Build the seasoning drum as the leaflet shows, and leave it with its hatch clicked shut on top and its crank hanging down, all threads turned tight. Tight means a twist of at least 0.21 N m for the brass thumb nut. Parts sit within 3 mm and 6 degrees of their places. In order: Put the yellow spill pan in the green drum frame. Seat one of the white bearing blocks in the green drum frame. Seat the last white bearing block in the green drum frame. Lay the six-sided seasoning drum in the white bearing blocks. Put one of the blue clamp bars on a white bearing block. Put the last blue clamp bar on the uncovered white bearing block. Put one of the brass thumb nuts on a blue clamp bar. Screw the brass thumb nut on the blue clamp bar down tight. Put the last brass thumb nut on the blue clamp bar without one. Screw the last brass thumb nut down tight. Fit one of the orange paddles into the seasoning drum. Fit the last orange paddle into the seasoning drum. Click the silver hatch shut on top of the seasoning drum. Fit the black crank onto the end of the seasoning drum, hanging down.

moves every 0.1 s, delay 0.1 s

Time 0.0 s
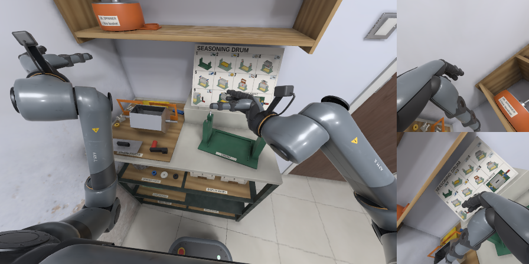C546 R519557338416514552554520582096t517487622i529606624m506607625r482607621e613590257 L407530352504503600600504496096t517513622i529394624m506393625r482393621e426616273 E506546

hold
R500499500
R500498500
R500496500e500496500 Le501499495
R500494500e500493499 Le502497491
R500492499e500491499 Le502497489
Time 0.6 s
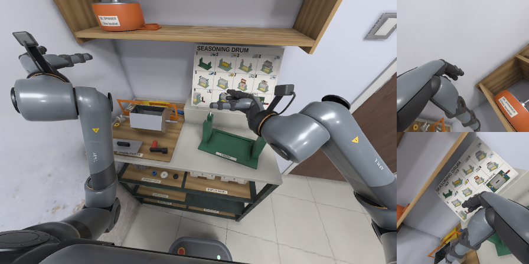C546 R519557338416514552554521582096t517487622i529606624m506607625r482607621e613589257 L407532352504503600600504496096t517513622i529394624m506393625r482393621e427616271 E506546

R500490499e500490500 L500501499e502496488
R500488500e500488500 Le502495486
R500487501e500487500 Le503493484
R500486500e500485499 Le504492482
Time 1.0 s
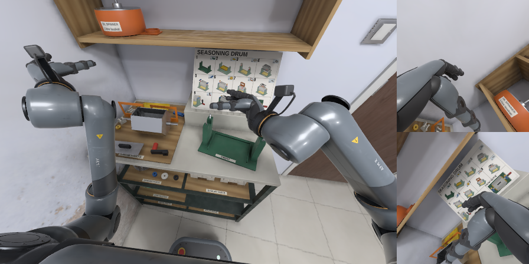C546 R519556338416514552554520582096t517487622i529606624m506607625r482607621e613590258 L407536352504503600600504496096t517513622i529394624m506393625r482393621e427619267 E506546

R500484499e500484499 Le504491481
R500482499e500483499 L500500500e504489480
R500481500e500481500 Le505488479
R500481500e500480500 Le506487478
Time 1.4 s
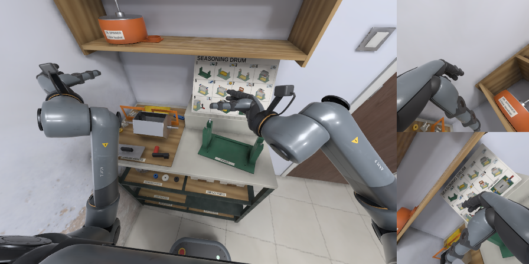C546 R519556338416514552554520582096t517487622i529606624m506607625r482607621e613589258 L407544352504503600600504496096t517513622i529394624m506393625r482393621e430621257 E506546

R500480500e500480500 Le506486478
R500479500e500480501 L500500500e506484479
R500478500e500480501 Le506484479
R500478500e500479501 Le506483480
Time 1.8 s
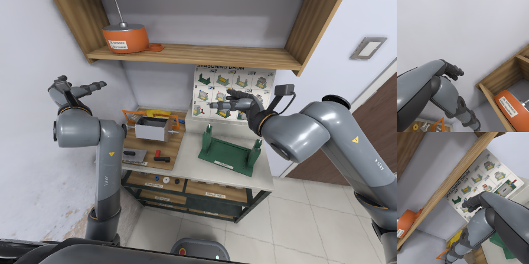C546 R519556338416514552554521582096t517487622i529606624m506607625r482607621e613589258 L407553352504503600600504496096t517513622i529394624m506393625r482393621e432624247 E506546

R500478500e500479501 Le506483481
R500477500e500479502 L499500500e506482482
R500479500e500480501 Le506481482
R500481500e500480499 Le507481483
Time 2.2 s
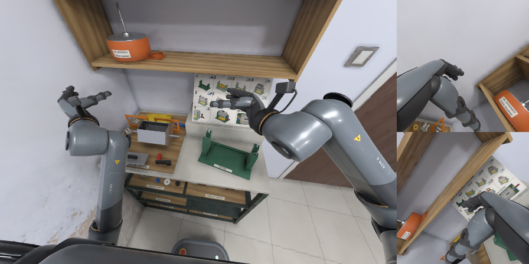C546 R519555338416514552554520582096t517487622i529606624m506607625r482607621e613589259 L407561352504503600600504496096t517513622i529394624m506393625r482393621e434625241 E506546

R500481500e500481499 Le507481484
R500481500e500481500 L500499500e507480485
R500481500e500481499 Le507480486
R500481499e500481499 Le507479486
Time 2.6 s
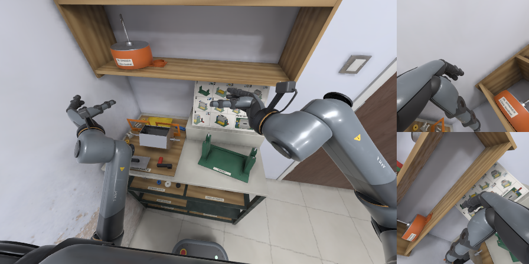C546 R519555339416514552554520582096t517487622i529606624m506607625r482607621e613589259 L407569352504503600600504496096t517513622i529394624m506393625r482393621e437626234 E506546

R500482499e500481498 Le507479487
R500484500e500481497 Le508479488
R500486500e500483497 Le507480490
R500487500e500486499 L500500500e506484492
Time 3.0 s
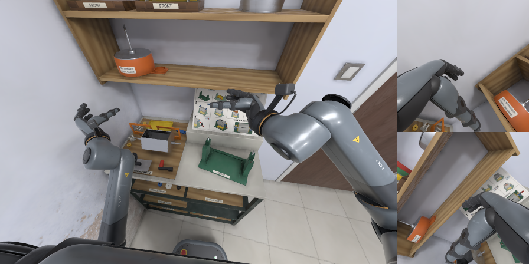C546 R519556338416514552554520582096t517487622i529606624m506607625r482607621e613589257 L407579352504503600600504496096t517513622i529394624m506393625r482393621e442624227 E506546

R500489500e500489500 Le505488495
R500490500e500491500 Le503490496
R500491500e500492500
R500494500e500494500
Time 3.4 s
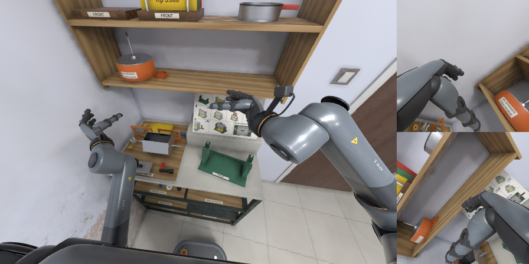C546 R519557338416514552554520582096t517487622i529606624m506607625r482607621e613590257 L407584352504503600600504496096t517513622i529394624m506393625r482393621e443625225 E506546

R500496500e500496500 L500499500
L500499500
hold
hold
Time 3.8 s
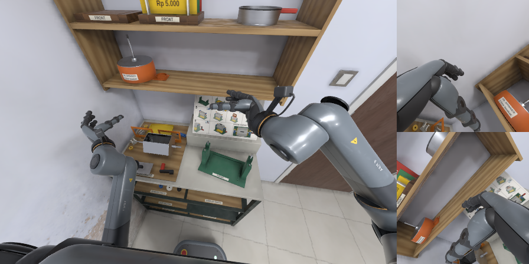C546 R519557338416514552554520582096t517487622i529606624m506607625r482607621e613590257 L407586352504503600600504496096t517513622i529394624m506393625r482393621e444625225 E506546

hold
R509499497501500497500 L507502499497501503500e489499495
R518499494501499493500 L514506497494502506500e476497489
R522499492502498492500 L520509495492503509500e467494486
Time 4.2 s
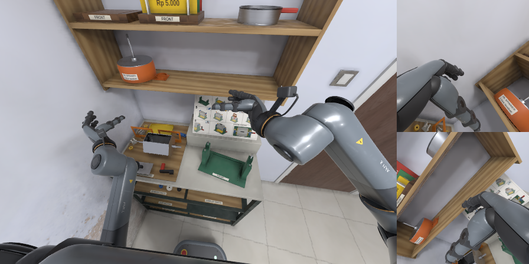C546 R522557338416517552554518582096t517487622i529606624m506607625r482607621e615589255 L409587351505506600600507495096t517513622i529394623m506393625r482393621e442624223 E506546

R523498491502499492500 L525511495490505511500e464491487
R522498491502499491500 L527512496489505512500e473492490
R521499493502498491500 L527513496489505513500e485495493
R522499494501498491500 L527514497489505513500e491497495
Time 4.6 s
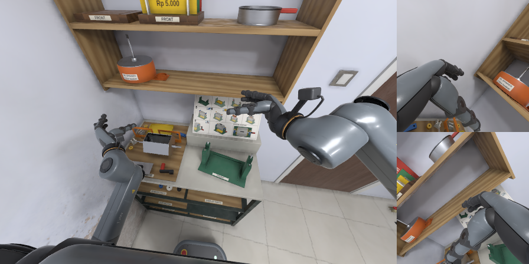C546 R533557334418528550554507584096t517487622i529606623m506607625r482607621e623580241 L422593349509525597596525485096t517513622i529394623m506393625r482393621e428621218 E506546

R523499493501498492500 L528513496489505513500e493497497
R523499493502498492500 L528513496488505512500e494498499
R523499492502498491500 L528513495488505512500
R522499492502497491500 L527513496489505512500
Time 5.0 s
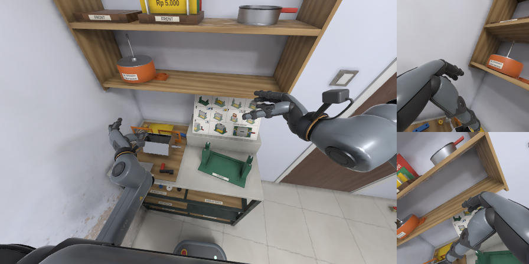C546 R543557331421537549552498585096t517487622i529606623m506607625r482607621e625576228 L434600347509543590588539472096t517513622i529394623m506393625r482393621e425620217 E506546

R521499493502497492500 L527513497489505512500
R522499494501497492500 L528514497488505512500
R523499494501497492500 L528514496488505513500
R522499493501497492500 L528514496489505513500e500503510
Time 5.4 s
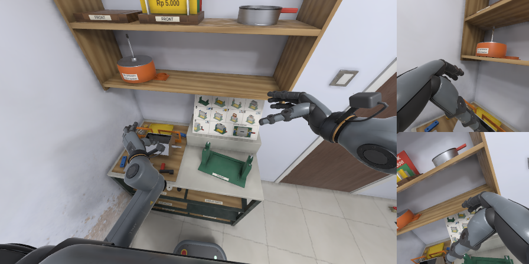C546 R552557328424545547548490587096t517487622i529606623m506607625r482607621e625576220 L445606345506558582579547460096t517513622i529394623m506393625r482393621e426621219 E506546

R522499493501497492500 L528514496489505512500e501503512
R519499494501497493500 L528513497489505512500
R515499495501498494500 L528514497488505512500
R509500497 L529514497488505512500
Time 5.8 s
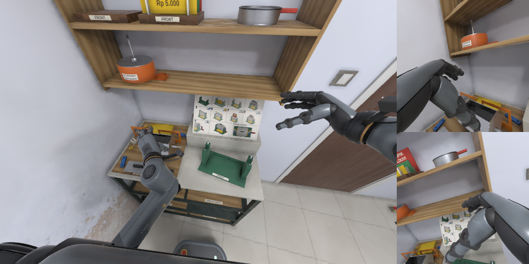C546 R561556325428553544543484589096t517487622i529606623m506607625r482607621e623579213 L457613343499571570565554446096t517513622i529394623m506393625r482393621e427622224 E506546

R503500500500499499500 L529514497489505512500
L529514497489505512500e508504518
R499500500 L528514496488505512500e506504521
L527514496489505512500e507503522
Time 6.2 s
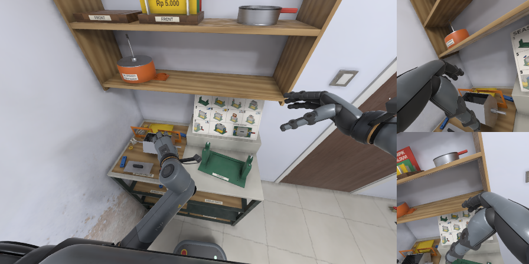C546 R562557324428554544541483589096t517487622i529606623m506607625r482607621e622579212 L471620341488582556548554431096t517513622i529394623m506393625r482393621e433625233 E506546

L525513497490505510500e504502525
R500500500 L520510498492504508500e504501521
L514507499494503506500e506501512
L508504499e505500505
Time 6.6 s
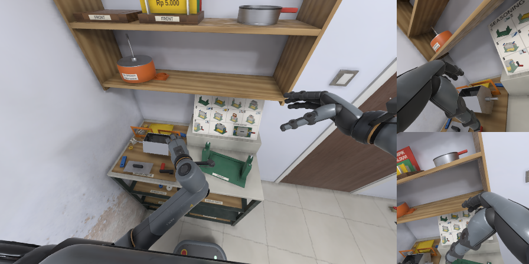C546 R562556324428554544541483589096t517487622i529606623m506607625r482607621e622579212 L479624339480586547538551423096t517513622i529394623m506393625r482393621e434625241 E506546

L502501499499500501500
hold
hold
hold
B500500506
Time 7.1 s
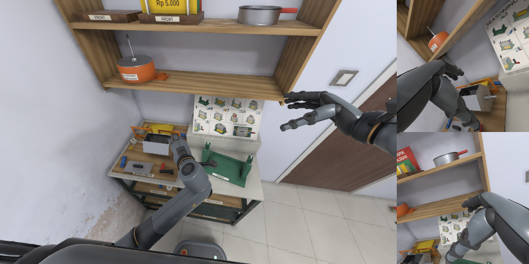C546 R562557324428554544541483589096t517487622i529606623m506607625r482607621e622579212 L480625339478586545537550422096t517513622i529394623m506393625r482393621e435626242 E506546

B500500517
B500500531
R498500501 B500500543
L498500500 B500500553
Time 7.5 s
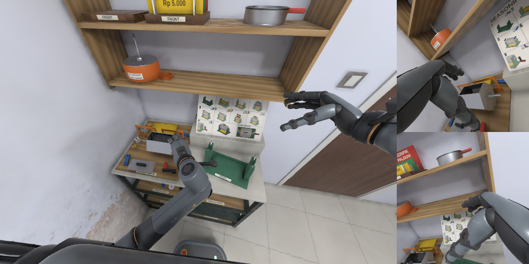C546 R562557324428554544541483589096t517487622i529606623m506607625r482607621e622580212 L480625339478586546537550422096t517513622i529394623m506393625r482393621e435626242 E506546

B500500561
L499500500 B500500567
R499499500 L499500500 B500500572
B500500575
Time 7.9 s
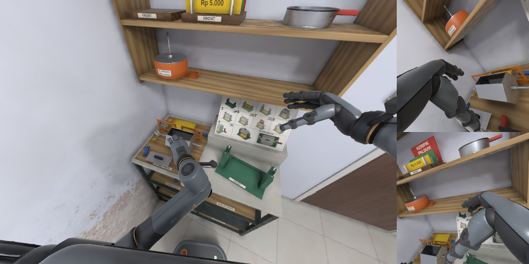C546 R562557324428554544541483589096t517487622i529606623m506607625r482607621e622579216 L480625339478586545537550422096t517513622i529394623m506393625r482393621e434625240 E506546

R499500500 B500500576
B500500576
B500500573
B500500568
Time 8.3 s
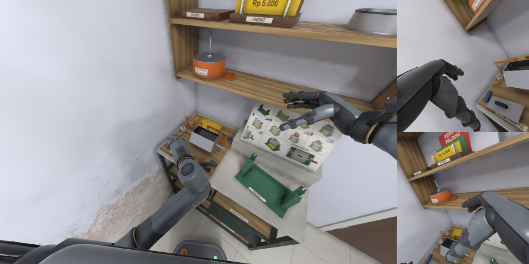C546 R562557325428554544541483589096t517487622i529606623m506607625r482607621e622579212 L480625339478586545537550422096t517513622i529394623m506393625r482393621e435625242 E506546

B500500559
B500500551
B500500541
R501500499 B500500530
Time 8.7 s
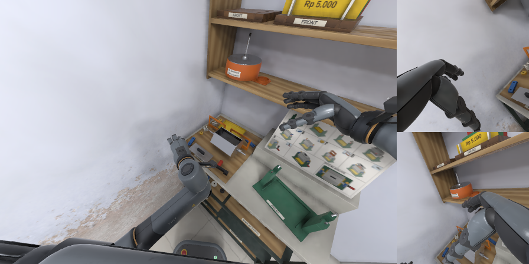C546 R562557325428554544541483589096t517487622i529606623m506607625r482607621e622579214 L480625339479586545537550422096t517513622i529394623m506393625r482393621e435625241 E506546

L501500500 B500500518
B502500506
R502499499 L502499499 B511500500
R502500500 B526500499
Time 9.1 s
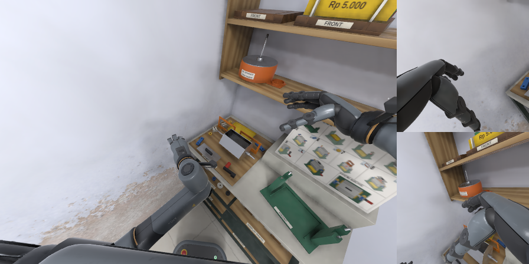C546 R562556325428554544541483589096t517487622i529606623m506607625r482607621e622579214 L480625339479586546537550422096t517513622i529394623m506393625r482393621e436626244 E506546

B539500499
B545500500
B543500500
B533500500
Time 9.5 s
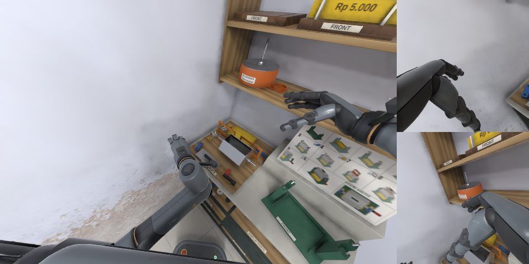C546 R562557324428554544541483589096t517487622i529606623m506607625r482607621e622580213 L480625339478586546537551422096t517513622i529394623m506393625r482393621e435626242 E506546

B516500500
B503500497
B498500490
B498500480
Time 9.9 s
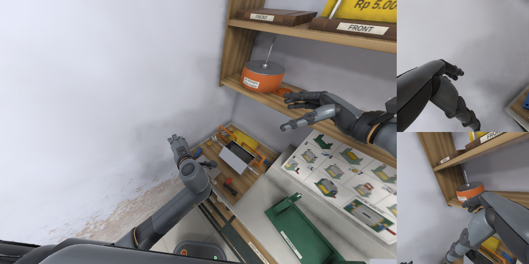C546 R562557324428554543541484590096t517487622i529606623m506607625r482607621e622579210 L480626338478587545537550421096t517513622i529394623m506393625r482393621e435625240 E506546

L501501502 B500500470
R502503507 B501500462
R502502504 B501500456
B501500449
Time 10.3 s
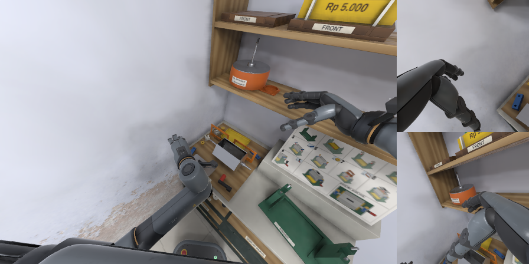C546 R563557324428554543541483589096t517487622i529606623m506607625r482607621e622580209 L481625339478587545537550422096t517513622i529394623m506393625r482393621e436625242 E506546

R500498494501501500500 B501500442
R500498496 L500498497 B501500436
B501500431
R500501502 L501501502 B501500427
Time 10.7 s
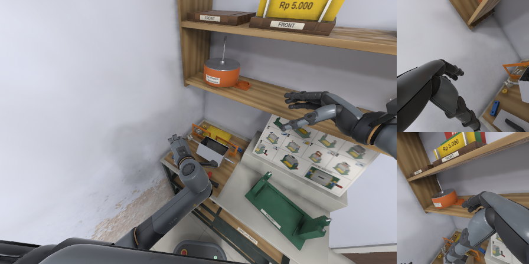C546 R563556324428554545542482589096t517487622i529606623m506607625r482607621e622580212 L481625339478586546537550422096t517513622i529394623m506393625r482393621e436626243 E506546

B501500423
L500500500500501500500 B501500421
L500499498 B501500419
B501500418
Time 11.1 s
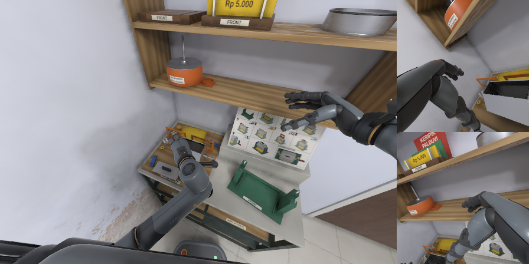C546 R563557324428554544542483589096t517487622i529606623m506607625r482607621e621580207 L481625339479586546536550421096t517513622i529394623m506393625r482393621e436626244 E506546

B501500419
B501500420
B501500423
B501500426
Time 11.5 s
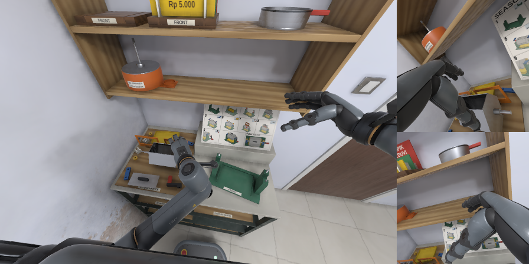C546 R563557324428554545542482589096t517487622i529606623m506607625r482607621e622580212 L481625339479586546536550421096t517513622i529394623m506393625r482393621e435626242 E506546

B501500430
B501500435
B501500442
B501500448
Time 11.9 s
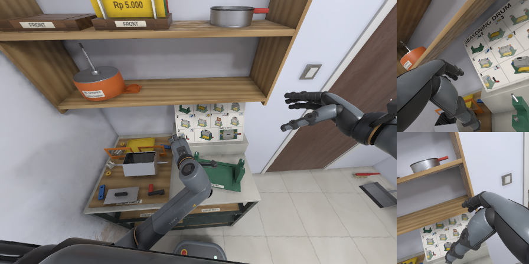C546 R563557324428554545542482589096t517487622i529606623m506607625r482607621e621580212 L481625339479586546536550421096t517513622i529394623m506393625r482393621e435626242 E506546

R499500501 B500500455
L499500500 B500500463
B501500471
R499500500 L499500500 B501500480
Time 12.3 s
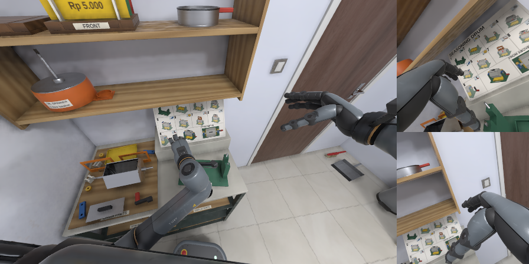C546 R563557324428554544542482589096t517487622i529606623m506607625r482607621e622580212 L481625339479586546536550421096t517513622i529394623m506393625r482393621e435626242 E506546

R498500501 B500500488
R498500501500499500500 L498500501
L498500500500499500500
hold
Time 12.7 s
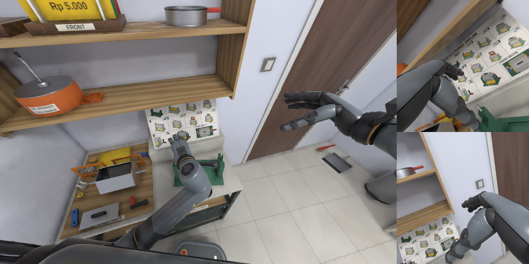C546 R562557324428554544542482589096t517487622i529606623m506607625r482607621e622580212 L480625339479586546536550421096t517513622i529394623m506393625r482393621e435625242 E506546

hold
hold
E504501
E524506
E555514
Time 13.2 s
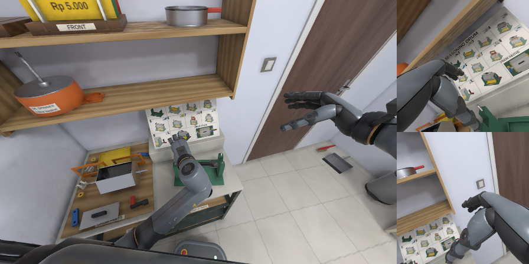C546 R563557324428554544542482589096t517487622i529606623m506607625r482607621e622580212 L481625339478586545536550422096t517513622i529394623m506393625r482393621e435626242 E506546

E585521
E602525
E599524
E575519
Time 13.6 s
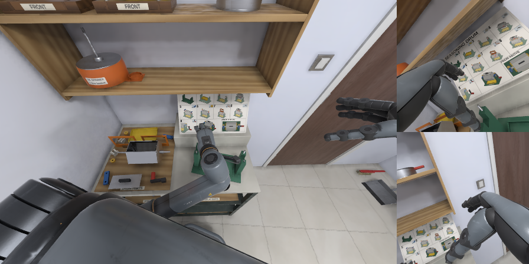C551 R592555297449554567571482569096t517487622i529606623m506607625r482607621e607578171 L521623340496586550506550414096t517513622i529394623m506393625r482393621e444624266 E527551

hold
hold
hold
hold
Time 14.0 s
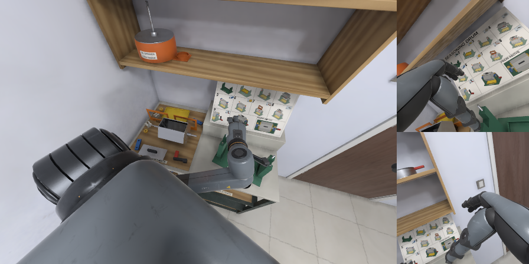C554 R603554278463554576583482553096t517487622i529606623m506607625r482607621e593577151 L542622335506586550489550414096t517513622i529394623m506393625r482393621e452623277 E538554

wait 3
Lt500501500i500499500
Lt500506498i501493497m500496498r500499499
Lt500514493i502484491m500489494r499492496
Lt500519489i502479486m500481488r498484490
Lt500518487i502483486m500481486r498482488
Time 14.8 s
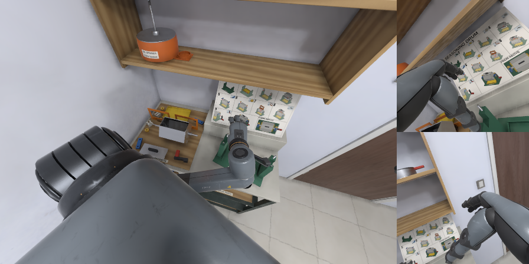C554 R604554278463554576583482553096t517487622i529606623m506607625r482607621e593577151 L543622335506586550489550414096t517522618i530385619m506386621r482388618e452623277 E538554

Li501490491r499489491
Li501495494m500494494r499494494
Lt500502498r499494495
hold
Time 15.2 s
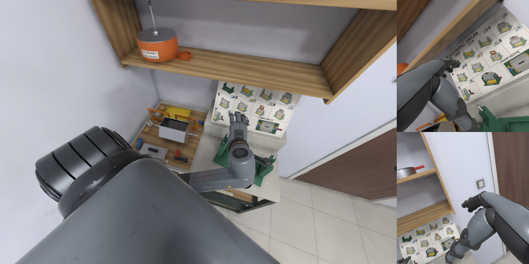C554 R604554278463554576583482553096t517487622i529606623m506607625r482607621e593577151 L543622335506586550489550414096t517536607i532371607m506370608r480373607e452623277 E538554

L496501505t500496503i499505505m500505505r500504504
L488504514499500500500i499505504m500505504r501506505
L479508525497501501500t500496503i499506505m500505505r501506505
L472510534496501501500t500497503i499505504m500505504r500504503
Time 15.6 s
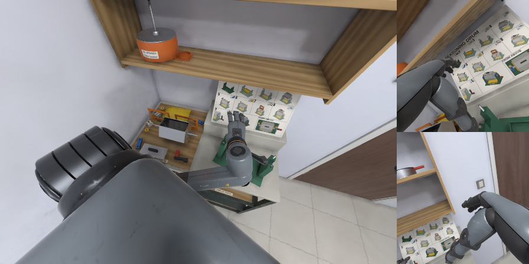C554 R604554278463554576583482553096t517487622i529606623m506607625r482607621e593577151 L540623337506587549489550414096t517534609i531374610m506373611r480374609e450622277 E538554

L468511539496501501500t500496505e474493509
L467512540495501501500t500494504i500504502m500503501e474492510
L467512541495501501500t500499501i500501501e477492510
L468512541495501501500t500501500e479491510
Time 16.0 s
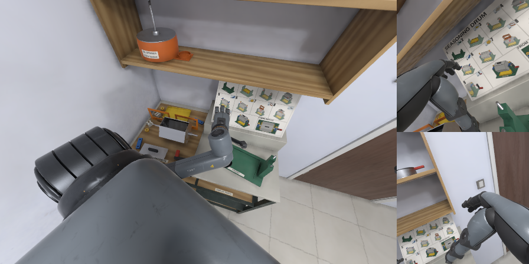C554 R604554278463554576583482553096t517487622i529606623m506607625r482607621e593577151 L527628353505590543486543411096t517529614i531379614m506378615r480378611e439620281 E538554

L468512541494501501500t500501501i500499500e481490512
L467512541494501501500
L467512541494501502500
L467512541493501502500
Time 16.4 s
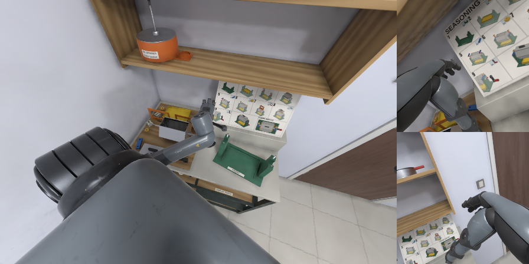C554 R604554278463554576583482553096t517487622i529606623m506607625r482607621e593577151 L510635374504594532484533407096t518523618i531379614m506378615r480378612e429615287 E538554

L468512542493501501500t499507496
L468513542494501501500e489486521
L469513542494501501500
L468514542494501502500
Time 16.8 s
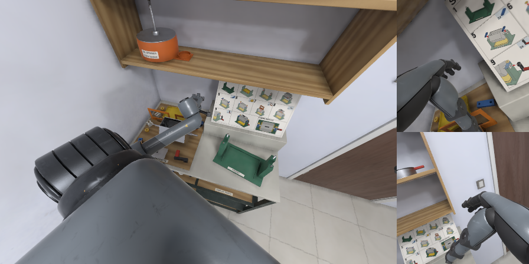C554 R604554278463554576583482553096t517487622i529606623m506607625r482607621e593577151 L496641392503598522481522404096t517528615i531379614m506378615r480378612e425609296 E538554

L468515541494501501500
L468516540494501501500
L468518539494501501500
L468520537495501501500
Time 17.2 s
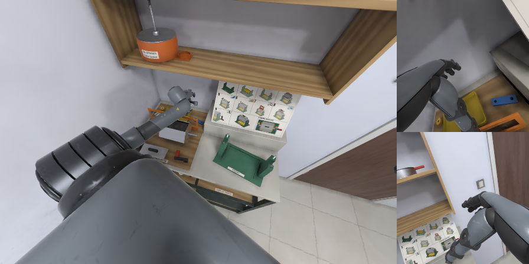C554 R604554278463554576583482553096t517487622i529606623m506607625r482607621e593577151 L483647408502599513480513403096t517529615i531379614m506378615r480378612e424604304 E538554

L467523533495501501500
L468526527496501501500
L472524520497501501500
L478519512
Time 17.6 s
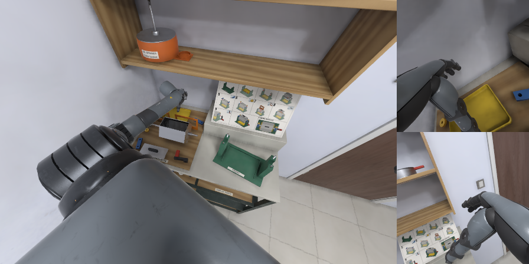C554 R604554278463554576583482553096t517487622i529606623m506607625r482607621e593577151 L468657422501600505478505403096t517529615i531379614m506378615r480378612e427599314 E538554

L486512506499500500500
L495506502
L499501500
hold
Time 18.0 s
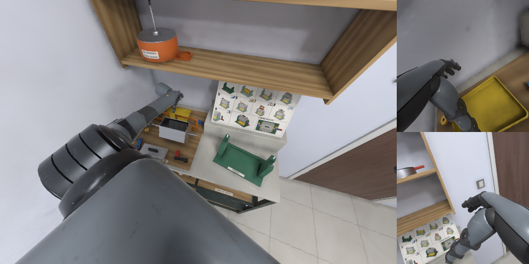C554 R604554278463554576583482553096t517487622i529606623m506607625r482607621e593577151 L461663426501600502477502403096t517529615i531379614m506378615r480378612e430598317 E538554

hold
hold
L500510497500500501500
L499520495
L498527494
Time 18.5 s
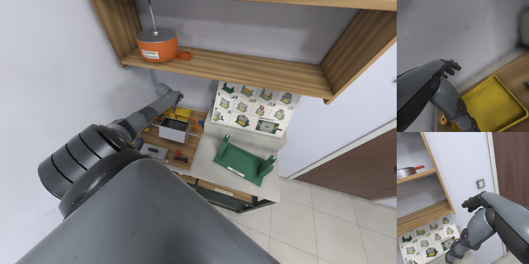C554 R604554278463554576583482553096t517487622i529606623m506607625r482607621e593577151 L461664425500600502477502403096t517529615i531379614m506378615r480378612e430598317 E538554

L497530494
L498530496500499501500
L500528498
L500522500500500500500
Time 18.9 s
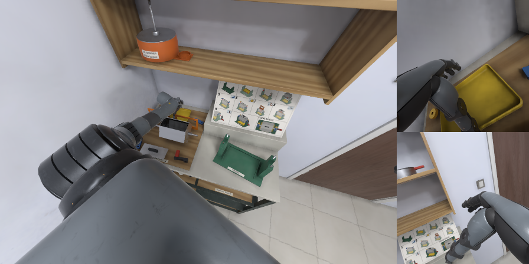C554 R604554278463554576583482553096t517487622i529606623m506607625r482607621e593577151 L461677423499600502478502403096t517529615i531379614m506378615r480378612e434601316 E538554

L500515500
hold
L500501499
hold
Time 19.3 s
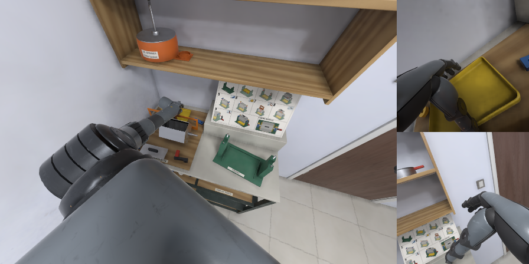C554 R604554278463554576583482553096t517487622i529606623m506607625r482607621e593577151 L460684423499600502478502403096t517529615i531379614m506378615r480378612e439602317 E538554

hold
Lt500498501i500504503m500501502r500503502
Lt500495502i499506504m500503503r501505504
Li499507504m500504503r501505504
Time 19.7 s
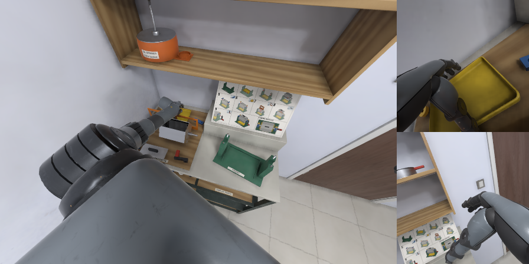C554 R604554278463554576583482553096t517487622i529606623m506607625r482607621e593577151 L460684423499600502478502403096t517528615i531380615m506378615r481379612e439602317 E538554

Lt500497501i499506504m500505504r501505504
Lt500504498i499505503m500505503r501506504
Li500500499m500505503r501507504
Li500499499m500505503r501507503
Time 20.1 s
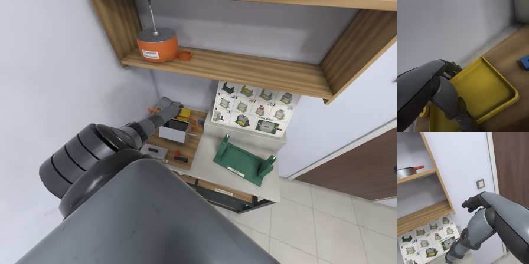C554 R604554278463554576583482553096t517487622i529606623m506607625r482607621e593577151 L461684423499600502478502403096t517527615i530387620m506385620r481387618e439602317 E538554

Lm500505503r501507502
L500500500m500505503r501506501
Lm500505503r500499500
Lm500505502
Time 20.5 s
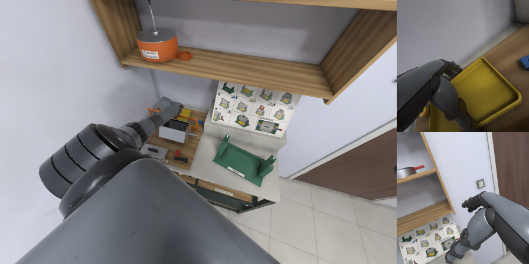C554 R604554278463554576583482553096t517487622i529606623m506607625r482607621e593577151 L460684423499600502478502403096t517530614i530385618m506390623r482393620e439602317 E538554

Lm500505500
Lt500496502i500502501m500501500
Lt500489506i500506503m500503501r500502501
Lt499484508i499510504m500505502r500503501
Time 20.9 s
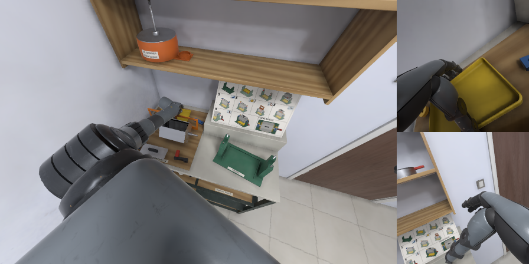C554 R604554278463554576583482553096t517487622i529606623m506607625r482607621e593577151 L460684423499600502478502403096t517528615i530386619m506393624r482391620e439602317 E538554

Lt499485507i500509503m500509501r500504501
Lt499486506i500508502m500511501r500505501
Li500507502
Li500506502r500503501
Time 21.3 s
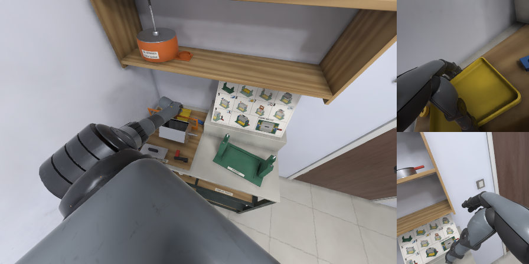C554 R604554278463554576583482553096t517487622i529606623m506607625r482607621e593577151 L460684423499600502478502403096t517526616i529391621m506392625r482392620e439602317 E538554

Li500505502r500505501
hold
L500499500
L500489500
L500476500
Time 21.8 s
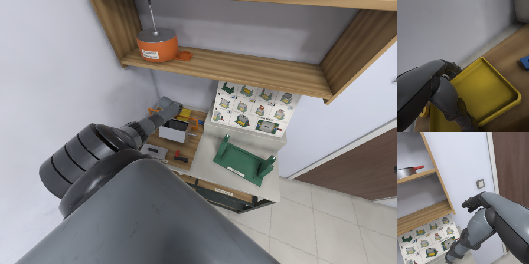C554 R604554278463554576583482553096t517487622i529606623m506607625r482607621e593577151 L461683423499600502478501403096t517527616i529391621m506393625r482393620e437602316 E538554

L503466500
L507460500500501500500e480491498
L515456498500502500500
L523455495500502500500t499487506i500505502r500505502
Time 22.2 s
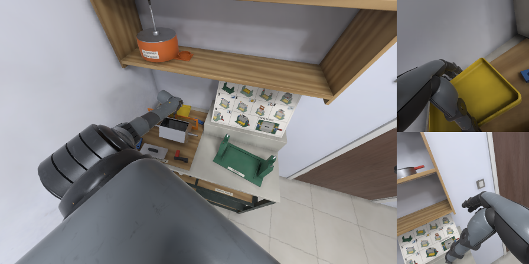C554 R604554278463554576583482553096t517487622i529606623m506607625r482607621e593577151 L463668423499600502477502403096t517526616i529391621m506393625r482393620e429599315 E538554

L525459489500502500500
L524465481499502500500
L523472470499503500500i500505501r500503501
L521477462
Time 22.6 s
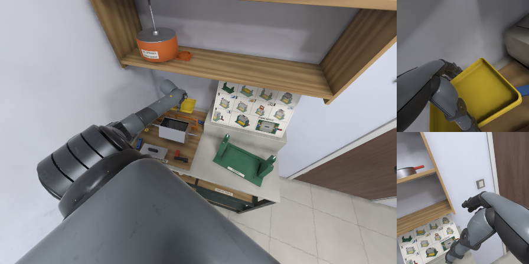C554 R604554278463554576583483553096t517487622i529606623m506607625r482607621e593577151 L474651416499600502474502403096t517527616i529391621m506393625r482393621e423598311 E538554

L520480456500502500500
L522481454500503500500
L524482454499504500500e488501484
L526484455499504500500e491501487
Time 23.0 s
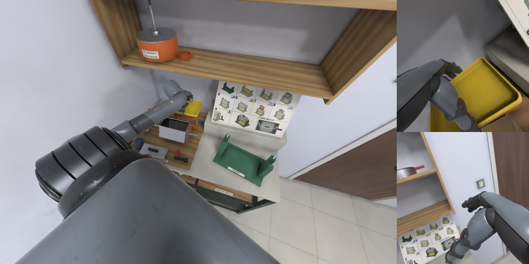C554 R604554278463554576583482553096t517487622i529606623m506607625r482607621e593577151 L483642397499600503470503405096t517527616i529392621m506393625r482393621e417600303 E538554

L531487458499503500500e499505491
L536490461499503499500e506508496
L540492464499503499500t499488505i501505502r500504501
L543494467499503500500
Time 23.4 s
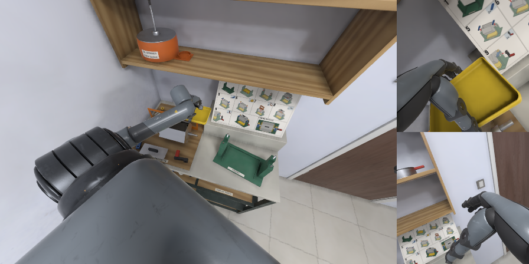C554 R604554278463554576583482553096t517487622i529606623m506607625r482607621e593577151 L498636379500600503466502406096t517527616i529392621m506393625r482393621e419603300 E538554

L545496469500504500500
L545497470500504500500t498490504i501506502m500511502r500504501
L545496471499503500500i501507502r500504501
L545497471499503499500i501507502r500505501
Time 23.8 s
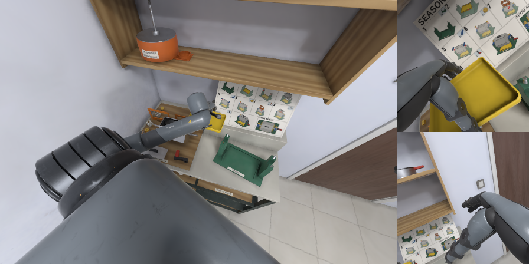C554 R604554278463554576583482553096t517487622i529606623m506607625r482607621e593577151 L515635367499600503462502408096t517525616i529391621m506392624r482392621e427607303 E538554

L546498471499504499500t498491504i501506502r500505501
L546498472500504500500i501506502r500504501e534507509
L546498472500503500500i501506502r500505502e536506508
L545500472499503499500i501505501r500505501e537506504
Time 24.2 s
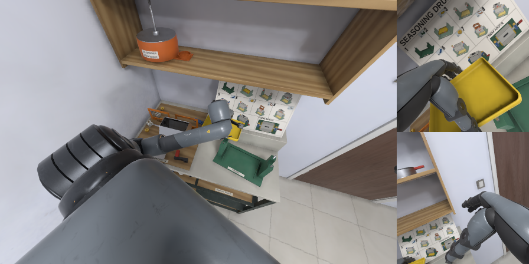C554 R604554278463554576583482553096t517487622i529606623m506607625r482607621e593577151 L536633354500600502457502410096t517527616i529392621m506393625r482393621e441611306 E538554

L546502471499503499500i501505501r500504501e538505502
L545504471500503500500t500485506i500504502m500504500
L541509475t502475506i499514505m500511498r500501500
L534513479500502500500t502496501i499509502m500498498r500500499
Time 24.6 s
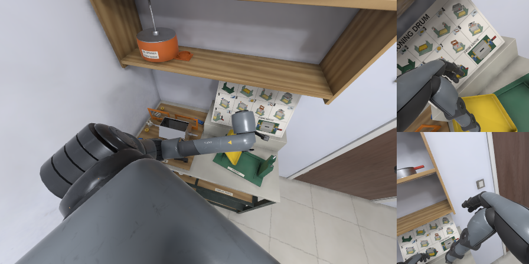C554 R604554278463554576583482553096t517487622i529606623m506607625r482607621e593577151 L556634342500600502453502412096t515516621i529396622m506402626r482397622e458613308 E538554

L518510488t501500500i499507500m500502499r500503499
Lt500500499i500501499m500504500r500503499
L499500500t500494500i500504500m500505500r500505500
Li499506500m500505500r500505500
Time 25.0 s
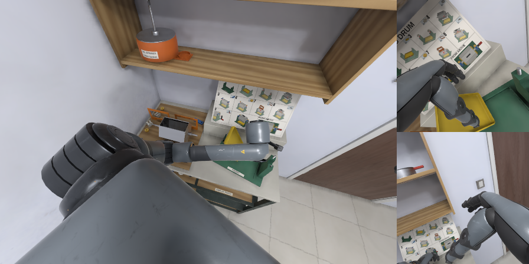C554 R604554278463554576583482553096t517487622i529606623m506607625r482607621e593577151 L565638336500600503452502412084t517507623i528407625m506407625r483400621e465614306 E538554

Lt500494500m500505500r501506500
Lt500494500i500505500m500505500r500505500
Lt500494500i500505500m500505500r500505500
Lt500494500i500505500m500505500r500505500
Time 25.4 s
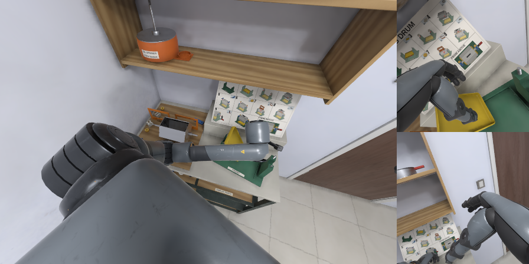C554 R604554278463554576583482553096t517487622i529606623m506607625r482607621e593577151 L565638336500600502452502412069t517498623i527413625m506413625r483407621e466614306 E538554

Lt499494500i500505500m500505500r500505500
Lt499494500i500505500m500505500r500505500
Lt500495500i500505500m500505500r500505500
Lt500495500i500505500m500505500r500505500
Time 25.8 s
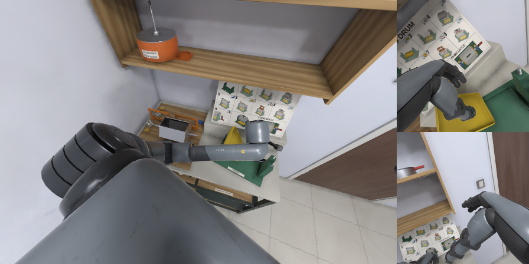C554 R604554278463554576583482553096t517487622i529606623m506607625r482607621e593577151 L565638336500600502452502412055t517491623i527420625m506419625r484413621e466614306 E538554

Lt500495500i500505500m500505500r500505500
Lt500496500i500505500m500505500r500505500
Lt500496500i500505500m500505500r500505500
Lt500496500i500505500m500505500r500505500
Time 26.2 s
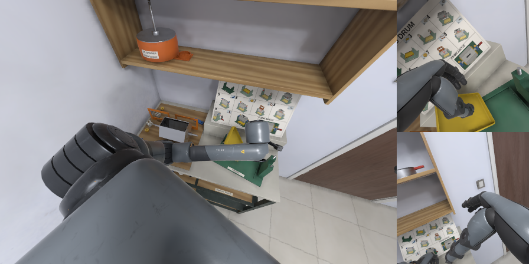C554 R604554278463554576583482553096t517487622i529606623m506607625r482607621e593577151 L565638336500600502452502412043t517485623i526426625m506426625r484419621e465614306 E538554

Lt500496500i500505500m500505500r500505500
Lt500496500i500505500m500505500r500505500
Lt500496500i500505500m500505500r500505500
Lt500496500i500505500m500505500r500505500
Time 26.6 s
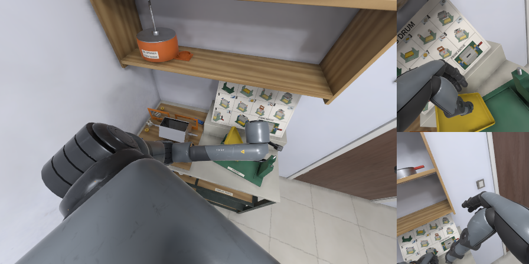C554 R604554278463554576583482553096t517487622i529606623m506607625r482607621e593577151 L565638336500600502452502412033t517481623i525432625m506432625r485425621e465614306 E538554

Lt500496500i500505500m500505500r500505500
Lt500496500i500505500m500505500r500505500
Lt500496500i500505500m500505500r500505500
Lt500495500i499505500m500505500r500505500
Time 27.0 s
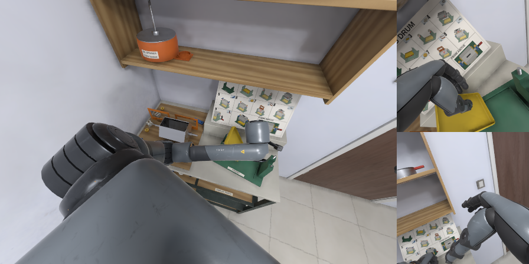C554 R604554278463554576583482553096t517487622i529606623m506607625r482607621e593577151 L565638336500600502452502412022t517476623i525438625m506438625r485432621e466614306 E538554

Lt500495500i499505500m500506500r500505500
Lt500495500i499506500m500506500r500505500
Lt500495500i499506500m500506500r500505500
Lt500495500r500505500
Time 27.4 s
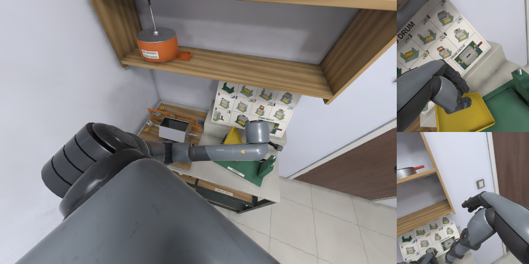C554 R604554278463554576583482553096t517487622i529606623m506607625r482607621e593577151 L565638336500600502452502412008t517470624i524445625m506446625r486439621e465614306 E538554

Lt500495500r500505500
L500500500501500501500t500499500i501492500m500491500r500498500
L499502500502500503500t500507500i501490499m500489499r499491500
L499504501504500505500t500513500i502483500m500485499r499488500
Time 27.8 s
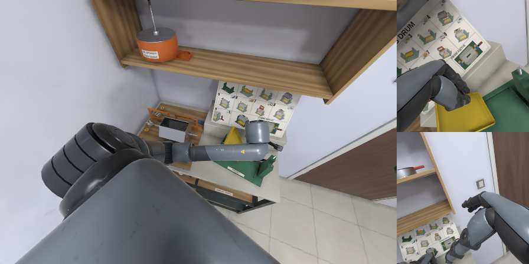C554 R604554278463554576583482553096t517487622i529606623m506607625r482607621e593577151 L565638336499600503452503412005t517466624i524445625m506444625r486441621e466614306 E538554

L498505501505500507500t500517500i502481500m500485500r499485500
L498505501506500508500t500518500i502479500m500483501r499484500
L498506501507500508500t500518500i502480500m500480501r498481500
L498506502508500508500t500518500i502482500m500478500r498481500
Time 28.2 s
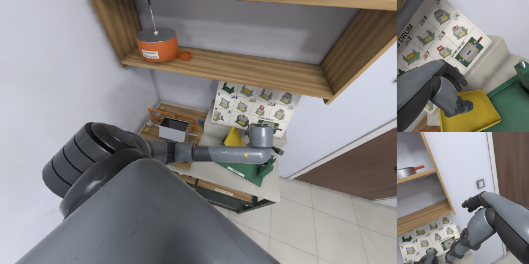C554 R604554278463554576583482553096t517487622i529606623m506607625r482607621e593577151 L564640337490599510451504413041t517483624i526424625m506427625r485425621e468613307 E538554

L497507501507500509500t500518500i501485500m500479499r498483500
L497507501507499509500t500517498i502484499m500481499r499486500
L497507502507499509500t500517495i502483496m500482497r498482498
L498507501507500509500t500517493i502483493m500483495r498481494
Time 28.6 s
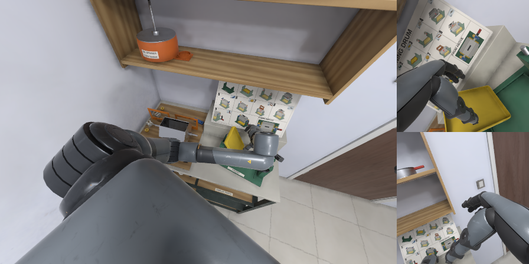C554 R604554278463554576583482553096t517487622i529606623m506607625r482607621e593577151 L562643338475594523451508413093t517508623i529399624m506398624r483400621e473612308 E538554

L498507501507500509500t500519492i502485492m500486493r498482491
L497508502507500509500t500514493i502486491m500487492
L497507502507500509500t500508495m500491494r499492494
L497507501507500509500t500503497
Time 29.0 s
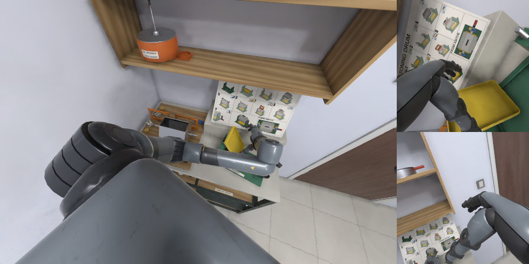C554 R604554278463554576583482553096t517487622i529606623m506607625r482607621e593577151 L561646340462587533450511414096t517529614i531380615m506379616r481380613e477611309 E538554

L498507502507500509500
L498508502507500509500
L497508501507500508500
L497507501507500508500
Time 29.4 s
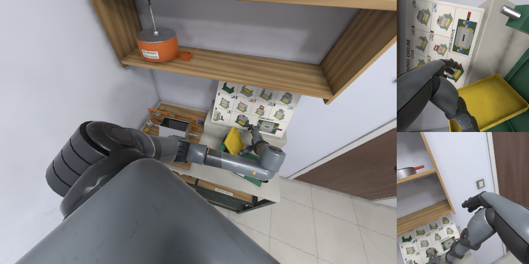C554 R604554278463554576583482553096t517487622i529606623m506607625r482607621e593577151 L559649341451576542449513415096t517530612i531377612m506376614r480376610e481610308 E538554

L497507502507500508500e509496501
L498506502506500507500
L499504501504500505500
L499503500502500504500
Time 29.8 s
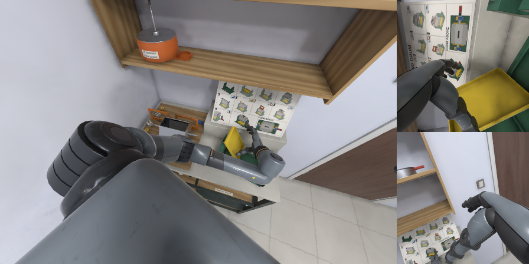C554 R604554278463554576583482553096t517487622i529606623m506607625r482607621e593577151 L558651342443566548447515417096t517530612i531377612m506376614r480376610e484609308 E538554

L499502500501500502500
hold
hold
L496507503502500503500
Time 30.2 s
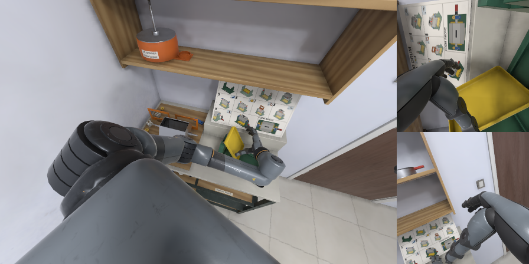C554 R604554278463554576583482553096t517487622i529606623m506607625r482607621e593577151 L558652342441564550447515417096t517530612i531377612m506376614r480376610e485609308 E538554

L493515506504499507500
L491517507504499507500
L490515507504500506500
L488513507
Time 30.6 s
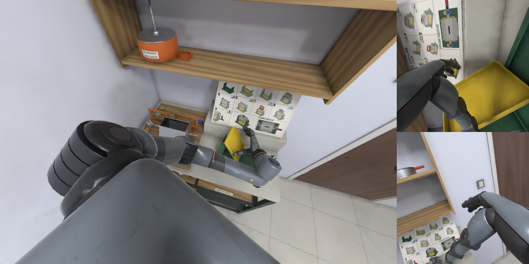C554 R604554278463554576583482553096t517487622i529606623m506607625r482607621e593577151 L555656344436557552446515417096t517530612i531377612m506376614r480376610e486609306 E538554

L488509506
L492505504
hold
hold
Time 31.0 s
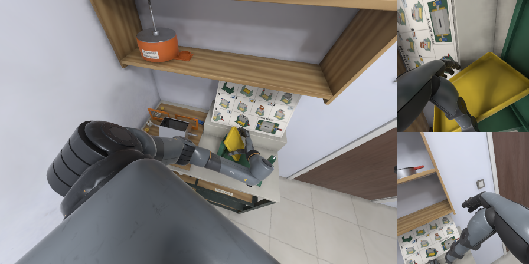C554 R604554278463554576583482553096t517487622i529606623m506607625r482607621e593577151 L550661346434554553446515417096t517531612i531377612m506376614r480376610e484610307 E538554

hold
hold
Lt500499502i500504503m500504503r500503502
Lt500495504i499506504m500506504r501505504
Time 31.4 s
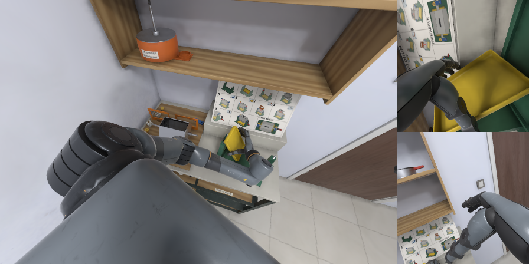C554 R604554278463554576583482553096t517487622i529606623m506607625r482607621e593577151 L550661347434554553446515417096t517531612i531377612m506376614r480376610e483610307 E538554

Lt500495503i499506504m500506504
Lt500496502i499506504m500505504r501505504
Li500501500m500505503r501505504
Lt500503498i500499499m500505503r501506504
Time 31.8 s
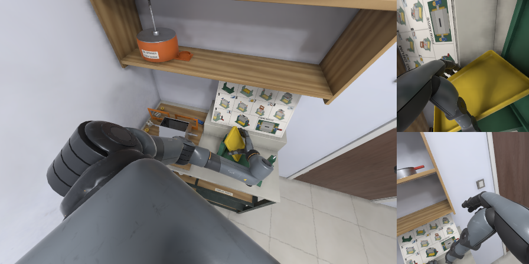C554 R604554278463554576583482553096t517487622i529606623m506607625r482607621e593577151 L550661346434554553446515417096t517526616i530383617m506382619r481381614e483610307 E538554

Lm500506503r501506504
Lt500501499i500499500m500501500r500502501
Lt500493504i500504502m500501500r500503501
Lt500487506i500508503m500503500r500505502
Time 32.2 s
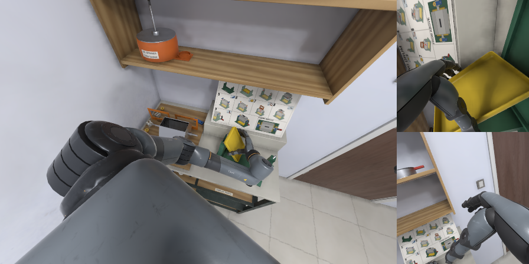C554 R604554278463554576583482553096t517487622i529606623m506607625r482607621e593577151 L550661346434554553446515417096t517527615i530383617m506387621r481386618e483610307 E538554

Lt499485507i500509504m500506501
Lm500507501r500506502
Lt499487505i500507503m500508502r501507502
Li500507502
Li500506502m500507502
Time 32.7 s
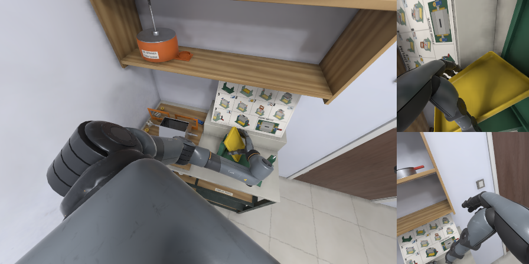C554 R604554278463554576583482553096t517487622i529606623m506607625r482607621e593577151 L550660346434554553446515417096t517525617i530387619m506388621r481387618e483610307 E538554

L500500500i500505502r500505502
L503497496499500500500i500505502
L507494492498500498500
L509494491496500494500
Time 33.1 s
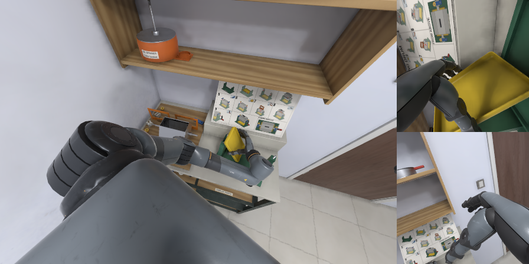C554 R604554278463554576583482553096t517487622i529606623m506607625r482607621e593577151 L551660346434554553446515417096t517524617i530388619m506389622r481388619e484610307 E538554

L508497491493501490500
L507501491491501487500
L506505491490501485500t499488505i500505502r500506502
L506508490490501484500e485504501
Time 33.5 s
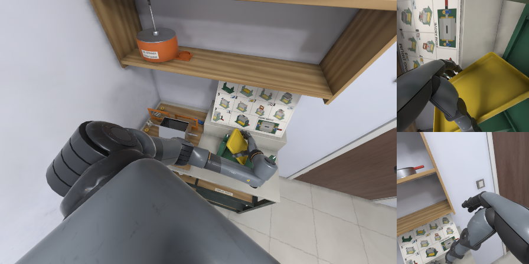C554 R604554278463554576583482553096t517487622i529606623m506607625r482607621e593577151 L555660341445570546447514416096t517524617i530388619m506389622r481388619e480611306 E538554

L506509490489501485500
L505510492489501485500
L503512493490501485500
L502513494490501485500
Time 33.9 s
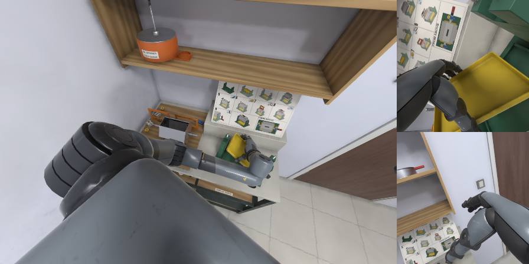C554 R604554278463554576583482553096t517487622i529606623m506607625r482607621e593577151 L558665337462586535449512415096t517525616i530388619m506389622r482388619e474613306 E538554

L501513495489501484500
L499514497489501484500t499488504i501504501r500506502
L498515498490501485500e477501501
L498516499491501486500
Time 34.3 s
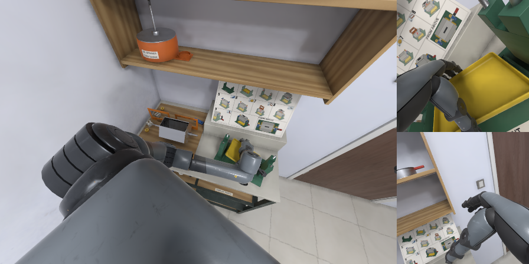C554 R604554278463554576583482553096t517487622i529606623m506607625r482607621e593577151 L560671334484597521450510414096t517524617i530388619m506389622r482388619e465615304 E538554

L499517499491501487500t498491504i501505502m500508501r500507502
L499515500493501490500t498492503i501506502
L498511500495501493500i501505502r500507502
Li501504502m500507502r500506502
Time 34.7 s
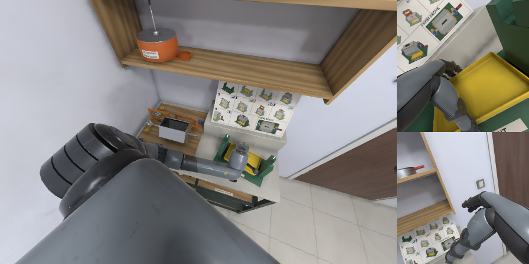C554 R604554278463554576583482553096t517487622i529606623m506607625r482607621e593577151 L560679334504600507450509414096t517523617i530388619m506389622r482388619e456615304 E538554

L499501500t497491504i501505502r500506502
Lt497492504i501505502
Li501505501m500507501r500507502
Li501504501r500506502
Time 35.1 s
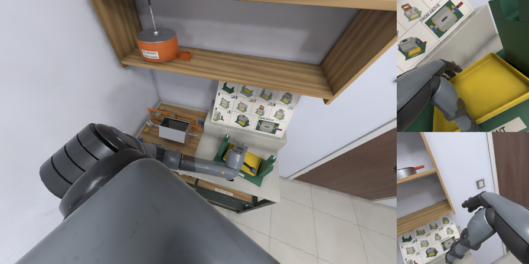C554 R604554278463554576583482553096t517487622i529606623m506607625r482607621e593577151 L559680333506600506450508414096t516525616i530388619m506389622r482388619e455615304 E538554

L500502499500500499500t499489504i501503501m500506501r500506502
L500504499500500498500i501503501r500506502
L500504499500500498500t499490504i501504501m500507501r500506502
L500503500500499498500i501504502r500507502
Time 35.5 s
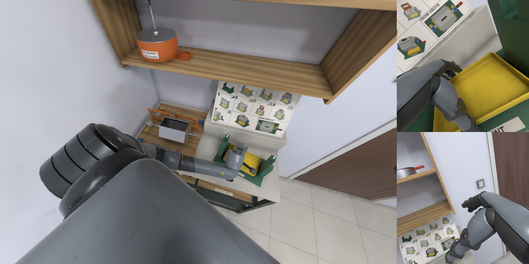C554 R604554278463554576583482553096t517487622i529606623m506607625r482607621e593577151 L560681333508600506450509414096t516524617i530388619m506389622r482388619e455615303 E538554

L499504500i501504502r500507502
L499504499500500499500i501504502r500507502
L500504499i501504501r500506502
L500504500i501504501r499506502
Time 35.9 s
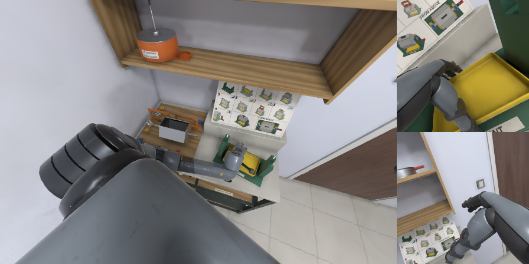C554 R604554278463554576583482553096t517487622i529606623m506607625r482607621e593577151 L559683333510599506451510413096t516525616i530389619m506389622r482389619e455616302 E538554

L500505500i501504501r499506502
L500505500t499491504i501503501r499506502
L499504500i501503501r499506502
L500500500i501503501r499506502
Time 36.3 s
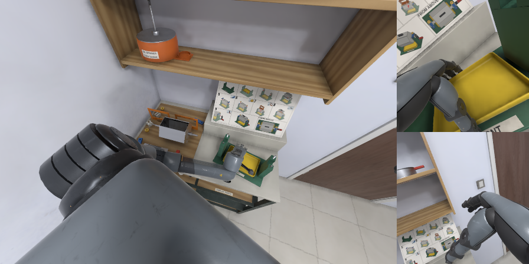C554 R604554278463554576583482553096t517487622i529606623m506607625r482607621e593577151 L560685333510599506451510414096t516525616i530389619m506389622r482389619e456616302 E538554

L500500500500500500500i501503501r499506502
L500500500i501503501r499506502
Li501503501r499507502
Lt500490504i501503501r499507502
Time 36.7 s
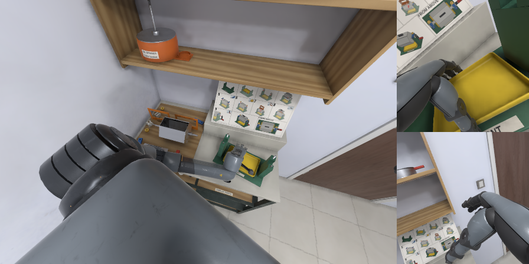C554 R604554278463554576583482553096t517487622i529606623m506607625r482607621e593577151 L560685333510599506451510414096t516525616i530389619m506389622r482389619e455616302 E538554

Li501503501r499506502
Lt500492503i501503501m500506501r499505502
Lt500497502i501501501m500502501r500502501
L500500500t500501500i500499500m500499500r500500499
Lt499503499i500499499m500499499r500499499
Lt499503498i500499498m500499498r500499499
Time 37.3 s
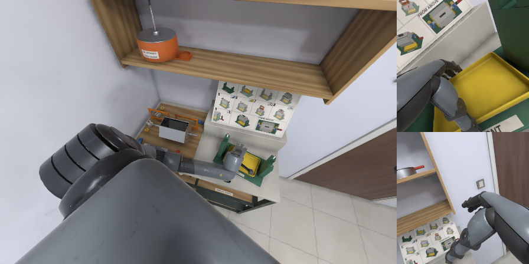C554 R604554278463554576583482553096t517487622i529606623m506607625r482607621e593577151 L560685333510599506451510414096t517526616i530387619m506387622r481387618e455616302 E538554

Lt500502498i500498498m500499498r500499499
Lt500504496i501496497m500496497r500496497
Lt500504495i501494497m500490494r499491494
Lt500507493i501494497m500491494r499491494
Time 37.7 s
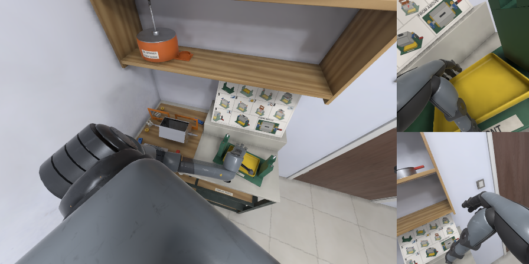C554 R604554278463554576583482553096t517487622i529606623m506607625r482607621e593577151 L560685333510599506451510414096t517523616i530383616m506384619r481384615e455616302 E538554

Lt500510492m500494496
Lt500511492i500497498
Lt500512493
Lt500512493
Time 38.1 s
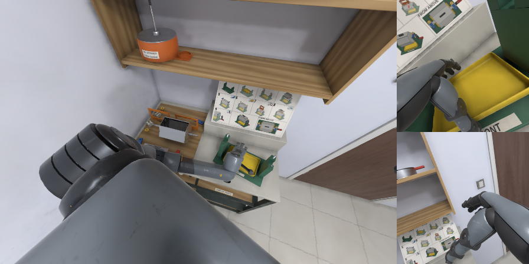C554 R604554278463554576583482553096t517487622i529606623m506607625r482607621e593577152 L560685333510599506451510414096t518517617i531378613m506376614r480376610e455616302 E538554

Lt500511494
Lt500510494
Lt500509495
hold
Lt500508496
Lt501507497
Lt501506497
Lt501505497
Lt501504498
Lt501503498
Lt501502499
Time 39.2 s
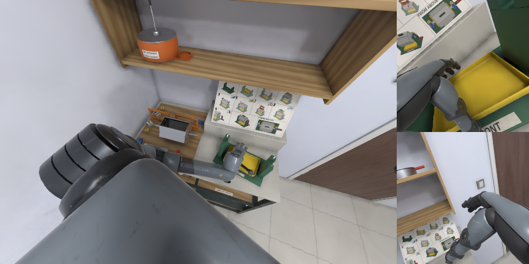C554 R604554278463554576583482553096t517487622i529606623m506607625r482607621e593577151 L559685333510599506450510414096t519517617i531377612m506376614r480376610e455616302 E538554

Lt501501499
Lt501500500
Lt501499500
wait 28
L501493503
L501483503
L502475503
L502470502
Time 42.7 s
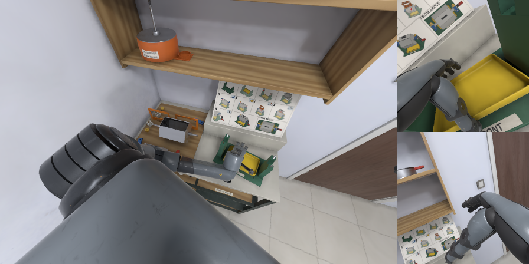C554 R604554278463554576583482553096t517487622i529606623m506607625r482607621e593577151 L559680333510599506451510414096t519516617i531377612m506376614r480376610e453616303 E538554

L501471501t500499500
L500477501t499506498
L500487500t498512496
Lt497514496
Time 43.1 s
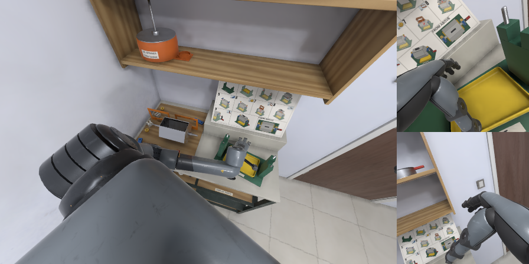C554 R604554278463554576583482553096t517487622i529606623m506607625r482607621e593577151 L559670333510599506451510414096t519516617i531377612m506376613r480376610e452615304 E538554

L500499500t498513495
Le500498503
hold
hold
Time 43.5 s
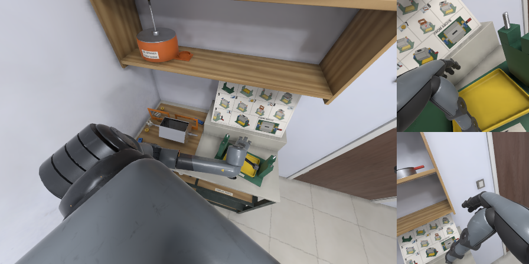C554 R604554278463554576583482553096t517487622i529606623m506607625r482607621e593577151 L559669333510599506451510414096t517529614i531377612m506376613r480376610e452615304 E538554

hold
Lt500499501i500501502m500504501r500501500
Lt500494504i499506506m500527504r501514505
Lt500488507i499513509m500563490r505555501
Lt500485508i498516509m500569467r506574477
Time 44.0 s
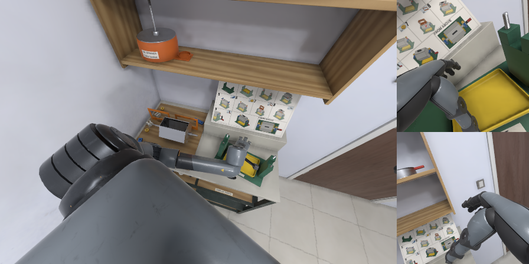C554 R604554278463554576583482553096t517487622i529606623m506607625r482607621e593577151 L559669333510599506451510414096t517529613i531378614m506385616r481380612e452614305 E538554

Lt500488506m500547460r505562454
hold
Lr500507480
Lm500502496r500501493
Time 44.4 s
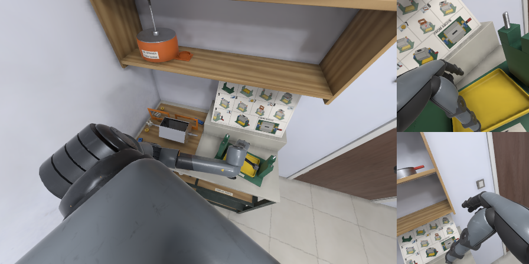C554 R604554278463554576583482553096t517487622i529606623m506607625r482607621e593577151 L559669333510599506451510413073t517514622i529394623m506455579r487459575e452614304 E538554

Lm500501498r500500496
Lr500500497
hold
hold
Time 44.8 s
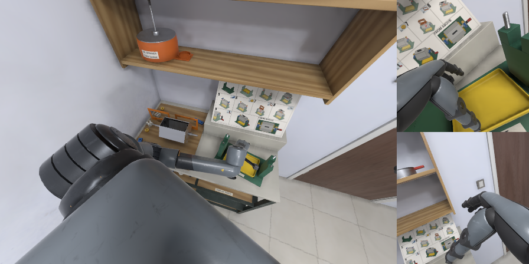C554 R604554278463554576583482553096t517487622i529606623m506607625r482607621e593577151 L559669333510599506451510413071t517513622i529394623m506456575r487460567e452614304 E538554

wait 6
L491490500500498500500t500488502i499510502
L480479499500496499500t500483502i499516502
L470471499501493499500t500484501i499515501
L464467501501491498500t500488500i499511500
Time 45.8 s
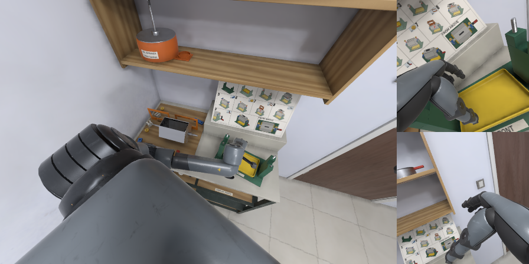C554 R604554278463554576583483553096t517487622i529606623m506607625r482607621e593577151 L553663333511599507455511411052t517500624i528407625m506456575r487460567e448614304 E538554

L459468503502490497500t500488500i499510500e465492495
L456471506503489497500i499511500e463489495
L454476510503488497500t500494500i500504500
L452482514504488497500i500504500
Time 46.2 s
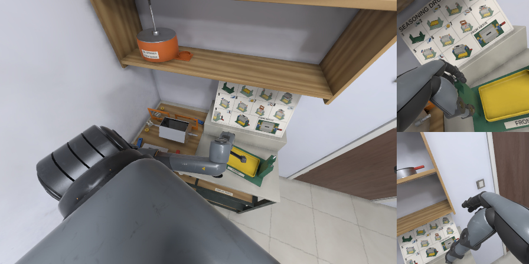C554 R604554278463554576583482553096t517487622i529606623m506607625r482607621e593577151 L536649335514598512470516406032t517487624i527420625m506456575r487460567e433611301 E538554

L451489516505487497500
L450495516505486498500t500503500i500501500e464481486
L449499517505486498500t500495500i500508499m500500499r500500499e467479486
L450501518505486499500t500499500i500501500m500499500r500500499e470480484
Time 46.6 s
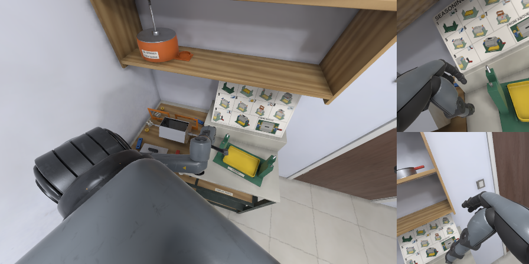C554 R604554278463554576583482553096t517487622i529606623m506607625r482607621e593577151 L514644342515596522490523403031t517486624i526422625m506456575r487460567e416604295 E538554

L450503518504485499500t500495499i500504499m500500499e475481484
L451504518503485500500t499501500i500497500m500500501r500500501e478482485
L451504518503485501500e481484486
L451503518502485501500e484485487
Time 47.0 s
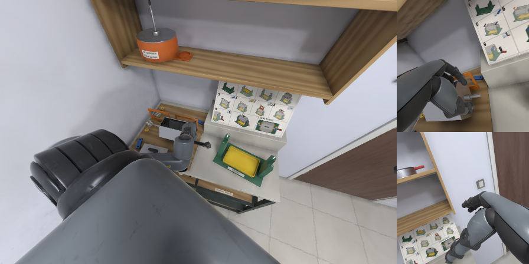C554 R604554278463554576583482553096t517487622i529606623m506607625r482607621e593577151 L491646350511595530512529405026t517483623i526425625m506456575r487460567e404595288 E538554

L451504518500485501500t500501500e486485488
L451504518499485501500e488486489
L451504519497485501500e490488491
L451504519496485501500e492489493
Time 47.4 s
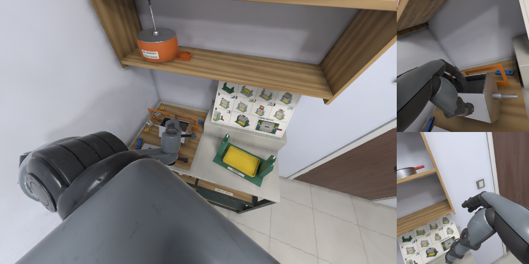C554 R604554278463554576583482553096t517487622i529606623m506607625r482607621e593577151 L469647358503595531533528410028t517484624i526423625m506456575r487460567e397587282 E538554

L451504520495486501500e493489494
L451505521494486500500e495491496
L452506521493486500500e496493499
L453507522492487500500e498495503
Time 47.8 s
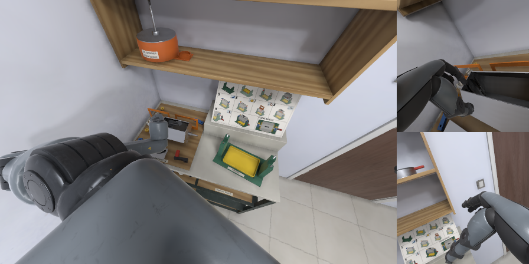C554 R604554278463554576583482553096t517487622i529606623m506607625r482607621e593577151 L444649367497598521554519418029t517485624i526423625m506456575r487460567e393581279 E538554

L454510526491488499500e501498508
L457513530492488499500e504502514
L464517534493489499500e509507521
L469521537494489499500e514511527
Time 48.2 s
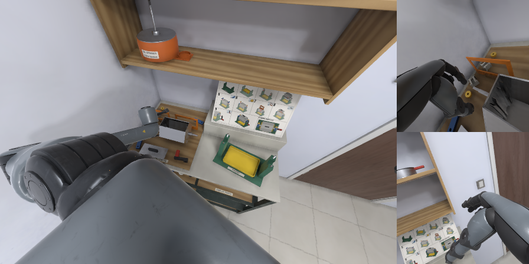C554 R604554278463554576583482553096t517487622i529606623m506607625r482607621e593577151 L425655380497600508568508428029t517485624i526423625m506456575r487460567e395582285 E538554

L474524536495490499500
L480525533497492500500
L486521525499495500500
L492515516500497500500
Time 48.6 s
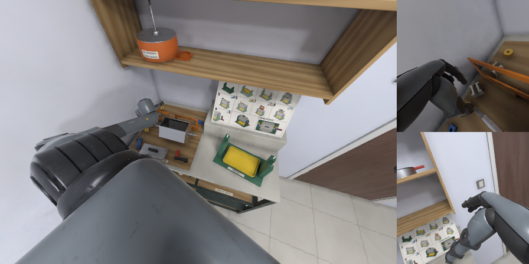C554 R604554278463554576583482553096t517487622i529606623m506607625r482607621e593577151 L416665392498600502577503436029t517485624i526423625m506456575r487460567e401587294 E538554

L497508507
hold
hold
hold
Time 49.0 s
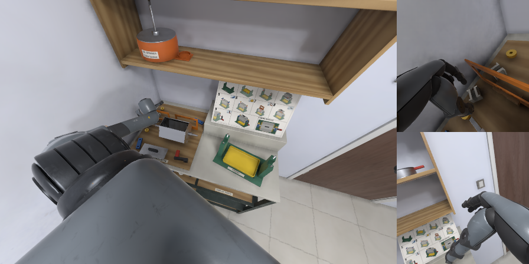C554 R604554278463554576583482553096t517487622i529606623m506607625r482607621e593577151 L414668395498600502578503437029t517485624i526423625m506456575r487460567e405590298 E538554

L500501500
L500500501e507514494
L499499501e516528487
Le522532485
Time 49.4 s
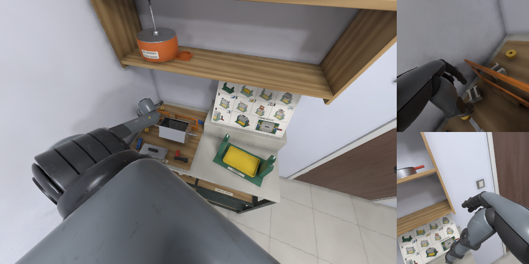C554 R604554278463554576583482553096t517487622i529606623m506607625r482607621e593577151 L415668396498600502578503437029t517485624i526423625m506456575r487460567e406592296 E538554

L499499500501500501500e525531486
Le528530488
L499500500e532528490
L499500500e534525493
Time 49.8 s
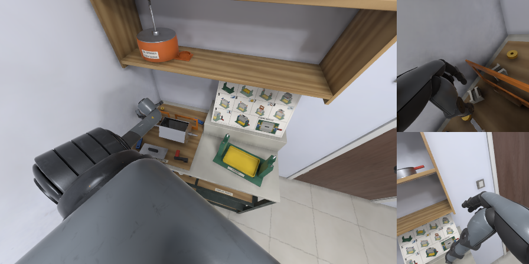C554 R604554278463554576583482553096t517487622i529606623m506607625r482607621e593577151 L414668396498600502578503437029t517485624i526423625m506456575r487460567e417606290 E538554

L499500500500499501500e536521495
L499500500e537518498
L499500500e538516500
Le538513501
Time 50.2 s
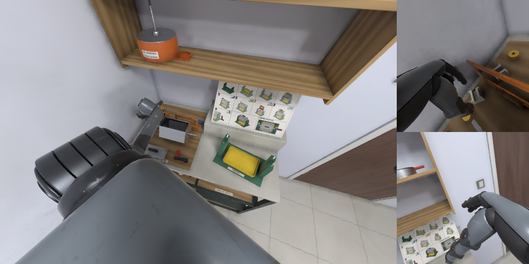C554 R604554278463554576583482553096t517487622i529606623m506607625r482607621e593577151 L414668395498600502578503438029t517485624i526423625m506456575r487460567e437617288 E538554

Le526507501
L500500500
hold
hold
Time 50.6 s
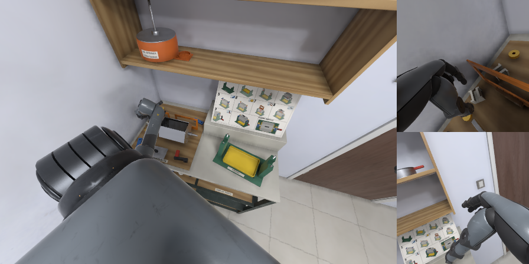C554 R604554278463554576583482553096t517487622i529606623m506607625r482607621e593577151 L414668395497600502578503437029t517485624i526423625m506456575r487460567e443619289 E538554

hold
L500506506499499500500t500499500i500501500m500500499
L500513511498498500500t501495500i500505500r500500499
L500517512498498500500t500499500i500501500
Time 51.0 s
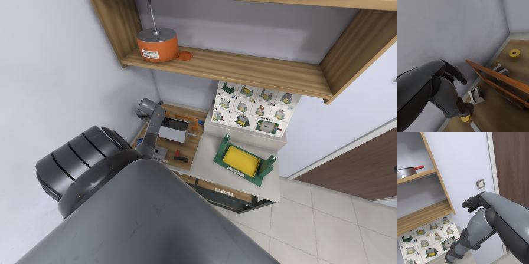C554 R604554278463554576583482553096t517487622i529606623m506607625r482607621e593577151 L414670397497600500579502438028t517484624i526424625m506456575r487460567e443619291 E538554

L500519509
L500520504t500501500
L500519501500500500500
L500516500
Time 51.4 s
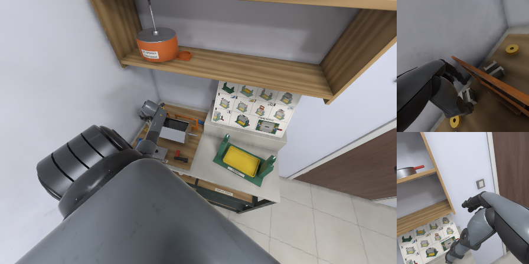C554 R604554278463554576583482553096t517487622i529606623m506607625r482607621e593577151 L414678400497600499579501439026t517483624i526425625m506456575r487460566e445617296 E538554

L500512500
L500507500
hold
hold
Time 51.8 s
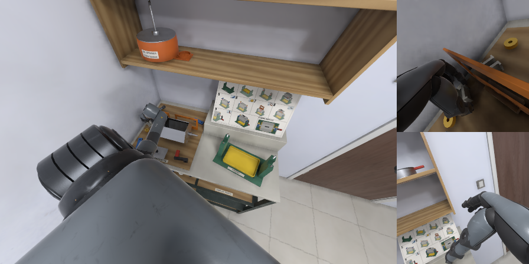C554 R604554278463554576583482553096t517487622i529606623m506607625r482607621e593577151 L414682400497600499579501439026t517483624i526425625m506456575r487460566e445616297 E538554

hold
Lt500495500i500505500
hold
Lt500495500i500505500
Lt500496500i500505500
Lt500496500i500505500
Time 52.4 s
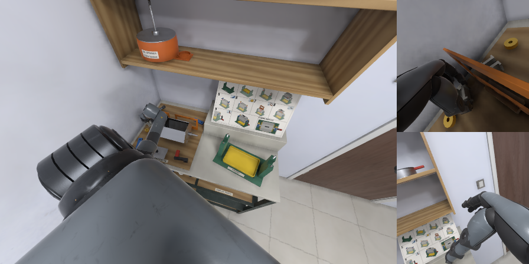C554 R604554278463554576583482553096t517487622i529606623m506607625r482607621e593577151 L414682400497600499579501439019t517478624i526429625m506456575r487460566e445616297 E538554

Lt500496500i500505500
Lt500494499i499506499
Lt502481495i499518494m500500498r500500498
Lt504469489i498529487m500500497r500500497
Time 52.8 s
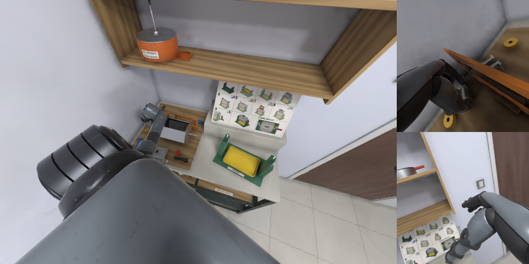C554 R604554278463554576583482553096t517487622i529606623m506607625r482607621e593577151 L414682400497600499579501439016t517477624i525432625m506456575r487460566e445616298 E538554

Lt505467487i498531485m500500497r500500497
Lt506466487i497533485m500500497r500500497
Lm500500497r500500497
Lt509467487m500500497r500500497
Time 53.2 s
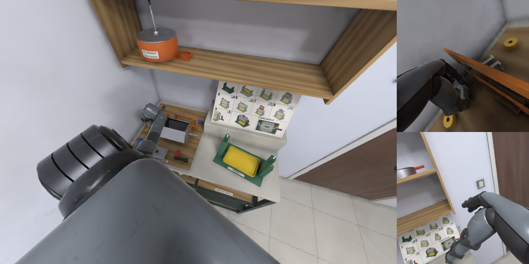C554 R604554278463554576583482553096t517487622i529606623m506607625r482607621e593577151 L414683400497600499579501439012t513474623i525434625m506456571r487459563e445616297 E538554

Lm500500497r500500497
hold
L500493500t510467487i497533484m500500497r500499497
L500482500
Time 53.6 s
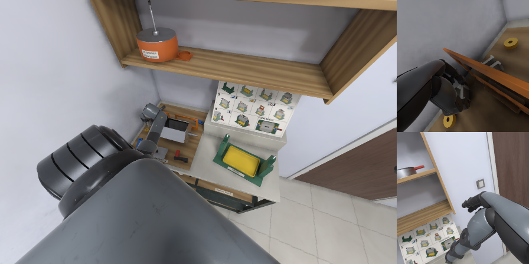C554 R604554278463554576583482553096t517487622i529606623m506607625r482607621e593577151 L414683400497600499579501439012t512473623i525434625m506456567r487459559e445616297 E538554

L502472498
L505466495t511467487m500499498r500499499
L511463491
L520462486
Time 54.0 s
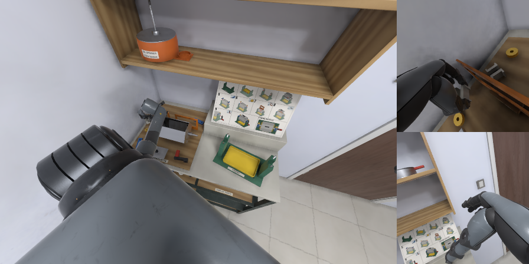C554 R604554278463554576583482553096t517487622i529606623m506607625r482607621e593577151 L416669399497600499579502439013t514474623i525434625m506455564r487458557e445618293 E538554

L528464482
L533466480e509506485
L537469478e501503485
L540473478e493501487
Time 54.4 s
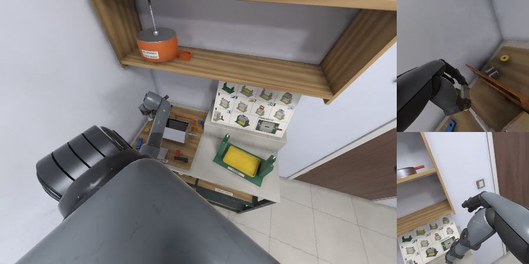C554 R604554278463554576583482553096t517487622i529606623m506607625r482607621e593577151 L427655392497600499579502439013t515474623i525434625m506455564r486458556e448620287 E538554

L542479477e495502489
L544484477499500499500e498502492
L547489477e500501493
L548492477499502499500e499500495
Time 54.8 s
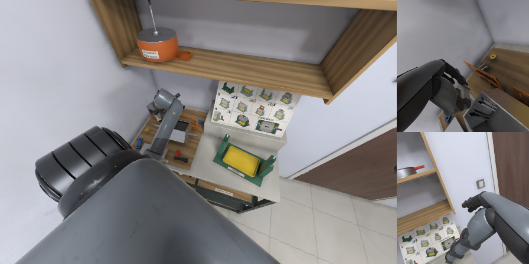C554 R604554278463554576583482553096t517487622i529606623m506607625r482607621e593577151 L445645382497600499580502439013t515474623i525434625m506455564r486458556e447621282 E538554

L547494478498507499500e496500495
L544495479498513499500e497500493
L541496480498517499500e500501491
L539497481497518499500e501501492
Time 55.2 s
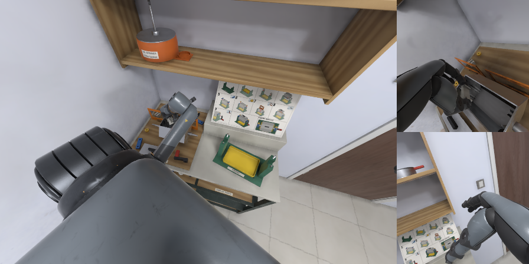C554 R604554278463554576583482553096t517487622i529606623m506607625r482607621e593577151 L467642371498600498570500429013t515474623i525434625m506455564r486458556e445622277 E538554

L536497482497518498500e500501493
L534497484498518498500e499500494
L532497485498518498500e498500496
L530497485498518498500t510466487r500499500
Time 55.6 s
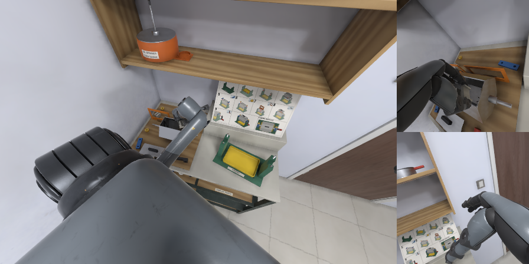C554 R604554278463554576583482553096t517487622i529606623m506607625r482607621e593577151 L483640363499600495548496413013t515474623i525434625m506455564r486458556e445622275 E538554

L529497486498518498500
L529497486498518497500
L528497487499517497500
L527497487499517497500
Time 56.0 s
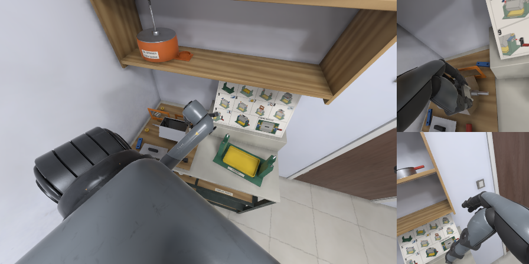C554 R604554278463554576583482553096t517487622i529606623m506607625r482607621e593577151 L495639358500600493526493404014t518474624i525434625m506455564r486457556e445622274 E538554

L527497487498518497500
L526497487498518497500
L526497487499518497500
L525497488499518497500e497499507
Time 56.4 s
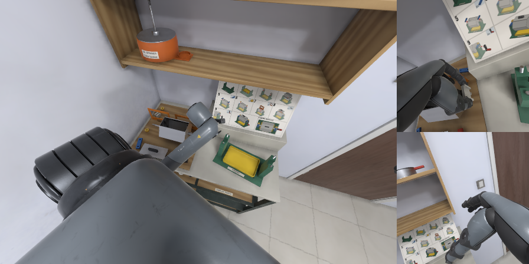C554 R604554278463554576583482553096t517487622i529606623m506607625r482607621e593577151 L508638351502599490495490401014t519475624i525434625m506455564r486457556e444622275 E538554

L525497488498517497500t505466486
L525497488498517497500
L526497488499518496500
L525497488499518496500
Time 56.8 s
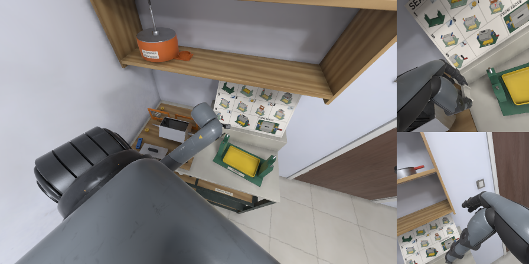C554 R604554278463554576583482553096t517487622i529606623m506607625r482607621e593577151 L518637346503599487471489405014t517474623i525434625m506455564r486457556e444621277 E538554

L524497488499517496500
L525497488499517496500
L525498488499517496500
L525498488499517496500
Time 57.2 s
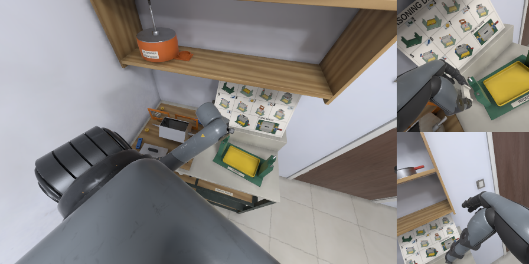C554 R604554278463554576583482553096t517487622i529606623m506607625r482607621e593577151 L530635341505599485446490416014t516474623i525434625m506455564r486457556e446621281 E538554

L526497488499518495500
L525497487499518495500
L526497487499517495500
L526497487499517495500
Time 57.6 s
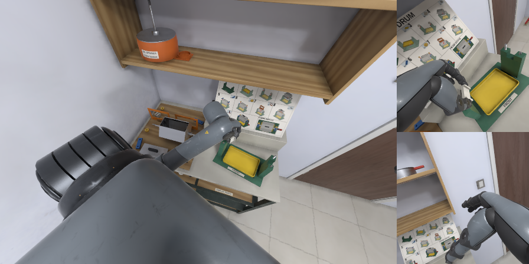C554 R604554278463554576583482553096t517487622i529606623m506607625r482607621e593577151 L541634335506598482425493434014t516474623i525434625m506455564r486457556e449621285 E538554

L527497487499517495500
L527497487499517495500
L528497486499517495500
L529497486499517495500
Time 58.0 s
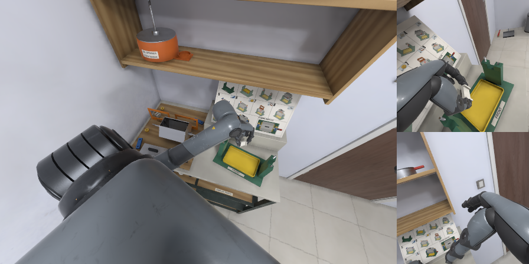C554 R604554278463554576583482553096t517487622i529606623m506607625r482607621e593577151 L553633330508597479410498457014t516474623i525434625m506455564r486457556e454620291 E538554

L530497486500517495500
L531498485500517494500
L532499484499517494500
L533499484499517494500
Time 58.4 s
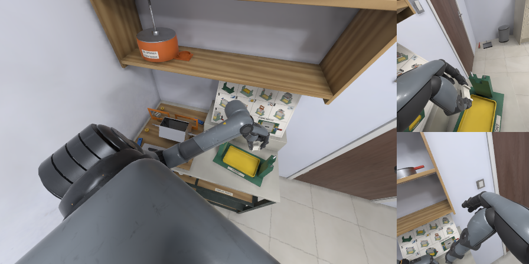C554 R604554278463554576583482553096t517487622i529606623m506607625r482607621e593577151 L568632322509596475401506485014t516474623i525434625m506455564r486457556e464618299 E538554

L534501484499516494500
L532505483500514495500e521491513
L526511487500512495500e514490514
L518518492500510496500e510493509
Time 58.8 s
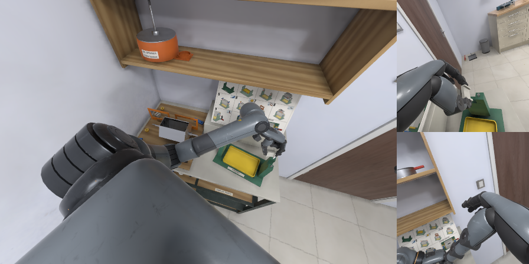C554 R604554278463554576583482553096t517487622i529606623m506607625r482607621e593577151 L583634315510595472401513509014t516474623i525434625m506455564r486457556e473614305 E538554

L509521496500507497500
L503521498
L500515500
L499507500
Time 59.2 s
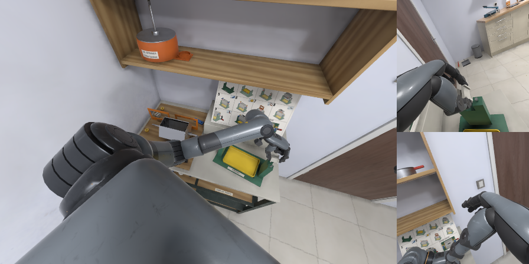C554 R604554278463554576583482553096t517487622i529606623m506607625r482607621e593577151 L587642313511595471403517517014t516474623i525434625m506455564r486457556e475613305 E538554

hold
hold
L500501500500501500500
L501503501500502499500t508466487
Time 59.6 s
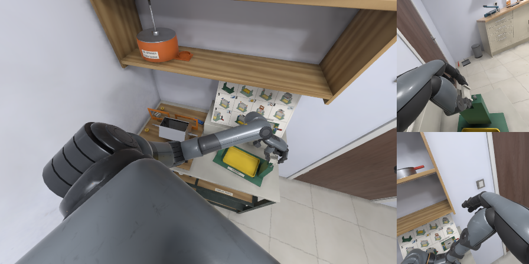C554 R604554278463554576583482553096t517487622i529606623m506607625r482607621e593577151 L587644313511595471403517517014t516474623i525434625m506455564r486457556e475613305 E538554

L501504501500503499500
L501504501501504499500
L501504501501503499500
L500505501500503499500
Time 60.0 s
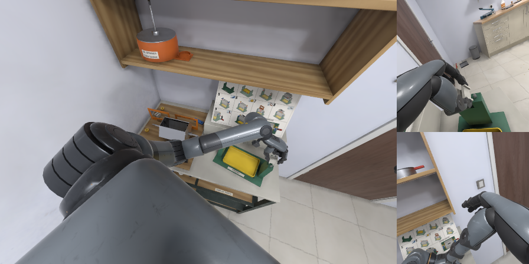C554 R604554278463554576583482553096t517487622i529606623m506607625r482607621e593577151 L587645314511595471404518522014t517474623i525434625m506455564r486457556e476613305 E538554

L500505501500503499500
L500505501
L500505500
L500504500
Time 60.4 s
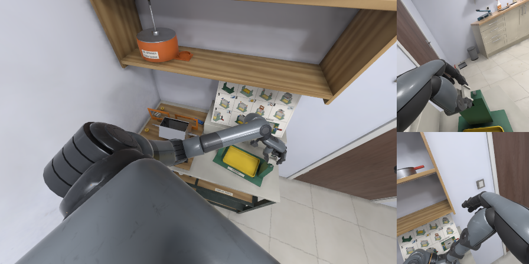C554 R604554278463554576583482553096t517487622i529606623m506607625r482607621e593577151 L587648314511595471405519525014t517474623i525434625m506455564r486457556e476612306 E538554

L501502502
L501501501504500497500
L499501498509500494500
L497502496513499493500
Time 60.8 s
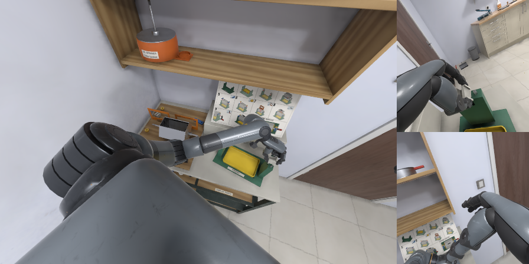C554 R604554278463554576583482553096t517487622i529606623m506607625r482607621e593577151 L587649314515596477406521527014t518474623i525434625m506455564r486457556e474613305 E538554

L497503496514499492500
L498502496510500493500
L502501496
L504501496503500503500
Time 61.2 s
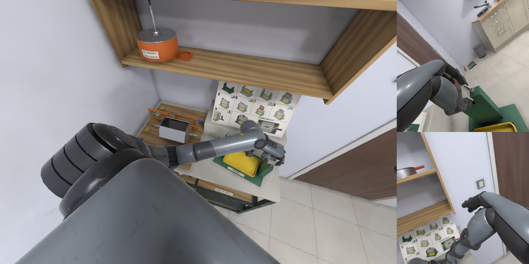C554 R604554278463554576583482553096t517487622i529606623m506607625r482607621e593577151 L588650313524597491408526530014t517474623i525434625m506455564r486457556e470616301 E538554

L505500497506500510500
L506501496507500513500
L506502496508500514500
L505502496506500510500e514491512
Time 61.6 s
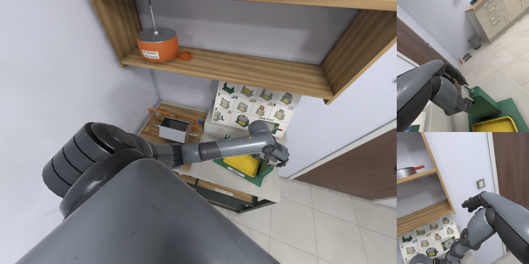C554 R604554278463554576583482553096t517487622i529606623m506607625r482607621e593577151 L589650312510600500405509531014t517475624i525434625m506455564r486457556e475614303 E538554

L502502498e504492512
L500504499500500501500e500496506
L500505499
L500506499
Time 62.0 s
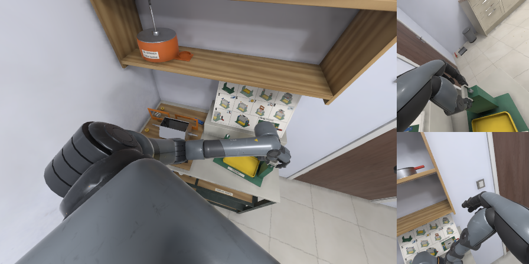C554 R604554278463554576583482553096t517487622i529606623m506607625r482607621e593577151 L589652312503600504405502531014t517475624i525434625m506455564r486457556e478611307 E538554

L500506499
L500506499
L500506499
L500506499
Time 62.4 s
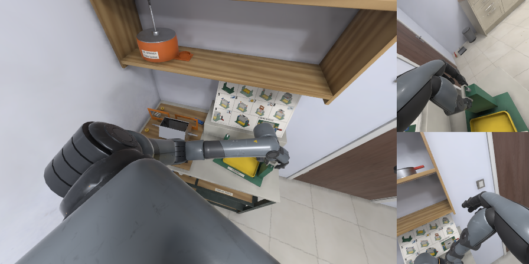C554 R604554278463554576583482553096t517487622i529606623m506607625r482607621e593577151 L589655312503600504405502531014t517475624i525434625m506455564r486457556e477612306 E538554

L500506499
L500505499
hold
L500505500
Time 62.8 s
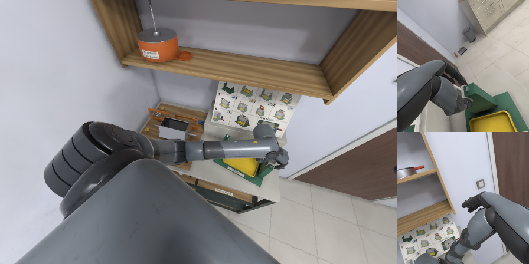C554 R604554278463554576583482553096t517487622i529606623m506607625r482607621e593577151 L589655312503600504405502532014t516475624i525434625m506455564r486457556e478612306 E538554

hold
L501500500500500500500
hold
hold
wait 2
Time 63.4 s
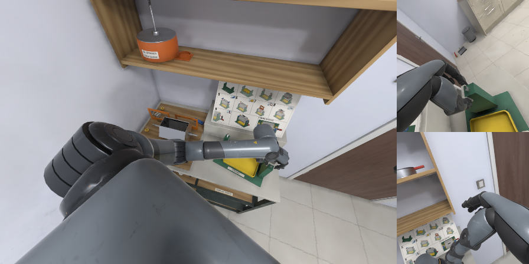C554 R604554278463554576583482553096t517487622i529606623m506607625r482607621e593577151 L589655312503600505405502532014t517475624i525434625m506455564r486457556e477612306 E538554

L500500500500500500500
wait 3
L500501500t505476493i498523492
L500503500499500500500t501494499i499506499
L500505500t500501500i500499500
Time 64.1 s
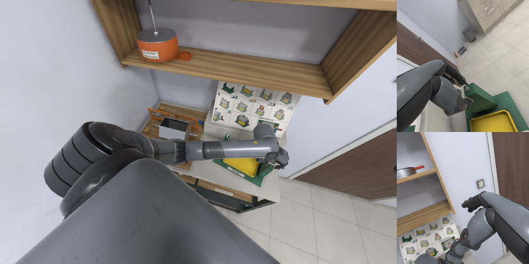C554 R604554278463554576583482553096t517487622i529606623m506607625r482607621e593577151 L589655312503600505405502532015t517475624i525434625m506455564r486457556e477612306 E538554

L500505500499499501500t500501500i500499500
L499504500499499501500t500501500i500498500
Lt501501500i500498500
Lt501506500i500493500m500501503r500501502
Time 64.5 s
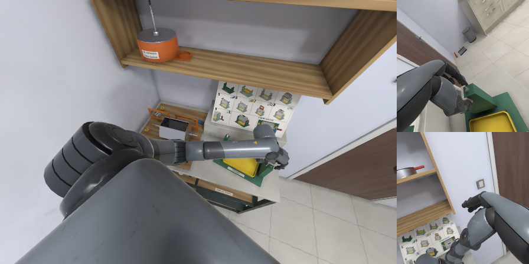C554 R604554278463554576583482553096t517487622i529606623m506607625r482607621e593577151 L589656312503600504405502531019t516479624i525432625m506455564r486457556e478612306 E538554

Lt502508499i501492500m500501507r500502504
Lt501506499m500501507r500503509
Lt500501500m500500506r500502507
Lm500500504r500503508
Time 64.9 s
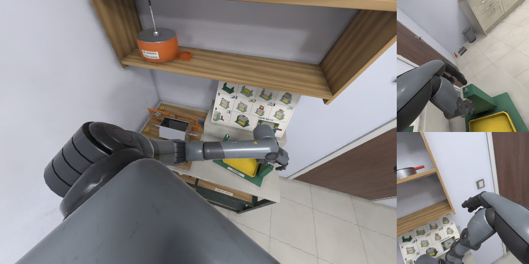C554 R604554278463554576583482553096t517487622i529606623m506607625r482607621e593577151 L589656312504600504405502531029t517486623i526424625m506456571r487460562e477612306 E538554

Lm500500503r500500507
Lt500499500m500500502r500500508
L500504503r500498507
L500502503
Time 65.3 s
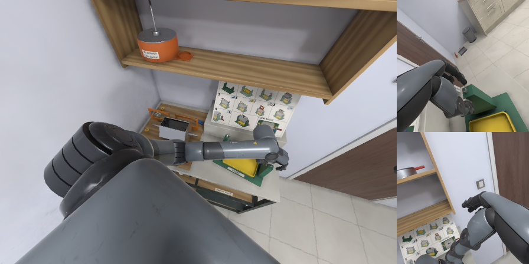C554 R604554278463554576583482553096t517487622i529606623m506607625r482607621e593577152 L589655312504600505405502531028t517484624i526424625m506456574r487461568e477612306 E538554

L500495504r500498503
L501488504
L501484502r500499498
L500486500r500500496
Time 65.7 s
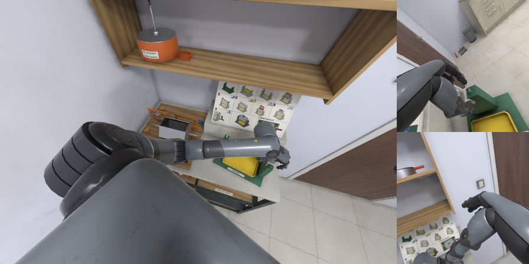C554 R604554278463554576583483553096t517487622i529606623m506607625r482607621e593577151 L588651312503600504405502531028t517484624i526424625m506456574r487459571e477611307 E538554

L499492499r500501496
Lr500501497
hold
L500500501
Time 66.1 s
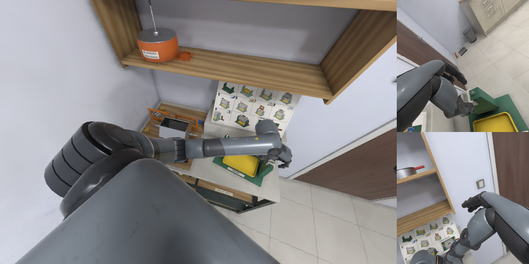C554 R604554278463554576583482553096t517487622i529606623m506607625r482607621e593577151 L589649312503600504405502531028t517484624i526424625m506456574r487460567e478611308 E538554

hold
Lt500499500i500502500
L492498505500499500500t500495500i500506500
L482497512500496500500
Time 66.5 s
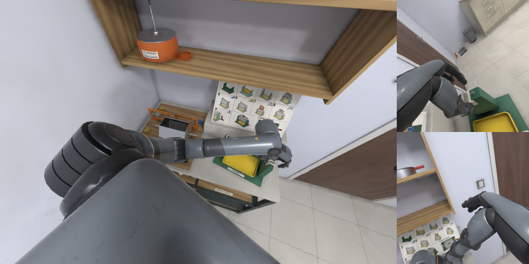C554 R604554278463554576583482553096t517487622i529606623m506607625r482607621e593577151 L587649313503600504405502531025t517483624i526426625m506456574r487460567e476611308 E538554

L470496518499493500500t500495500i500506500
L459495522499491500500t500496500i500506500
L453495523500490499500t500496500i500506500
L451495522501489497500t499496500i499506500
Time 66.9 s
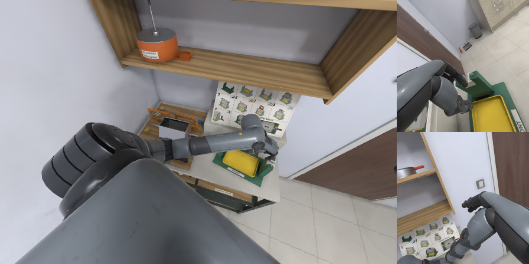C554 R604554278463554576583482553096t517487622i529606623m506607625r482607621e593577151 L574647321503600503402502520017t517478624i525433625m506456574r487460567e465613308 E538554

L451495520502488496500t499496500i499506500
L451495519503487496500t500495500i500506500
L451496520503486495500t500495500i499506500e453500474
L451497521504486495500t500495500i499506500e455498469
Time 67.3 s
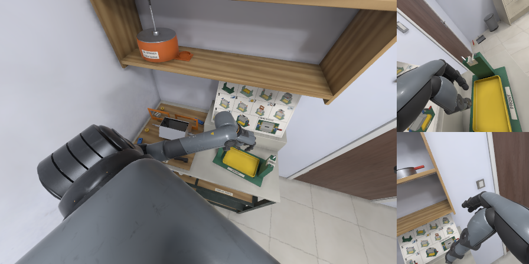C554 R604554278463554576583482553096t517487622i529606623m506607625r482607621e593577151 L549644331510599508401510498007t517472624i525441625m506456574r487460567e438614298 E538554

L452498521505485494500t500495500i499507500
L452499522505485494500t500495500i499507500
L453500524506484494500t500495500
L455500526506484494500t500495500
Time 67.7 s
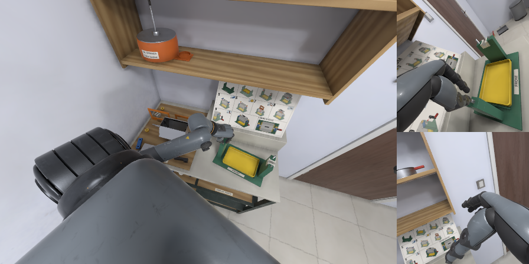C554 R604554278463554576583482553096t517487622i529606623m506607625r482607621e593577151 L528644341516597519405521477000t517466624i524449625m506456574r487460567e421611283 E538554

L456501527505484495500t500495500
L456502528505483495500t500494500
L457501529504483496500t500497499i500499500
L457501529502483498500t501496498i500502499r500500499
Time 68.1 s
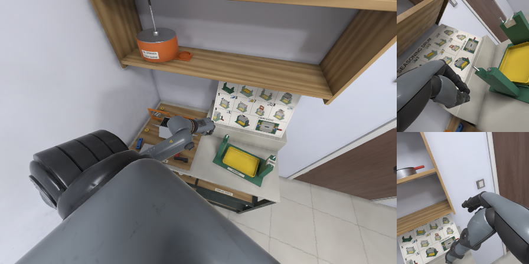C554 R604554278463554576583482553096t517487622i529606623m506607625r482607621e593577151 L511644352518594529414530458000t516462624i524450625m506456574r487460567e415609272 E538554

L457501530501483499500t501497499m500500499e504503482
L458501530499483500500t501496499m500500498r500500498e507505487
L459501531498483503500
L460501531496483505500t501496499i500499500
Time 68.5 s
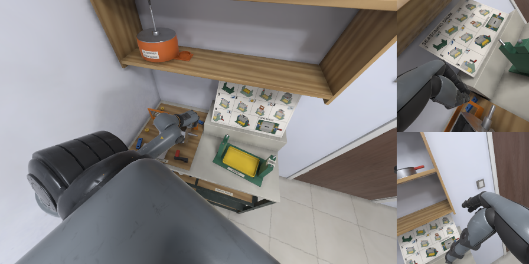C554 R604554278463554576583482553096t517487622i529606623m506607625r482607621e593577151 L492644365511594533428530438000t516463624i524452624m506456573r487460565e415609264 E538554

L463501530494484505500
L464501529494484506500
L465502529493485508500m500500501
L468502528492486509500t500497499
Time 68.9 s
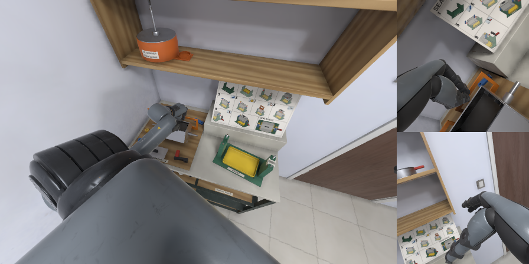C554 R604554278463554576583482553096t517487622i529606623m506607625r482607621e593577151 L472645380494597524445516418000t516463624i524452624m506456573r487460565e418611271 E538554

L469502527492486509500i500498500
L470503527492486509500
L471505528492487510500
L471506528492488511500i500499500
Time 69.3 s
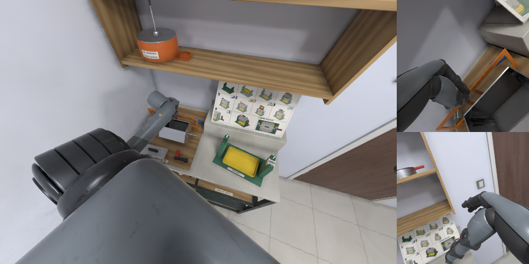C554 R604554278463554576583482553096t517487622i529606623m506607625r482607621e593577151 L458646391477597508463499407000t516463624i524452624m506456574r487460565e421611285 E538554

L470507529492488511500m500500499
L470509531493488511500
L468509533493488511500
L466509535494489511500
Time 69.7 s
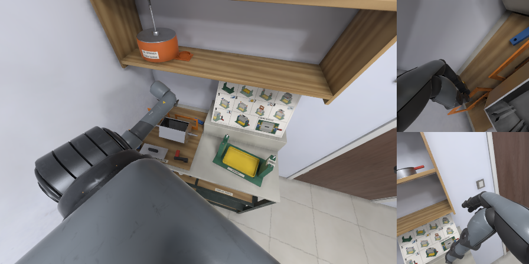C554 R604554278463554576583482553096t517487622i529606623m506607625r482607621e593577151 L443650404461592490482482403000t516463624i524452624m506456573r487460565e426607302 E538554

L467506536496490510500
L468502534498491508500
L474499528500493506500
L482498519501496504500
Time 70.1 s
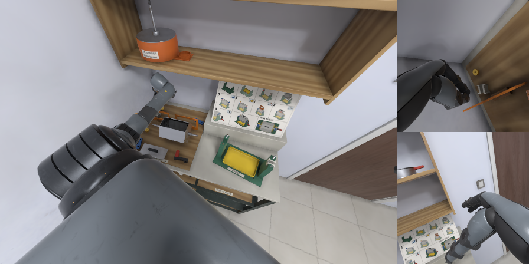C554 R604554278463554576583482553096t517487622i529606623m506607625r482607621e593577151 L430651416453586480498476403000t516463624i524452624m506456573r487460565e432602314 E538554

L490498510
L496499504i500498500
hold
hold
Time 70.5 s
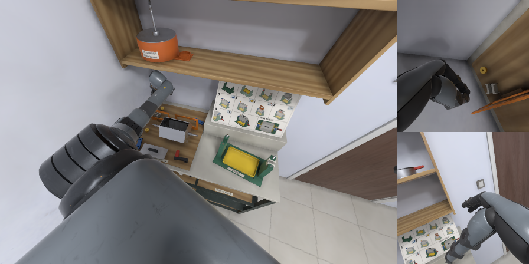C554 R604554278463554576583482553096t517487622i529606623m506607625r482607621e593577151 L426650421452585479501477403000t516463624i524452624m506456573r487460565e434598319 E538554

hold
R500503500 L500503500
R500510500e500509500 L500509500e499509500
R500517500e501518500 L501517500e499518500
R500522500e500522500 L500523500e500522500
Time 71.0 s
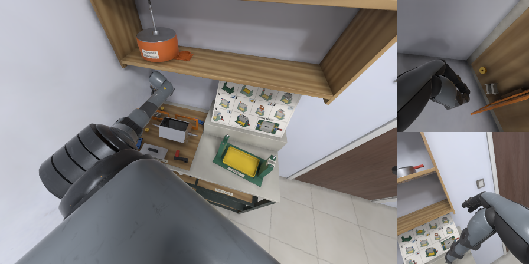C554 R604555278463554576583482553096t517487622i529606623m506607625r482607621e593577151 L426651421452585480500477403000t516463624i524452624m506456573r487460565e434598319 E538554

R500523500e498522499 L500524500e501522500
R500521500e499521500 L500521500e500521500
R500515500e503518501 L500514500e499519500
Re503509501 Le499510500
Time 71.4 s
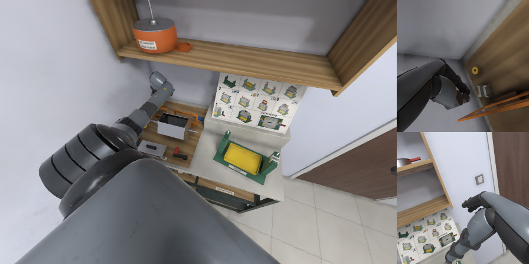C554 R604555278463554576583482553096t517487622i529606623m506607625r482607621e593578151 L426651421452585480500477403000t516463624i524452624m506456573r487460565e434599319 E538554

hold
L500500500
hold
hold
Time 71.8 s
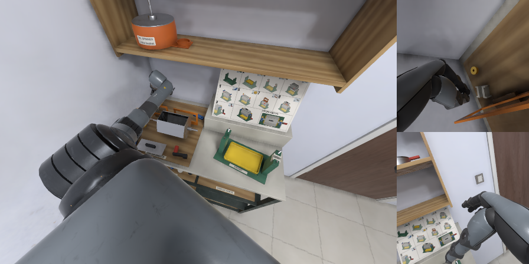C554 R604554278463554576583482553096t517487622i529606623m506607625r482607621e593577151 L426650421452585480500477403000t516463624i524452624m506456573r487460565e434598319 E538554

hold
L496509501500499500500
L492519503499499500500
L491525502499499500500
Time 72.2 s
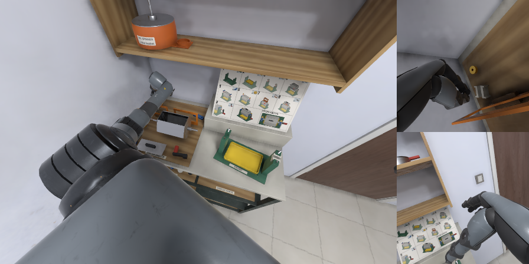C554 R604554278463554576583482553096t517487622i529606623m506607625r482607621e593577151 L424654421452585479501476403000t516463624i524452624m506456573r487460565e436598320 E538554

L492526500
L494522498
L496514498
L498507498
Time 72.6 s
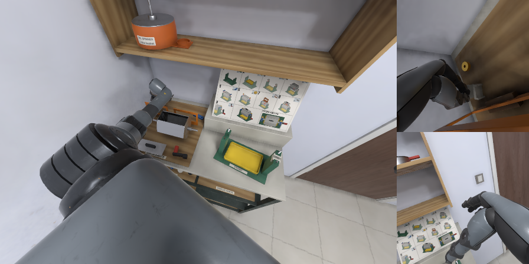C554 R604554278463554576583482553096t517487622i529606623m506607625r482607621e593577151 L422663421452585478502476403000t516463624i524452624m506456573r487460565e438598320 E538554

hold
hold
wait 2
L500501500
hold
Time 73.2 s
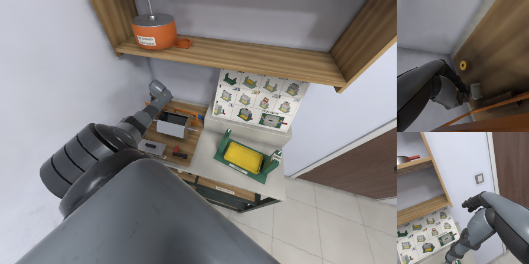C554 R604554278463554576583482553096t517487622i529606623m506607625r482607621e593577151 L421664421452585478502476403000t516463624i524452624m506456573r487460565e438599320 E538554

L500501500
L500502500
hold
L502502501i500497501
L507501504
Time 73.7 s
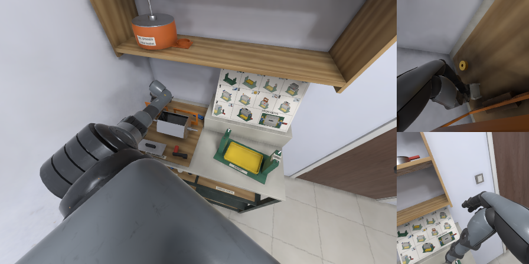C554 R604554278463554576583482553096t517487622i529606623m506607625r482607621e593577151 L422665421452585478502476403000t515463624i524453624m506456573r487460565e439599321 E538554

L511500505
L514501506i500499500
L514501507t501497499m500500499r500499499
L514501507
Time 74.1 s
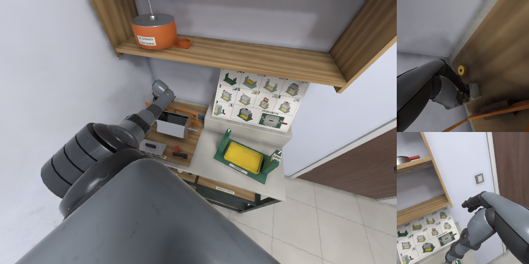C554 R604554278463554576583482553096t517487622i529606623m506607625r482607621e593577151 L427665423452585478502476403000t515463624i524452624m506456573r487460565e443597324 E538554

L514501506i500498500r500500499
L514501506
L514501506
L513501506
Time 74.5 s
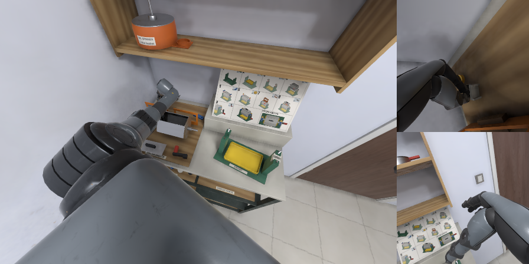C554 R604554278463554576583482553096t517487622i529606623m506607625r482607621e593577151 L432665426452585478502476403000t515463624i523453624m506456572r487459564e448596326 E538554

L510501505
L505501503
Lt500497499
R499500500 Li500497501
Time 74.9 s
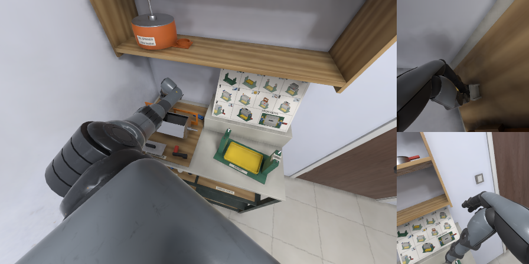C554 R604554278463554576583482553096t517487622i529606623m506607625r482607621e593577151 L436665428452585478502476403000t515463624i523453624m506456572r487460564e452594329 E538554

hold
Lm500500499
Li500497500r500500499
hold
hold
hold
Lm500500499
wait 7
Lt501497499
hold
hold
Li500497500
Lt501496499i500497500m500500499r500499499
L500496500t501498499i501496501
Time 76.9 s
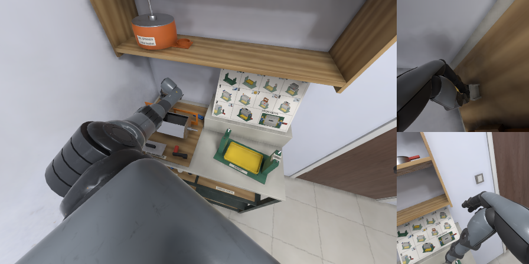C554 R604554278463554576583482553096t517487622i529606623m506607625r482607621e593577151 L436665428452585478502476403000t515464623i523453624m506456570r487460563e452594329 E538554

L499487500500501499500t500506500i501486503m500500502r500500501
L499482499500503497500t500518500i502474503m500500504r500501504
L499485498501507494500t501522500i503469502m500500505r500501505
L500489497501511491500i502477499
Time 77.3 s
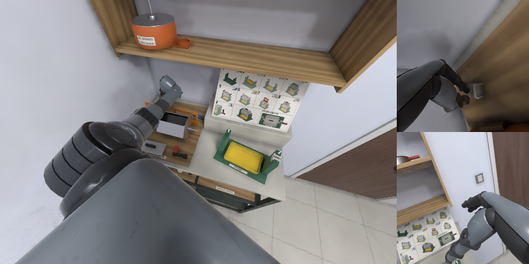C554 R604554278463554576583482553096t517487622i529606623m506607625r482607621e593577151 L436661427453586479499476403004t515470623i524442627m506456571r487459564e448595327 E538554

L500491497502514489500t501508500i501490498
L501492497502514489500
L501493497503514490500i500501499
L501493497503514490500t500499500
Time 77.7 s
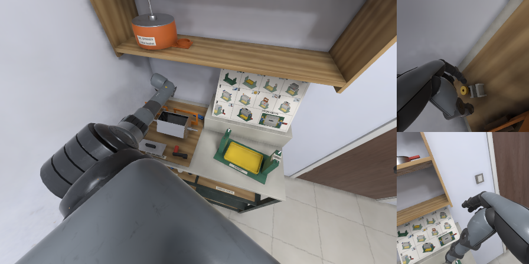C554 R604554278463554576583482553096t517487622i529606623m506607625r482607621e593577151 L437656427465593491474482405031t516486623i526421625m506456575r487460567e436599319 E538554

L500493497503514491500i500501500
L500494497503512492500
L501495498503508494500t501499500i500501500
L501496499502505496500
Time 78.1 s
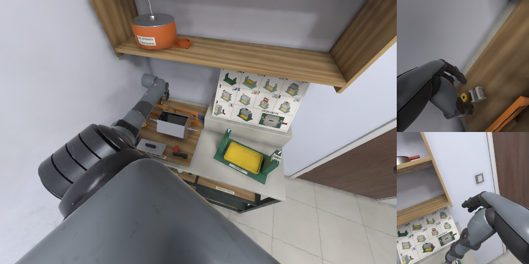C554 R604554278463554576583482553096t517487622i529606623m506607625r482607621e593577151 L438654426476597501456490411030t516485623i526422625m506456575r487460567e431599316 E538554

hold
L500499500500501500500
hold
L500500500
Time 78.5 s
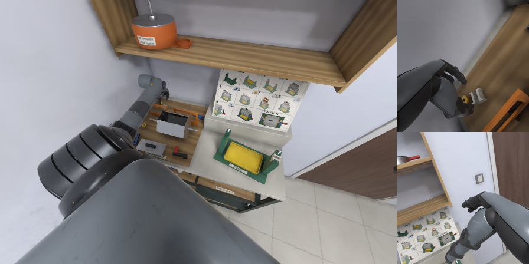C554 R604554278463554576583482553096t517487622i529606623m506607625r482607621e593577151 L438653426479598504451493413029t517485623i526423625m506456575r487460567e430599315 E538554

L500505500
L501514500499501499500
L502523501
L502529501
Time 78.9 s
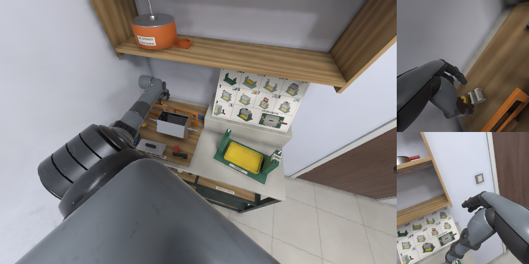C554 R604554278463554576583482553096t517487622i529606623m506607625r482607621e593577151 L438657426480598503450493414029t517485623i526423625m506456575r487460567e432599316 E538554

L501528500
L500522499
L500512500
L500505500
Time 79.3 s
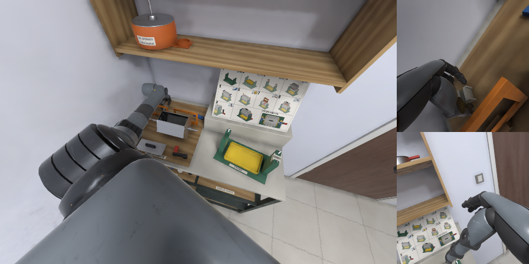C554 R604554278463554576583482553096t517487622i529606623m506607625r482607621e593577151 L439667426480598503450492414029t517485623i526423625m506456575r487460567e435600317 E538554

hold
hold
Lt500499500i500502500
Lt500495500i500505500
hold
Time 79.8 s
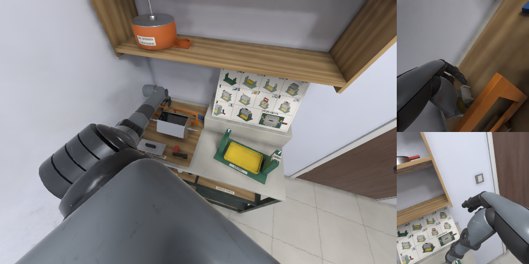C554 R604554278463554576583482553096t517487622i529606623m506607625r482607621e593577151 L439669426480598503450493414029t517485623i526423625m506456575r487460567e435600318 E538554

Lt500496500i500505500
Lt500497500i500505500
Lt500497500i500505500
Lt500497500i500505500
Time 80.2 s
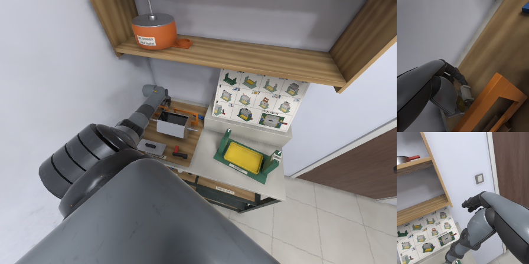C554 R604554278463554576583482553096t517487622i529606623m506607625r482607621e593577151 L439669426480598503450493414020t517480623i526430625m506456575r487460567e435600318 E538554

Lt500496500i500505500
Lt500497500i500504499
Lt501484496i499516494m500500498r500500498
Lt503471491i498527488m500500497r500500497
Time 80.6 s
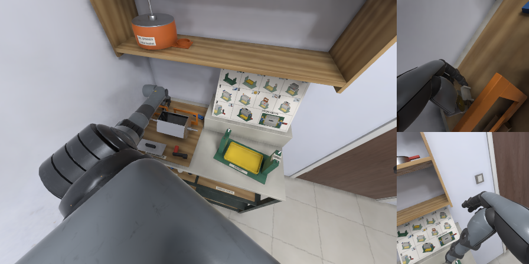C554 R604554278463554576583482553096t517487622i529606623m506607625r482607621e593577151 L439669426480598503450493414017t517478624i525433625m506456575r487460567e435600318 E538554

Lt504466487i497531485m500500497r500500497
Lt506467488m500500497r500500497
Lt508467488i497532485m500500497r500500497
Lm500500497r500500497
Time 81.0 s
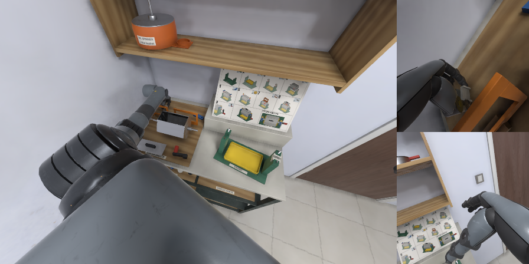C554 R604554278463554576583482553096t517487622i529606623m506607625r482607621e593577151 L439669426480598503450493414013t512475623i525435624m506456571r487460564e435600318 E538554

Lt510468488m500500497r500500497
hold
L500499500m500500497r500499497
L500490500
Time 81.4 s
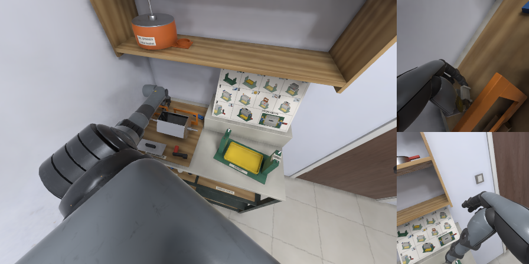C554 R604554278463554576583482553096t517487622i529606623m506607625r482607621e593577151 L439669426480598503450493414013t514475623i525434625m506456567r487460560e435600318 E538554

L500478500500501500500
L503471497499502500500t509468488m500499498r500499499
L507469494498504499500
L516469488498507498500
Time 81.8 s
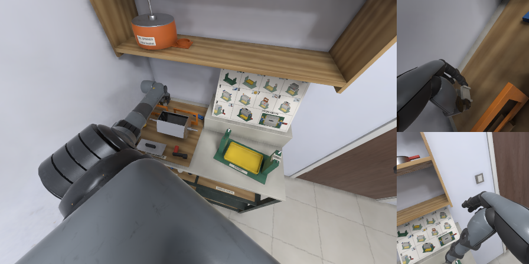C554 R604554278463554576583482553096t517487622i529606623m506607625r482607621e593577151 L439661425480598503449492414013t514475623i525434625m506456565r487459558e432600316 E538554

L525469482497510498500
L532471476496511498500
L535473472496512497500
L537476470496514497500
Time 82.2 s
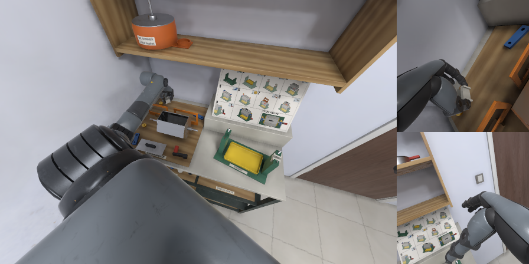C554 R604554278463554576583482553096t517487622i529606623m506607625r482607621e593577151 L450647418483598502438491422014t514475623i525434625m506455564r487458557e427600312 E538554

L538479468496515496500
L537483466495515496500t510468488i497533484r500499499
L536487464495515496500
L536489463496516495500
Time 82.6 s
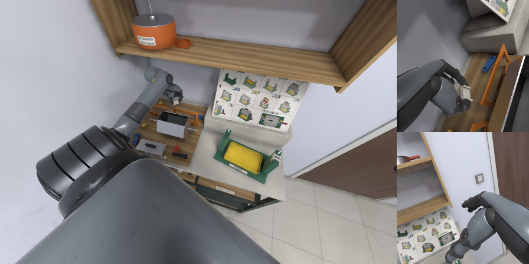C554 R604554278463554576583482553096t517487622i529606623m506607625r482607621e593577151 L468637402488599499420490440014t516475623i525434625m506455564r486457557e424602307 E538554

L536489462496517495500
L536489462496517495500
L536489463496517495500
L537489463497517495500
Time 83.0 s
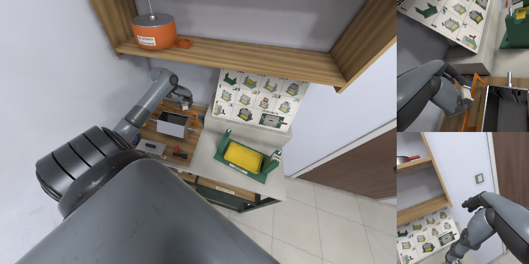C554 R604554278463554576583482553096t517487622i529606623m506607625r482607621e593577151 L482633388494600497409493460014t517475623i525434625m506455564r486457556e423603305 E538554

L537488464497516495500e509507498
L537488465497516494500
L538488465497516494500
L539488465498515495500
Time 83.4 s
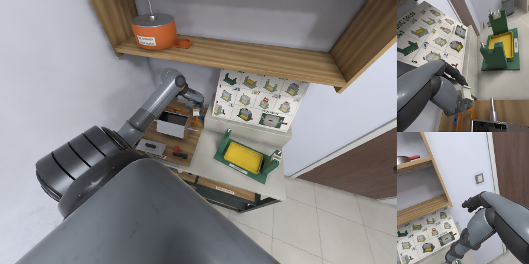C554 R604554278463554576583482553096t517487622i529606623m506607625r482607621e593577151 L499627372500600494401499484014t517475623i525434625m506455564r486457556e426606304 E538554

L539488466498514495500
L539489467498514495500
L539489468499513495500
L536493471499511496500
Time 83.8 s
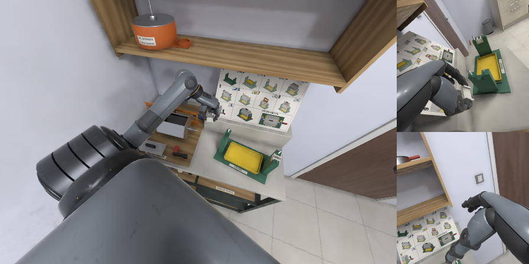C554 R604554278463554576583482553096t517487622i529606623m506607625r482607621e593577151 L516622357506599491400507506014t517475623i525434625m506455564r486457556e432607306 E538554

L532498475499509497500
L524507481499506497500e513507498
L515515488500505498500e509507493
L507520494500503498500e503505493
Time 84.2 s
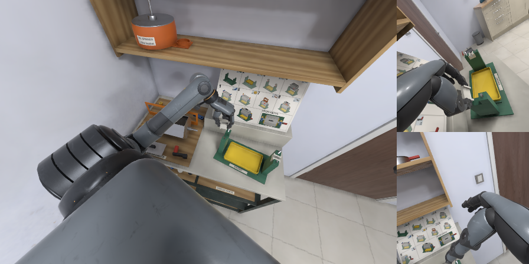C554 R604554278463554576583482553096t517487622i529606623m506607625r482607621e593577151 L530621346509599489403511520014t517475623i525434625m506455564r486457556e438609307 E538554

L502520498e499504493
L500513500
L500505500
hold
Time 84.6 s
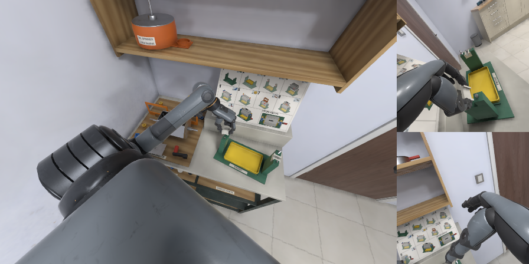C554 R604554278463554576583482553096t517487622i529606623m506607625r482607621e593577151 L533629344511599489403513523014t517475623i525434625m506455564r486457556e439611305 E538554

hold
hold
L500501501500501500500
L500503501
L501504501500501500500
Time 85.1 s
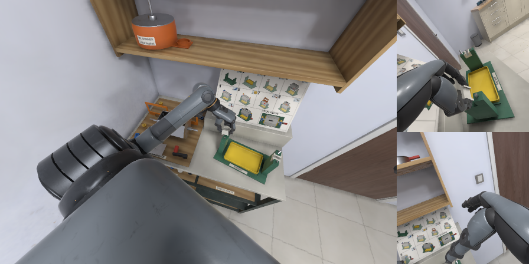C554 R604554278463554576583482553096t517487622i529606623m506607625r482607621e593577151 L533630344510599489404513523014t517475623i525434625m506455564r486457556e439611305 E538554

L501505501500501499500
L501505501
L501504501
L501504501501501500500
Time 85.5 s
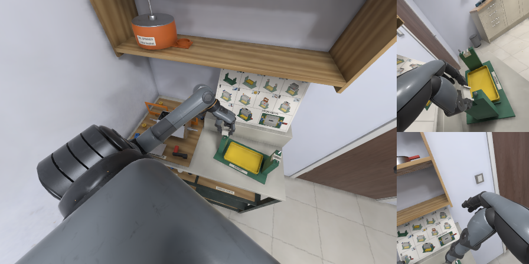C554 R604554278463554576583482553096t517487622i529606623m506607625r482607621e593577151 L533632344511599488404514524014t517475623i525434625m506455564r486457556e439611304 E538554

L500505501
L500505501
L501503501
L501501502500500499500
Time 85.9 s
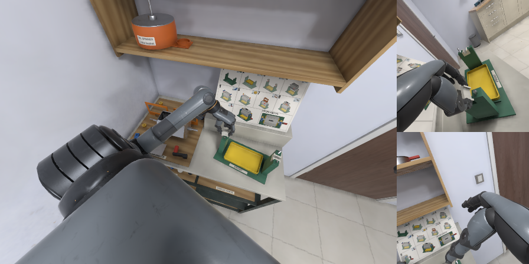C554 R604554278463554576583482553096t517487622i529606623m506607625r482607621e593577151 L533634345511599489404514526014t517475623i525434625m506455564r486457556e439612304 E538554

L500501500505500497500
L498502497511500494500
L497503496513499492500t505467487
L497504495513499492500
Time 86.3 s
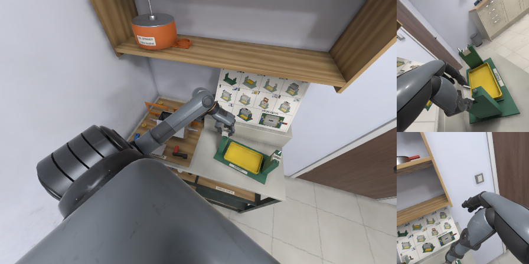C554 R604554278463554576583482553096t517487622i529606623m506607625r482607621e593577151 L533635345516599497405516527014t518475623i525434625m506455564r486457556e437612301 E538554

L500502496509500495500
L503500497
L505501497503500505500
L506501497506500511500
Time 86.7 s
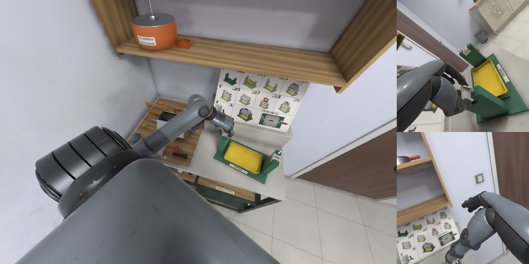C554 R604554278463554576583482553096t517487622i529606623m506607625r482607621e593577151 L534636344522597510406518529014t516475623i525434625m506455564r486457556e434614296 E538554

L506501497508501513500
L506502496508501513500
L504503498505500509500
L501503499
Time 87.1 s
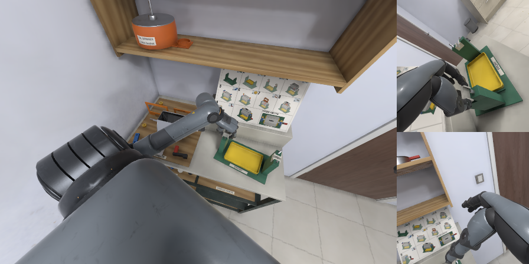C554 R604554278463554576583482553096t517487622i529606623m506607625r482607621e593577151 L535636343504598521405497530015t516476623i525435624m506455564r486457556e437612302 E538554

L500505500
L500506500
L500506500
L500506500
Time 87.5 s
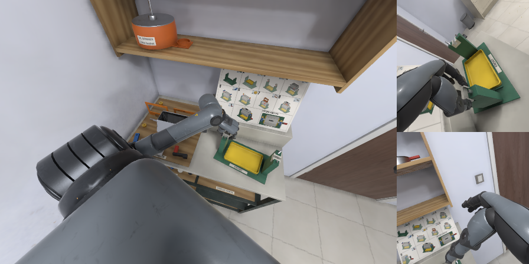C554 R604554278463554576583482553096t517487622i529606623m506607625r482607621e593577151 L535638343503598522405496530014t516476623i525435624m506455564r486457556e436612301 E538554

L500506500
L500506500
L500506500
L501505500
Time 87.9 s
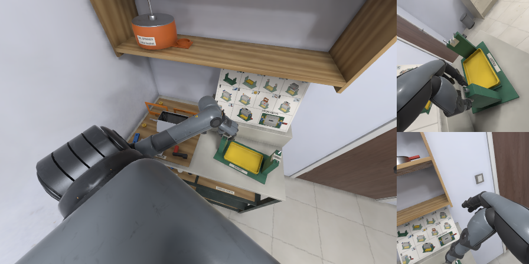C554 R604554278463554576583482553096t517487622i529606623m506607625r482607621e593577151 L535641343503598522405496530014t516476623i525435624m506455564r486457556e436612300 E538554

L501503500e502502497
hold
hold
L501500500t508466488
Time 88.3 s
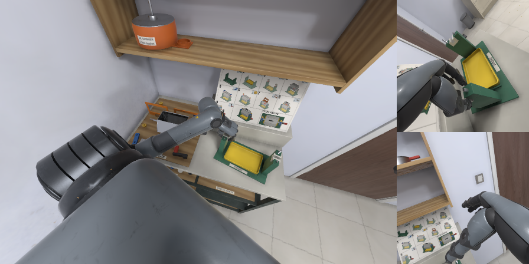C554 R604554278463554576583482553096t517487622i529606623m506607625r482607621e593577151 L535642343503598522405496530014t516476623i525435624m506455564r486457556e436613300 E538554

hold
hold
hold
L500500500
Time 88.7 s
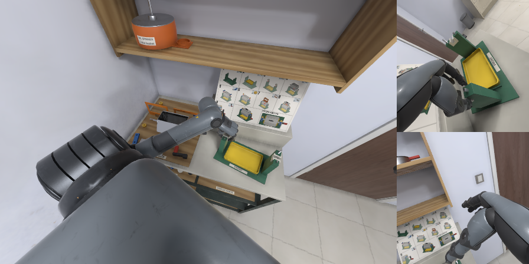C554 R604554278463554576583482553096t517487622i529606623m506607625r482607621e593577151 L535642343503598522405496530015t517476623i525435624m506455564r486457556e436613300 E538554

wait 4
Lt504482495i499517494
L500502500t500501500i500501500
Li500499500
Lt500501500i500499500
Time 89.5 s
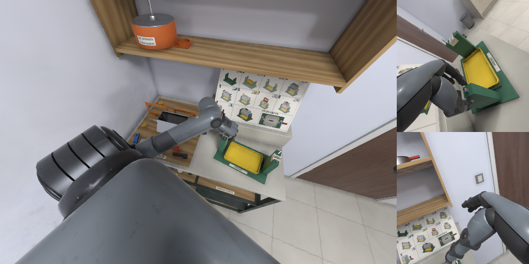C554 R604554278463554576583482553096t517487622i529606623m506607625r482607621e593577151 L535642343503598522405496530017t516478623i525434625m506455564r486457556e436613300 E538554

L499502500t500501500i500498500
Lt500502500i500498500
Lt501507500i501491500m500501504r500502504
Lt501505500m500501507r500503506
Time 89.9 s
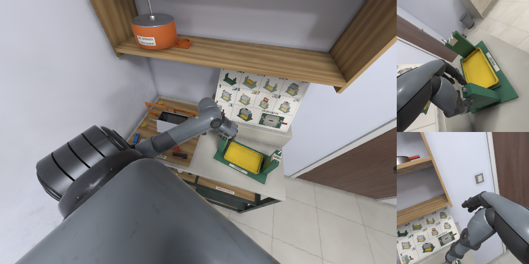C554 R604554278463554576583482553096t517487622i529606623m506607625r482607621e593577151 L534642343503598522405496530022t516481623i526430625m506456565r486458557e436613299 E538554

Lm500501507r500502507
Lm500500506r500500506
Lm500500504r500500504
Lt500499500m500500503
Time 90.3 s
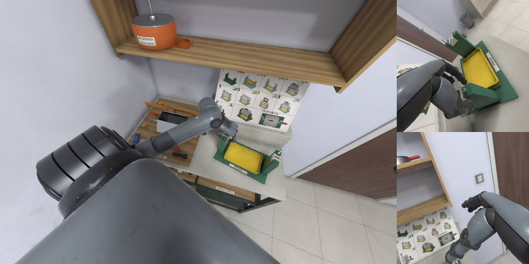C554 R604554278463554576583482553096t517487622i529606623m506607625r482607621e593577151 L534642343503598522405496530028t517484623i526424625m506457573r487459565e436613300 E538554

Lr500500501
Lr500500501
L500497500
L500491500
L500491500
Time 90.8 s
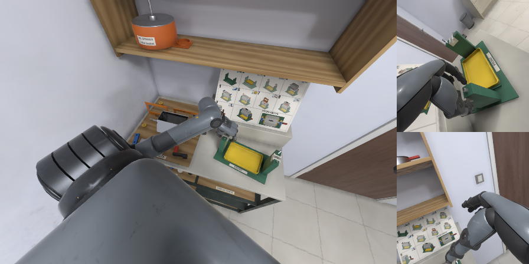C554 R604554278463554576583482553096t517487622i529606623m506607625r482607621e593577151 L534640343503598522405496530027t517483623i526424625m506457575r487460567e436613300 E538554

L500496500
L500499500
hold
hold
R500498500 L500498500
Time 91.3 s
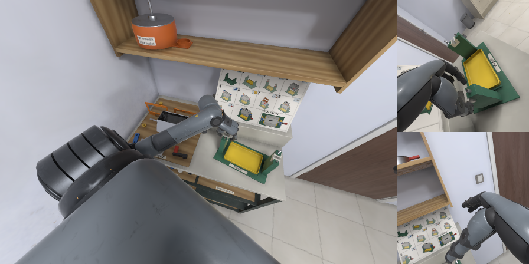C554 R604554278463554576583482553096t517487622i529606623m506607625r482607621e593577151 L535639343503598522405496530027t517483623i526424625m506457575r487460567e436612300 E538554

R500491500e500491500 L500491500e500492500
R500483500e500483500 L500483500e500483499
R500477500e500478500 L500477500e500479500
R499475499e502478501 L499475499e500479501
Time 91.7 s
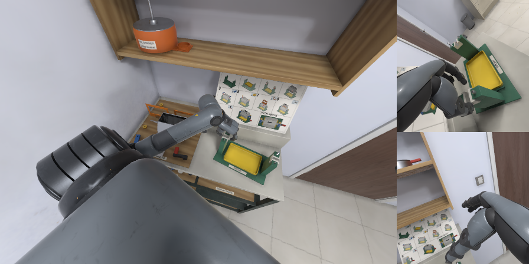C554 R604553278463554576583482553096t517487622i529606623m506607625r482607621e593577151 L535638343503598522405496530027t517483623i526424625m506457575r487460567e436612301 E538554

R500477500e502479501 L500477500e500480501
R500481500e500481500 L500481500e500480500
R500487500e496483498 L500487500e500481498
R500495500 L500495500
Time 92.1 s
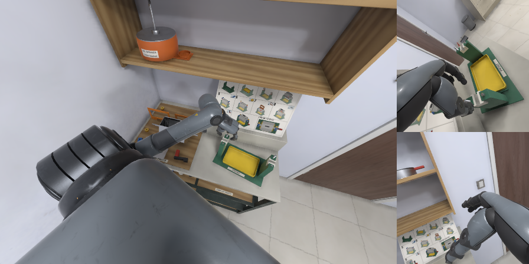C554 R604553278463554576583482553096t517487622i529606623m506607625r482607621e593577151 L535639343503598522405496530027t517483623i526424625m506457575r487460567e436612300 E538554

hold
hold
hold
hold
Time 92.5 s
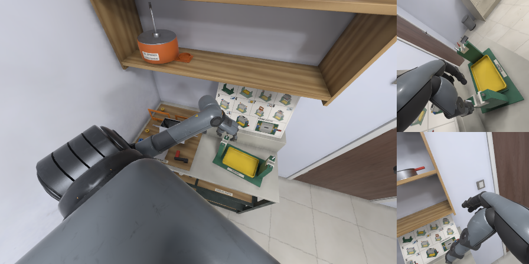C554 R604554278463554576583482553096t517487622i529606623m506607625r482607621e593577151 L535639343503598522405496530027t517483623i526424625m506457575r487460567e436613300 E538554

hold
Lt499505501i501494501m500499507r500501502
Lt499514502i501484502m500492527r500500518
Lt500523500i502476500m500466545r500486542
Lt501523497i502478497m500444540r497453551
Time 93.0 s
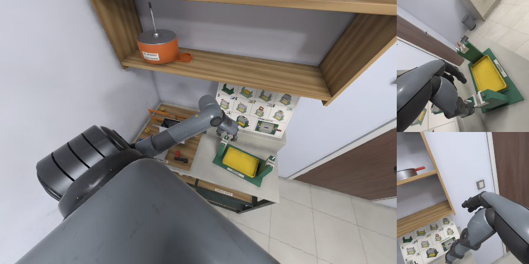C554 R604554278463554576583482553096t517487622i529606623m506607625r482607621e593577151 L535639343503598522405496530037t516489624i527416626m506456585r487461572e436613300 E538554

Lt501516497m500451521r495440534
Lt500508498m500470504r496454511
Lm500486499r498478499
Lr499488498
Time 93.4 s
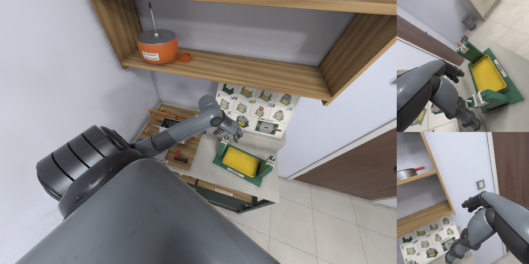C554 R604554278463554576583482553096t517487622i529606623m506607625r482607621e593577151 L535639343503598522405496530096t517513622i529396624m506398625r483402622e436613300 E538554

Le497496504
Le487485517
L501500500e480474528
L500500499e479468531
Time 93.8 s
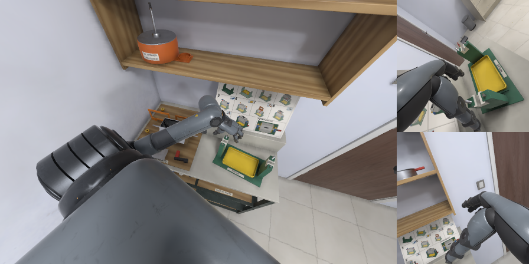C554 R604554278463554576583482553096t517487622i529606623m506607625r482607621e593577151 L535639343502598522405496530096t517513622i529396624m506393624r482393621e431606307 E538554

L500500499e482466530
Le486464529
L500500499e489463527
L500500499499501500500e493462525
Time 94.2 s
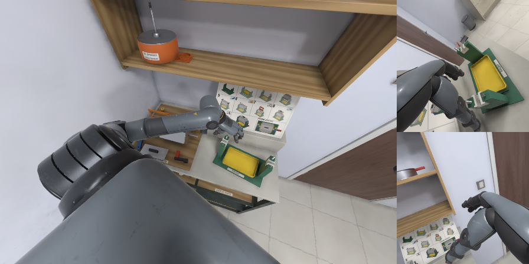C554 R604554278463554576583482553096t517487622i529606623m506607625r482607621e593577151 L535639343502597522405496530096t517513622i529396624m506393624r482393621e426595317 E538554

L500500499e496463523
Le499464520
L500500499e501466518
Le503467516
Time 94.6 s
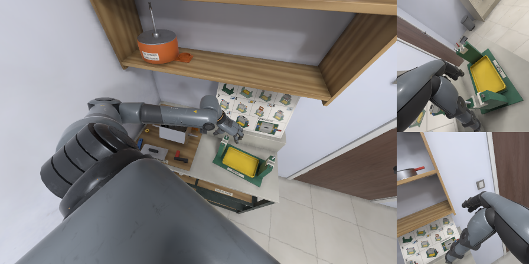C554 R604554278463554576583482553096t517487622i529606623m506607625r482607621e593577151 L535639343502598522405496530096t517513622i529396624m506393624r482393621e424575329 E538554

Le504473512
hold
hold
hold
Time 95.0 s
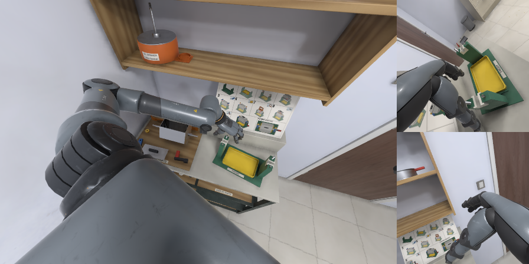C554 R604554278463554576583482553096t517487622i529606623m506607625r482607621e593577151 L535639343502598522405496530096t517513622i529396624m506393624r482393621e425568332 E538554

hold
L491502502499504500500t500496501i500504500m500506500r501506500
L482504505498509500500t500490501i499510500m500511500r501511500
L475504507498513500500t500489501i499510500m500513500r501512500
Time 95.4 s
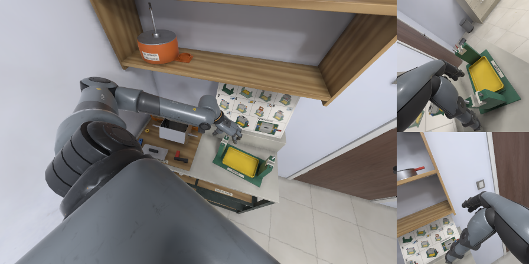C554 R604554278463554576583482553096t517487622i529606623m506607625r482607621e593577151 L531640344504598520407496536092t517508623i528402626m506399624r483399621e423565332 E538554

L471505508498515500500t500487501i499508499m500512500r501512500
L470506508498516501500t500486500i499508499m500512500r501512500
L471505508498517501500t500487500i499511500m500512500r501512500
L473505507498518501500t500488500i499512500m500512500r501512500
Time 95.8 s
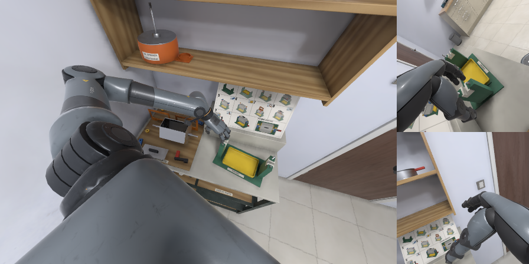C554 R604554278463554576583482553096t517487622i529606623m506607625r482607621e593577151 L520642347507598517417497555065t517494624i527412625m506413624r484413621e420558331 E538554

L473505506497518501500t500489500i499512500m500512500r501512500
L473505505497518501500t500490500i499506500m500505500r500505500
L474505504498517502500t500498500i500505500m500505500r500505500
L474505503498517502500t500498500i500504500m500503500
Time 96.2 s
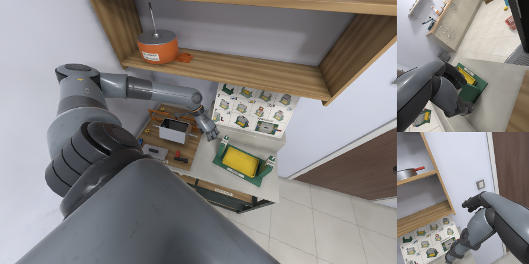C554 R604554278463554576583482553096t517487622i529606623m506607625r482607621e593577151 L508644349510599510434499575040t517481624i526425625m506425624r485425621e418556330 E538554

L474504503498518502500t500499500i500502500m500501500e501499501
L474504503498518502500t501486497i499508498m500503499e501499501
L474503504498517502500t500499500i500501500m500501500e502502501
L474504503498517502500t500492498i500505499m500504499e502503501
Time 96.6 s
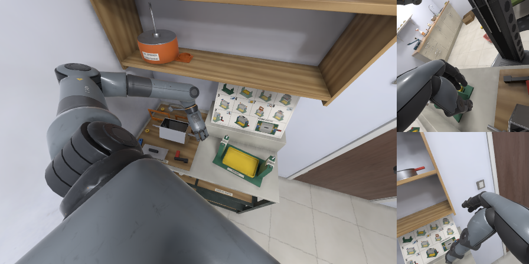C554 R604554278463554576583482553096t517487622i529606623m506607625r482607621e593577151 L496646350510599505457500590028t518474623i526431624m506428624r485428621e418556330 E538554

L474504503498517502500t499505501i500497501m500500501e501500501
L473504503498517502500
L473503504499518503500
L472504505499518503500
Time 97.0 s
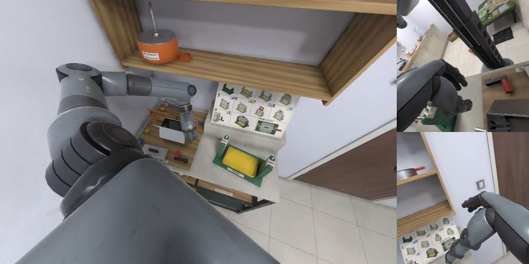C554 R604554278463554576583482553096t517487622i529606623m506607625r482607621e593577151 L483647351507600499486502599033t517478623i526429625m506428625r485428621e419556330 E538554

L471504507499517503500i500499500
L469504509499517503500
L468505513500517503500
L469505518500516502500
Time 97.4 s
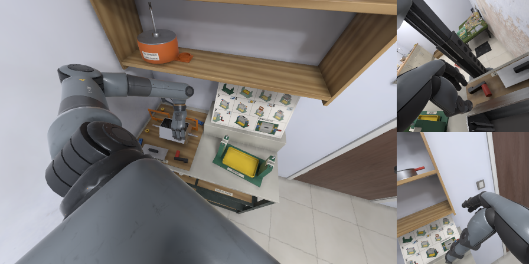C554 R604554278463554576583482553096t517487622i529606623m506607625r482607621e593577151 L471649354504600496509504600034t517478623i526428625m506428625r485428621e419557330 E538554

L471505521500514502500
L478504519500510502500
L485503514500507502500
L492502507
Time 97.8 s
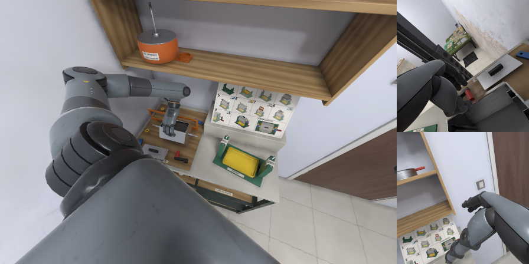C554 R604554278463554576583482553096t517487622i529606623m506607625r482607621e593577151 L459651362500600495527505596034t517478623i526428625m506428625r485428621e420559331 E538554

hold
hold
hold
L501502506
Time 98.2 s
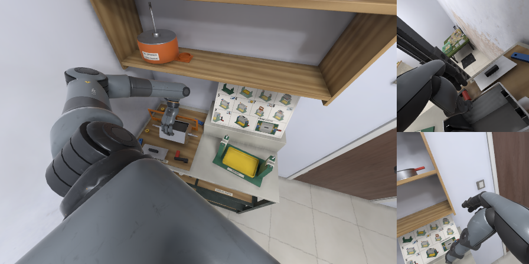C554 R604554278463554576583482553096t517487622i529606623m506607625r482607621e593577151 L458651363499600495529505596034t517478623i526428625m506428625r485428621e421559331 E538554

L502505511499500501500
L503509510498500502500
L502511507498500502500
L500513502497500502500
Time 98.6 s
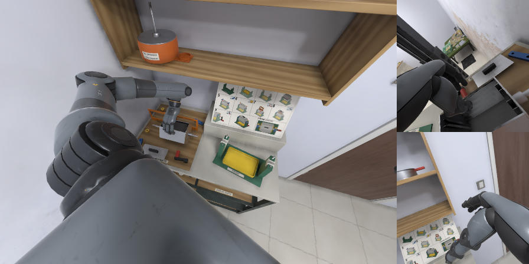C554 R604554278463554576583482553096t517487622i529606623m506607625r482607621e593577151 L458654367497600492529508595034t517478623i526428625m506428625r485428621e425564333 E538554

L499514497496500501500
L499513494497500501500
L498512493498500501500
L497511494498500501500
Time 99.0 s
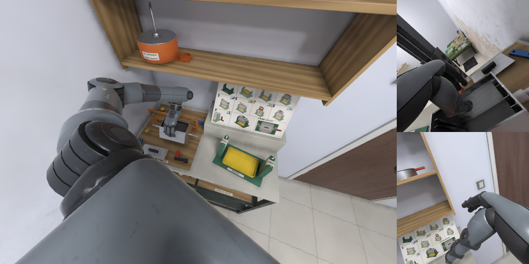C554 R604554278463554576583482553096t517487622i529606623m506607625r482607621e593577151 L458660365496599487528513595034t517478623i526428625m506428625r485428621e428569334 E538554

L498509494e503502501
L499505496
L500501499500500500500
hold
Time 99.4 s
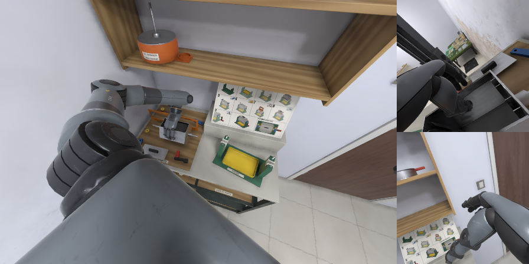C554 R604554278463554576583482553096t517487622i529606623m506607625r482607621e593577151 L457663363495599486528515595034t517478623i526428625m506428625r485428621e429570334 E538554

hold
Lt500498500i500503500m500503500r500503500
Lt500495500i499505500m500506500r500505500
Li499505500
Lt500496500i499506500m500506500r500505500
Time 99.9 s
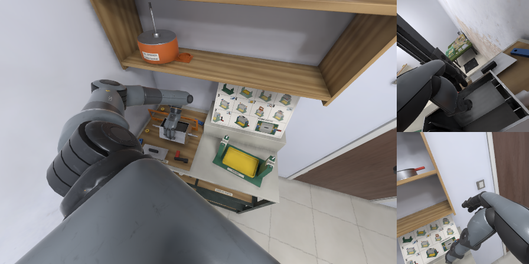C554 R604554278463554576583482553096t517487622i529606623m506607625r482607621e593577151 L457663363495599486528515595026t517475623i525432625m506433625r486432621e429570334 E538554

Lt500496500i499506500m500506500r500505500
Li499506500m500506500r500505500
Lt500496500i499506500m500506500r500505500
Lt500496500i499506500m500506500r500505500
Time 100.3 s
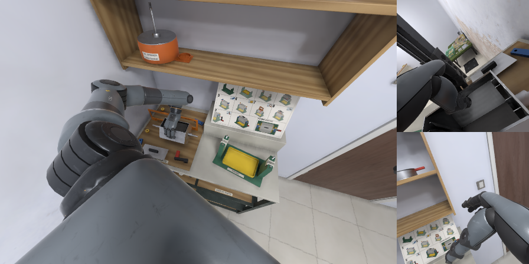C554 R604554278463554576583482553096t517487622i529606623m506607625r482607621e593577151 L457663363495599486528515595014t517471623i525439625m506440625r486438621e429570334 E538554

Lt500496500i499506499m500506499r500505500
Lt500496500i499506499m500506499r500505500
Lt500496500i500504500m500501499r500505500
Lt500496500i500499500r500505500
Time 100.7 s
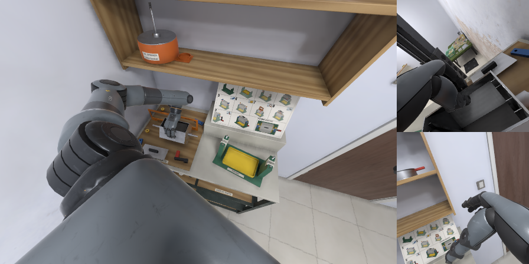C554 R604554278463554576583482553096t517487622i529606623m506607625r482607621e593577151 L457663363495599486528515595005t517466624i524445625m506445625r487444621e429570334 E538554

Lt500499500i500501500m500501500r500505500
Lt501487496i499509497m500505499r501506500
Lt503475489i499517493m500510496r500504498
Lt505466482i498521489m500512494r501507497
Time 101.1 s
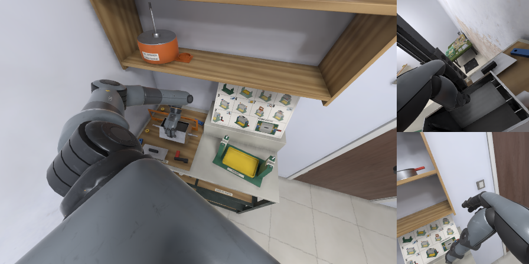C554 R604554278463554576583482553096t517487622i529606623m506607625r482607621e593577151 L457663363495599486528515595000t517463623i524447625m506446625r487448622e429570334 E538554

Lt505468483
Lt505468484i498520490r500506497
hold
hold
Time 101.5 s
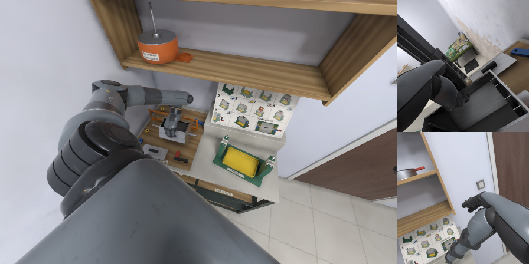C554 R604554278463554576583482553096t517487622i529606623m506607625r482607621e593577151 L457663363495599485528516595000t517462622i524447624m506447624r487449621e429570334 E538554

hold
hold
hold
L500498500
hold
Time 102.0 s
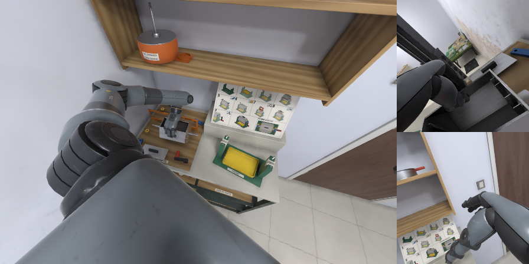C554 R604554278463554576583482553096t517487622i529606623m506607625r482607621e593577151 L457663363495599485528516595000t517462622i524448624m506447624r487449621e429570334 E538554

hold
L499489497
L498480493
L500477490r500503498
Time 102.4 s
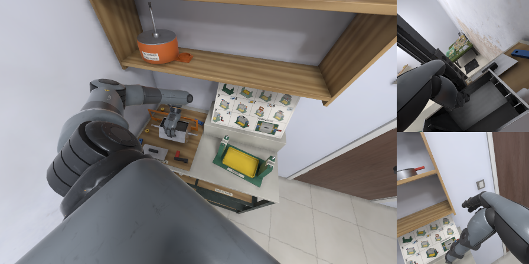C554 R604554278463554576583483553096t517487622i529606623m506607625r482607621e593577150 L457661362494599485528516595000t517462622i524447624m506447624r487450620e428569333 E538554

L504475485501498499500
L513478479501495499500
L523483475502493500500
L533483474503489500500r500501500
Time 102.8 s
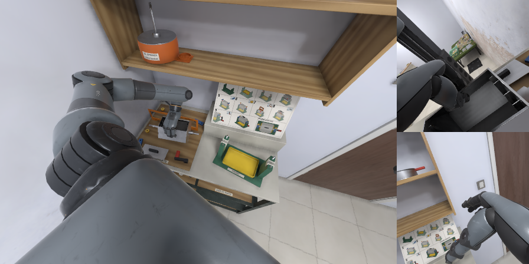C554 R604554278463554576583482553096t517487622i529606623m506607625r482607621e593577151 L461652355496599485524515596000t517462622i524447624m506447624r487450619e423562332 E538554

L539481475504485499500
L539481478504483499500
L535481481504483499500
L533481485504482499500e498487500
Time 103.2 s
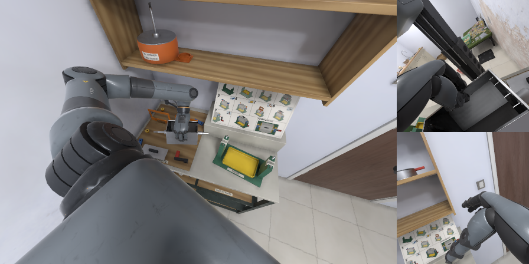C554 R604554278463554576583482553096t517487622i529606623m506607625r482607621e593577151 L479645344499599489499511599000t517462622i524447624m506447624r487449620e420558331 E538554

L531482488504482499500
L529484490504482500500
L529484491504482500500
L527484492503482500500
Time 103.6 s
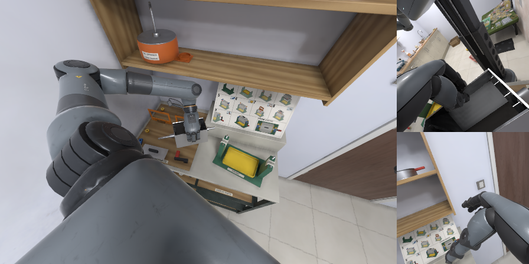C554 R604554278463554576583482553096t517487622i529606623m506607625r482607621e593577151 L491639340501600493475507597000t517462622i524447624m506447624r487449620e419554330 E538554

L526484493503482500500
L525484493503482500500
L524485493503482500500
L524485494503482501500
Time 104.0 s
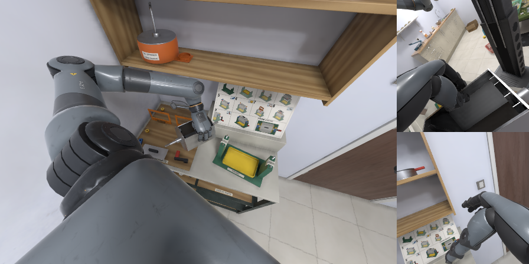C554 R604554278463554576583482553096t517487622i529606623m506607625r482607621e593577151 L503633337502600496449505586000t517462622i524447624m506447624r487449620e418551330 E538554

L524485494502482501500
L523485495502483500500
L523486495502483500500
L522486496502482501500
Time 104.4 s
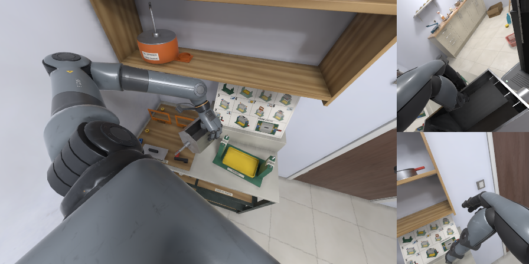C554 R604554278463554576583482553096t517487622i529606623m506607625r482607621e593577151 L515627335503600498426503567000t517462622i524447624m506447624r487449620e418549330 E538554

L522486495501482501500
L522486495501482500500
L522487496501482500500e505496503
L521487496501482500500
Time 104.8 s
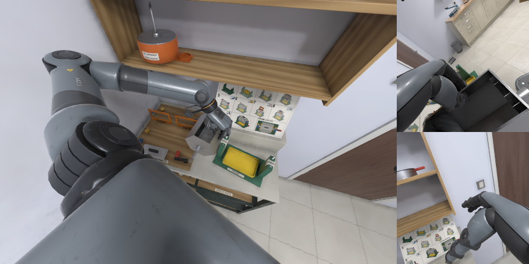C554 R604554278463554576583482553096t517487622i529606623m506607625r482607621e593577151 L525622333503600499410503544000t517462622i524447624m506447624r487449620e419548331 E538554

L521486496501482500500
L522487496500482500500
L522488497500482500500
L522487497501483499500
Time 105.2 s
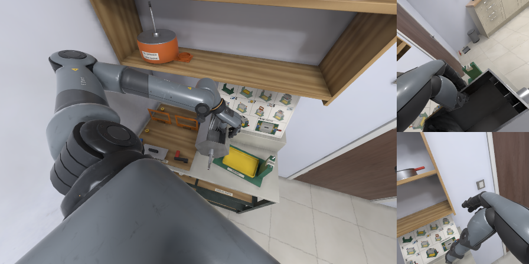C554 R604554278463554576583482553096t517487622i529606623m506607625r482607621e593577151 L533618332505600500402505521000t517462622i524447624m506447624r487449620e421549332 E538554

L522488497501482499500
L523489497500482499500
L524489498500482499500
L524489499501482499500i498521489r500502499
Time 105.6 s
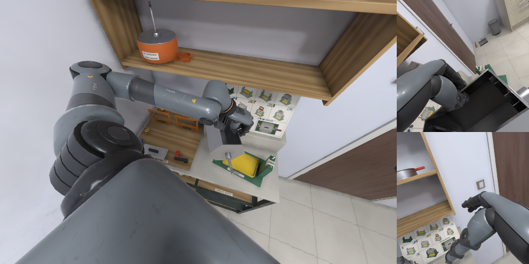C554 R604554278463554576583482553096t517487622i529606623m506607625r482607621e593577151 L544614331508600502400508494000t517462622i524447624m506447624r487449620e425557334 E538554

L524490500501482499500
L525492500501482499500
L526494501501482499500
L527498502501482499500
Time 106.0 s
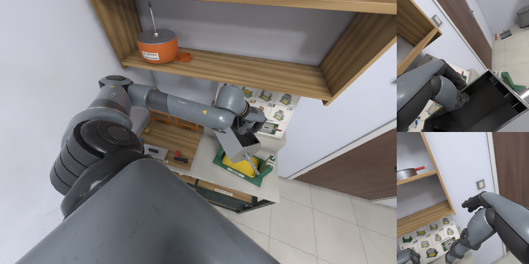C554 R604554278463554576583482553096t517487622i529606623m506607625r482607621e593577151 L556611332511599506407512464000t517462622i524447624m506447624r487449620e439571337 E538554

L526503503501482499500
L523509505501483500500
L520515507501483500500
L514520509501482500500
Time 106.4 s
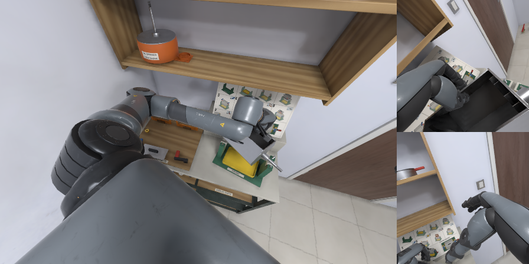C554 R604554278463554576583483553096t517487622i529606623m506607625r482607621e593577151 L566614334511599510419515444000t517462622i524447624m506447624r487450620e450579337 E538554

L509525510500482500500
L505528509500483500500e516515491
L502529508500484500500e514513491
L500528505499488501500
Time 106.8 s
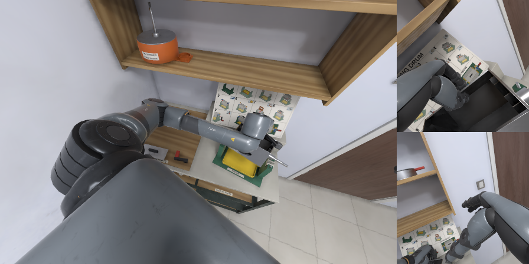C554 R604554278463554576583482553096t517487622i529606623m506607625r482607621e593577151 L570629339509598515439517423000t517462622i524447624m506447624r487450620e461590332 E538554

L499525502499493501500
L500520500
L499516499
L499508499
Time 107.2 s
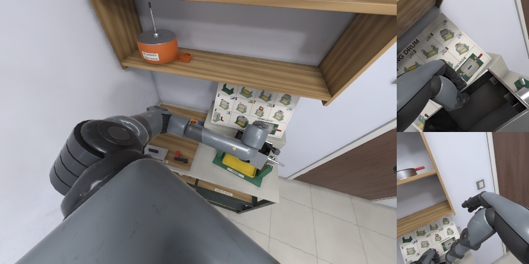C554 R604554278463554576583483553096t517487622i529606623m506607625r482607621e593577151 L570638340508598515444517419000t517462622i524447624m506447624r487450620e462594330 E538554

hold
hold
hold
hold
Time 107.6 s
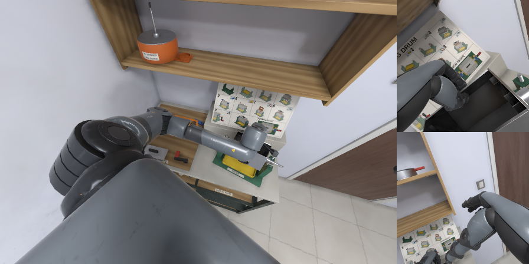C554 R604554278463554576583482553096t517487622i529606623m506607625r482607621e593577151 L570640340508598516444517419000t517462622i524447624m506447624r487449620e462594329 E538554

L499497499498500501500
hold
hold
L499498499499500502500
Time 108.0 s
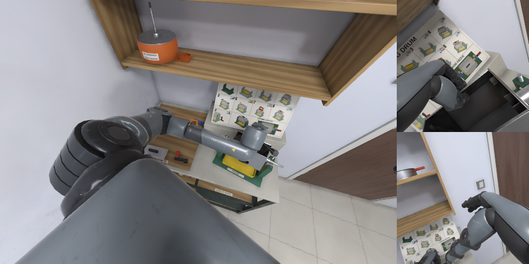C554 R604554278463554576583482553096t517487622i529606623m506607625r482607621e593577151 L570640340508599515444517419000t517462622i524447624m506447624r487449620e462594329 E538554

L499500500501499503500
L500501501503498504500
L501502502503497504500
L501502502503497504500
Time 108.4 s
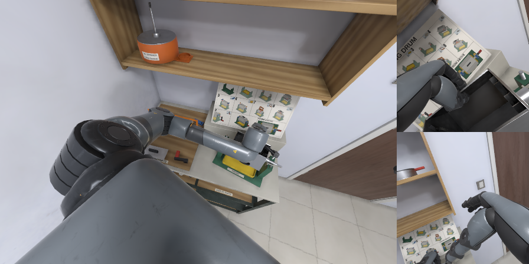C554 R604554278463554576583482553096t517487622i529606623m506607625r482607621e593577151 L570641341503598519445518418000t517462622i524447624m506447624r487450620e465595329 E538554

L500502501502498503500
L500502500
L499502499
L499502499t506468484i498522489m500511494r500501500
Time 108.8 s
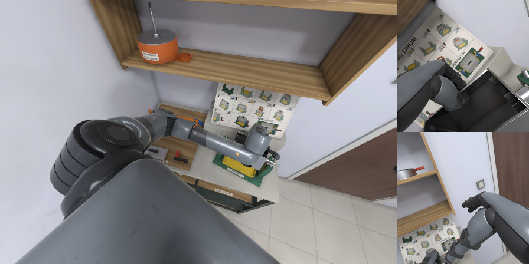C554 R604554278463554576583483553096t517487622i529606623m506607625r482607621e593577151 L570643341501598522447519418000t517462622i524447624m506447624r487450620e466595328 E538554

L500501500
L502500501
L502499498
L500499495
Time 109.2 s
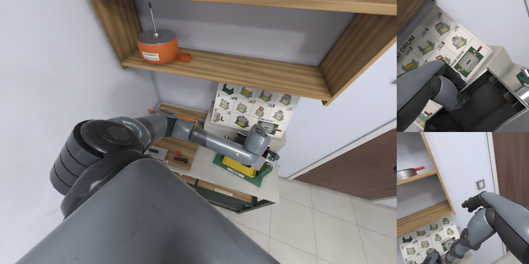C554 R604554278463554576583482553096t517487622i529606623m506607625r482607621e593577151 L571645341501598522446519418000t517462623i524447624m506448624r487450620e467596327 E538554

L499499495
L501498498
L502497499498500500500
L499498499497500499500e497498502
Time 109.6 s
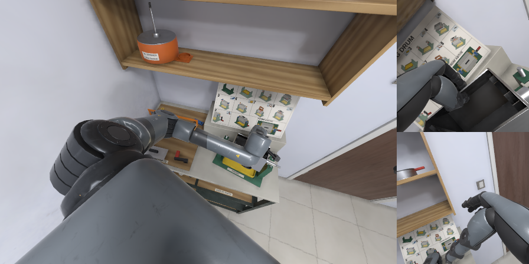C554 R604554278463554576583482553096t517487622i529606623m506607625r482607621e593577151 L571645341502598521447519418000t517463623i524448624m506448624r487450620e468596327 E538554

L498500500497500498500e494498502
L499500501497500498500e496499501
L500500502498500498500e497499501
L499501501e498500500
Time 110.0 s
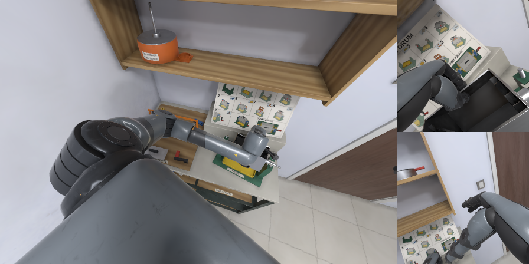C554 R604554278463554576583482553096t517487622i529606623m506607625r482607621e593577151 L571646341505598519447519417000t517463623i524448624m506448624r487450620e466596327 E538554

L498501499e499501500
L498501499e499500500
L498502499
L498502499
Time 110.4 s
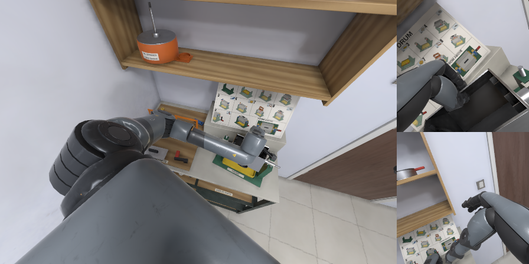C554 R604554278463554576583483553096t517487622i529606623m506607625r482607621e593577151 L570648341506598519447519417000t517463623i524448624m506448624r487450620e465597327 E538554

L498502499
hold
hold
L499497499
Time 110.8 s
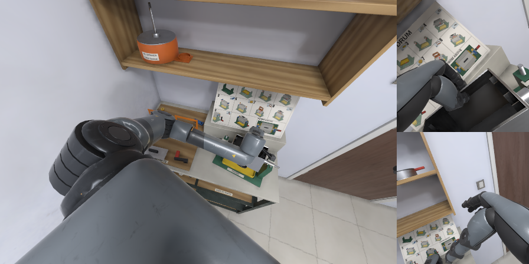C554 R604554278463554576583483553096t517487622i529606623m506607625r482607621e593577151 L570649341506598519447519417000t517462623i524448624m506448624r487449620e465597327 E538554

hold
hold
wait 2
L499501500500500500500t502481493i499512494m500506497
L499502499t500498500i500501500m500501500r500501500
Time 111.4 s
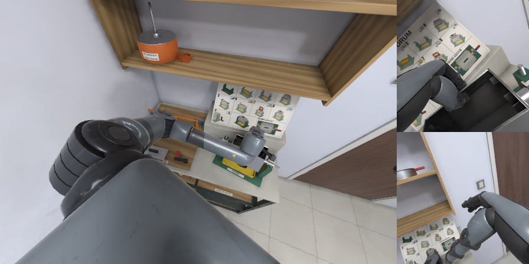C554 R604554278463554576583483553096t517487622i529606623m506607625r482607621e593577151 L570648341506598519447519417000t517462623i524448624m506448624r487449620e465597327 E538554

Lt500501500i500499500m500499500r500499500
Lt500501500i500499500m500498500r500498500
Lt500502499i500499499m500498499r500497500
Lt500502500i500498500m500498500r500497500
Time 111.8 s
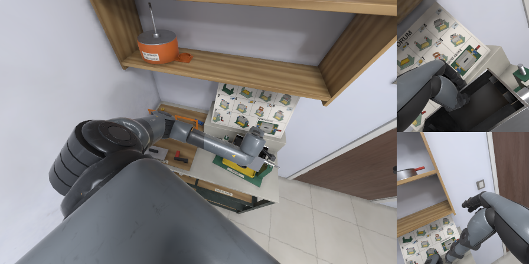C554 R604554278463554576583482553096t517487622i529606623m506607625r482607621e593577151 L571649341506598519447520417003t517464623i524445625m506446625r487448621e465597327 E538554

Lt500508500i501490500m500490500r499489500
Lt500513501i502483500m500485500r499484500
L499500500t500512500i502484499m500486500
Lt500507500i501492499r499490500
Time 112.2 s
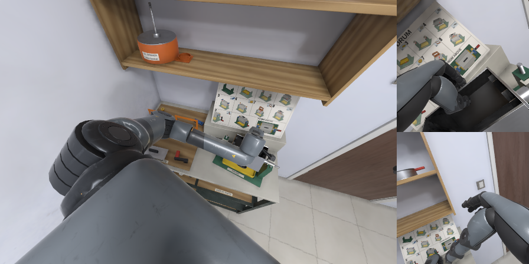C554 R604554278463554576583482553096t517487622i529606623m506607625r482607621e593577151 L570649341506598519447519417025t517474623i525432625m506434624r486435621e465597327 E538554

Li500498500
hold
hold
Li500501500
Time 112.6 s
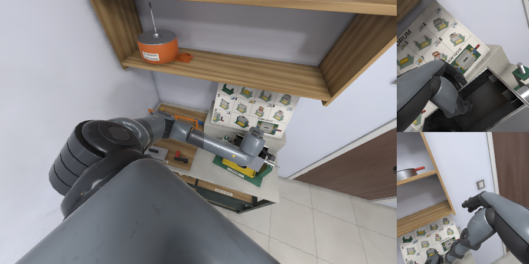C554 R604554278463554576583482553096t517487622i529606623m506607625r482607621e593577151 L570649341506598519447519417034t517479623i526428625m506428624r485428621e465597327 E538554

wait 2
L499496498
L497487494
L494478491
L493471490
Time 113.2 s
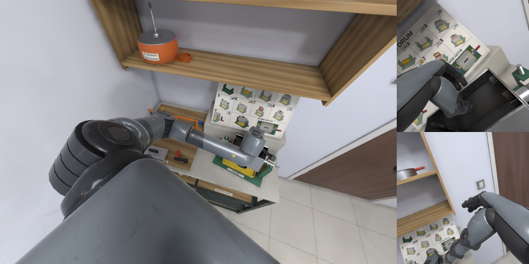C554 R604554278463554576583482553096t517487622i529606623m506607625r482607621e593577151 L570647340506598519447519417034t517479623i526428624m506428624r485428621e464597327 E538554

L494470491e499493506
L497475495
L499483498
L500492500
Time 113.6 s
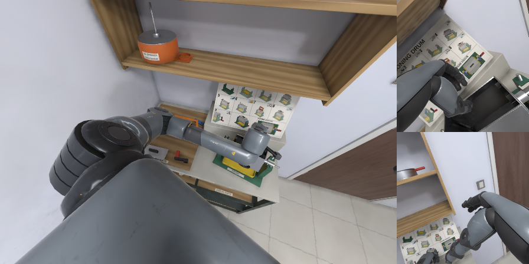C554 R604554278463554576583482553096t517487622i529606623m506607625r482607621e593577151 L567634337506598519447519417034t517479623i526428624m506428624r485428621e463594329 E538554

L500498500
hold
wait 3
L501501500
hold
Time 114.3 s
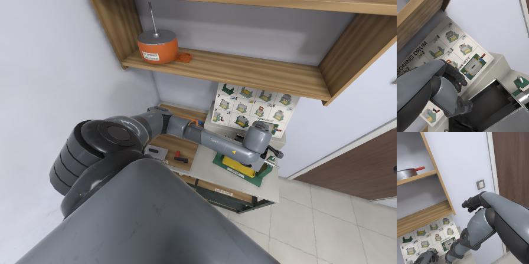C554 R604554278463554576583482553096t517487622i529606623m506607625r482607621e593577151 L567632336506598519447519417034t517479623i526428624m506428624r485428621e463594330 E538554

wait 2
Lt500501501i500499501
Lt500507502i501491502m500508495r500504499
Lt500519502i502480502m500521481r502520488
Lt500527499i503473499m500527462r502532467
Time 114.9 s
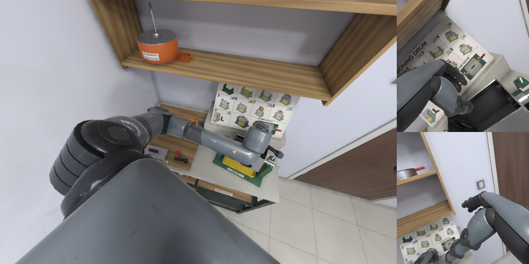C554 R604554278463554576583482553096t517487622i529606623m506607625r482607621e593577151 L568633336506598519447519417039t517483625i526422626m506434621r485430620e463594329 E538554

Lt500526497i502477497m500518462r501526457
Lm500505473r500511462
Lm500500488
Lm500500495r500499491
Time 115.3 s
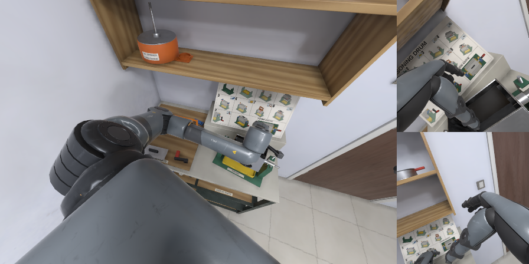C554 R604554278463554576583482553096t517487622i529606623m506607625r482607621e593577151 L568633336506598519447519417069t517511622i529396624m506456578r487461572e463594329 E538554

hold
Le500505496
Le499519484
L500499501e498530472
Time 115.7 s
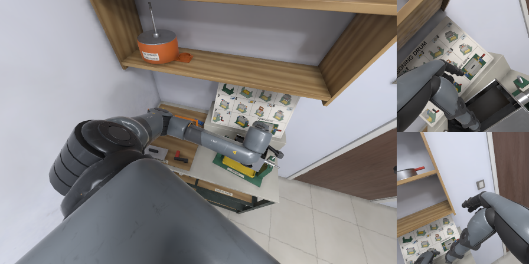C554 R604554278463554576583482553096t517487622i529606623m506607625r482607621e593577151 L568633336506598519447519417071t516513622i529395624m506456575r487460567e463595329 E538554

Le500532466
L500500501e502531463
L500500501501499500500e504529461
Le506525459
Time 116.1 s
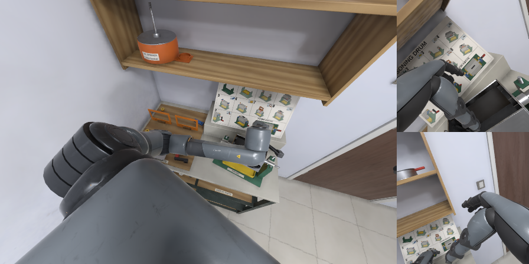C554 R604554278463554576583482553096t517487622i529606623m506607625r482607621e593577151 L568633336506598518447518417071t516513622i529395624m506456575r487460567e463608315 E538554

L500500501e507522457
L499500501e507516464
Le504508481
hold
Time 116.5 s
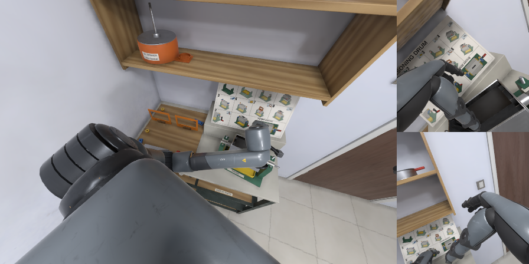C554 R604554278463554576583482553096t517487622i529606623m506607625r482607621e593577151 L567633336505598518447518417071t516513622i529395624m506456575r487460567e466618298 E538554

hold
hold
hold
hold
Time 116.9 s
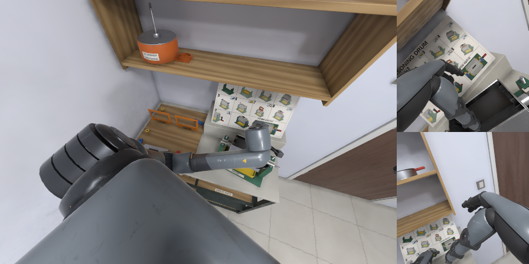C554 R604554278463554576583482553096t517487622i529606623m506607625r482607621e593577151 L568633336505598519447519417071t516513622i529395624m506456575r487460567e467618296 E538554

hold
L489499508500500499500t500490502i499503501
L478498518500499498500t500485502i499509501
L468497525500498496500t500484501i499513501
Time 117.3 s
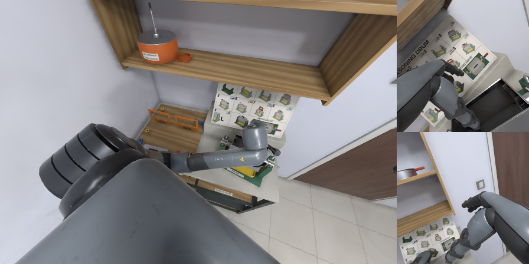C554 R604554278463554576583482553096t517487622i529606623m506607625r482607621e592577151 L564632339506598519448519417064t517507623i529397624m506456575r487460567e464618297 E538554

L461497530501498494500t500489500i499512500
L457499532503498493500t500490500i499511500
L457502532505498492500t500488500i499511500e452494494
L458505532507497492500t500492500i499511500e453491491
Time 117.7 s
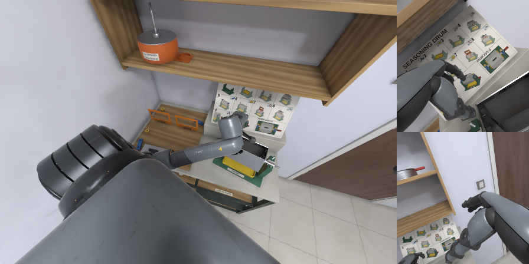C554 R604554278463554576583482553096t517487622i529606623m506607625r482607621e593577151 L548632352515596522452526416040t517491624i527413625m506456575r487460567e449618295 E538554

L458508532508497493500t500496500i499511500
L458510532507496495500i499505500
L459511532506496497500i500505500
L461512533505496500500t500498500e478491495
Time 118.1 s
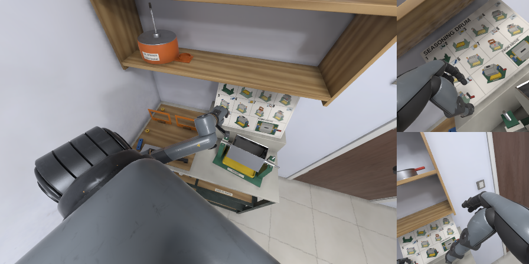C554 R604554278463554576583482553096t517487622i529606623m506607625r482607621e593577151 L529635367522592532459539417029t517485624i526424625m506456575r487460567e431614290 E538554

L462513534502496502500t500496500e482490503
L464513536498496504500t500499500i500501500e487489512
L466515538495496506500t500495499i499505499m500500499r500500499e491486520
L471518540491496506500t500498500i500500499
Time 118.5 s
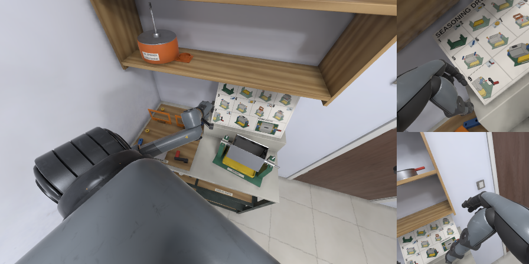C554 R604554278463554576583482553096t517487622i529606623m506607625r482607621e593577151 L510642384515593533463536415024t517482624i526428625m506456575r487460567e421608294 E538554

L476521542488497506500i500499500
L478525542486497506500
L479528539486497506500r500500501
L479531530488498504500
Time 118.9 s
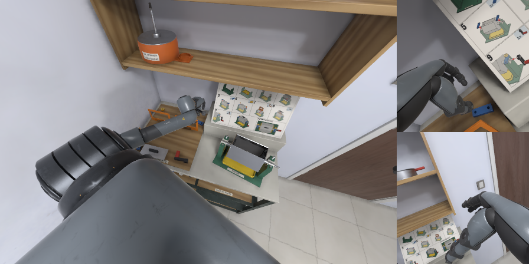C554 R604554278463554576583482553096t517487622i529606623m506607625r482607621e593577151 L500652400507598516465518408023t517481624i526427625m506456575r487460566e423603305 E538554

L480532519491498503500
L483527510494498502500
L488519505
L493510501
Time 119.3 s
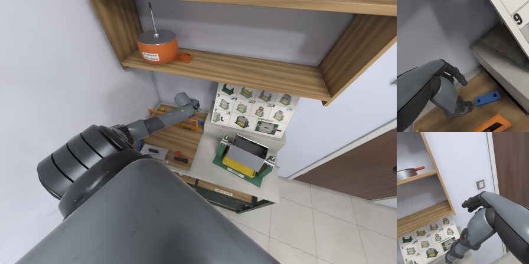C554 R604554278463554576583482553096t517487622i529606623m506607625r482607621e593577151 L492664407503600504467504406023t517481624i526427625m506456575r487460567e427600312 E538554

L498503500500500500500
hold
hold
L506508499
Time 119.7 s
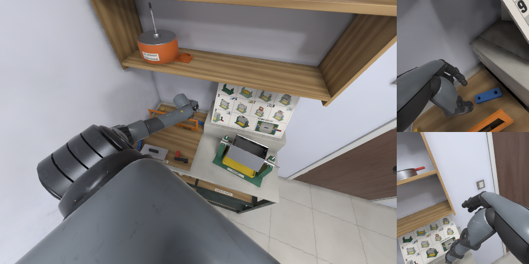C554 R604554278463554576583482553096t517487622i529606623m506607625r482607621e593577151 L491666408503600504467504406023t517481624i526427625m506456575r487460567e428600313 E538554

L513517498500500501500
L516523498
L514525499501500501500
L510527499
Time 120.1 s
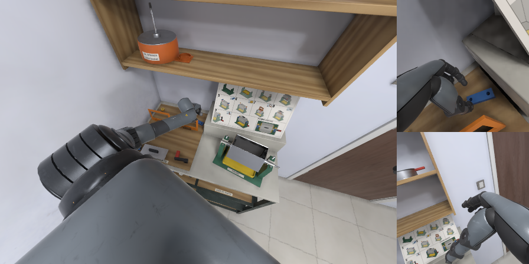C554 R604554278463554576583482553096t517487622i529606623m506607625r482607621e593577151 L497675407502600504466504406023t517481624i526427625m506456575r487460567e435605312 E538554

L504528499
L501523500500500500500
L499515500
L500507499
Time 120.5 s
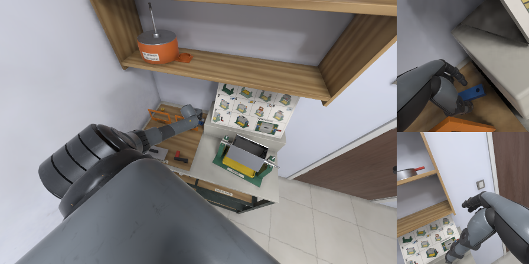C554 R604554278463554576583482553096t517487622i529606623m506607625r482607621e593577151 L498685407501600504466504406023t517481624i526427625m506456575r487460567e442607312 E538554

hold
L500500500
hold
Lt500496500i500503500
Lt500494500i499505500
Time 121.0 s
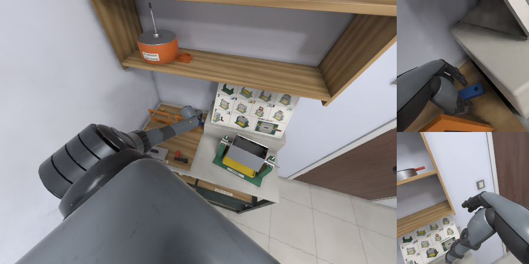C554 R604554278463554576583482553096t517487622i529606623m506607625r482607621e593577151 L498686407501600504466504406023t517481624i526427625m506456575r487460567e442607312 E538554

Lt500494500i499505500
Lt500494500i499505500
Lt500495500i499505500
Lt500495500i499505500
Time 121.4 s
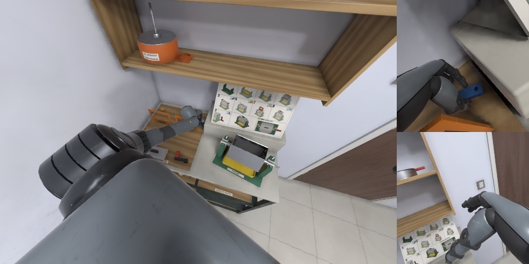C554 R604554278463554576583482553096t517487622i529606623m506607625r482607621e593577151 L498686407501600504466504406012t517474624i525434625m506456575r487460567e442607312 E538554

Lt500495500i499506500
L500501500t501491497i499509497m500500499r500500499
Lt502481494i499518493m500500497r500500497
Lt503474490i498524489
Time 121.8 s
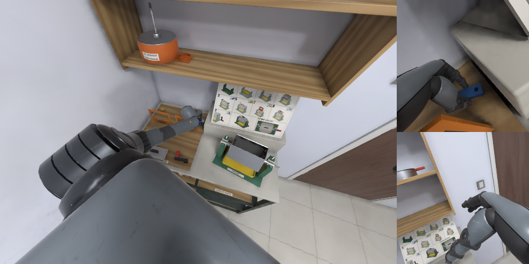C554 R604554278463554576583482553096t517487622i529606623m506607625r482607621e593577151 L498686407501600504466504406008t516471624i525437625m506456573r487460566e442607312 E538554

L500501500m500500497r500500497
Lt506474490i498525489m500500497r500500497
L500501500t507475491m500500497r500500497
Lm500500497r500500497
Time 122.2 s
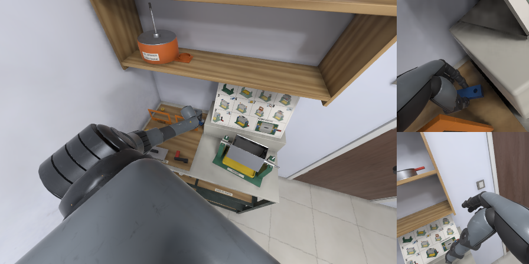C554 R604554278463554576583482553096t517487622i529606623m506607625r482607621e593577151 L498686407501600504466504406006t513469623i525438625m506456569r487460562e442608312 E538554

L500502500
Lt508475491m500500497r500500497
hold
Lm500500497r500499498
hold
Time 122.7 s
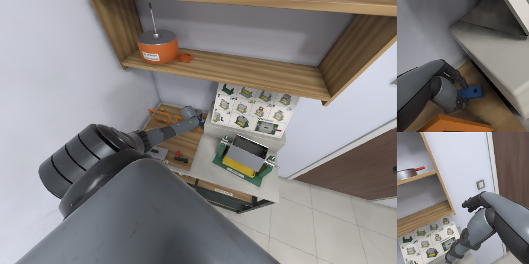C554 R604554278463554576583482553096t517487622i529606623m506607625r482607621e593577151 L498686407501600504466504406007t513470623i525438625m506456566r487460558e442608312 E538554

hold
L500489500t509475491m500499499r500499499
L499476500500501500500
L498464500500505500500
L497457496500509500500
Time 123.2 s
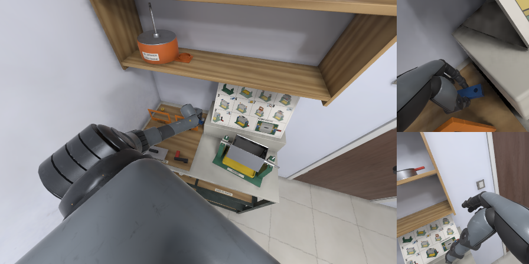C554 R604554278463554576583483553096t517487622i529606623m506607625r482607621e593577151 L498679407501600504465504406008t515470623i525437625m506455564r487458557e436605312 E538554

L494452492500513500500
L492452488499516500500
L491459483499516500500
L490470478499515500500
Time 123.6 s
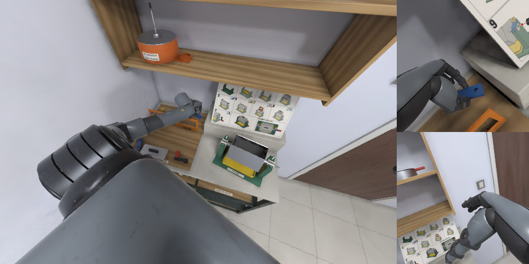C554 R604554278463554576583482553096t517487622i529606623m506607625r482607621e593577151 L496661404502600504449504414008t515470623i525437625m506455564r487458557e424596314 E538554

L487481470499516500500
L485489464500517499500
L484499460499517499500
L483508459499518500500e475466492
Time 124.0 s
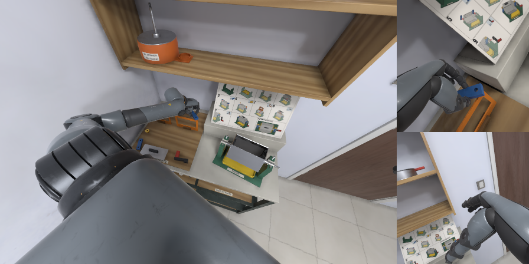C554 R604554278463554576583482553096t517487622i529606623m506607625r482607621e593577151 L489652389503600503428504431008t515470623i525437625m506455564r487458557e406580310 E538554

L484518461499519500500
L485527464499518499500
L486536468499518499500
L487541473499517500500
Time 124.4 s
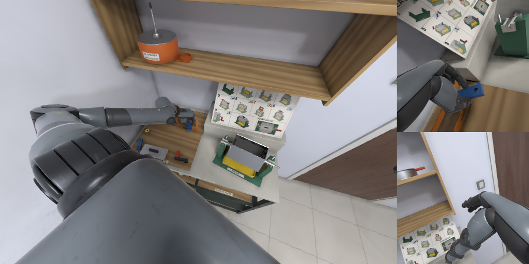C554 R604554278463554576583482553096t517487622i529606623m506607625r482607621e593577151 L483661372504600501412504453008t516470623i525437625m506455564r487458557e402570309 E538554

L491542482500514500500
L495540489500510500500
L498532494500506500500
L499522498
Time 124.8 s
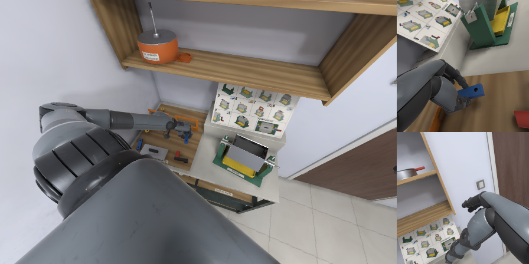C554 R604554278463554576583482553096t517487622i529606623m506607625r482607621e593577151 L479677365504600500405504469008t516470623i525437625m506455564r487458557e404574311 E538554

L500512499
L500503500
Lt508474491r500499499
hold
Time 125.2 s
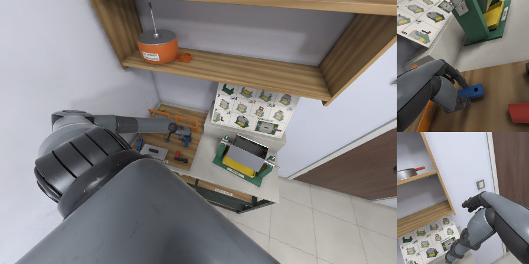C554 R604554278463554576583482553096t517487622i529606623m506607625r482607621e593577151 L479683365504600500404504472008t516470623i525437625m506455564r487458557e406579310 E538554

hold
hold
L500500500
L500502500500500499500
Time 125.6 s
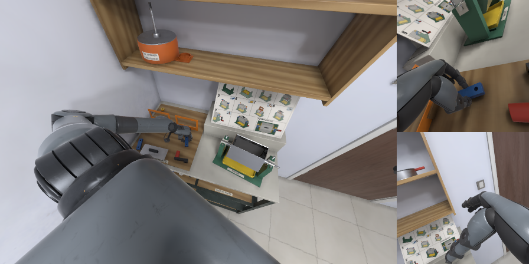C554 R604554278463554576583482553096t517487622i529606623m506607625r482607621e593577151 L479683365504600500404504471008t517471624i525438625m506455564r486457556e406579310 E538554

L499504500
L499505500
L499504500499501500500
L499504500499501499500
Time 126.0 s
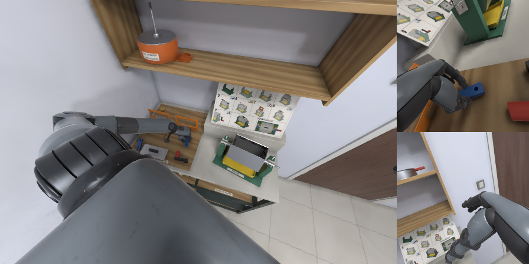C554 R604554278463554576583482553096t517487622i529606623m506607625r482607621e593577151 L479685365505600500404505472008t517471624i525438625m506455564r486457556e407581310 E538554

L499504501
L500500500
hold
hold
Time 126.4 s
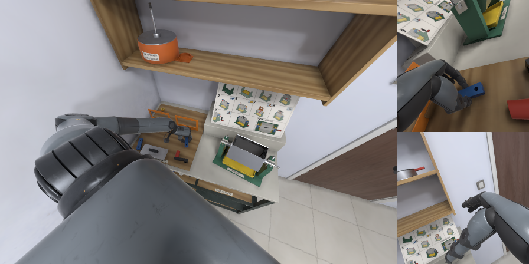C554 R604554278463554576583482553096t517487622i529606623m506607625r482607621e593577151 L479686365506600499404505472008t518471624i525438625m506455564r486457556e407582310 E538554

L500500500
hold
hold
Lt504476491i498523490
Lt502489497i499511496
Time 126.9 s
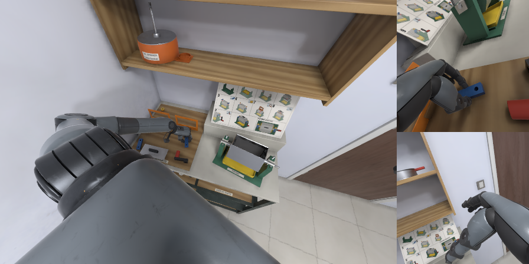C554 R604554278463554576583482553096t517487622i529606623m506607625r482607621e593577151 L479686365506600499404505472008t518471624i525438625m506455564r486457556e407582310 E538554

Lt501500500i500499500
Lt501501500
Lt501502500i500499500
Lt500503500i500499500
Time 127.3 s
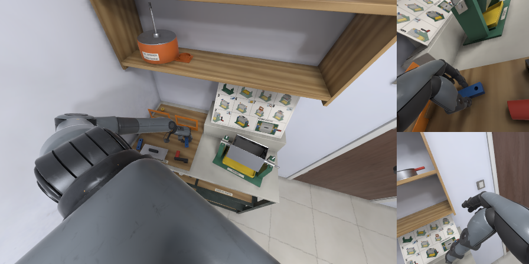C554 R604554278463554576583482553096t517487622i529606623m506607625r482607621e593577151 L479686365506600499404505472011t518472624i525435625m506455564r486457556e407582310 E538554

Lt500504500i500497500
Lt500511500i501491500m500501505r500502504
Lt499517500i501487500m500500506r500503506
Lt499523499i501484500m500500506r500502508
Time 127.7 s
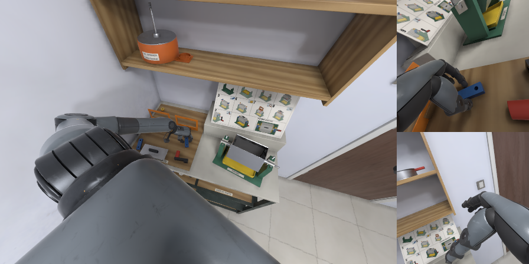C554 R604554278463554576583482553096t517487622i529606623m506607625r482607621e593577151 L479685365506600499404505472020t518479624i526429625m506456566r487458558e407582310 E538554

Lt500527498i502483500m500500506
Lt500529496i502483500m500501505r500500504
Lt500524496i501486500
Lt500505500m500500502r500500502
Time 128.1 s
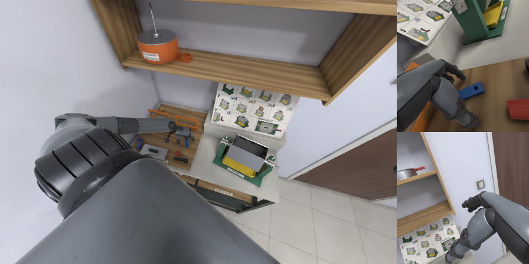C554 R604554278463554576583482553096t517487622i529606623m506607625r482607621e593577151 L479686365506600499404505472068t517515621i528404625m506456574r487460566e407582310 E538554

Lt500493503
Lt500490504
Lt500493502
hold
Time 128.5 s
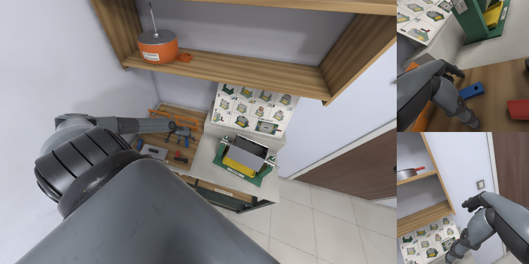C554 R604554278463554576583482553096t517487622i529606623m506607625r482607621e593577151 L479686365506600499404505472064t517509623i528401625m506456575r487460567e407582310 E538554

L500499500
L500492500t500498500
L500482500
L500481500500496501500
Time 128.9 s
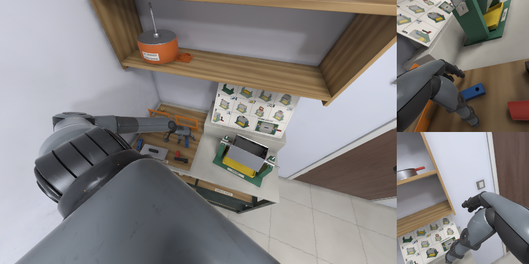C554 R604554278463554576583482553096t517487622i529606623m506607625r482607621e593577151 L479682365506600499404505472061t517506623i528401625m506456575r487460567e406578310 E538554

L499488500500490501500
L500494499499486500500t500501500
L502496498499484500500
L501495500500483500500
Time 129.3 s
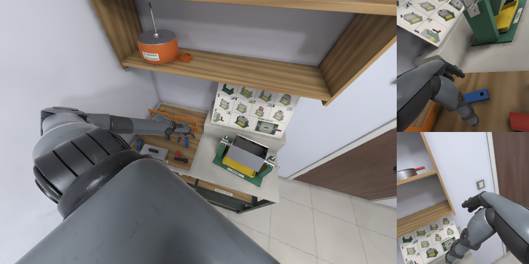C554 R604554278463554576583482553096t517487622i529606623m506607625r482607621e593577151 L479678365505600499410504457061t517506623i528401625m506456575r487460567e403575309 E538554

L499495501500482501500
L498496501500481501500
L499496501501482501500
L499496501501482501500
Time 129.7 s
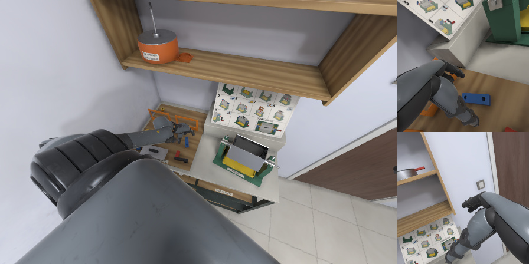C554 R604554278463554576583482553096t517487622i529606623m506607625r482607621e593577151 L479676365504600500427503432062t517507623i528401625m506456575r487460567e403592290 E538554

L499497501500482501500
L500497501500483501500
L500497500500483501500
L499497500500482501500
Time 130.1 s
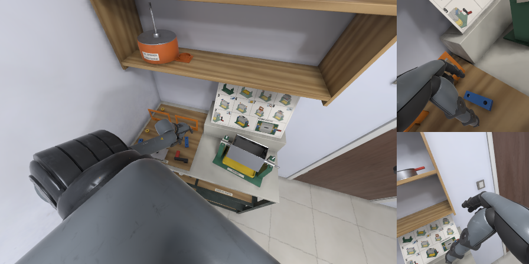C554 R604554278463554576583482553096t517487622i529606623m506607625r482607621e593577151 L479675365503600501445502417062t517507623i528401625m506456575r487460567e407601280 E538554

L499497500501482501500
L500496499501483501500
L500496499500483501500
L500497500500482500500
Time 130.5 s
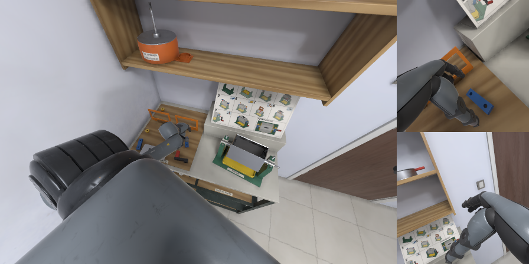C554 R604554278463554576583482553096t517487622i529606623m506607625r482607621e593577151 L478673364501600502473502404062t517507623i528401625m506456575r487460567e418611268 E538554

L499497500500483500500
L499497499500484501500
L499496499500485501500
L499497499500487501500
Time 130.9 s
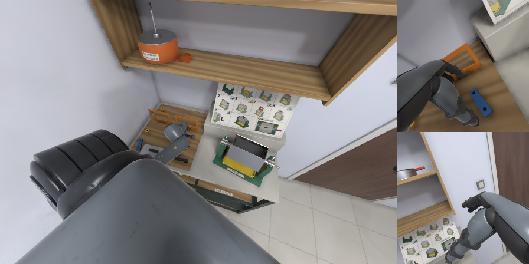C554 R604554278463554576583482553096t517487622i529606623m506607625r482607621e593577151 L478671364500600502498502400062t517507623i528401625m506456575r487460567e428616263 E538554

L500498499501491501500
L500499500500495500500
hold
L499500500500500500500
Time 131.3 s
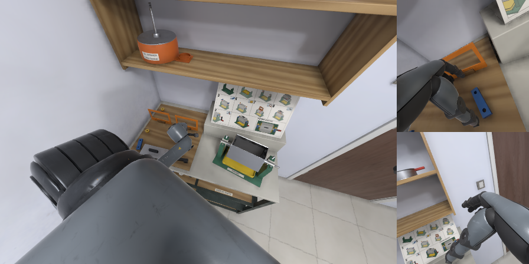C554 R604554278463554576583482553096t517487622i529606623m506607625r482607621e593577151 L478671364500600502507502400062t517507623i528401625m506456575r487460567e431618262 E538554

hold
hold
L501506499500497501500e502501501
L502514498500493501500
L503523498501493501500
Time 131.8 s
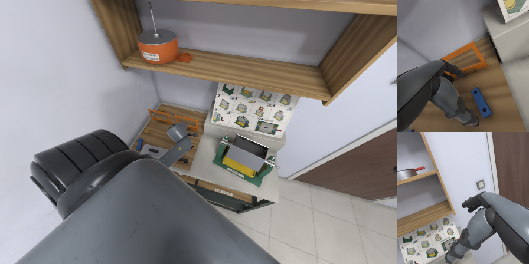C554 R604554278463554576583482553096t517487622i529606623m506607625r482607621e593577151 L478672364499600502509502400062t517507623i528401625m506456575r487460567e431618262 E538554

L503530498501495501500
L501528499500497500500
L500521499e500500505
L500512500e494499506
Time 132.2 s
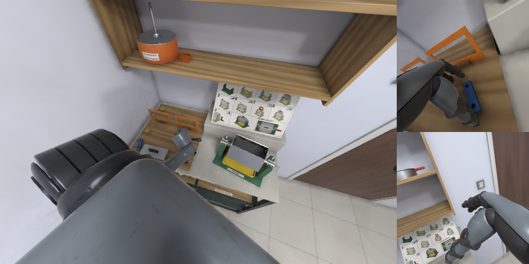C554 R604554278463554576583482553096t517487622i529606623m506607625r482607621e593577151 L479684363498600503517503402062t517507623i528401625m506456575r487460567e436619263 E538554

L499505500
hold
hold
Lt500498501
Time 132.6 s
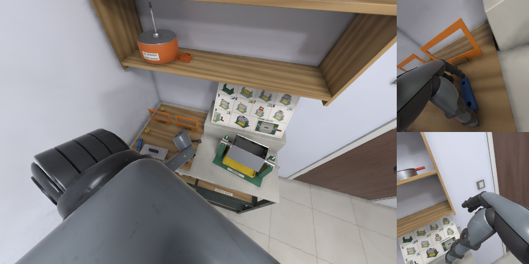C554 R604554278463554576583482553096t517487622i529606623m506607625r482607621e593577151 L479686363498600503517503402062t517507623i528401625m506456575r487460567e435619263 E538554

L500500500t500494500i500504499
Li500504500
Lt500496500i500504500
Lt500495500i500505500
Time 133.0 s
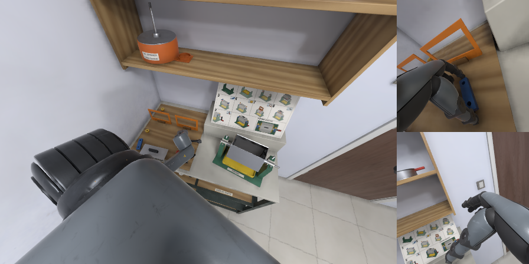C554 R604554278463554576583482553096t517487622i529606623m506607625r482607621e593577151 L479686363498600503517503402056t517503623i528405625m506456575r487460567e435619263 E538554

Lt500494500
Li500504500
Lt500498500i500501500
Lt500489501i499510500m500500498r500500499
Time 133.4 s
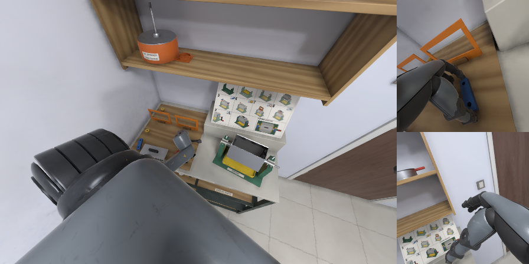C554 R604554278463554576583482553096t517487622i529606623m506607625r482607621e593577151 L479686363498600502517503402052t517501623i528409625m506456575r487460567e435619263 E538554

Lt501480501i499519500m500500497r500500497
L500501500t501473500i498524499m500500497
Lm500500497r500500497
Lt502472499i498524498m500500497r500500497
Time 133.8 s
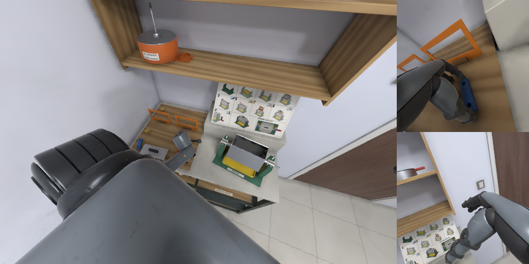C554 R604554278463554576583482553096t517487622i529606623m506607625r482607621e593577151 L479686363498600502517503402049t516499624i527411625m506456571r487460564e435619264 E538554

L499502501t503473499m500500497r500500497
Lm500500497r500500497
hold
Lt504473499m500500497r500499497
L500500501500500500500
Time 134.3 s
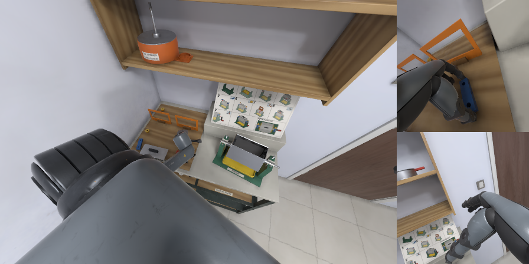C554 R604554278463554576583482553096t517487622i529606623m506607625r482607621e593577151 L479686363499600502517502402049t515499623i527412625m506456567r487460560e435619264 E538554

L500493500m500500497r500499498
L499482500
L502473499501502501500
L507469497501504501500m500499499r500499499
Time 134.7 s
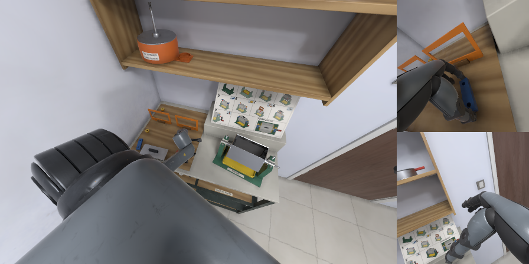C554 R604554278463554576583482553096t517487622i529606623m506607625r482607621e593577151 L479681363498600502517503401049t515499623i527411625m506456564r487458557e434619262 E538554

L516467494500506500500
L525465492500508500500
L533465490500509500500
L537468489500510500500e504502509
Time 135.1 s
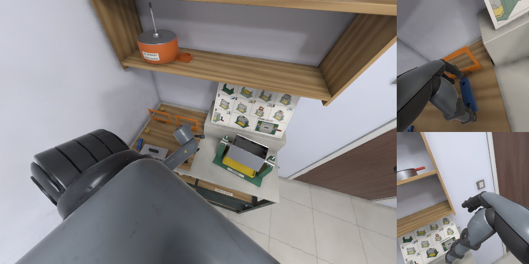C554 R604554278463554576583482553096t517487622i529606623m506607625r482607621e593577151 L486668361498600503508503400049t515499623i527411625m506455563r486458557e434619263 E538554

L539469488500511500500e505502513
L539470488499512500500
L539471488499512500500t505473499
L540471488500512499500
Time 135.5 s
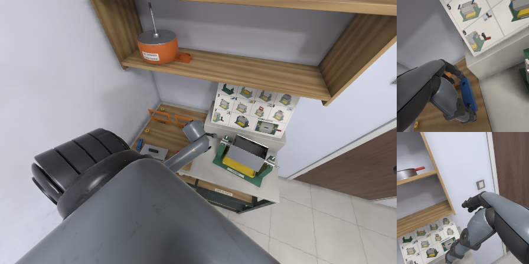C554 R604554278463554576583482553096t517487622i529606623m506607625r482607621e593577151 L503654356499600503492503400049t515499623i527411625m506455563r486458557e437620267 E538554

L541472488500512499500
L541473488499511500500
L538477488499510500500
L535482489500508499500
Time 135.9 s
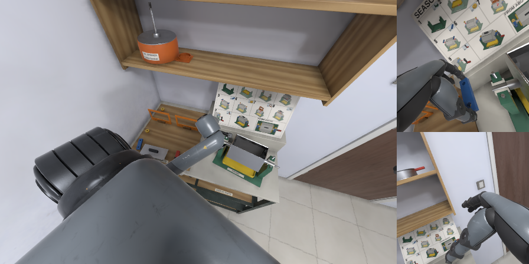C554 R604554278463554576583482553096t517487622i529606623m506607625r482607621e593577151 L521642350499600503474503403050t517499624i527411625m506455563r486458557e445622275 E538554

L527494492500506499500
L519506494499504500500
L511515497499502500500
L504518499500501499500
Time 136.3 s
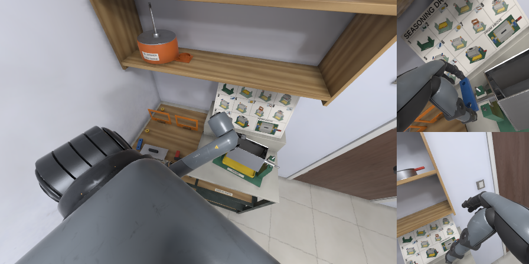C554 R604554278463554576583482553096t517487622i529606623m506607625r482607621e593577151 L533639346500600503465502406050t517499624i527411625m506455563r486458557e452623279 E538554

L500514500
hold
L499500500
hold
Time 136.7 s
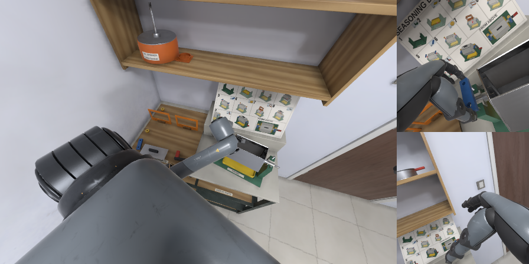C554 R604554278463554576583482553096t517487622i529606623m506607625r482607621e593577151 L534644346500600503464503407050t517499624i527411625m506455563r486458557e451623277 E538554

hold
L501500499501502500500
L501502498502505500500
L500504498501505500500
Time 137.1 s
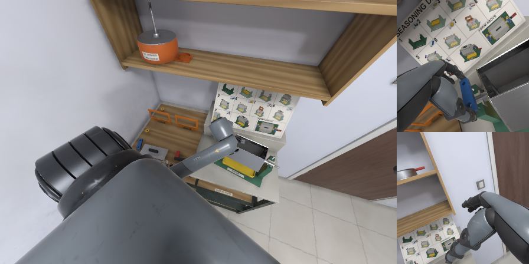C554 R604554278463554576583482553096t517487622i529606623m506607625r482607621e593577151 L534644346500600504461504408050t517499624i527411625m506455563r486458557e450622277 E538554

L500505499e495499503
L500505500
L500505500
L500505500
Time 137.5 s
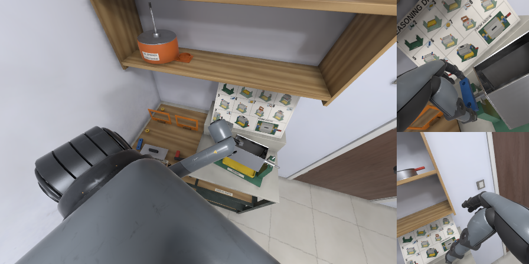C554 R604554278463554576583482553096t517487622i529606623m506607625r482607621e593577151 L535647346501600504459504409050t517499624i527411625m506455563r486458557e448622278 E538554

L500505500
L499505500
L499506500
L500506500
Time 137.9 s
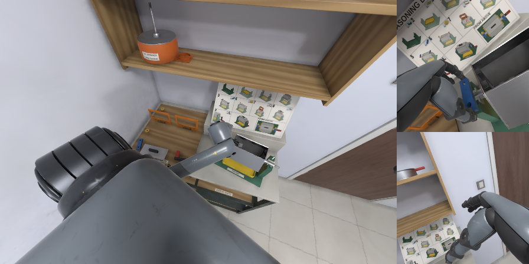C554 R604554278463554576583482553096t517487622i529606623m506607625r482607621e593577151 L534649346501600504459504409050t517499624i527411625m506455563r486458557e448622278 E538554

L500505500
L500505500
L500505500
L500505500
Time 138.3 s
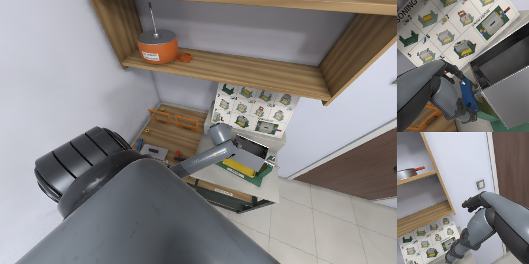C554 R604554278463554576583482553096t517487622i529606623m506607625r482607621e593577151 L534651346501600504459504409050t517499624i527411625m506455563r486458557e447622277 E538554

L500504500
hold
hold
hold
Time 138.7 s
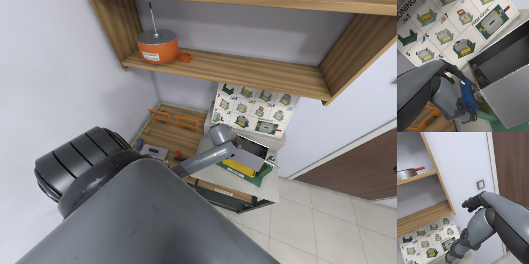C554 R604554278463554576583482553096t517487622i529606623m506607625r482607621e593577151 L535652346501600504459504409049t517499624i527411625m506455563r486458557e447622277 E538554

Lt502486501i499513500
Lt500499500i500500501
Lt500501500i500499500
Lt500501500i500499500
Lt500502500i500499500
Lt500503500i500498500
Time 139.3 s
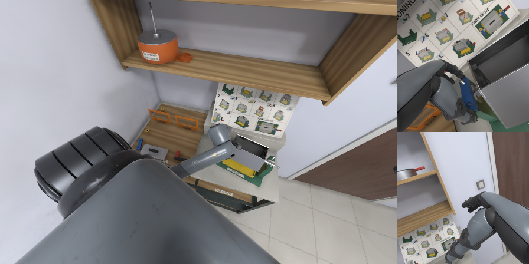C554 R604554278463554576583482553096t517487622i529606623m506607625r482607621e593577151 L535653346501600504459504409053t516501623i528409625m506455563r486458557e447622277 E538554

Lt501506500i501493500m500501504r500501504
Lm500500506r500502506
Lt500502500m500500506r500502507
Lm500500506r500501505
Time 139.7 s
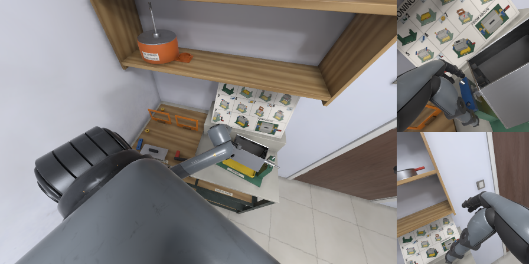C554 R604554278463554576583482553096t517487622i529606623m506607625r482607621e593577151 L534653346501600504459504409062t517507623i528401625m506455569r487460562e447622277 E538554

Lm500501505r500500504
Lm500501504
hold
Lr500500501
L500494500
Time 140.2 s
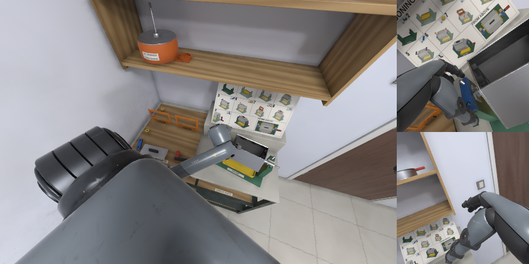C554 R604554278463554576583482553096t517487622i529606623m506607625r482607621e593577151 L534653346501600504459504409061t517506623i528401625m506456574r487460566e447622277 E538554

L500483500
L498476500
L495473500500499500500
L488478501501498501500
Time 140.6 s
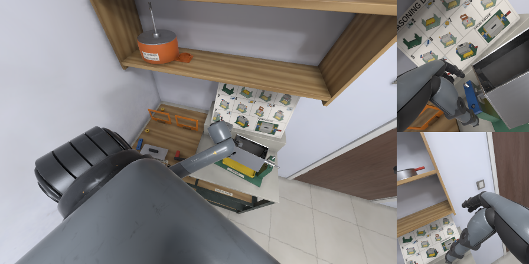C554 R604554278463554576583482553096t517487622i529606623m506607625r482607621e593577151 L534645346501600504459504409061t517506623i528401625m506457574r487460567e448622278 E538554

L477486503502498501500
L464496504503497499500
L455503504505496498500
L450508504506495497500e456487472
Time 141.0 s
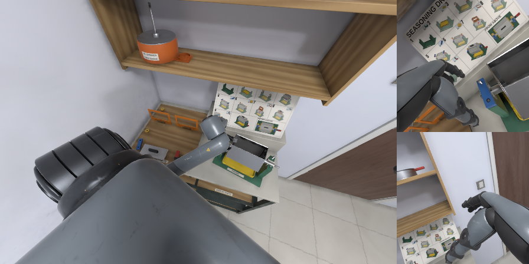C554 R604554278463554576583483553096t517487622i529606623m506607625r482607621e593577151 L522640347501600508463508407061t517506623i528401625m506457574r487460567e437620271 E538554

L450511503508495497500e456483468
L450512504509494497500
L451513504509494496500
L451513504508494497500
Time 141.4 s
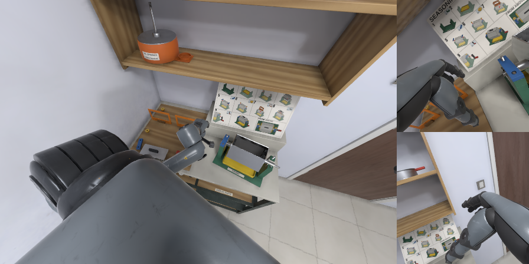C554 R604554278463554576583482553096t517487622i529606623m506607625r482607621e593577151 L503644349505598518470519406061t517506623i528401625m506457574r487460567e424614260 E538554

L450514504508494498500
L450514505507493499500
L451514505505493500500
L452514505502493502500e494487483
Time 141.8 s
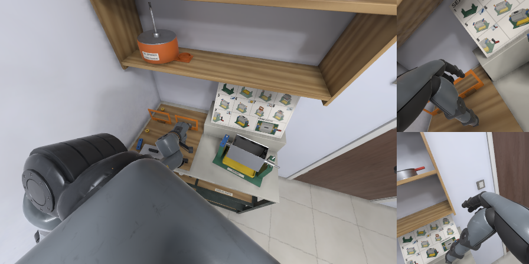C554 R604554278463554576583482553096t517487622i529606623m506607625r482607621e593577151 L480650351506595530480531407061t517506623i528401625m506457574r487460567e417605244 E538554

L452514506500493503500
L452513507498493505500
L452513506495492506500
L453513506493492507500
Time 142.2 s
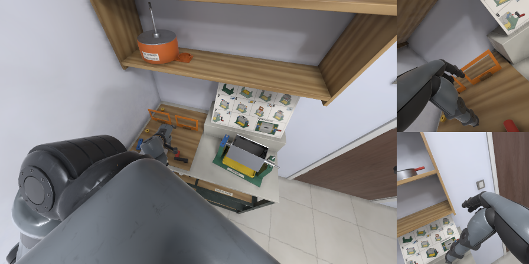C554 R604554278463554576583482553096t517487622i529606623m506607625r482607621e593577151 L456657354497595530489529405061t517506623i528401625m506457574r487460567e412599239 E538554

L453513507492493509500e483491514
L453513507492493509500e482490517
L453512507492493509500
L452513507492493509500
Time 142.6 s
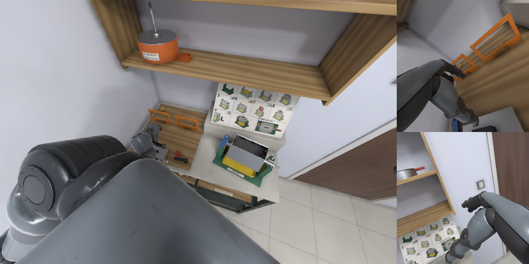C554 R604554278463554576583482553096t517487622i529606623m506607625r482607621e593577151 L437662356485597519496518402061t517506623i528401625m506457574r487460567e406596244 E538554

L453513507492493508500
L454512506494494506500
L458511505496496505500
L464509504498497504500e494495508
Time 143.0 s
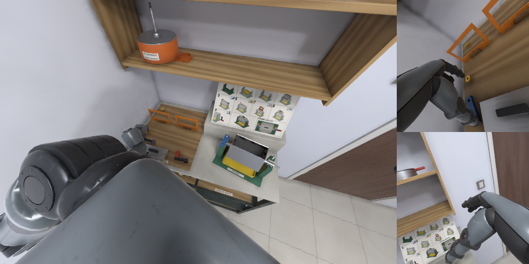C554 R604554278463554576583482553096t517487622i529606623m506607625r482607621e593577151 L413668358472596505505506400061t517506623i528401625m506457574r487460567e401593251 E538554

L474507503499497502500
L484504502
hold
L499500500
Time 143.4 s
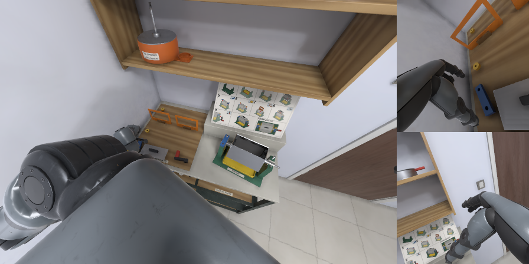C554 R604554278463554576583482553096t517487622i529606623m506607625r482607621e593577151 L403671359469595502508505400061t517506623i528401625m506457574r487460567e400591253 E538554

hold
hold
L500510498500500501500
L500521497
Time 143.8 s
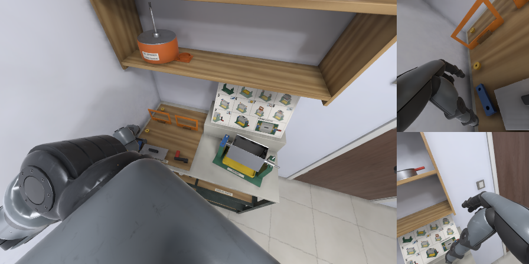C554 R604554278463554576583482553096t517487622i529606623m506607625r482607621e593577151 L402671359469595502508505400061t517506623i528401625m506457574r487460567e400592253 E538554

L501527498
L500527500
L500522500
L500516500
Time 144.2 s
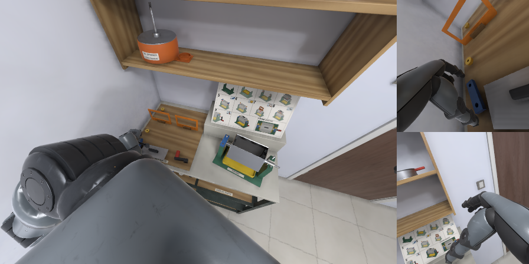C554 R604554278463554576583482553096t517487622i529606623m506607625r482607621e593577151 L402681359468595502508505400061t517506623i528401625m506457574r487460567e405598254 E538554

L500508500
hold
hold
Lt500497500i500502500
Lt500494500i499504500
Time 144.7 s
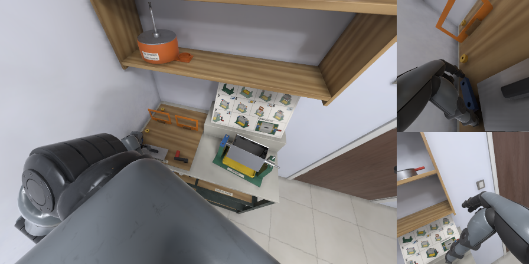C554 R604554278463554576583482553096t517487622i529606623m506607625r482607621e593577151 L403686358468595502508505400058t517504624i528403625m506457574r487460567e407600254 E538554

hold
Lt500495500i500503500
Lt500495500i500503499
Lt500494500
Lt500499500i500499500
Lt501491501i500508502m500500499r500500499
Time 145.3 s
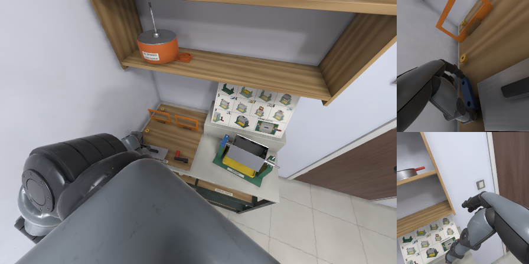C554 R604554278463554576583482553096t517487622i529606623m506607625r482607621e593577151 L403685358468595502508505400050t516498623i528406624m506457574r487460567e407600254 E538554

L500501500t501482500i498519501m500500497r500500497
Lt502475499i498526499
L499502500i498524499m500500497r500500497
Lt503475499m500500497r500500497
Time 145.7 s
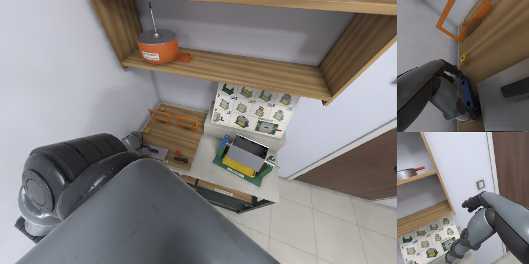C554 R604554278463554576583482553096t517487622i529606623m506607625r482607621e593577151 L403686359468595502508505400048t515497624i528409626m506456572r487460564e407600254 E538554

L499501500m500500497r500500497
Lm500500497r500500497
hold
Lt504475499m500500497r500499497
hold
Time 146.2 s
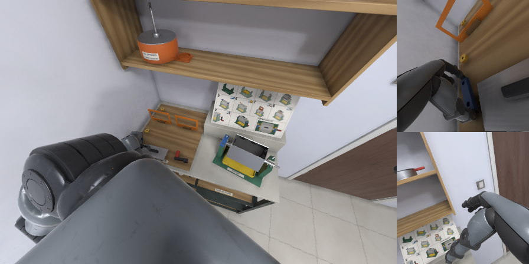C554 R604554278463554576583482553096t517487622i529606623m506607625r482607621e593577151 L403686359468595502508505400048t515497624i528409626m506456568r487460560e407600254 E538554

L500498500m500500497r500499498
L500489500
L500478500t505475499m500499498r500499499
L504472499500501500500
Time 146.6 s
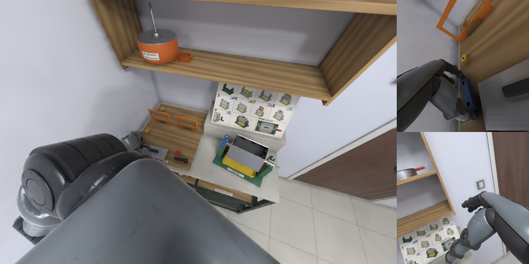C554 R604554278463554576583482553096t517487622i529606623m506607625r482607621e593577151 L402684358468595502508505400048t515496624i528409626m506456564r487458557e406599254 E538554

L511470497500502500500
L521472493500503500500
L531476490500503500500
L540479487499504500500e498494492
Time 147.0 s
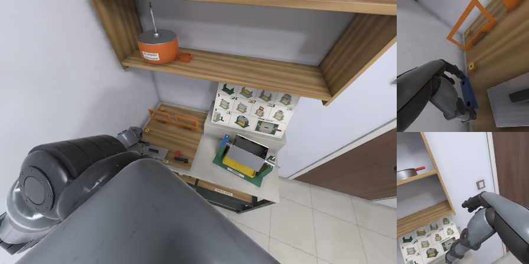C554 R604554278463554576583482553096t517487622i529606623m506607625r482607621e593577151 L409670356468595503505505400048t516497624i528409626m506455563r486458557e402593249 E538554

L545482485499505500500e499496493
L547484484500505499500e503501493
L548485484500505499500e505504494
L548486484500506500500e505505497
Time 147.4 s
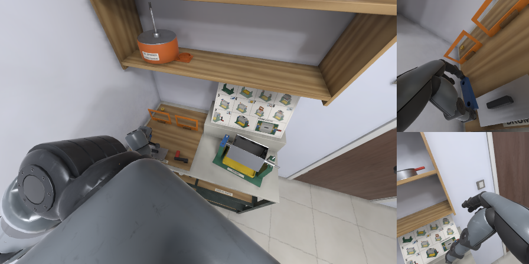C554 R604554278463554576583482553096t517487622i529606623m506607625r482607621e593577151 L429662350469595505498505400048t516497624i528409626m506455563r486458557e403593246 E538554

L548486485500506500500e505507500
L548486485499506499500
L548486485499507499500
L547487484500507500500
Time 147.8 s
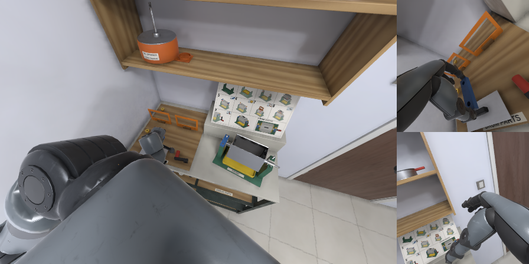C554 R604554278463554576583482553096t517487622i529606623m506607625r482607621e593577151 L451656343470595508488505401048t516497624i528409626m506455563r486458557e406597247 E538554

L548487484500506500500
L548486485500506499500e512516512
L548486485500506499500
L547487485500506500500
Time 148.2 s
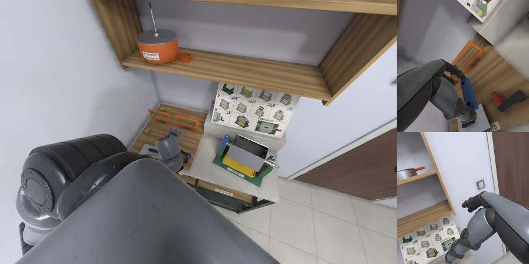C554 R604554278463554576583482553096t517487622i529606623m506607625r482607621e593577151 L470650337471595511480506402048t516497624i528409626m506455563r486458557e410602250 E538554

L548486485500506500500
L548486485499506500500
L548486485499506500500
L548486485500506500500
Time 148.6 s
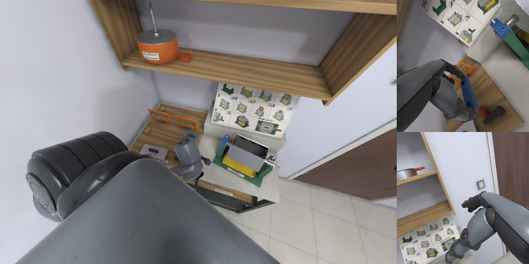C554 R604554278463554576583482553096t517487622i529606623m506607625r482607621e593577151 L491644331472595514471506405048t516497624i528409626m506455563r486458557e421611256 E538554

L548487485500505500500e536518517
L548487486500504500500
L548487486500504499500
L549487486499503499500e543511525
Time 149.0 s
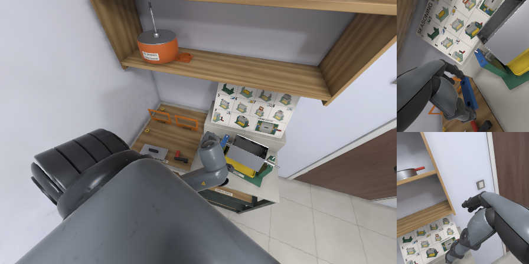C554 R604554278463554576583482553096t517487622i529606623m506607625r482607621e593577151 L513638324472595517463506407048t516497624i528409626m506455563r486458557e437620263 E538554

L550488487e546508527
L550490490e550504516
L550491491500500500500
L551493492
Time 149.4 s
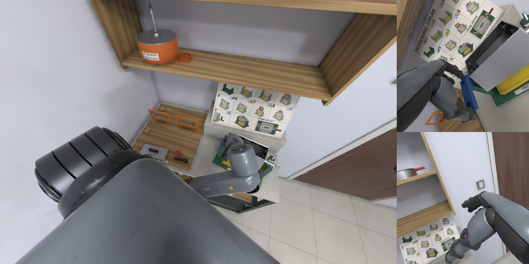C554 R604554278463554576583482553096t517487622i529606623m506607625r482607621e593577151 L538632318473595518461506408048t516497624i528409626m506455563r486458557e463623272 E538554

L552495493e546493521
L553496495e543488535
L553498497499501499500e542483537
L552500497e541479533
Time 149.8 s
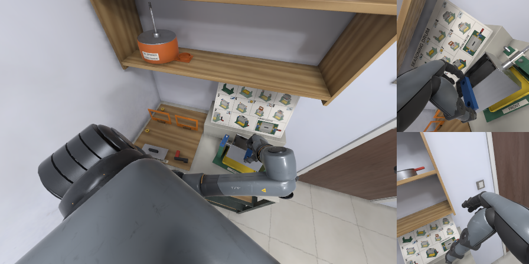C554 R604554278463554576583482553096t517487622i529606623m506607625r482607621e593577151 L558630316472594518461506408048t516497624i528409626m506455563r486458557e479620281 E538554

L551502496e540475528
L546507496e535475521
L539512496e528478515
L527517497e518484511
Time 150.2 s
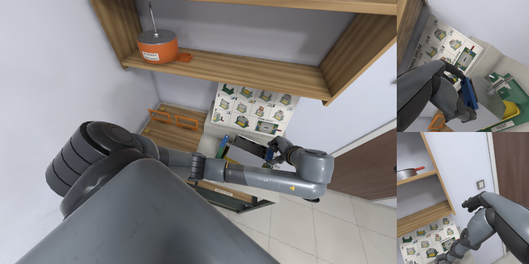C554 R604554278463554576583482553096t517487622i529606623m506607625r482607621e593577151 L582632315472594518461506408048t516497624i528409626m506455563r486458557e500607294 E538554

L516521499e509490508
L506523500e502495508
L501520500e499498508
L499512500e498499506
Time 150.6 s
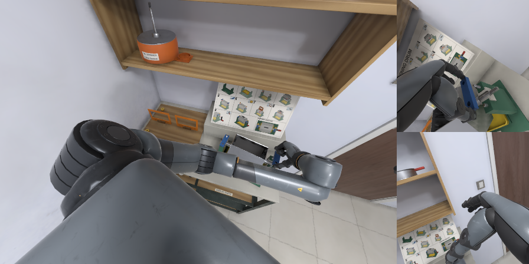C554 R604554278463554576583482553096t517487622i529606623m506607625r482607621e593577151 L589640314473595518461506408048t516497624i528409626m506455563r486458557e502604297 E538554

hold
hold
L500500500
hold
L501501501501502501500
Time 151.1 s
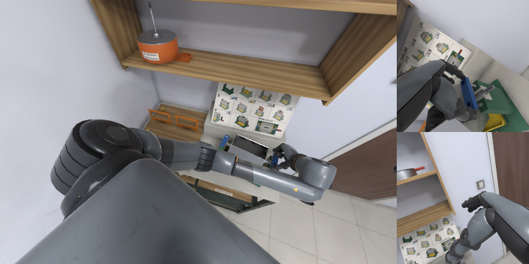C554 R604554278463554576583482553096t517487622i529606623m506607625r482607621e593577151 L589643314473595518461506408048t516497624i528409626m506455563r486458557e502604299 E538554

L502502501501503502500e502496505
L501504500
L500506500e501497505
L500506499e501496506
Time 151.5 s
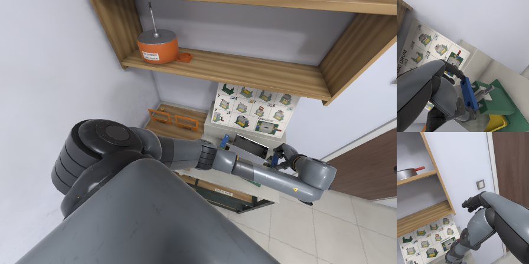C554 R604554278463554576583482553096t517487622i529606623m506607625r482607621e593577151 L589644315472594519458506409048t516497624i528409626m506455563r486458557e503603300 E538554

L500505500e501496505
L500505500e501497504
L500505499e501498504
L500505499e500499502
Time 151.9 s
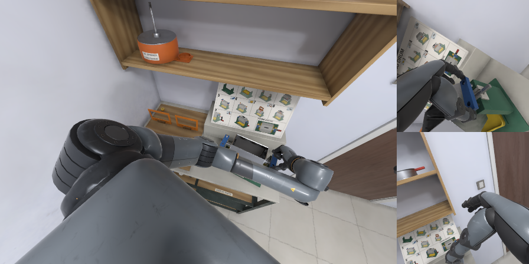C554 R604554278463554576583482553096t517487622i529606623m506607625r482607621e593577151 L589647315472594519459507409048t516497624i528409626m506455563r486458557e503601302 E538554

L500506500
L500506500
L500506499
L500505499
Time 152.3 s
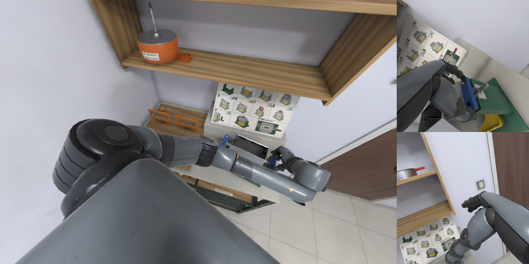C554 R604554278463554576583482553096t517487622i529606623m506607625r482607621e593577151 L589649315472594519459507409048t516497624i528409626m506455563r486458557e503601302 E538554

L500505499
L500504499
L500502499
hold
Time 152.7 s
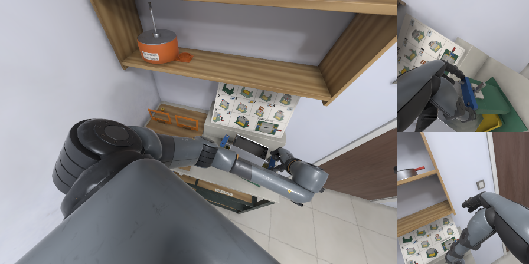C554 R604554278463554576583482553096t517487622i529606623m506607625r482607621e593577151 L589651315472594520459507409048t516496624i528409625m506455563r486458557e503602301 E538554

L500502500
hold
L500500500
hold
hold
hold
L500500500
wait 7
Lt504479499i498521499
L500501500t501491500i499509500
L500502499t500501500i500499500
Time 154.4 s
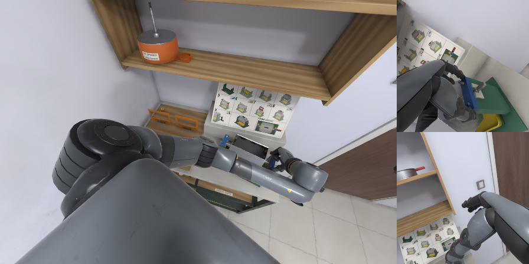C554 R604554278463554576583482553096t517487622i529606623m506607625r482607621e593577151 L589651315472594519459507409048t516496624i528409625m506455563r486458557e503602302 E538554

Lt500501500
Lt500502500i500499500
L500501500t500502500i500499500
Lt500503500i500497500
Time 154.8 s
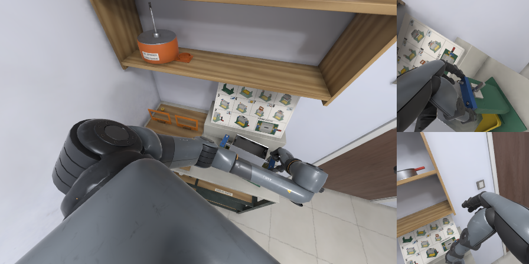C554 R604554278463554576583482553096t517487622i529606623m506607625r482607621e593577151 L589651314472594519459507409052t516499624i528406625m506455563r486458557e503602301 E538554

L500500500
Lt501504500i500499500m500501503r500501503
Lm500501507r500501505
Lm500501508r500501505
Lt501501500m500500506r500501505
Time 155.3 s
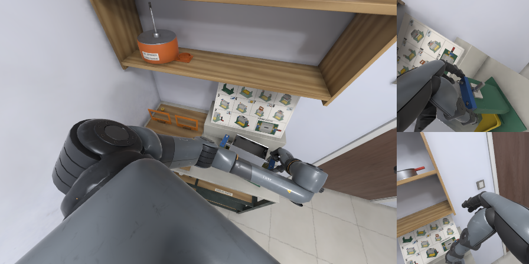C554 R604554278463554576583482553096t517487622i529606623m506607625r482607621e593577151 L589652314472594519458506409057t516503623i528404625m506457568r487459561e503602301 E538554

Lm500500505r500501505
hold
L500499500
L500494500r500500501
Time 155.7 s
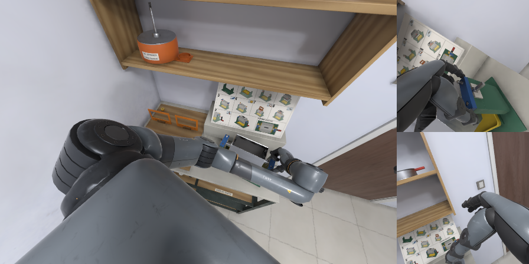C554 R604554278463554576583482553096t517487622i529606623m506607625r482607621e593577151 L589651314472594519459507409058t517504623i528404625m506457574r487460566e503602301 E538554

L500486500
L500483501
L500484501
L499490500
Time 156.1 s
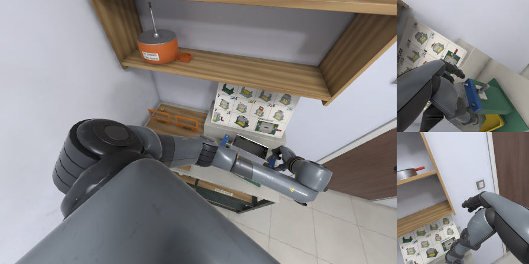C554 R604554278463554576583482553096t517487622i529606623m506607625r482607621e593577151 L589646315472594519458507409058t517504623i528404625m506457574r487460567e503601303 E538554

hold
hold
L492489502t500498500i500501500
L483478504500499499500t500492500i499507500
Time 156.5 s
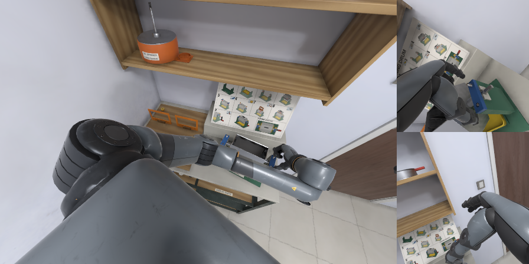C554 R604554278463554576583482553096t517487622i529606623m506607625r482607621e593577151 L589644315472594519459506409058t517504623i528404625m506457574r487460567e503601303 E538554

L471476509500499496500t500488500i499512500
L460479515501499494500t500488500i499511500e460510522
L452487519501498492500t500488500i499511500e449511522
L449494521500498490500t500489500i499511500e440512518
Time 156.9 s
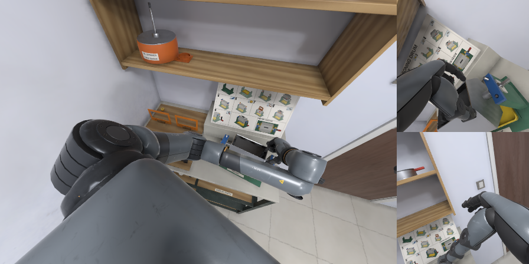C554 R604554278463554576583482553096t517487622i529606623m506607625r482607621e593577151 L577635318478595520460509409041t517493624i527415625m506457575r487460567e491604310 E538554

L448500522500498488500i499508499r500500499e434510513
L448503522501497487500t500502500i500501500r500500501e430504509
L449505522502497488500t499500500i500502500r500500501e429497504
L449506521503497488500t500498500e428491499
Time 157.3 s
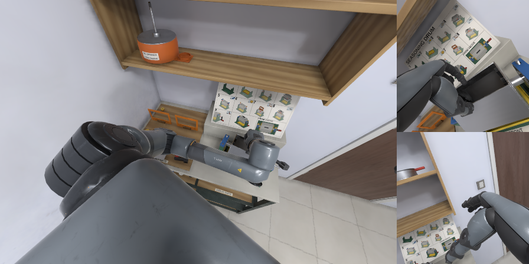C554 R604554278463554576583482553096t517487622i529606623m506607625r482607621e593577151 L553634329497598520466518408028t517485624i526424625m506457575r487460567e454607316 E538554

L449508520503497489500t501488499i499513498m500500499r500500498e429484496
L450509520503498490500t500498500i500501500m500499500r500500499e433478493
L451511520503498492500t500501500e439473491
L451512519503497494500m500500501r500500501e446468490
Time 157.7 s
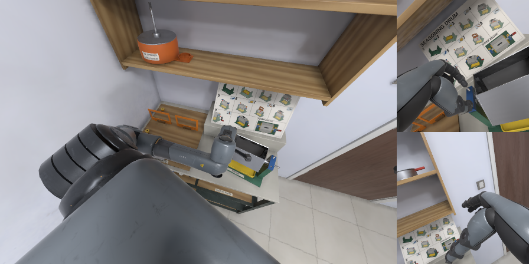C554 R604554278463554576583482553096t517487622i529606623m506607625r482607621e593577151 L531638338512596524473527408020t517479623i526430624m506456574r487460566e424598313 E538554

L452512519503496496500e455466490
L452514519503496498500i500499500e462464491
L452514519503496500500e470465493
L452514519502495502500e476466495
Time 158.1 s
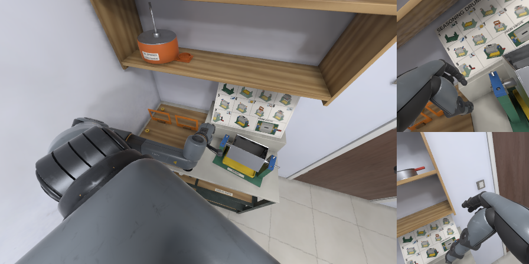C554 R604554278463554576583482553096t517487622i529606623m506607625r482607621e593577151 L512643345516594528478532408024t517482624i526426625m506456575r487460567e410586310 E538554

L453514519501495504500e482468497
L453514519501496506500e486468499
L453514519500496507500e490469501
L453513519498495507500
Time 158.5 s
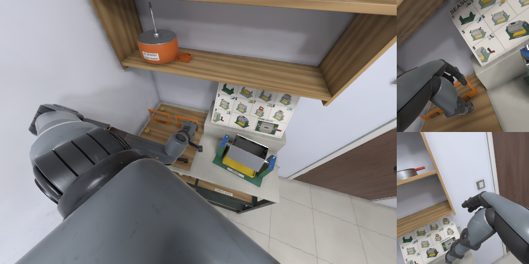C554 R604554278463554576583482553096t517487622i529606623m506607625r482607621e593577151 L490649354509594532482533407024t517482624i526426625m506456575r487460567e401571308 E538554

L453513519497495507500
L453513520496495507500
L452514520495495507500
L452513520495496507500
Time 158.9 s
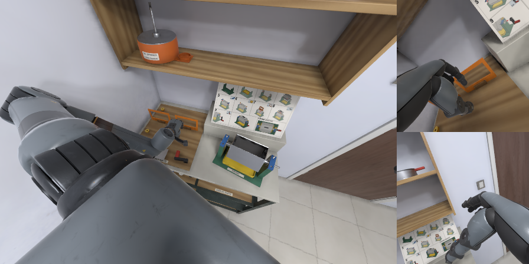C554 R604554278463554576583482553096t517487622i529606623m506607625r482607621e593577151 L468654362498596528486527405024t517482624i526426625m506456575r487460567e399558309 E538554

L453513520495496506500e503479506
L453513520494496504500e504482505
L452513520494496503500
L452513520494496502500
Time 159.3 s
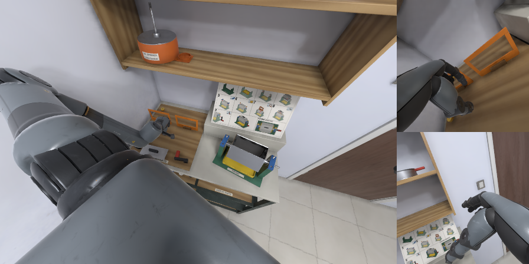C554 R604554278463554576583482553096t517487622i529606623m506607625r482607621e593577151 L444661372487598518491516402024t517482624i526426625m506456575r487460567e399547311 E538554

L452512521494497501500
L452512520495497501500
L454512519497497500500
L458511517498498499500
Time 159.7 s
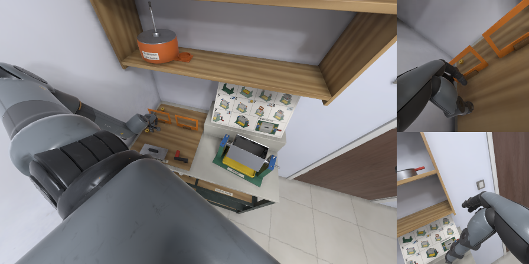C554 R604554278463554576583482553096t517487622i529606623m506607625r482607621e593577151 L425666379485598509495509400024t517482624i526426625m506456575r487460567e399547310 E538554

L467508513499499500500
L477505509499499500500
L489502504
hold
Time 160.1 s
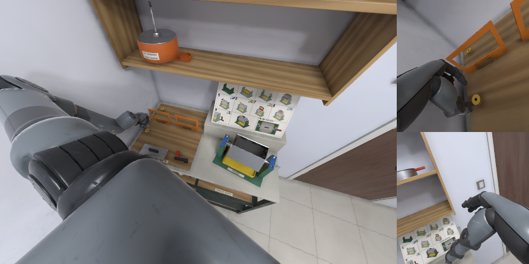C554 R604554278463554576583482553096t517487622i529606623m506607625r482607621e593577151 L410669385486599506498506400024t517482624i526426625m506456575r487460567e398552307 E538554

hold
L501500500
L500502500
L498510501502500500500
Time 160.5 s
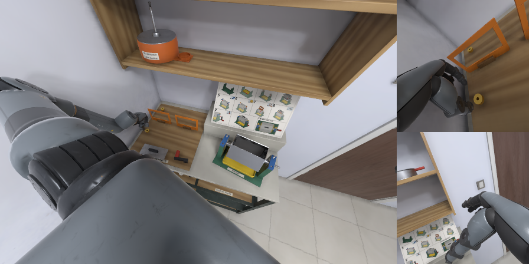C554 R604554278463554576583482553096t517487622i529606623m506607625r482607621e593577151 L409669385486599506498506400024t517482624i526426625m506456575r487460567e397553307 E538554

L497520502503500501500e499525494
L498526501e502529496
L499527501e503530495
L500522500e503525495
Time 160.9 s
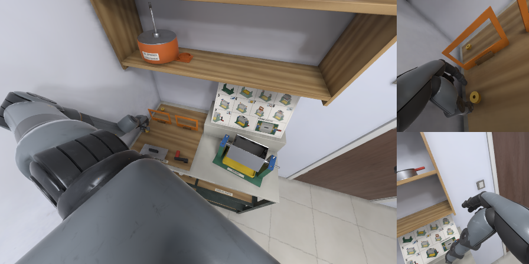C554 R604554278463554576583482553096t517487622i529606623m506607625r482607621e593577151 L409678386485599509498508400024t517482624i526426625m506456575r487460567e397562306 E538554

L500514500e503516497
L500506500
hold
L500501499
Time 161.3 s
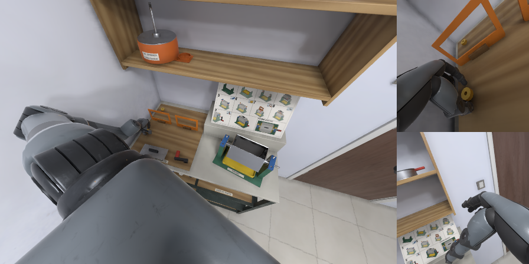C554 R604554278463554576583482553096t517487622i529606623m506607625r482607621e593577151 L408684386485599508498508400025t517482624i526426625m506456575r487460567e398570304 E538554

hold
L500501500t500497500i500503500
Lt500495500i500505500
hold
Lt500495500i499505500
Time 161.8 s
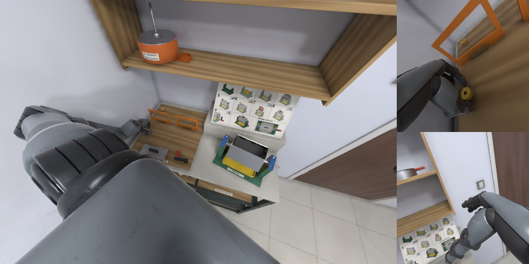C554 R604554278463554576583482553096t517487622i529606623m506607625r482607621e593577151 L408684386485599508498508400022t517480624i526428625m506456575r487460567e398570304 E538554

Lt500496500i499505500
Lt500496500i499505500
Lt501495500i500505500
Lt501498500i500501500
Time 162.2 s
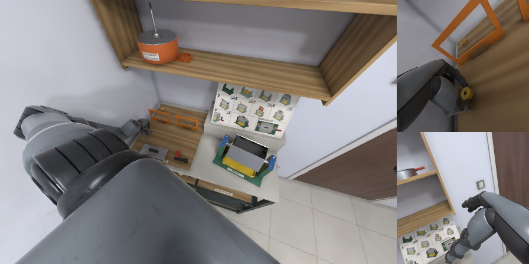C554 R604554278463554576583482553096t517487622i529606623m506607625r482607621e593577151 L408684386485599508498508400014t516476624i525435625m506456575r487460567e398570304 E538554

Lt501495499i500504499m500500499r500500499
Lt501491498i499509497m500500497r500500497
Lt501488497i499512496
Lm500500497r500500497
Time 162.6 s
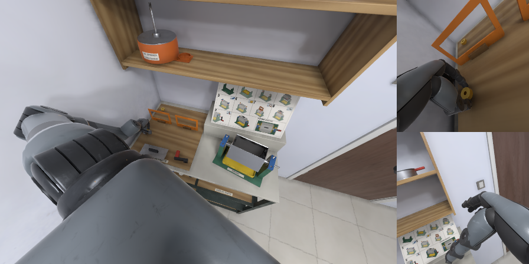C554 R604554278463554576583482553096t517487622i529606623m506607625r482607621e593577151 L408685386485599508498508400013t516475624i525436625m506456573r487460565e398570304 E538554

Lt502488497i499512496m500500497r500500497
Lm500500497r500500497
Lt502492499i499508498m500500497r500500497
L500498500t502495500i499505499m500500497r500500497
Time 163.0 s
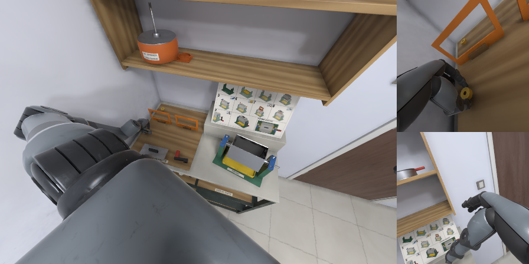C554 R604554278463554576583482553096t517487622i529606623m506607625r482607621e593577151 L408685386485599508498508400012t515474623i525436625m506456569r487460561e398570304 E538554

L500488500t502495499m500500497r500499498
L500477500
L504472498r500499500
L511471495500501500500t501494499i499507498
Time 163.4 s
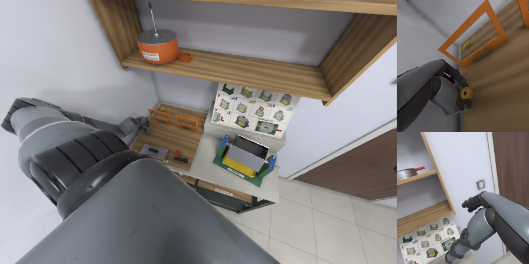C554 R604554278463554576583482553096t517487622i529606623m506607625r482607621e593577151 L409678385485599509498508400013t516475623i525436625m506456566r487459559e397565305 E538554

L521473491t501492499i499508498m500499500r500499500
L531477487500502500500t501491498i499509497m500499499r500499499
L539480483500502500500t502490498i499510497m500499498r500499498
L544481481500503499500t502489498i499511497
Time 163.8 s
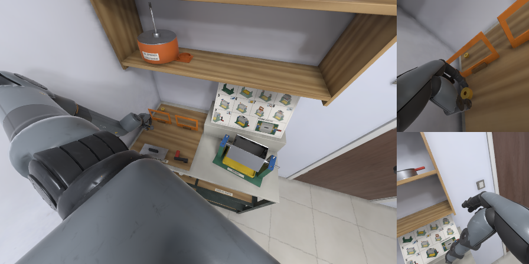C554 R604554278463554576583482553096t517487622i529606623m506607625r482607621e593577151 L419667381485598510495509401013t515475623i525436625m506455566r487458558e398550308 E538554

L546484480499503500500t503487497i499512496
L547485481499503500500m500500499r500500499
L547486481500503500500
L547486481500503500500t503488497
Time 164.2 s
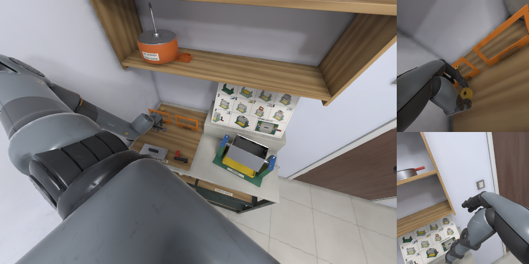C554 R604554278463554576583482553096t517487622i529606623m506607625r482607621e593577151 L440660373486599510491509401012t516475623i525437625m506455564r486457557e400543312 E538554

L547486481500503499500e502508503
L547486481500503500500e501511504
L548486481500503500500
L548486481500504500500
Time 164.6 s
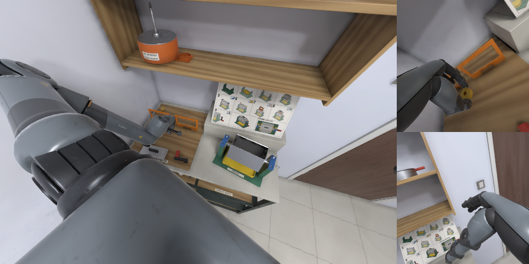C554 R604554278463554576583482553096t517487622i529606623m506607625r482607621e593577151 L464653363487599511486509401013t516475623i525437625m506455563r486457556e401549313 E538554

L547486481500504500500
L547486481500504499500
L548486481500503499500
L548486481500503500500
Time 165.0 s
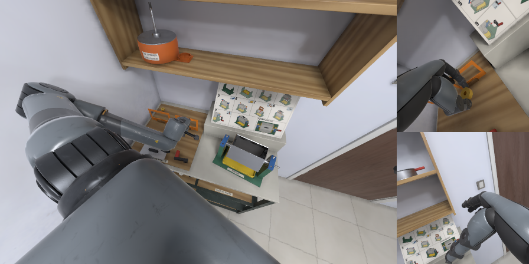C554 R604554278463554576583482553096t517487622i529606623m506607625r482607621e593577151 L483648356488599511481509402013t516475623i525437625m506455563r486457556e402560314 E538554

L548486481500504500500e523539510
L547486482500504500500e528536512
L547486482500504500500e533537511
L547487481499503500500t502491499i499508498e538536510
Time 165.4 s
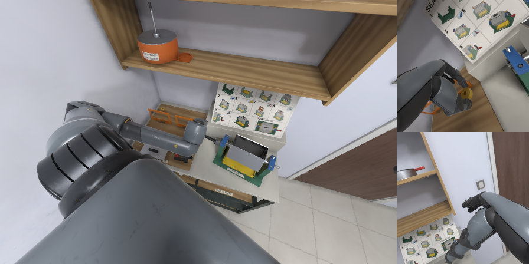C554 R604554278463554576583482553096t517487622i529606623m506607625r482607621e593577151 L504641348488599512476509403013t516475623i525437625m506455563r486457556e412578318 E538554

L548487481499503499500t502494499i500505499m500500501e543532510
L548487482500504499500m500500502r500500501e546527510
L548487482500504500500t502493499i499507498r500500502e549523508
L548488482500503500500t501492498i499508497r500500501e551519506
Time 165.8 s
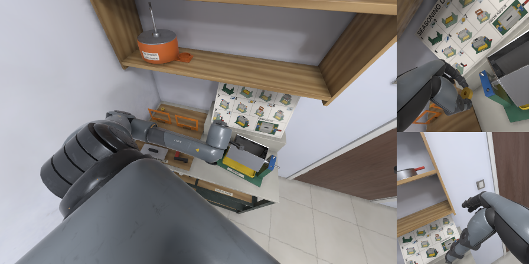C554 R604554278463554576583482553096t517487622i529606623m506607625r482607621e593577151 L526636340489599512471508405013t516475624i525436625m506455565r486457557e431592322 E538554

L549490483500503500500t501493499i499507498m500500499e552515504
L549491484500503499500t501491498i499508498e552511502
L550493485500503499500t502490498i499509498r500500499e552507500
L550495485500503500500t502489498i499510497m500500499e552503498
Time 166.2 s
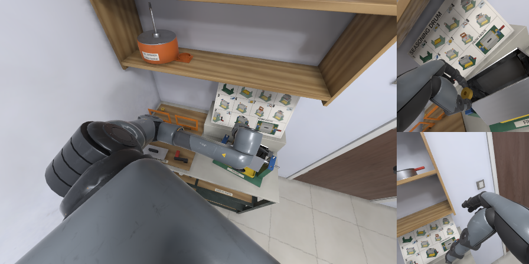C554 R604554278463554576583482553096t517487622i529606623m506607625r482607621e593577151 L550631332489599513466509406013t516475624i525436625m506455564r486457558e460600325 E538554

L551496486500503500500t502488497i499512496e551500495
L551498487500503499500e549497493
L551500487500503499500e546494491
L550501487499503499500t503488497
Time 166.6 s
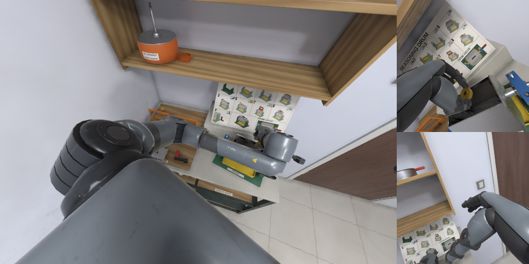C554 R604554278463554576583482553096t517487622i529606623m506607625r482607621e593577151 L570630326489599514463509408012t516475623i525436625m506455564r486457557e477599323 E538554

L544505488499503499500
L538510490500502499500
L527517494
L516521497500501499500
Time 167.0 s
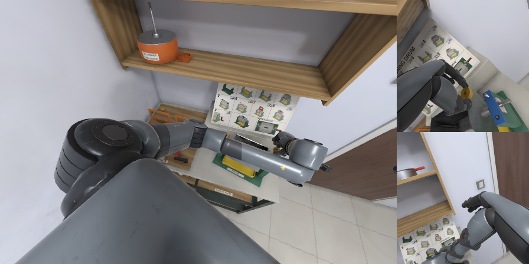C554 R604554278463554576583482553096t517487622i529606623m506607625r482607621e593577151 L590635321490599514460508409013t516475623i525436625m506455564r486457557e497596315 E538554

L506522499
L500520500
L499512501t502490498i499510497
Lt502493499i500506498
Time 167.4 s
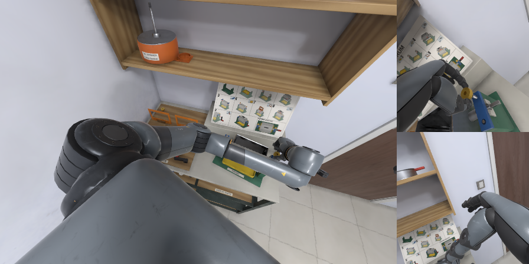C554 R604554278463554576583482553096t517487622i529606623m506607625r482607621e593577151 L592642321490599514459509409013t516475623i525436625m506455564r486457557e498598313 E538554

Lt502495499i500505498m500500501r500500501
Lm500500502
Lt501494499r500501502
L500501500502500501500m500501502e503497502
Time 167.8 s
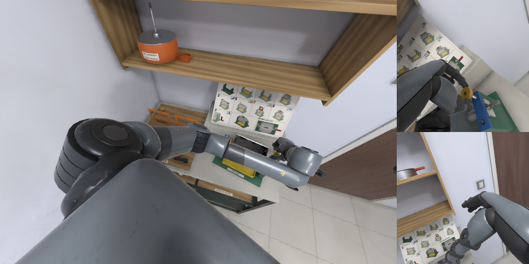C554 R604554278463554576583482553096t517487622i529606623m506607625r482607621e593577151 L592643321491599514459509409014t517475624i525436625m506455565r487458558e497598313 E538554

L500502499503500502500
L501502500
L501503499
L500504500
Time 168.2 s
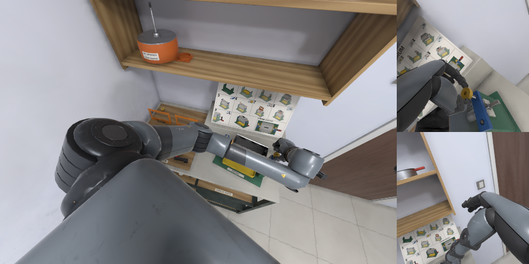C554 R604554278463554576583482553096t517487622i529606623m506607625r482607621e593577151 L592643321489598516459510409013t516475624i525436625m506456566r487458559e499597313 E538554

L499505500501500500500
L499504500
L499504500
L500504500
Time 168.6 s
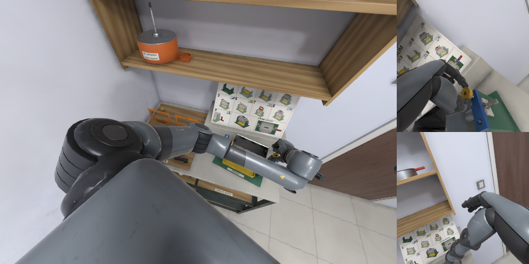C554 R604554278463554576583482553096t517487622i529606623m506607625r482607621e593577151 L592645321489598517459511409013t516475624i525436625m506456566r487458559e499597312 E538554

L500504500
L500504500
L500503500i499507499
L500499500t501493499
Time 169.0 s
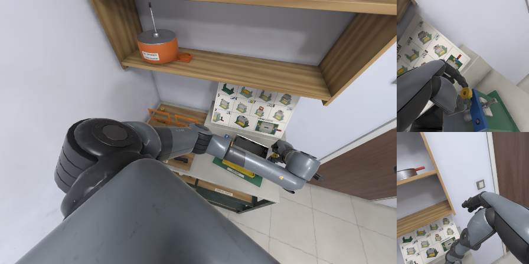C554 R604554278463554576583482553096t517487622i529606623m506607625r482607621e593577151 L592647321489598517459511409013t516475623i525436625m506456566r487458559e499598312 E538554

L500499500i499508498m500499499
Lr500499499
hold
Lm500500499
hold
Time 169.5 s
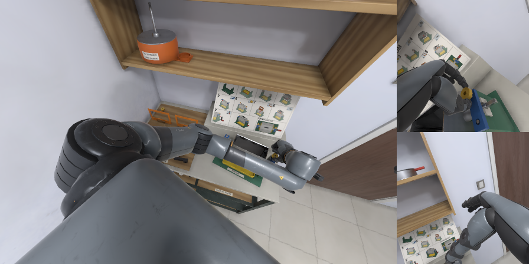C554 R604554278463554576583482553096t517487622i529606623m506607625r482607621e593577151 L592646321489598517459511409013t516475624i525436625m506455565r487457558e499598312 E538554

Lt502494499i500506498
Lt501498500i500502500
Lt500501500i500499500m500500501
Lt500501500i500499500
Lt500502500i500499500
Lt500503500i500498500
Lt500505500i501494500m500500501r500500501
Lt501507500i501491500m500501505r500501504
Lt501504500m500500506r500502506
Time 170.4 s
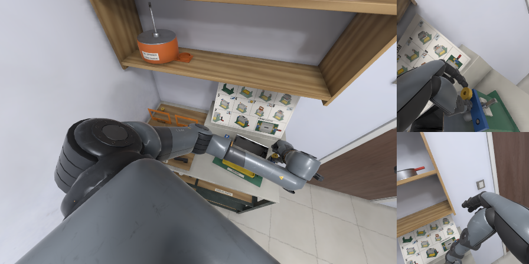C554 R604554278463554576583482553096t517487622i529606623m506607625r482607621e593577151 L592647321489598517459511409019t516479624i525432625m506455566r487457558e499598312 E538554

Lm500500506r500502506
Lm500500504r500501504
Lr500500503
Lm500500502
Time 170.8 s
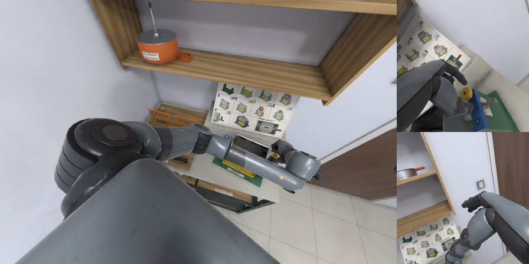C554 R604554278463554576583482553096t517487622i529606623m506607625r482607621e593577151 L592647321489598517459511409026t517483624i526425625m506456573r487460565e499598312 E538554

Lr500500501
hold
L501501500498496500500
L502501501497492499500
L503501501496490499500
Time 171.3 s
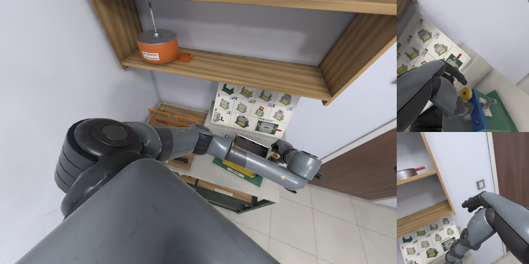C554 R604554278463554576583482553096t517487622i529606623m506607625r482607621e593577151 L593647321489598514465509407026t517483624i526425625m506456575r487460567e500598310 E538554

L502502502496491499500
L501500505498494499500
L498500509
L496500512
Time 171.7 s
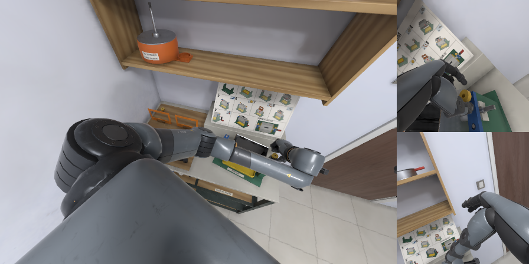C554 R604554278463554576583482553096t517487622i529606623m506607625r482607621e593577151 L593647323489599509474506404026t517483624i526425625m506456575r487460567e502598309 E538554

L494500514
L495500515t499496500
L497501514t500493500
L500501514t501490499
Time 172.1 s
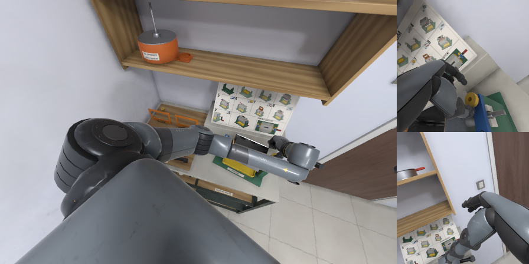C554 R604554278463554576583482553096t517487622i529606623m506607625r482607621e593577152 L592647328489599509473506404034t515490624i526425625m506456575r487460567e500598312 E538554

L504501513t502488499
L509500510t504488499
L512500506t505490500
L514500501t506493500
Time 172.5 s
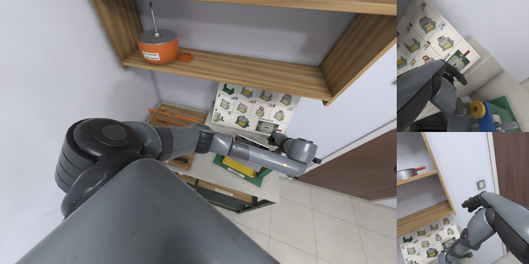C554 R604554278463554576583482553096t517487622i529606623m506607625r482607621e594577151 L593647332489599509474506404024t514480623i526425625m506456575r487460567e501597312 E538554

L514500497t505498500
L513500493t504501500
L510500492t501504501
L506499492t499506501
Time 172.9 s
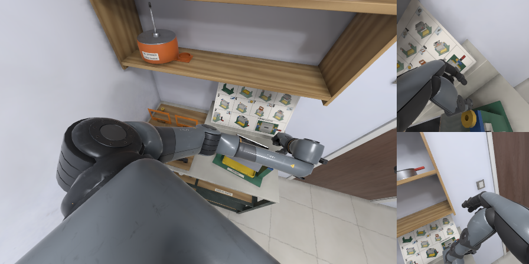C554 R604554278463554576583482553096t517487622i529606623m506607625r482607621e593577151 L598647331488599509474506404019t519476623i526425625m506456575r487460567e505594309 E538554

L503500491t498506501
L499500490t498504500
L496500490
L492500492t498503500e494503505
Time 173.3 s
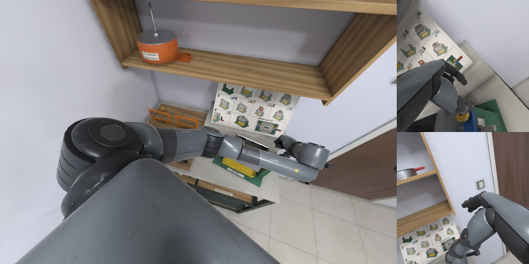C554 R604554278463554576583482553096t517487622i529606623m506607625r482607621e593577151 L599647327489599509474506404023t519480624i526425625m506456575r487460567e507594307 E538554

L489500494t497504500
L486500498t496505500
L485500502t495505500
L485500507t494503500
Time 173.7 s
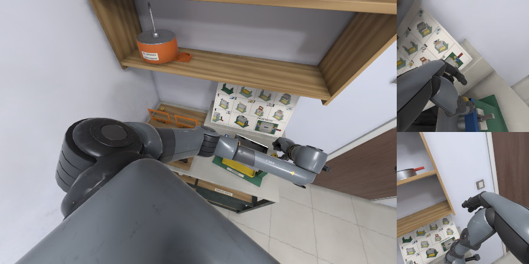C554 R604554278463554576583483553096t517487622i529606623m506607625r482607621e593577151 L595647324489599509474506404028t520484624i526425625m506456575r487460567e504596309 E538554

L486500511t494499500
L490501514t495495500
L495501514t497492499
L501500512t500491499
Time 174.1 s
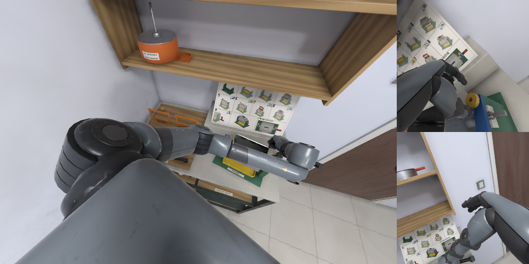C554 R604554278463554576583482553096t517487622i529606623m506607625r482607621e593577151 L591647329489599509474506404032t513489624i526425625m506456575r487460567e500597312 E538554

L505500511t502491499
L508500508t503493500
L510500505t504494500
L513500502t505496500
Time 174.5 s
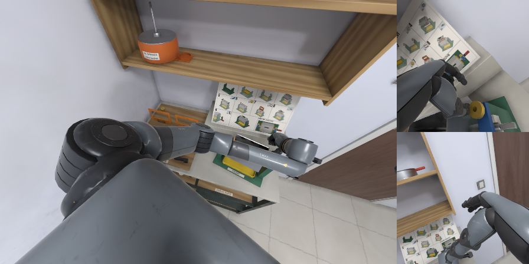C554 R604554278463554576583482553096t517487622i529606623m506607625r482607621e593577151 L594647332488599509474506404023t512480623i526425625m506456575r487460567e502596312 E538554

L514500498t506499501
R502500499 L513500494t506501501
L511501492t505504501
R500500499 L507500489t503505501
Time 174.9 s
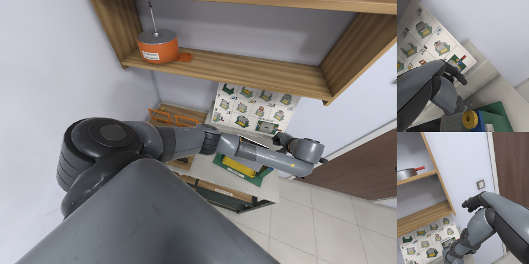C554 R604554277463554576583482553096t517487622i529606623m506607625r482607621e593577151 L599647331488599509474506404022t518478623i526425625m506456575r487460567e506594308 E538554

L502499490t499504500
L499500491t498503500
L496501492t498502500
L492500493
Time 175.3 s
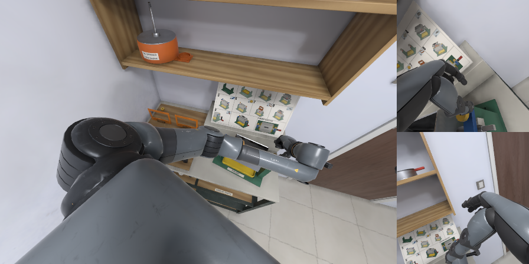C554 R604554278463554576583482553096t517487622i529606623m506607625r482607621e593577151 L599647326489599509474506404025t518481624i526425625m506456575r487460567e507595307 E538554

L489500495t498502500
L487500498t496503500
R497499500 L484500501t494504500e488503509
L484500507t493503500
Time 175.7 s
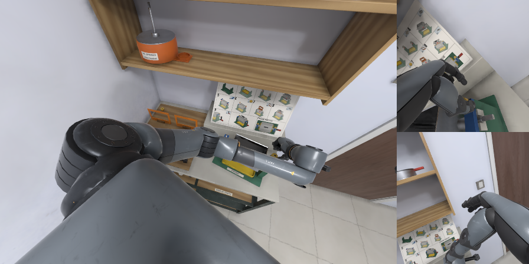C554 R604554278463554576583483553096t517487622i529606623m506607625r482607621e592577151 L595647325489599509474506404026t521483624i526425625m506456575r487460567e503597308 E538554

L486501511t492499499
R498500503 L490501514t494495499
L495500514t497492499
R502500500 L501500513t500492500
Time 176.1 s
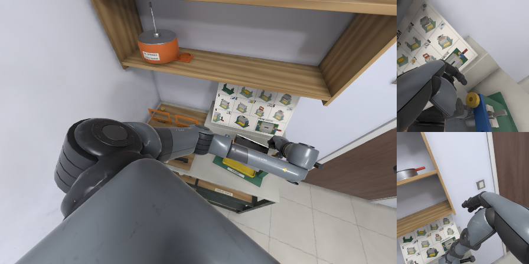C554 R604554278463554576583482553096t517487622i529606623m506607625r482607621e594577151 L591647328489599509474506404031t513488623i526425625m506456575r487460567e500598311 E538554

R502500499 L506500510t502494500
L508500507t502496500
R500500499 L510500504t504496500
L512500501t505498500
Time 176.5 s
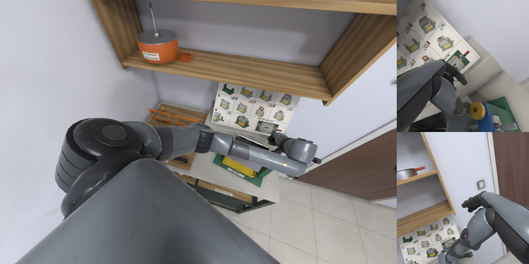C554 R604554278463554576583482553096t517487622i529606623m506607625r482607621e593577151 L593648332488599509474506404024t512480623i526425625m506456575r487460567e501596312 E538554

L514500498t506500501
L513500494t506502501
L511501491t505504501
L508501489t503506501
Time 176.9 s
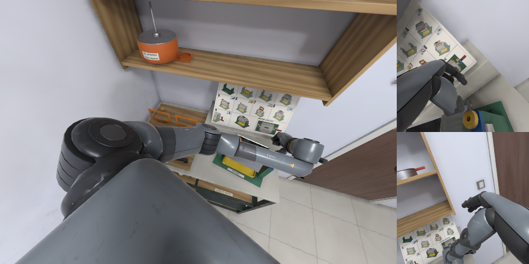C554 R604554277463554576583482553096t517487622i529606623m506607625r482607621e593577151 L598647331488599509474506404021t517477623i526425625m506456575r487460567e505594309 E538554

L503500490
L498499491t498502500
L495500491
L492500493
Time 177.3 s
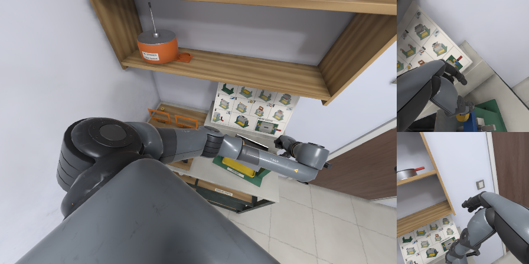C554 R604554277463554576583482553096t517487622i529606623m506607625r482607621e593577151 L599647327489599510474506404025t519482624i526425625m506456575r487460567e507594307 E538554

L490500495t498501500
R499500501 L487500498t496503500
L484500502t494503500
L484500507e488503510
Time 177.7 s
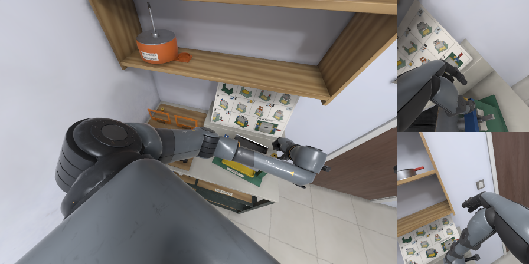C554 R603554278463554576583483553096t517487622i529606623m506607625r482607621e592577151 L595647325489599509474506404027t522483624i526425625m506456575r487460567e503597308 E538554

L485501511t492499499e489501510
L491501510t494495499
Lt496492499
R502501500 L501500502t499492499
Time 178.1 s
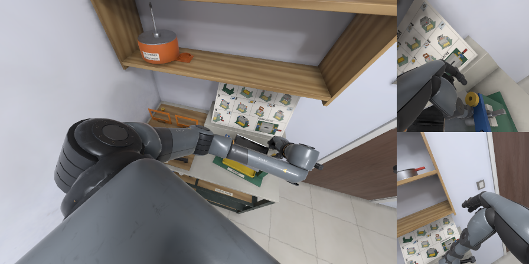C554 R604554278463554576583482553096t517487622i529606623m506607625r482607621e594577151 L592648327489599509474506404030t512487623i526425625m506456575r487460567e500598311 E538554

Lt501493500
Lt503493500
R499499499 L500499504t505494500
L500499509t506494500
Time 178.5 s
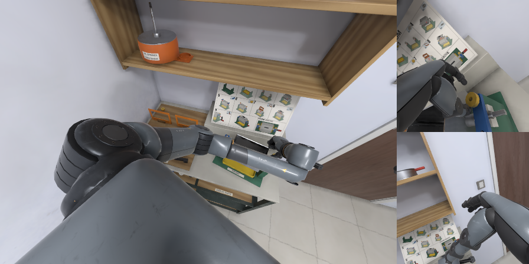C554 R604554278463554576583482553096t517487622i529606623m506607625r482607621e593577151 L591648327489599510473506404027t511483623i526425625m506456575r487460567e500598311 E538554

L502500512t506494500
L505500511t506494500
R502501501 L509500509t506495500
L512500506t506496500
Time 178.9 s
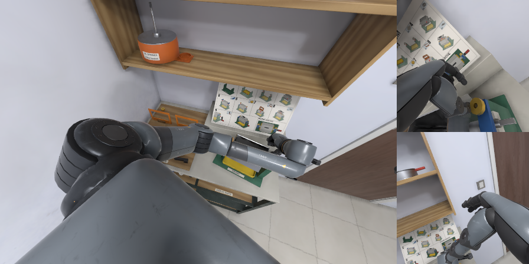C554 R604554277463554576583482553096t517487622i529606623m506607625r482607621e593577151 L593648332488599509473506404023t515479623i526425625m506456575r487460567e501596312 E538554

L513500501t506499500
L514500497t505502500
L513500494t503504501
L510501492t501505501
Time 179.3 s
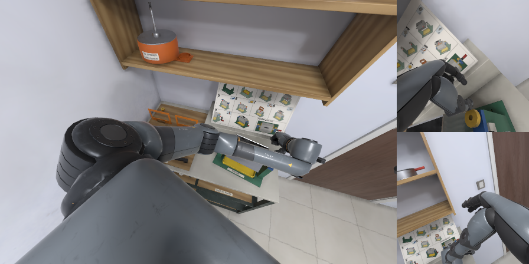C554 R604554278463554576583482553096t517487622i529606623m506607625r482607621e593577151 L597648332488599509474506404021t520477623i526425625m506456575r487460567e504595310 E538554

L507500491t498504501
L503500490t497503500
L499499490t497502500
L496500491
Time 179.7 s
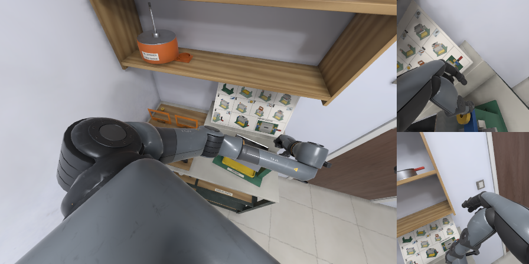C554 R604554278463554576583482553096t517487622i529606623m506607625r482607621e593577151 L600648328489599510474506404025t519482624i526425625m506456575r487460567e507594307 E538554

L492500493t498501500
L489500494
L487500498t496503500
L485500502t495504500e488504510
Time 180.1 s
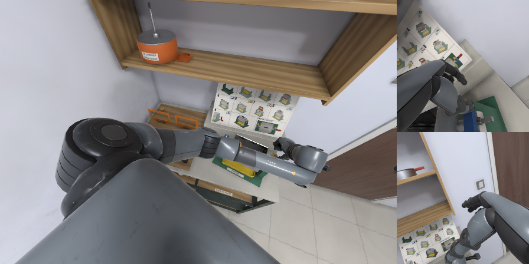C554 R604554278463554576583483553096t517487622i529606623m506607625r482607621e592577151 L596648325489599509474506404025t521482624i526425625m506456575r487460567e503597308 E538554

R497499501 L484500507t493503500
L486501511t493499499
R498500503 L490501514t494495499
L495500515t497492499
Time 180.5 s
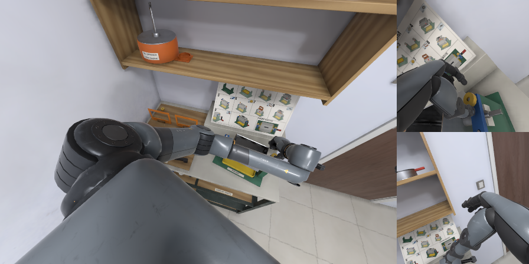C554 R604554278463554576583482553096t517487622i529606623m506607625r482607621e594577151 L592647327489599509474506404033t514489624i526425625m506456575r487460567e500598311 E538554

R501500500 L501500513t500491499
L505500510
L508500507t503495500
L510500505t504496500
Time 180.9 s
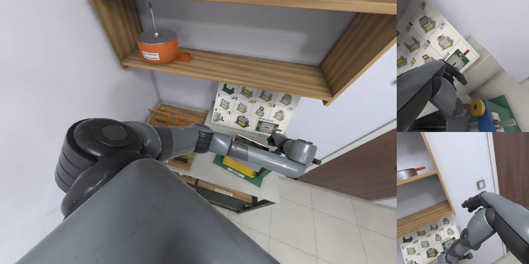C554 R604554277463554576583482553096t517487622i529606623m506607625r482607621e593577151 L592648331488599509474506404026t512482623i526425625m506456575r487460567e500597312 E538554

L512500501t505497501
R501501500 L514500498t505499501
L513500494t505502501
L510501492t505504501
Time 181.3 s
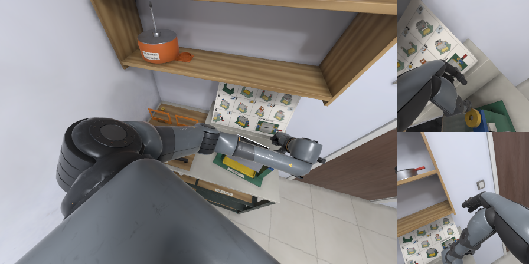C554 R604554277463554576583482553096t517487622i529606623m506607625r482607621e593577151 L597647332489599509474506404020t515477623i526425625m506456575r487460567e505594310 E538554

L507500490t503505500
R499499500 L503500490t501504500
L498499490t499503500
L495500492t498501500
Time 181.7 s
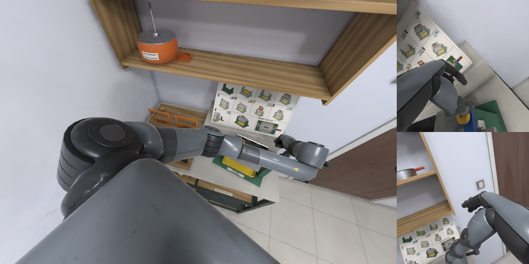C554 R604554278463554576583482553096t517487622i529606623m506607625r482607621e593577151 L599647327489599510474506404026t519482624i526425625m506456575r487460567e507594307 E538554

L492500493
L490500495t497502500
L487500498t496502500
L485500501t495503500
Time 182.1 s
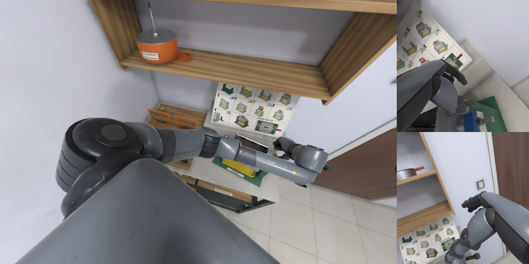C554 R604554278463554576583483553096t517487622i529606623m506607625r482607621e592577151 L597647325489599509474506404025t521481624i526425625m506456575r487460567e505596307 E538554

R497499501 L484501507t493502500e488502510
L485501512t493499500
R498500503 L489501514t494495500
L495501514t497492499
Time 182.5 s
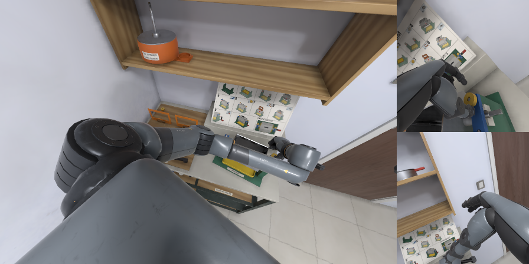C554 R604554278463554576583482553096t517487622i529606623m506607625r482607621e593577151 L592648327489599509474506404032t514489624i526425625m506456575r487460567e500598312 E538554

L502500513t499491499
R501500499 L506500510t501493499
L508500506t502495500
R500500498 L510500504t504497500
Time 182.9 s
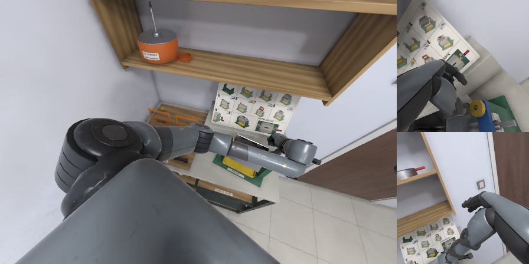C554 R604554278463554576583482553096t517487622i529606623m506607625r482607621e593577151 L592648331489599509474506404024t512480623i526425625m506456575r487460567e500597312 E538554

L512499501t505499501
R501500500 L513500498t505501501
L512501495t505503501
L511501492t504505501
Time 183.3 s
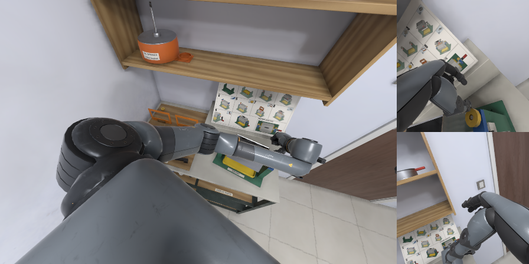C554 R604554277463554576583482553096t517487622i529606623m506607625r482607621e593577151 L597648332488599509474506404020t515477623i526425625m506456575r487460567e505595310 E538554

L507500489t504506501
R499500500 L502499490t500504500
L498500490
L495500491t498501500
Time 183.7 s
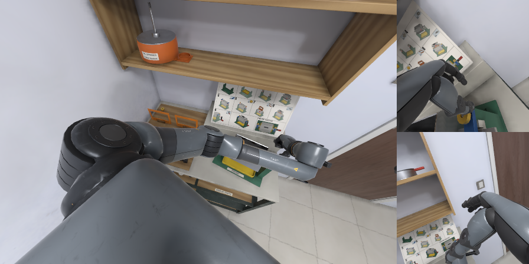C554 R604554278463554576583482553096t517487622i529606623m506607625r482607621e593577151 L599648328489599510474506404026t519483624i526425625m506456575r487460567e507594307 E538554

L493500493t498500500
L490500495
L487500498t497502500
L485500501t495502500
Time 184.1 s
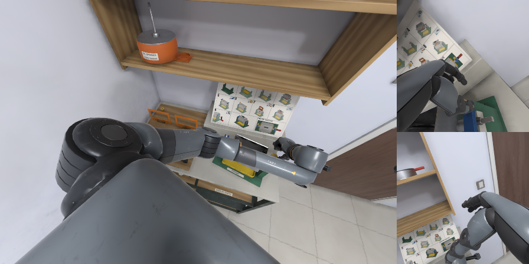C554 R604554278463554576583483553096t517487622i529606623m506607625r482607621e592577151 L596647324489599509474506404026t521482624i526425625m506456575r487460567e503597308 E538554

R497499501 L488500504t493501499
R497499502
Lt494496499
L499500504t496494499
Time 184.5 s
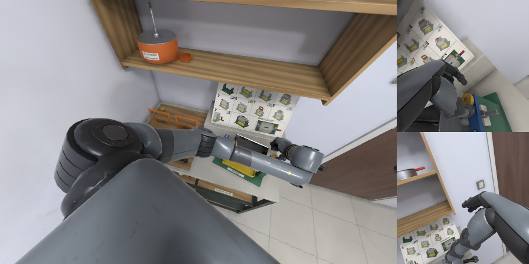C554 R604554278463554576583482553096t517487622i529606623m506607625r482607621e593577151 L594648325489599509474506404032t516488624i526425625m506456575r487460567e502598309 E538554

R501500500 L500500503t498492499
L498500504t499491500
L496499506t500490500
L495499507t501489500e496498507
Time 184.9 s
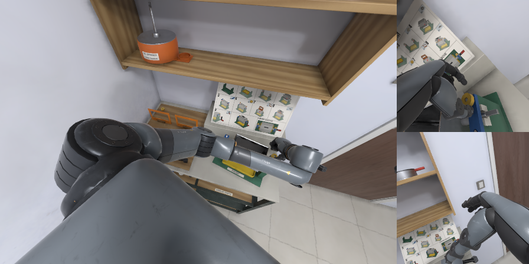C554 R604554278463554576583482553096t517487622i529606623m506607625r482607621e593577152 L593648325489599509474506404031t514488624i526425625m506456575r487460567e501598310 E538554

L495500508t502488499
L496500509t502488499
L498500509t503488499
L500500509t504489499
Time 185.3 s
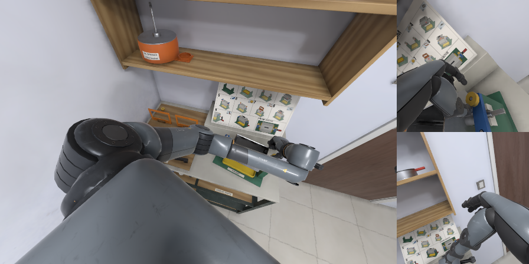C554 R604554278463554576583482553096t517487622i529606623m506607625r482607621e593577151 L592648327489599509473506404028t513484623i526425625m506456575r487460567e500598311 E538554

L501499508t505490499
L502499508t505491499
L503499507t506493499
L505500505t505496500
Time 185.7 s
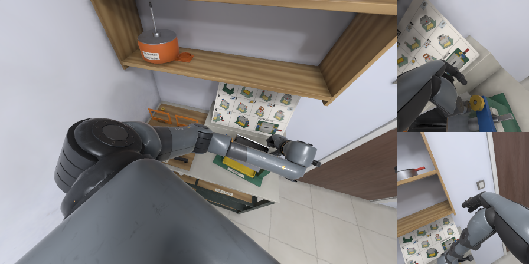C554 R604554278463554576583482553096t517487622i529606623m506607625r482607621e593577151 L591648330488599509473506404021t515477623i526425625m506456575r487460567e499597312 E538554

L505500504t504499500
L505500504t504501501
L506500503t503503501
L507500502t503504501
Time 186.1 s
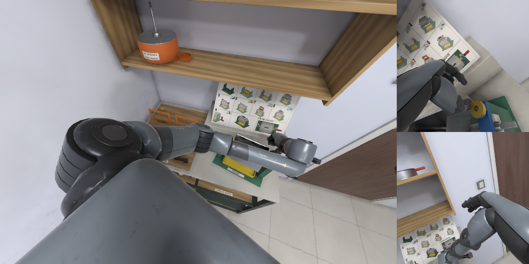C554 R604554278463554576583482553096t517487622i529606623m506607625r482607621e593577151 L593647332488599509474506404019t518476623i526425625m506456575r487460567e501596312 E538554

L507500501t503505501
L507500500t503506500
L508500499t503506500
L508500497t503507500
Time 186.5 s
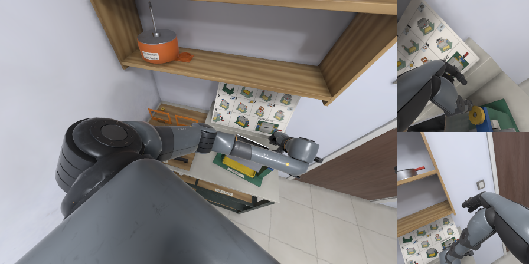C554 R604554278463554576583482553096t517487622i529606623m506607625r482607621e593577151 L595647333488599510474506404022t517478623i526425625m506456575r487460567e503595311 E538554

L507500496
L506501496t501508501
R500500499 L506500495t500508501
L505500495t499508501
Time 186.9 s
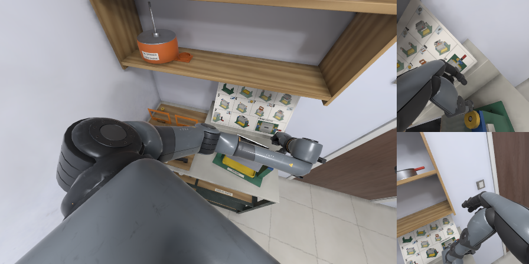C554 R604554278463554576583482553096t517487622i529606623m506607625r482607621e593577151 L597647332488599509474506404023t519480623i526425625m506456575r487460567e505594310 E538554

L504500494t499508501
L504500493t499508501
L504500491t499509501
L503501491t499509500
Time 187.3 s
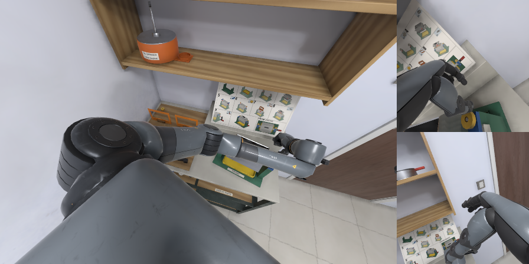C554 R604554278463554576583482553096t517487622i529606623m506607625r482607621e593577151 L599647330488599510474506404024t518480624i526425625m506456575r487460567e507594308 E538554

L501500492
L499500491t499511500
L497500493
L497500494t497505500
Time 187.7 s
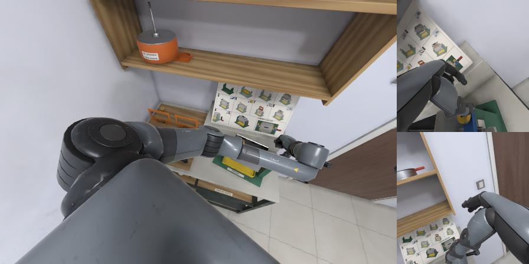C554 R604554278463554576583482553096t517487622i529606623m506607625r482607621e593577151 L599647327489599510474506404029t519485624i526425625m506456575r487460567e507594307 E538554

L496500495
L495500497t498500500
L495500498t498498500
L494500498t498497500
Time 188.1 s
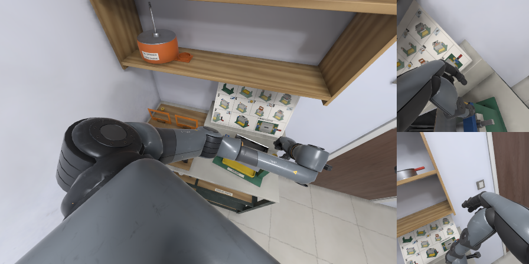C554 R604554278463554576583482553096t517487622i529606623m506607625r482607621e593577151 L598647325489599509474506404031t518488624i526425625m506456575r487460567e506595307 E538554

L493500499t497497499
L492500500
L491500501t495499499
L491500502
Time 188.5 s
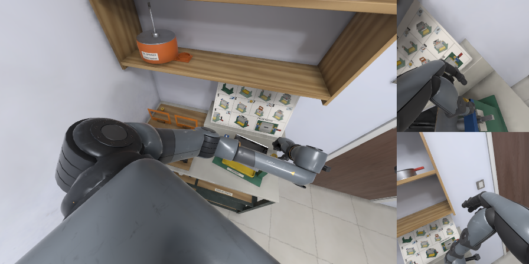C554 R604554278463554576583483553096t517487622i529606623m506607625r482607621e592577151 L596647325489599509474506404027t521483623i526425625m506456575r487460567e503597308 E538554

R497499501 L490500504t492500500
L489500505t491500500
L499500500500500500500t489499500 B500500500
L500500500t488498499
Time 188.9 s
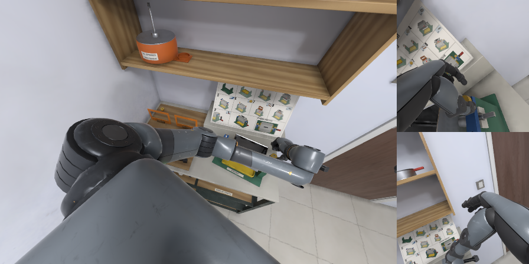C554 R603554278463554576583483553096t517487622i529606623m506607625r482607621e592577151 L595647324489599509474506404027t520484624i526425625m506456575r487460567e503597308 E538554

Lt490498499
hold
Lt493497499
Lt497495500
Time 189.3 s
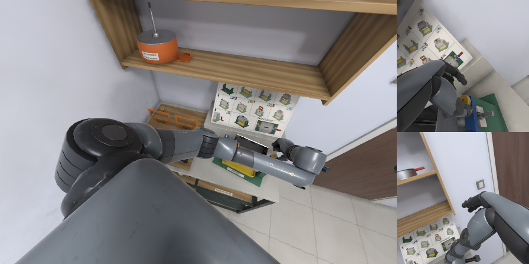C554 R604554278463554576583482553096t517487622i529606623m506607625r482607621e593577151 L596647324490599509474506404029t512486623i526425625m506456575r487460567e504597308 E538554

L499500501t499495500
L499499496t500494500
L497499493501499501500t501494500
L490500494501497501500t502495499
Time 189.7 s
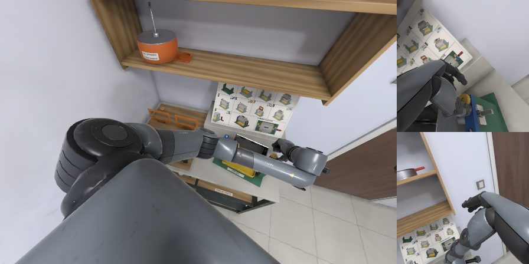C554 R604554278463554576583482553096t517487622i529606623m506607625r482607621e593577151 L595647322489599509474506404026t511482624i526425625m506456575r487460567e503597307 E538554

L486502497501495500500t504499500
L491502500t504502500
hold
L500500500t502503500
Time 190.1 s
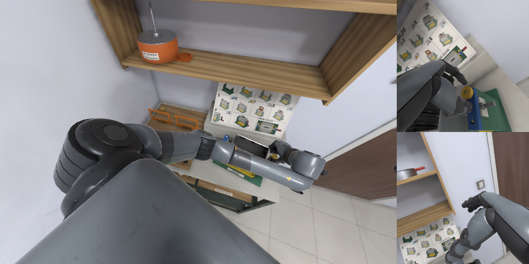C554 R604554278463554576583482553096t517487622i529606623m506607625r482607621e593577151 L591648321489599510479508403024t516480623i526425625m506456575r487460567e502599307 E538554

L500500500
hold
L500500500t501497501i500505500
L501500499501500499500t500495500i499506499
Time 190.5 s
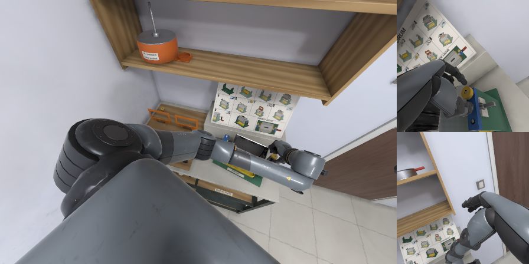C554 R604554278463554576583482553096t517487622i529606623m506607625r482607621e593577151 L591648321488599510479507403026t517482623i526425625m506456575r487460567e501599307 E538554

L501499498t500495500i499506499
L501500499t500495500i499506500
Lt500496500i500504500
Lt500496500i500499500
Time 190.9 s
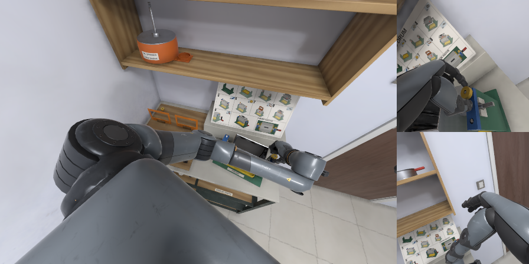C554 R604554278463554576583482553096t517487622i529606623m506607625r482607621e593577151 L592647321489599511479509403016t517476624i525432625m506456575r487460567e502599307 E538554

Lt500496500
Lt500496500
Lt500496500
Lt501494498i500507498m500500499
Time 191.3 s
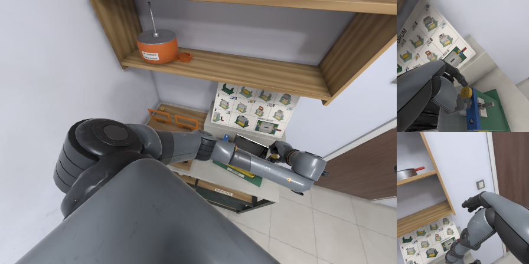C554 R604554278463554576583482553096t517487622i529606623m506607625r482607621e593577151 L592647321489599511479509403013t517472624i526431625m506456575r487460567e502599307 E538554

R500500500 Lt502482494i499519494m500500497r500500497
Lt503472489i498528489
Lt503470488i497528489m500500497r500500497
L499499500501501500500m500500497r500500497
L498499500501505500500t505471488m500500497r500500497
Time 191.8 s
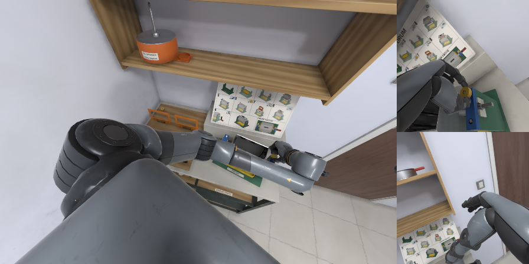C554 R604554278463554576583482553096t517487622i529606623m506607625r482607621e593577151 L592648320489599511479508403009t516470623i525434624m506456572r487460564e502599306 E538554

L497499501500509500500m500500497r500500497
L497499502500510500500m500500497r500500497
L497499502500511500500
L498499502500511500500i498527488m500500497r500499497
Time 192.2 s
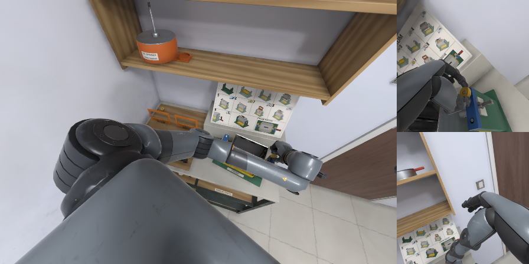C554 R604554278463554576583482553096t517487622i529606623m506607625r482607621e593577151 L592648320490599513469509405008t517469623i525434624m506456568r487460560e499600309 E538554

L498499502500511500500
L498499502500511500500e489497513
L498499502500511500500m500499498r500499499
L498499503500511500500
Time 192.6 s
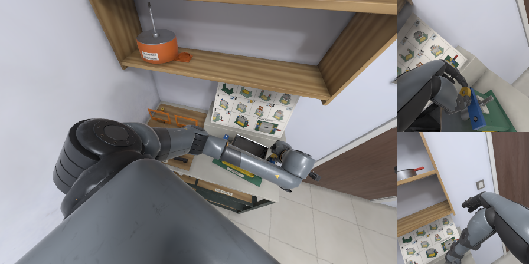C554 R604554278463554576583482553096t517487622i529606623m506607625r482607621e593577151 L592648320493599514452509413008t518469623i525435624m506456565r487459557e494599314 E538554

L498498503500510500500
L498498503500508500500
L498499503500506500500
L498499503501504500500t501472488r500499500
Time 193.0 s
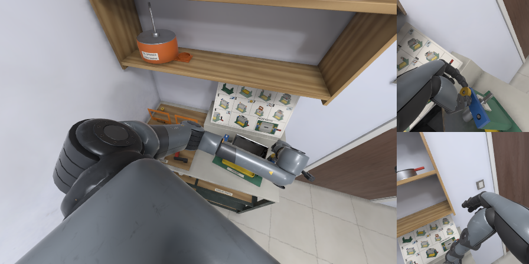C554 R604554278463554576583482553096t517487622i529606623m506607625r482607621e593577151 L592648321494599514442508419008t519469623i525435624m506455564r486458557e491599317 E538554

L498499503501504500500
L498499503500504500500
L498499503500504500500
L498498503500504500500
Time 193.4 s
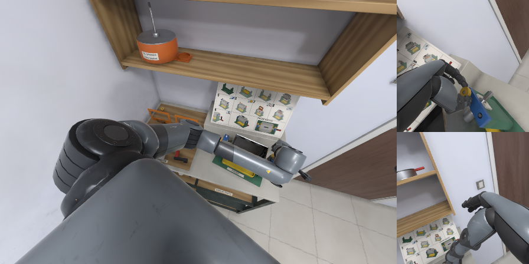C554 R604554278463554576583482553096t517487622i529606623m506607625r482607621e593577151 L592648321495599515437508423009t519469623i525435624m506455563r486457556e490598318 E538554

L498498503500504500500
L499499503500504500500t500472488
L499499502501504499500
L498498503501504499500
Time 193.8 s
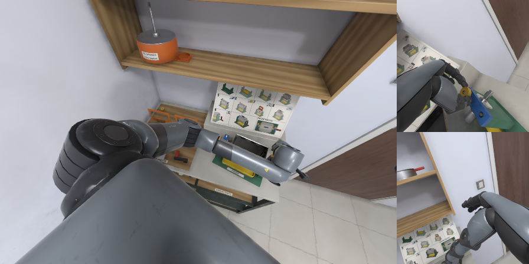C554 R604554278463554576583482553096t517487622i529606623m506607625r482607621e593577151 L592648321496599515433508426009t519470623i525435624m506455563r486457557e489598319 E538554

L499498503500505500500
L499499503500508500500
L499498503500510500500
L499498503500511500500
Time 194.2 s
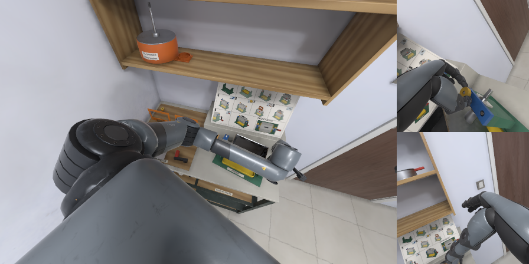C554 R604554278463554576583482553096t517487622i529606623m506607625r482607621e593577151 L592648321497599515428509431009t518470623i525435624m506455563r486457557e487598320 E538554

L499498502500512500500t500472488e492493511
L500498501500512500500
L500498501501512499500
L500498501501512499500
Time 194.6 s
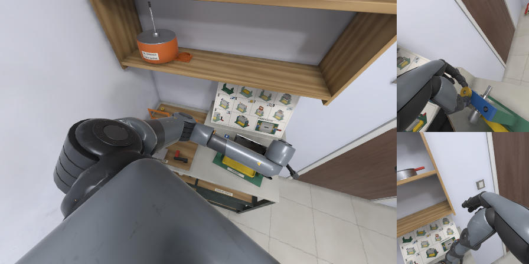C554 R604554278463554576583482553096t517487622i529606623m506607625r482607621e593577151 L592647321499599516416508446008t517469623i525435624m506455563r486457557e483595325 E538554

L500498501500511500500
L500500500500496500500
hold
hold
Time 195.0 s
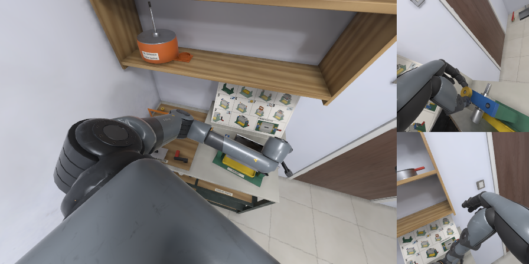C554 R604554278463554576583482553096t517487622i529606623m506607625r482607621e593577151 L592648321500599516415509448008t515469622i525434624m506455563r486457557e483595324 E538554

hold
hold
L500499501499504500500
L500497501499509500500
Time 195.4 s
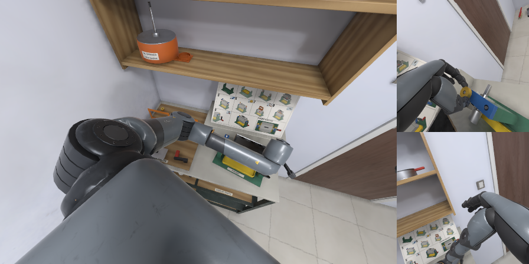C554 R604554278463554576583482553096t517487622i529606623m506607625r482607621e593577151 L592648321500599516415509447008t515469622i525434624m506455563r486457557e483595324 E538554

L500497502499512499500
L500497501500512499500
L500500499500495500500
L500500499
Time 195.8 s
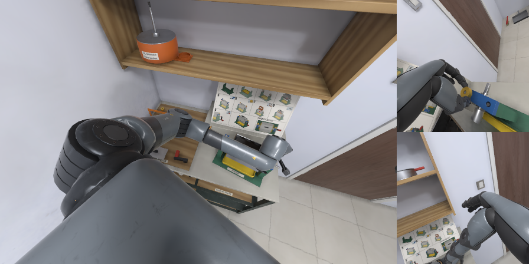C554 R604554278463554576583482553096t517487622i529606623m506607625r482607621e593577151 L592647321502599515409508460009t516469622i525434624m506455563r486457557e480594327 E538554

hold
Lt505473490
hold
Lt502486496i499514495
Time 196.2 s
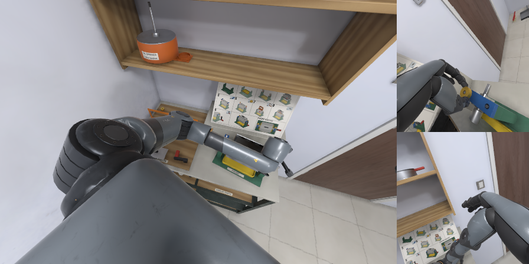C554 R604554278463554576583482553096t517487622i529606623m506607625r482607621e593577151 L592648321501599515413508452008t515469622i525434624m506455563r486457557e482595325 E538554

Lt499500500i500501500
Lt499501500i500499500
Lt499501500i500499500
Lt500501500i500499500
Lt500502500i500498500
Lt501508500i500494500m500501504r500502504
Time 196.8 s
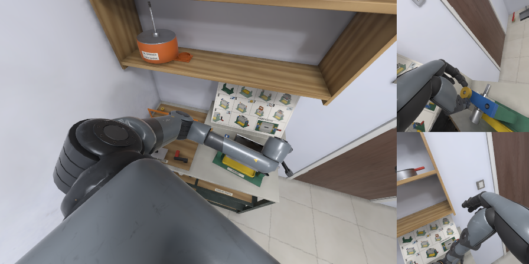C554 R604554278463554576583482553096t517487622i529606623m506607625r482607621e593577151 L592647321501599515412508452013t514472623i525431625m506455563r486457557e482595325 E538554

Lt502507500m500502507r500503506
Li500497500m500502507r500502507
Li500501500m500500506r500501505
Lt501501501m500499505r500500504
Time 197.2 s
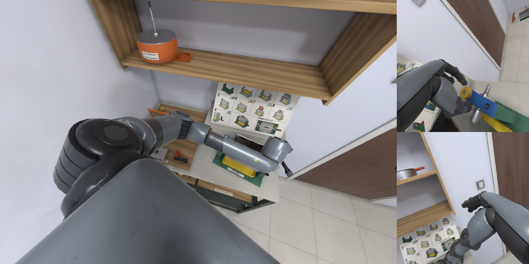C554 R604554278463554576583482553096t517487622i529606623m506607625r482607621e593577151 L592647321501599515412508452021t516479623i526427625m506457571r487460563e482595325 E538554

hold
hold
Lr500500501
L500496500
L500489500
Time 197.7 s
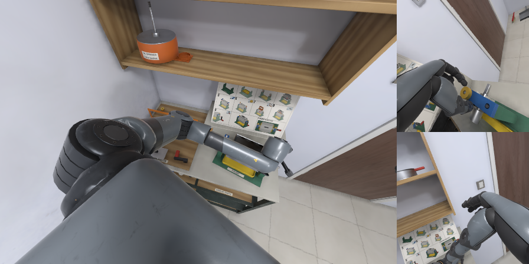C554 R604554278463554576583482553096t517487622i529606623m506607625r482607621e593577151 L592647321501599515412508452021t517480624i526428625m506456575r487460567e482595325 E538554

L500484500
L500484499
L500489500
L500495500
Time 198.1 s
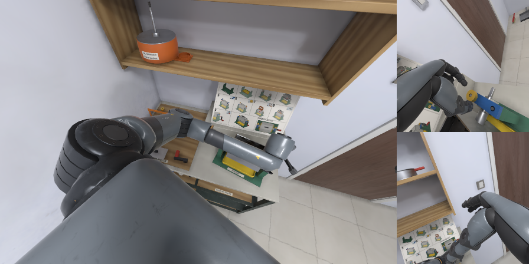C554 R604554278463554576583482553096t517487622i529606623m506607625r482607621e593577151 L592641321501599515412508452021t517480624i526428625m506456575r487460567e482594326 E538554

hold
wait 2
R500502500 L499499500
R500507500e500507500 Le501501504
R499511500e501512500 Le502505505
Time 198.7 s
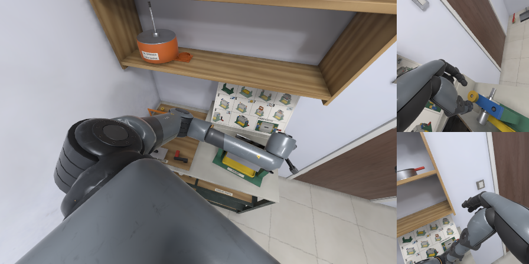C554 R604554278463554576583482553096t517487622i529606623m506607625r482607621e593578151 L592640321501599515412508452021t517480624i526428625m506456575r487460567e482593327 E538554

R500514500e501515500 Le502509504
R500515500e501516500 Le502511504
R500517500e500518500 Le502512504
R500517500e500517500 L500499500e502512503
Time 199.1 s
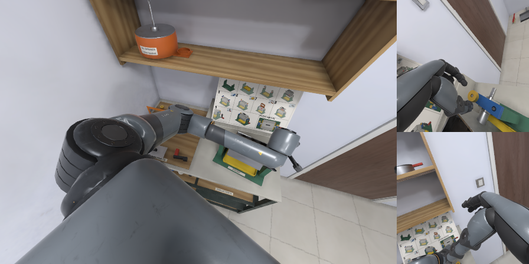C554 R604554278463554576583482553096t517487622i529606623m506607625r482607621e593578151 L592633321501599515413508452021t517480624i526428625m506456575r487460567e482591329 E538554

R500516500e500516500 Le502511503
R499513500e500514500 Le502509503
R500509500e500510500 L500500500e502506502
R500505500e500505500 Le501504501
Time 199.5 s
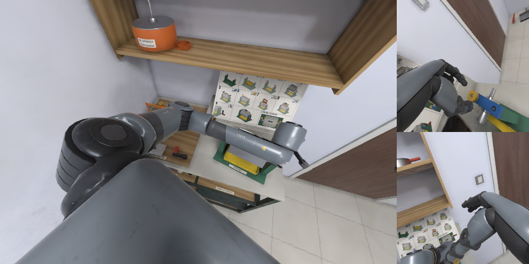C554 R603554278463554576583482553096t517487622i529606623m506607625r482607621e593577151 L592626321501599515413508452021t517480624i526428625m506456575r487460567e483588330 E538554

hold
hold
hold
hold
R500501500 L500489500t500502500i500498501
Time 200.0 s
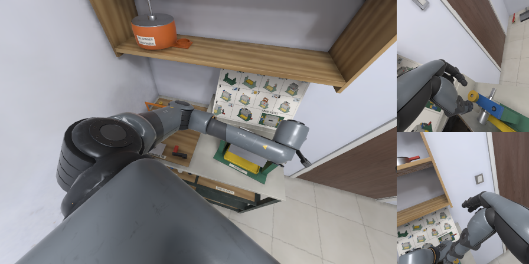C554 R604553278463554576583482553096t517487622i529606623m506607625r482607621e593577151 L592625321501599515413508452021t517480624i526428625m506456575r487460567e483588330 E538554

L499478501
L495473503501499500500i500498500
L489475507501498500500
L479481515500497499500
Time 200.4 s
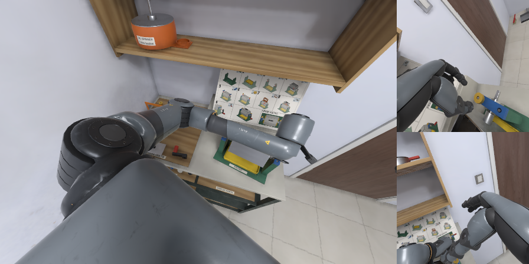C554 R604554278463554576583482553096t517487622i529606623m506607625r482607621e593577151 L590616322501599515413509451024t517481624i526426625m506456575r487460567e482585332 E538554

L469488523500496498500
L462495528500495497500e457498510
L458499530501495496500e451498507
L457502530502494495500e447499502
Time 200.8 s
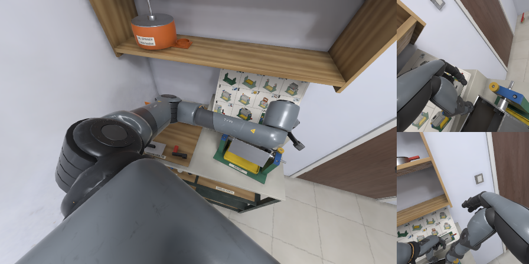C554 R604554278463554576583482553096t517487622i529606623m506607625r482607621e593577151 L577611332504599516417512446024t517481624i526426625m506456575r487460567e464584336 E538554

L458504529502493494500e446498498
L459505529502493493500e447496494
L458506529503493493500e447494490
L458506529503493494500e450491488
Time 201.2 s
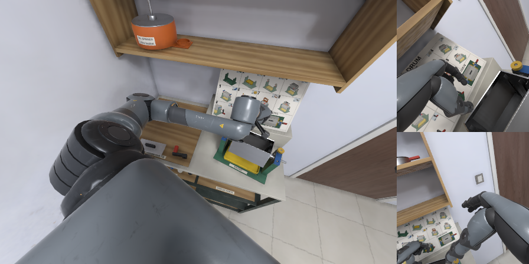C554 R604554278463554576583482553096t517487622i529606623m506607625r482607621e593577151 L558613345513597520424522439024t517481624i526426625m506456575r487460567e440582333 E538554

L459507529504493494500e453488486
L460509529504492494500
L460510530504492495500
L460511530504492496500
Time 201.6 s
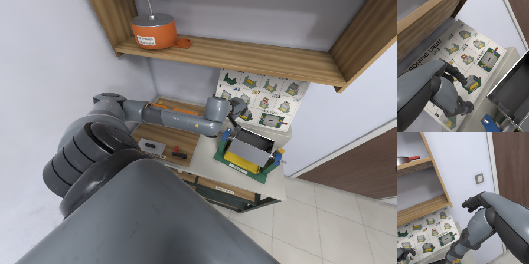C554 R604553278463554576583482553096t517487622i529606623m506607625r482607621e593577151 L542616357518595526433532433024t517481624i526426625m506456575r487460567e425578328 E538554

L460511530504492497500e472485484
L460511530504491497500e476485485
L461511530504491498500e480488486
L462511530503491499500e484490488
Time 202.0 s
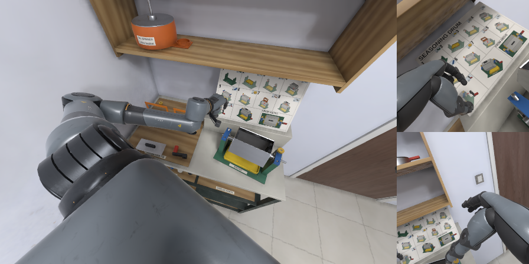C554 R604554278463554576583482553096t517487622i529606623m506607625r482607621e593577151 L524621370520592534444539427024t517481624i526426625m506456575r487460567e412572321 E538554

L461511531502491500500e487492489
L462511531501491501500e489492491
L462511531501491501500e492491494
L461512531500491502500e494491496
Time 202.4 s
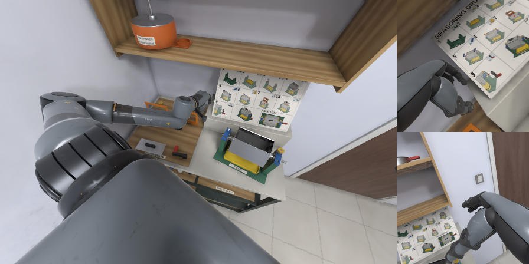C554 R604553278463554576583482553096t517487622i529606623m506607625r482607621e593577151 L504626386514591540455542421024t517481624i526426625m506456575r487460567e405566315 E538554

L462512531498491503500e496492498
L463511531497491503500e499492501
L462512531496490503500
L462513531495491504500
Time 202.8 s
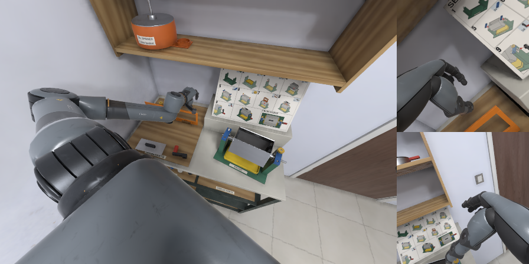C554 R604553278463554576583482553096t517487622i529606623m506607625r482607621e593577151 L489630398507592539464538415024t517481624i526426625m506456575r487460567e404563315 E538554

L462513531494491504500
L462513530493491503500
L461514530493492504500
L462515530492492504500
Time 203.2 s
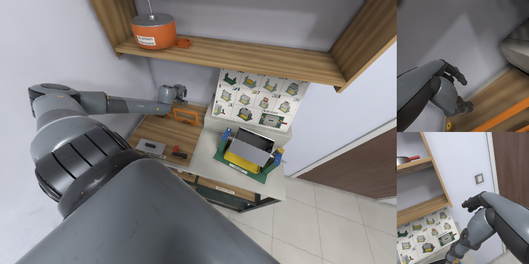C554 R604553278463554576583482553096t517487622i529606623m506607625r482607621e593577151 L471636411497595530475528408024t517481624i526426625m506456575r487460567e405562317 E538554

L462515529492492503500e510500510
L462515529493493502500e512502512
L460515530494493503500
L461515530494493502500
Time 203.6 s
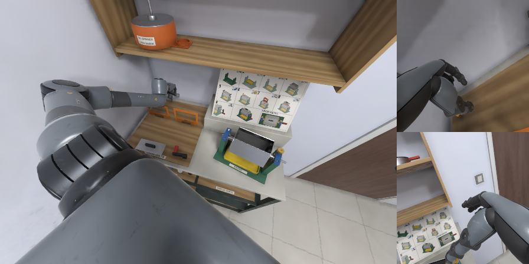C554 R604554278463554576583482553096t517487622i529606623m506607625r482607621e593577151 L453643424491598518484516403024t517481624i526426625m506456575r487460567e410562322 E538554

L462515529495493502500
L463515527497494502500
L467514525498495501500
L474510519
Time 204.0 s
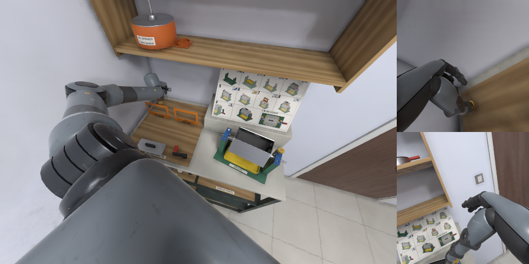C554 R604553278463554576583482553096t517487622i529606623m506607625r482607621e593577151 L436650436487599509494508400024t517481624i526426625m506456575r487460567e418568327 E538554

L483507512500498501500
L491504506
hold
hold
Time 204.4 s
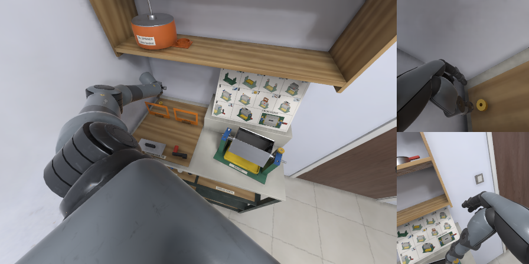C554 R604553278463554576583482553096t517487622i529606623m506607625r482607621e593577151 L427653442486599507497507400024t517481624i526426625m506456575r487460567e426573331 E538554

hold
L498510495
L496521490500499500500
L497528491
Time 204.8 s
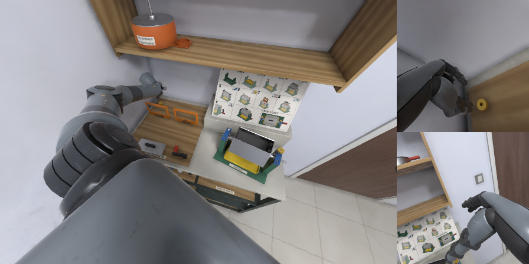C554 R604553278463554576583482553096t517487622i529606623m506607625r482607621e593577151 L427656440486599507498507400024t517481624i526426625m506456575r487460567e425575330 E538554

L498530496
L500525499
L501517500501500500500
L500509500
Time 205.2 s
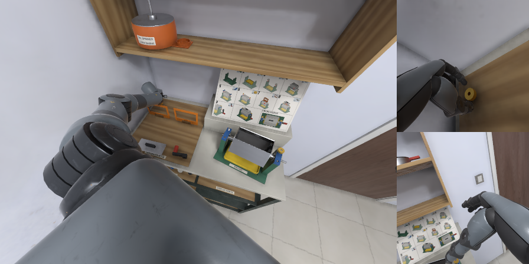C554 R604553278463554576583482553096t517487622i529606623m506607625r482607621e593577151 L426666438486599507498507400024t517481624i526426625m506456575r487460567e431581330 E538554

hold
hold
hold
Lt500496500i500502500
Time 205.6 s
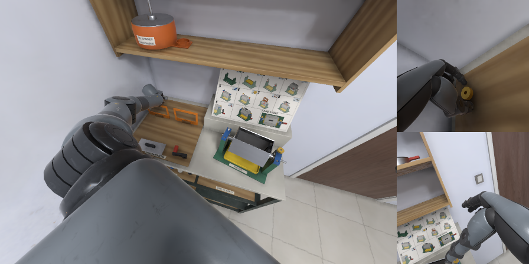C554 R604553278463554576583482553096t517487622i529606623m506607625r482607621e593577151 L426668439486599508498508400024t517481624i526426625m506456575r487460567e433583330 E538554

L500501500t500494500i499505500
hold
Lt500495500i499505500
Lt500495500i499505500
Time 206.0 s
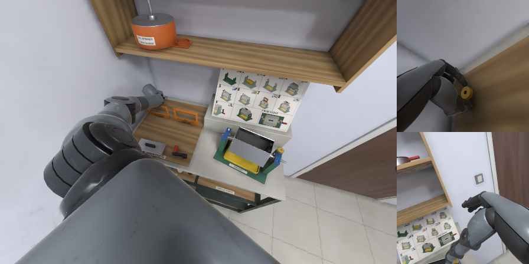C554 R604553278463554576583482553096t517487622i529606623m506607625r482607621e593577151 L426668438486599508498507400018t516477624i526430625m506456575r487460567e433583330 E538554

Lt500495500i499505500
Lt501495500i500505500
Lt501498500i500501500
Lt501495499i500504499r500500499
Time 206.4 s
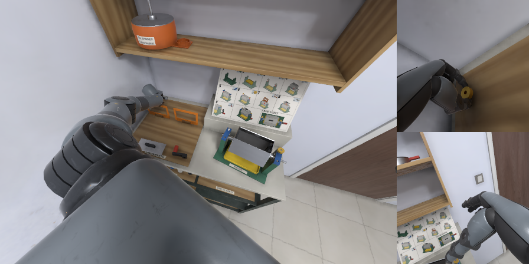C554 R604553278463554576583482553096t517487622i529606623m506607625r482607621e593577151 L426668438486599508498508400012t516473624i525435625m506456575r487460567e433583330 E538554

Lt501491497i499509497m500500497r500500497
Lt501488496i499512496
L500501500m500500497r500500497
L500501500m500500497r500500497
Lt503489498i499511497m500500497r500500497
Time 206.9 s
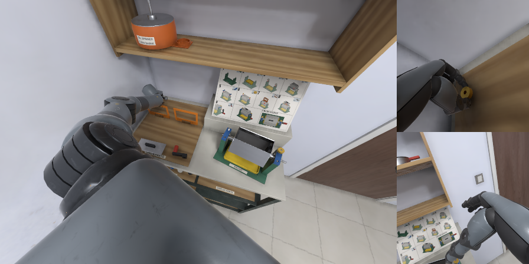C554 R604553278463554576583482553096t517487622i529606623m506607625r482607621e593577151 L426669438486599508498508400010t515472623i525436625m506456572r487460564e433583330 E538554

L499501500m500500497r500500497
hold
Lm500500497r500499497
L500502501
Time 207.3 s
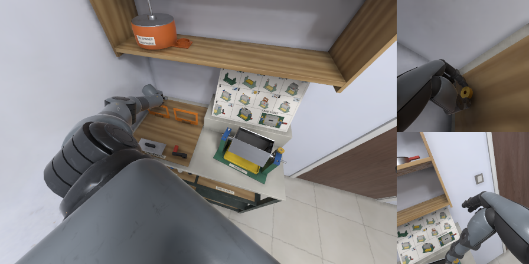C554 R604553278463554576583482553096t517487622i529606623m506607625r482607621e593577151 L426669438486599508498508400010t516472623i525436625m506456568r487460560e433583330 E538554

hold
L500502500m500500497r500499498
hold
hold
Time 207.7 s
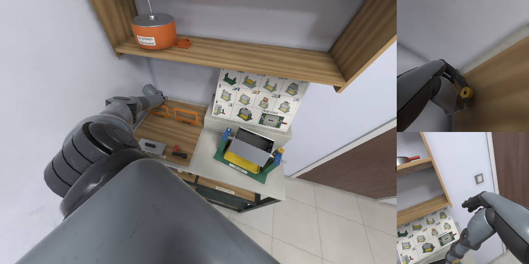C554 R604553278463554576583482553096t517487622i529606623m506607625r482607621e593577151 L426669439486599508498508400010t515472623i525436625m506456565r487458557e433583330 E538554

L499490500
L500479500
L502471498
L507470493
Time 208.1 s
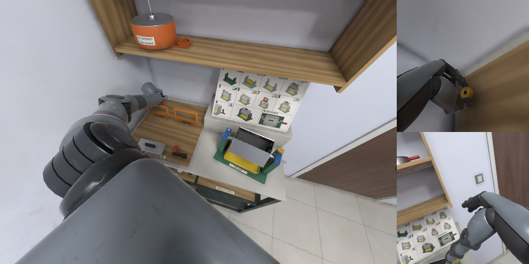C554 R604553278463554576583483553096t517487622i529606623m506607625r482607621e593577151 L426664438486599508498508400010t516472623i525436625m506456564r486458556e428580329 E538554

L516471487500501499500
L525474481500502499500
L531477476499502500500
L536479472499502500500
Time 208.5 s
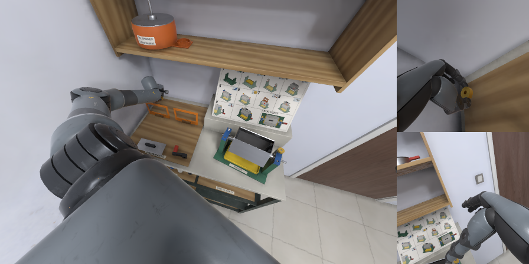C554 R604553278463554576583482553096t517487622i529606623m506607625r482607621e593577151 L435651432486599509496508400010t516472623i525436625m506456564r486458556e414568324 E538554

L538481470499503500500e486477493
L539483470499503500500e491479496
L539484470499503499500
L540484469499503499500
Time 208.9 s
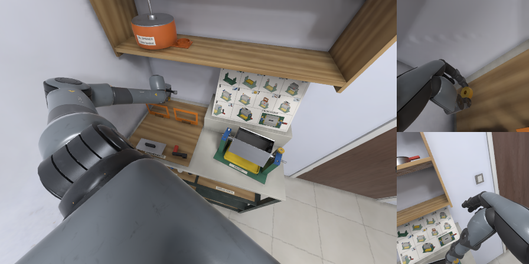C554 R604553278463554576583482553096t517487622i529606623m506607625r482607621e593577151 L449644421486599509493508401010t516472623i525436625m506456564r486458556e410560322 E538554

L539485469499503500500
L538486469500503500500
L539486469500503500500
L539486469499503500500
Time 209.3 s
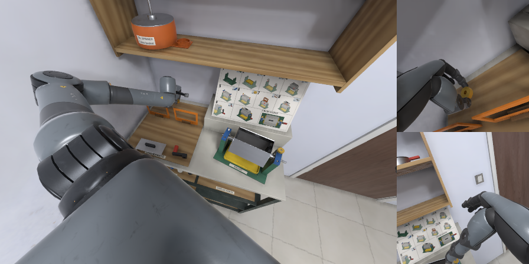C554 R604553278463554576583482553096t517487622i529606623m506607625r482607621e593577151 L469636406487599510488508401010t516472623i525436625m506456564r486458556e409556321 E538554

L539486469499503500500
L539487468499503500500e506505505
L539487468500503500500e507507506
L538487469500503500500e509511507
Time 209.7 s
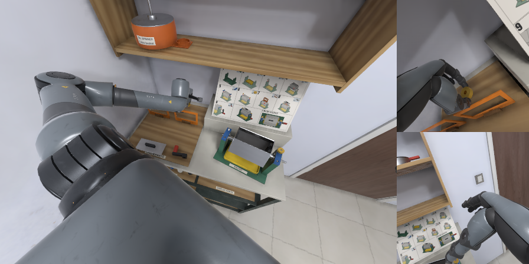C554 R604554278463554576583482553096t517487622i529606623m506607625r482607621e593577151 L487630392487599510484508402010t516472623i525436625m506456564r486458556e411559323 E538554

L539487468499503500500
L539486468499503500500
L539488468500503500500
L539488469500503500500
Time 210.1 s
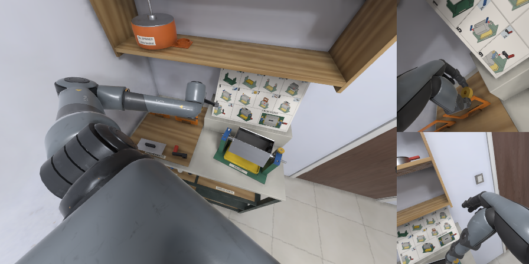C554 R604553278463554576583482553096t517487622i529606623m506607625r482607621e593577151 L504624378488599510479507402010t516472623i525436625m506456564r486458556e418567327 E538554

L538488469499503500500
L539488468500503500500e531519512
L539490468500503500500e535518512
L538492469e537519510
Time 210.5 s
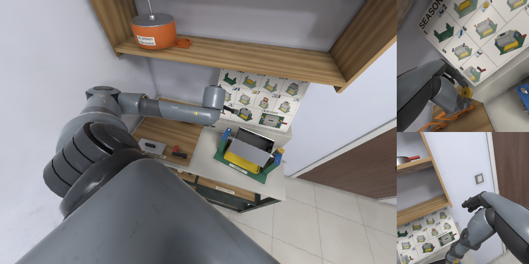C554 R604553278463554576583482553096t517487622i529606623m506607625r482607621e593577151 L520620366488599511475508403010t516472623i525436625m506456564r486458556e428574331 E538554

L533496473499502500500e535517506
L528501477e530514503
L519510484
L511518490500501499500
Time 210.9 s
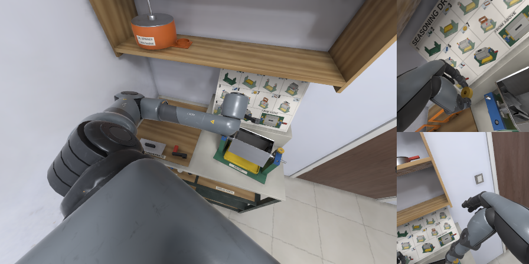C554 R604554278463554576583482553096t517487622i529606623m506607625r482607621e593577151 L536619353488599511472507404010t516472623i525436625m506456564r486458556e445583334 E538554

L505520496
L501518499
L500511500
hold
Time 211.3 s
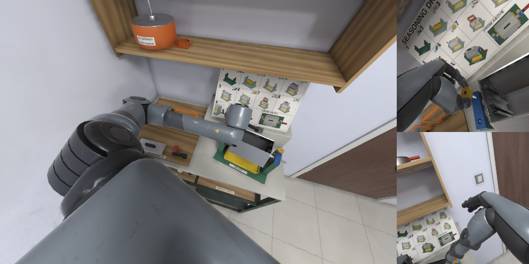C554 R604554278463554576583482553096t517487622i529606623m506607625r482607621e593577151 L538626351489599511472507404010t516472623i525436625m506456564r486458556e446586333 E538554

hold
hold
L499500500501500500500
L498501502502500501500
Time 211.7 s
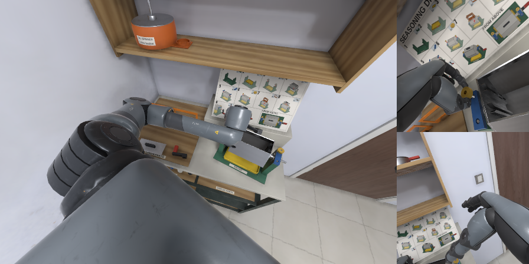C554 R604554278463554576583482553096t517487622i529606623m506607625r482607621e593577151 L538627351489599511472508404010t516472623i525436625m506456564r486458556e445586333 E538554

L498503502503500501500
L500504501
L500504500
L500504500
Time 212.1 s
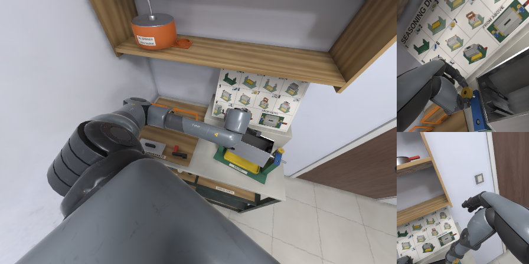C554 R604554278463554576583482553096t517487622i529606623m506607625r482607621e593577151 L538629352488598514472510405010t516472623i525436625m506456564r486458556e445586333 E538554

L500505500
L500505500
L500504500
L500504500
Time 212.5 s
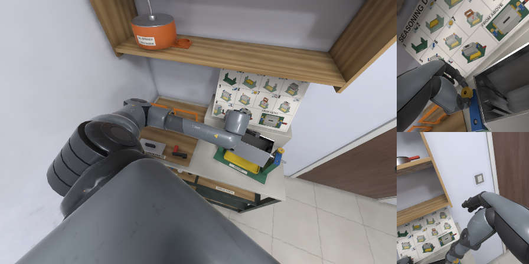C554 R604554278463554576583482553096t517487622i529606623m506607625r482607621e593577151 L537631352488598514472510405010t516472623i525436625m506456564r486458556e445587332 E538554

L500503499
L500500500
hold
hold
hold
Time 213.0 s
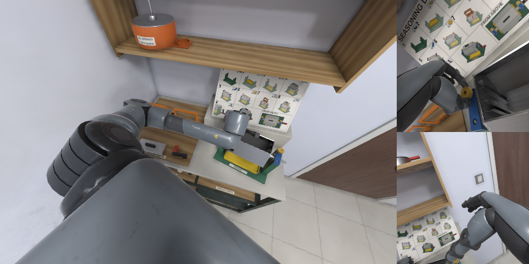C554 R604554278463554576583482553096t517487622i529606623m506607625r482607621e593577151 L537631352488598514472510405011t516473624i525435625m506455564r486457556e445587332 E538554

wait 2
Lt503489497m500499500r500499500
Lt502495499i500505499
Lt500501500i500499500m500501500r500501500
L500500499m500501500r500501500
Lt500501500i500498500
Lt500502500i500498500
L500500500t500504500i500497500
Lt501509500i501492500m500500505r500501504
Lm500500506r500501505
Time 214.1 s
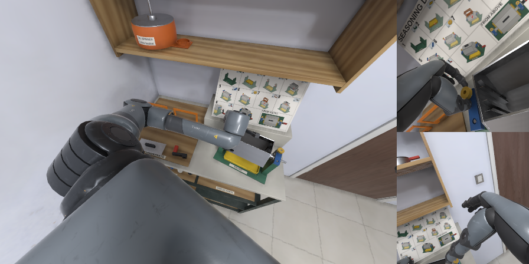C554 R604554278463554576583482553096t517487622i529606623m506607625r482607621e593577151 L537631352488598514472510405016t516476624i525431625m506456564r487458556e445587332 E538554

Lm500499507r500501505
Lm500500506r500501506
Lm500500505r500501505
Lr500500504
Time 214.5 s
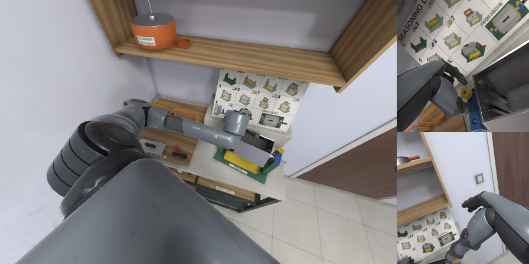C554 R604554278463554576583482553096t517487622i529606623m506607625r482607621e593577151 L537631352488598514472510405026t516483623i526425625m506456573r487460565e445587332 E538554

hold
Lm500500501
L500500501498498497500
L500500502496495493500
L500501502495494490500
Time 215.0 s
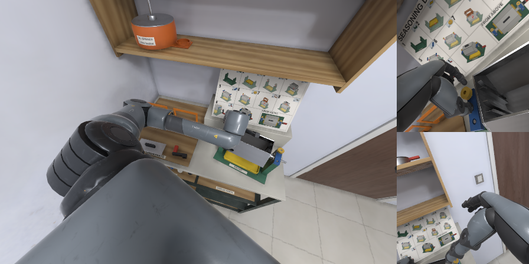C554 R604554278463554576583482553096t517487622i529606623m506607625r482607621e593577151 L537631352490599513473510404026t516483623i526425625m506456575r487460566e445587332 E538554

L500500502494493489500
L500500502494493489500
L500500502495493489500
L499501504496495492500
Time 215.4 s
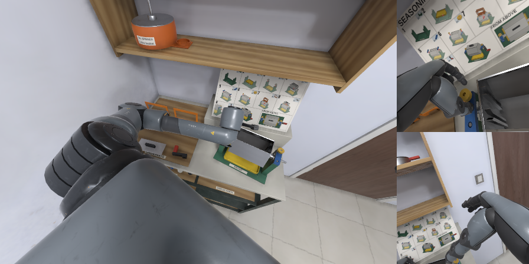C554 R604554278463554576583482553096t517487622i529606623m506607625r482607621e593577151 L538632352505600504484505401026t516483623i526425625m506456575r487460566e440589329 E538554

L498501508
L496500511
L493500512
L492500514t500495500
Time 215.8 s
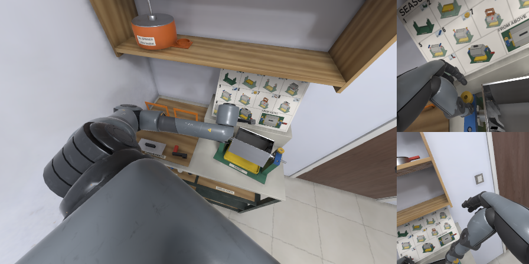C554 R604554278463554576583482553096t517487622i529606623m506607625r482607621e593577151 L537632356512599501488502401031t517488624i526425625m506456575r487460566e437589328 E538554

L493500514t500492500e494492503
L497501514t501489500
L502501514t502488500
L506500511t503489499
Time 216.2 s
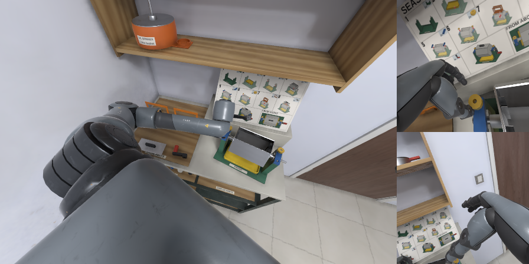C554 R604553278463554576583482553096t517487622i529606623m506607625r482607621e594577151 L535632361512599501488502401030t514487624i526425625m506456575r487460566e436587329 E538554

L510500508t504491499
L512499504t503495499
L513500501t502499500
L512500498t500504501
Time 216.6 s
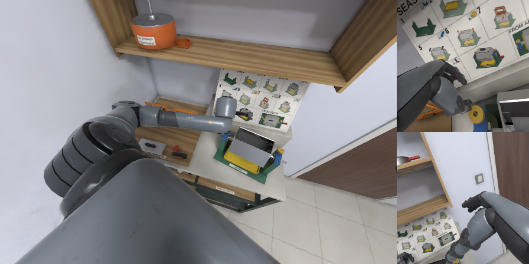C554 R604554278463554576583482553096t517487622i529606623m506607625r482607621e593577151 L539632364512599501488502401019t518476623i526425625m506456575r487460566e440588330 E538554

L510500496t500506501
L508500493t499505501
L506500490t499505500
L502500489t499506500
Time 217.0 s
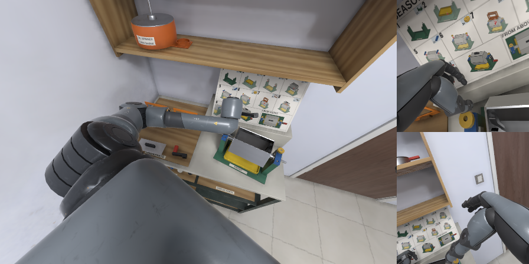C554 R604554278463554576583482553096t517487622i529606623m506607625r482607621e593577151 L543632362512599501489502401021t518478624i526425625m506456575r487460566e443589330 E538554

L498500489t499506500
L494501490
L490501491t497507500
L488500494t496506500
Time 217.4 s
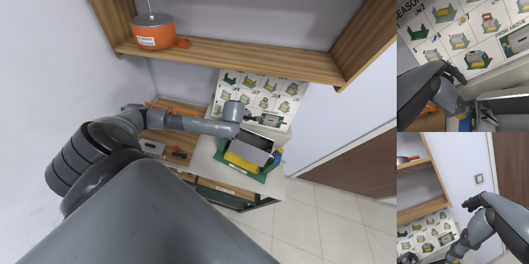C554 R604554278463554576583483553096t517487622i529606623m506607625r482607621e593577151 L542632357512599501489502401025t519482624i526425625m506456575r487460566e441590329 E538554

L486500498
L485501503t495501500e487492500
L486501507t495498500
L488500510t496494500
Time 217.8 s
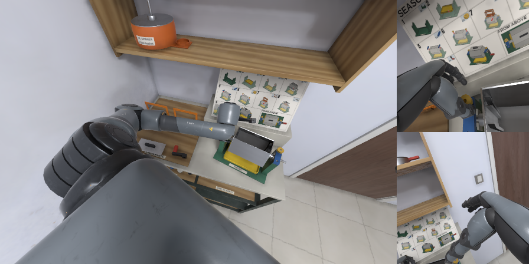C554 R604554278463554576583482553096t517487622i529606623m506607625r482607621e593577152 L538632357512599501489502401034t517491624i526425625m506456575r487460566e437588329 E538554

L492500512t497491499
L497500512t499490499
L501500512t501490499
L506500511t503491500
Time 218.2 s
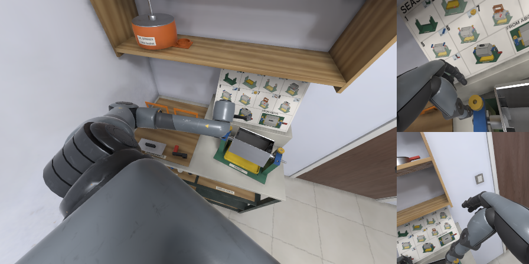C554 R604554278463554576583482553096t517487622i529606623m506607625r482607621e593577151 L535632360512599501488502401030t512487623i526425625m506456575r487460566e435587329 E538554

L509500508t504495500
L510500504
L512500501t504500500
L512500498t503502501
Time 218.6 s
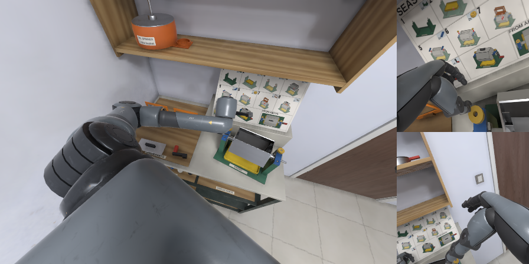C554 R604554278463554576583482553096t517487622i529606623m506607625r482607621e593577151 L538632364512599501488502401021t515478623i526425625m506456575r487460566e438587330 E538554

L511500495t503504501
L508500493t501504501
L505500491t500505501
L502500489
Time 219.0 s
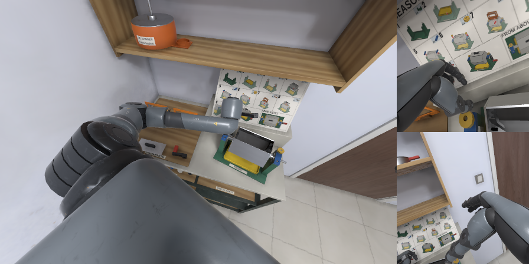C554 R604554278463554576583482553096t517487622i529606623m506607625r482607621e593577151 L543632362512599501489502401022t519479624i526425625m506456575r487460566e443590330 E538554

L498500489t499505500
L494500490t498505500
L491501492
L488500495t496505500e490496499
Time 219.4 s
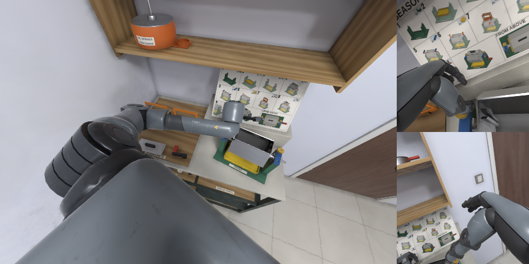C554 R604554278463554576583483553096t517487622i529606623m506607625r482607621e593577151 L542632357512599501489502401025t520482624i526425625m506456575r487460566e441590329 E538554

L486500498e488494500
L486501502t494501499e487494499
L485501507t494498499
L488500510t495495499
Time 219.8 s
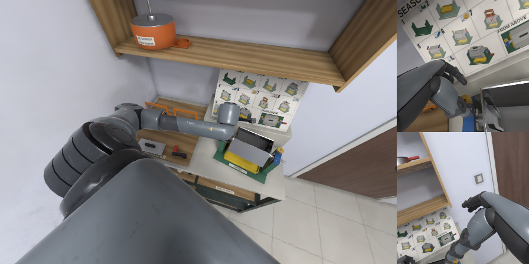C554 R604554278463554576583482553096t517487622i529606623m506607625r482607621e593577152 L538632356512599501489502401033t518490624i526425625m506456575r487460566e436588329 E538554

R499500502 L492500512t497492499
R500500501 L497500513t499491499
L501500513t501490500
L506499511t503492500
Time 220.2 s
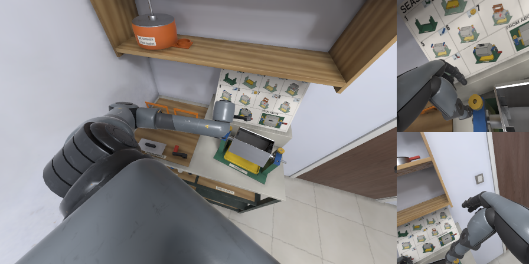C554 R604554278463554576583482553096t517487622i529606623m506607625r482607621e593577151 L535632360512599501488502401030t512487623i526425625m506456575r487460566e435587328 E538554

L509500508t503495500
L511500504t504497500
L512500501t503500501
L512500498t503502501
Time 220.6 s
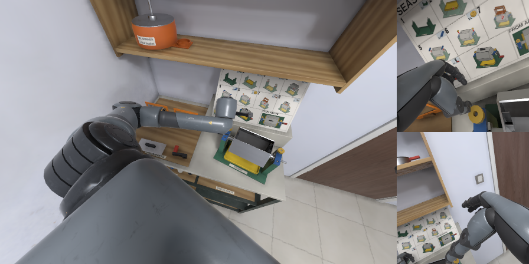C554 R604554278463554576583482553096t517487622i529606623m506607625r482607621e593577151 L538632364512599501488502401021t515478623i526425625m506456575r487460566e439588329 E538554

L511500495t503504501
L508500493t502504501
L505500491t501505500
L502500489t500505500
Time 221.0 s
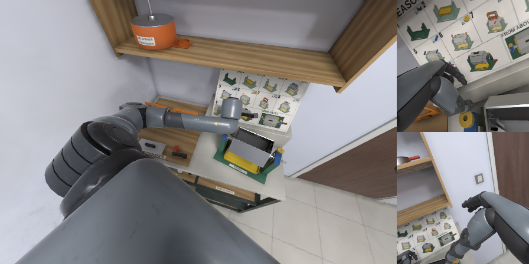C554 R604554278463554576583482553096t517487622i529606623m506607625r482607621e593577151 L543632362512599501488502401021t518478624i526425625m506456575r487460566e443589330 E538554

L498500489t499505500
L494501491
L491501492t497506500e492497500
L488500494t496505500
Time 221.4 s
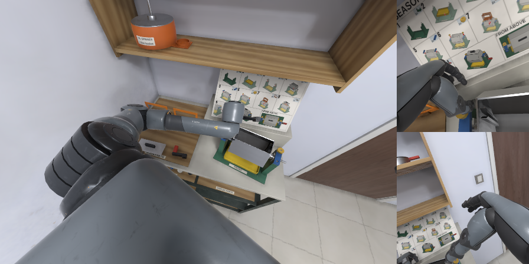C554 R604554278463554576583483553096t517487622i529606623m506607625r482607621e593577151 L542632357512599501489502401024t520481624i526425625m506456575r487460566e441590329 E538554

L487500498
L488500501t495502500
L492500503t494498500
R499500502 Lt495495500
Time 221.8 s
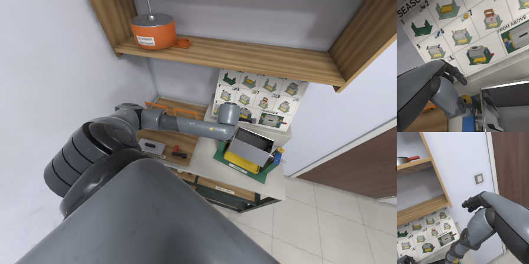C554 R604553278463554576583482553096t517487622i529606623m506607625r482607621e593577152 L538632356512599501489502401032t518489624i526425625m506456575r487460566e438589329 E538554

Lt496493500
L500500502t498492499
R500500500 L497500504t499491499
L492500507t500490499
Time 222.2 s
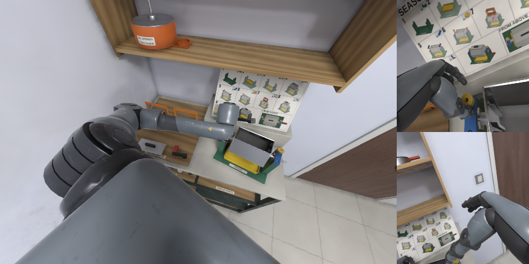C554 R604554278463554576583482553096t517487622i529606623m506607625r482607621e593577152 L538632356512599501488502401032t515489624i526425625m506456575r487460566e438589329 E538554

L490500510t500489499
L492500513t501488499
L497500514t502488499
L502500513t504489499
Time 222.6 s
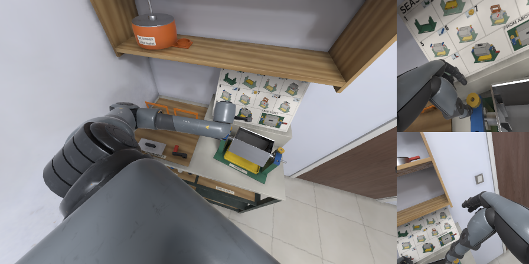C554 R604553278463554576583482553096t517487622i529606623m506607625r482607621e594577152 L535632359512599501488502401028t513485623i526425625m506456575r487460566e436587329 E538554

L506500511
L509500508t504496500
L510499505t501504501
L511499502t501507501
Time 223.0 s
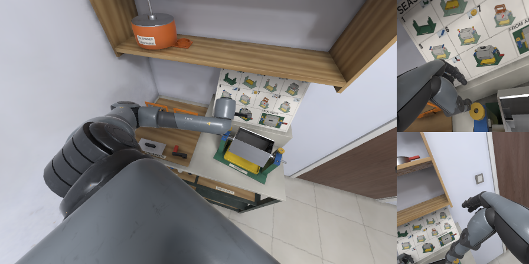C554 R604554278463554576583482553096t517487622i529606623m506607625r482607621e593577151 L537632363512599501488502401018t517475622i526425625m506456575r487460566e438588330 E538554

L510500499t500507501
L510500496
L509500492t500506501
L507501490t500506501
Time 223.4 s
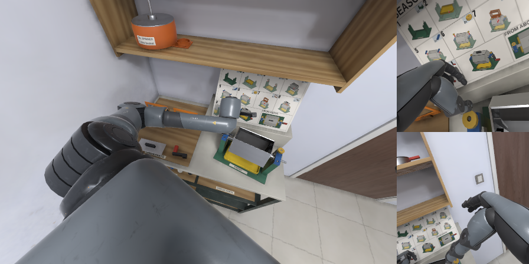C554 R604553278463554576583482553096t517487622i529606623m506607625r482607621e593577151 L542632363512599501488502401022t517478623i526425625m506456575r487460566e442589330 E538554

L503501488t500507501
L499500487t500507500e499499500
L494500489t499507500
L490500492t498506500
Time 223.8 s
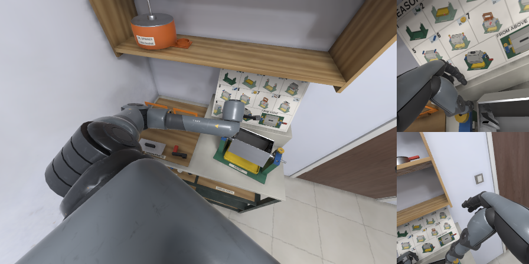C554 R604554278463554576583482553096t517487622i529606623m506607625r482607621e593577151 L543632359512599501488502401024t519481624i526425625m506456575r487460566e443590330 E538554

L488501494t497504500
L486501498t496503500
L485500502t495501499
L485500506t495498499
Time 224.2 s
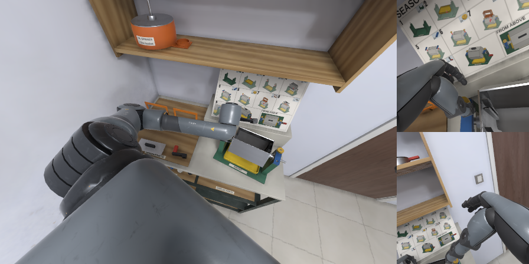C554 R604554278463554576583482553096t517487622i529606623m506607625r482607621e593577151 L540632356512599501489502401031t519488624i526425625m506456575r487460566e439589329 E538554

L488500509t495494499
L492500511t497491500
L497500512t499490500
L501500512t501490500
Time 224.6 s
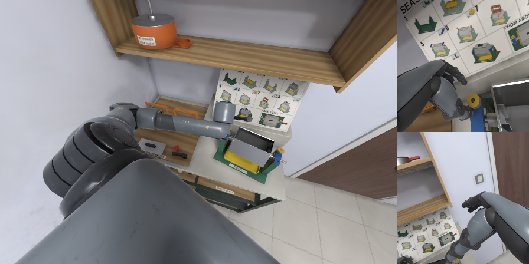C554 R604554278463554576583482553096t517487622i529606623m506607625r482607621e593577151 L535632359512599501488502401032t513489623i526425625m506456575r487460566e435587328 E538554

L505500511t503491500
L508500509t504492500
L511500505t504496500
L512500502
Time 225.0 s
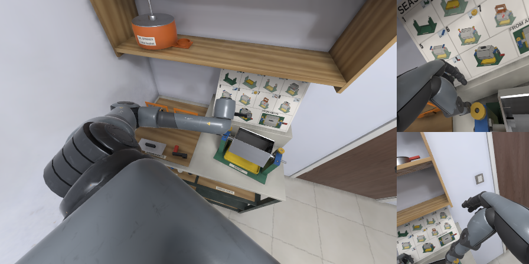C554 R604554278463554576583482553096t517487622i529606623m506607625r482607621e593577151 L537633363512599501488502401022t515478623i526425625m506456575r487460566e438588329 E538554

L512500498t502502500
L510500495t501504500
L508500493t501505500
L506500491t500505501
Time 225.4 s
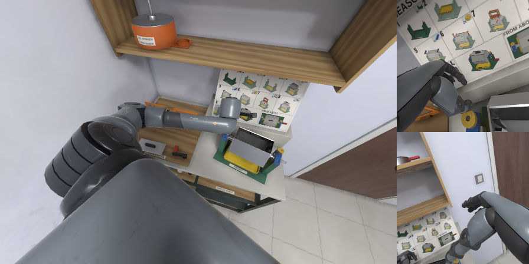C554 R604554278463554576583482553096t517487622i529606623m506607625r482607621e593577151 L542632363512599501488502401021t517478623i526425625m506456575r487460566e442589330 E538554

L503500489t500505501e503500501
L499500489t499506501
L494500490t498506500
L491500492t498504500
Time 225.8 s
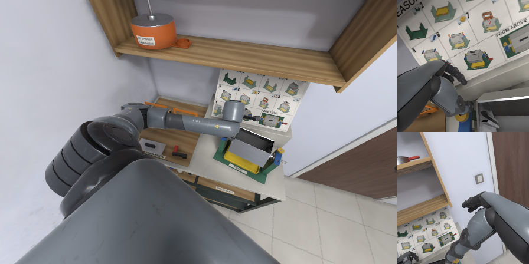C554 R604554278463554576583482553096t517487622i529606623m506607625r482607621e593577151 L543632359512599501488502401025t518481624i526425625m506456575r487460566e443589330 E538554

L488500495t497504500
L486500498
L485500502
L485500507t495498499
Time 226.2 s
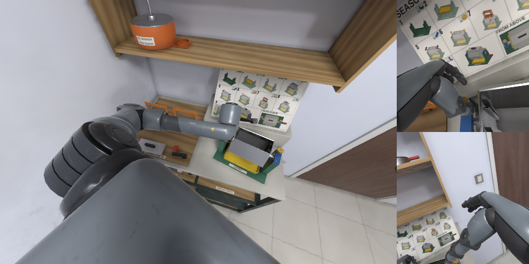C554 R604554278463554576583482553096t517487622i529606623m506607625r482607621e593577151 L539632356512599501489502401031t520488624i526425625m506456575r487460566e438589329 E538554

L488500510t495495499
L492500512t496492499
L497500513t498490499
L501500513t500490499
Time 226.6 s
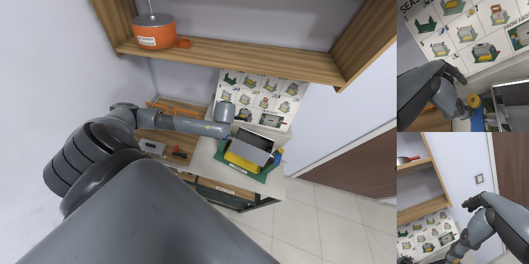C554 R604553278463554576583482553096t517487622i529606623m506607625r482607621e593577151 L535633359512599501488502401032t513489623i526425625m506456575r487460566e435587328 E538554

L505499511t502491500
L508500508t503496500
L510500504t503500501
L512500501t503502501
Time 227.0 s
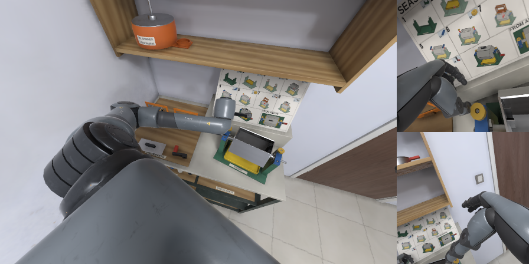C554 R604554278463554576583482553096t517487622i529606623m506607625r482607621e593577151 L537632363512599501488502401023t515479623i526425625m506456575r487460566e438588329 E538554

L512500498t503503501
L511500495t503504501
L510500492t503505501e509501502
L507501490t502506501
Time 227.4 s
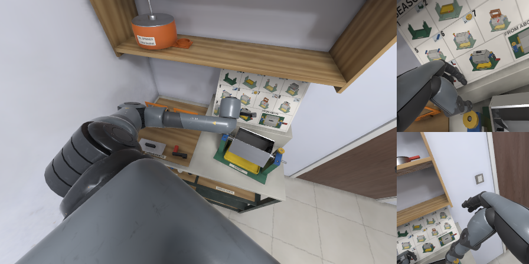C554 R604554278463554576583482553096t517487622i529606623m506607625r482607621e593577151 L542632363512599501488502401022t517479624i526425625m506456575r487460566e443589330 E538554

L503501488t501506500
L498500489t500505500
L494500491t498504500
L492499493
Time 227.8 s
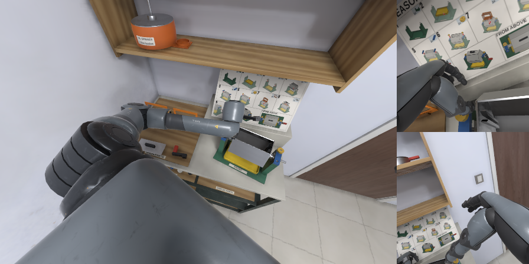C554 R604554278463554576583482553096t517487622i529606623m506607625r482607621e593577151 L543633358512599501488502401028t519484624i526425625m506456575r487460566e442590330 E538554

L489500495
L487500498t496501499
L488500500t495500499
L491500502t494497499
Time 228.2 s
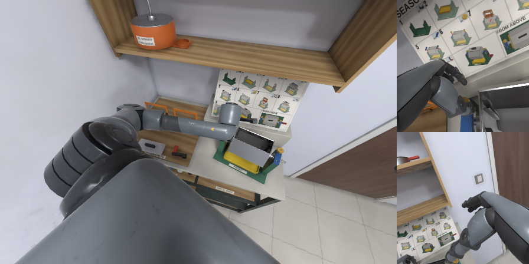C554 R604554278463554576583483553096t517487622i529606623m506607625r482607621e593577151 L539632356512599501489502401031t520488624i526425625m506456575r487460566e438589329 E538554

Lt494495499
Lt495493499
L500500502t497491499
L499500503t499490500
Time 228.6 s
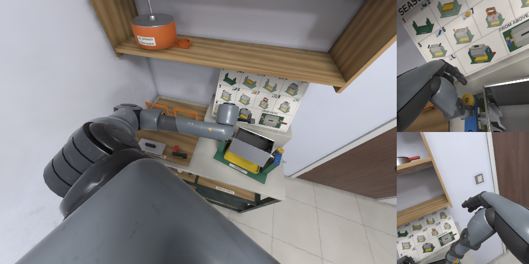C554 R604554278463554576583482553096t517487622i529606623m506607625r482607621e593577151 L538633356512599501489502401032t515489623i526425625m506456575r487460566e438589328 E538554

L497500504t500489500
L495500506t500488500
L494500507t501487499
L494500508t502487499
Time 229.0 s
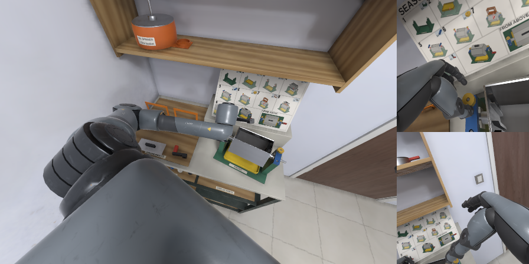C554 R604554278463554576583482553096t517487622i529606623m506607625r482607621e593577152 L537632357512599501488502401031t514488624i526425625m506456575r487460566e436589329 E538554

L496500508t503487499
L499500508t504488499
L500499508t505489499
L501499508
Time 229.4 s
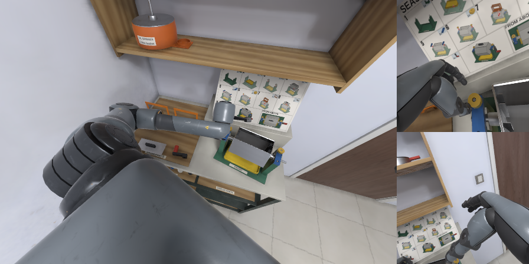C554 R604554278463554576583482553096t517487622i529606623m506607625r482607621e593577151 L535633358511599501488502401025t513481623i526425625m506456575r487460566e435588328 E538554

L502499507t505495499
L503499506t504498500
L504499506t504501500
L504500505t503504501
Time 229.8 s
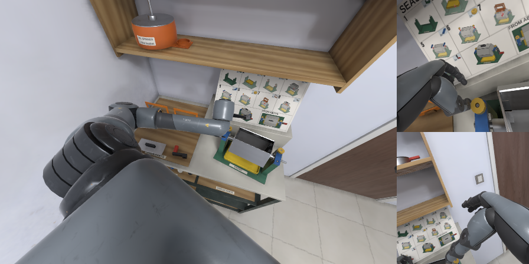C554 R604554278463554576583482553096t517487622i529606623m506607625r482607621e593577151 L535632362512599501488502401017t518474622i526425625m506456575r487460566e436587329 E538554

L504500504t500506501
L504500503t499506501
L505500502t499506501
L506500501t500506500e506499503
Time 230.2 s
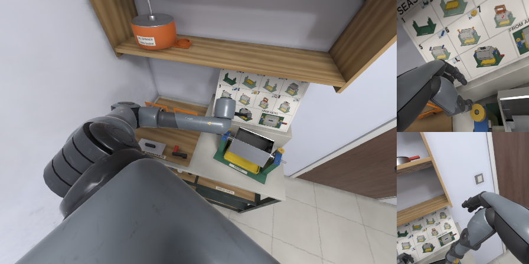C554 R604554278463554576583482553096t517487622i529606623m506607625r482607621e593577151 L537632363512599501488502401021t518478623i526425625m506456575r487460566e437587329 E538554

L507500500t501506500
L507500499
L507500498t501506501
L506500497
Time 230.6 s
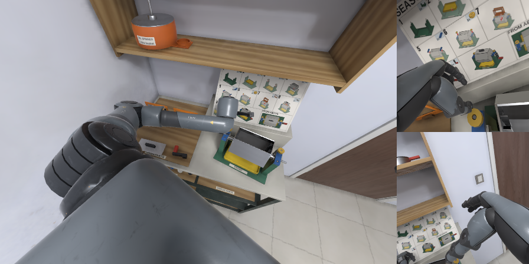C554 R604554278463554576583482553096t517487622i529606623m506607625r482607621e593577151 L540632364512599501488502401024t516480623i526425625m506456575r487460566e440588330 E538554

L506501496t502506501
L506501496
L505501495t502507500
L504500494
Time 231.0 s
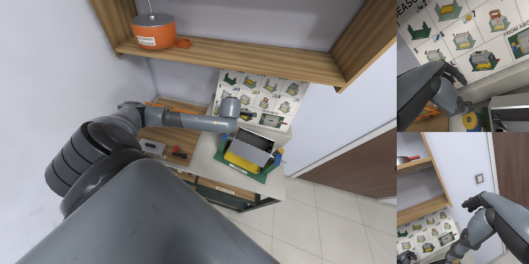C554 R604554278463554576583482553096t517487622i529606623m506607625r482607621e593577151 L542632363512599501488502401024t518481624i526425625m506456575r487460566e442588330 E538554

L503500494t500506500
L503501494t499506500
L501501493t498505500
L499501493
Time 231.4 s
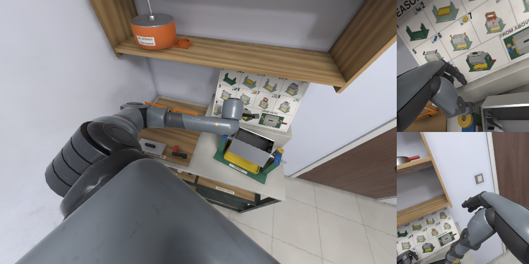C554 R604554278463554576583482553096t517487622i529606623m506607625r482607621e593577151 L543632361512599501488502401027t519483624i526425625m506456575r487460566e443589330 E538554

L498500494t497503500
L498499494
L498500495t497500500
L496501496
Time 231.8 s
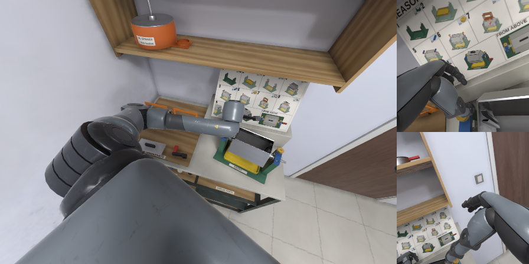C554 R604554278463554576583482553096t517487622i529606623m506607625r482607621e593577151 L543632359512599501489502401028t518485624i526425625m506456575r487460566e443590329 E538554

L494500496t497500500
L493500496
L493500496t496501500
L492500498t495501500
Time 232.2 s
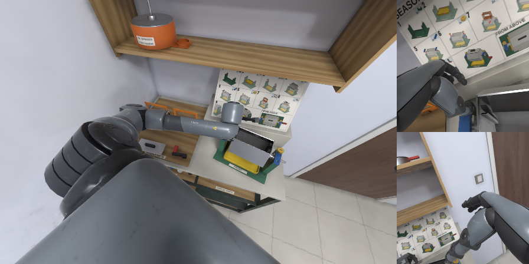C554 R604554278463554576583483553096t517487622i529606623m506607625r482607621e593577151 L542632357512599501489502401027t519484624i526425625m506456575r487460566e441590329 E538554

L491500501t495500500
L491500502t494499500
L491501502t493497499
L490501503t493495499
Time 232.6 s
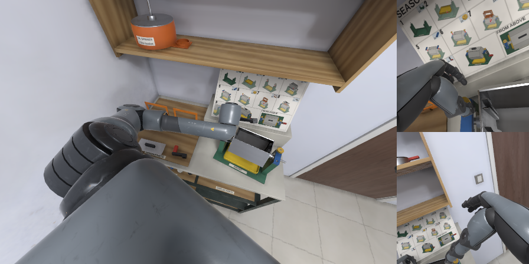C554 R604554278463554576583483553096t517487622i529606623m506607625r482607621e593577151 L540632356512599501489502401030t519487624i526425625m506456575r487460566e439590329 E538554

L490501505t493494499
L490500506t493492499e493493502
L490500507t492491499
L490500509t492489498
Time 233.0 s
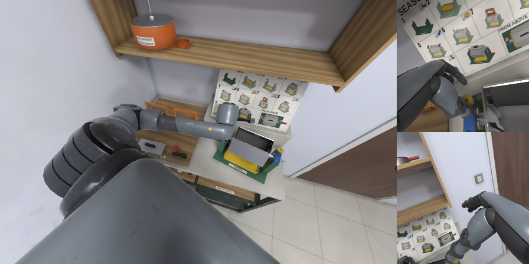C554 R603554278463554576583482553096t517487622i529606623m506607625r482607621e593577152 L537632357512599501489502401033t517489624i526425625m506456575r487460566e436588329 E538554

L494500509t497488498
L498500508t501489499
L500500506t503494500
R502500498 L500500505t504498500
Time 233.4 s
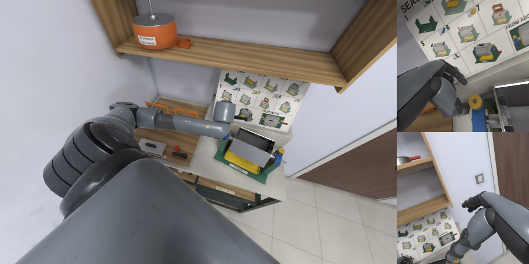C554 R604553278463554576583482553096t517487622i529606623m506607625r482607621e594577151 L536632359512599501489502401021t511477622i526425625m506456575r487460566e436587328 E538554

L500500504t505504501
L501500505t504506501
L502500505t504506501
L503500505t504505501
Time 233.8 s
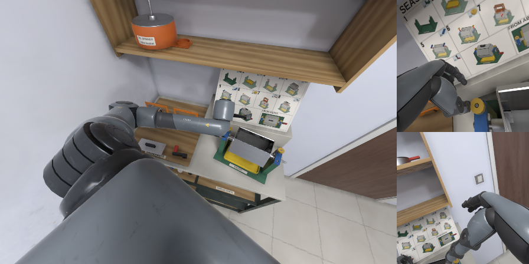C554 R604553277463554576583482553096t517487622i529606623m506607625r482607621e593577151 L535632361512599501488502401023t514480623i526425625m506456575r487460566e436587329 E538554

L505500504
R501501500 L506500503t504501500
L507500502t505499500
L508500502t507497500
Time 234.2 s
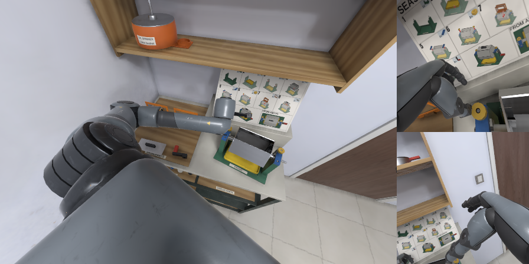C554 R604553277463554576583482553096t517487622i529606623m506607625r482607621e593577151 L536632363511599501488502401029t514486624i526425625m506456575r487460566e437587329 E538554

L510499501
L511499500t509495501
R503501500 L511500498t510496501
L500500499
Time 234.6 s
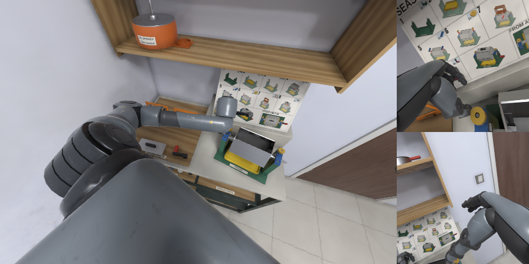C554 R604553277463554576583482553096t517487622i529606623m506607625r482607621e594577151 L538632364511599501488502401029t511485623i526425625m506456575r487460566e439587330 E538554

Lt514495500
Lt512495500
L504500500500499500500t508497499
Lt503500500
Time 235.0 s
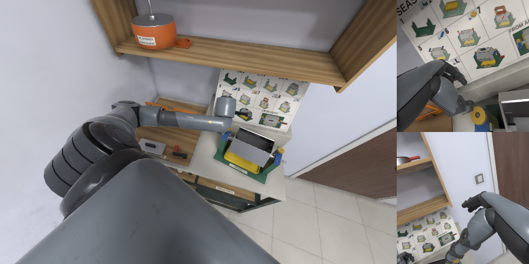C554 R604554278463554576583482553096t517487622i529606623m506607625r482607621e593577151 L538632364512599501488502401023t522479624i526425625m506456575r487460566e438587330 E538554

L498500500t497502500
R498499501 L497499501t493503500
L497498504500499500500t494504500
L498494499t494503500
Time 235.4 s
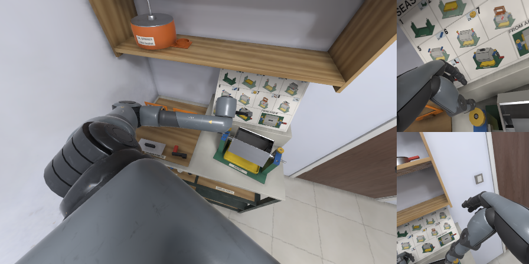C554 R603553278463554576583482553096t517487622i529606623m506607625r482607621e594577151 L537632365511599501488502401024t521481623i526425625m506456575r487460566e438587330 E538554

L499486489t497501500
R500500499 L499485479500498500500
L498492472501494500500
L499501473501494500500
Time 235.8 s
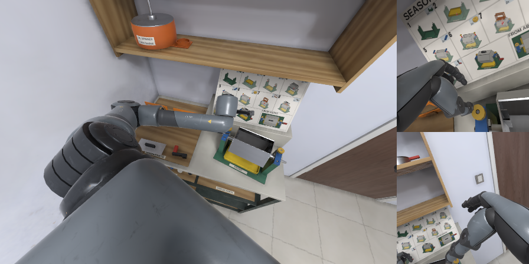C554 R603554278463554576583482553096t517487622i529606623m506607625r482607621e593577151 L537627360512599501490502400026t517482623i526425625m506456575r487460566e437587329 E538554

R500500499 L500507482500497500500
L500512491
L500513497
L499511499
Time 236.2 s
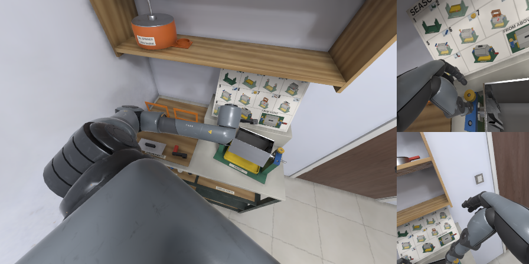C554 R603554278463554576583482553096t517487622i529606623m506607625r482607621e593577151 L537630352512599503496503400026t517482623i526425625m506456575r487460566e439591328 E538554

R500500500
hold
hold
hold
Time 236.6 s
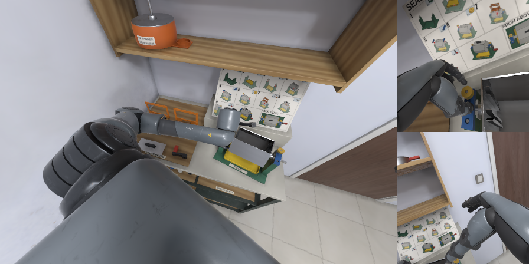C554 R604554278463554576583482553096t517487622i529606623m506607625r482607621e593577151 L536633352511599502496503400026t517482623i526425625m506456575r487460566e438592327 E538554

L502500501499501500500t500497500i500503500
L503499501t500495500i499505500
L502499500t500495500i499506500e500497503
Lt500496500i499506500
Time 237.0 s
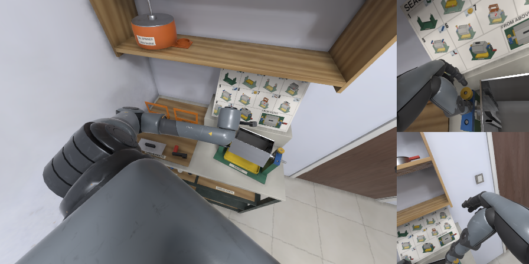C554 R604554278463554576583482553096t517487622i529606623m506607625r482607621e593577151 L537632352512599501495502400021t517479623i526428625m506456575r487460566e439592327 E538554

Lt500496500i499506500
Lt500496500i499506500
Lt500496500i499506500
Lt500496500i500501499
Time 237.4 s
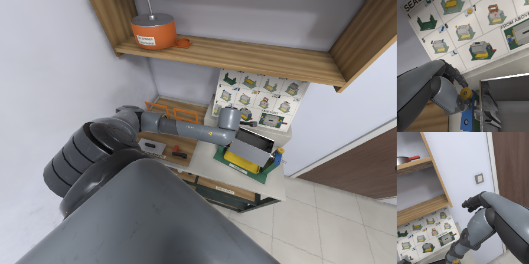C554 R604553278463554576583482553096t517487622i529606623m506607625r482607621e593577151 L537632352512599501495502400013t517475624i525435626m506456575r487460566e439591328 E538554

Lt500495499i499508498
Lt502483495i499519493m500500497r500500498
Lt502478493i498524491r500500497
Lt502486496i499517494m500500497
L499500500500501500500t503488497i499515495m500500497r500500497
L499500500500505500500m500500497r500500497
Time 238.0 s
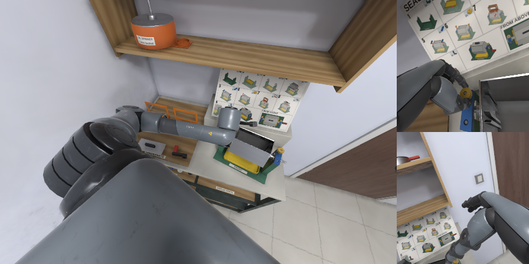C554 R603554278463554576583482553096t517487622i529606623m506607625r482607621e593577151 L537632352512599501495502400010t515472623i525437625m506456572r487460564e439591328 E538554

L499500500500509500500m500500497r500500497
L499500500500511500500t503485496i499517494m500500497r500500497
L499500500500511499500t502482495i498520493m500500497
L500499500500511499500t501479493i498523490m500500497r500499497
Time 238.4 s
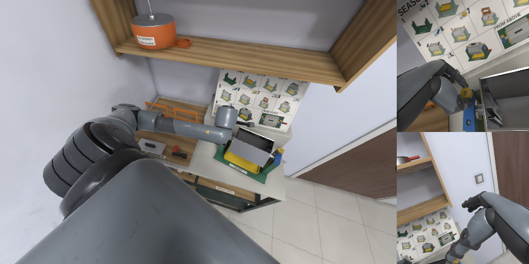C554 R604554278463554576583482553096t517487622i529606623m506607625r482607621e593577151 L537633352512599500482502402010t518473623i525437625m506456568r487460560e434588328 E538554

L500499500500510500500t501476492i498525489m500500497
L500500499500508500500t502473490i498528487
L499499499500506500500t502470488i497530485m500499498r500499499
L499499499500504500500
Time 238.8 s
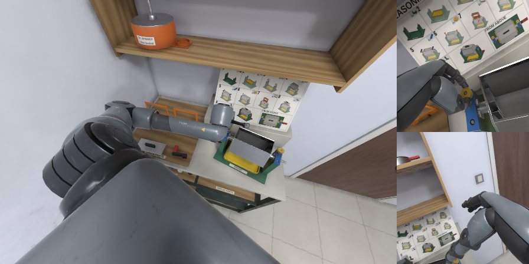C554 R604554278463554576583482553096t517487622i529606623m506607625r482607621e593577151 L537633352512599498469502405010t518472623i525437625m506456564r487459557e432585328 E538554

L500499499500504500500t502471489r500499499
L499499499500500500500
hold
hold
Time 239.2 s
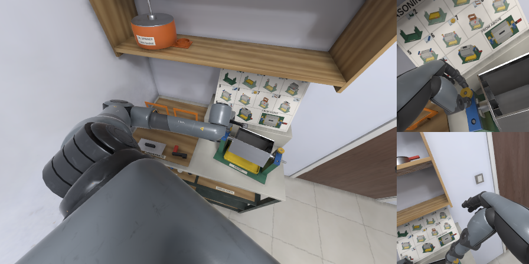C554 R604554278463554576583482553096t517487622i529606623m506607625r482607621e593577151 L537632352512599498467502406010t517472623i525437625m506455563r486457556e431585328 E538554

hold
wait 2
L499500499500502500500
L499499499500505500500
L498499499501508500500
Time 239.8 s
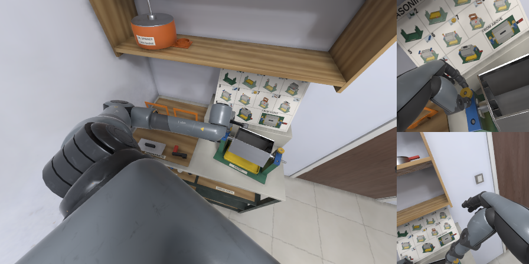C554 R603554278463554576583482553096t517487622i529606623m506607625r482607621e593577151 L537633352512599498467502406010t517472623i525437625m506455563r486457556e431585328 E538554

L498499499501511500500
L499499499500512500500
L499499499500511500500
L499499499500511500500
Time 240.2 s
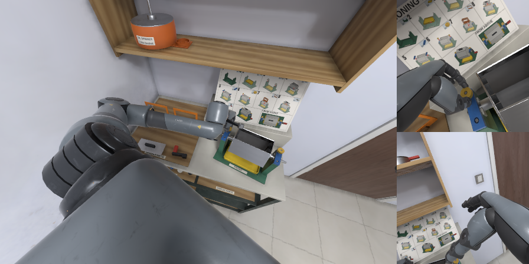C554 R603554278463554576583483553096t517487622i529606623m506607625r482607621e593577151 L537632352511599497454502411010t517472623i525437625m506455563r486457556e428582328 E538554

L499499499500512500500
L499499499500510499500
L499499499500507499500
L500499498500505500500
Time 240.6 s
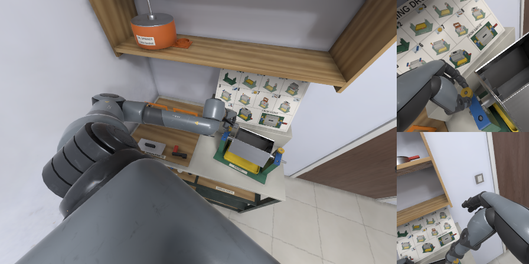C554 R603554278463554576583483553096t517487622i529606623m506607625r482607621e593577151 L537632352511599495441503420010t518472623i525437625m506455563r486457556e426578328 E538554

L500499498500504500500
L500499498500505500500
L500499499500500500500
hold
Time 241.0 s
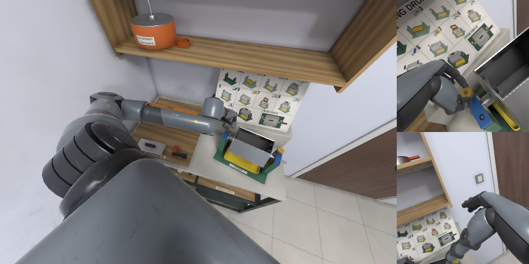C554 R604554278463554576583482553096t517487622i529606623m506607625r482607621e593577151 L537632352510599495437502422010t518472623i525437625m506455563r486457556e426578328 E538554

hold
Lt500471489
hold
Lt500477492i498525489
Lt500491498i499510497
Lt501500500i500499500
Lt500501500i500499500
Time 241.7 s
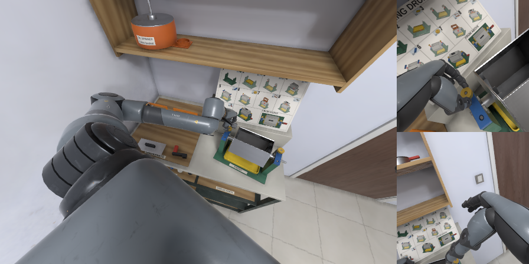C554 R604554278463554576583482553096t517487622i529606623m506607625r482607621e593577151 L537632353510599495439502421012t518473623i525436625m506455563r486457556e426578329 E538554

Lt500502500i500499500
Lt500502500i500499500
Lt500505500i500496500m500500501r500500501
Lt500505500i501493499m500501505r500501505
L499500500t499504500i500495499m500502507
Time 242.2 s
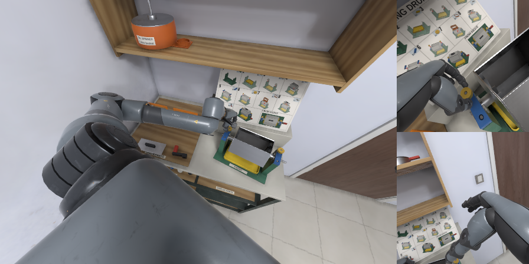C554 R604554278463554576583482553096t517487622i529606623m506607625r482607621e593577151 L537632352510599495438502421017t518477623i525432625m506455564r486458557e426578329 E538554

Lm500501508r500501505
Lm500500506r500501505
Lr500501505
Lm500500502
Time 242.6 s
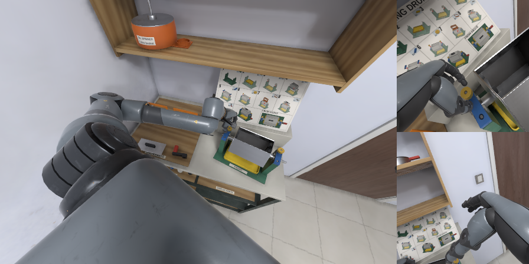C554 R604553278463554576583482553096t517487622i529606623m506607625r482607621e593577151 L537632352510599495438503421021t517480623i526428624m506456572r487459563e426578329 E538554

hold
L500499500m500500501
L500493500
L500487500
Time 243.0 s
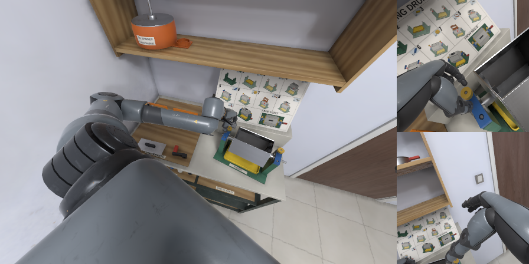C554 R604553278463554576583482553096t517487622i529606623m506607625r482607621e593577151 L537632352510599495438502421021t517480623i526428624m506456575r487460566e426578329 E538554

L500485500
L500486499
L500491500
L500497500
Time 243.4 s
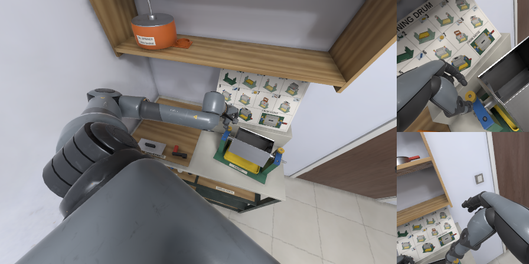C554 R604553278463554576583482553096t517487622i529606623m506607625r482607621e593577151 L537626352511599495438503421021t517480623i526428624m506456575r487460566e425575330 E538554

L500499500
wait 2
Lt500503501i500496502m500500504
Lt500512502i501488502m500497519
Lt500523501i502476501m500477540
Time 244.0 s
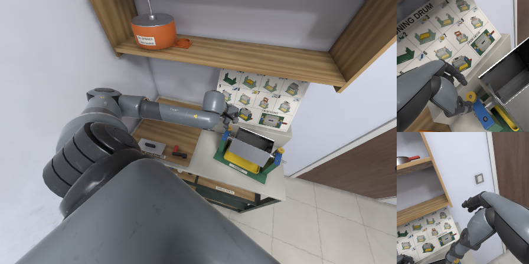C554 R604553278463554576583482553096t517487622i529606623m506607625r482607621e593577151 L537625352510599495438502421025t517482624i526425626m506457578r487460566e425575330 E538554

Lt500527498i502475499m500452544
Lt500521497i502480497m500442528
Li501490497m500465509
Lm500480499
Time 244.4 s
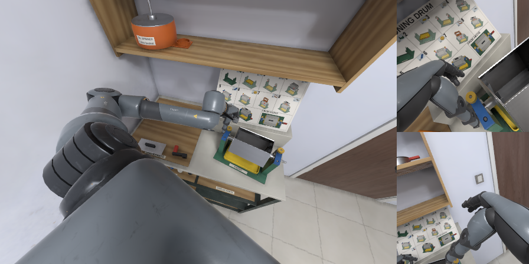C554 R604553278463554576583482553096t517487622i529606623m506607625r482607621e593577151 L537625352510599495438502421096t517511622i529396624m506401626r487460566e425575330 E538554

Lm500492499
Lt500501500
hold
hold
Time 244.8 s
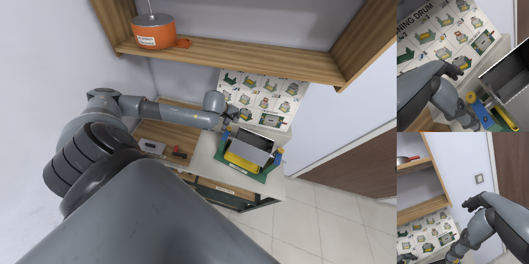C554 R604553278463554576583482553096t517487622i529606623m506607625r482607621e593577151 L537625352510599495438502421096t517513622i529394623m506393625r487460566e425575330 E538554

L491501507501498500500t500492502i499505501m500501500
L480502515503497500500t500488502i499511501m500507500
L471502521507496498500t500487501i499515501m500512500
L466503525511494497500t500487500i499512500m500512500
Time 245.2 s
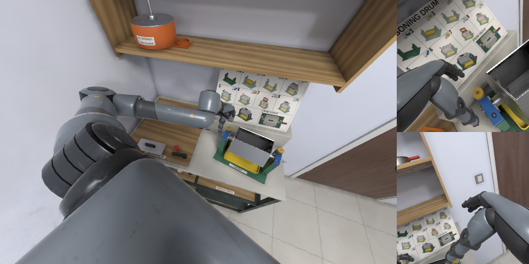C554 R603554278463554576583482553096t517487622i529606623m506607625r482607621e593577151 L529626358512599501442508419083t517502624i528405625m506400625r487460566e419571327 E538554

L464504525513492497500t500489500i499512500m500512500e475487484
L464504525514492497500t500487500i499512500m500512500e477486484
L464504527512492498500t500485500i499512500m500512500
L463504529507491499500t500487500i499512500m500512500
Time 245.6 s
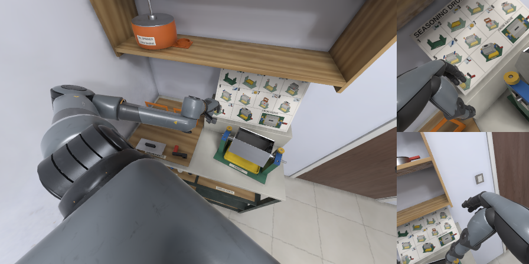C554 R604553278463554576583482553096t517487622i529606623m506607625r482607621e593577151 L513627371514597522452526416052t517486624i526421625m506415625r487460566e409565320 E538554

L462504530500491501500t500490500i499512500m500512500
L462504531494492504500t500492500i500505500m500512500
L463504531490492506500t500498500i500505500m500505500
L464504530487493506500t500497500m500506500
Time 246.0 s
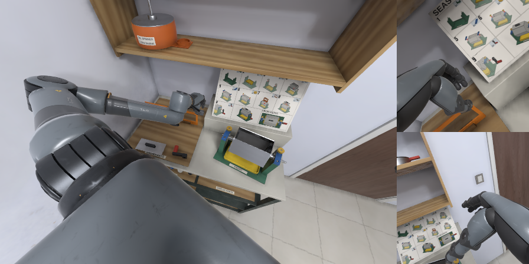C554 R604554278463554576583482553096t517487622i529606623m506607625r482607621e593577151 L498629382508598519461521410030t517476624i526430625m506428625r487460566e406558318 E538554

L467502529488494505500t500497499i500503499m500502499
L469502527491495504500t501487497i499507498m500507498r500500498
L476502520494496503500t500498500i500501500m500502500r500500501
L484501513t501493498i500503499m500504499r500500499
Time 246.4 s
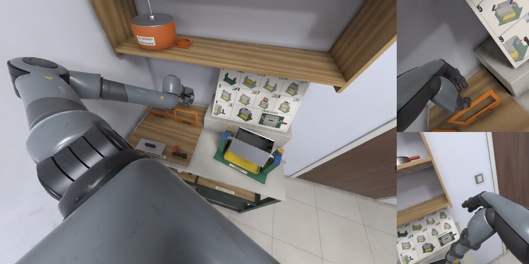C554 R604554278463554576583482553096t517487622i529606623m506607625r482607621e593577151 L482630395501600502469502405016t517468622i525437624m506434624r487460565e407547320 E538554

L491501507500499501500t499505501i500496501m500499501r500500501
hold
Lm500498501
hold
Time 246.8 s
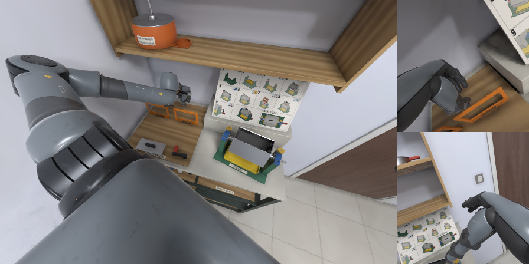C554 R604554278463554576583482553096t517487622i529606623m506607625r482607621e593577151 L480630397500600502470502405022t517472623i525433624m506434624r487460566e407547320 E538554

L500501499
L497509495500499500500
L495518492500498500500e499507499
L496525494e499515500
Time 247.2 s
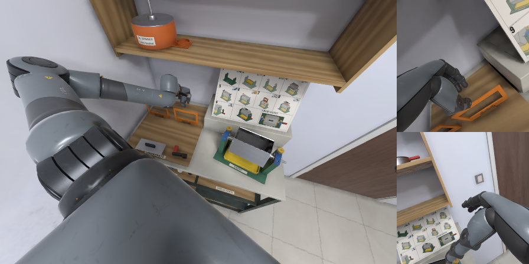C554 R604554278463554576583482553096t517487622i529606623m506607625r482607621e593577151 L479633395500600502471502404024t517473623i525433625m506433625r487460566e407547320 E538554

L499527498
L500523499
L500515500
L500508499
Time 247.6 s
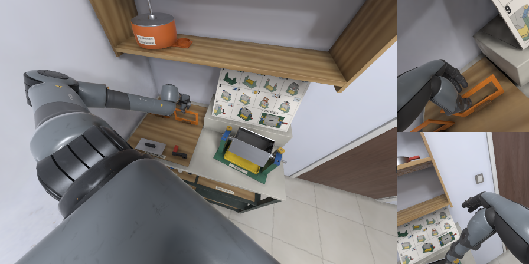C554 R604553278463554576583482553096t517487622i529606623m506607625r482607621e593577151 L479643394500600502471502404024t517473623i525433625m506433625r487460566e407555320 E538554

L500502499
hold
hold
Lt500498500i500503500m500503500
Lt500496500i500505500m500505500
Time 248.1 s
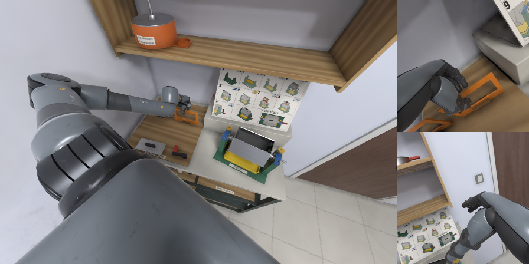C554 R604553278463554576583482553096t517487622i529606623m506607625r482607621e593577151 L479645394500600502471502404024t517473623i525433625m506433625r487460566e407557320 E538554

Lm500505500
Lt500496500i500505500m500505500
Lt500497500i500505500m500505500
Lt500497500i500505500m500505500
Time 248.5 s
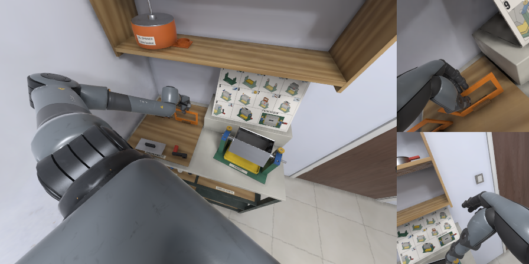C554 R604553278463554576583482553096t517487622i529606623m506607625r482607621e593577151 L479645394500600502471502404012t517468623i525440625m506440625r487460566e407557320 E538554

Lt500497501i499505500m500505500
Lt500497501i499505500m500505500
Lt500496500i499506500m500506500
Lt500494500m500504500
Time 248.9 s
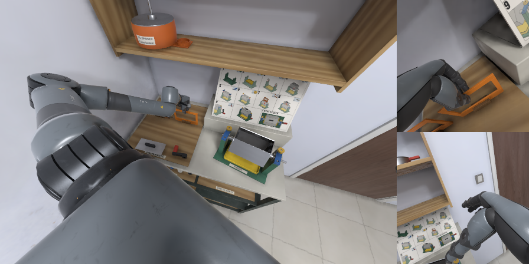C554 R604553278463554576583482553096t517487622i529606623m506607625r482607621e593577151 L479645394500600502471502404003t517465624i524446625m506446625r487460566e407557320 E538554

Lt500497499i500502499m500501499
Lt501492497i500503498m500503497r500500499
Lt502486495i500506497m500506496r500500497
Lt502483494i499508497m500508496
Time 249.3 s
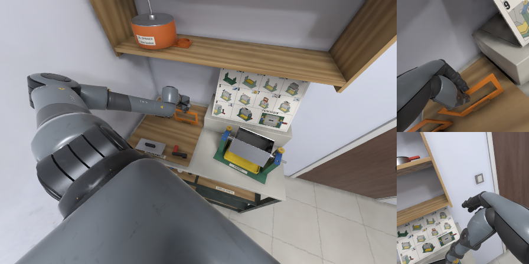C554 R604553278463554576583482553096t517487622i529606623m506607625r482607621e593577151 L479645394500600502471502404000t517463624i524447624m506447624r487460565e407557320 E538554

Lr500500497
Lr500500497
Li499508497
Lr500500497
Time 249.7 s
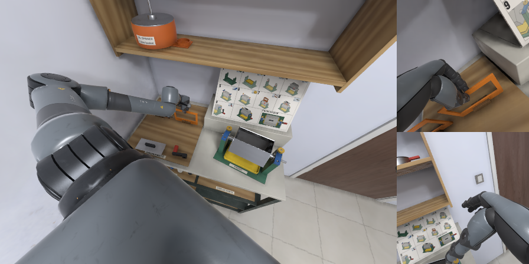C554 R604553278463554576583482553096t517487622i529606623m506607625r482607621e593577151 L479645394500600502471502404000t516462623i524447625m506447624r487459562e407557320 E538554

hold
L500498500r500499497
L500489500
L500478499
L501470497500501500500r500499498
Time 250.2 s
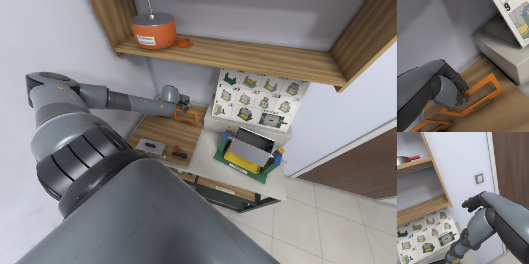C554 R604553278463554576583482553096t517487622i529606623m506607625r482607621e593577151 L479641394500600502471502404000t516463624i524447625m506447624r487459558e407552319 E538554

L505467494500502500500
L511466487500502501500
L518465480500503501500
L525466476500504500500
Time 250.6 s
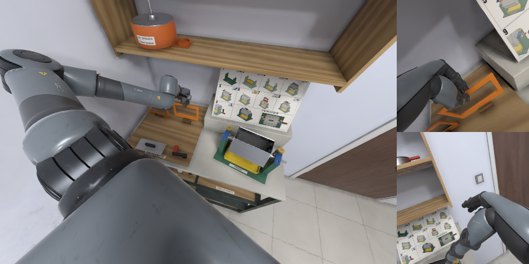C554 R604553278463554576583482553096t517487622i529606623m506607625r482607621e593577151 L482627390500600503469502405000t517463623i524447625m506447624r486458556e407538318 E538554

L529468473500505500500
L532470473500505500500
L534472474499505500500
L535472474499505500500
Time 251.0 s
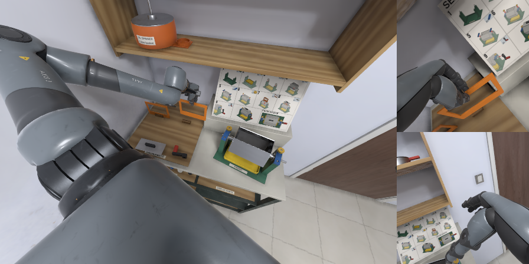C554 R604553278463554576583482553096t517487622i529606623m506607625r482607621e593577151 L496613379500600503462503408000t517462623i524447625m506447624r486458556e408534319 E538554

L535473474500505500500
L535474475500505500500
L537474475500505500500e514532519
L538476474500504500500e523534524
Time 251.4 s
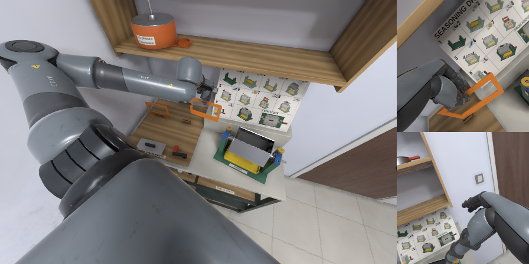C554 R604553278463554576583482553096t517487622i529606623m506607625r482607621e593577151 L512601367500600502455502411000t517462623i524447625m506447624r486458556e412545325 E538554

L539479474500504500500e532532525
L541484475500503500500
L543489474
L543495474500501500500
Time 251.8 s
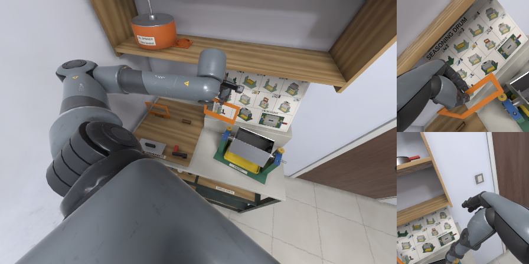C554 R604553278463554576583482553096t517487622i529606623m506607625r482607621e593577151 L527593357500600503451502413000t517462623i524447625m506447624r486458556e423557333 E538554

L544499474
L544503473
L543506473
L540507475
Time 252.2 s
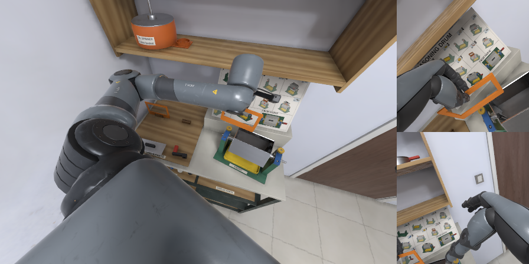C554 R604553278463554576583482553096t517487622i529606623m506607625r482607621e593577151 L547593345500600503450502413000t517462623i524447625m506447624r486458556e447567341 E538554

L536507478e542505501
L527505483
L518503489
L509502495
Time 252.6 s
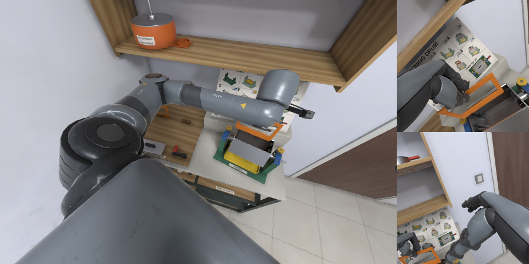C554 R603553278463554576583482553096t517487622i529606623m506607625r482607621e593577151 L563596336500600503450502413000t517462623i524447625m506447624r486458556e466570342 E538554

hold
hold
hold
hold
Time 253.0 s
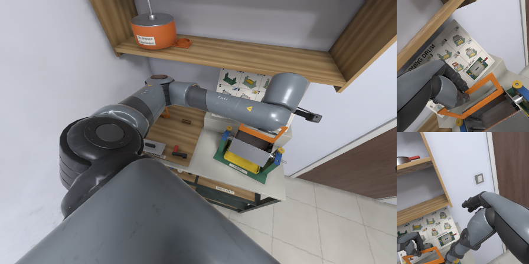C554 R604553278463554576583482553096t517487622i529606623m506607625r482607621e593577151 L565596334500600503450503413000t517462623i524447625m506447624r486458556e469570342 E538554

hold
hold
L499502500500500499500
L499504499500501498500
L500504499
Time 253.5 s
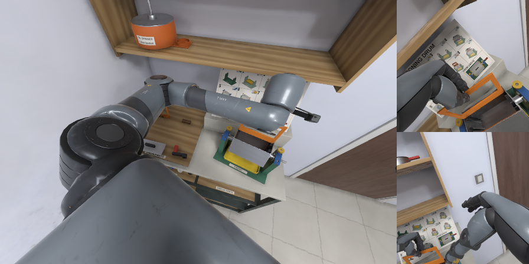C554 R604553278463554576583482553096t517487622i529606623m506607625r482607621e593577151 L565597334501600503450503414000t517462623i524447625m506447624r486458556e467571341 E538554

L500504500500501499500
L500505500
L500505500
L500505499
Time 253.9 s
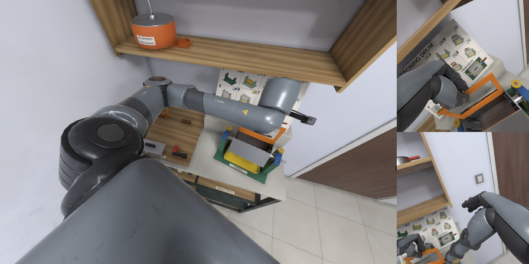C554 R604553278463554576583482553096t517487622i529606623m506607625r482607621e593577151 L565599334502600503449504414000t517462623i524447625m506447624r486458556e467572341 E538554

L500506499
L500506500
L500505500
L500505500
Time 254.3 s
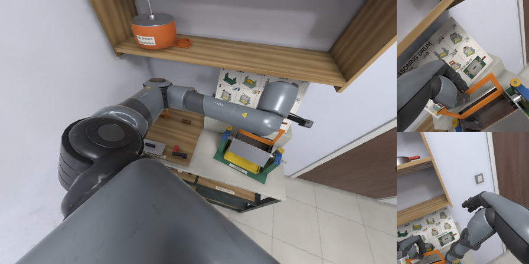C554 R604553278463554576583482553096t517487622i529606623m506607625r482607621e593577151 L565602334502600503449504414000t517462623i524447625m506447624r486458556e466573341 E538554

L500505500
L500505500
L500505500
L500506500
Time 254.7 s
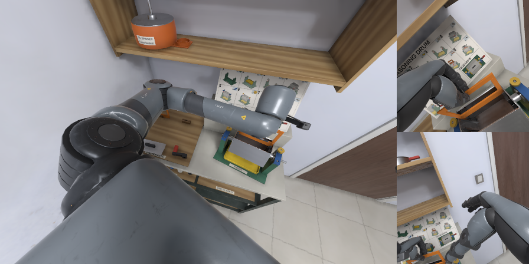C554 R604553278463554576583482553096t517487622i529606623m506607625r482607621e593577151 L565604334502600503449504414000t517462623i524447625m506447624r486458556e466574340 E538554

L499506500
L499506500
L500505500
L500505500
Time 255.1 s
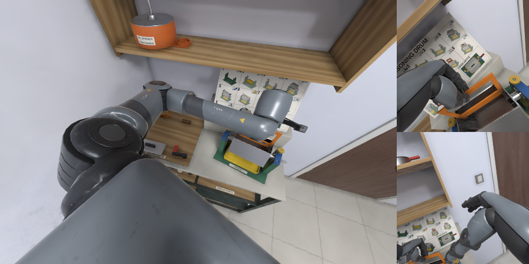C554 R604553278463554576583482553096t517487622i529606623m506607625r482607621e593577151 L565607334502600503449504414000t517462623i524447625m506447624r486458556e465575340 E538554

L500505500
L500505500i499509496m500507497r500499500
L500505500
L500506500
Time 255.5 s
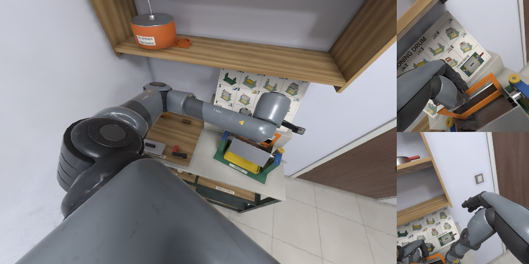C554 R604553278463554576583482553096t517487622i529606623m506607625r482607621e593577151 L565609334502600503449504414000t516463623i524447624m506447625r486457556e465576340 E538554

L500506499
L500505500
L500505500
L500505500
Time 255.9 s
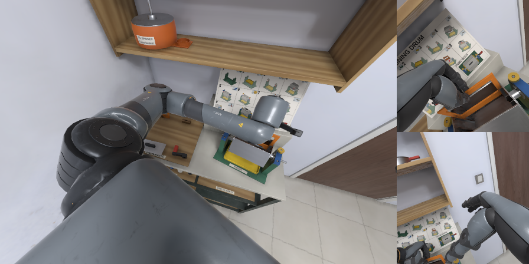C554 R604553278463554576583482553096t517487622i529606623m506607625r482607621e593577151 L565612334502600503449504414000t516463623i524447624m506447625r486457556e465577339 E538554

L500505500
L500505500
L500506500e499499500
L500506500
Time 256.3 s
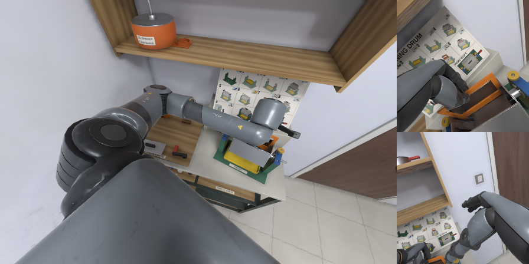C554 R604553278463554576583482553096t517487622i529606623m506607625r482607621e593577151 L565615334502600503449504414000t516463623i524447624m506447625r486457556e464578339 E538554

L500505500
L500505500
L500505500
L500505499
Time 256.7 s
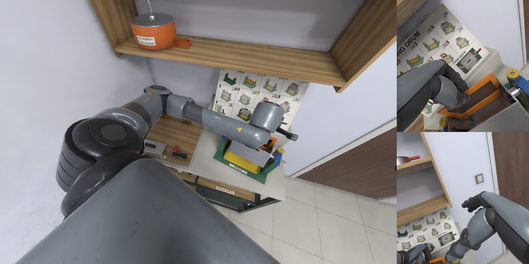C554 R604554278463554576583482553096t517487622i529606623m506607625r482607621e593577151 L565617334502600503449504414000t516463623i524447624m506447625r486457556e464579339 E538554

L500506499
L499506499502500498500
L499505499506500496500
L499504499508499496500
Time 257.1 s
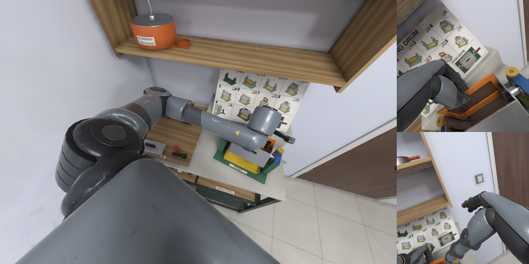C554 R604554278463554576583482553096t517487622i529606623m506607625r482607621e593577151 L565619334504600506449507414000t516463623i524447624m506447625r486457556e464580338 E538554

L499505498508499495500
L499505498509499495500
L499505498509499495500
L499505499509499495500
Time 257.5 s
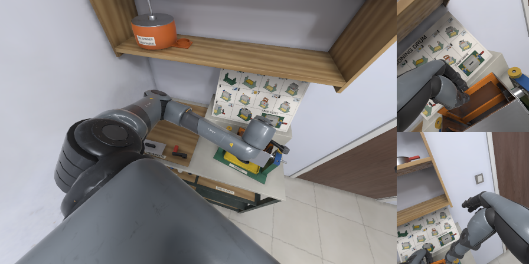C554 R604554278463554576583482553096t517487622i529606623m506607625r482607621e593577151 L565622334512597521451524416000t516462623i524447624m506447625r486457556e462583337 E538554

L499506499509500495500e499503499
L499506499508500495500e500502499
L499505499508499495500
L500505499508499496500
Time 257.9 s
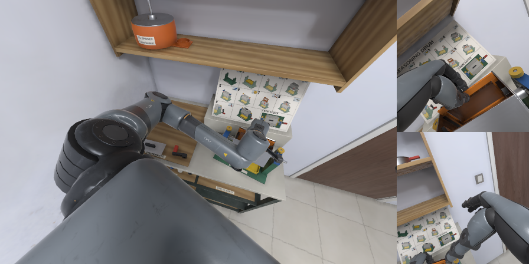C554 R604553278463554576583482553096t517487622i529606623m506607625r482607621e593577151 L565623334518593532454536419000t516462623i524447625m506447625r486457556e462584336 E538554

L500506499507499496500
L500506500505499497500
L500506500t503486495m500509495
L500504500
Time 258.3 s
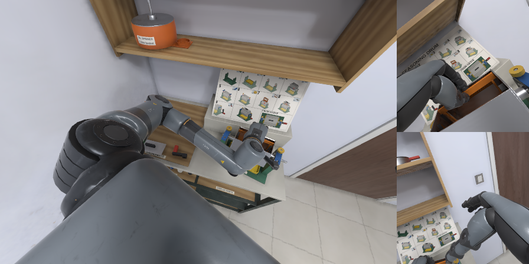C554 R604553278463554576583482553096t517487622i529606623m506607625r482607621e593577151 L565625334522589540457546422000t516462623i524446625m506446625r486457556e463586335 E538554

L500502501
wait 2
Lt502490497i499508497m500507496
Lt501497499i500503499m500503499
Lt500501500i500499500m500499500
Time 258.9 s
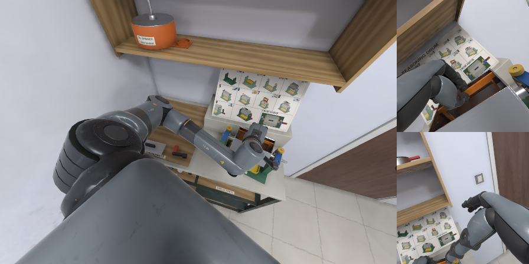C554 R604553278463554576583482553096t517487622i529606623m506607625r482607621e593577151 L565626334522589540457546422000t517462623i524446625m506446625r486457556e463586335 E538554

Lt500501500i500499500m500499500
Lt500502500i500499500m500498500
Lt500503500i500499500m500498500
Lt500506500i501494499m500493499r500501502
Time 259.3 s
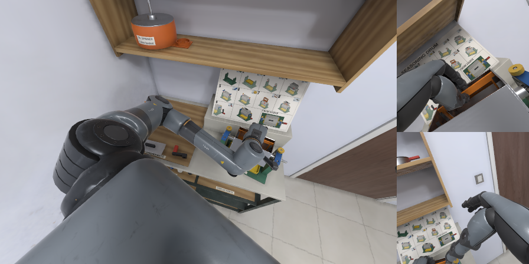C554 R604553278463554576583482553096t517487622i529606623m506607625r482607621e593577151 L565626334522589540457546422003t516463623i524443625m506444626r486457556e462586335 E538554

Lt500507500i501491499m500490499r500501505
Lt500504501i501492499m500490499r500501505
Lt500502500i500497500m500493499r500501505
Li500501500m500498500r500501505
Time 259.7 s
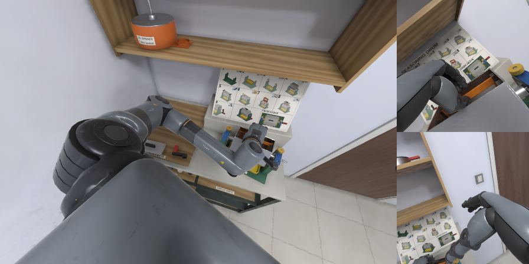C554 R604553278463554576583482553096t517487622i529606623m506607625r482607621e593577151 L565626334522589540457546422018t516469624i525435624m506435624r487458561e462586335 E538554

Lr500501504
Lt501497499i500500499r500501503
Lt501490498i500502499m500503499r500500499
L500499499t502484496i500505499m500506498r500500497
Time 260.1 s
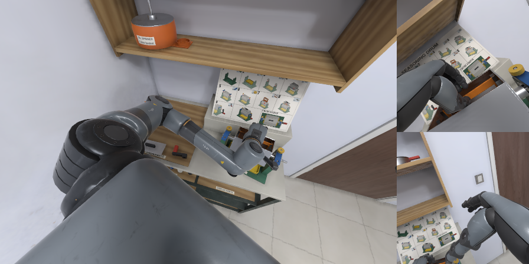C554 R604553278463554576583482553096t517487622i529606623m506607625r482607621e593577151 L565626334522589540457546422017t517468623i525436624m506434624r487460566e462586335 E538554

L499490498t502481493i499508498m500508497
L498480498t501489495r500500497
L498477497t499516505i500496502m500497503r500500504e500491505
L498480497t499518506m500495503
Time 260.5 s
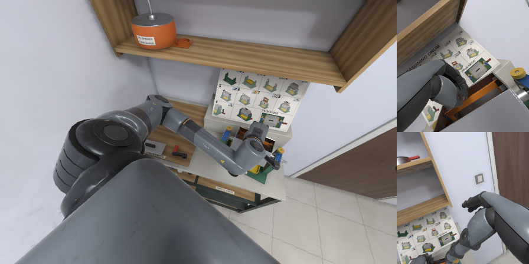C554 R604553278463554576583482553096t517487622i529606623m506607625r482607621e593577151 L565622333522589540457546422000t518452618i525441623m506441621r487459562e462586335 E538554

L499488499
Lr500500501
Li500499500
hold
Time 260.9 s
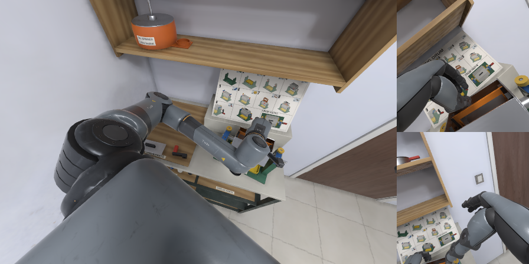C554 R604554278463554576583482553096t517487622i529606623m506607625r482607621e593577151 L564617332522589540457546422016t517469624i525437625m506436624r487459567e463584336 E538554

hold
Le495516491
L500499500e490534479
Le490540472
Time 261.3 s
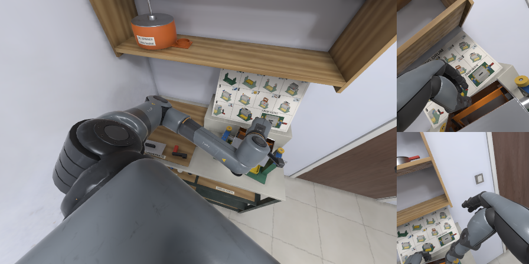C554 R604554278463554576583482553096t517487622i529606623m506607625r482607621e593577151 L564617332521589540456545422017t517470624i525436625m506436624r487459567e461591332 E538554

Le491538469
L500500501e493536466
L500500501e495535462
L499500501501500499500e497533459
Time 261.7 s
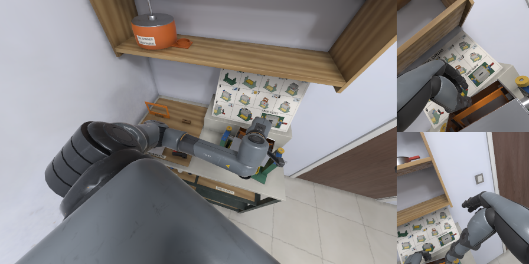C554 R604554278463554576583482553096t517487622i529606623m506607625r482607621e593577151 L564617332521589539456545422017t517470624i525436625m506436624r487459567e458607317 E538554

L499499501e499529456
Le503526453
L500500501e505522451
Le507518449
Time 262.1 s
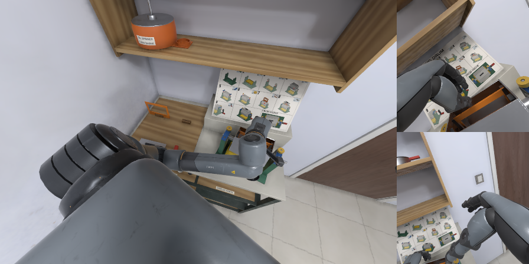C554 R604553278463554576583482553096t517487622i529606623m506607625r482607621e593577151 L564616332522589540456545422017t517470624i525436625m506436624r487459567e459619296 E538554

L499500501501499500500e508513456
Le505506476
hold
hold
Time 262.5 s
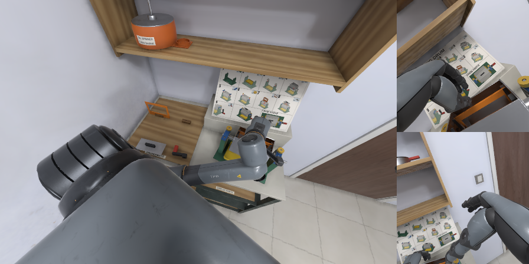C554 R604553278463554576583482553096t517487622i529606623m506607625r482607621e593577151 L564616333521589540456546422017t517470624i525436625m506436624r487459567e461622284 E538554

hold
L498500501
L489499506499500500500t500504500i500497500m500497500e488498509
L477499514498500500500e479498510
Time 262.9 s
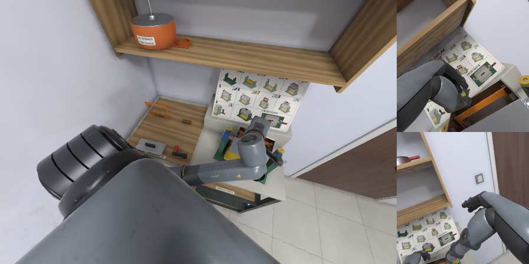C554 R603554278463554576583482553096t517487622i529606623m506607625r482607621e593577151 L563617333521589540456546422017t517470624i525436625m506436624r487459567e461622284 E538554

L465498522497499500500i500497500e471498504
L458499527496499500500e467496500
L455500528495499500500e464494499
L454502528496499500500e463493497
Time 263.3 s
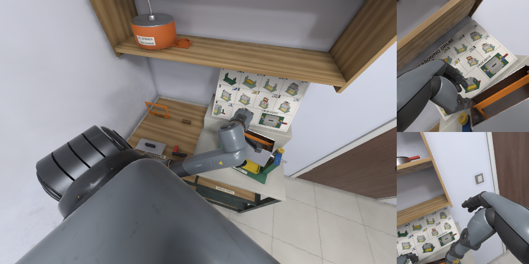C554 R604554278463554576583482553096t517487622i529606623m506607625r482607621e593577151 L545616344521592534457540419024t517474624i525433625m506433624r487459567e445620286 E538554

L455503528497498500500e463491495
L454504528498497500500e464489494
L454506527500497501500
L454506527501497502500
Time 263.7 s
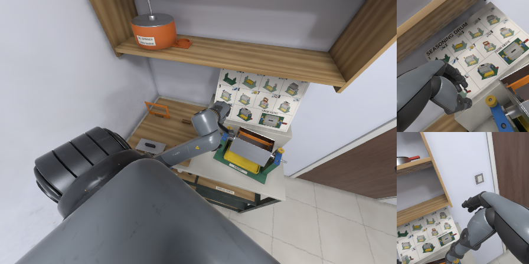C554 R604554278463554576583482553096t517487622i529606623m506607625r482607621e593577151 L524619357520593532460537416024t517474624i525433625m506433624r487459567e429615284 E538554

L454506527502497502500
L455506527503497502500
L455506527503497503500e474485492
L454506527503496504500e476484493
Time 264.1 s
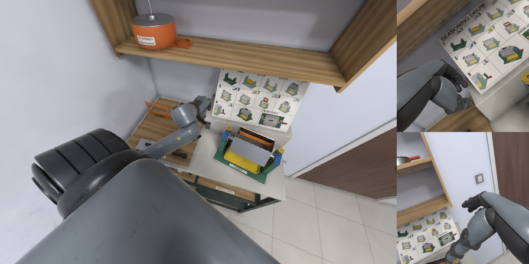C554 R604553278463554576583482553096t517487622i529606623m506607625r482607621e593577151 L504621369516592536462539416024t517474624i525433625m506433624r487459567e416609279 E538554

L454507527502496504500e479484495
L455507527500496504500
L454506528498497504500
L454506528496497504500
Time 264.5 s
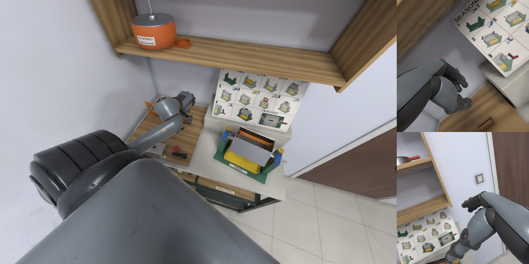C554 R604554278463554576583482553096t517487622i529606623m506607625r482607621e593577151 L483624381508593536465537414024t517474624i525433625m506433624r487459567e408601279 E538554

L455506528494497503500
L455506529492497503500
L455505529489498503500e482468522
L455505529488498502500e484465525
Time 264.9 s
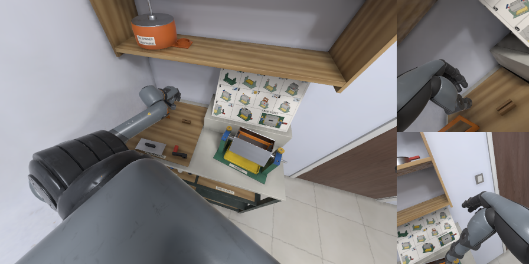C554 R604553278463554576583482553096t517487622i529606623m506607625r482607621e593577151 L462627393503597524467524409024t517474624i525433625m506433624r487459567e400590286 E538554

L455505530488498502500e490469525
L455506529488498502500
L458505527490498501500
L462504525493498501500
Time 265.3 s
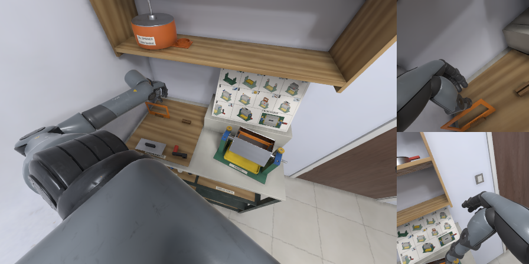C554 R604553278463554576583482553096t517487622i529606623m506607625r482607621e593577151 L442629405501600507469507405024t517474624i525433625m506433624r487459567e397578296 E538554

L470503519495499501500
L479502513
L490501506
L497500501500499501500
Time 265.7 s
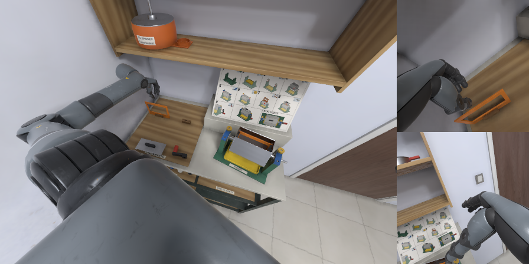C554 R604553278463554576583482553096t517487622i529606623m506607625r482607621e593577151 L432630411500600502470502405024t517474624i525433625m506433624r487459567e399575301 E538554

hold
hold
L499510494
L498521489
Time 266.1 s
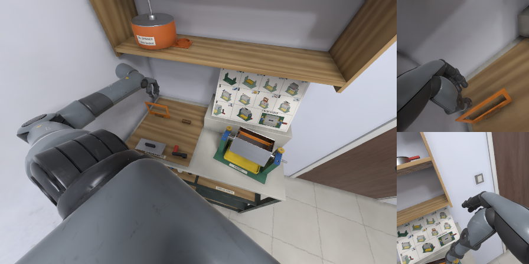C554 R604553278463554576583482553096t517487622i529606623m506607625r482607621e593577151 L432630411499600502470502404024t517474624i525433625m506433624r487459567e398575301 E538554

L497528490499499500500
L498529495
L500525499
L501517500
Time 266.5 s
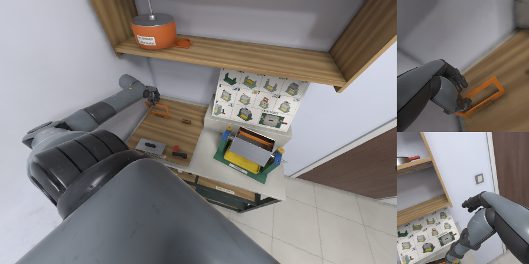C554 R604553278463554576583482553096t517487622i529606623m506607625r482607621e593577151 L431642408499600501471501404024t517474624i525433625m506433624r487459567e399579299 E538554

L500508500
L500502500
L500500499
hold
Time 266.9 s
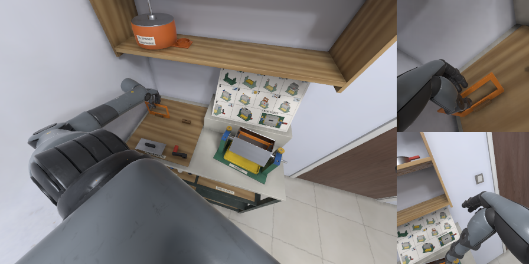C554 R604553278463554576583482553096t517487622i529606623m506607625r482607621e593577151 L431646408499600501471501404024t517474624i525433625m506433624r487459567e400582299 E538554

Lt500495500i500503500m500502500
Lt500493500i500505500m500504500
Li500505500m500504500
Lt500494500i499505500m500505500
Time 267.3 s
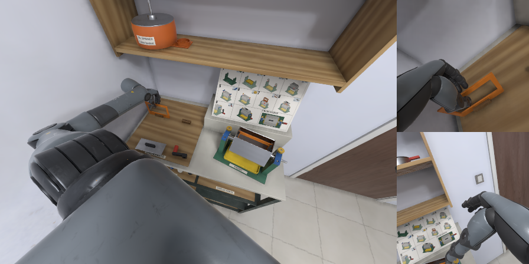C554 R604553278463554576583482553096t517487622i529606623m506607625r482607621e593577151 L431646407499600501471501404016t517469624i525436625m506436624r487459567e400582298 E538554

Lt500495500i499505500m500505500
Lt500495500i499506500m500505500
Lt500495500i499506500m500505500
Lt500494500i499506500m500505500
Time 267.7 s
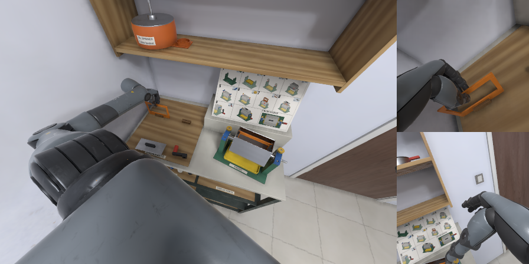C554 R604553278463554576583482553096t517487622i529606623m506607625r482607621e593577151 L431646407499600501471501404003t517462624i524443625m506443624r487459567e400582299 E538554

Lt500498499i500503499m500505500
Lt500495498i500503498m500501499
Lt501489496i500505498m500503498r500500498
Lt502483494i499508497m500505497r500500497
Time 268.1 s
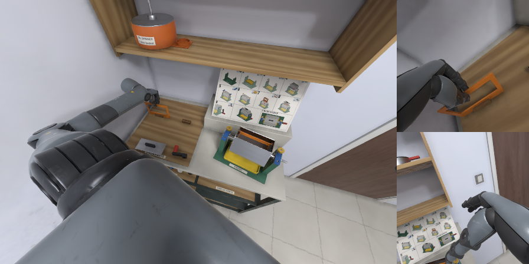C554 R604553278463554576583482553096t517487622i529606623m506607625r482607621e593577151 L431646407499600501471501404001t517462624i524445625m506445625r487459567e400582299 E538554

Lt502483494i499509497m500507497r500500497
L500500500r500500497
R500498500 Lr500500497
R500495500e500495500 Lr500500497e501496500
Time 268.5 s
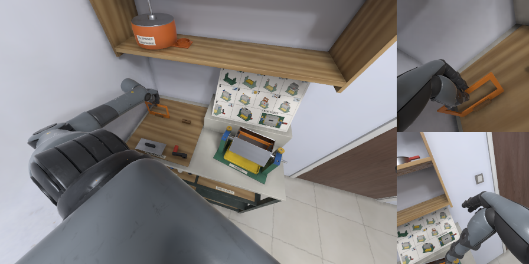C554 R603553278463554576583482553096t517487622i529606623m506607625r482607621e594577151 L431646408499600501471501404000t517460624i524445625m506445624r487459562e400582299 E538554

R500492500e499492500 Lr500500497e502494500
R500490500e499490499 Le503493501
R500488500e499487499 L500501500r500499497e503493501
R500485499e500484499 L500501500e504492501
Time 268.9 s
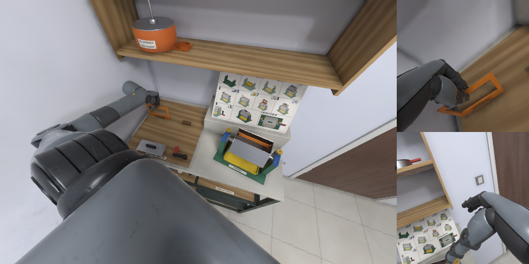C554 R604553278463554576583482553096t517487622i529606623m506607625r482607621e593578151 L431650407499600501471501404000t517460624i524445625m506445624r487459559e401583299 E538554

R500483499e500483500 Le505491501
R500481500e500482501 Lr500499499e506491501
R500481501e500481501 Le507490501
R500480501e500480500 Le507489501
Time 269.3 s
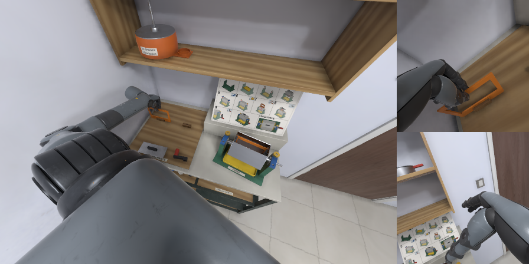C554 R604553278463554576583482553096t517487622i529606623m506607625r482607621e593578151 L431657408499600501471501404000t517460624i524445625m506445624r487458557e403587300 E538554

R500479500e500480500 Le507489501
R500480500e500480500 Le508489502
R500481500e499480500 Le508489502
R500481500e499481499 L500500500e508489502
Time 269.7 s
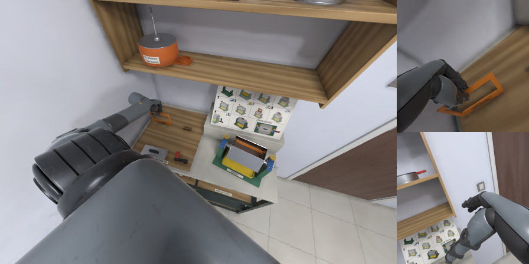C554 R604553278463554576583482553096t517487622i529606623m506607625r482607621e594577151 L431668407499600501471501404000t517460624i524445625m506445624r486458557e407591301 E538554

R500483500e499483499 Le508490502
R500486500e499485500 Le507491502
R500488500e499488500 Le506492502
R500491500e500491500
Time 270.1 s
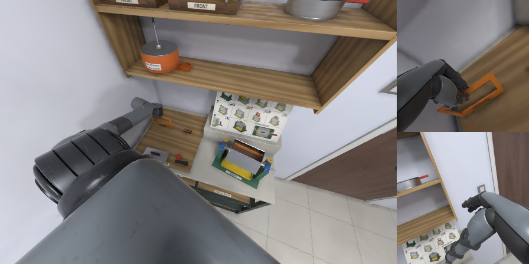C554 R604554278463554576583482553096t517487622i529606623m506607625r482607621e593577151 L431675407499600501471501404000t517460624i524445625m506445624r486458557e410594302 E538554

R500493500e500493500
hold
hold
hold
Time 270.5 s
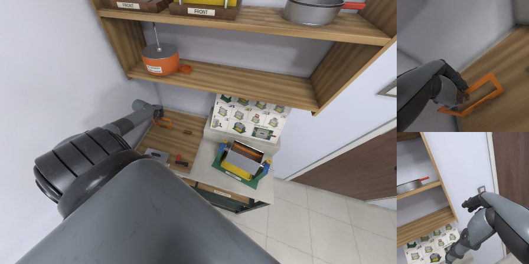C554 R604554278463554576583482553096t517487622i529606623m506607625r482607621e593577151 L431677407499600501471501404000t517460624i524445625m506445624r486458557e411595302 E538554

hold
L500488501
L500476500
L502471498
L506470494
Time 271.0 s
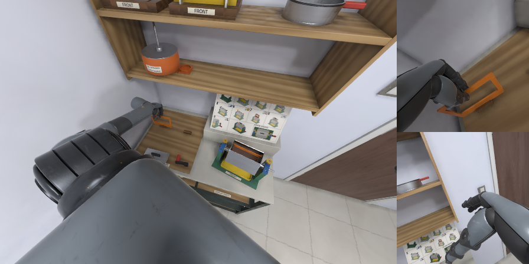C554 R604554278463554576583482553096t517487622i529606623m506607625r482607621e593577151 L431670407499600501471501404000t517460624i524445625m506445624r486458557e407591300 E538554

L513471488500501499500
L521474481
L529478475500502500500
L535480471
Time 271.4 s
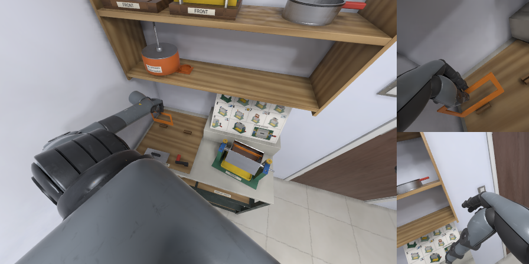C554 R604554278463554576583482553096t517487622i529606623m506607625r482607621e593577151 L437659402500600501470501405000t517460624i524445625m506445624r486458557e403589296 E538554

L537481469500502500500
L537483468
L538485468499502500500t503484494m500507496
L538485468499503499500
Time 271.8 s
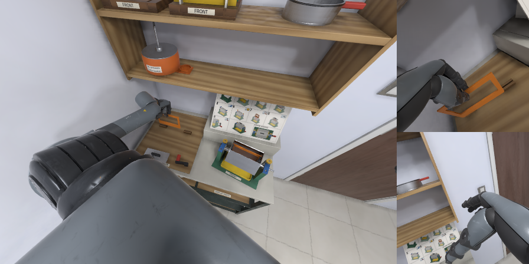C554 R604554278463554576583482553096t517487622i529606623m506607625r482607621e593577151 L453651389499600502468502405000t517460624i524445625m506445624r486458557e401591287 E538554

L538484468500503499500
L538484469500502500500
L538485469500502500500e503505498
L538485469500503500500
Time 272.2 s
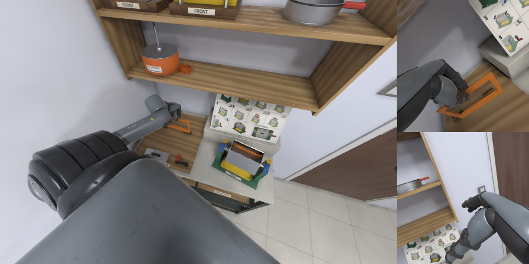C554 R604554278463554576583482553096t517487622i529606623m506607625r482607621e593577151 L472643374500600503464502407000t517460624i524445625m506445624r486458557e402594283 E538554

L538485469
L538485469499502500500
L538485469499503499500
L538484469500503499500
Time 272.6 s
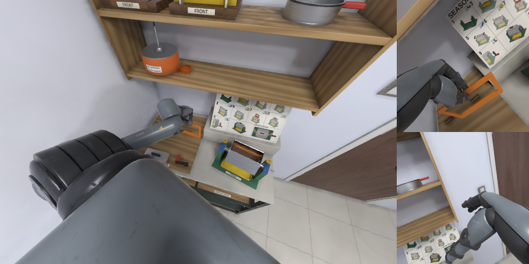C554 R604554278463554576583482553096t517487622i529606623m506607625r482607621e593577151 L487637362499600503461502408000t517460624i524445625m506445624r486458557e405597284 E538554

L539484469500503500500
L539485469
L540486470499502500500
L540486471499503499500
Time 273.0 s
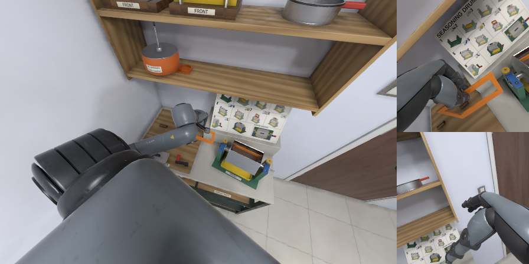C554 R604553278463554576583482553096t517487622i529606623m506607625r482607621e593577151 L504630348500600503458503409000t517460624i524445625m506445624r486458557e413603289 E538554

L542487473500503499500
L543489475500502500500e540514523
L545491478499502500500
L547494481499502500500
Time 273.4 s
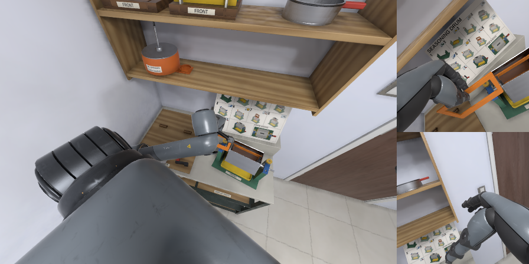C554 R604553278463554576583482553096t517487622i529606623m506607625r482607621e593577151 L523625336500600503455503411000t517460624i524445625m506445624r486458557e428610298 E538554

R500500500 L548498485500502500500
L549501488500502500500
L546504491499502499500
L542506494
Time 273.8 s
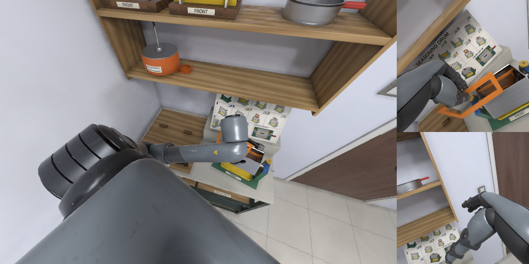C554 R604554278463554576583482553096t517487622i529606623m506607625r482607621e593577151 L544624329500600503452503412000t517460624i524445625m506445624r486458557e450614304 E538554

L532506496500501499500
L521505498
L510503500
hold
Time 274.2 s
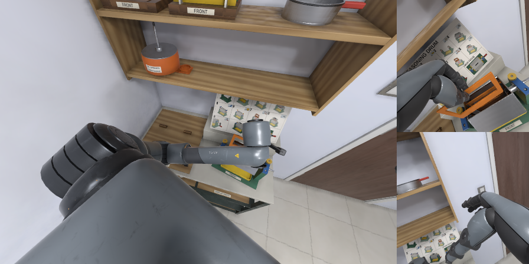C554 R603554278463554576583482553096t517487622i529606623m506607625r482607621e593577151 L559626327500600503451503413000t517460624i524445625m506445624r486458557e463614306 E538554

L499499500
hold
hold
hold
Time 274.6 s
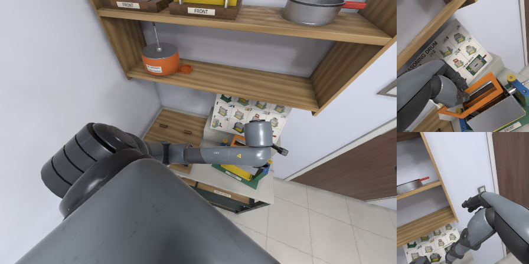C554 R604553278463554576583482553096t517487622i529606623m506607625r482607621e593577151 L560626327501600503451503413000t517460624i524445625m506445624r486458557e464614306 E538554

L501501501499501500500
L502502502498501501500
L503502502498501501500
L504502502498501501500
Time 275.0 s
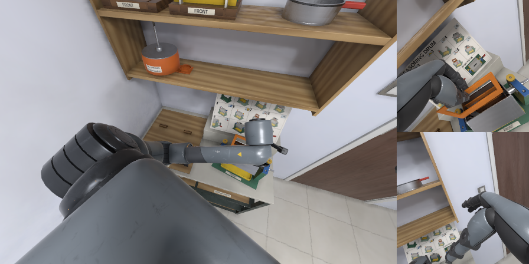C554 R604554278463554576583482553096t517487622i529606623m506607625r482607621e593577151 L561627327500600501450501413000t517460624i524445625m506445624r486458557e465614306 E538554

L505503502497502501500
L505503501e503498504
L503503501498501500500
L501504501i499510496m500506497
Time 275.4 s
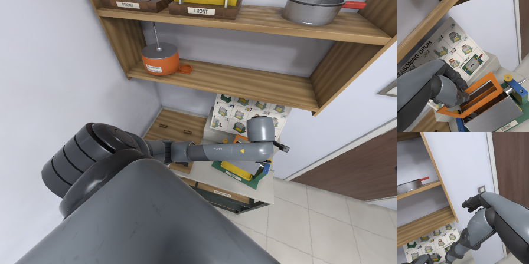C554 R604553278463554576583482553096t517487622i529606623m506607625r482607621e593577151 L563628328499600498448498414000t517460624i524445625m506445624r486458557e466614307 E538554

L499505500
L499506499
L500505499
L500505500
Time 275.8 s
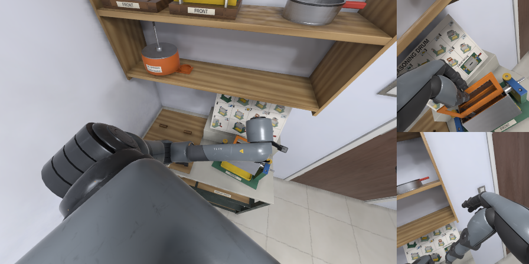C554 R604553278463554576583482553096t517487622i529606623m506607625r482607621e593577151 L563631328499600497448497415000t517460624i524445625m506445624r486458557e465614306 E538554

L500505500
L499505500
L499505499
L500506499
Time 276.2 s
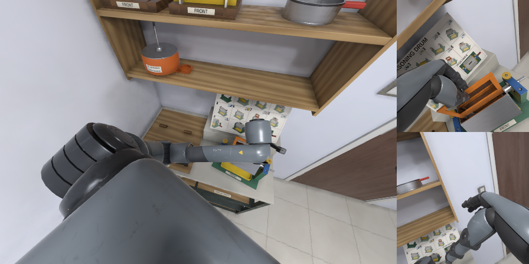C554 R604553278463554576583482553096t517487622i529606623m506607625r482607621e593577151 L562633328499600497448497415000t517460624i524445625m506445624r486458557e464614306 E538554

L500506500
L500505500
L499505500
L499505500
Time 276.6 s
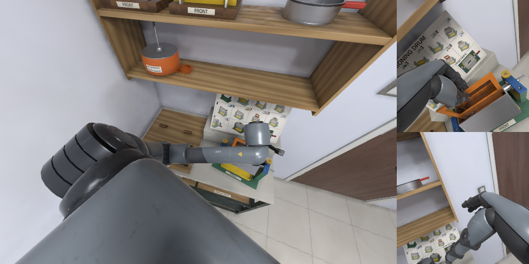C554 R604553278463554576583482553096t517487622i529606623m506607625r482607621e593577151 L562636328499600497448497415000t517460624i524445625m506445624r486458557e463615305 E538554

L500505499
L500505499
L500505500
L500505500
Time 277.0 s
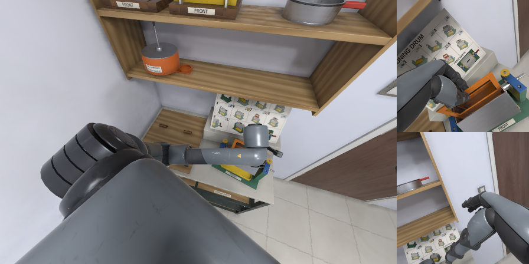C554 R604553278463554576583482553096t517487622i529606623m506607625r482607621e593577151 L562638328499600497448497415000t517460624i524445625m506445624r486458557e463615305 E538554

L499506500
L499506499
L500505499
L500505500
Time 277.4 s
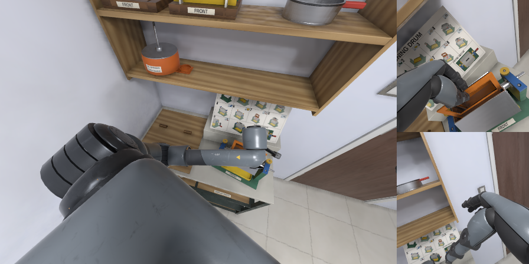C554 R604553278463554576583482553096t517487622i529606623m506607625r482607621e593577151 L562640327499600497448497415000t517460624i524445625m506445624r486458557e462615304 E538554

L500505500
L499505499
L500505499
L500506500
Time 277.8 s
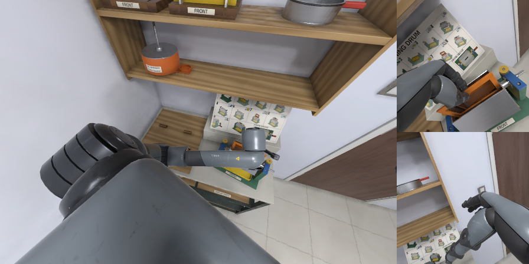C554 R604553278463554576583482553096t517487622i529606623m506607625r482607621e593577151 L562643327499600497448497415000t517460624i524445625m506445624r486458557e461615303 E538554

L500505500
L499505500
L500505500
L500505499
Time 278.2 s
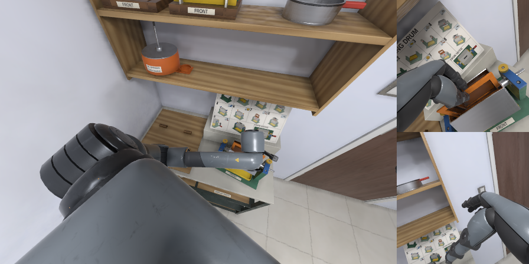C554 R604553278463554576583482553096t517487622i529606623m506607625r482607621e593577151 L562645327499600497448497415000t517460624i524445625m506445624r486458557e461616303 E538554

L500505499
L500506500
L499506500
L499505499e498499502
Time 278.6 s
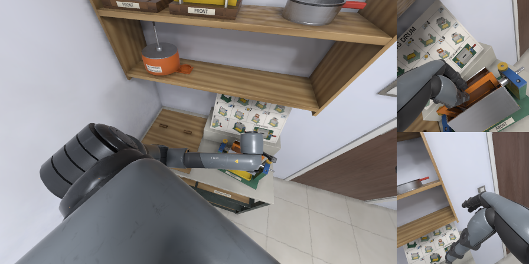C554 R604553278463554576583482553096t517487622i529606623m506607625r482607621e593577151 L562648327499600497448497415000t517460624i524445625m506445624r486458557e461616302 E538554

L500505499
L500505500499500501500
L500506500497500502500
L501505501495500503500
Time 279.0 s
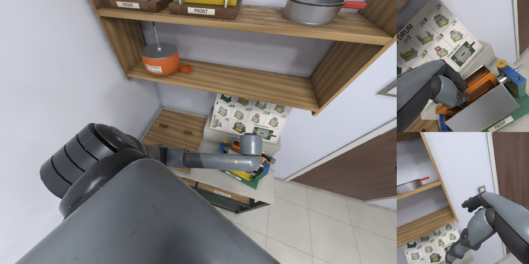C554 R604553278463554576583482553096t517487622i529606623m506607625r482607621e593577151 L562650327497600495448494415000t517460624i524445625m506445624r486458557e460616303 E538554

L501505501495499504500
L501505501495499504500
L501506500494500504500
L500506500494500504500
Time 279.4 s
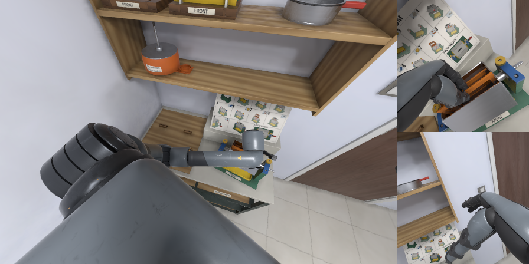C554 R604553278463554576583482553096t517487622i529606623m506607625r482607621e593577151 L562653327492599488450485415000t517461624i524445625m506445624r486458557e463616303 E538554

L500506500494500504500
L501506500494500504500
L501505501495499504500
L500505500496499504500
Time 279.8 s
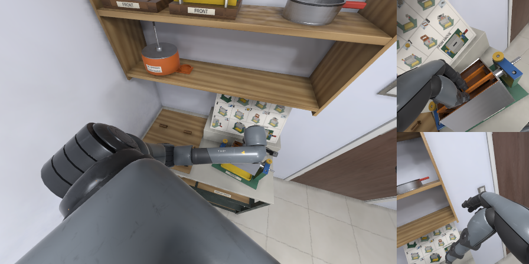C554 R604553278463554576583482553096t517487622i529606623m506607625r482607621e593577151 L562655327486596478452474417000t517461624i524445625m506445624r486458557e467615304 E538554

L500506499497500502500
L500505499
L500505499
L500505499
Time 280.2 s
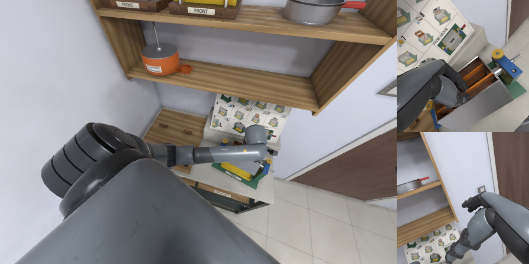C554 R604553278463554576583482553096t517487622i529606623m506607625r482607621e593577151 L562657327484596475452471417000t517461624i524446625m506445624r486458557e468615303 E538554

hold
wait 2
Lt502490497i500505498m500503499
Lt500498500i500501500m500501500
Lt500501500i500499500m500499500
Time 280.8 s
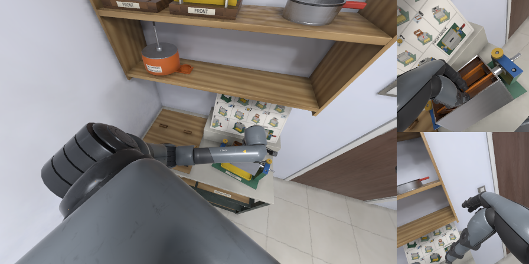C554 R604553278463554576583482553096t517487622i529606623m506607625r482607621e593577151 L562658327484596475452471417000t517461624i524446625m506446624r486458557e468615303 E538554

Lt500501500i500498500m500498500
Lt500502500i500498500m500496500
Lt500503500i500497500m500495500
Lt500509499i501493500m500489501r500501503
Lt500511499m500486502r500501505
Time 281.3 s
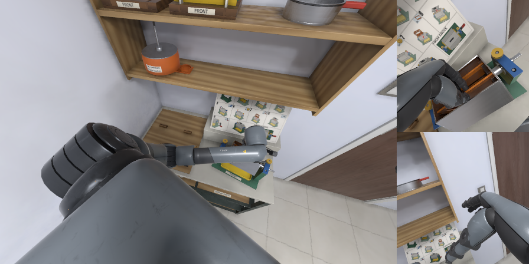C554 R604553278463554576583482553096t517487622i529606623m506607625r482607621e593577151 L562658327484596475452471417001t517462624i524443625m506446623r486458557e468615303 E538554

Lt500513500m500484503r500501505
Lt500514501m500481504r500501505
Lt500516501i500497500m500478505r500501505
Lt500517502m500476506
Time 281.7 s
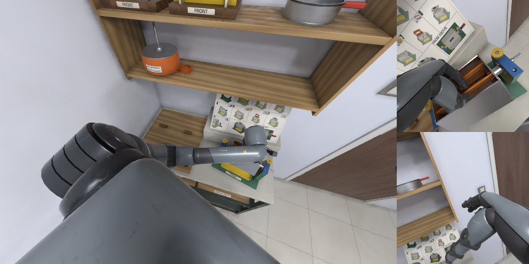C554 R604553278463554576583482553096t517487622i529606623m506607625r482607621e593577151 L562659327484596475452471417003t517462621i525439624m506447620r487459563e468615303 E538554

Lt500519502m500473507
Lt500520503i500497501m500472507
Lt500522503m500470507
Lt500524503i500496501m500468507
L500497501t500525504m500466508
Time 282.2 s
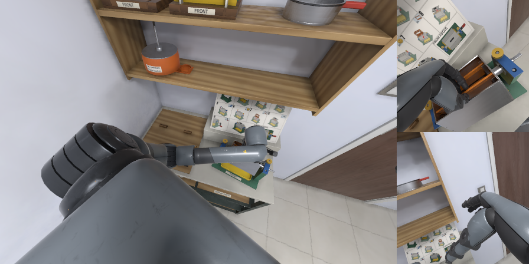C554 R604553278463554576583482553096t517487622i529606623m506607625r482607621e593577151 L562658327484596476452471417005t517462621i525437624m506445620r487460566e468615303 E538554

L501488502t500527504m500464508
L502481503t500528503i500499500m500465505
L502481503t499518502i500502500m500482502
L502483504t499495500m500511498
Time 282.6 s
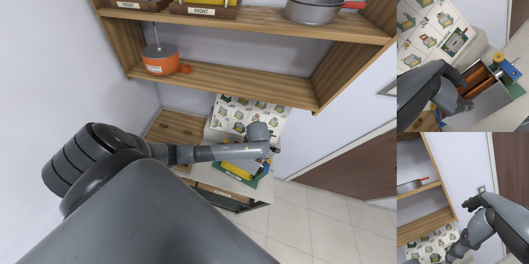C554 R604553278463554576583482553096t517487622i529606623m506607625r482607621e593577151 L563652328484596476452471417045t517484624i525434625m506412628r487460566e469614304 E538554

L501490503t499487499m500506497
Lt500488499m500507497
Lt500493500m500506499
Lt500496500m500513500
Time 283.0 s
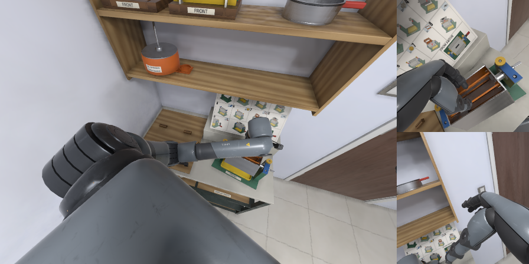C554 R604553278463554576583482553096t517487622i529606623m506607625r482607621e593577151 L563649328484596475452471417029t517474624i525436625m506421625r487460566e471614305 E538554

Lt500497500m500512500
Lt500496499i500502499m500501499
Lt501486496i499507498m500503498r500500498
Lt500499500i500499500m500504500r500500501
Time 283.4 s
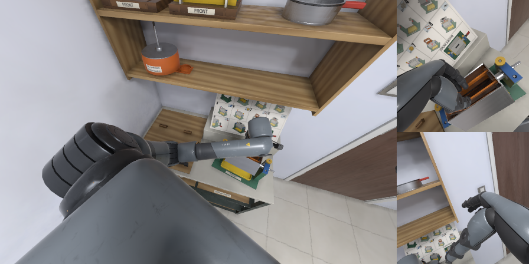C554 R604553278463554576583482553096t517487622i529606623m506607625r482607621e593577151 L563649329484596475452471417015t517466623i525439624m506431624r487460566e471614305 E538554

L499500500t500499500i500501500m500504500r500500501
L490499501501500499500t500504501i500498501m500501500r500500501
L477498503503499499500t500506500i500496500m500498500
L463497504505498497500t500509500i501493500m500496500e459503497
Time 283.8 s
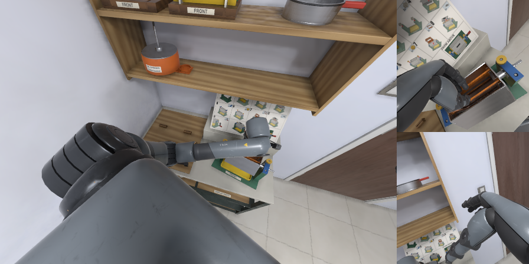C554 R603553278463554576583483553096t517487622i529606623m506607625r482607621e593577151 L558648329485596477452473416015t517467623i525438624m506434624r487460567e465615305 E538554

L453496504508498494500t500508500i501493500
L449499505511498491500t500505500
L450503505513497490500t500502500
L452506503513497490500
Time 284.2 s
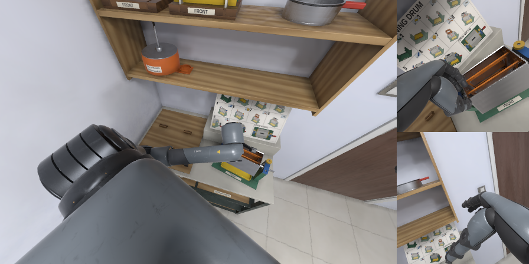C554 R604554278463554576583482553096t517487622i529606623m506607625r482607621e593577151 L538648332498600492453492412028t517475623i526431624m506431624r487460567e439614298 E538554

L454509503514497490500t500500501
L454512504515496491500e441477470
L452514504514496492500e447473469
L451515503513497494500e455472468
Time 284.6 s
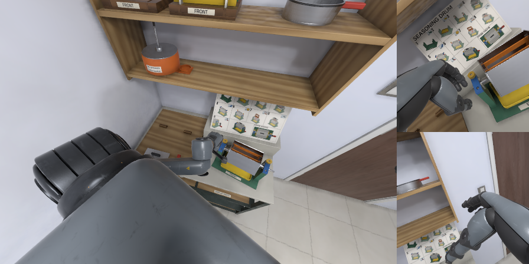C554 R604554278463554576583482553096t517487622i529606623m506607625r482607621e593577151 L517653334511598514458517411028t517475624i526431624m506431624r487460567e413605285 E538554

L449517503511496496500e463472468
L450517504508496498500e471473472
L451517505506496501500e477475477
L452517505503496503500e481477484
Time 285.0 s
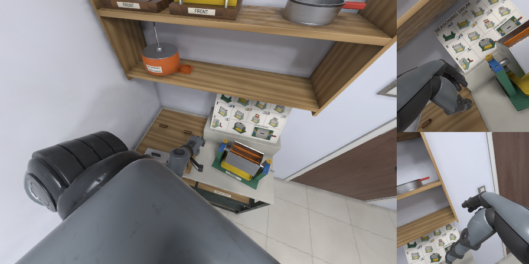C554 R604553278463554576583482553096t517487622i529606623m506607625r482607621e593577151 L498659335514596526463530412028t517475624i526431624m506431624r487460567e402596275 E538554

L452517505499496505500
L452516506496496506500
L452516507494496506500
L453515506493497506500e488474506
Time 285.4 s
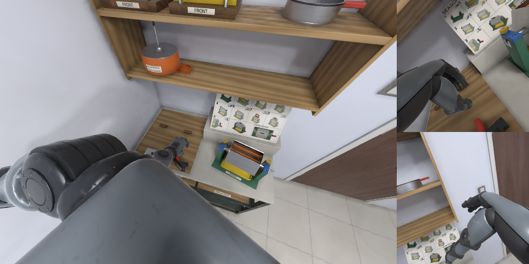C554 R604553278463554576583482553096t517487622i529606623m506607625r482607621e593577151 L476666337505597524466525409028t517475624i526431624m506431624r487460567e394585270 E538554

L452515506491497506500e489472510
L452515507490496504500e491474508
L453515506491497502500e493477506
L452515506492498501500
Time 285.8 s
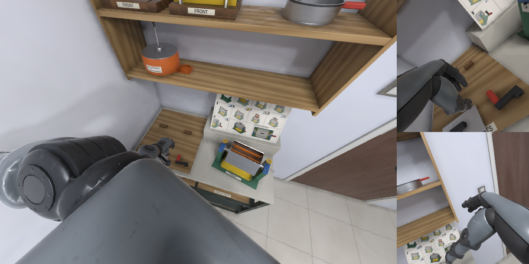C554 R604554278463554576583482553096t517487622i529606623m506607625r482607621e593577151 L452673340498600509470508405028t517475624i526431624m506431624r487460567e388571273 E538554

L451515506493497500500
L453514505496497499500
L457512505498498499500
L465510503
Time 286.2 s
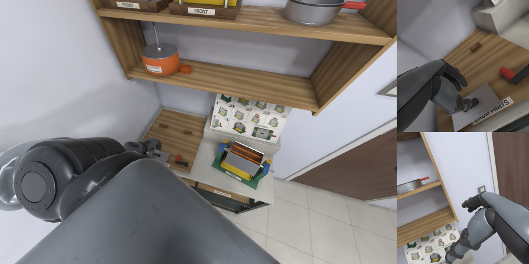C554 R604554278463554576583482553096t517487622i529606623m506607625r482607621e593577151 L431680342499600501473501404028t517475624i526431624m506431624r487460567e387569268 E538554

L476507502500499500500
L487504501
hold
hold
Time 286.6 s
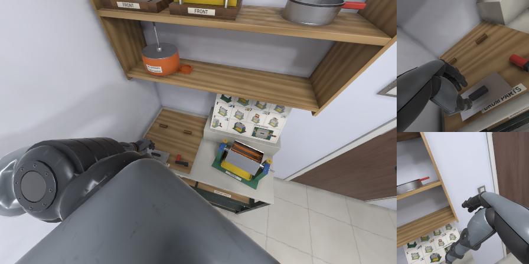C554 R604554278463554576583482553096t517487622i529606623m506607625r482607621e593577151 L425682342499600501474501403028t517475624i526431624m506431624r487460567e388571264 E538554

hold
hold
hold
hold
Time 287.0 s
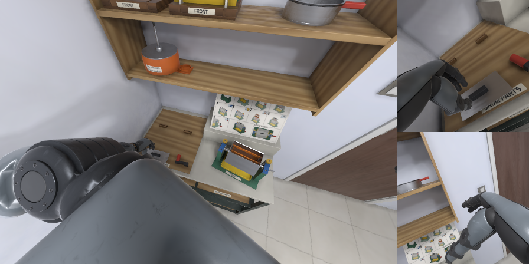C554 R604554278463554576583482553096t517487622i529606623m506607625r482607621e593577151 L425682342499600501474501403028t517475624i526431624m506431624r487460567e388571264 E538554

hold
L507509505501500499500
L512518510
L510526509
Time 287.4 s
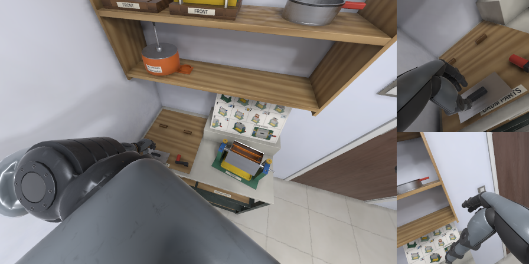C554 R604554278463554576583482553096t517487622i529606623m506607625r482607621e593577151 L427684344500600502474502403028t517475624i526431624m506431624r487460567e389573264 E538554

L505530505
L502525502500501500500
L501517500
L500508499
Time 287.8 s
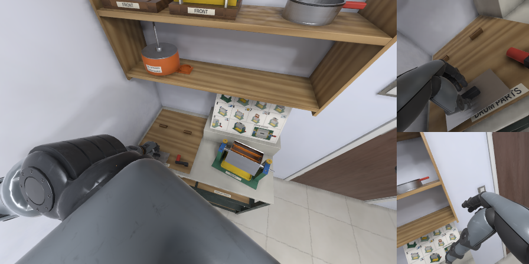C554 R604554278463554576583482553096t517487622i529606623m506607625r482607621e593577151 L429696345500600502473502404028t517475624i526431624m506431624r487460567e394586264 E538554

hold
hold
hold
hold
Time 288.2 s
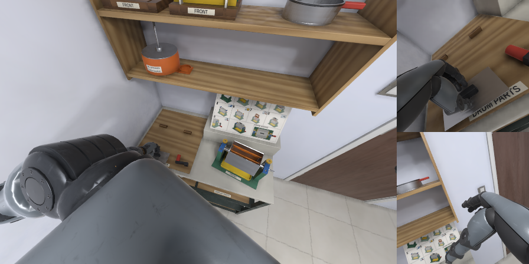C554 R604554278463554576583482553096t517487622i529606623m506607625r482607621e593577151 L429697345500600502473502404028t517475624i526431624m506431624r487460567e396588264 E538554

hold
hold
L499500501
hold
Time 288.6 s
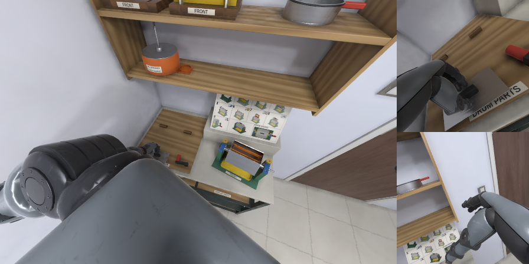C554 R604554278463554576583482553096t517487622i529606623m506607625r482607621e593577151 L429697345500600502473502404028t517475624i526431624m506431624r487460567e396588264 E538554

hold
hold
Lt500495500i500504500m500504500
hold
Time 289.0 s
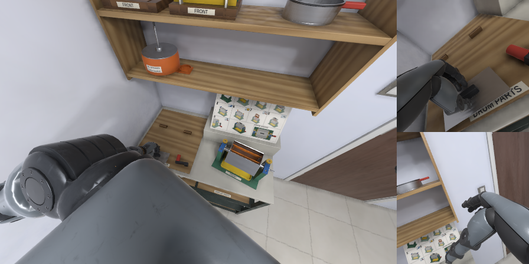C554 R604554278463554576583482553096t517487622i529606623m506607625r482607621e593577151 L429697346500600502473502404028t517475624i526431624m506431624r487460567e396588264 E538554

Lt500495500i500504500m500504500
Lt500495500i500504500m500504500
Lt500495500i500504500m500504500
Lt500495500i500504500m500504500
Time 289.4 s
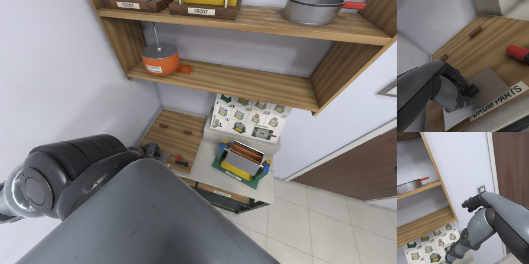C554 R604554278463554576583482553096t517487622i529606623m506607625r482607621e593577151 L429697346500600502473502404016t517469624i525436625m506437624r487460567e396588264 E538554

Lt500501500i500505500m500504500
Li500505500m500499500
Lt501488496i500504498m500504498r500500499
Lt503474491i499508497m500509496r500500497
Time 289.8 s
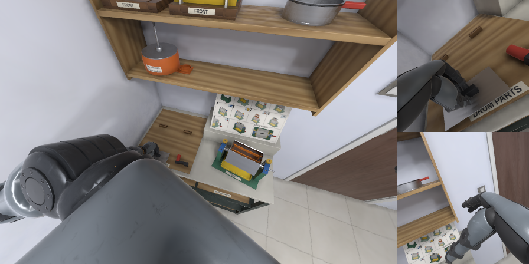C554 R604554278463554576583482553096t517487622i529606623m506607625r482607621e593577151 L429697346500600502473502404012t517468624i525441625m506439624r487460566e396588264 E538554

Lt504466485i499512495m500514494
Lt504469486i499514494r500500497
Li499516494m500515493r500500497
Lr500500497
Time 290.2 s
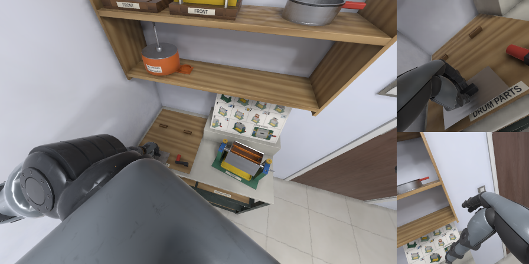C554 R604554278463554576583482553096t517487622i529606623m506607625r482607621e593577151 L429697346500600502473502404008t516464623i525439624m506440624r487460562e396588264 E538554

Lr500500497
hold
Lr500499497
hold
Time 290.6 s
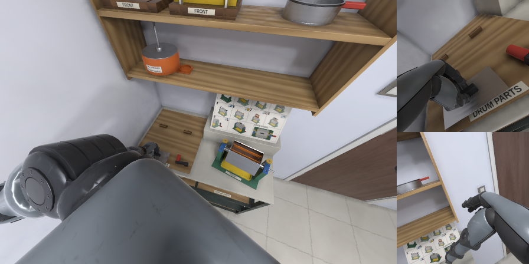C554 R604554278463554576583482553096t517487622i529606623m506607625r482607621e593577151 L429697346500600502473502404008t516464623i525440624m506440624r487460560e396588264 E538554

hold
L500488500r500499499
L501476499e485473510
L505470499e483466513
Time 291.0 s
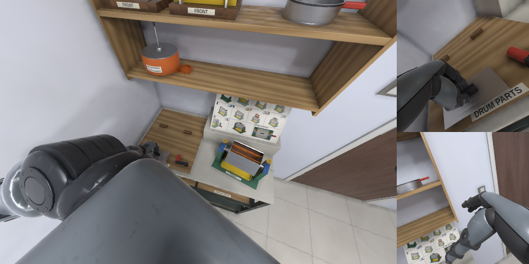C554 R604554278463554576583482553096t517487622i529606623m506607625r482607621e593577151 L429692345500600502473502404008t516464623i525439624m506440624r487458557e393582265 E538554

L511469497500501500500
L522470495
L533471493500502500500
L540473491
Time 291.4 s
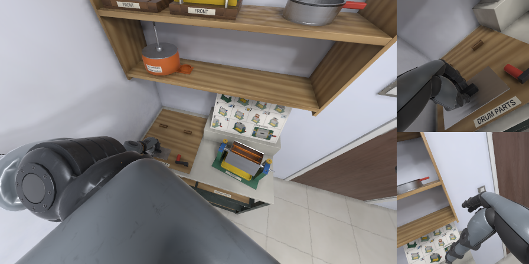C554 R604553278463554576583482553096t517487622i529606623m506607625r482607621e593577151 L436680344500600503472502404008t516464623i525439624m506440624r487458557e389572270 E538554

L544475489500502501500
L547477489500503501500e502488528
L548477490500503500500
L547478491500503500500
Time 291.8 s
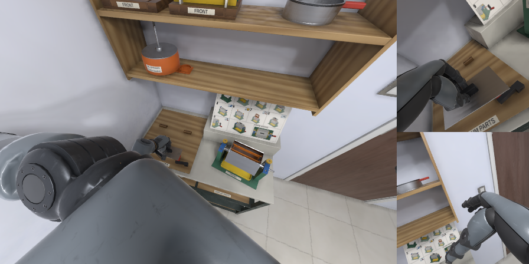C554 R604553278463554576583482553096t517487622i529606623m506607625r482607621e593577151 L455669340499600503468502405008t516464623i525440624m506440624r487458557e388564281 E538554

L547478490500503501500
L548478490500503501500
L547478490500503500500e512519518
L548478490500503500500e514524518
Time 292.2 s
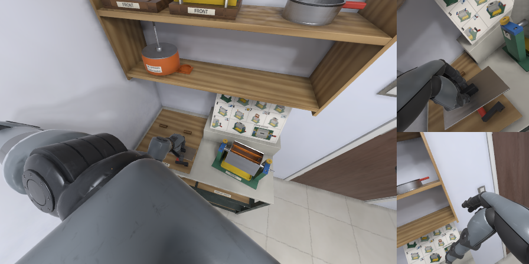C554 R604553278463554576583482553096t517487622i529606623m506607625r482607621e593577151 L479658335498600503464502407008t516464623i525439624m506440624r487458557e392570292 E538554

L548478491500504500500
L548479492500504500500
L548479492500503500500
L548479492500503501500
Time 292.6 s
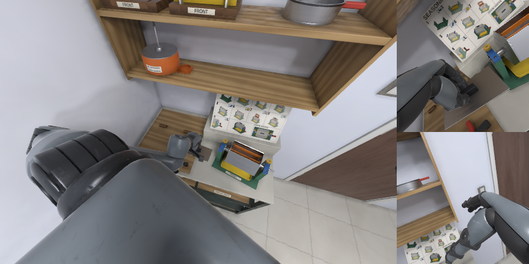C554 R604553278463554576583482553096t517487622i529606623m506607625r482607621e593577151 L501649332498600504460502409008t516464623i525439624m506440624r487458557e402586298 E538554

L549480492500503501500
L549481494500503500500t505471487r500499499
L550483497500503500500
L551485499501503500500e553524520
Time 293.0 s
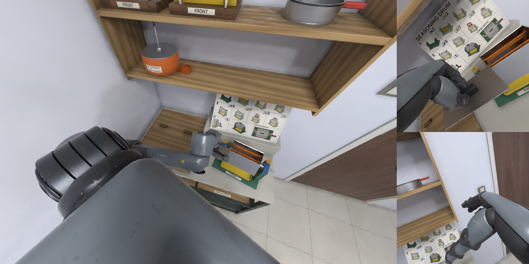C554 R604553278463554576583482553096t517487622i529606623m506607625r482607621e593577151 L520642329496600504456502410008t517464623i525440624m506440624r486457557e417599304 E538554

L551487500501503500500e555517519
L551489500500502500500
L551490501500502500500
L548495501500502500500
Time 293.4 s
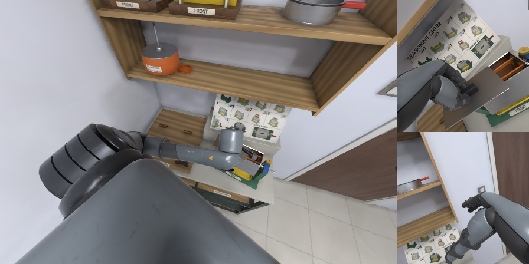C554 R604553278463554576583482553096t517487622i529606623m506607625r482607621e593577151 L545636329495600505452502412008t517464623i525439624m506440624r486457556e447608313 E538554

L542500501500502500500
L531507501
L520514501500501499500
L510518501
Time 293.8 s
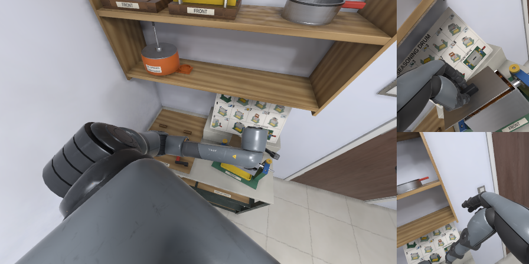C554 R603554278463554576583482553096t517487622i529606623m506607625r482607621e593577151 L559638330495600505450502413008t517464623i525439624m506440624r486457556e459609314 E538554

L502517500e499500500
L499510500
L499503501
hold
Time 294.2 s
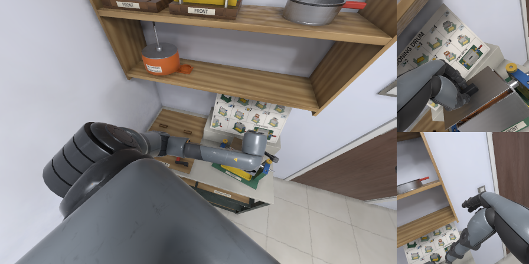C554 R604553278463554576583482553096t517487622i529606623m506607625r482607621e593577151 L561644330496600505450502413008t517464623i525439624m506440624r486457556e461609314 E538554

hold
hold
L500501499
L500502498501501499500
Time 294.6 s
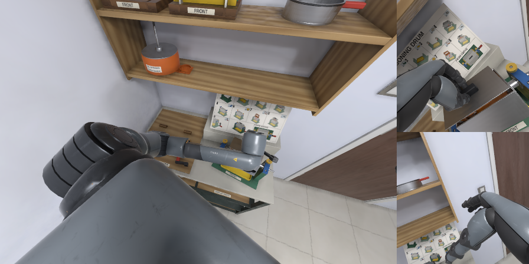C554 R604553278463554576583482553096t517487622i529606623m506607625r482607621e593577151 L561644330496600505450502413008t517464623i525439624m506440624r486457556e460609314 E538554

L500503498
L500503498501501499500
L500503498502501499500
L500503499
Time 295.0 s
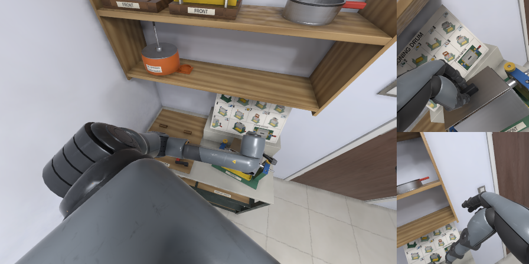C554 R604553278463554576583482553096t517487622i529606623m506607625r482607621e593577151 L561646329497600507449505414008t517464623i525439624m506440624r486457556e460610313 E538554

L501504499
L501504499
L500505500
L500505500
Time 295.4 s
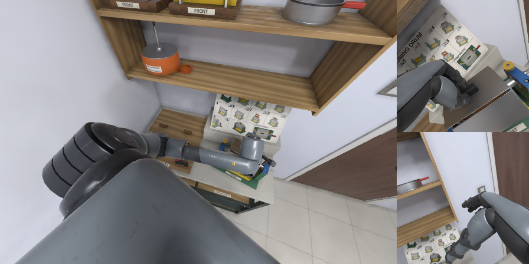C554 R604553278463554576583482553096t517487622i529606623m506607625r482607621e593577151 L562648329498600508448506414008t517464623i525439624m506440624r486457556e459610313 E538554

L501503499
L502500498
L502500499499501498500
L500502500498501497500
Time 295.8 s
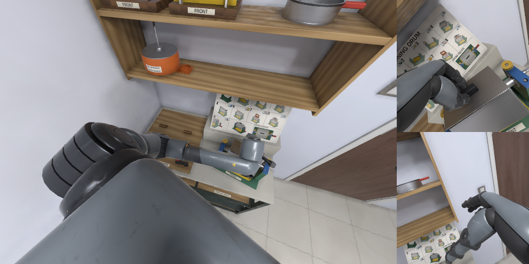C554 R604553278463554576583482553096t517487622i529606623m506607625r482607621e593577151 L562649329499600507448506415008t517464623i525439624m506440624r486457556e459610312 E538554

L499502500498500497500
L499502500499500497500
L499503501
L499504500
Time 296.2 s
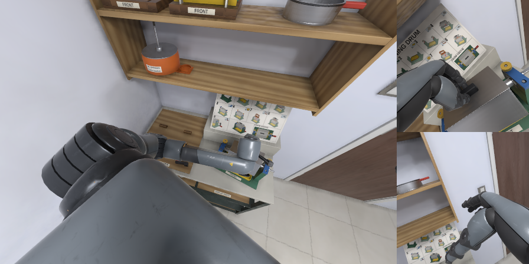C554 R604553278463554576583482553096t517487622i529606623m506607625r482607621e593577151 L562650329502600505448506415008t517464623i525439625m506440624r486457556e457611312 E538554

L500503500
Li499516493m500515492
hold
hold
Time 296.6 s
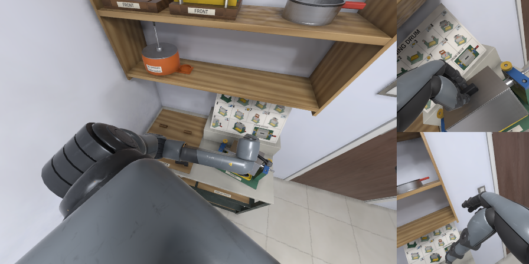C554 R604553278463554576583482553096t517487622i529606623m506607625r482607621e593577151 L562650329503600506448506415008t517464623i525440624m506440624r486457556e457611312 E538554

L500503500
L500505500
L500508500
L500510500
L499511500
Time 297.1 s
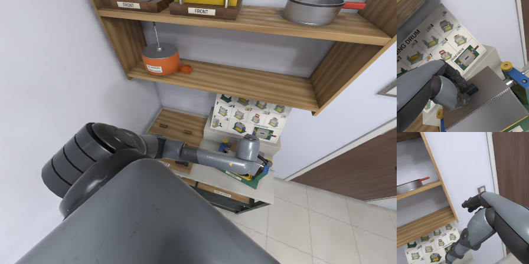C554 R604553278463554576583482553096t517487622i529606623m506607625r482607621e594577152 L563651330503600506448507415008t517464623i525440624m506440623r486457556e458611312 E538554

L500513500
L500515500
L500517500t504470486i499515495m500513495
L500519500
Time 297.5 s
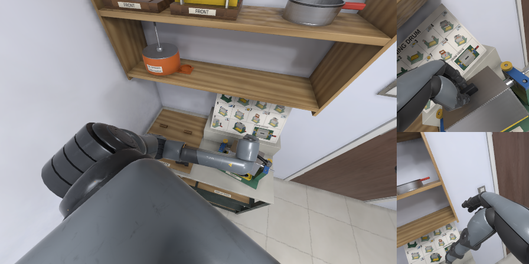C554 R604553278463554576583482553096t517487622i529606623m506607625r482607621e594577152 L563651330504600507448508415008t517464623i525440624m506440623r486457556e458611312 E538554

L500521500
L500523500
L503502503500500500500
hold
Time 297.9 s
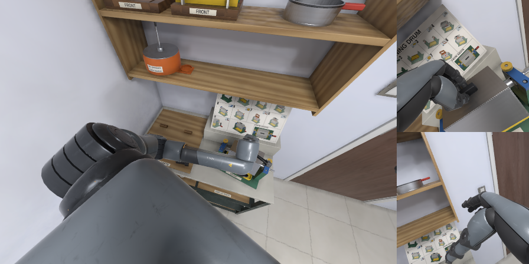C554 R604553278463554576583482553096t517487622i529606623m506607625r482607621e594577152 L563651330504600507448508415008t516463623i525438625m506439624r486457556e458611312 E538554

hold
hold
Lm500515493
hold
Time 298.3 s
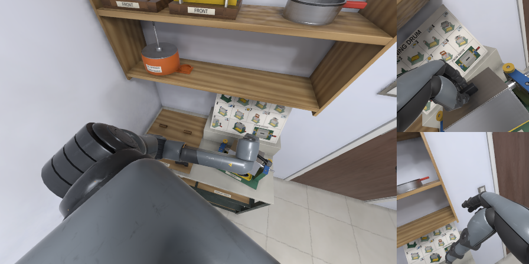C554 R604553278463554576583482553096t517487622i529606623m506607625r482607621e594577151 L563651330505600507448509415008t516463623i525438625m506439625r486457556e457611311 E538554

L501503499
L501502499501500500500
L500500497502500499500
L499498495503501498500
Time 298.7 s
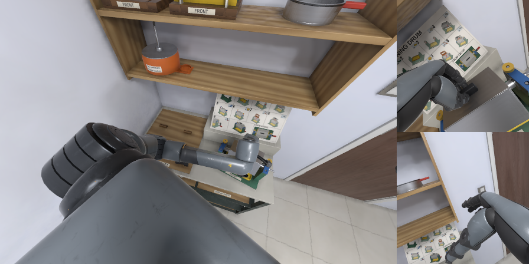C554 R604553278463554576583482553096t517487622i529606623m506607625r482607621e593577151 L563651330505599509449510415008t516463623i525438625m506439625r486457556e457611311 E538554

L498497495504501497500
L498497496503500498500
L499497499
hold
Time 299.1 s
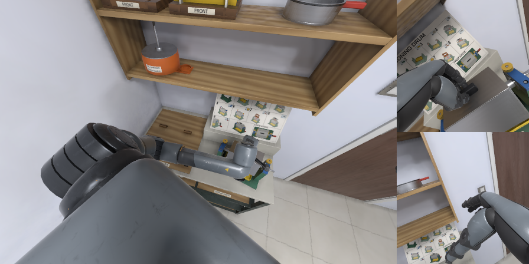C554 R604553278463554576583482553096t517487622i529606623m506607625r482607621e593577151 L562651329507599513449515415008t516463623i525438625m506439625r486457556e455612310 E538554

hold
hold
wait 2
L499498500
hold
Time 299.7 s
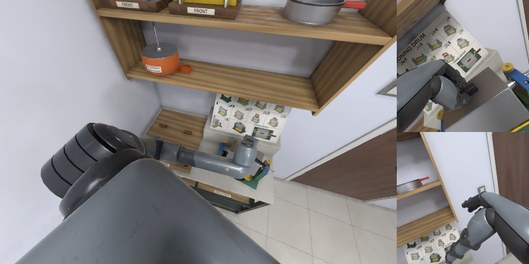C554 R603553278463554576583482553096t517487622i529606623m506607625r482607621e593577151 L562651329507599513449515416008t516463623i525438625m506439625r486457556e454612310 E538554

L498498500
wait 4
L500498499
hold
hold
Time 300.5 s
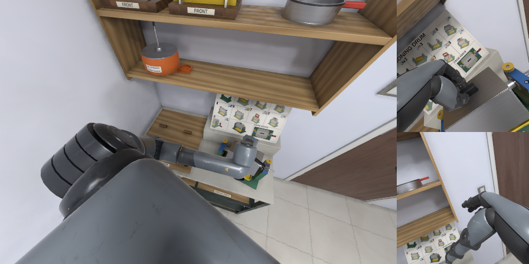C554 R604553278463554576583482553096t517487622i529606623m506607625r482607621e593577151 L561651329507599513449515415008t516463623i525438625m506439625r486457556e454612310 E538554

L499499500
Lm500516492
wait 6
Lt503480492i499512496m500511495
Lt501494498i500504499m500503499
Lt500501500i500499500m500499500
Lt500501500i500499500m500499500
L500499500t500501500i500498500m500498500
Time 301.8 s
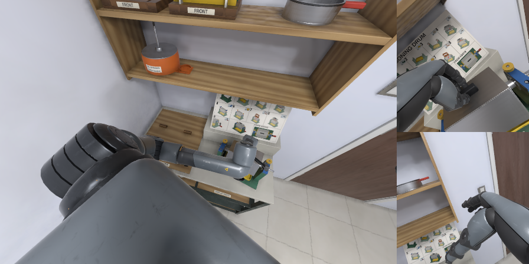C554 R604553278463554576583482553096t517487622i529606623m506607625r482607621e593577151 L561651329507599513449515416011t517465623i525437625m506438625r486457556e454611310 E538554

Lt500501500i500498500m500498500
Lt500507500i501494500m500494500r500501502
Lt500509500m500494499r500502506
Li500497499m500497499r500503506
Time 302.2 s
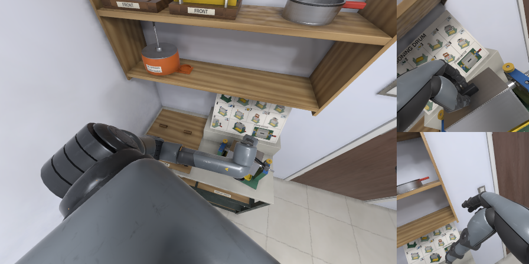C554 R604553278463554576583482553096t517487622i529606623m506607625r482607621e593577151 L561650329508599513449515416020t517469623i525433625m506433625r487458557e454611310 E538554

Lm500499500r500502506
Lt500502500r500500505
hold
Lr500500502
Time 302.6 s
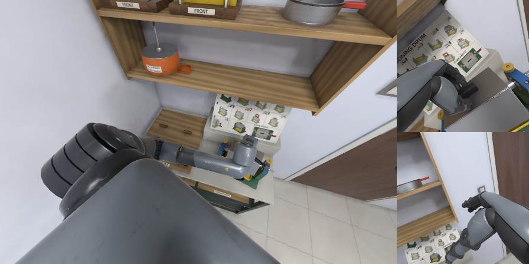C554 R604553278463554576583482553096t517487622i529606623m506607625r482607621e593577151 L561650329508599513449515416028t516475623i526431624m506431625r487459566e454611310 E538554

hold
L500498500
L500492500
L500487500
L500486500
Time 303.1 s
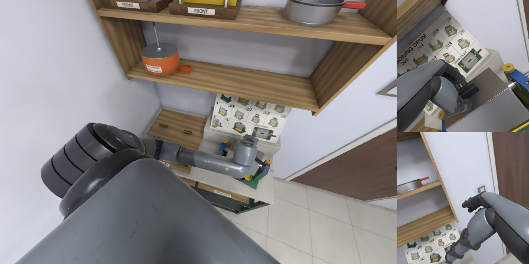C554 R604553278463554576583482553096t517487622i529606623m506607625r482607621e593577151 L561649329507599513449515416028t516475623i526431624m506431625r487460566e455611310 E538554

L499488499
L499493499
hold
hold
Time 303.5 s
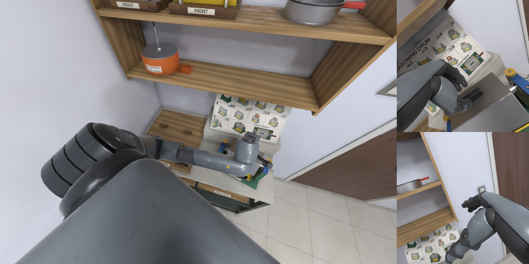C554 R604553278463554576583482553096t517487622i529606623m506607625r482607621e593577151 L561644329508599513449515416028t516475623i526431624m506431625r487460566e455611311 E538554

L498499501i500499500m500501500
L488498502500499499500t501499500i500500501
L475498503501498498500t501493499i500503500m500504499r500500499
L462500503502497495500t500499500i500501500m500501500r500500501e458494496
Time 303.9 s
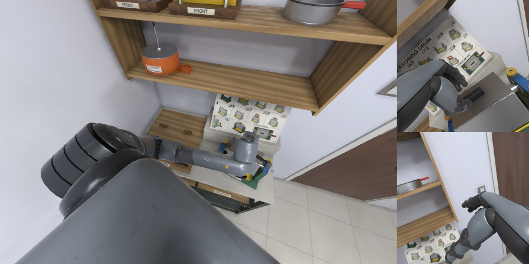C554 R603554278463554576583483553096t517487622i529606623m506607625r482607621e593577151 L557643329508599513450516415027t517475623i526431625m506432625r487460566e449611310 E538554

L453504503502496493500r500500501e446489492
L449510503503495492500e443486485
R499500500 L450514503504494492500t500502501m500499500e445483481
L452518502504494494500e452482481
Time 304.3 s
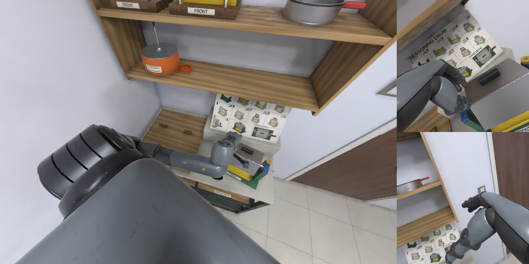C554 R604553278463554576583482553096t517487622i529606623m506607625r482607621e593577151 L538646331518597518457524413025t517474623i525432625m506433625r487460567e425605304 E538554

L454521501503494496500e460481482
L454523501502493499500e467481484
L454524501501493501500e473481487
L455524501499493502500e476481489
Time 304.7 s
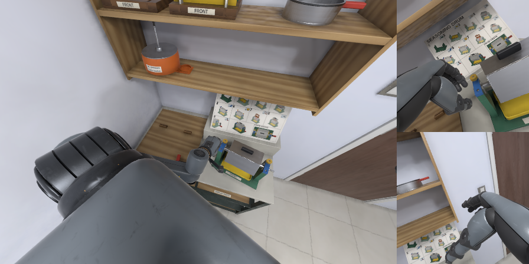C554 R604554278463554576583482553096t517487622i529606623m506607625r482607621e593577151 L517655332520595524467530410027t517475624i525431625m506432624r487460567e409596297 E538554

L455524502498493502500e479480491
L455524502496494501500
L455524502494495500500
L454524502494495498500
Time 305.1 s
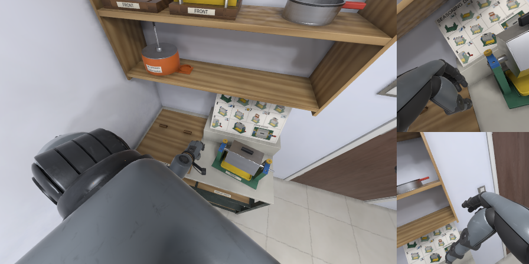C554 R604554278463554576583482553096t517487622i529606623m506607625r482607621e593577151 L496666332517596521475525406027t517475624i525431625m506432624r487460567e400586293 E538554

L455523502494495497500e484475496
L457522502494496497500e488478498
L462520502495497496500e491483496
L470516501497497497500e494489496
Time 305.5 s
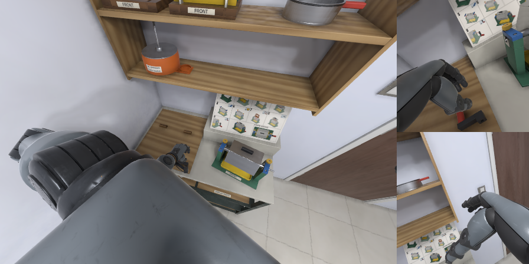C554 R604553278463554576583482553096t517487622i529606623m506607625r482607621e593577151 L477676332520597514482517403027t517475624i525431625m506432624r487460567e395576291 E538554

L480511500
L490505501500499500500
hold
hold
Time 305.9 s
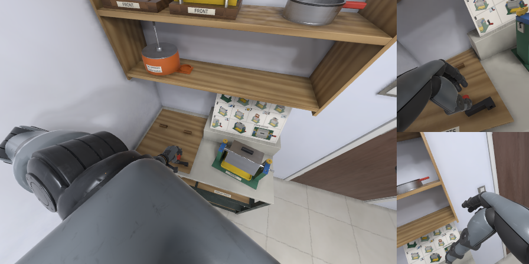C554 R604553278463554576583482553096t517487622i529606623m506607625r482607621e593577151 L469680332522597512485516402027t517475624i525431625m506432624r487460567e394575291 E538554

hold
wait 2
L501500499
hold
hold
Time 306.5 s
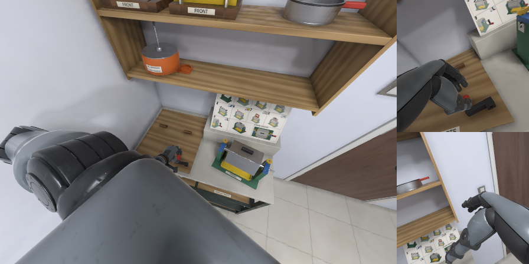C554 R604553278463554576583482553096t517487622i529606623m506607625r482607621e593577151 L470680332522597512485516402027t517475624i525431625m506432624r487460567e394575291 E538554

hold
L503509500
L506518500
L507524500
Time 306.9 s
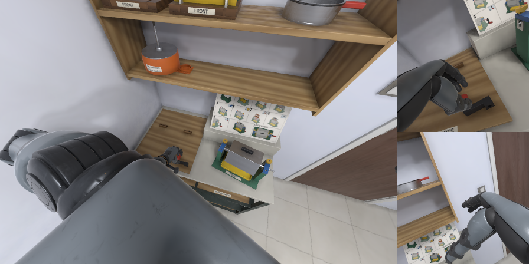C554 R604553278463554576583482553096t517487622i529606623m506607625r482607621e593577151 L471684332522597512485516402027t517475624i525431625m506432624r487460567e395579289 E538554

L506528499501500500500
L504528499e511522497
L501526500
L500520500
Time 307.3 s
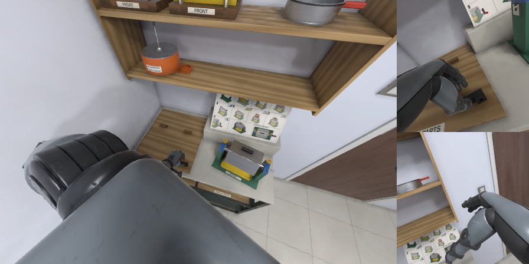C554 R604553278463554576583482553096t517487622i529606623m506607625r482607621e593577151 L473694332522597513485517403027t517475624i525431625m506432624r487460567e399587288 E538554

L500513500
L500506500
hold
hold
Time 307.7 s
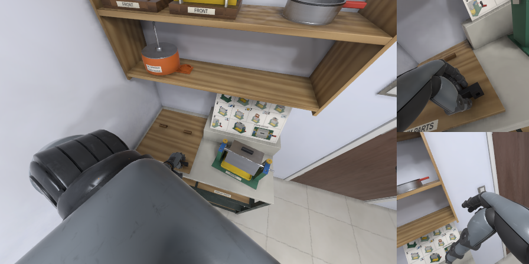C554 R604553278463554576583482553096t517487622i529606623m506607625r482607621e593577151 L473699332522597513485517403027t517475624i525431625m506432624r487460567e401592287 E538554

Lt500496500i500503500m500503500
Lt500494500i500505500m500505500
Lt500494500
Lt500495500i500505500m500505500
Lt500495500i500505500m500505500
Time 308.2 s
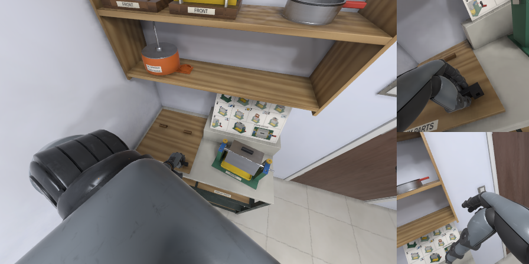C554 R604553278463554576583482553096t517487622i529606623m506607625r482607621e593577151 L473699332522597513485517403016t517469624i525436625m506437624r487460567e401592287 E538554

Lt500495500i500505500m500505500
Lt500495500i499505500m500505500
Lt500494498i500503499m500502499r500500499
Lt502482493i499508497m500507496r500500497
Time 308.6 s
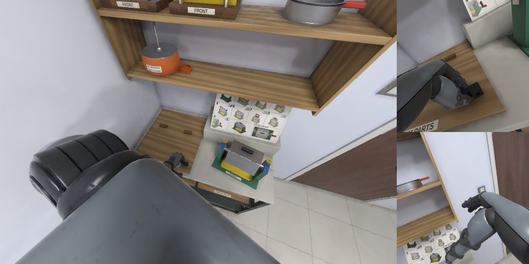C554 R604553278463554576583482553096t517487622i529606623m506607625r482607621e593577151 L473699332522597513485517403009t517466624i525440625m506441625r487460567e401592287 E538554

Lt504471487i499514494m500512493
Lt504469485i499516493m500514492r500500497
Lt504469486m500515493r500500497
Lt504470486r500500497
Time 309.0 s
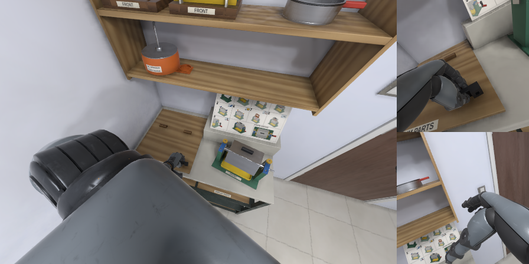C554 R604553278463554576583482553096t517487622i529606623m506607625r482607621e593577151 L473699332522597513485517403006t517463623i525441624m506441624r487460564e401592287 E538554

Li499516494r500500497
Lr500500497
hold
Rr500499500 Lr500499497
Rr502480501
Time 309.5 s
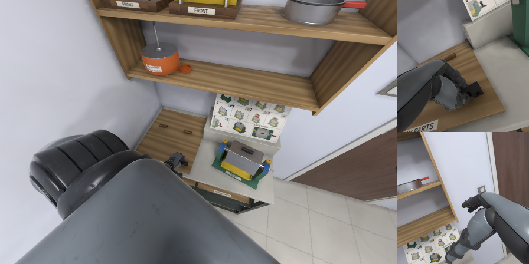C554 R604553278463554576583482553096t517487622i529606623m506607625r482607621e593577151 L473699332522597513485517403006t516464623i525441625m506441624r487460559e401592287 E538554

Rr504449488
Rr505438458 Lr500499499
Rr503459448
Rr500486461
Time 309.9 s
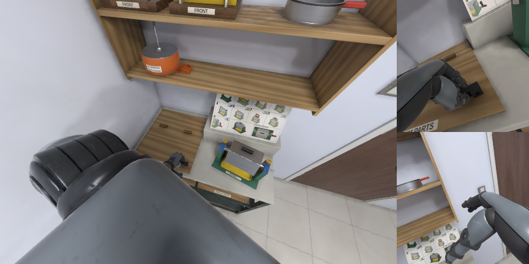C554 R604553278463554576583482553096t517487622i529606623m506607625r487545594e593577151 L473699332522597513485517403006t516464623i525441625m506441624r487458557e401592287 E538554

hold
Rr500500495
hold
R499499500500500501500
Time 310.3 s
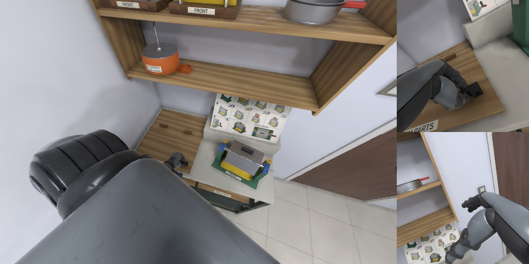C554 R604553278463554576583482553096t517487622i529606623m506607625r487540568e593577151 L473699332522597513485517403006t516464623i525441625m506441624r487458557e401592287 E538554

R497498501501499503500
R494496502503498506500
R491493503504498510500e500501501
R488490503505497514500e501499500
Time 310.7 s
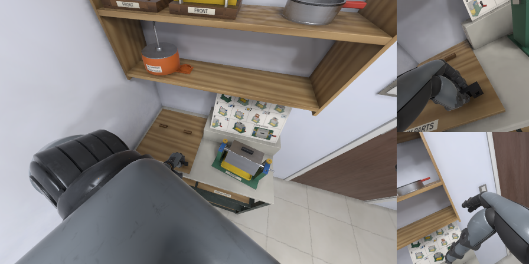C554 R601552278458549577583487554096t517487622i529606623m506607625r487540567e594578152 L473699332522597513485517403006t516464623i525441625m506441624r487458557e401591287 E538554

R485487503506496517500e501500501
R484484503507496521500e502502503
R484480503508495525500e502503504
R485478503508494529500e503504505
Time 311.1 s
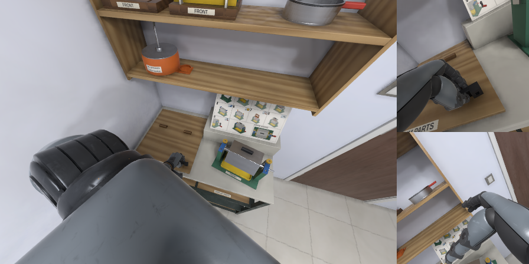C554 R594545280442527577581505558096t517487622i529606623m506607625r487540567e594578153 L473699332522597513485517403006t516464623i525441625m506441624r487458557e401592287 E538554

R487475502509494532500e502503504
R489472500508493535500e502504504
R493470499507492539500e503504506
R499469499507492542500e503505506
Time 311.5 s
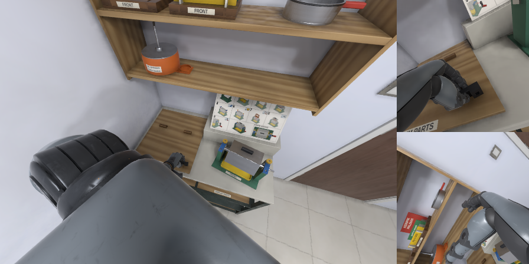C554 R589534280432491572567532567096t517487622i529606623m506607625r487540567e595579154 L473699332522597513485517403006t516464623i525441625m506441624r487458557e401592287 E538554

R505469499506492546500e503505506
R511471499504491549500e504505508
R518474500503489551500e504505507 Lt506470486m500515492r500499500
R525480502502489553500e503504507
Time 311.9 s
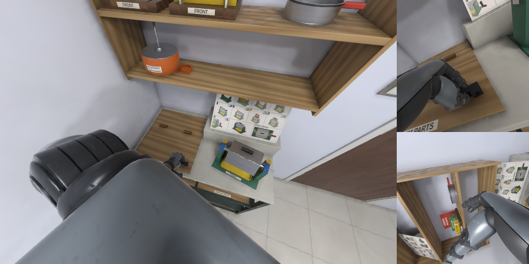C554 R592516279452436560516561578096t517487622i529606623m506607625r487540567e598581158 L473699332522597513485517403006t516464623i525441625m506441624r487458557e401592287 E538554

R531487504499488556500e503505507
R535495507498486558500e504505508
R537503512497486560500e504504508
R537513516494485561500
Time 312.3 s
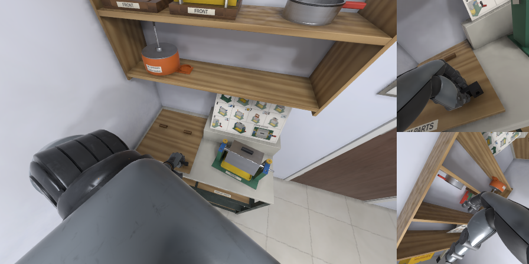C554 R606511281499418557458552574096t517487622i529606623m506607625r487540567e599582161 L473699332522597513485517403006t517464623i525441625m506442624r486457557e401592287 E538554

R535524520493484562500
R531534523492484562500
R523542526490483562500
R515549527489483563500
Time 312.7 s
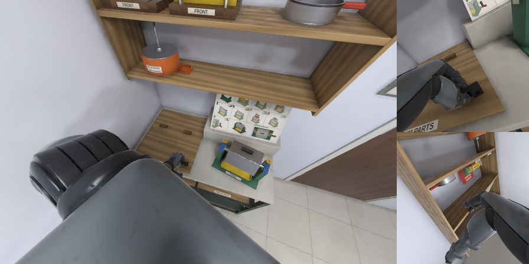C554 R624525292553458574416486552096t517487622i529606623m506607625r487540567e601584166 L473700332522597513485517403006t517464623i525441625m506442624r486457557e402592287 E538554

R505554527488483562500
R496557527486484561500
R487558525485484560500e505500507
R481557521484486558500e503503507
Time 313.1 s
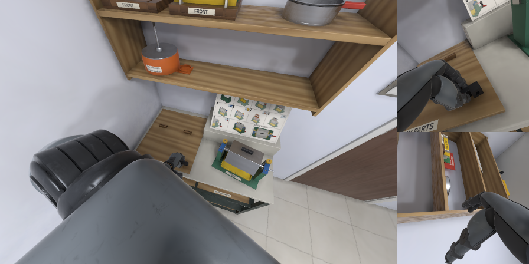C554 R626548304544516588442430542096t517487622i529606623m506607625r487540567e603585169 L473700332522597513485517403006t517464623i525441625m506442624r486457557e401592287 E538554

R476557517482487554500e503503508
R477555512482489549500e502503507
R478553507481490543500e500506506
R480550503482491535500e499507508
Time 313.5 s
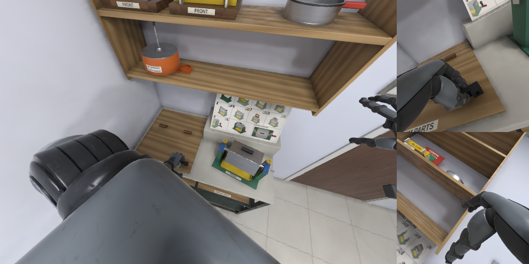C554 R615575311493556582499417556096t517487622i529606623m506607625r487540567e604586172 L473699332522597513485517403006t517464623i525441625m506442624r486457557e402592287 E538554

R482547499483491529500e498508507
R484544496485491523500e497510507
R485538494488490518500e496511507
R486532491492488514500e495511507
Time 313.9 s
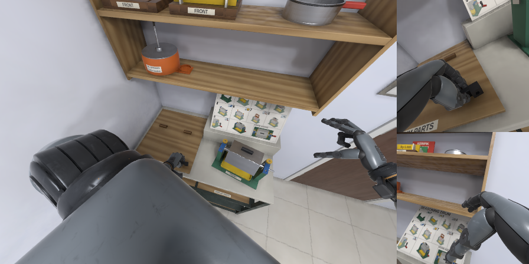C554 R604598311451563560523443579096t517487622i529606623m506607625r487540567e602592177 L473699332522597513485517403006t517464623i525441625m506442624r486457557e401592287 E538554

R488525490496487510500e494511507
R490520489500487508500e493511507 Lt504470486i499517493m500514493
R490515489504488506500e493511506
R491510490506490505500e493510505
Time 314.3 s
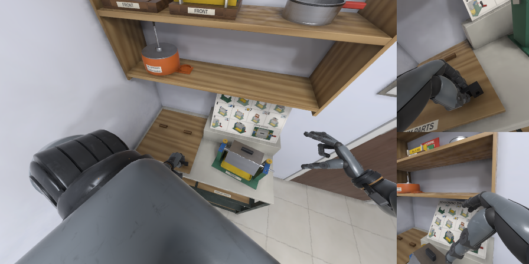C554 R599608306434558548517450585096t517487622i529606623m506607625r487540567e600596179 L473700332522597513485517403006t517464623i525441625m506442624r486457557e401592287 E538554

R493506491507491505500e494509505
R495503491508492504500e495508505
R496501493508494503500e495507504
R497500494507496502500e496505503
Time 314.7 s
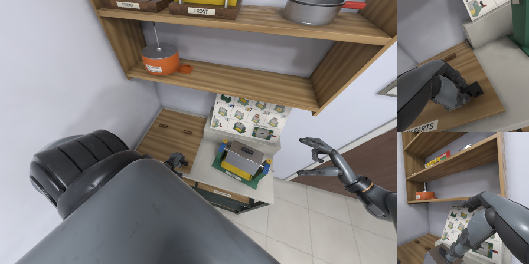C554 R595611302423547543508440580096t517487622i529606623m506607625r487540567e596601181 L473699332522597513485517403006t517464623i525441625m506442624r486457557e401592287 E538554

R498500495506497502500e497504502
R499499496505498502500e498503502
R499499498
hold
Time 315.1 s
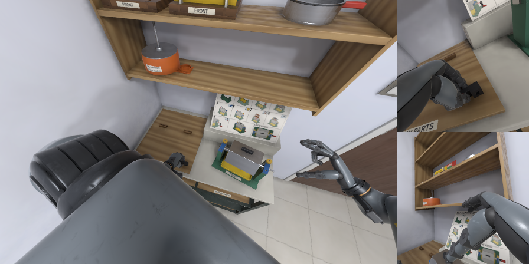C554 R594610300420541544507434575096t517487622i529606623m506607625r487540567e595602182 L473699332522597513485517403006t517464623i525441625m506442624r486457557e401592287 E538554

R500500500500499500500
R500500500
hold
Rt500502501i500499501m500498500
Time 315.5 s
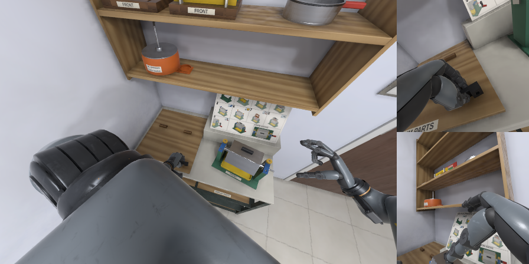C554 R594610300419540543507434574096t517487622i529606623m506607625r487540567e595602182 L473699332522597513485517403006t517464623i525441625m506442624r486457557e401592287 E538554

Rt500507502i499493501m500493500 L500491499
Rt500511502i499489501m500488500 L500480499
Rt500511501i499486501m500488500 L501472500499502500500
Rt500512500i499488500m500488500 L504469500497504500500
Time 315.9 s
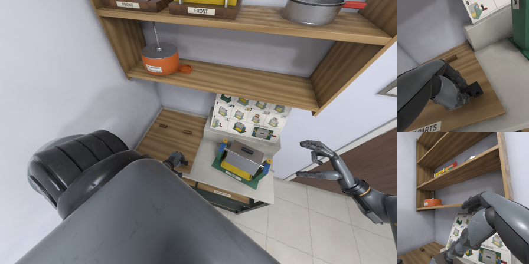C554 R594610300419541543507434574084t517496624i528596625m506598625r487540567e595602182 L473694332522597513485516403006t517464623i525441625m506442624r486457557e398586288 E538554

Rt500510500i499489500m500488500 L512467496496505500500e492475515
Rt500510500i499490500m500488500 L523466494495507501500e497478520
Rt500512500i499489500m500488500 L531468492493509501500e501482522
Rt500510500i500496500m500495500 L537469490491510500500e505485525
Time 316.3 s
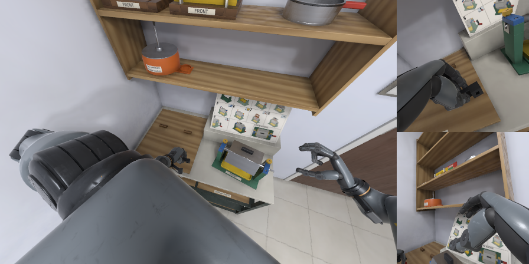C554 R594610300420541543507434574057t517509624i527582625m506583625r487540567e596602182 L480679330522598504476509403006t517464623i525441625m506442624r486457557e397577296 E538554

Rt500508500i500495500m500495500 L539470490490511500500
Rt500503499i500495499m500496499r500500499 L540470490490513500500
Rt500499500i500499500m500499500r500499500 L540471489490513499500
Rt500502500i500498500m500498500r500499500 L540473489489513498500
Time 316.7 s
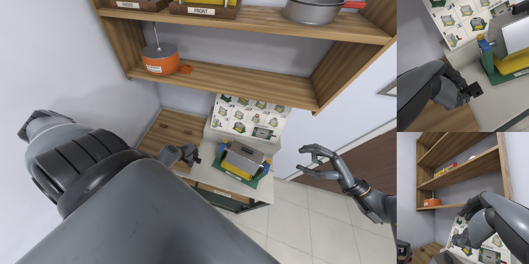C554 R594610300420541543507434574042t517518624i526575625m506576624r487540567e595602182 L495667326521597488461497408006t517464623i525441625m506442624r486457557e399573305 E538554

Rt501515498i499493499m500493499r500500498 L540473490488513498500
Rt500502500i500499500m500499500r500501500 L539473491488513497500
Ri500502500 L539474491489512496500
Rt499493501 L539475491489512496500
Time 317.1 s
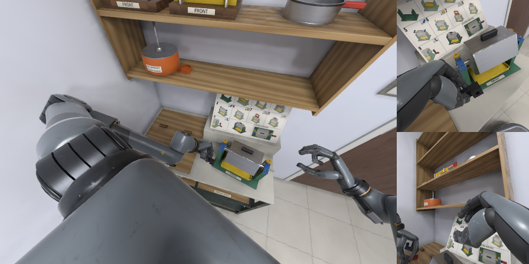C554 R594610300420541543507434575032t517524623i526572624m506573624r487540566e595602182 L515654320520591465442482421006t517464623i525441625m506442624r486457557e409569319 E538554

L539475491488512496500
Ri500501500 L540475492488512495500
L542476493488511494500e533495525
L543477494488511494500e536496524
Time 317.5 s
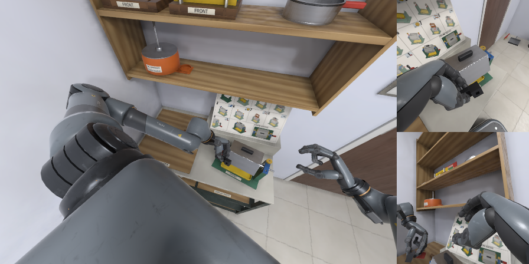C554 R594610300420541543507434575040t517519624i526575625m506575624r487541567e595602182 L533643316518582446427475437006t517464623i525441625m506442624r486457557e422568330 E538554

L544478497489510493500
L545479498489509493500
L545480498490508493500
L545480498490507493500
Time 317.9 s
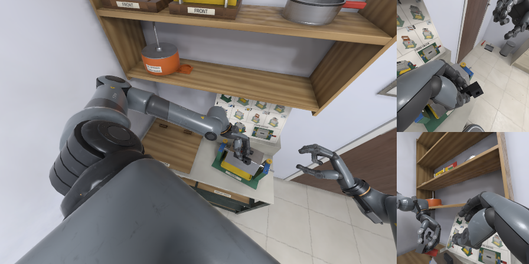C554 R594610300420541543507434575040t517518624i526575625m506575624r487541567e595602182 L553633314516570430416473453006t517464623i525441625m506442624r486457557e439569338 E538554

L543482498491506494500
L540483498493505495500
L532487499495504496500
L522491499497502497500
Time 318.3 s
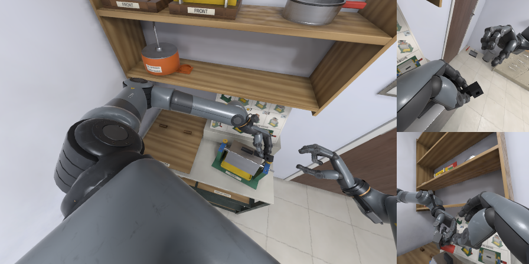C554 R594611300420541543507434575040t517518624i526575625m506575624r487541567e595602182 L572625313515559421409476465006t517464623i525441625m506442624r486457557e455574340 E538554

L511495500498501498500
hold
L499499500500499500500
hold
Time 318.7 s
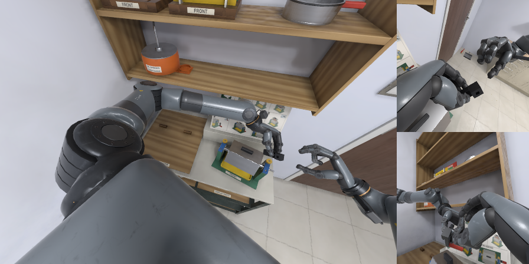C554 R594611300420541543507434575040t517518624i526575625m506575624r487541567e595602182 L576623313515557419408477467006t517464623i525441625m506442624r486457557e457575340 E538554

hold
R491506503501499500500
R481511507503499501500
R476513509503499501500
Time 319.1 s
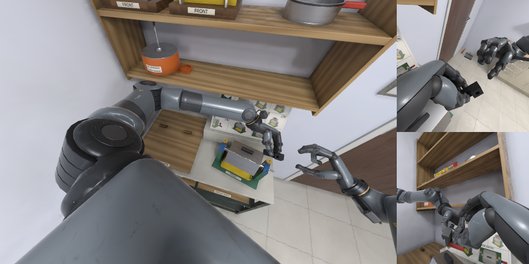C554 R591612301419540543506433574040t517518624i526575625m506575624r487541567e593604184 L576623313515557419409477466006t517464623i525441625m506442624r486457557e457575340 E538554

R475513510
R479510509
R485507507
R492504503
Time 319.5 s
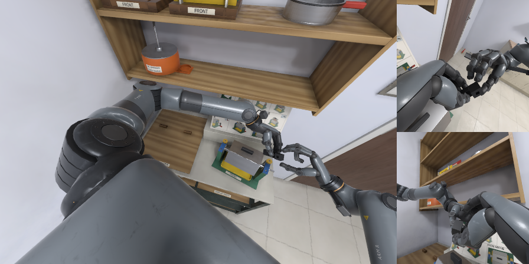C554 R582617304418538543506431572040t517518624i526575625m506575624r487541567e591607185 L576623313515557419409477466006t517464623i525441625m506442624r486457557e457575340 E538554

R498501501
R500500500
hold
Rt500504500i500498500m500498500
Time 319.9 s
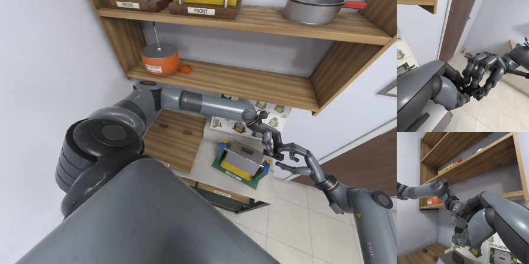C554 R580618305418538543506431572040t517518624i526575625m506575624r487541567e590608186 L576623313515557419409477466006t517464623i525441625m506442624r486457557e457575340 E538554

Rt500506500i500495500m500495500
Rt500506500
Rt500505500i500496500m500495500
Rt500505500i500496500m500495500
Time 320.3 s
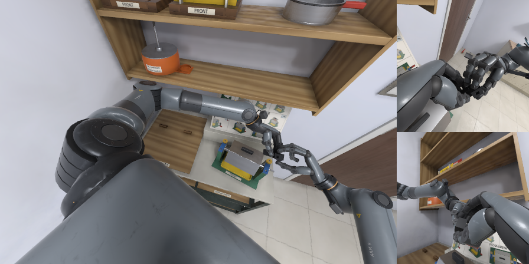C554 R580618305419538543506431572028t517525624i526570624m506570624r487541567e590608186 L576623313515557419409477466006t517464623i525441625m506442624r486457557e457575340 E538554

Rt500505500i500496500m500495500
Rt500505500i500496500m500495500
Rt500500499i500496500m500498500
Ri500495500m500501500
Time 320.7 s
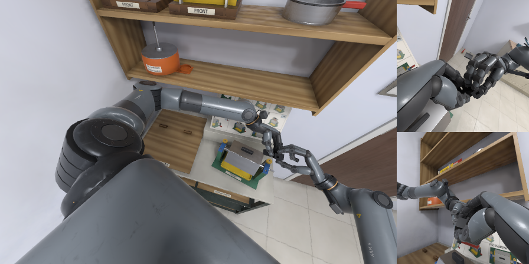C554 R580618305419538543506431572022t517528624i525566625m506566625r487541567e590608186 L576623313515557419409477466006t517464623i525441625m506442624r486457557e457575340 E538554

Rt501508498i500498499m500497499
Rt502521495i500494498m500491497r500500498
Rt503532489i499488496m500486494r500500497
Rt503533487i499485495m500484493
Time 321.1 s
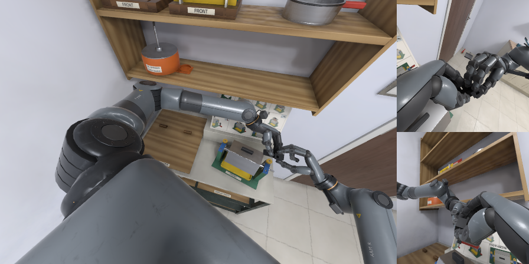C554 R580618305419538543506431572018t517530623i525565624m506565625r487541565e590608186 L576623313516557419409477466006t517464623i525441625m506442624r486457557e457575340 E538554

Ri499484495r500500497
Rt504531487r500500497
hold
Rr500500497
Lt503477491i499514495m500511495
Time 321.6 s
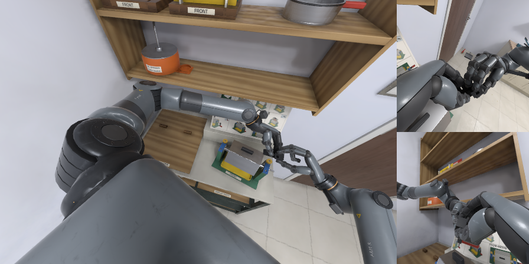C554 R580618305418538543506431572018t516531623i525565625m506565625r487541561e590608186 L576623313516557419409477466006t517464623i525441625m506442624r486457557e457575340 E538554

Lt501492498i500505499m500504499
Rr500501498 Lt500501500i500499500m500499500
Lt500501500i500499500
Lt500501500i500498500m500498500
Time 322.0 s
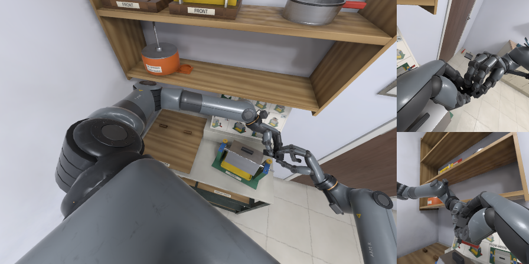C554 R580618305418538543506431573018t516531623i525565625m506565625r487541558e590608186 L576623313516557419409477466009t517466624i525439625m506440625r486457557e457575340 E538554

Rr500501498 Lt500502500i500498500m500498500
Lt500506500i501495500m500494500r500501501
Lt500511500i501491500m500490500r500501505
Lt500509500i501493500m500493500r500503506
Lt500505500r500502507
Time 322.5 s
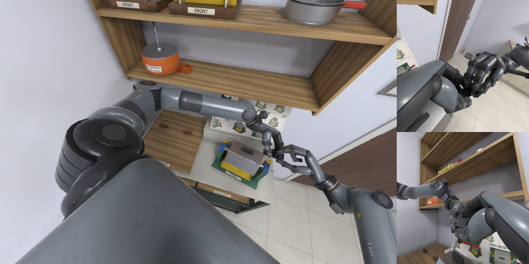C554 R580618305419539543506431572018t516531623i525565625m506565625r486543556e590608186 L576623313515557419409477466028t517475624i526431625m506431625r487459561e457575340 E538554

Lr500501505
hold
Lr500500502
hold
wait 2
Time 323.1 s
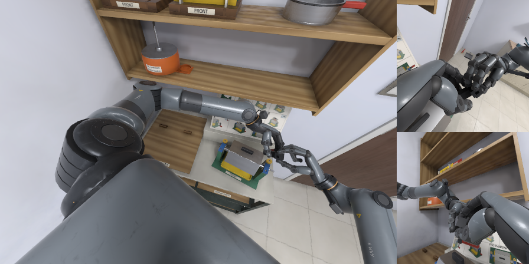C554 R580618305419538543506431572018t516531623i525565625m506565625r486543556e590608186 L576623313515557419409477466030t517477624i526430625m506430625r487460567e457575340 E538554

L500499502
L498494509
L495489517
L485486520
L473486518
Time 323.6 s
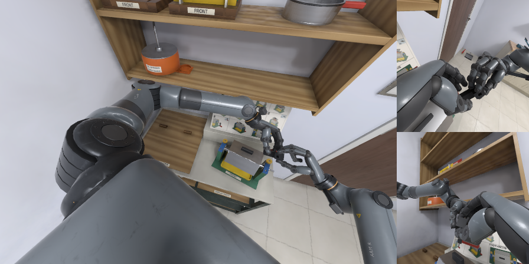C554 R580618305418538543506431572018t516531623i525565625m506565625r486543556e590608186 L574620318516557419409477466030t517477624i526430625m506430625r487460567e454573341 E538554

L462491509
L456497499500501500500e461486495
L456499494
L460500494
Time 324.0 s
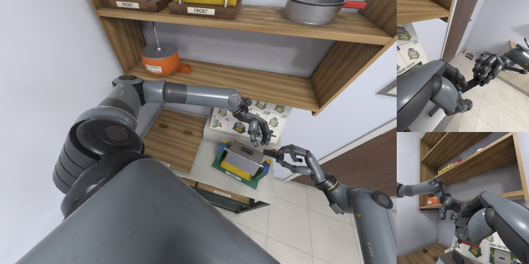C554 R580618305418538543506431573018t516531623i525565625m506565625r486543556e590608185 L560617321516557419409477466030t517477624i526430625m506430625r487460567e442569339 E538554

L468501495
L477500496
L489500498
L497500500
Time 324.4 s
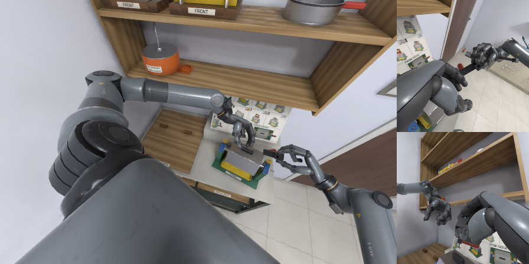C554 R580618305418538543506431572018t516531623i525565625m506565625r486543556e590608186 L545617318515557419409477466030t517477624i526430625m506430625r487460567e428563335 E538554

hold
hold
R508509498497501499500t505530487i499484494m500483492
R516518496492503498500e509493496
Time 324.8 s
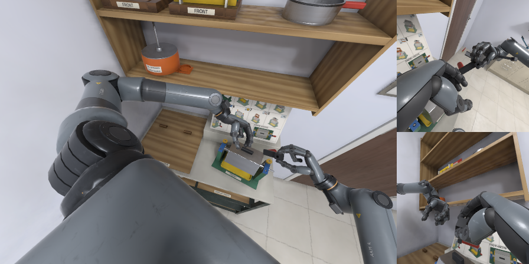C554 R580618305418538543506431572018t516531623i525565625m506565625r486543556e590608186 L545617318515557419409477467030t517477624i526430625m506430625r487460567e428563335 E538554

R521524494488505497500e512489493
R524527494486506497500e511488492
R523527494485507496500e511487492
R521525495485508495500e512486492
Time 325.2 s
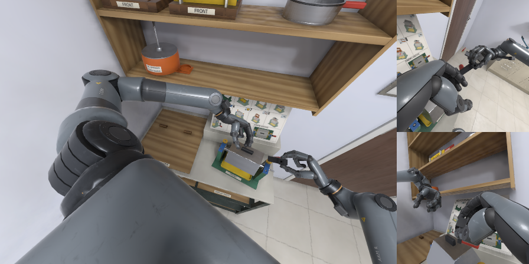C554 R589628303423548541509444582018t517531623i525565624m506565624r486543556e594604183 L545617319515557419409477467030t517477624i526430625m506430625r487460567e428563335 E538554

R519524496486509495500e512485492
R518523496486509496500
R518523496486510495500
R517524497486511495500
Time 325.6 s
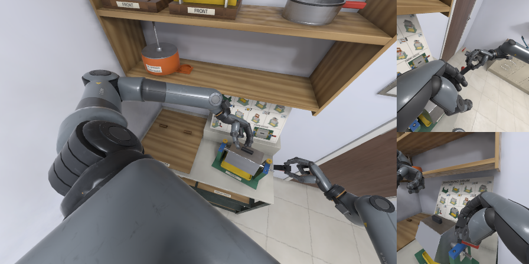C554 R598640301432562538517463591018t517531623i525565624m506565624r486543556e599598181 L545617319515557419409477467030t517477624i526430625m506430625r487460567e428563335 E538554

R517526498486511495500
R516527499487511495500
R514529499487511494500 L500500500
R513530500488512494500
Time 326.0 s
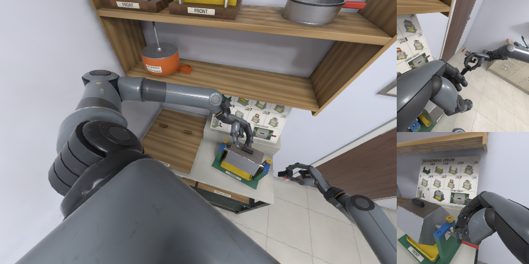C554 R607654300444576533532483593018t517531623i525565624m506565624r486543556e606589182 L545617319515557419409477467030t517477624i526430625m506430625r487460567e428563335 E538554

R510530502490511495500
R504528504491510495500
R496523508492508496500
R488517511494507497500
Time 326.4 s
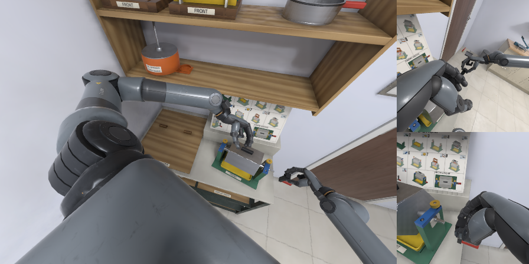C554 R611665301454583530544493589018t517531623i525565624m506565624r486543556e605592184 L545617318515557419409477467030t517477624i526430625m506430625r487460567e428563335 E538554

R485509511497505497500
R484503509
R490500505
hold
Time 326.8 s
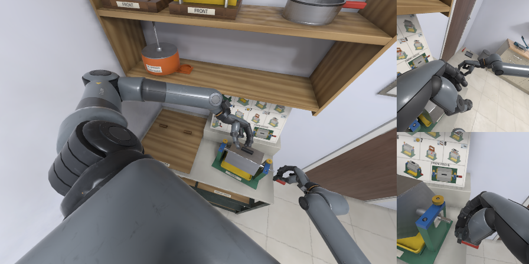C554 R604670306458587528550496587018t517531623i525565624m506565624r486543556e597603187 L545617318515557419408477467030t517477624i526430625m506430625r487460567e429563335 E538554

hold
hold
Rt503530488
R499500501
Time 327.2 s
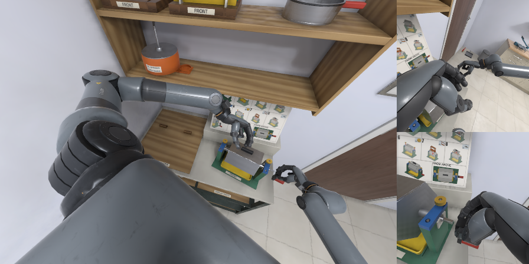C554 R604670306458587528550496587018t517531623i525565624m506565624r486543556e596603187 L545617318515557419409477467030t517477624i526430625m506430625r487460567e428563335 E538554

R498501501501499500500
R498502501
R499502501501499499500
R499501502501499499500
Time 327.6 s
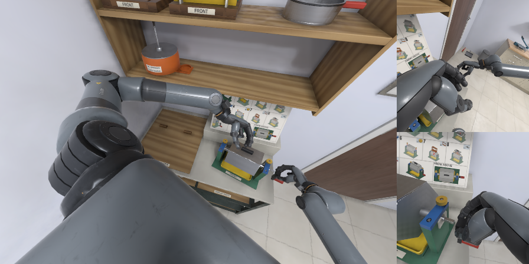C554 R604670306458586528549495587018t517531623i525565624m506565624r486543556e596603187 L545617318515557419408477467030t517477624i526430625m506430625r487460567e429563335 E538554

hold
hold
hold
R500499500501500500500
R499499500
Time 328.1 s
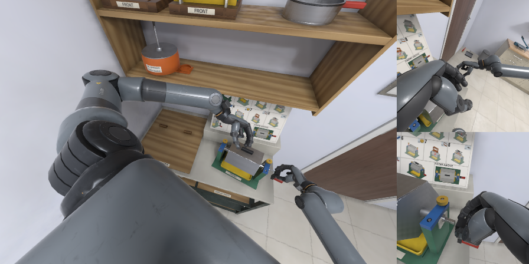C554 R603671307459586529548494587018t517531623i525565624m506565624r486543556e596603187 L545617318515557419409477467030t517477624i526430625m506430625r487460567e428563335 E538554

R498499500
R496499502
R495500503
R495500503
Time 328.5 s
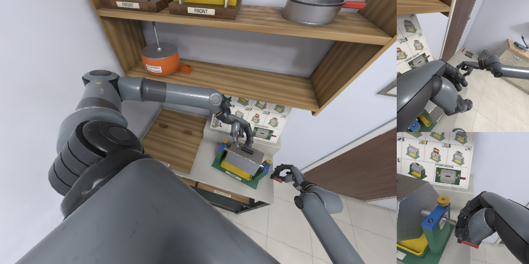C554 R602670308459586529548493587018t517531623i525565624m506565624r486543556e596604187 L545617318515557419409477467030t517477624i526430625m506430625r487460567e428563335 E538554

R495500502
R495500502
R496499503
R496499503
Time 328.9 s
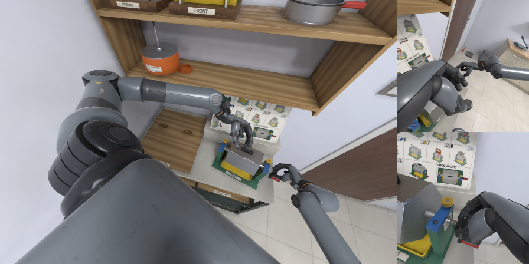C554 R600670309459586529548493587018t517531623i525565624m506565624r486543556e594605188 L545617318515557419409477467030t517477624i526430625m506430625r487460567e428563335 E538554

R496500502499499500500
R496500501
R497500502499500501500
R496500502498501501500
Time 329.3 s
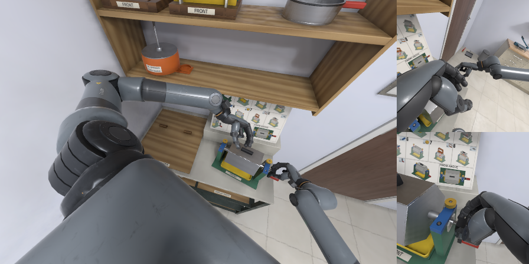C554 R599670310459586528548494588018t517531623i525565624m506565624r486543556e594606189 L545617318515557419409477467030t517477624i526430625m506430625r487460567e428563335 E538554

R497500501
hold
hold
R499500500500498500500
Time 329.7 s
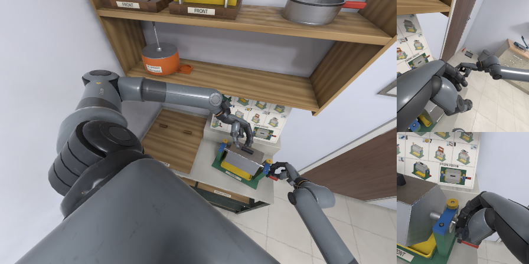C554 R598670310458587527548496587018t517531623i525565624m506565624r486543556e593606189 L545617318515557419409477467030t517477624i526430625m506430625r487460567e428563335 E538554

R498500501
R499500501500499500500
R499500500500499501500
R499498499498499502500
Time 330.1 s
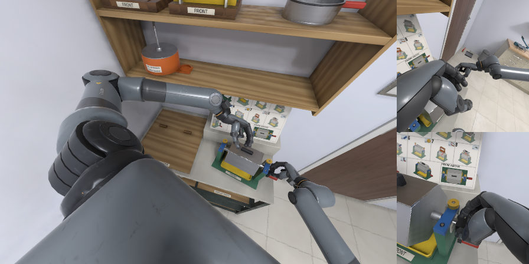C554 R597670310457587526547496588018t517531623i525565624m506565624r486543556e594606190 L545617318515557419409477467030t517477624i526430625m506430625r487460567e428563335 E538554

R499497499496500502500
R499497499497500501500
hold
R499499499
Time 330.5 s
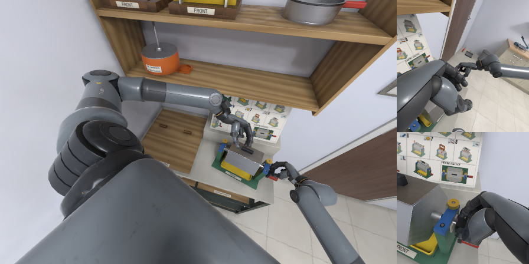C554 R597670310455587523546501589018t517531623i525565624m506565624r486543556e596604190 L545617318515557419409477467030t517477624i526430625m506430625r487460567e428563335 E538554

R499501499
hold
hold
Rt505529488i499483494
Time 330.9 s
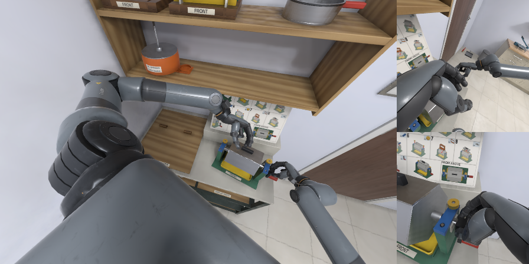C554 R597670310455587523546500589018t517531623i525565624m506565624r486543556e596604191 L545617318515557419409477467030t517477624i526430625m506430625r487460567e428563335 E538554

hold
hold
R499498499501500500500
R498497499503500499500
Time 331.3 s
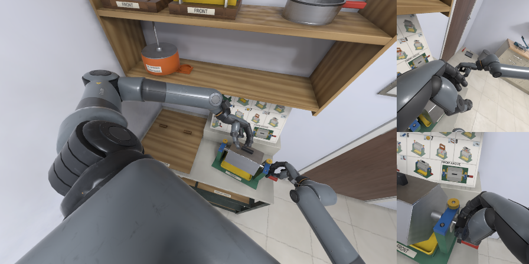C554 R597670310455586523546500589018t518531623i525565624m506565624r486543556e596604191 L545617318515557419409477467030t517477624i526430625m506430625r487460567e428563335 E538554

R498497499
hold
R499499499
R499501499
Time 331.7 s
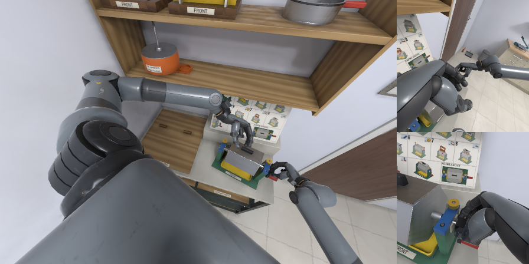C554 R597670310456586525546498589018t518531623i525565624m506565624r486543556e595605190 L545617318515557419409477467030t517477624i526430625m506430625r487460567e428563335 E538554

hold
hold
hold
R499499499500499499500
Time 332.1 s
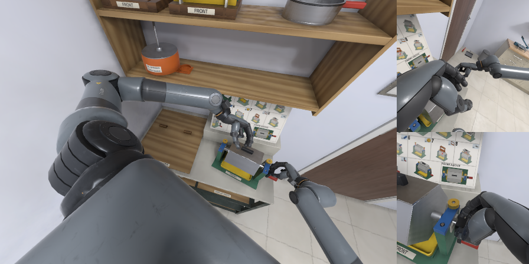C554 R597670310456586525546498589018t518531623i525565624m506565624r486543556e595605190 L545617318515557419409477467030t517477624i526430625m506430625r487460567e428563335 E538554

R500497498501498499500t503530488
hold
R499498498500499500500
R499499498
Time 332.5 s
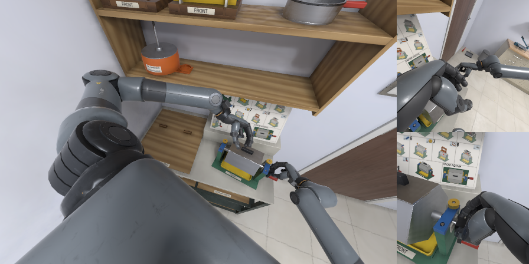C554 R597670310456586525545497589018t518531623i525565624m506565624r486543556e596604189 L545617318515557419409477467030t517477624i526430625m506430625r487460567e428563335 E538554

R499501498
hold
hold
Rt502529488
hold
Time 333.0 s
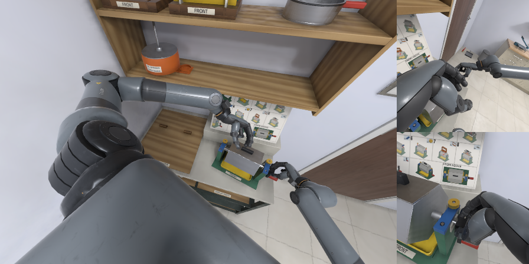C554 R597670310456586525545497589018t518531623i525565624m506565624r486543556e596604190 L545617318515557419409477467030t517477624i526430625m506430625r487460567e428563335 E538554

hold
R500499499
hold
hold
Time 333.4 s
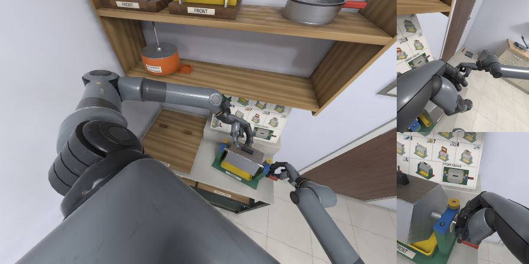C554 R597670310456586525545497589018t517531623i525565624m506565624r486543556e596604190 L545617318515557419409477467030t517477624i526430625m506430625r487460567e428563335 E538554

hold
R499500499t501518494i499490497m500490496
R499500498t500503499i500498499m500498499
Rt500499500i500501500m500501500
Rt500498500i500501500m500501500
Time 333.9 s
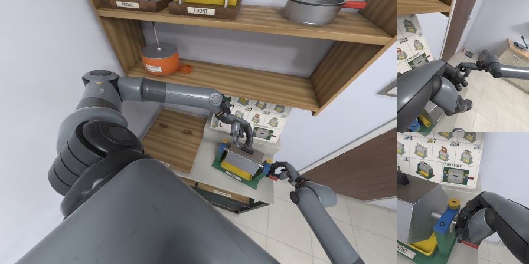C554 R597670310456586525545497589020t517530623i525567624m506566624r486543556e596604190 L545617318515557419409477467030t517477624i526430625m506430625r487460567e428563335 E538554

Rt500498500i500501500m500501500
R500500499t500498500i500502500m500502500
Rt500492500i501507500m500507500r500499503
Ri501508500m500507499r500499505
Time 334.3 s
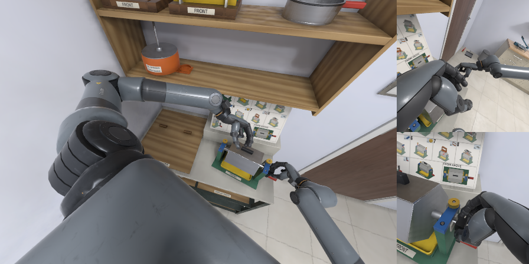C554 R597670310456586525545497589024t517528623i526569624m506568625r486543556e596604190 L545617318515557419409477467030t517477624i526430625m506430625r487460567e428563335 E538554

R500500500i500505500m500504500r500500506
Ri500499500m500499500r500499506
Rm500499500r500499505
Rm500499500r500499504
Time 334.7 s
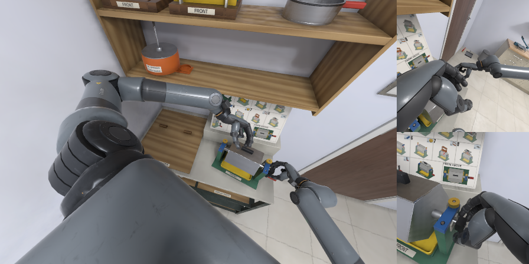C554 R597670310456586525544497590037t517521623i526575625m506574625r487542563e596604190 L545617318515557419409477467030t517477624i526430625m506430625r487460567e428563335 E538554

hold
hold
R502496499
R507486496
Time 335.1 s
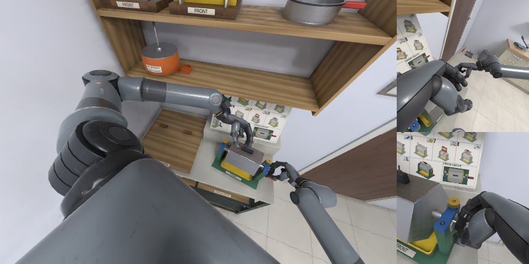C554 R597670310456586525544497590036t517521623i526573624m506573624r487541567e596604190 L545617318515557419409477467030t517477624i526430625m506430625r487460567e428563335 E538554

R512476494
R516469492
R517467491
R514471492
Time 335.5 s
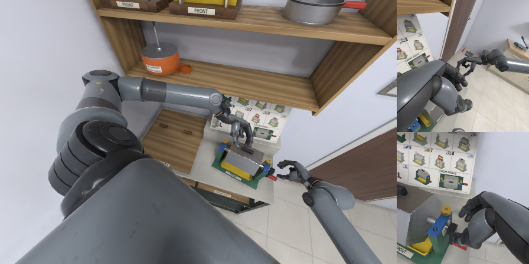C554 R604657306456587525545497589036t517521623i526573624m506573624r487541567e602596185 L545617318515557419409477467030t517477624i526430625m506430625r487460567e428563335 E538554

R510480495
R505491498
R501498500
hold
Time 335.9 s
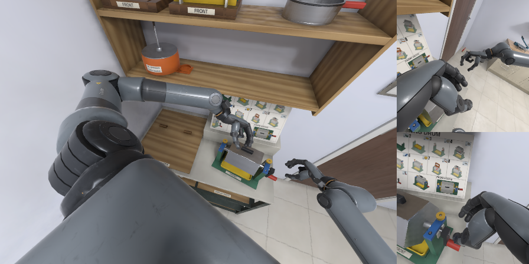C554 R606652305456586525544497590036t517521623i526573624m506573624r487541567e604593183 L545617318515557419409477467030t517477624i526430625m506430625r487460567e428563335 E538554

hold
R503495491t500495500i500505500m500505500 L490497494t500503500i500497500m500496500
R505489482t500489500i501510500m500511500 L480495489t500509500i501491500m500490500
R506486477t500485500i501515500m500515500 L474494485t500514500i501486500m500486500
R506486476t500483500i502517500m500517500 L472493484t500517500i502484500m500484500
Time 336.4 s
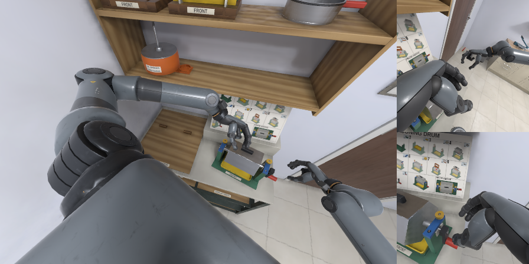C554 R608650301456586525545497589045t517516624i526578625m506578625r487541567e604590179 L540616316515557419409477467037t517480624i526426625m506426625r487460567e424560333 E538554

R507485476t500482500i501515500m500517500 L472494485t500518500i502483500m500483500
R507486477t500482499i501513500m500517500 L474495486t500517500i502483500m500482500
R507488480t500487498i501509500m500513500 L477495487t500517498i501487499m500482500
R506490483i501506499 L480495489i501491498
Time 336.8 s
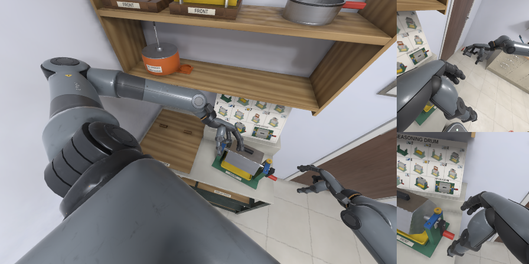C554 R611643291457587525545497589089t517493624i528599625m506600625r487541567e607580171 L529613310516557419409477466081t516502624i528404626m506404625r487460567e415550328 E538554

R503494490i500504499 L488497494i500495498
hold
hold
hold
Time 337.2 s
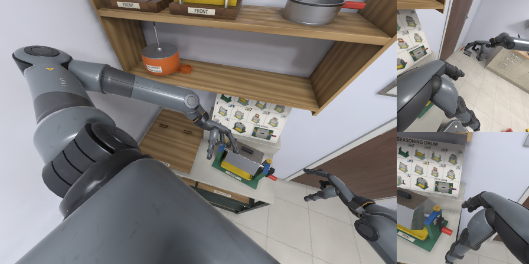C554 R613641286456586525544497590096t517487622i529606624m506607625r487541567e607575167 L523612307515557419408477467096t516512622i529398625m506393625r487460567e412544325 E538554

hold
hold
R500500499
hold
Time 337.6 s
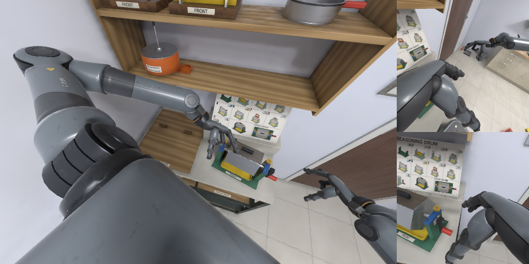C554 R612641286456586525544497590096t517487622i529606623m506607625r487541567e607575167 L523612307515557419408477467096t516512622i529398625m506393625r487460567e412544324 E538554

hold
hold
hold
hold
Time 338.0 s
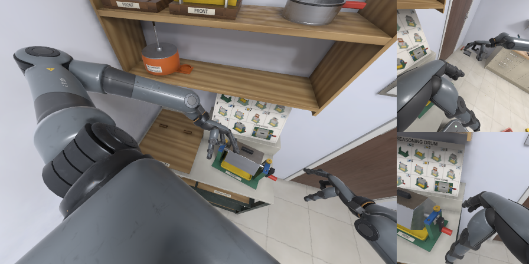C554 R613641286456586525544497590096t517487622i529606623m506607625r487541567e607575167 L523612307515557419408477467096t516512622i529398625m506393625r487460567e412544325 E538554

hold
hold
hold
hold
hold
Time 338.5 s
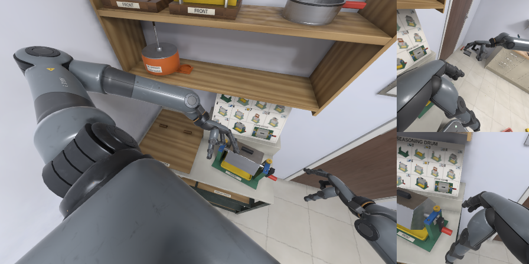C554 R613641286456586525544497590096t517487622i529606623m506607625r487541567e607575167 L523612307515557419408477467096t516512622i529398625m506393625r487460567e412544325 E538554

hold
hold
hold
hold
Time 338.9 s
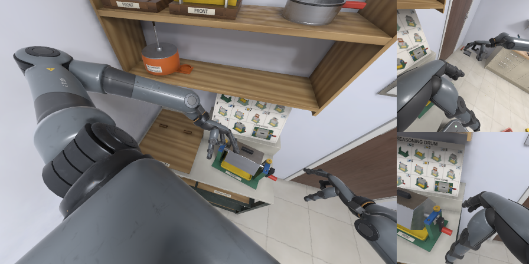C554 R613641286456586525544497590096t517487622i529606623m506607625r487541567e607575167 L523612307515557419408477467096t516512622i529398625m506393625r487460567e412544325 E538554

done
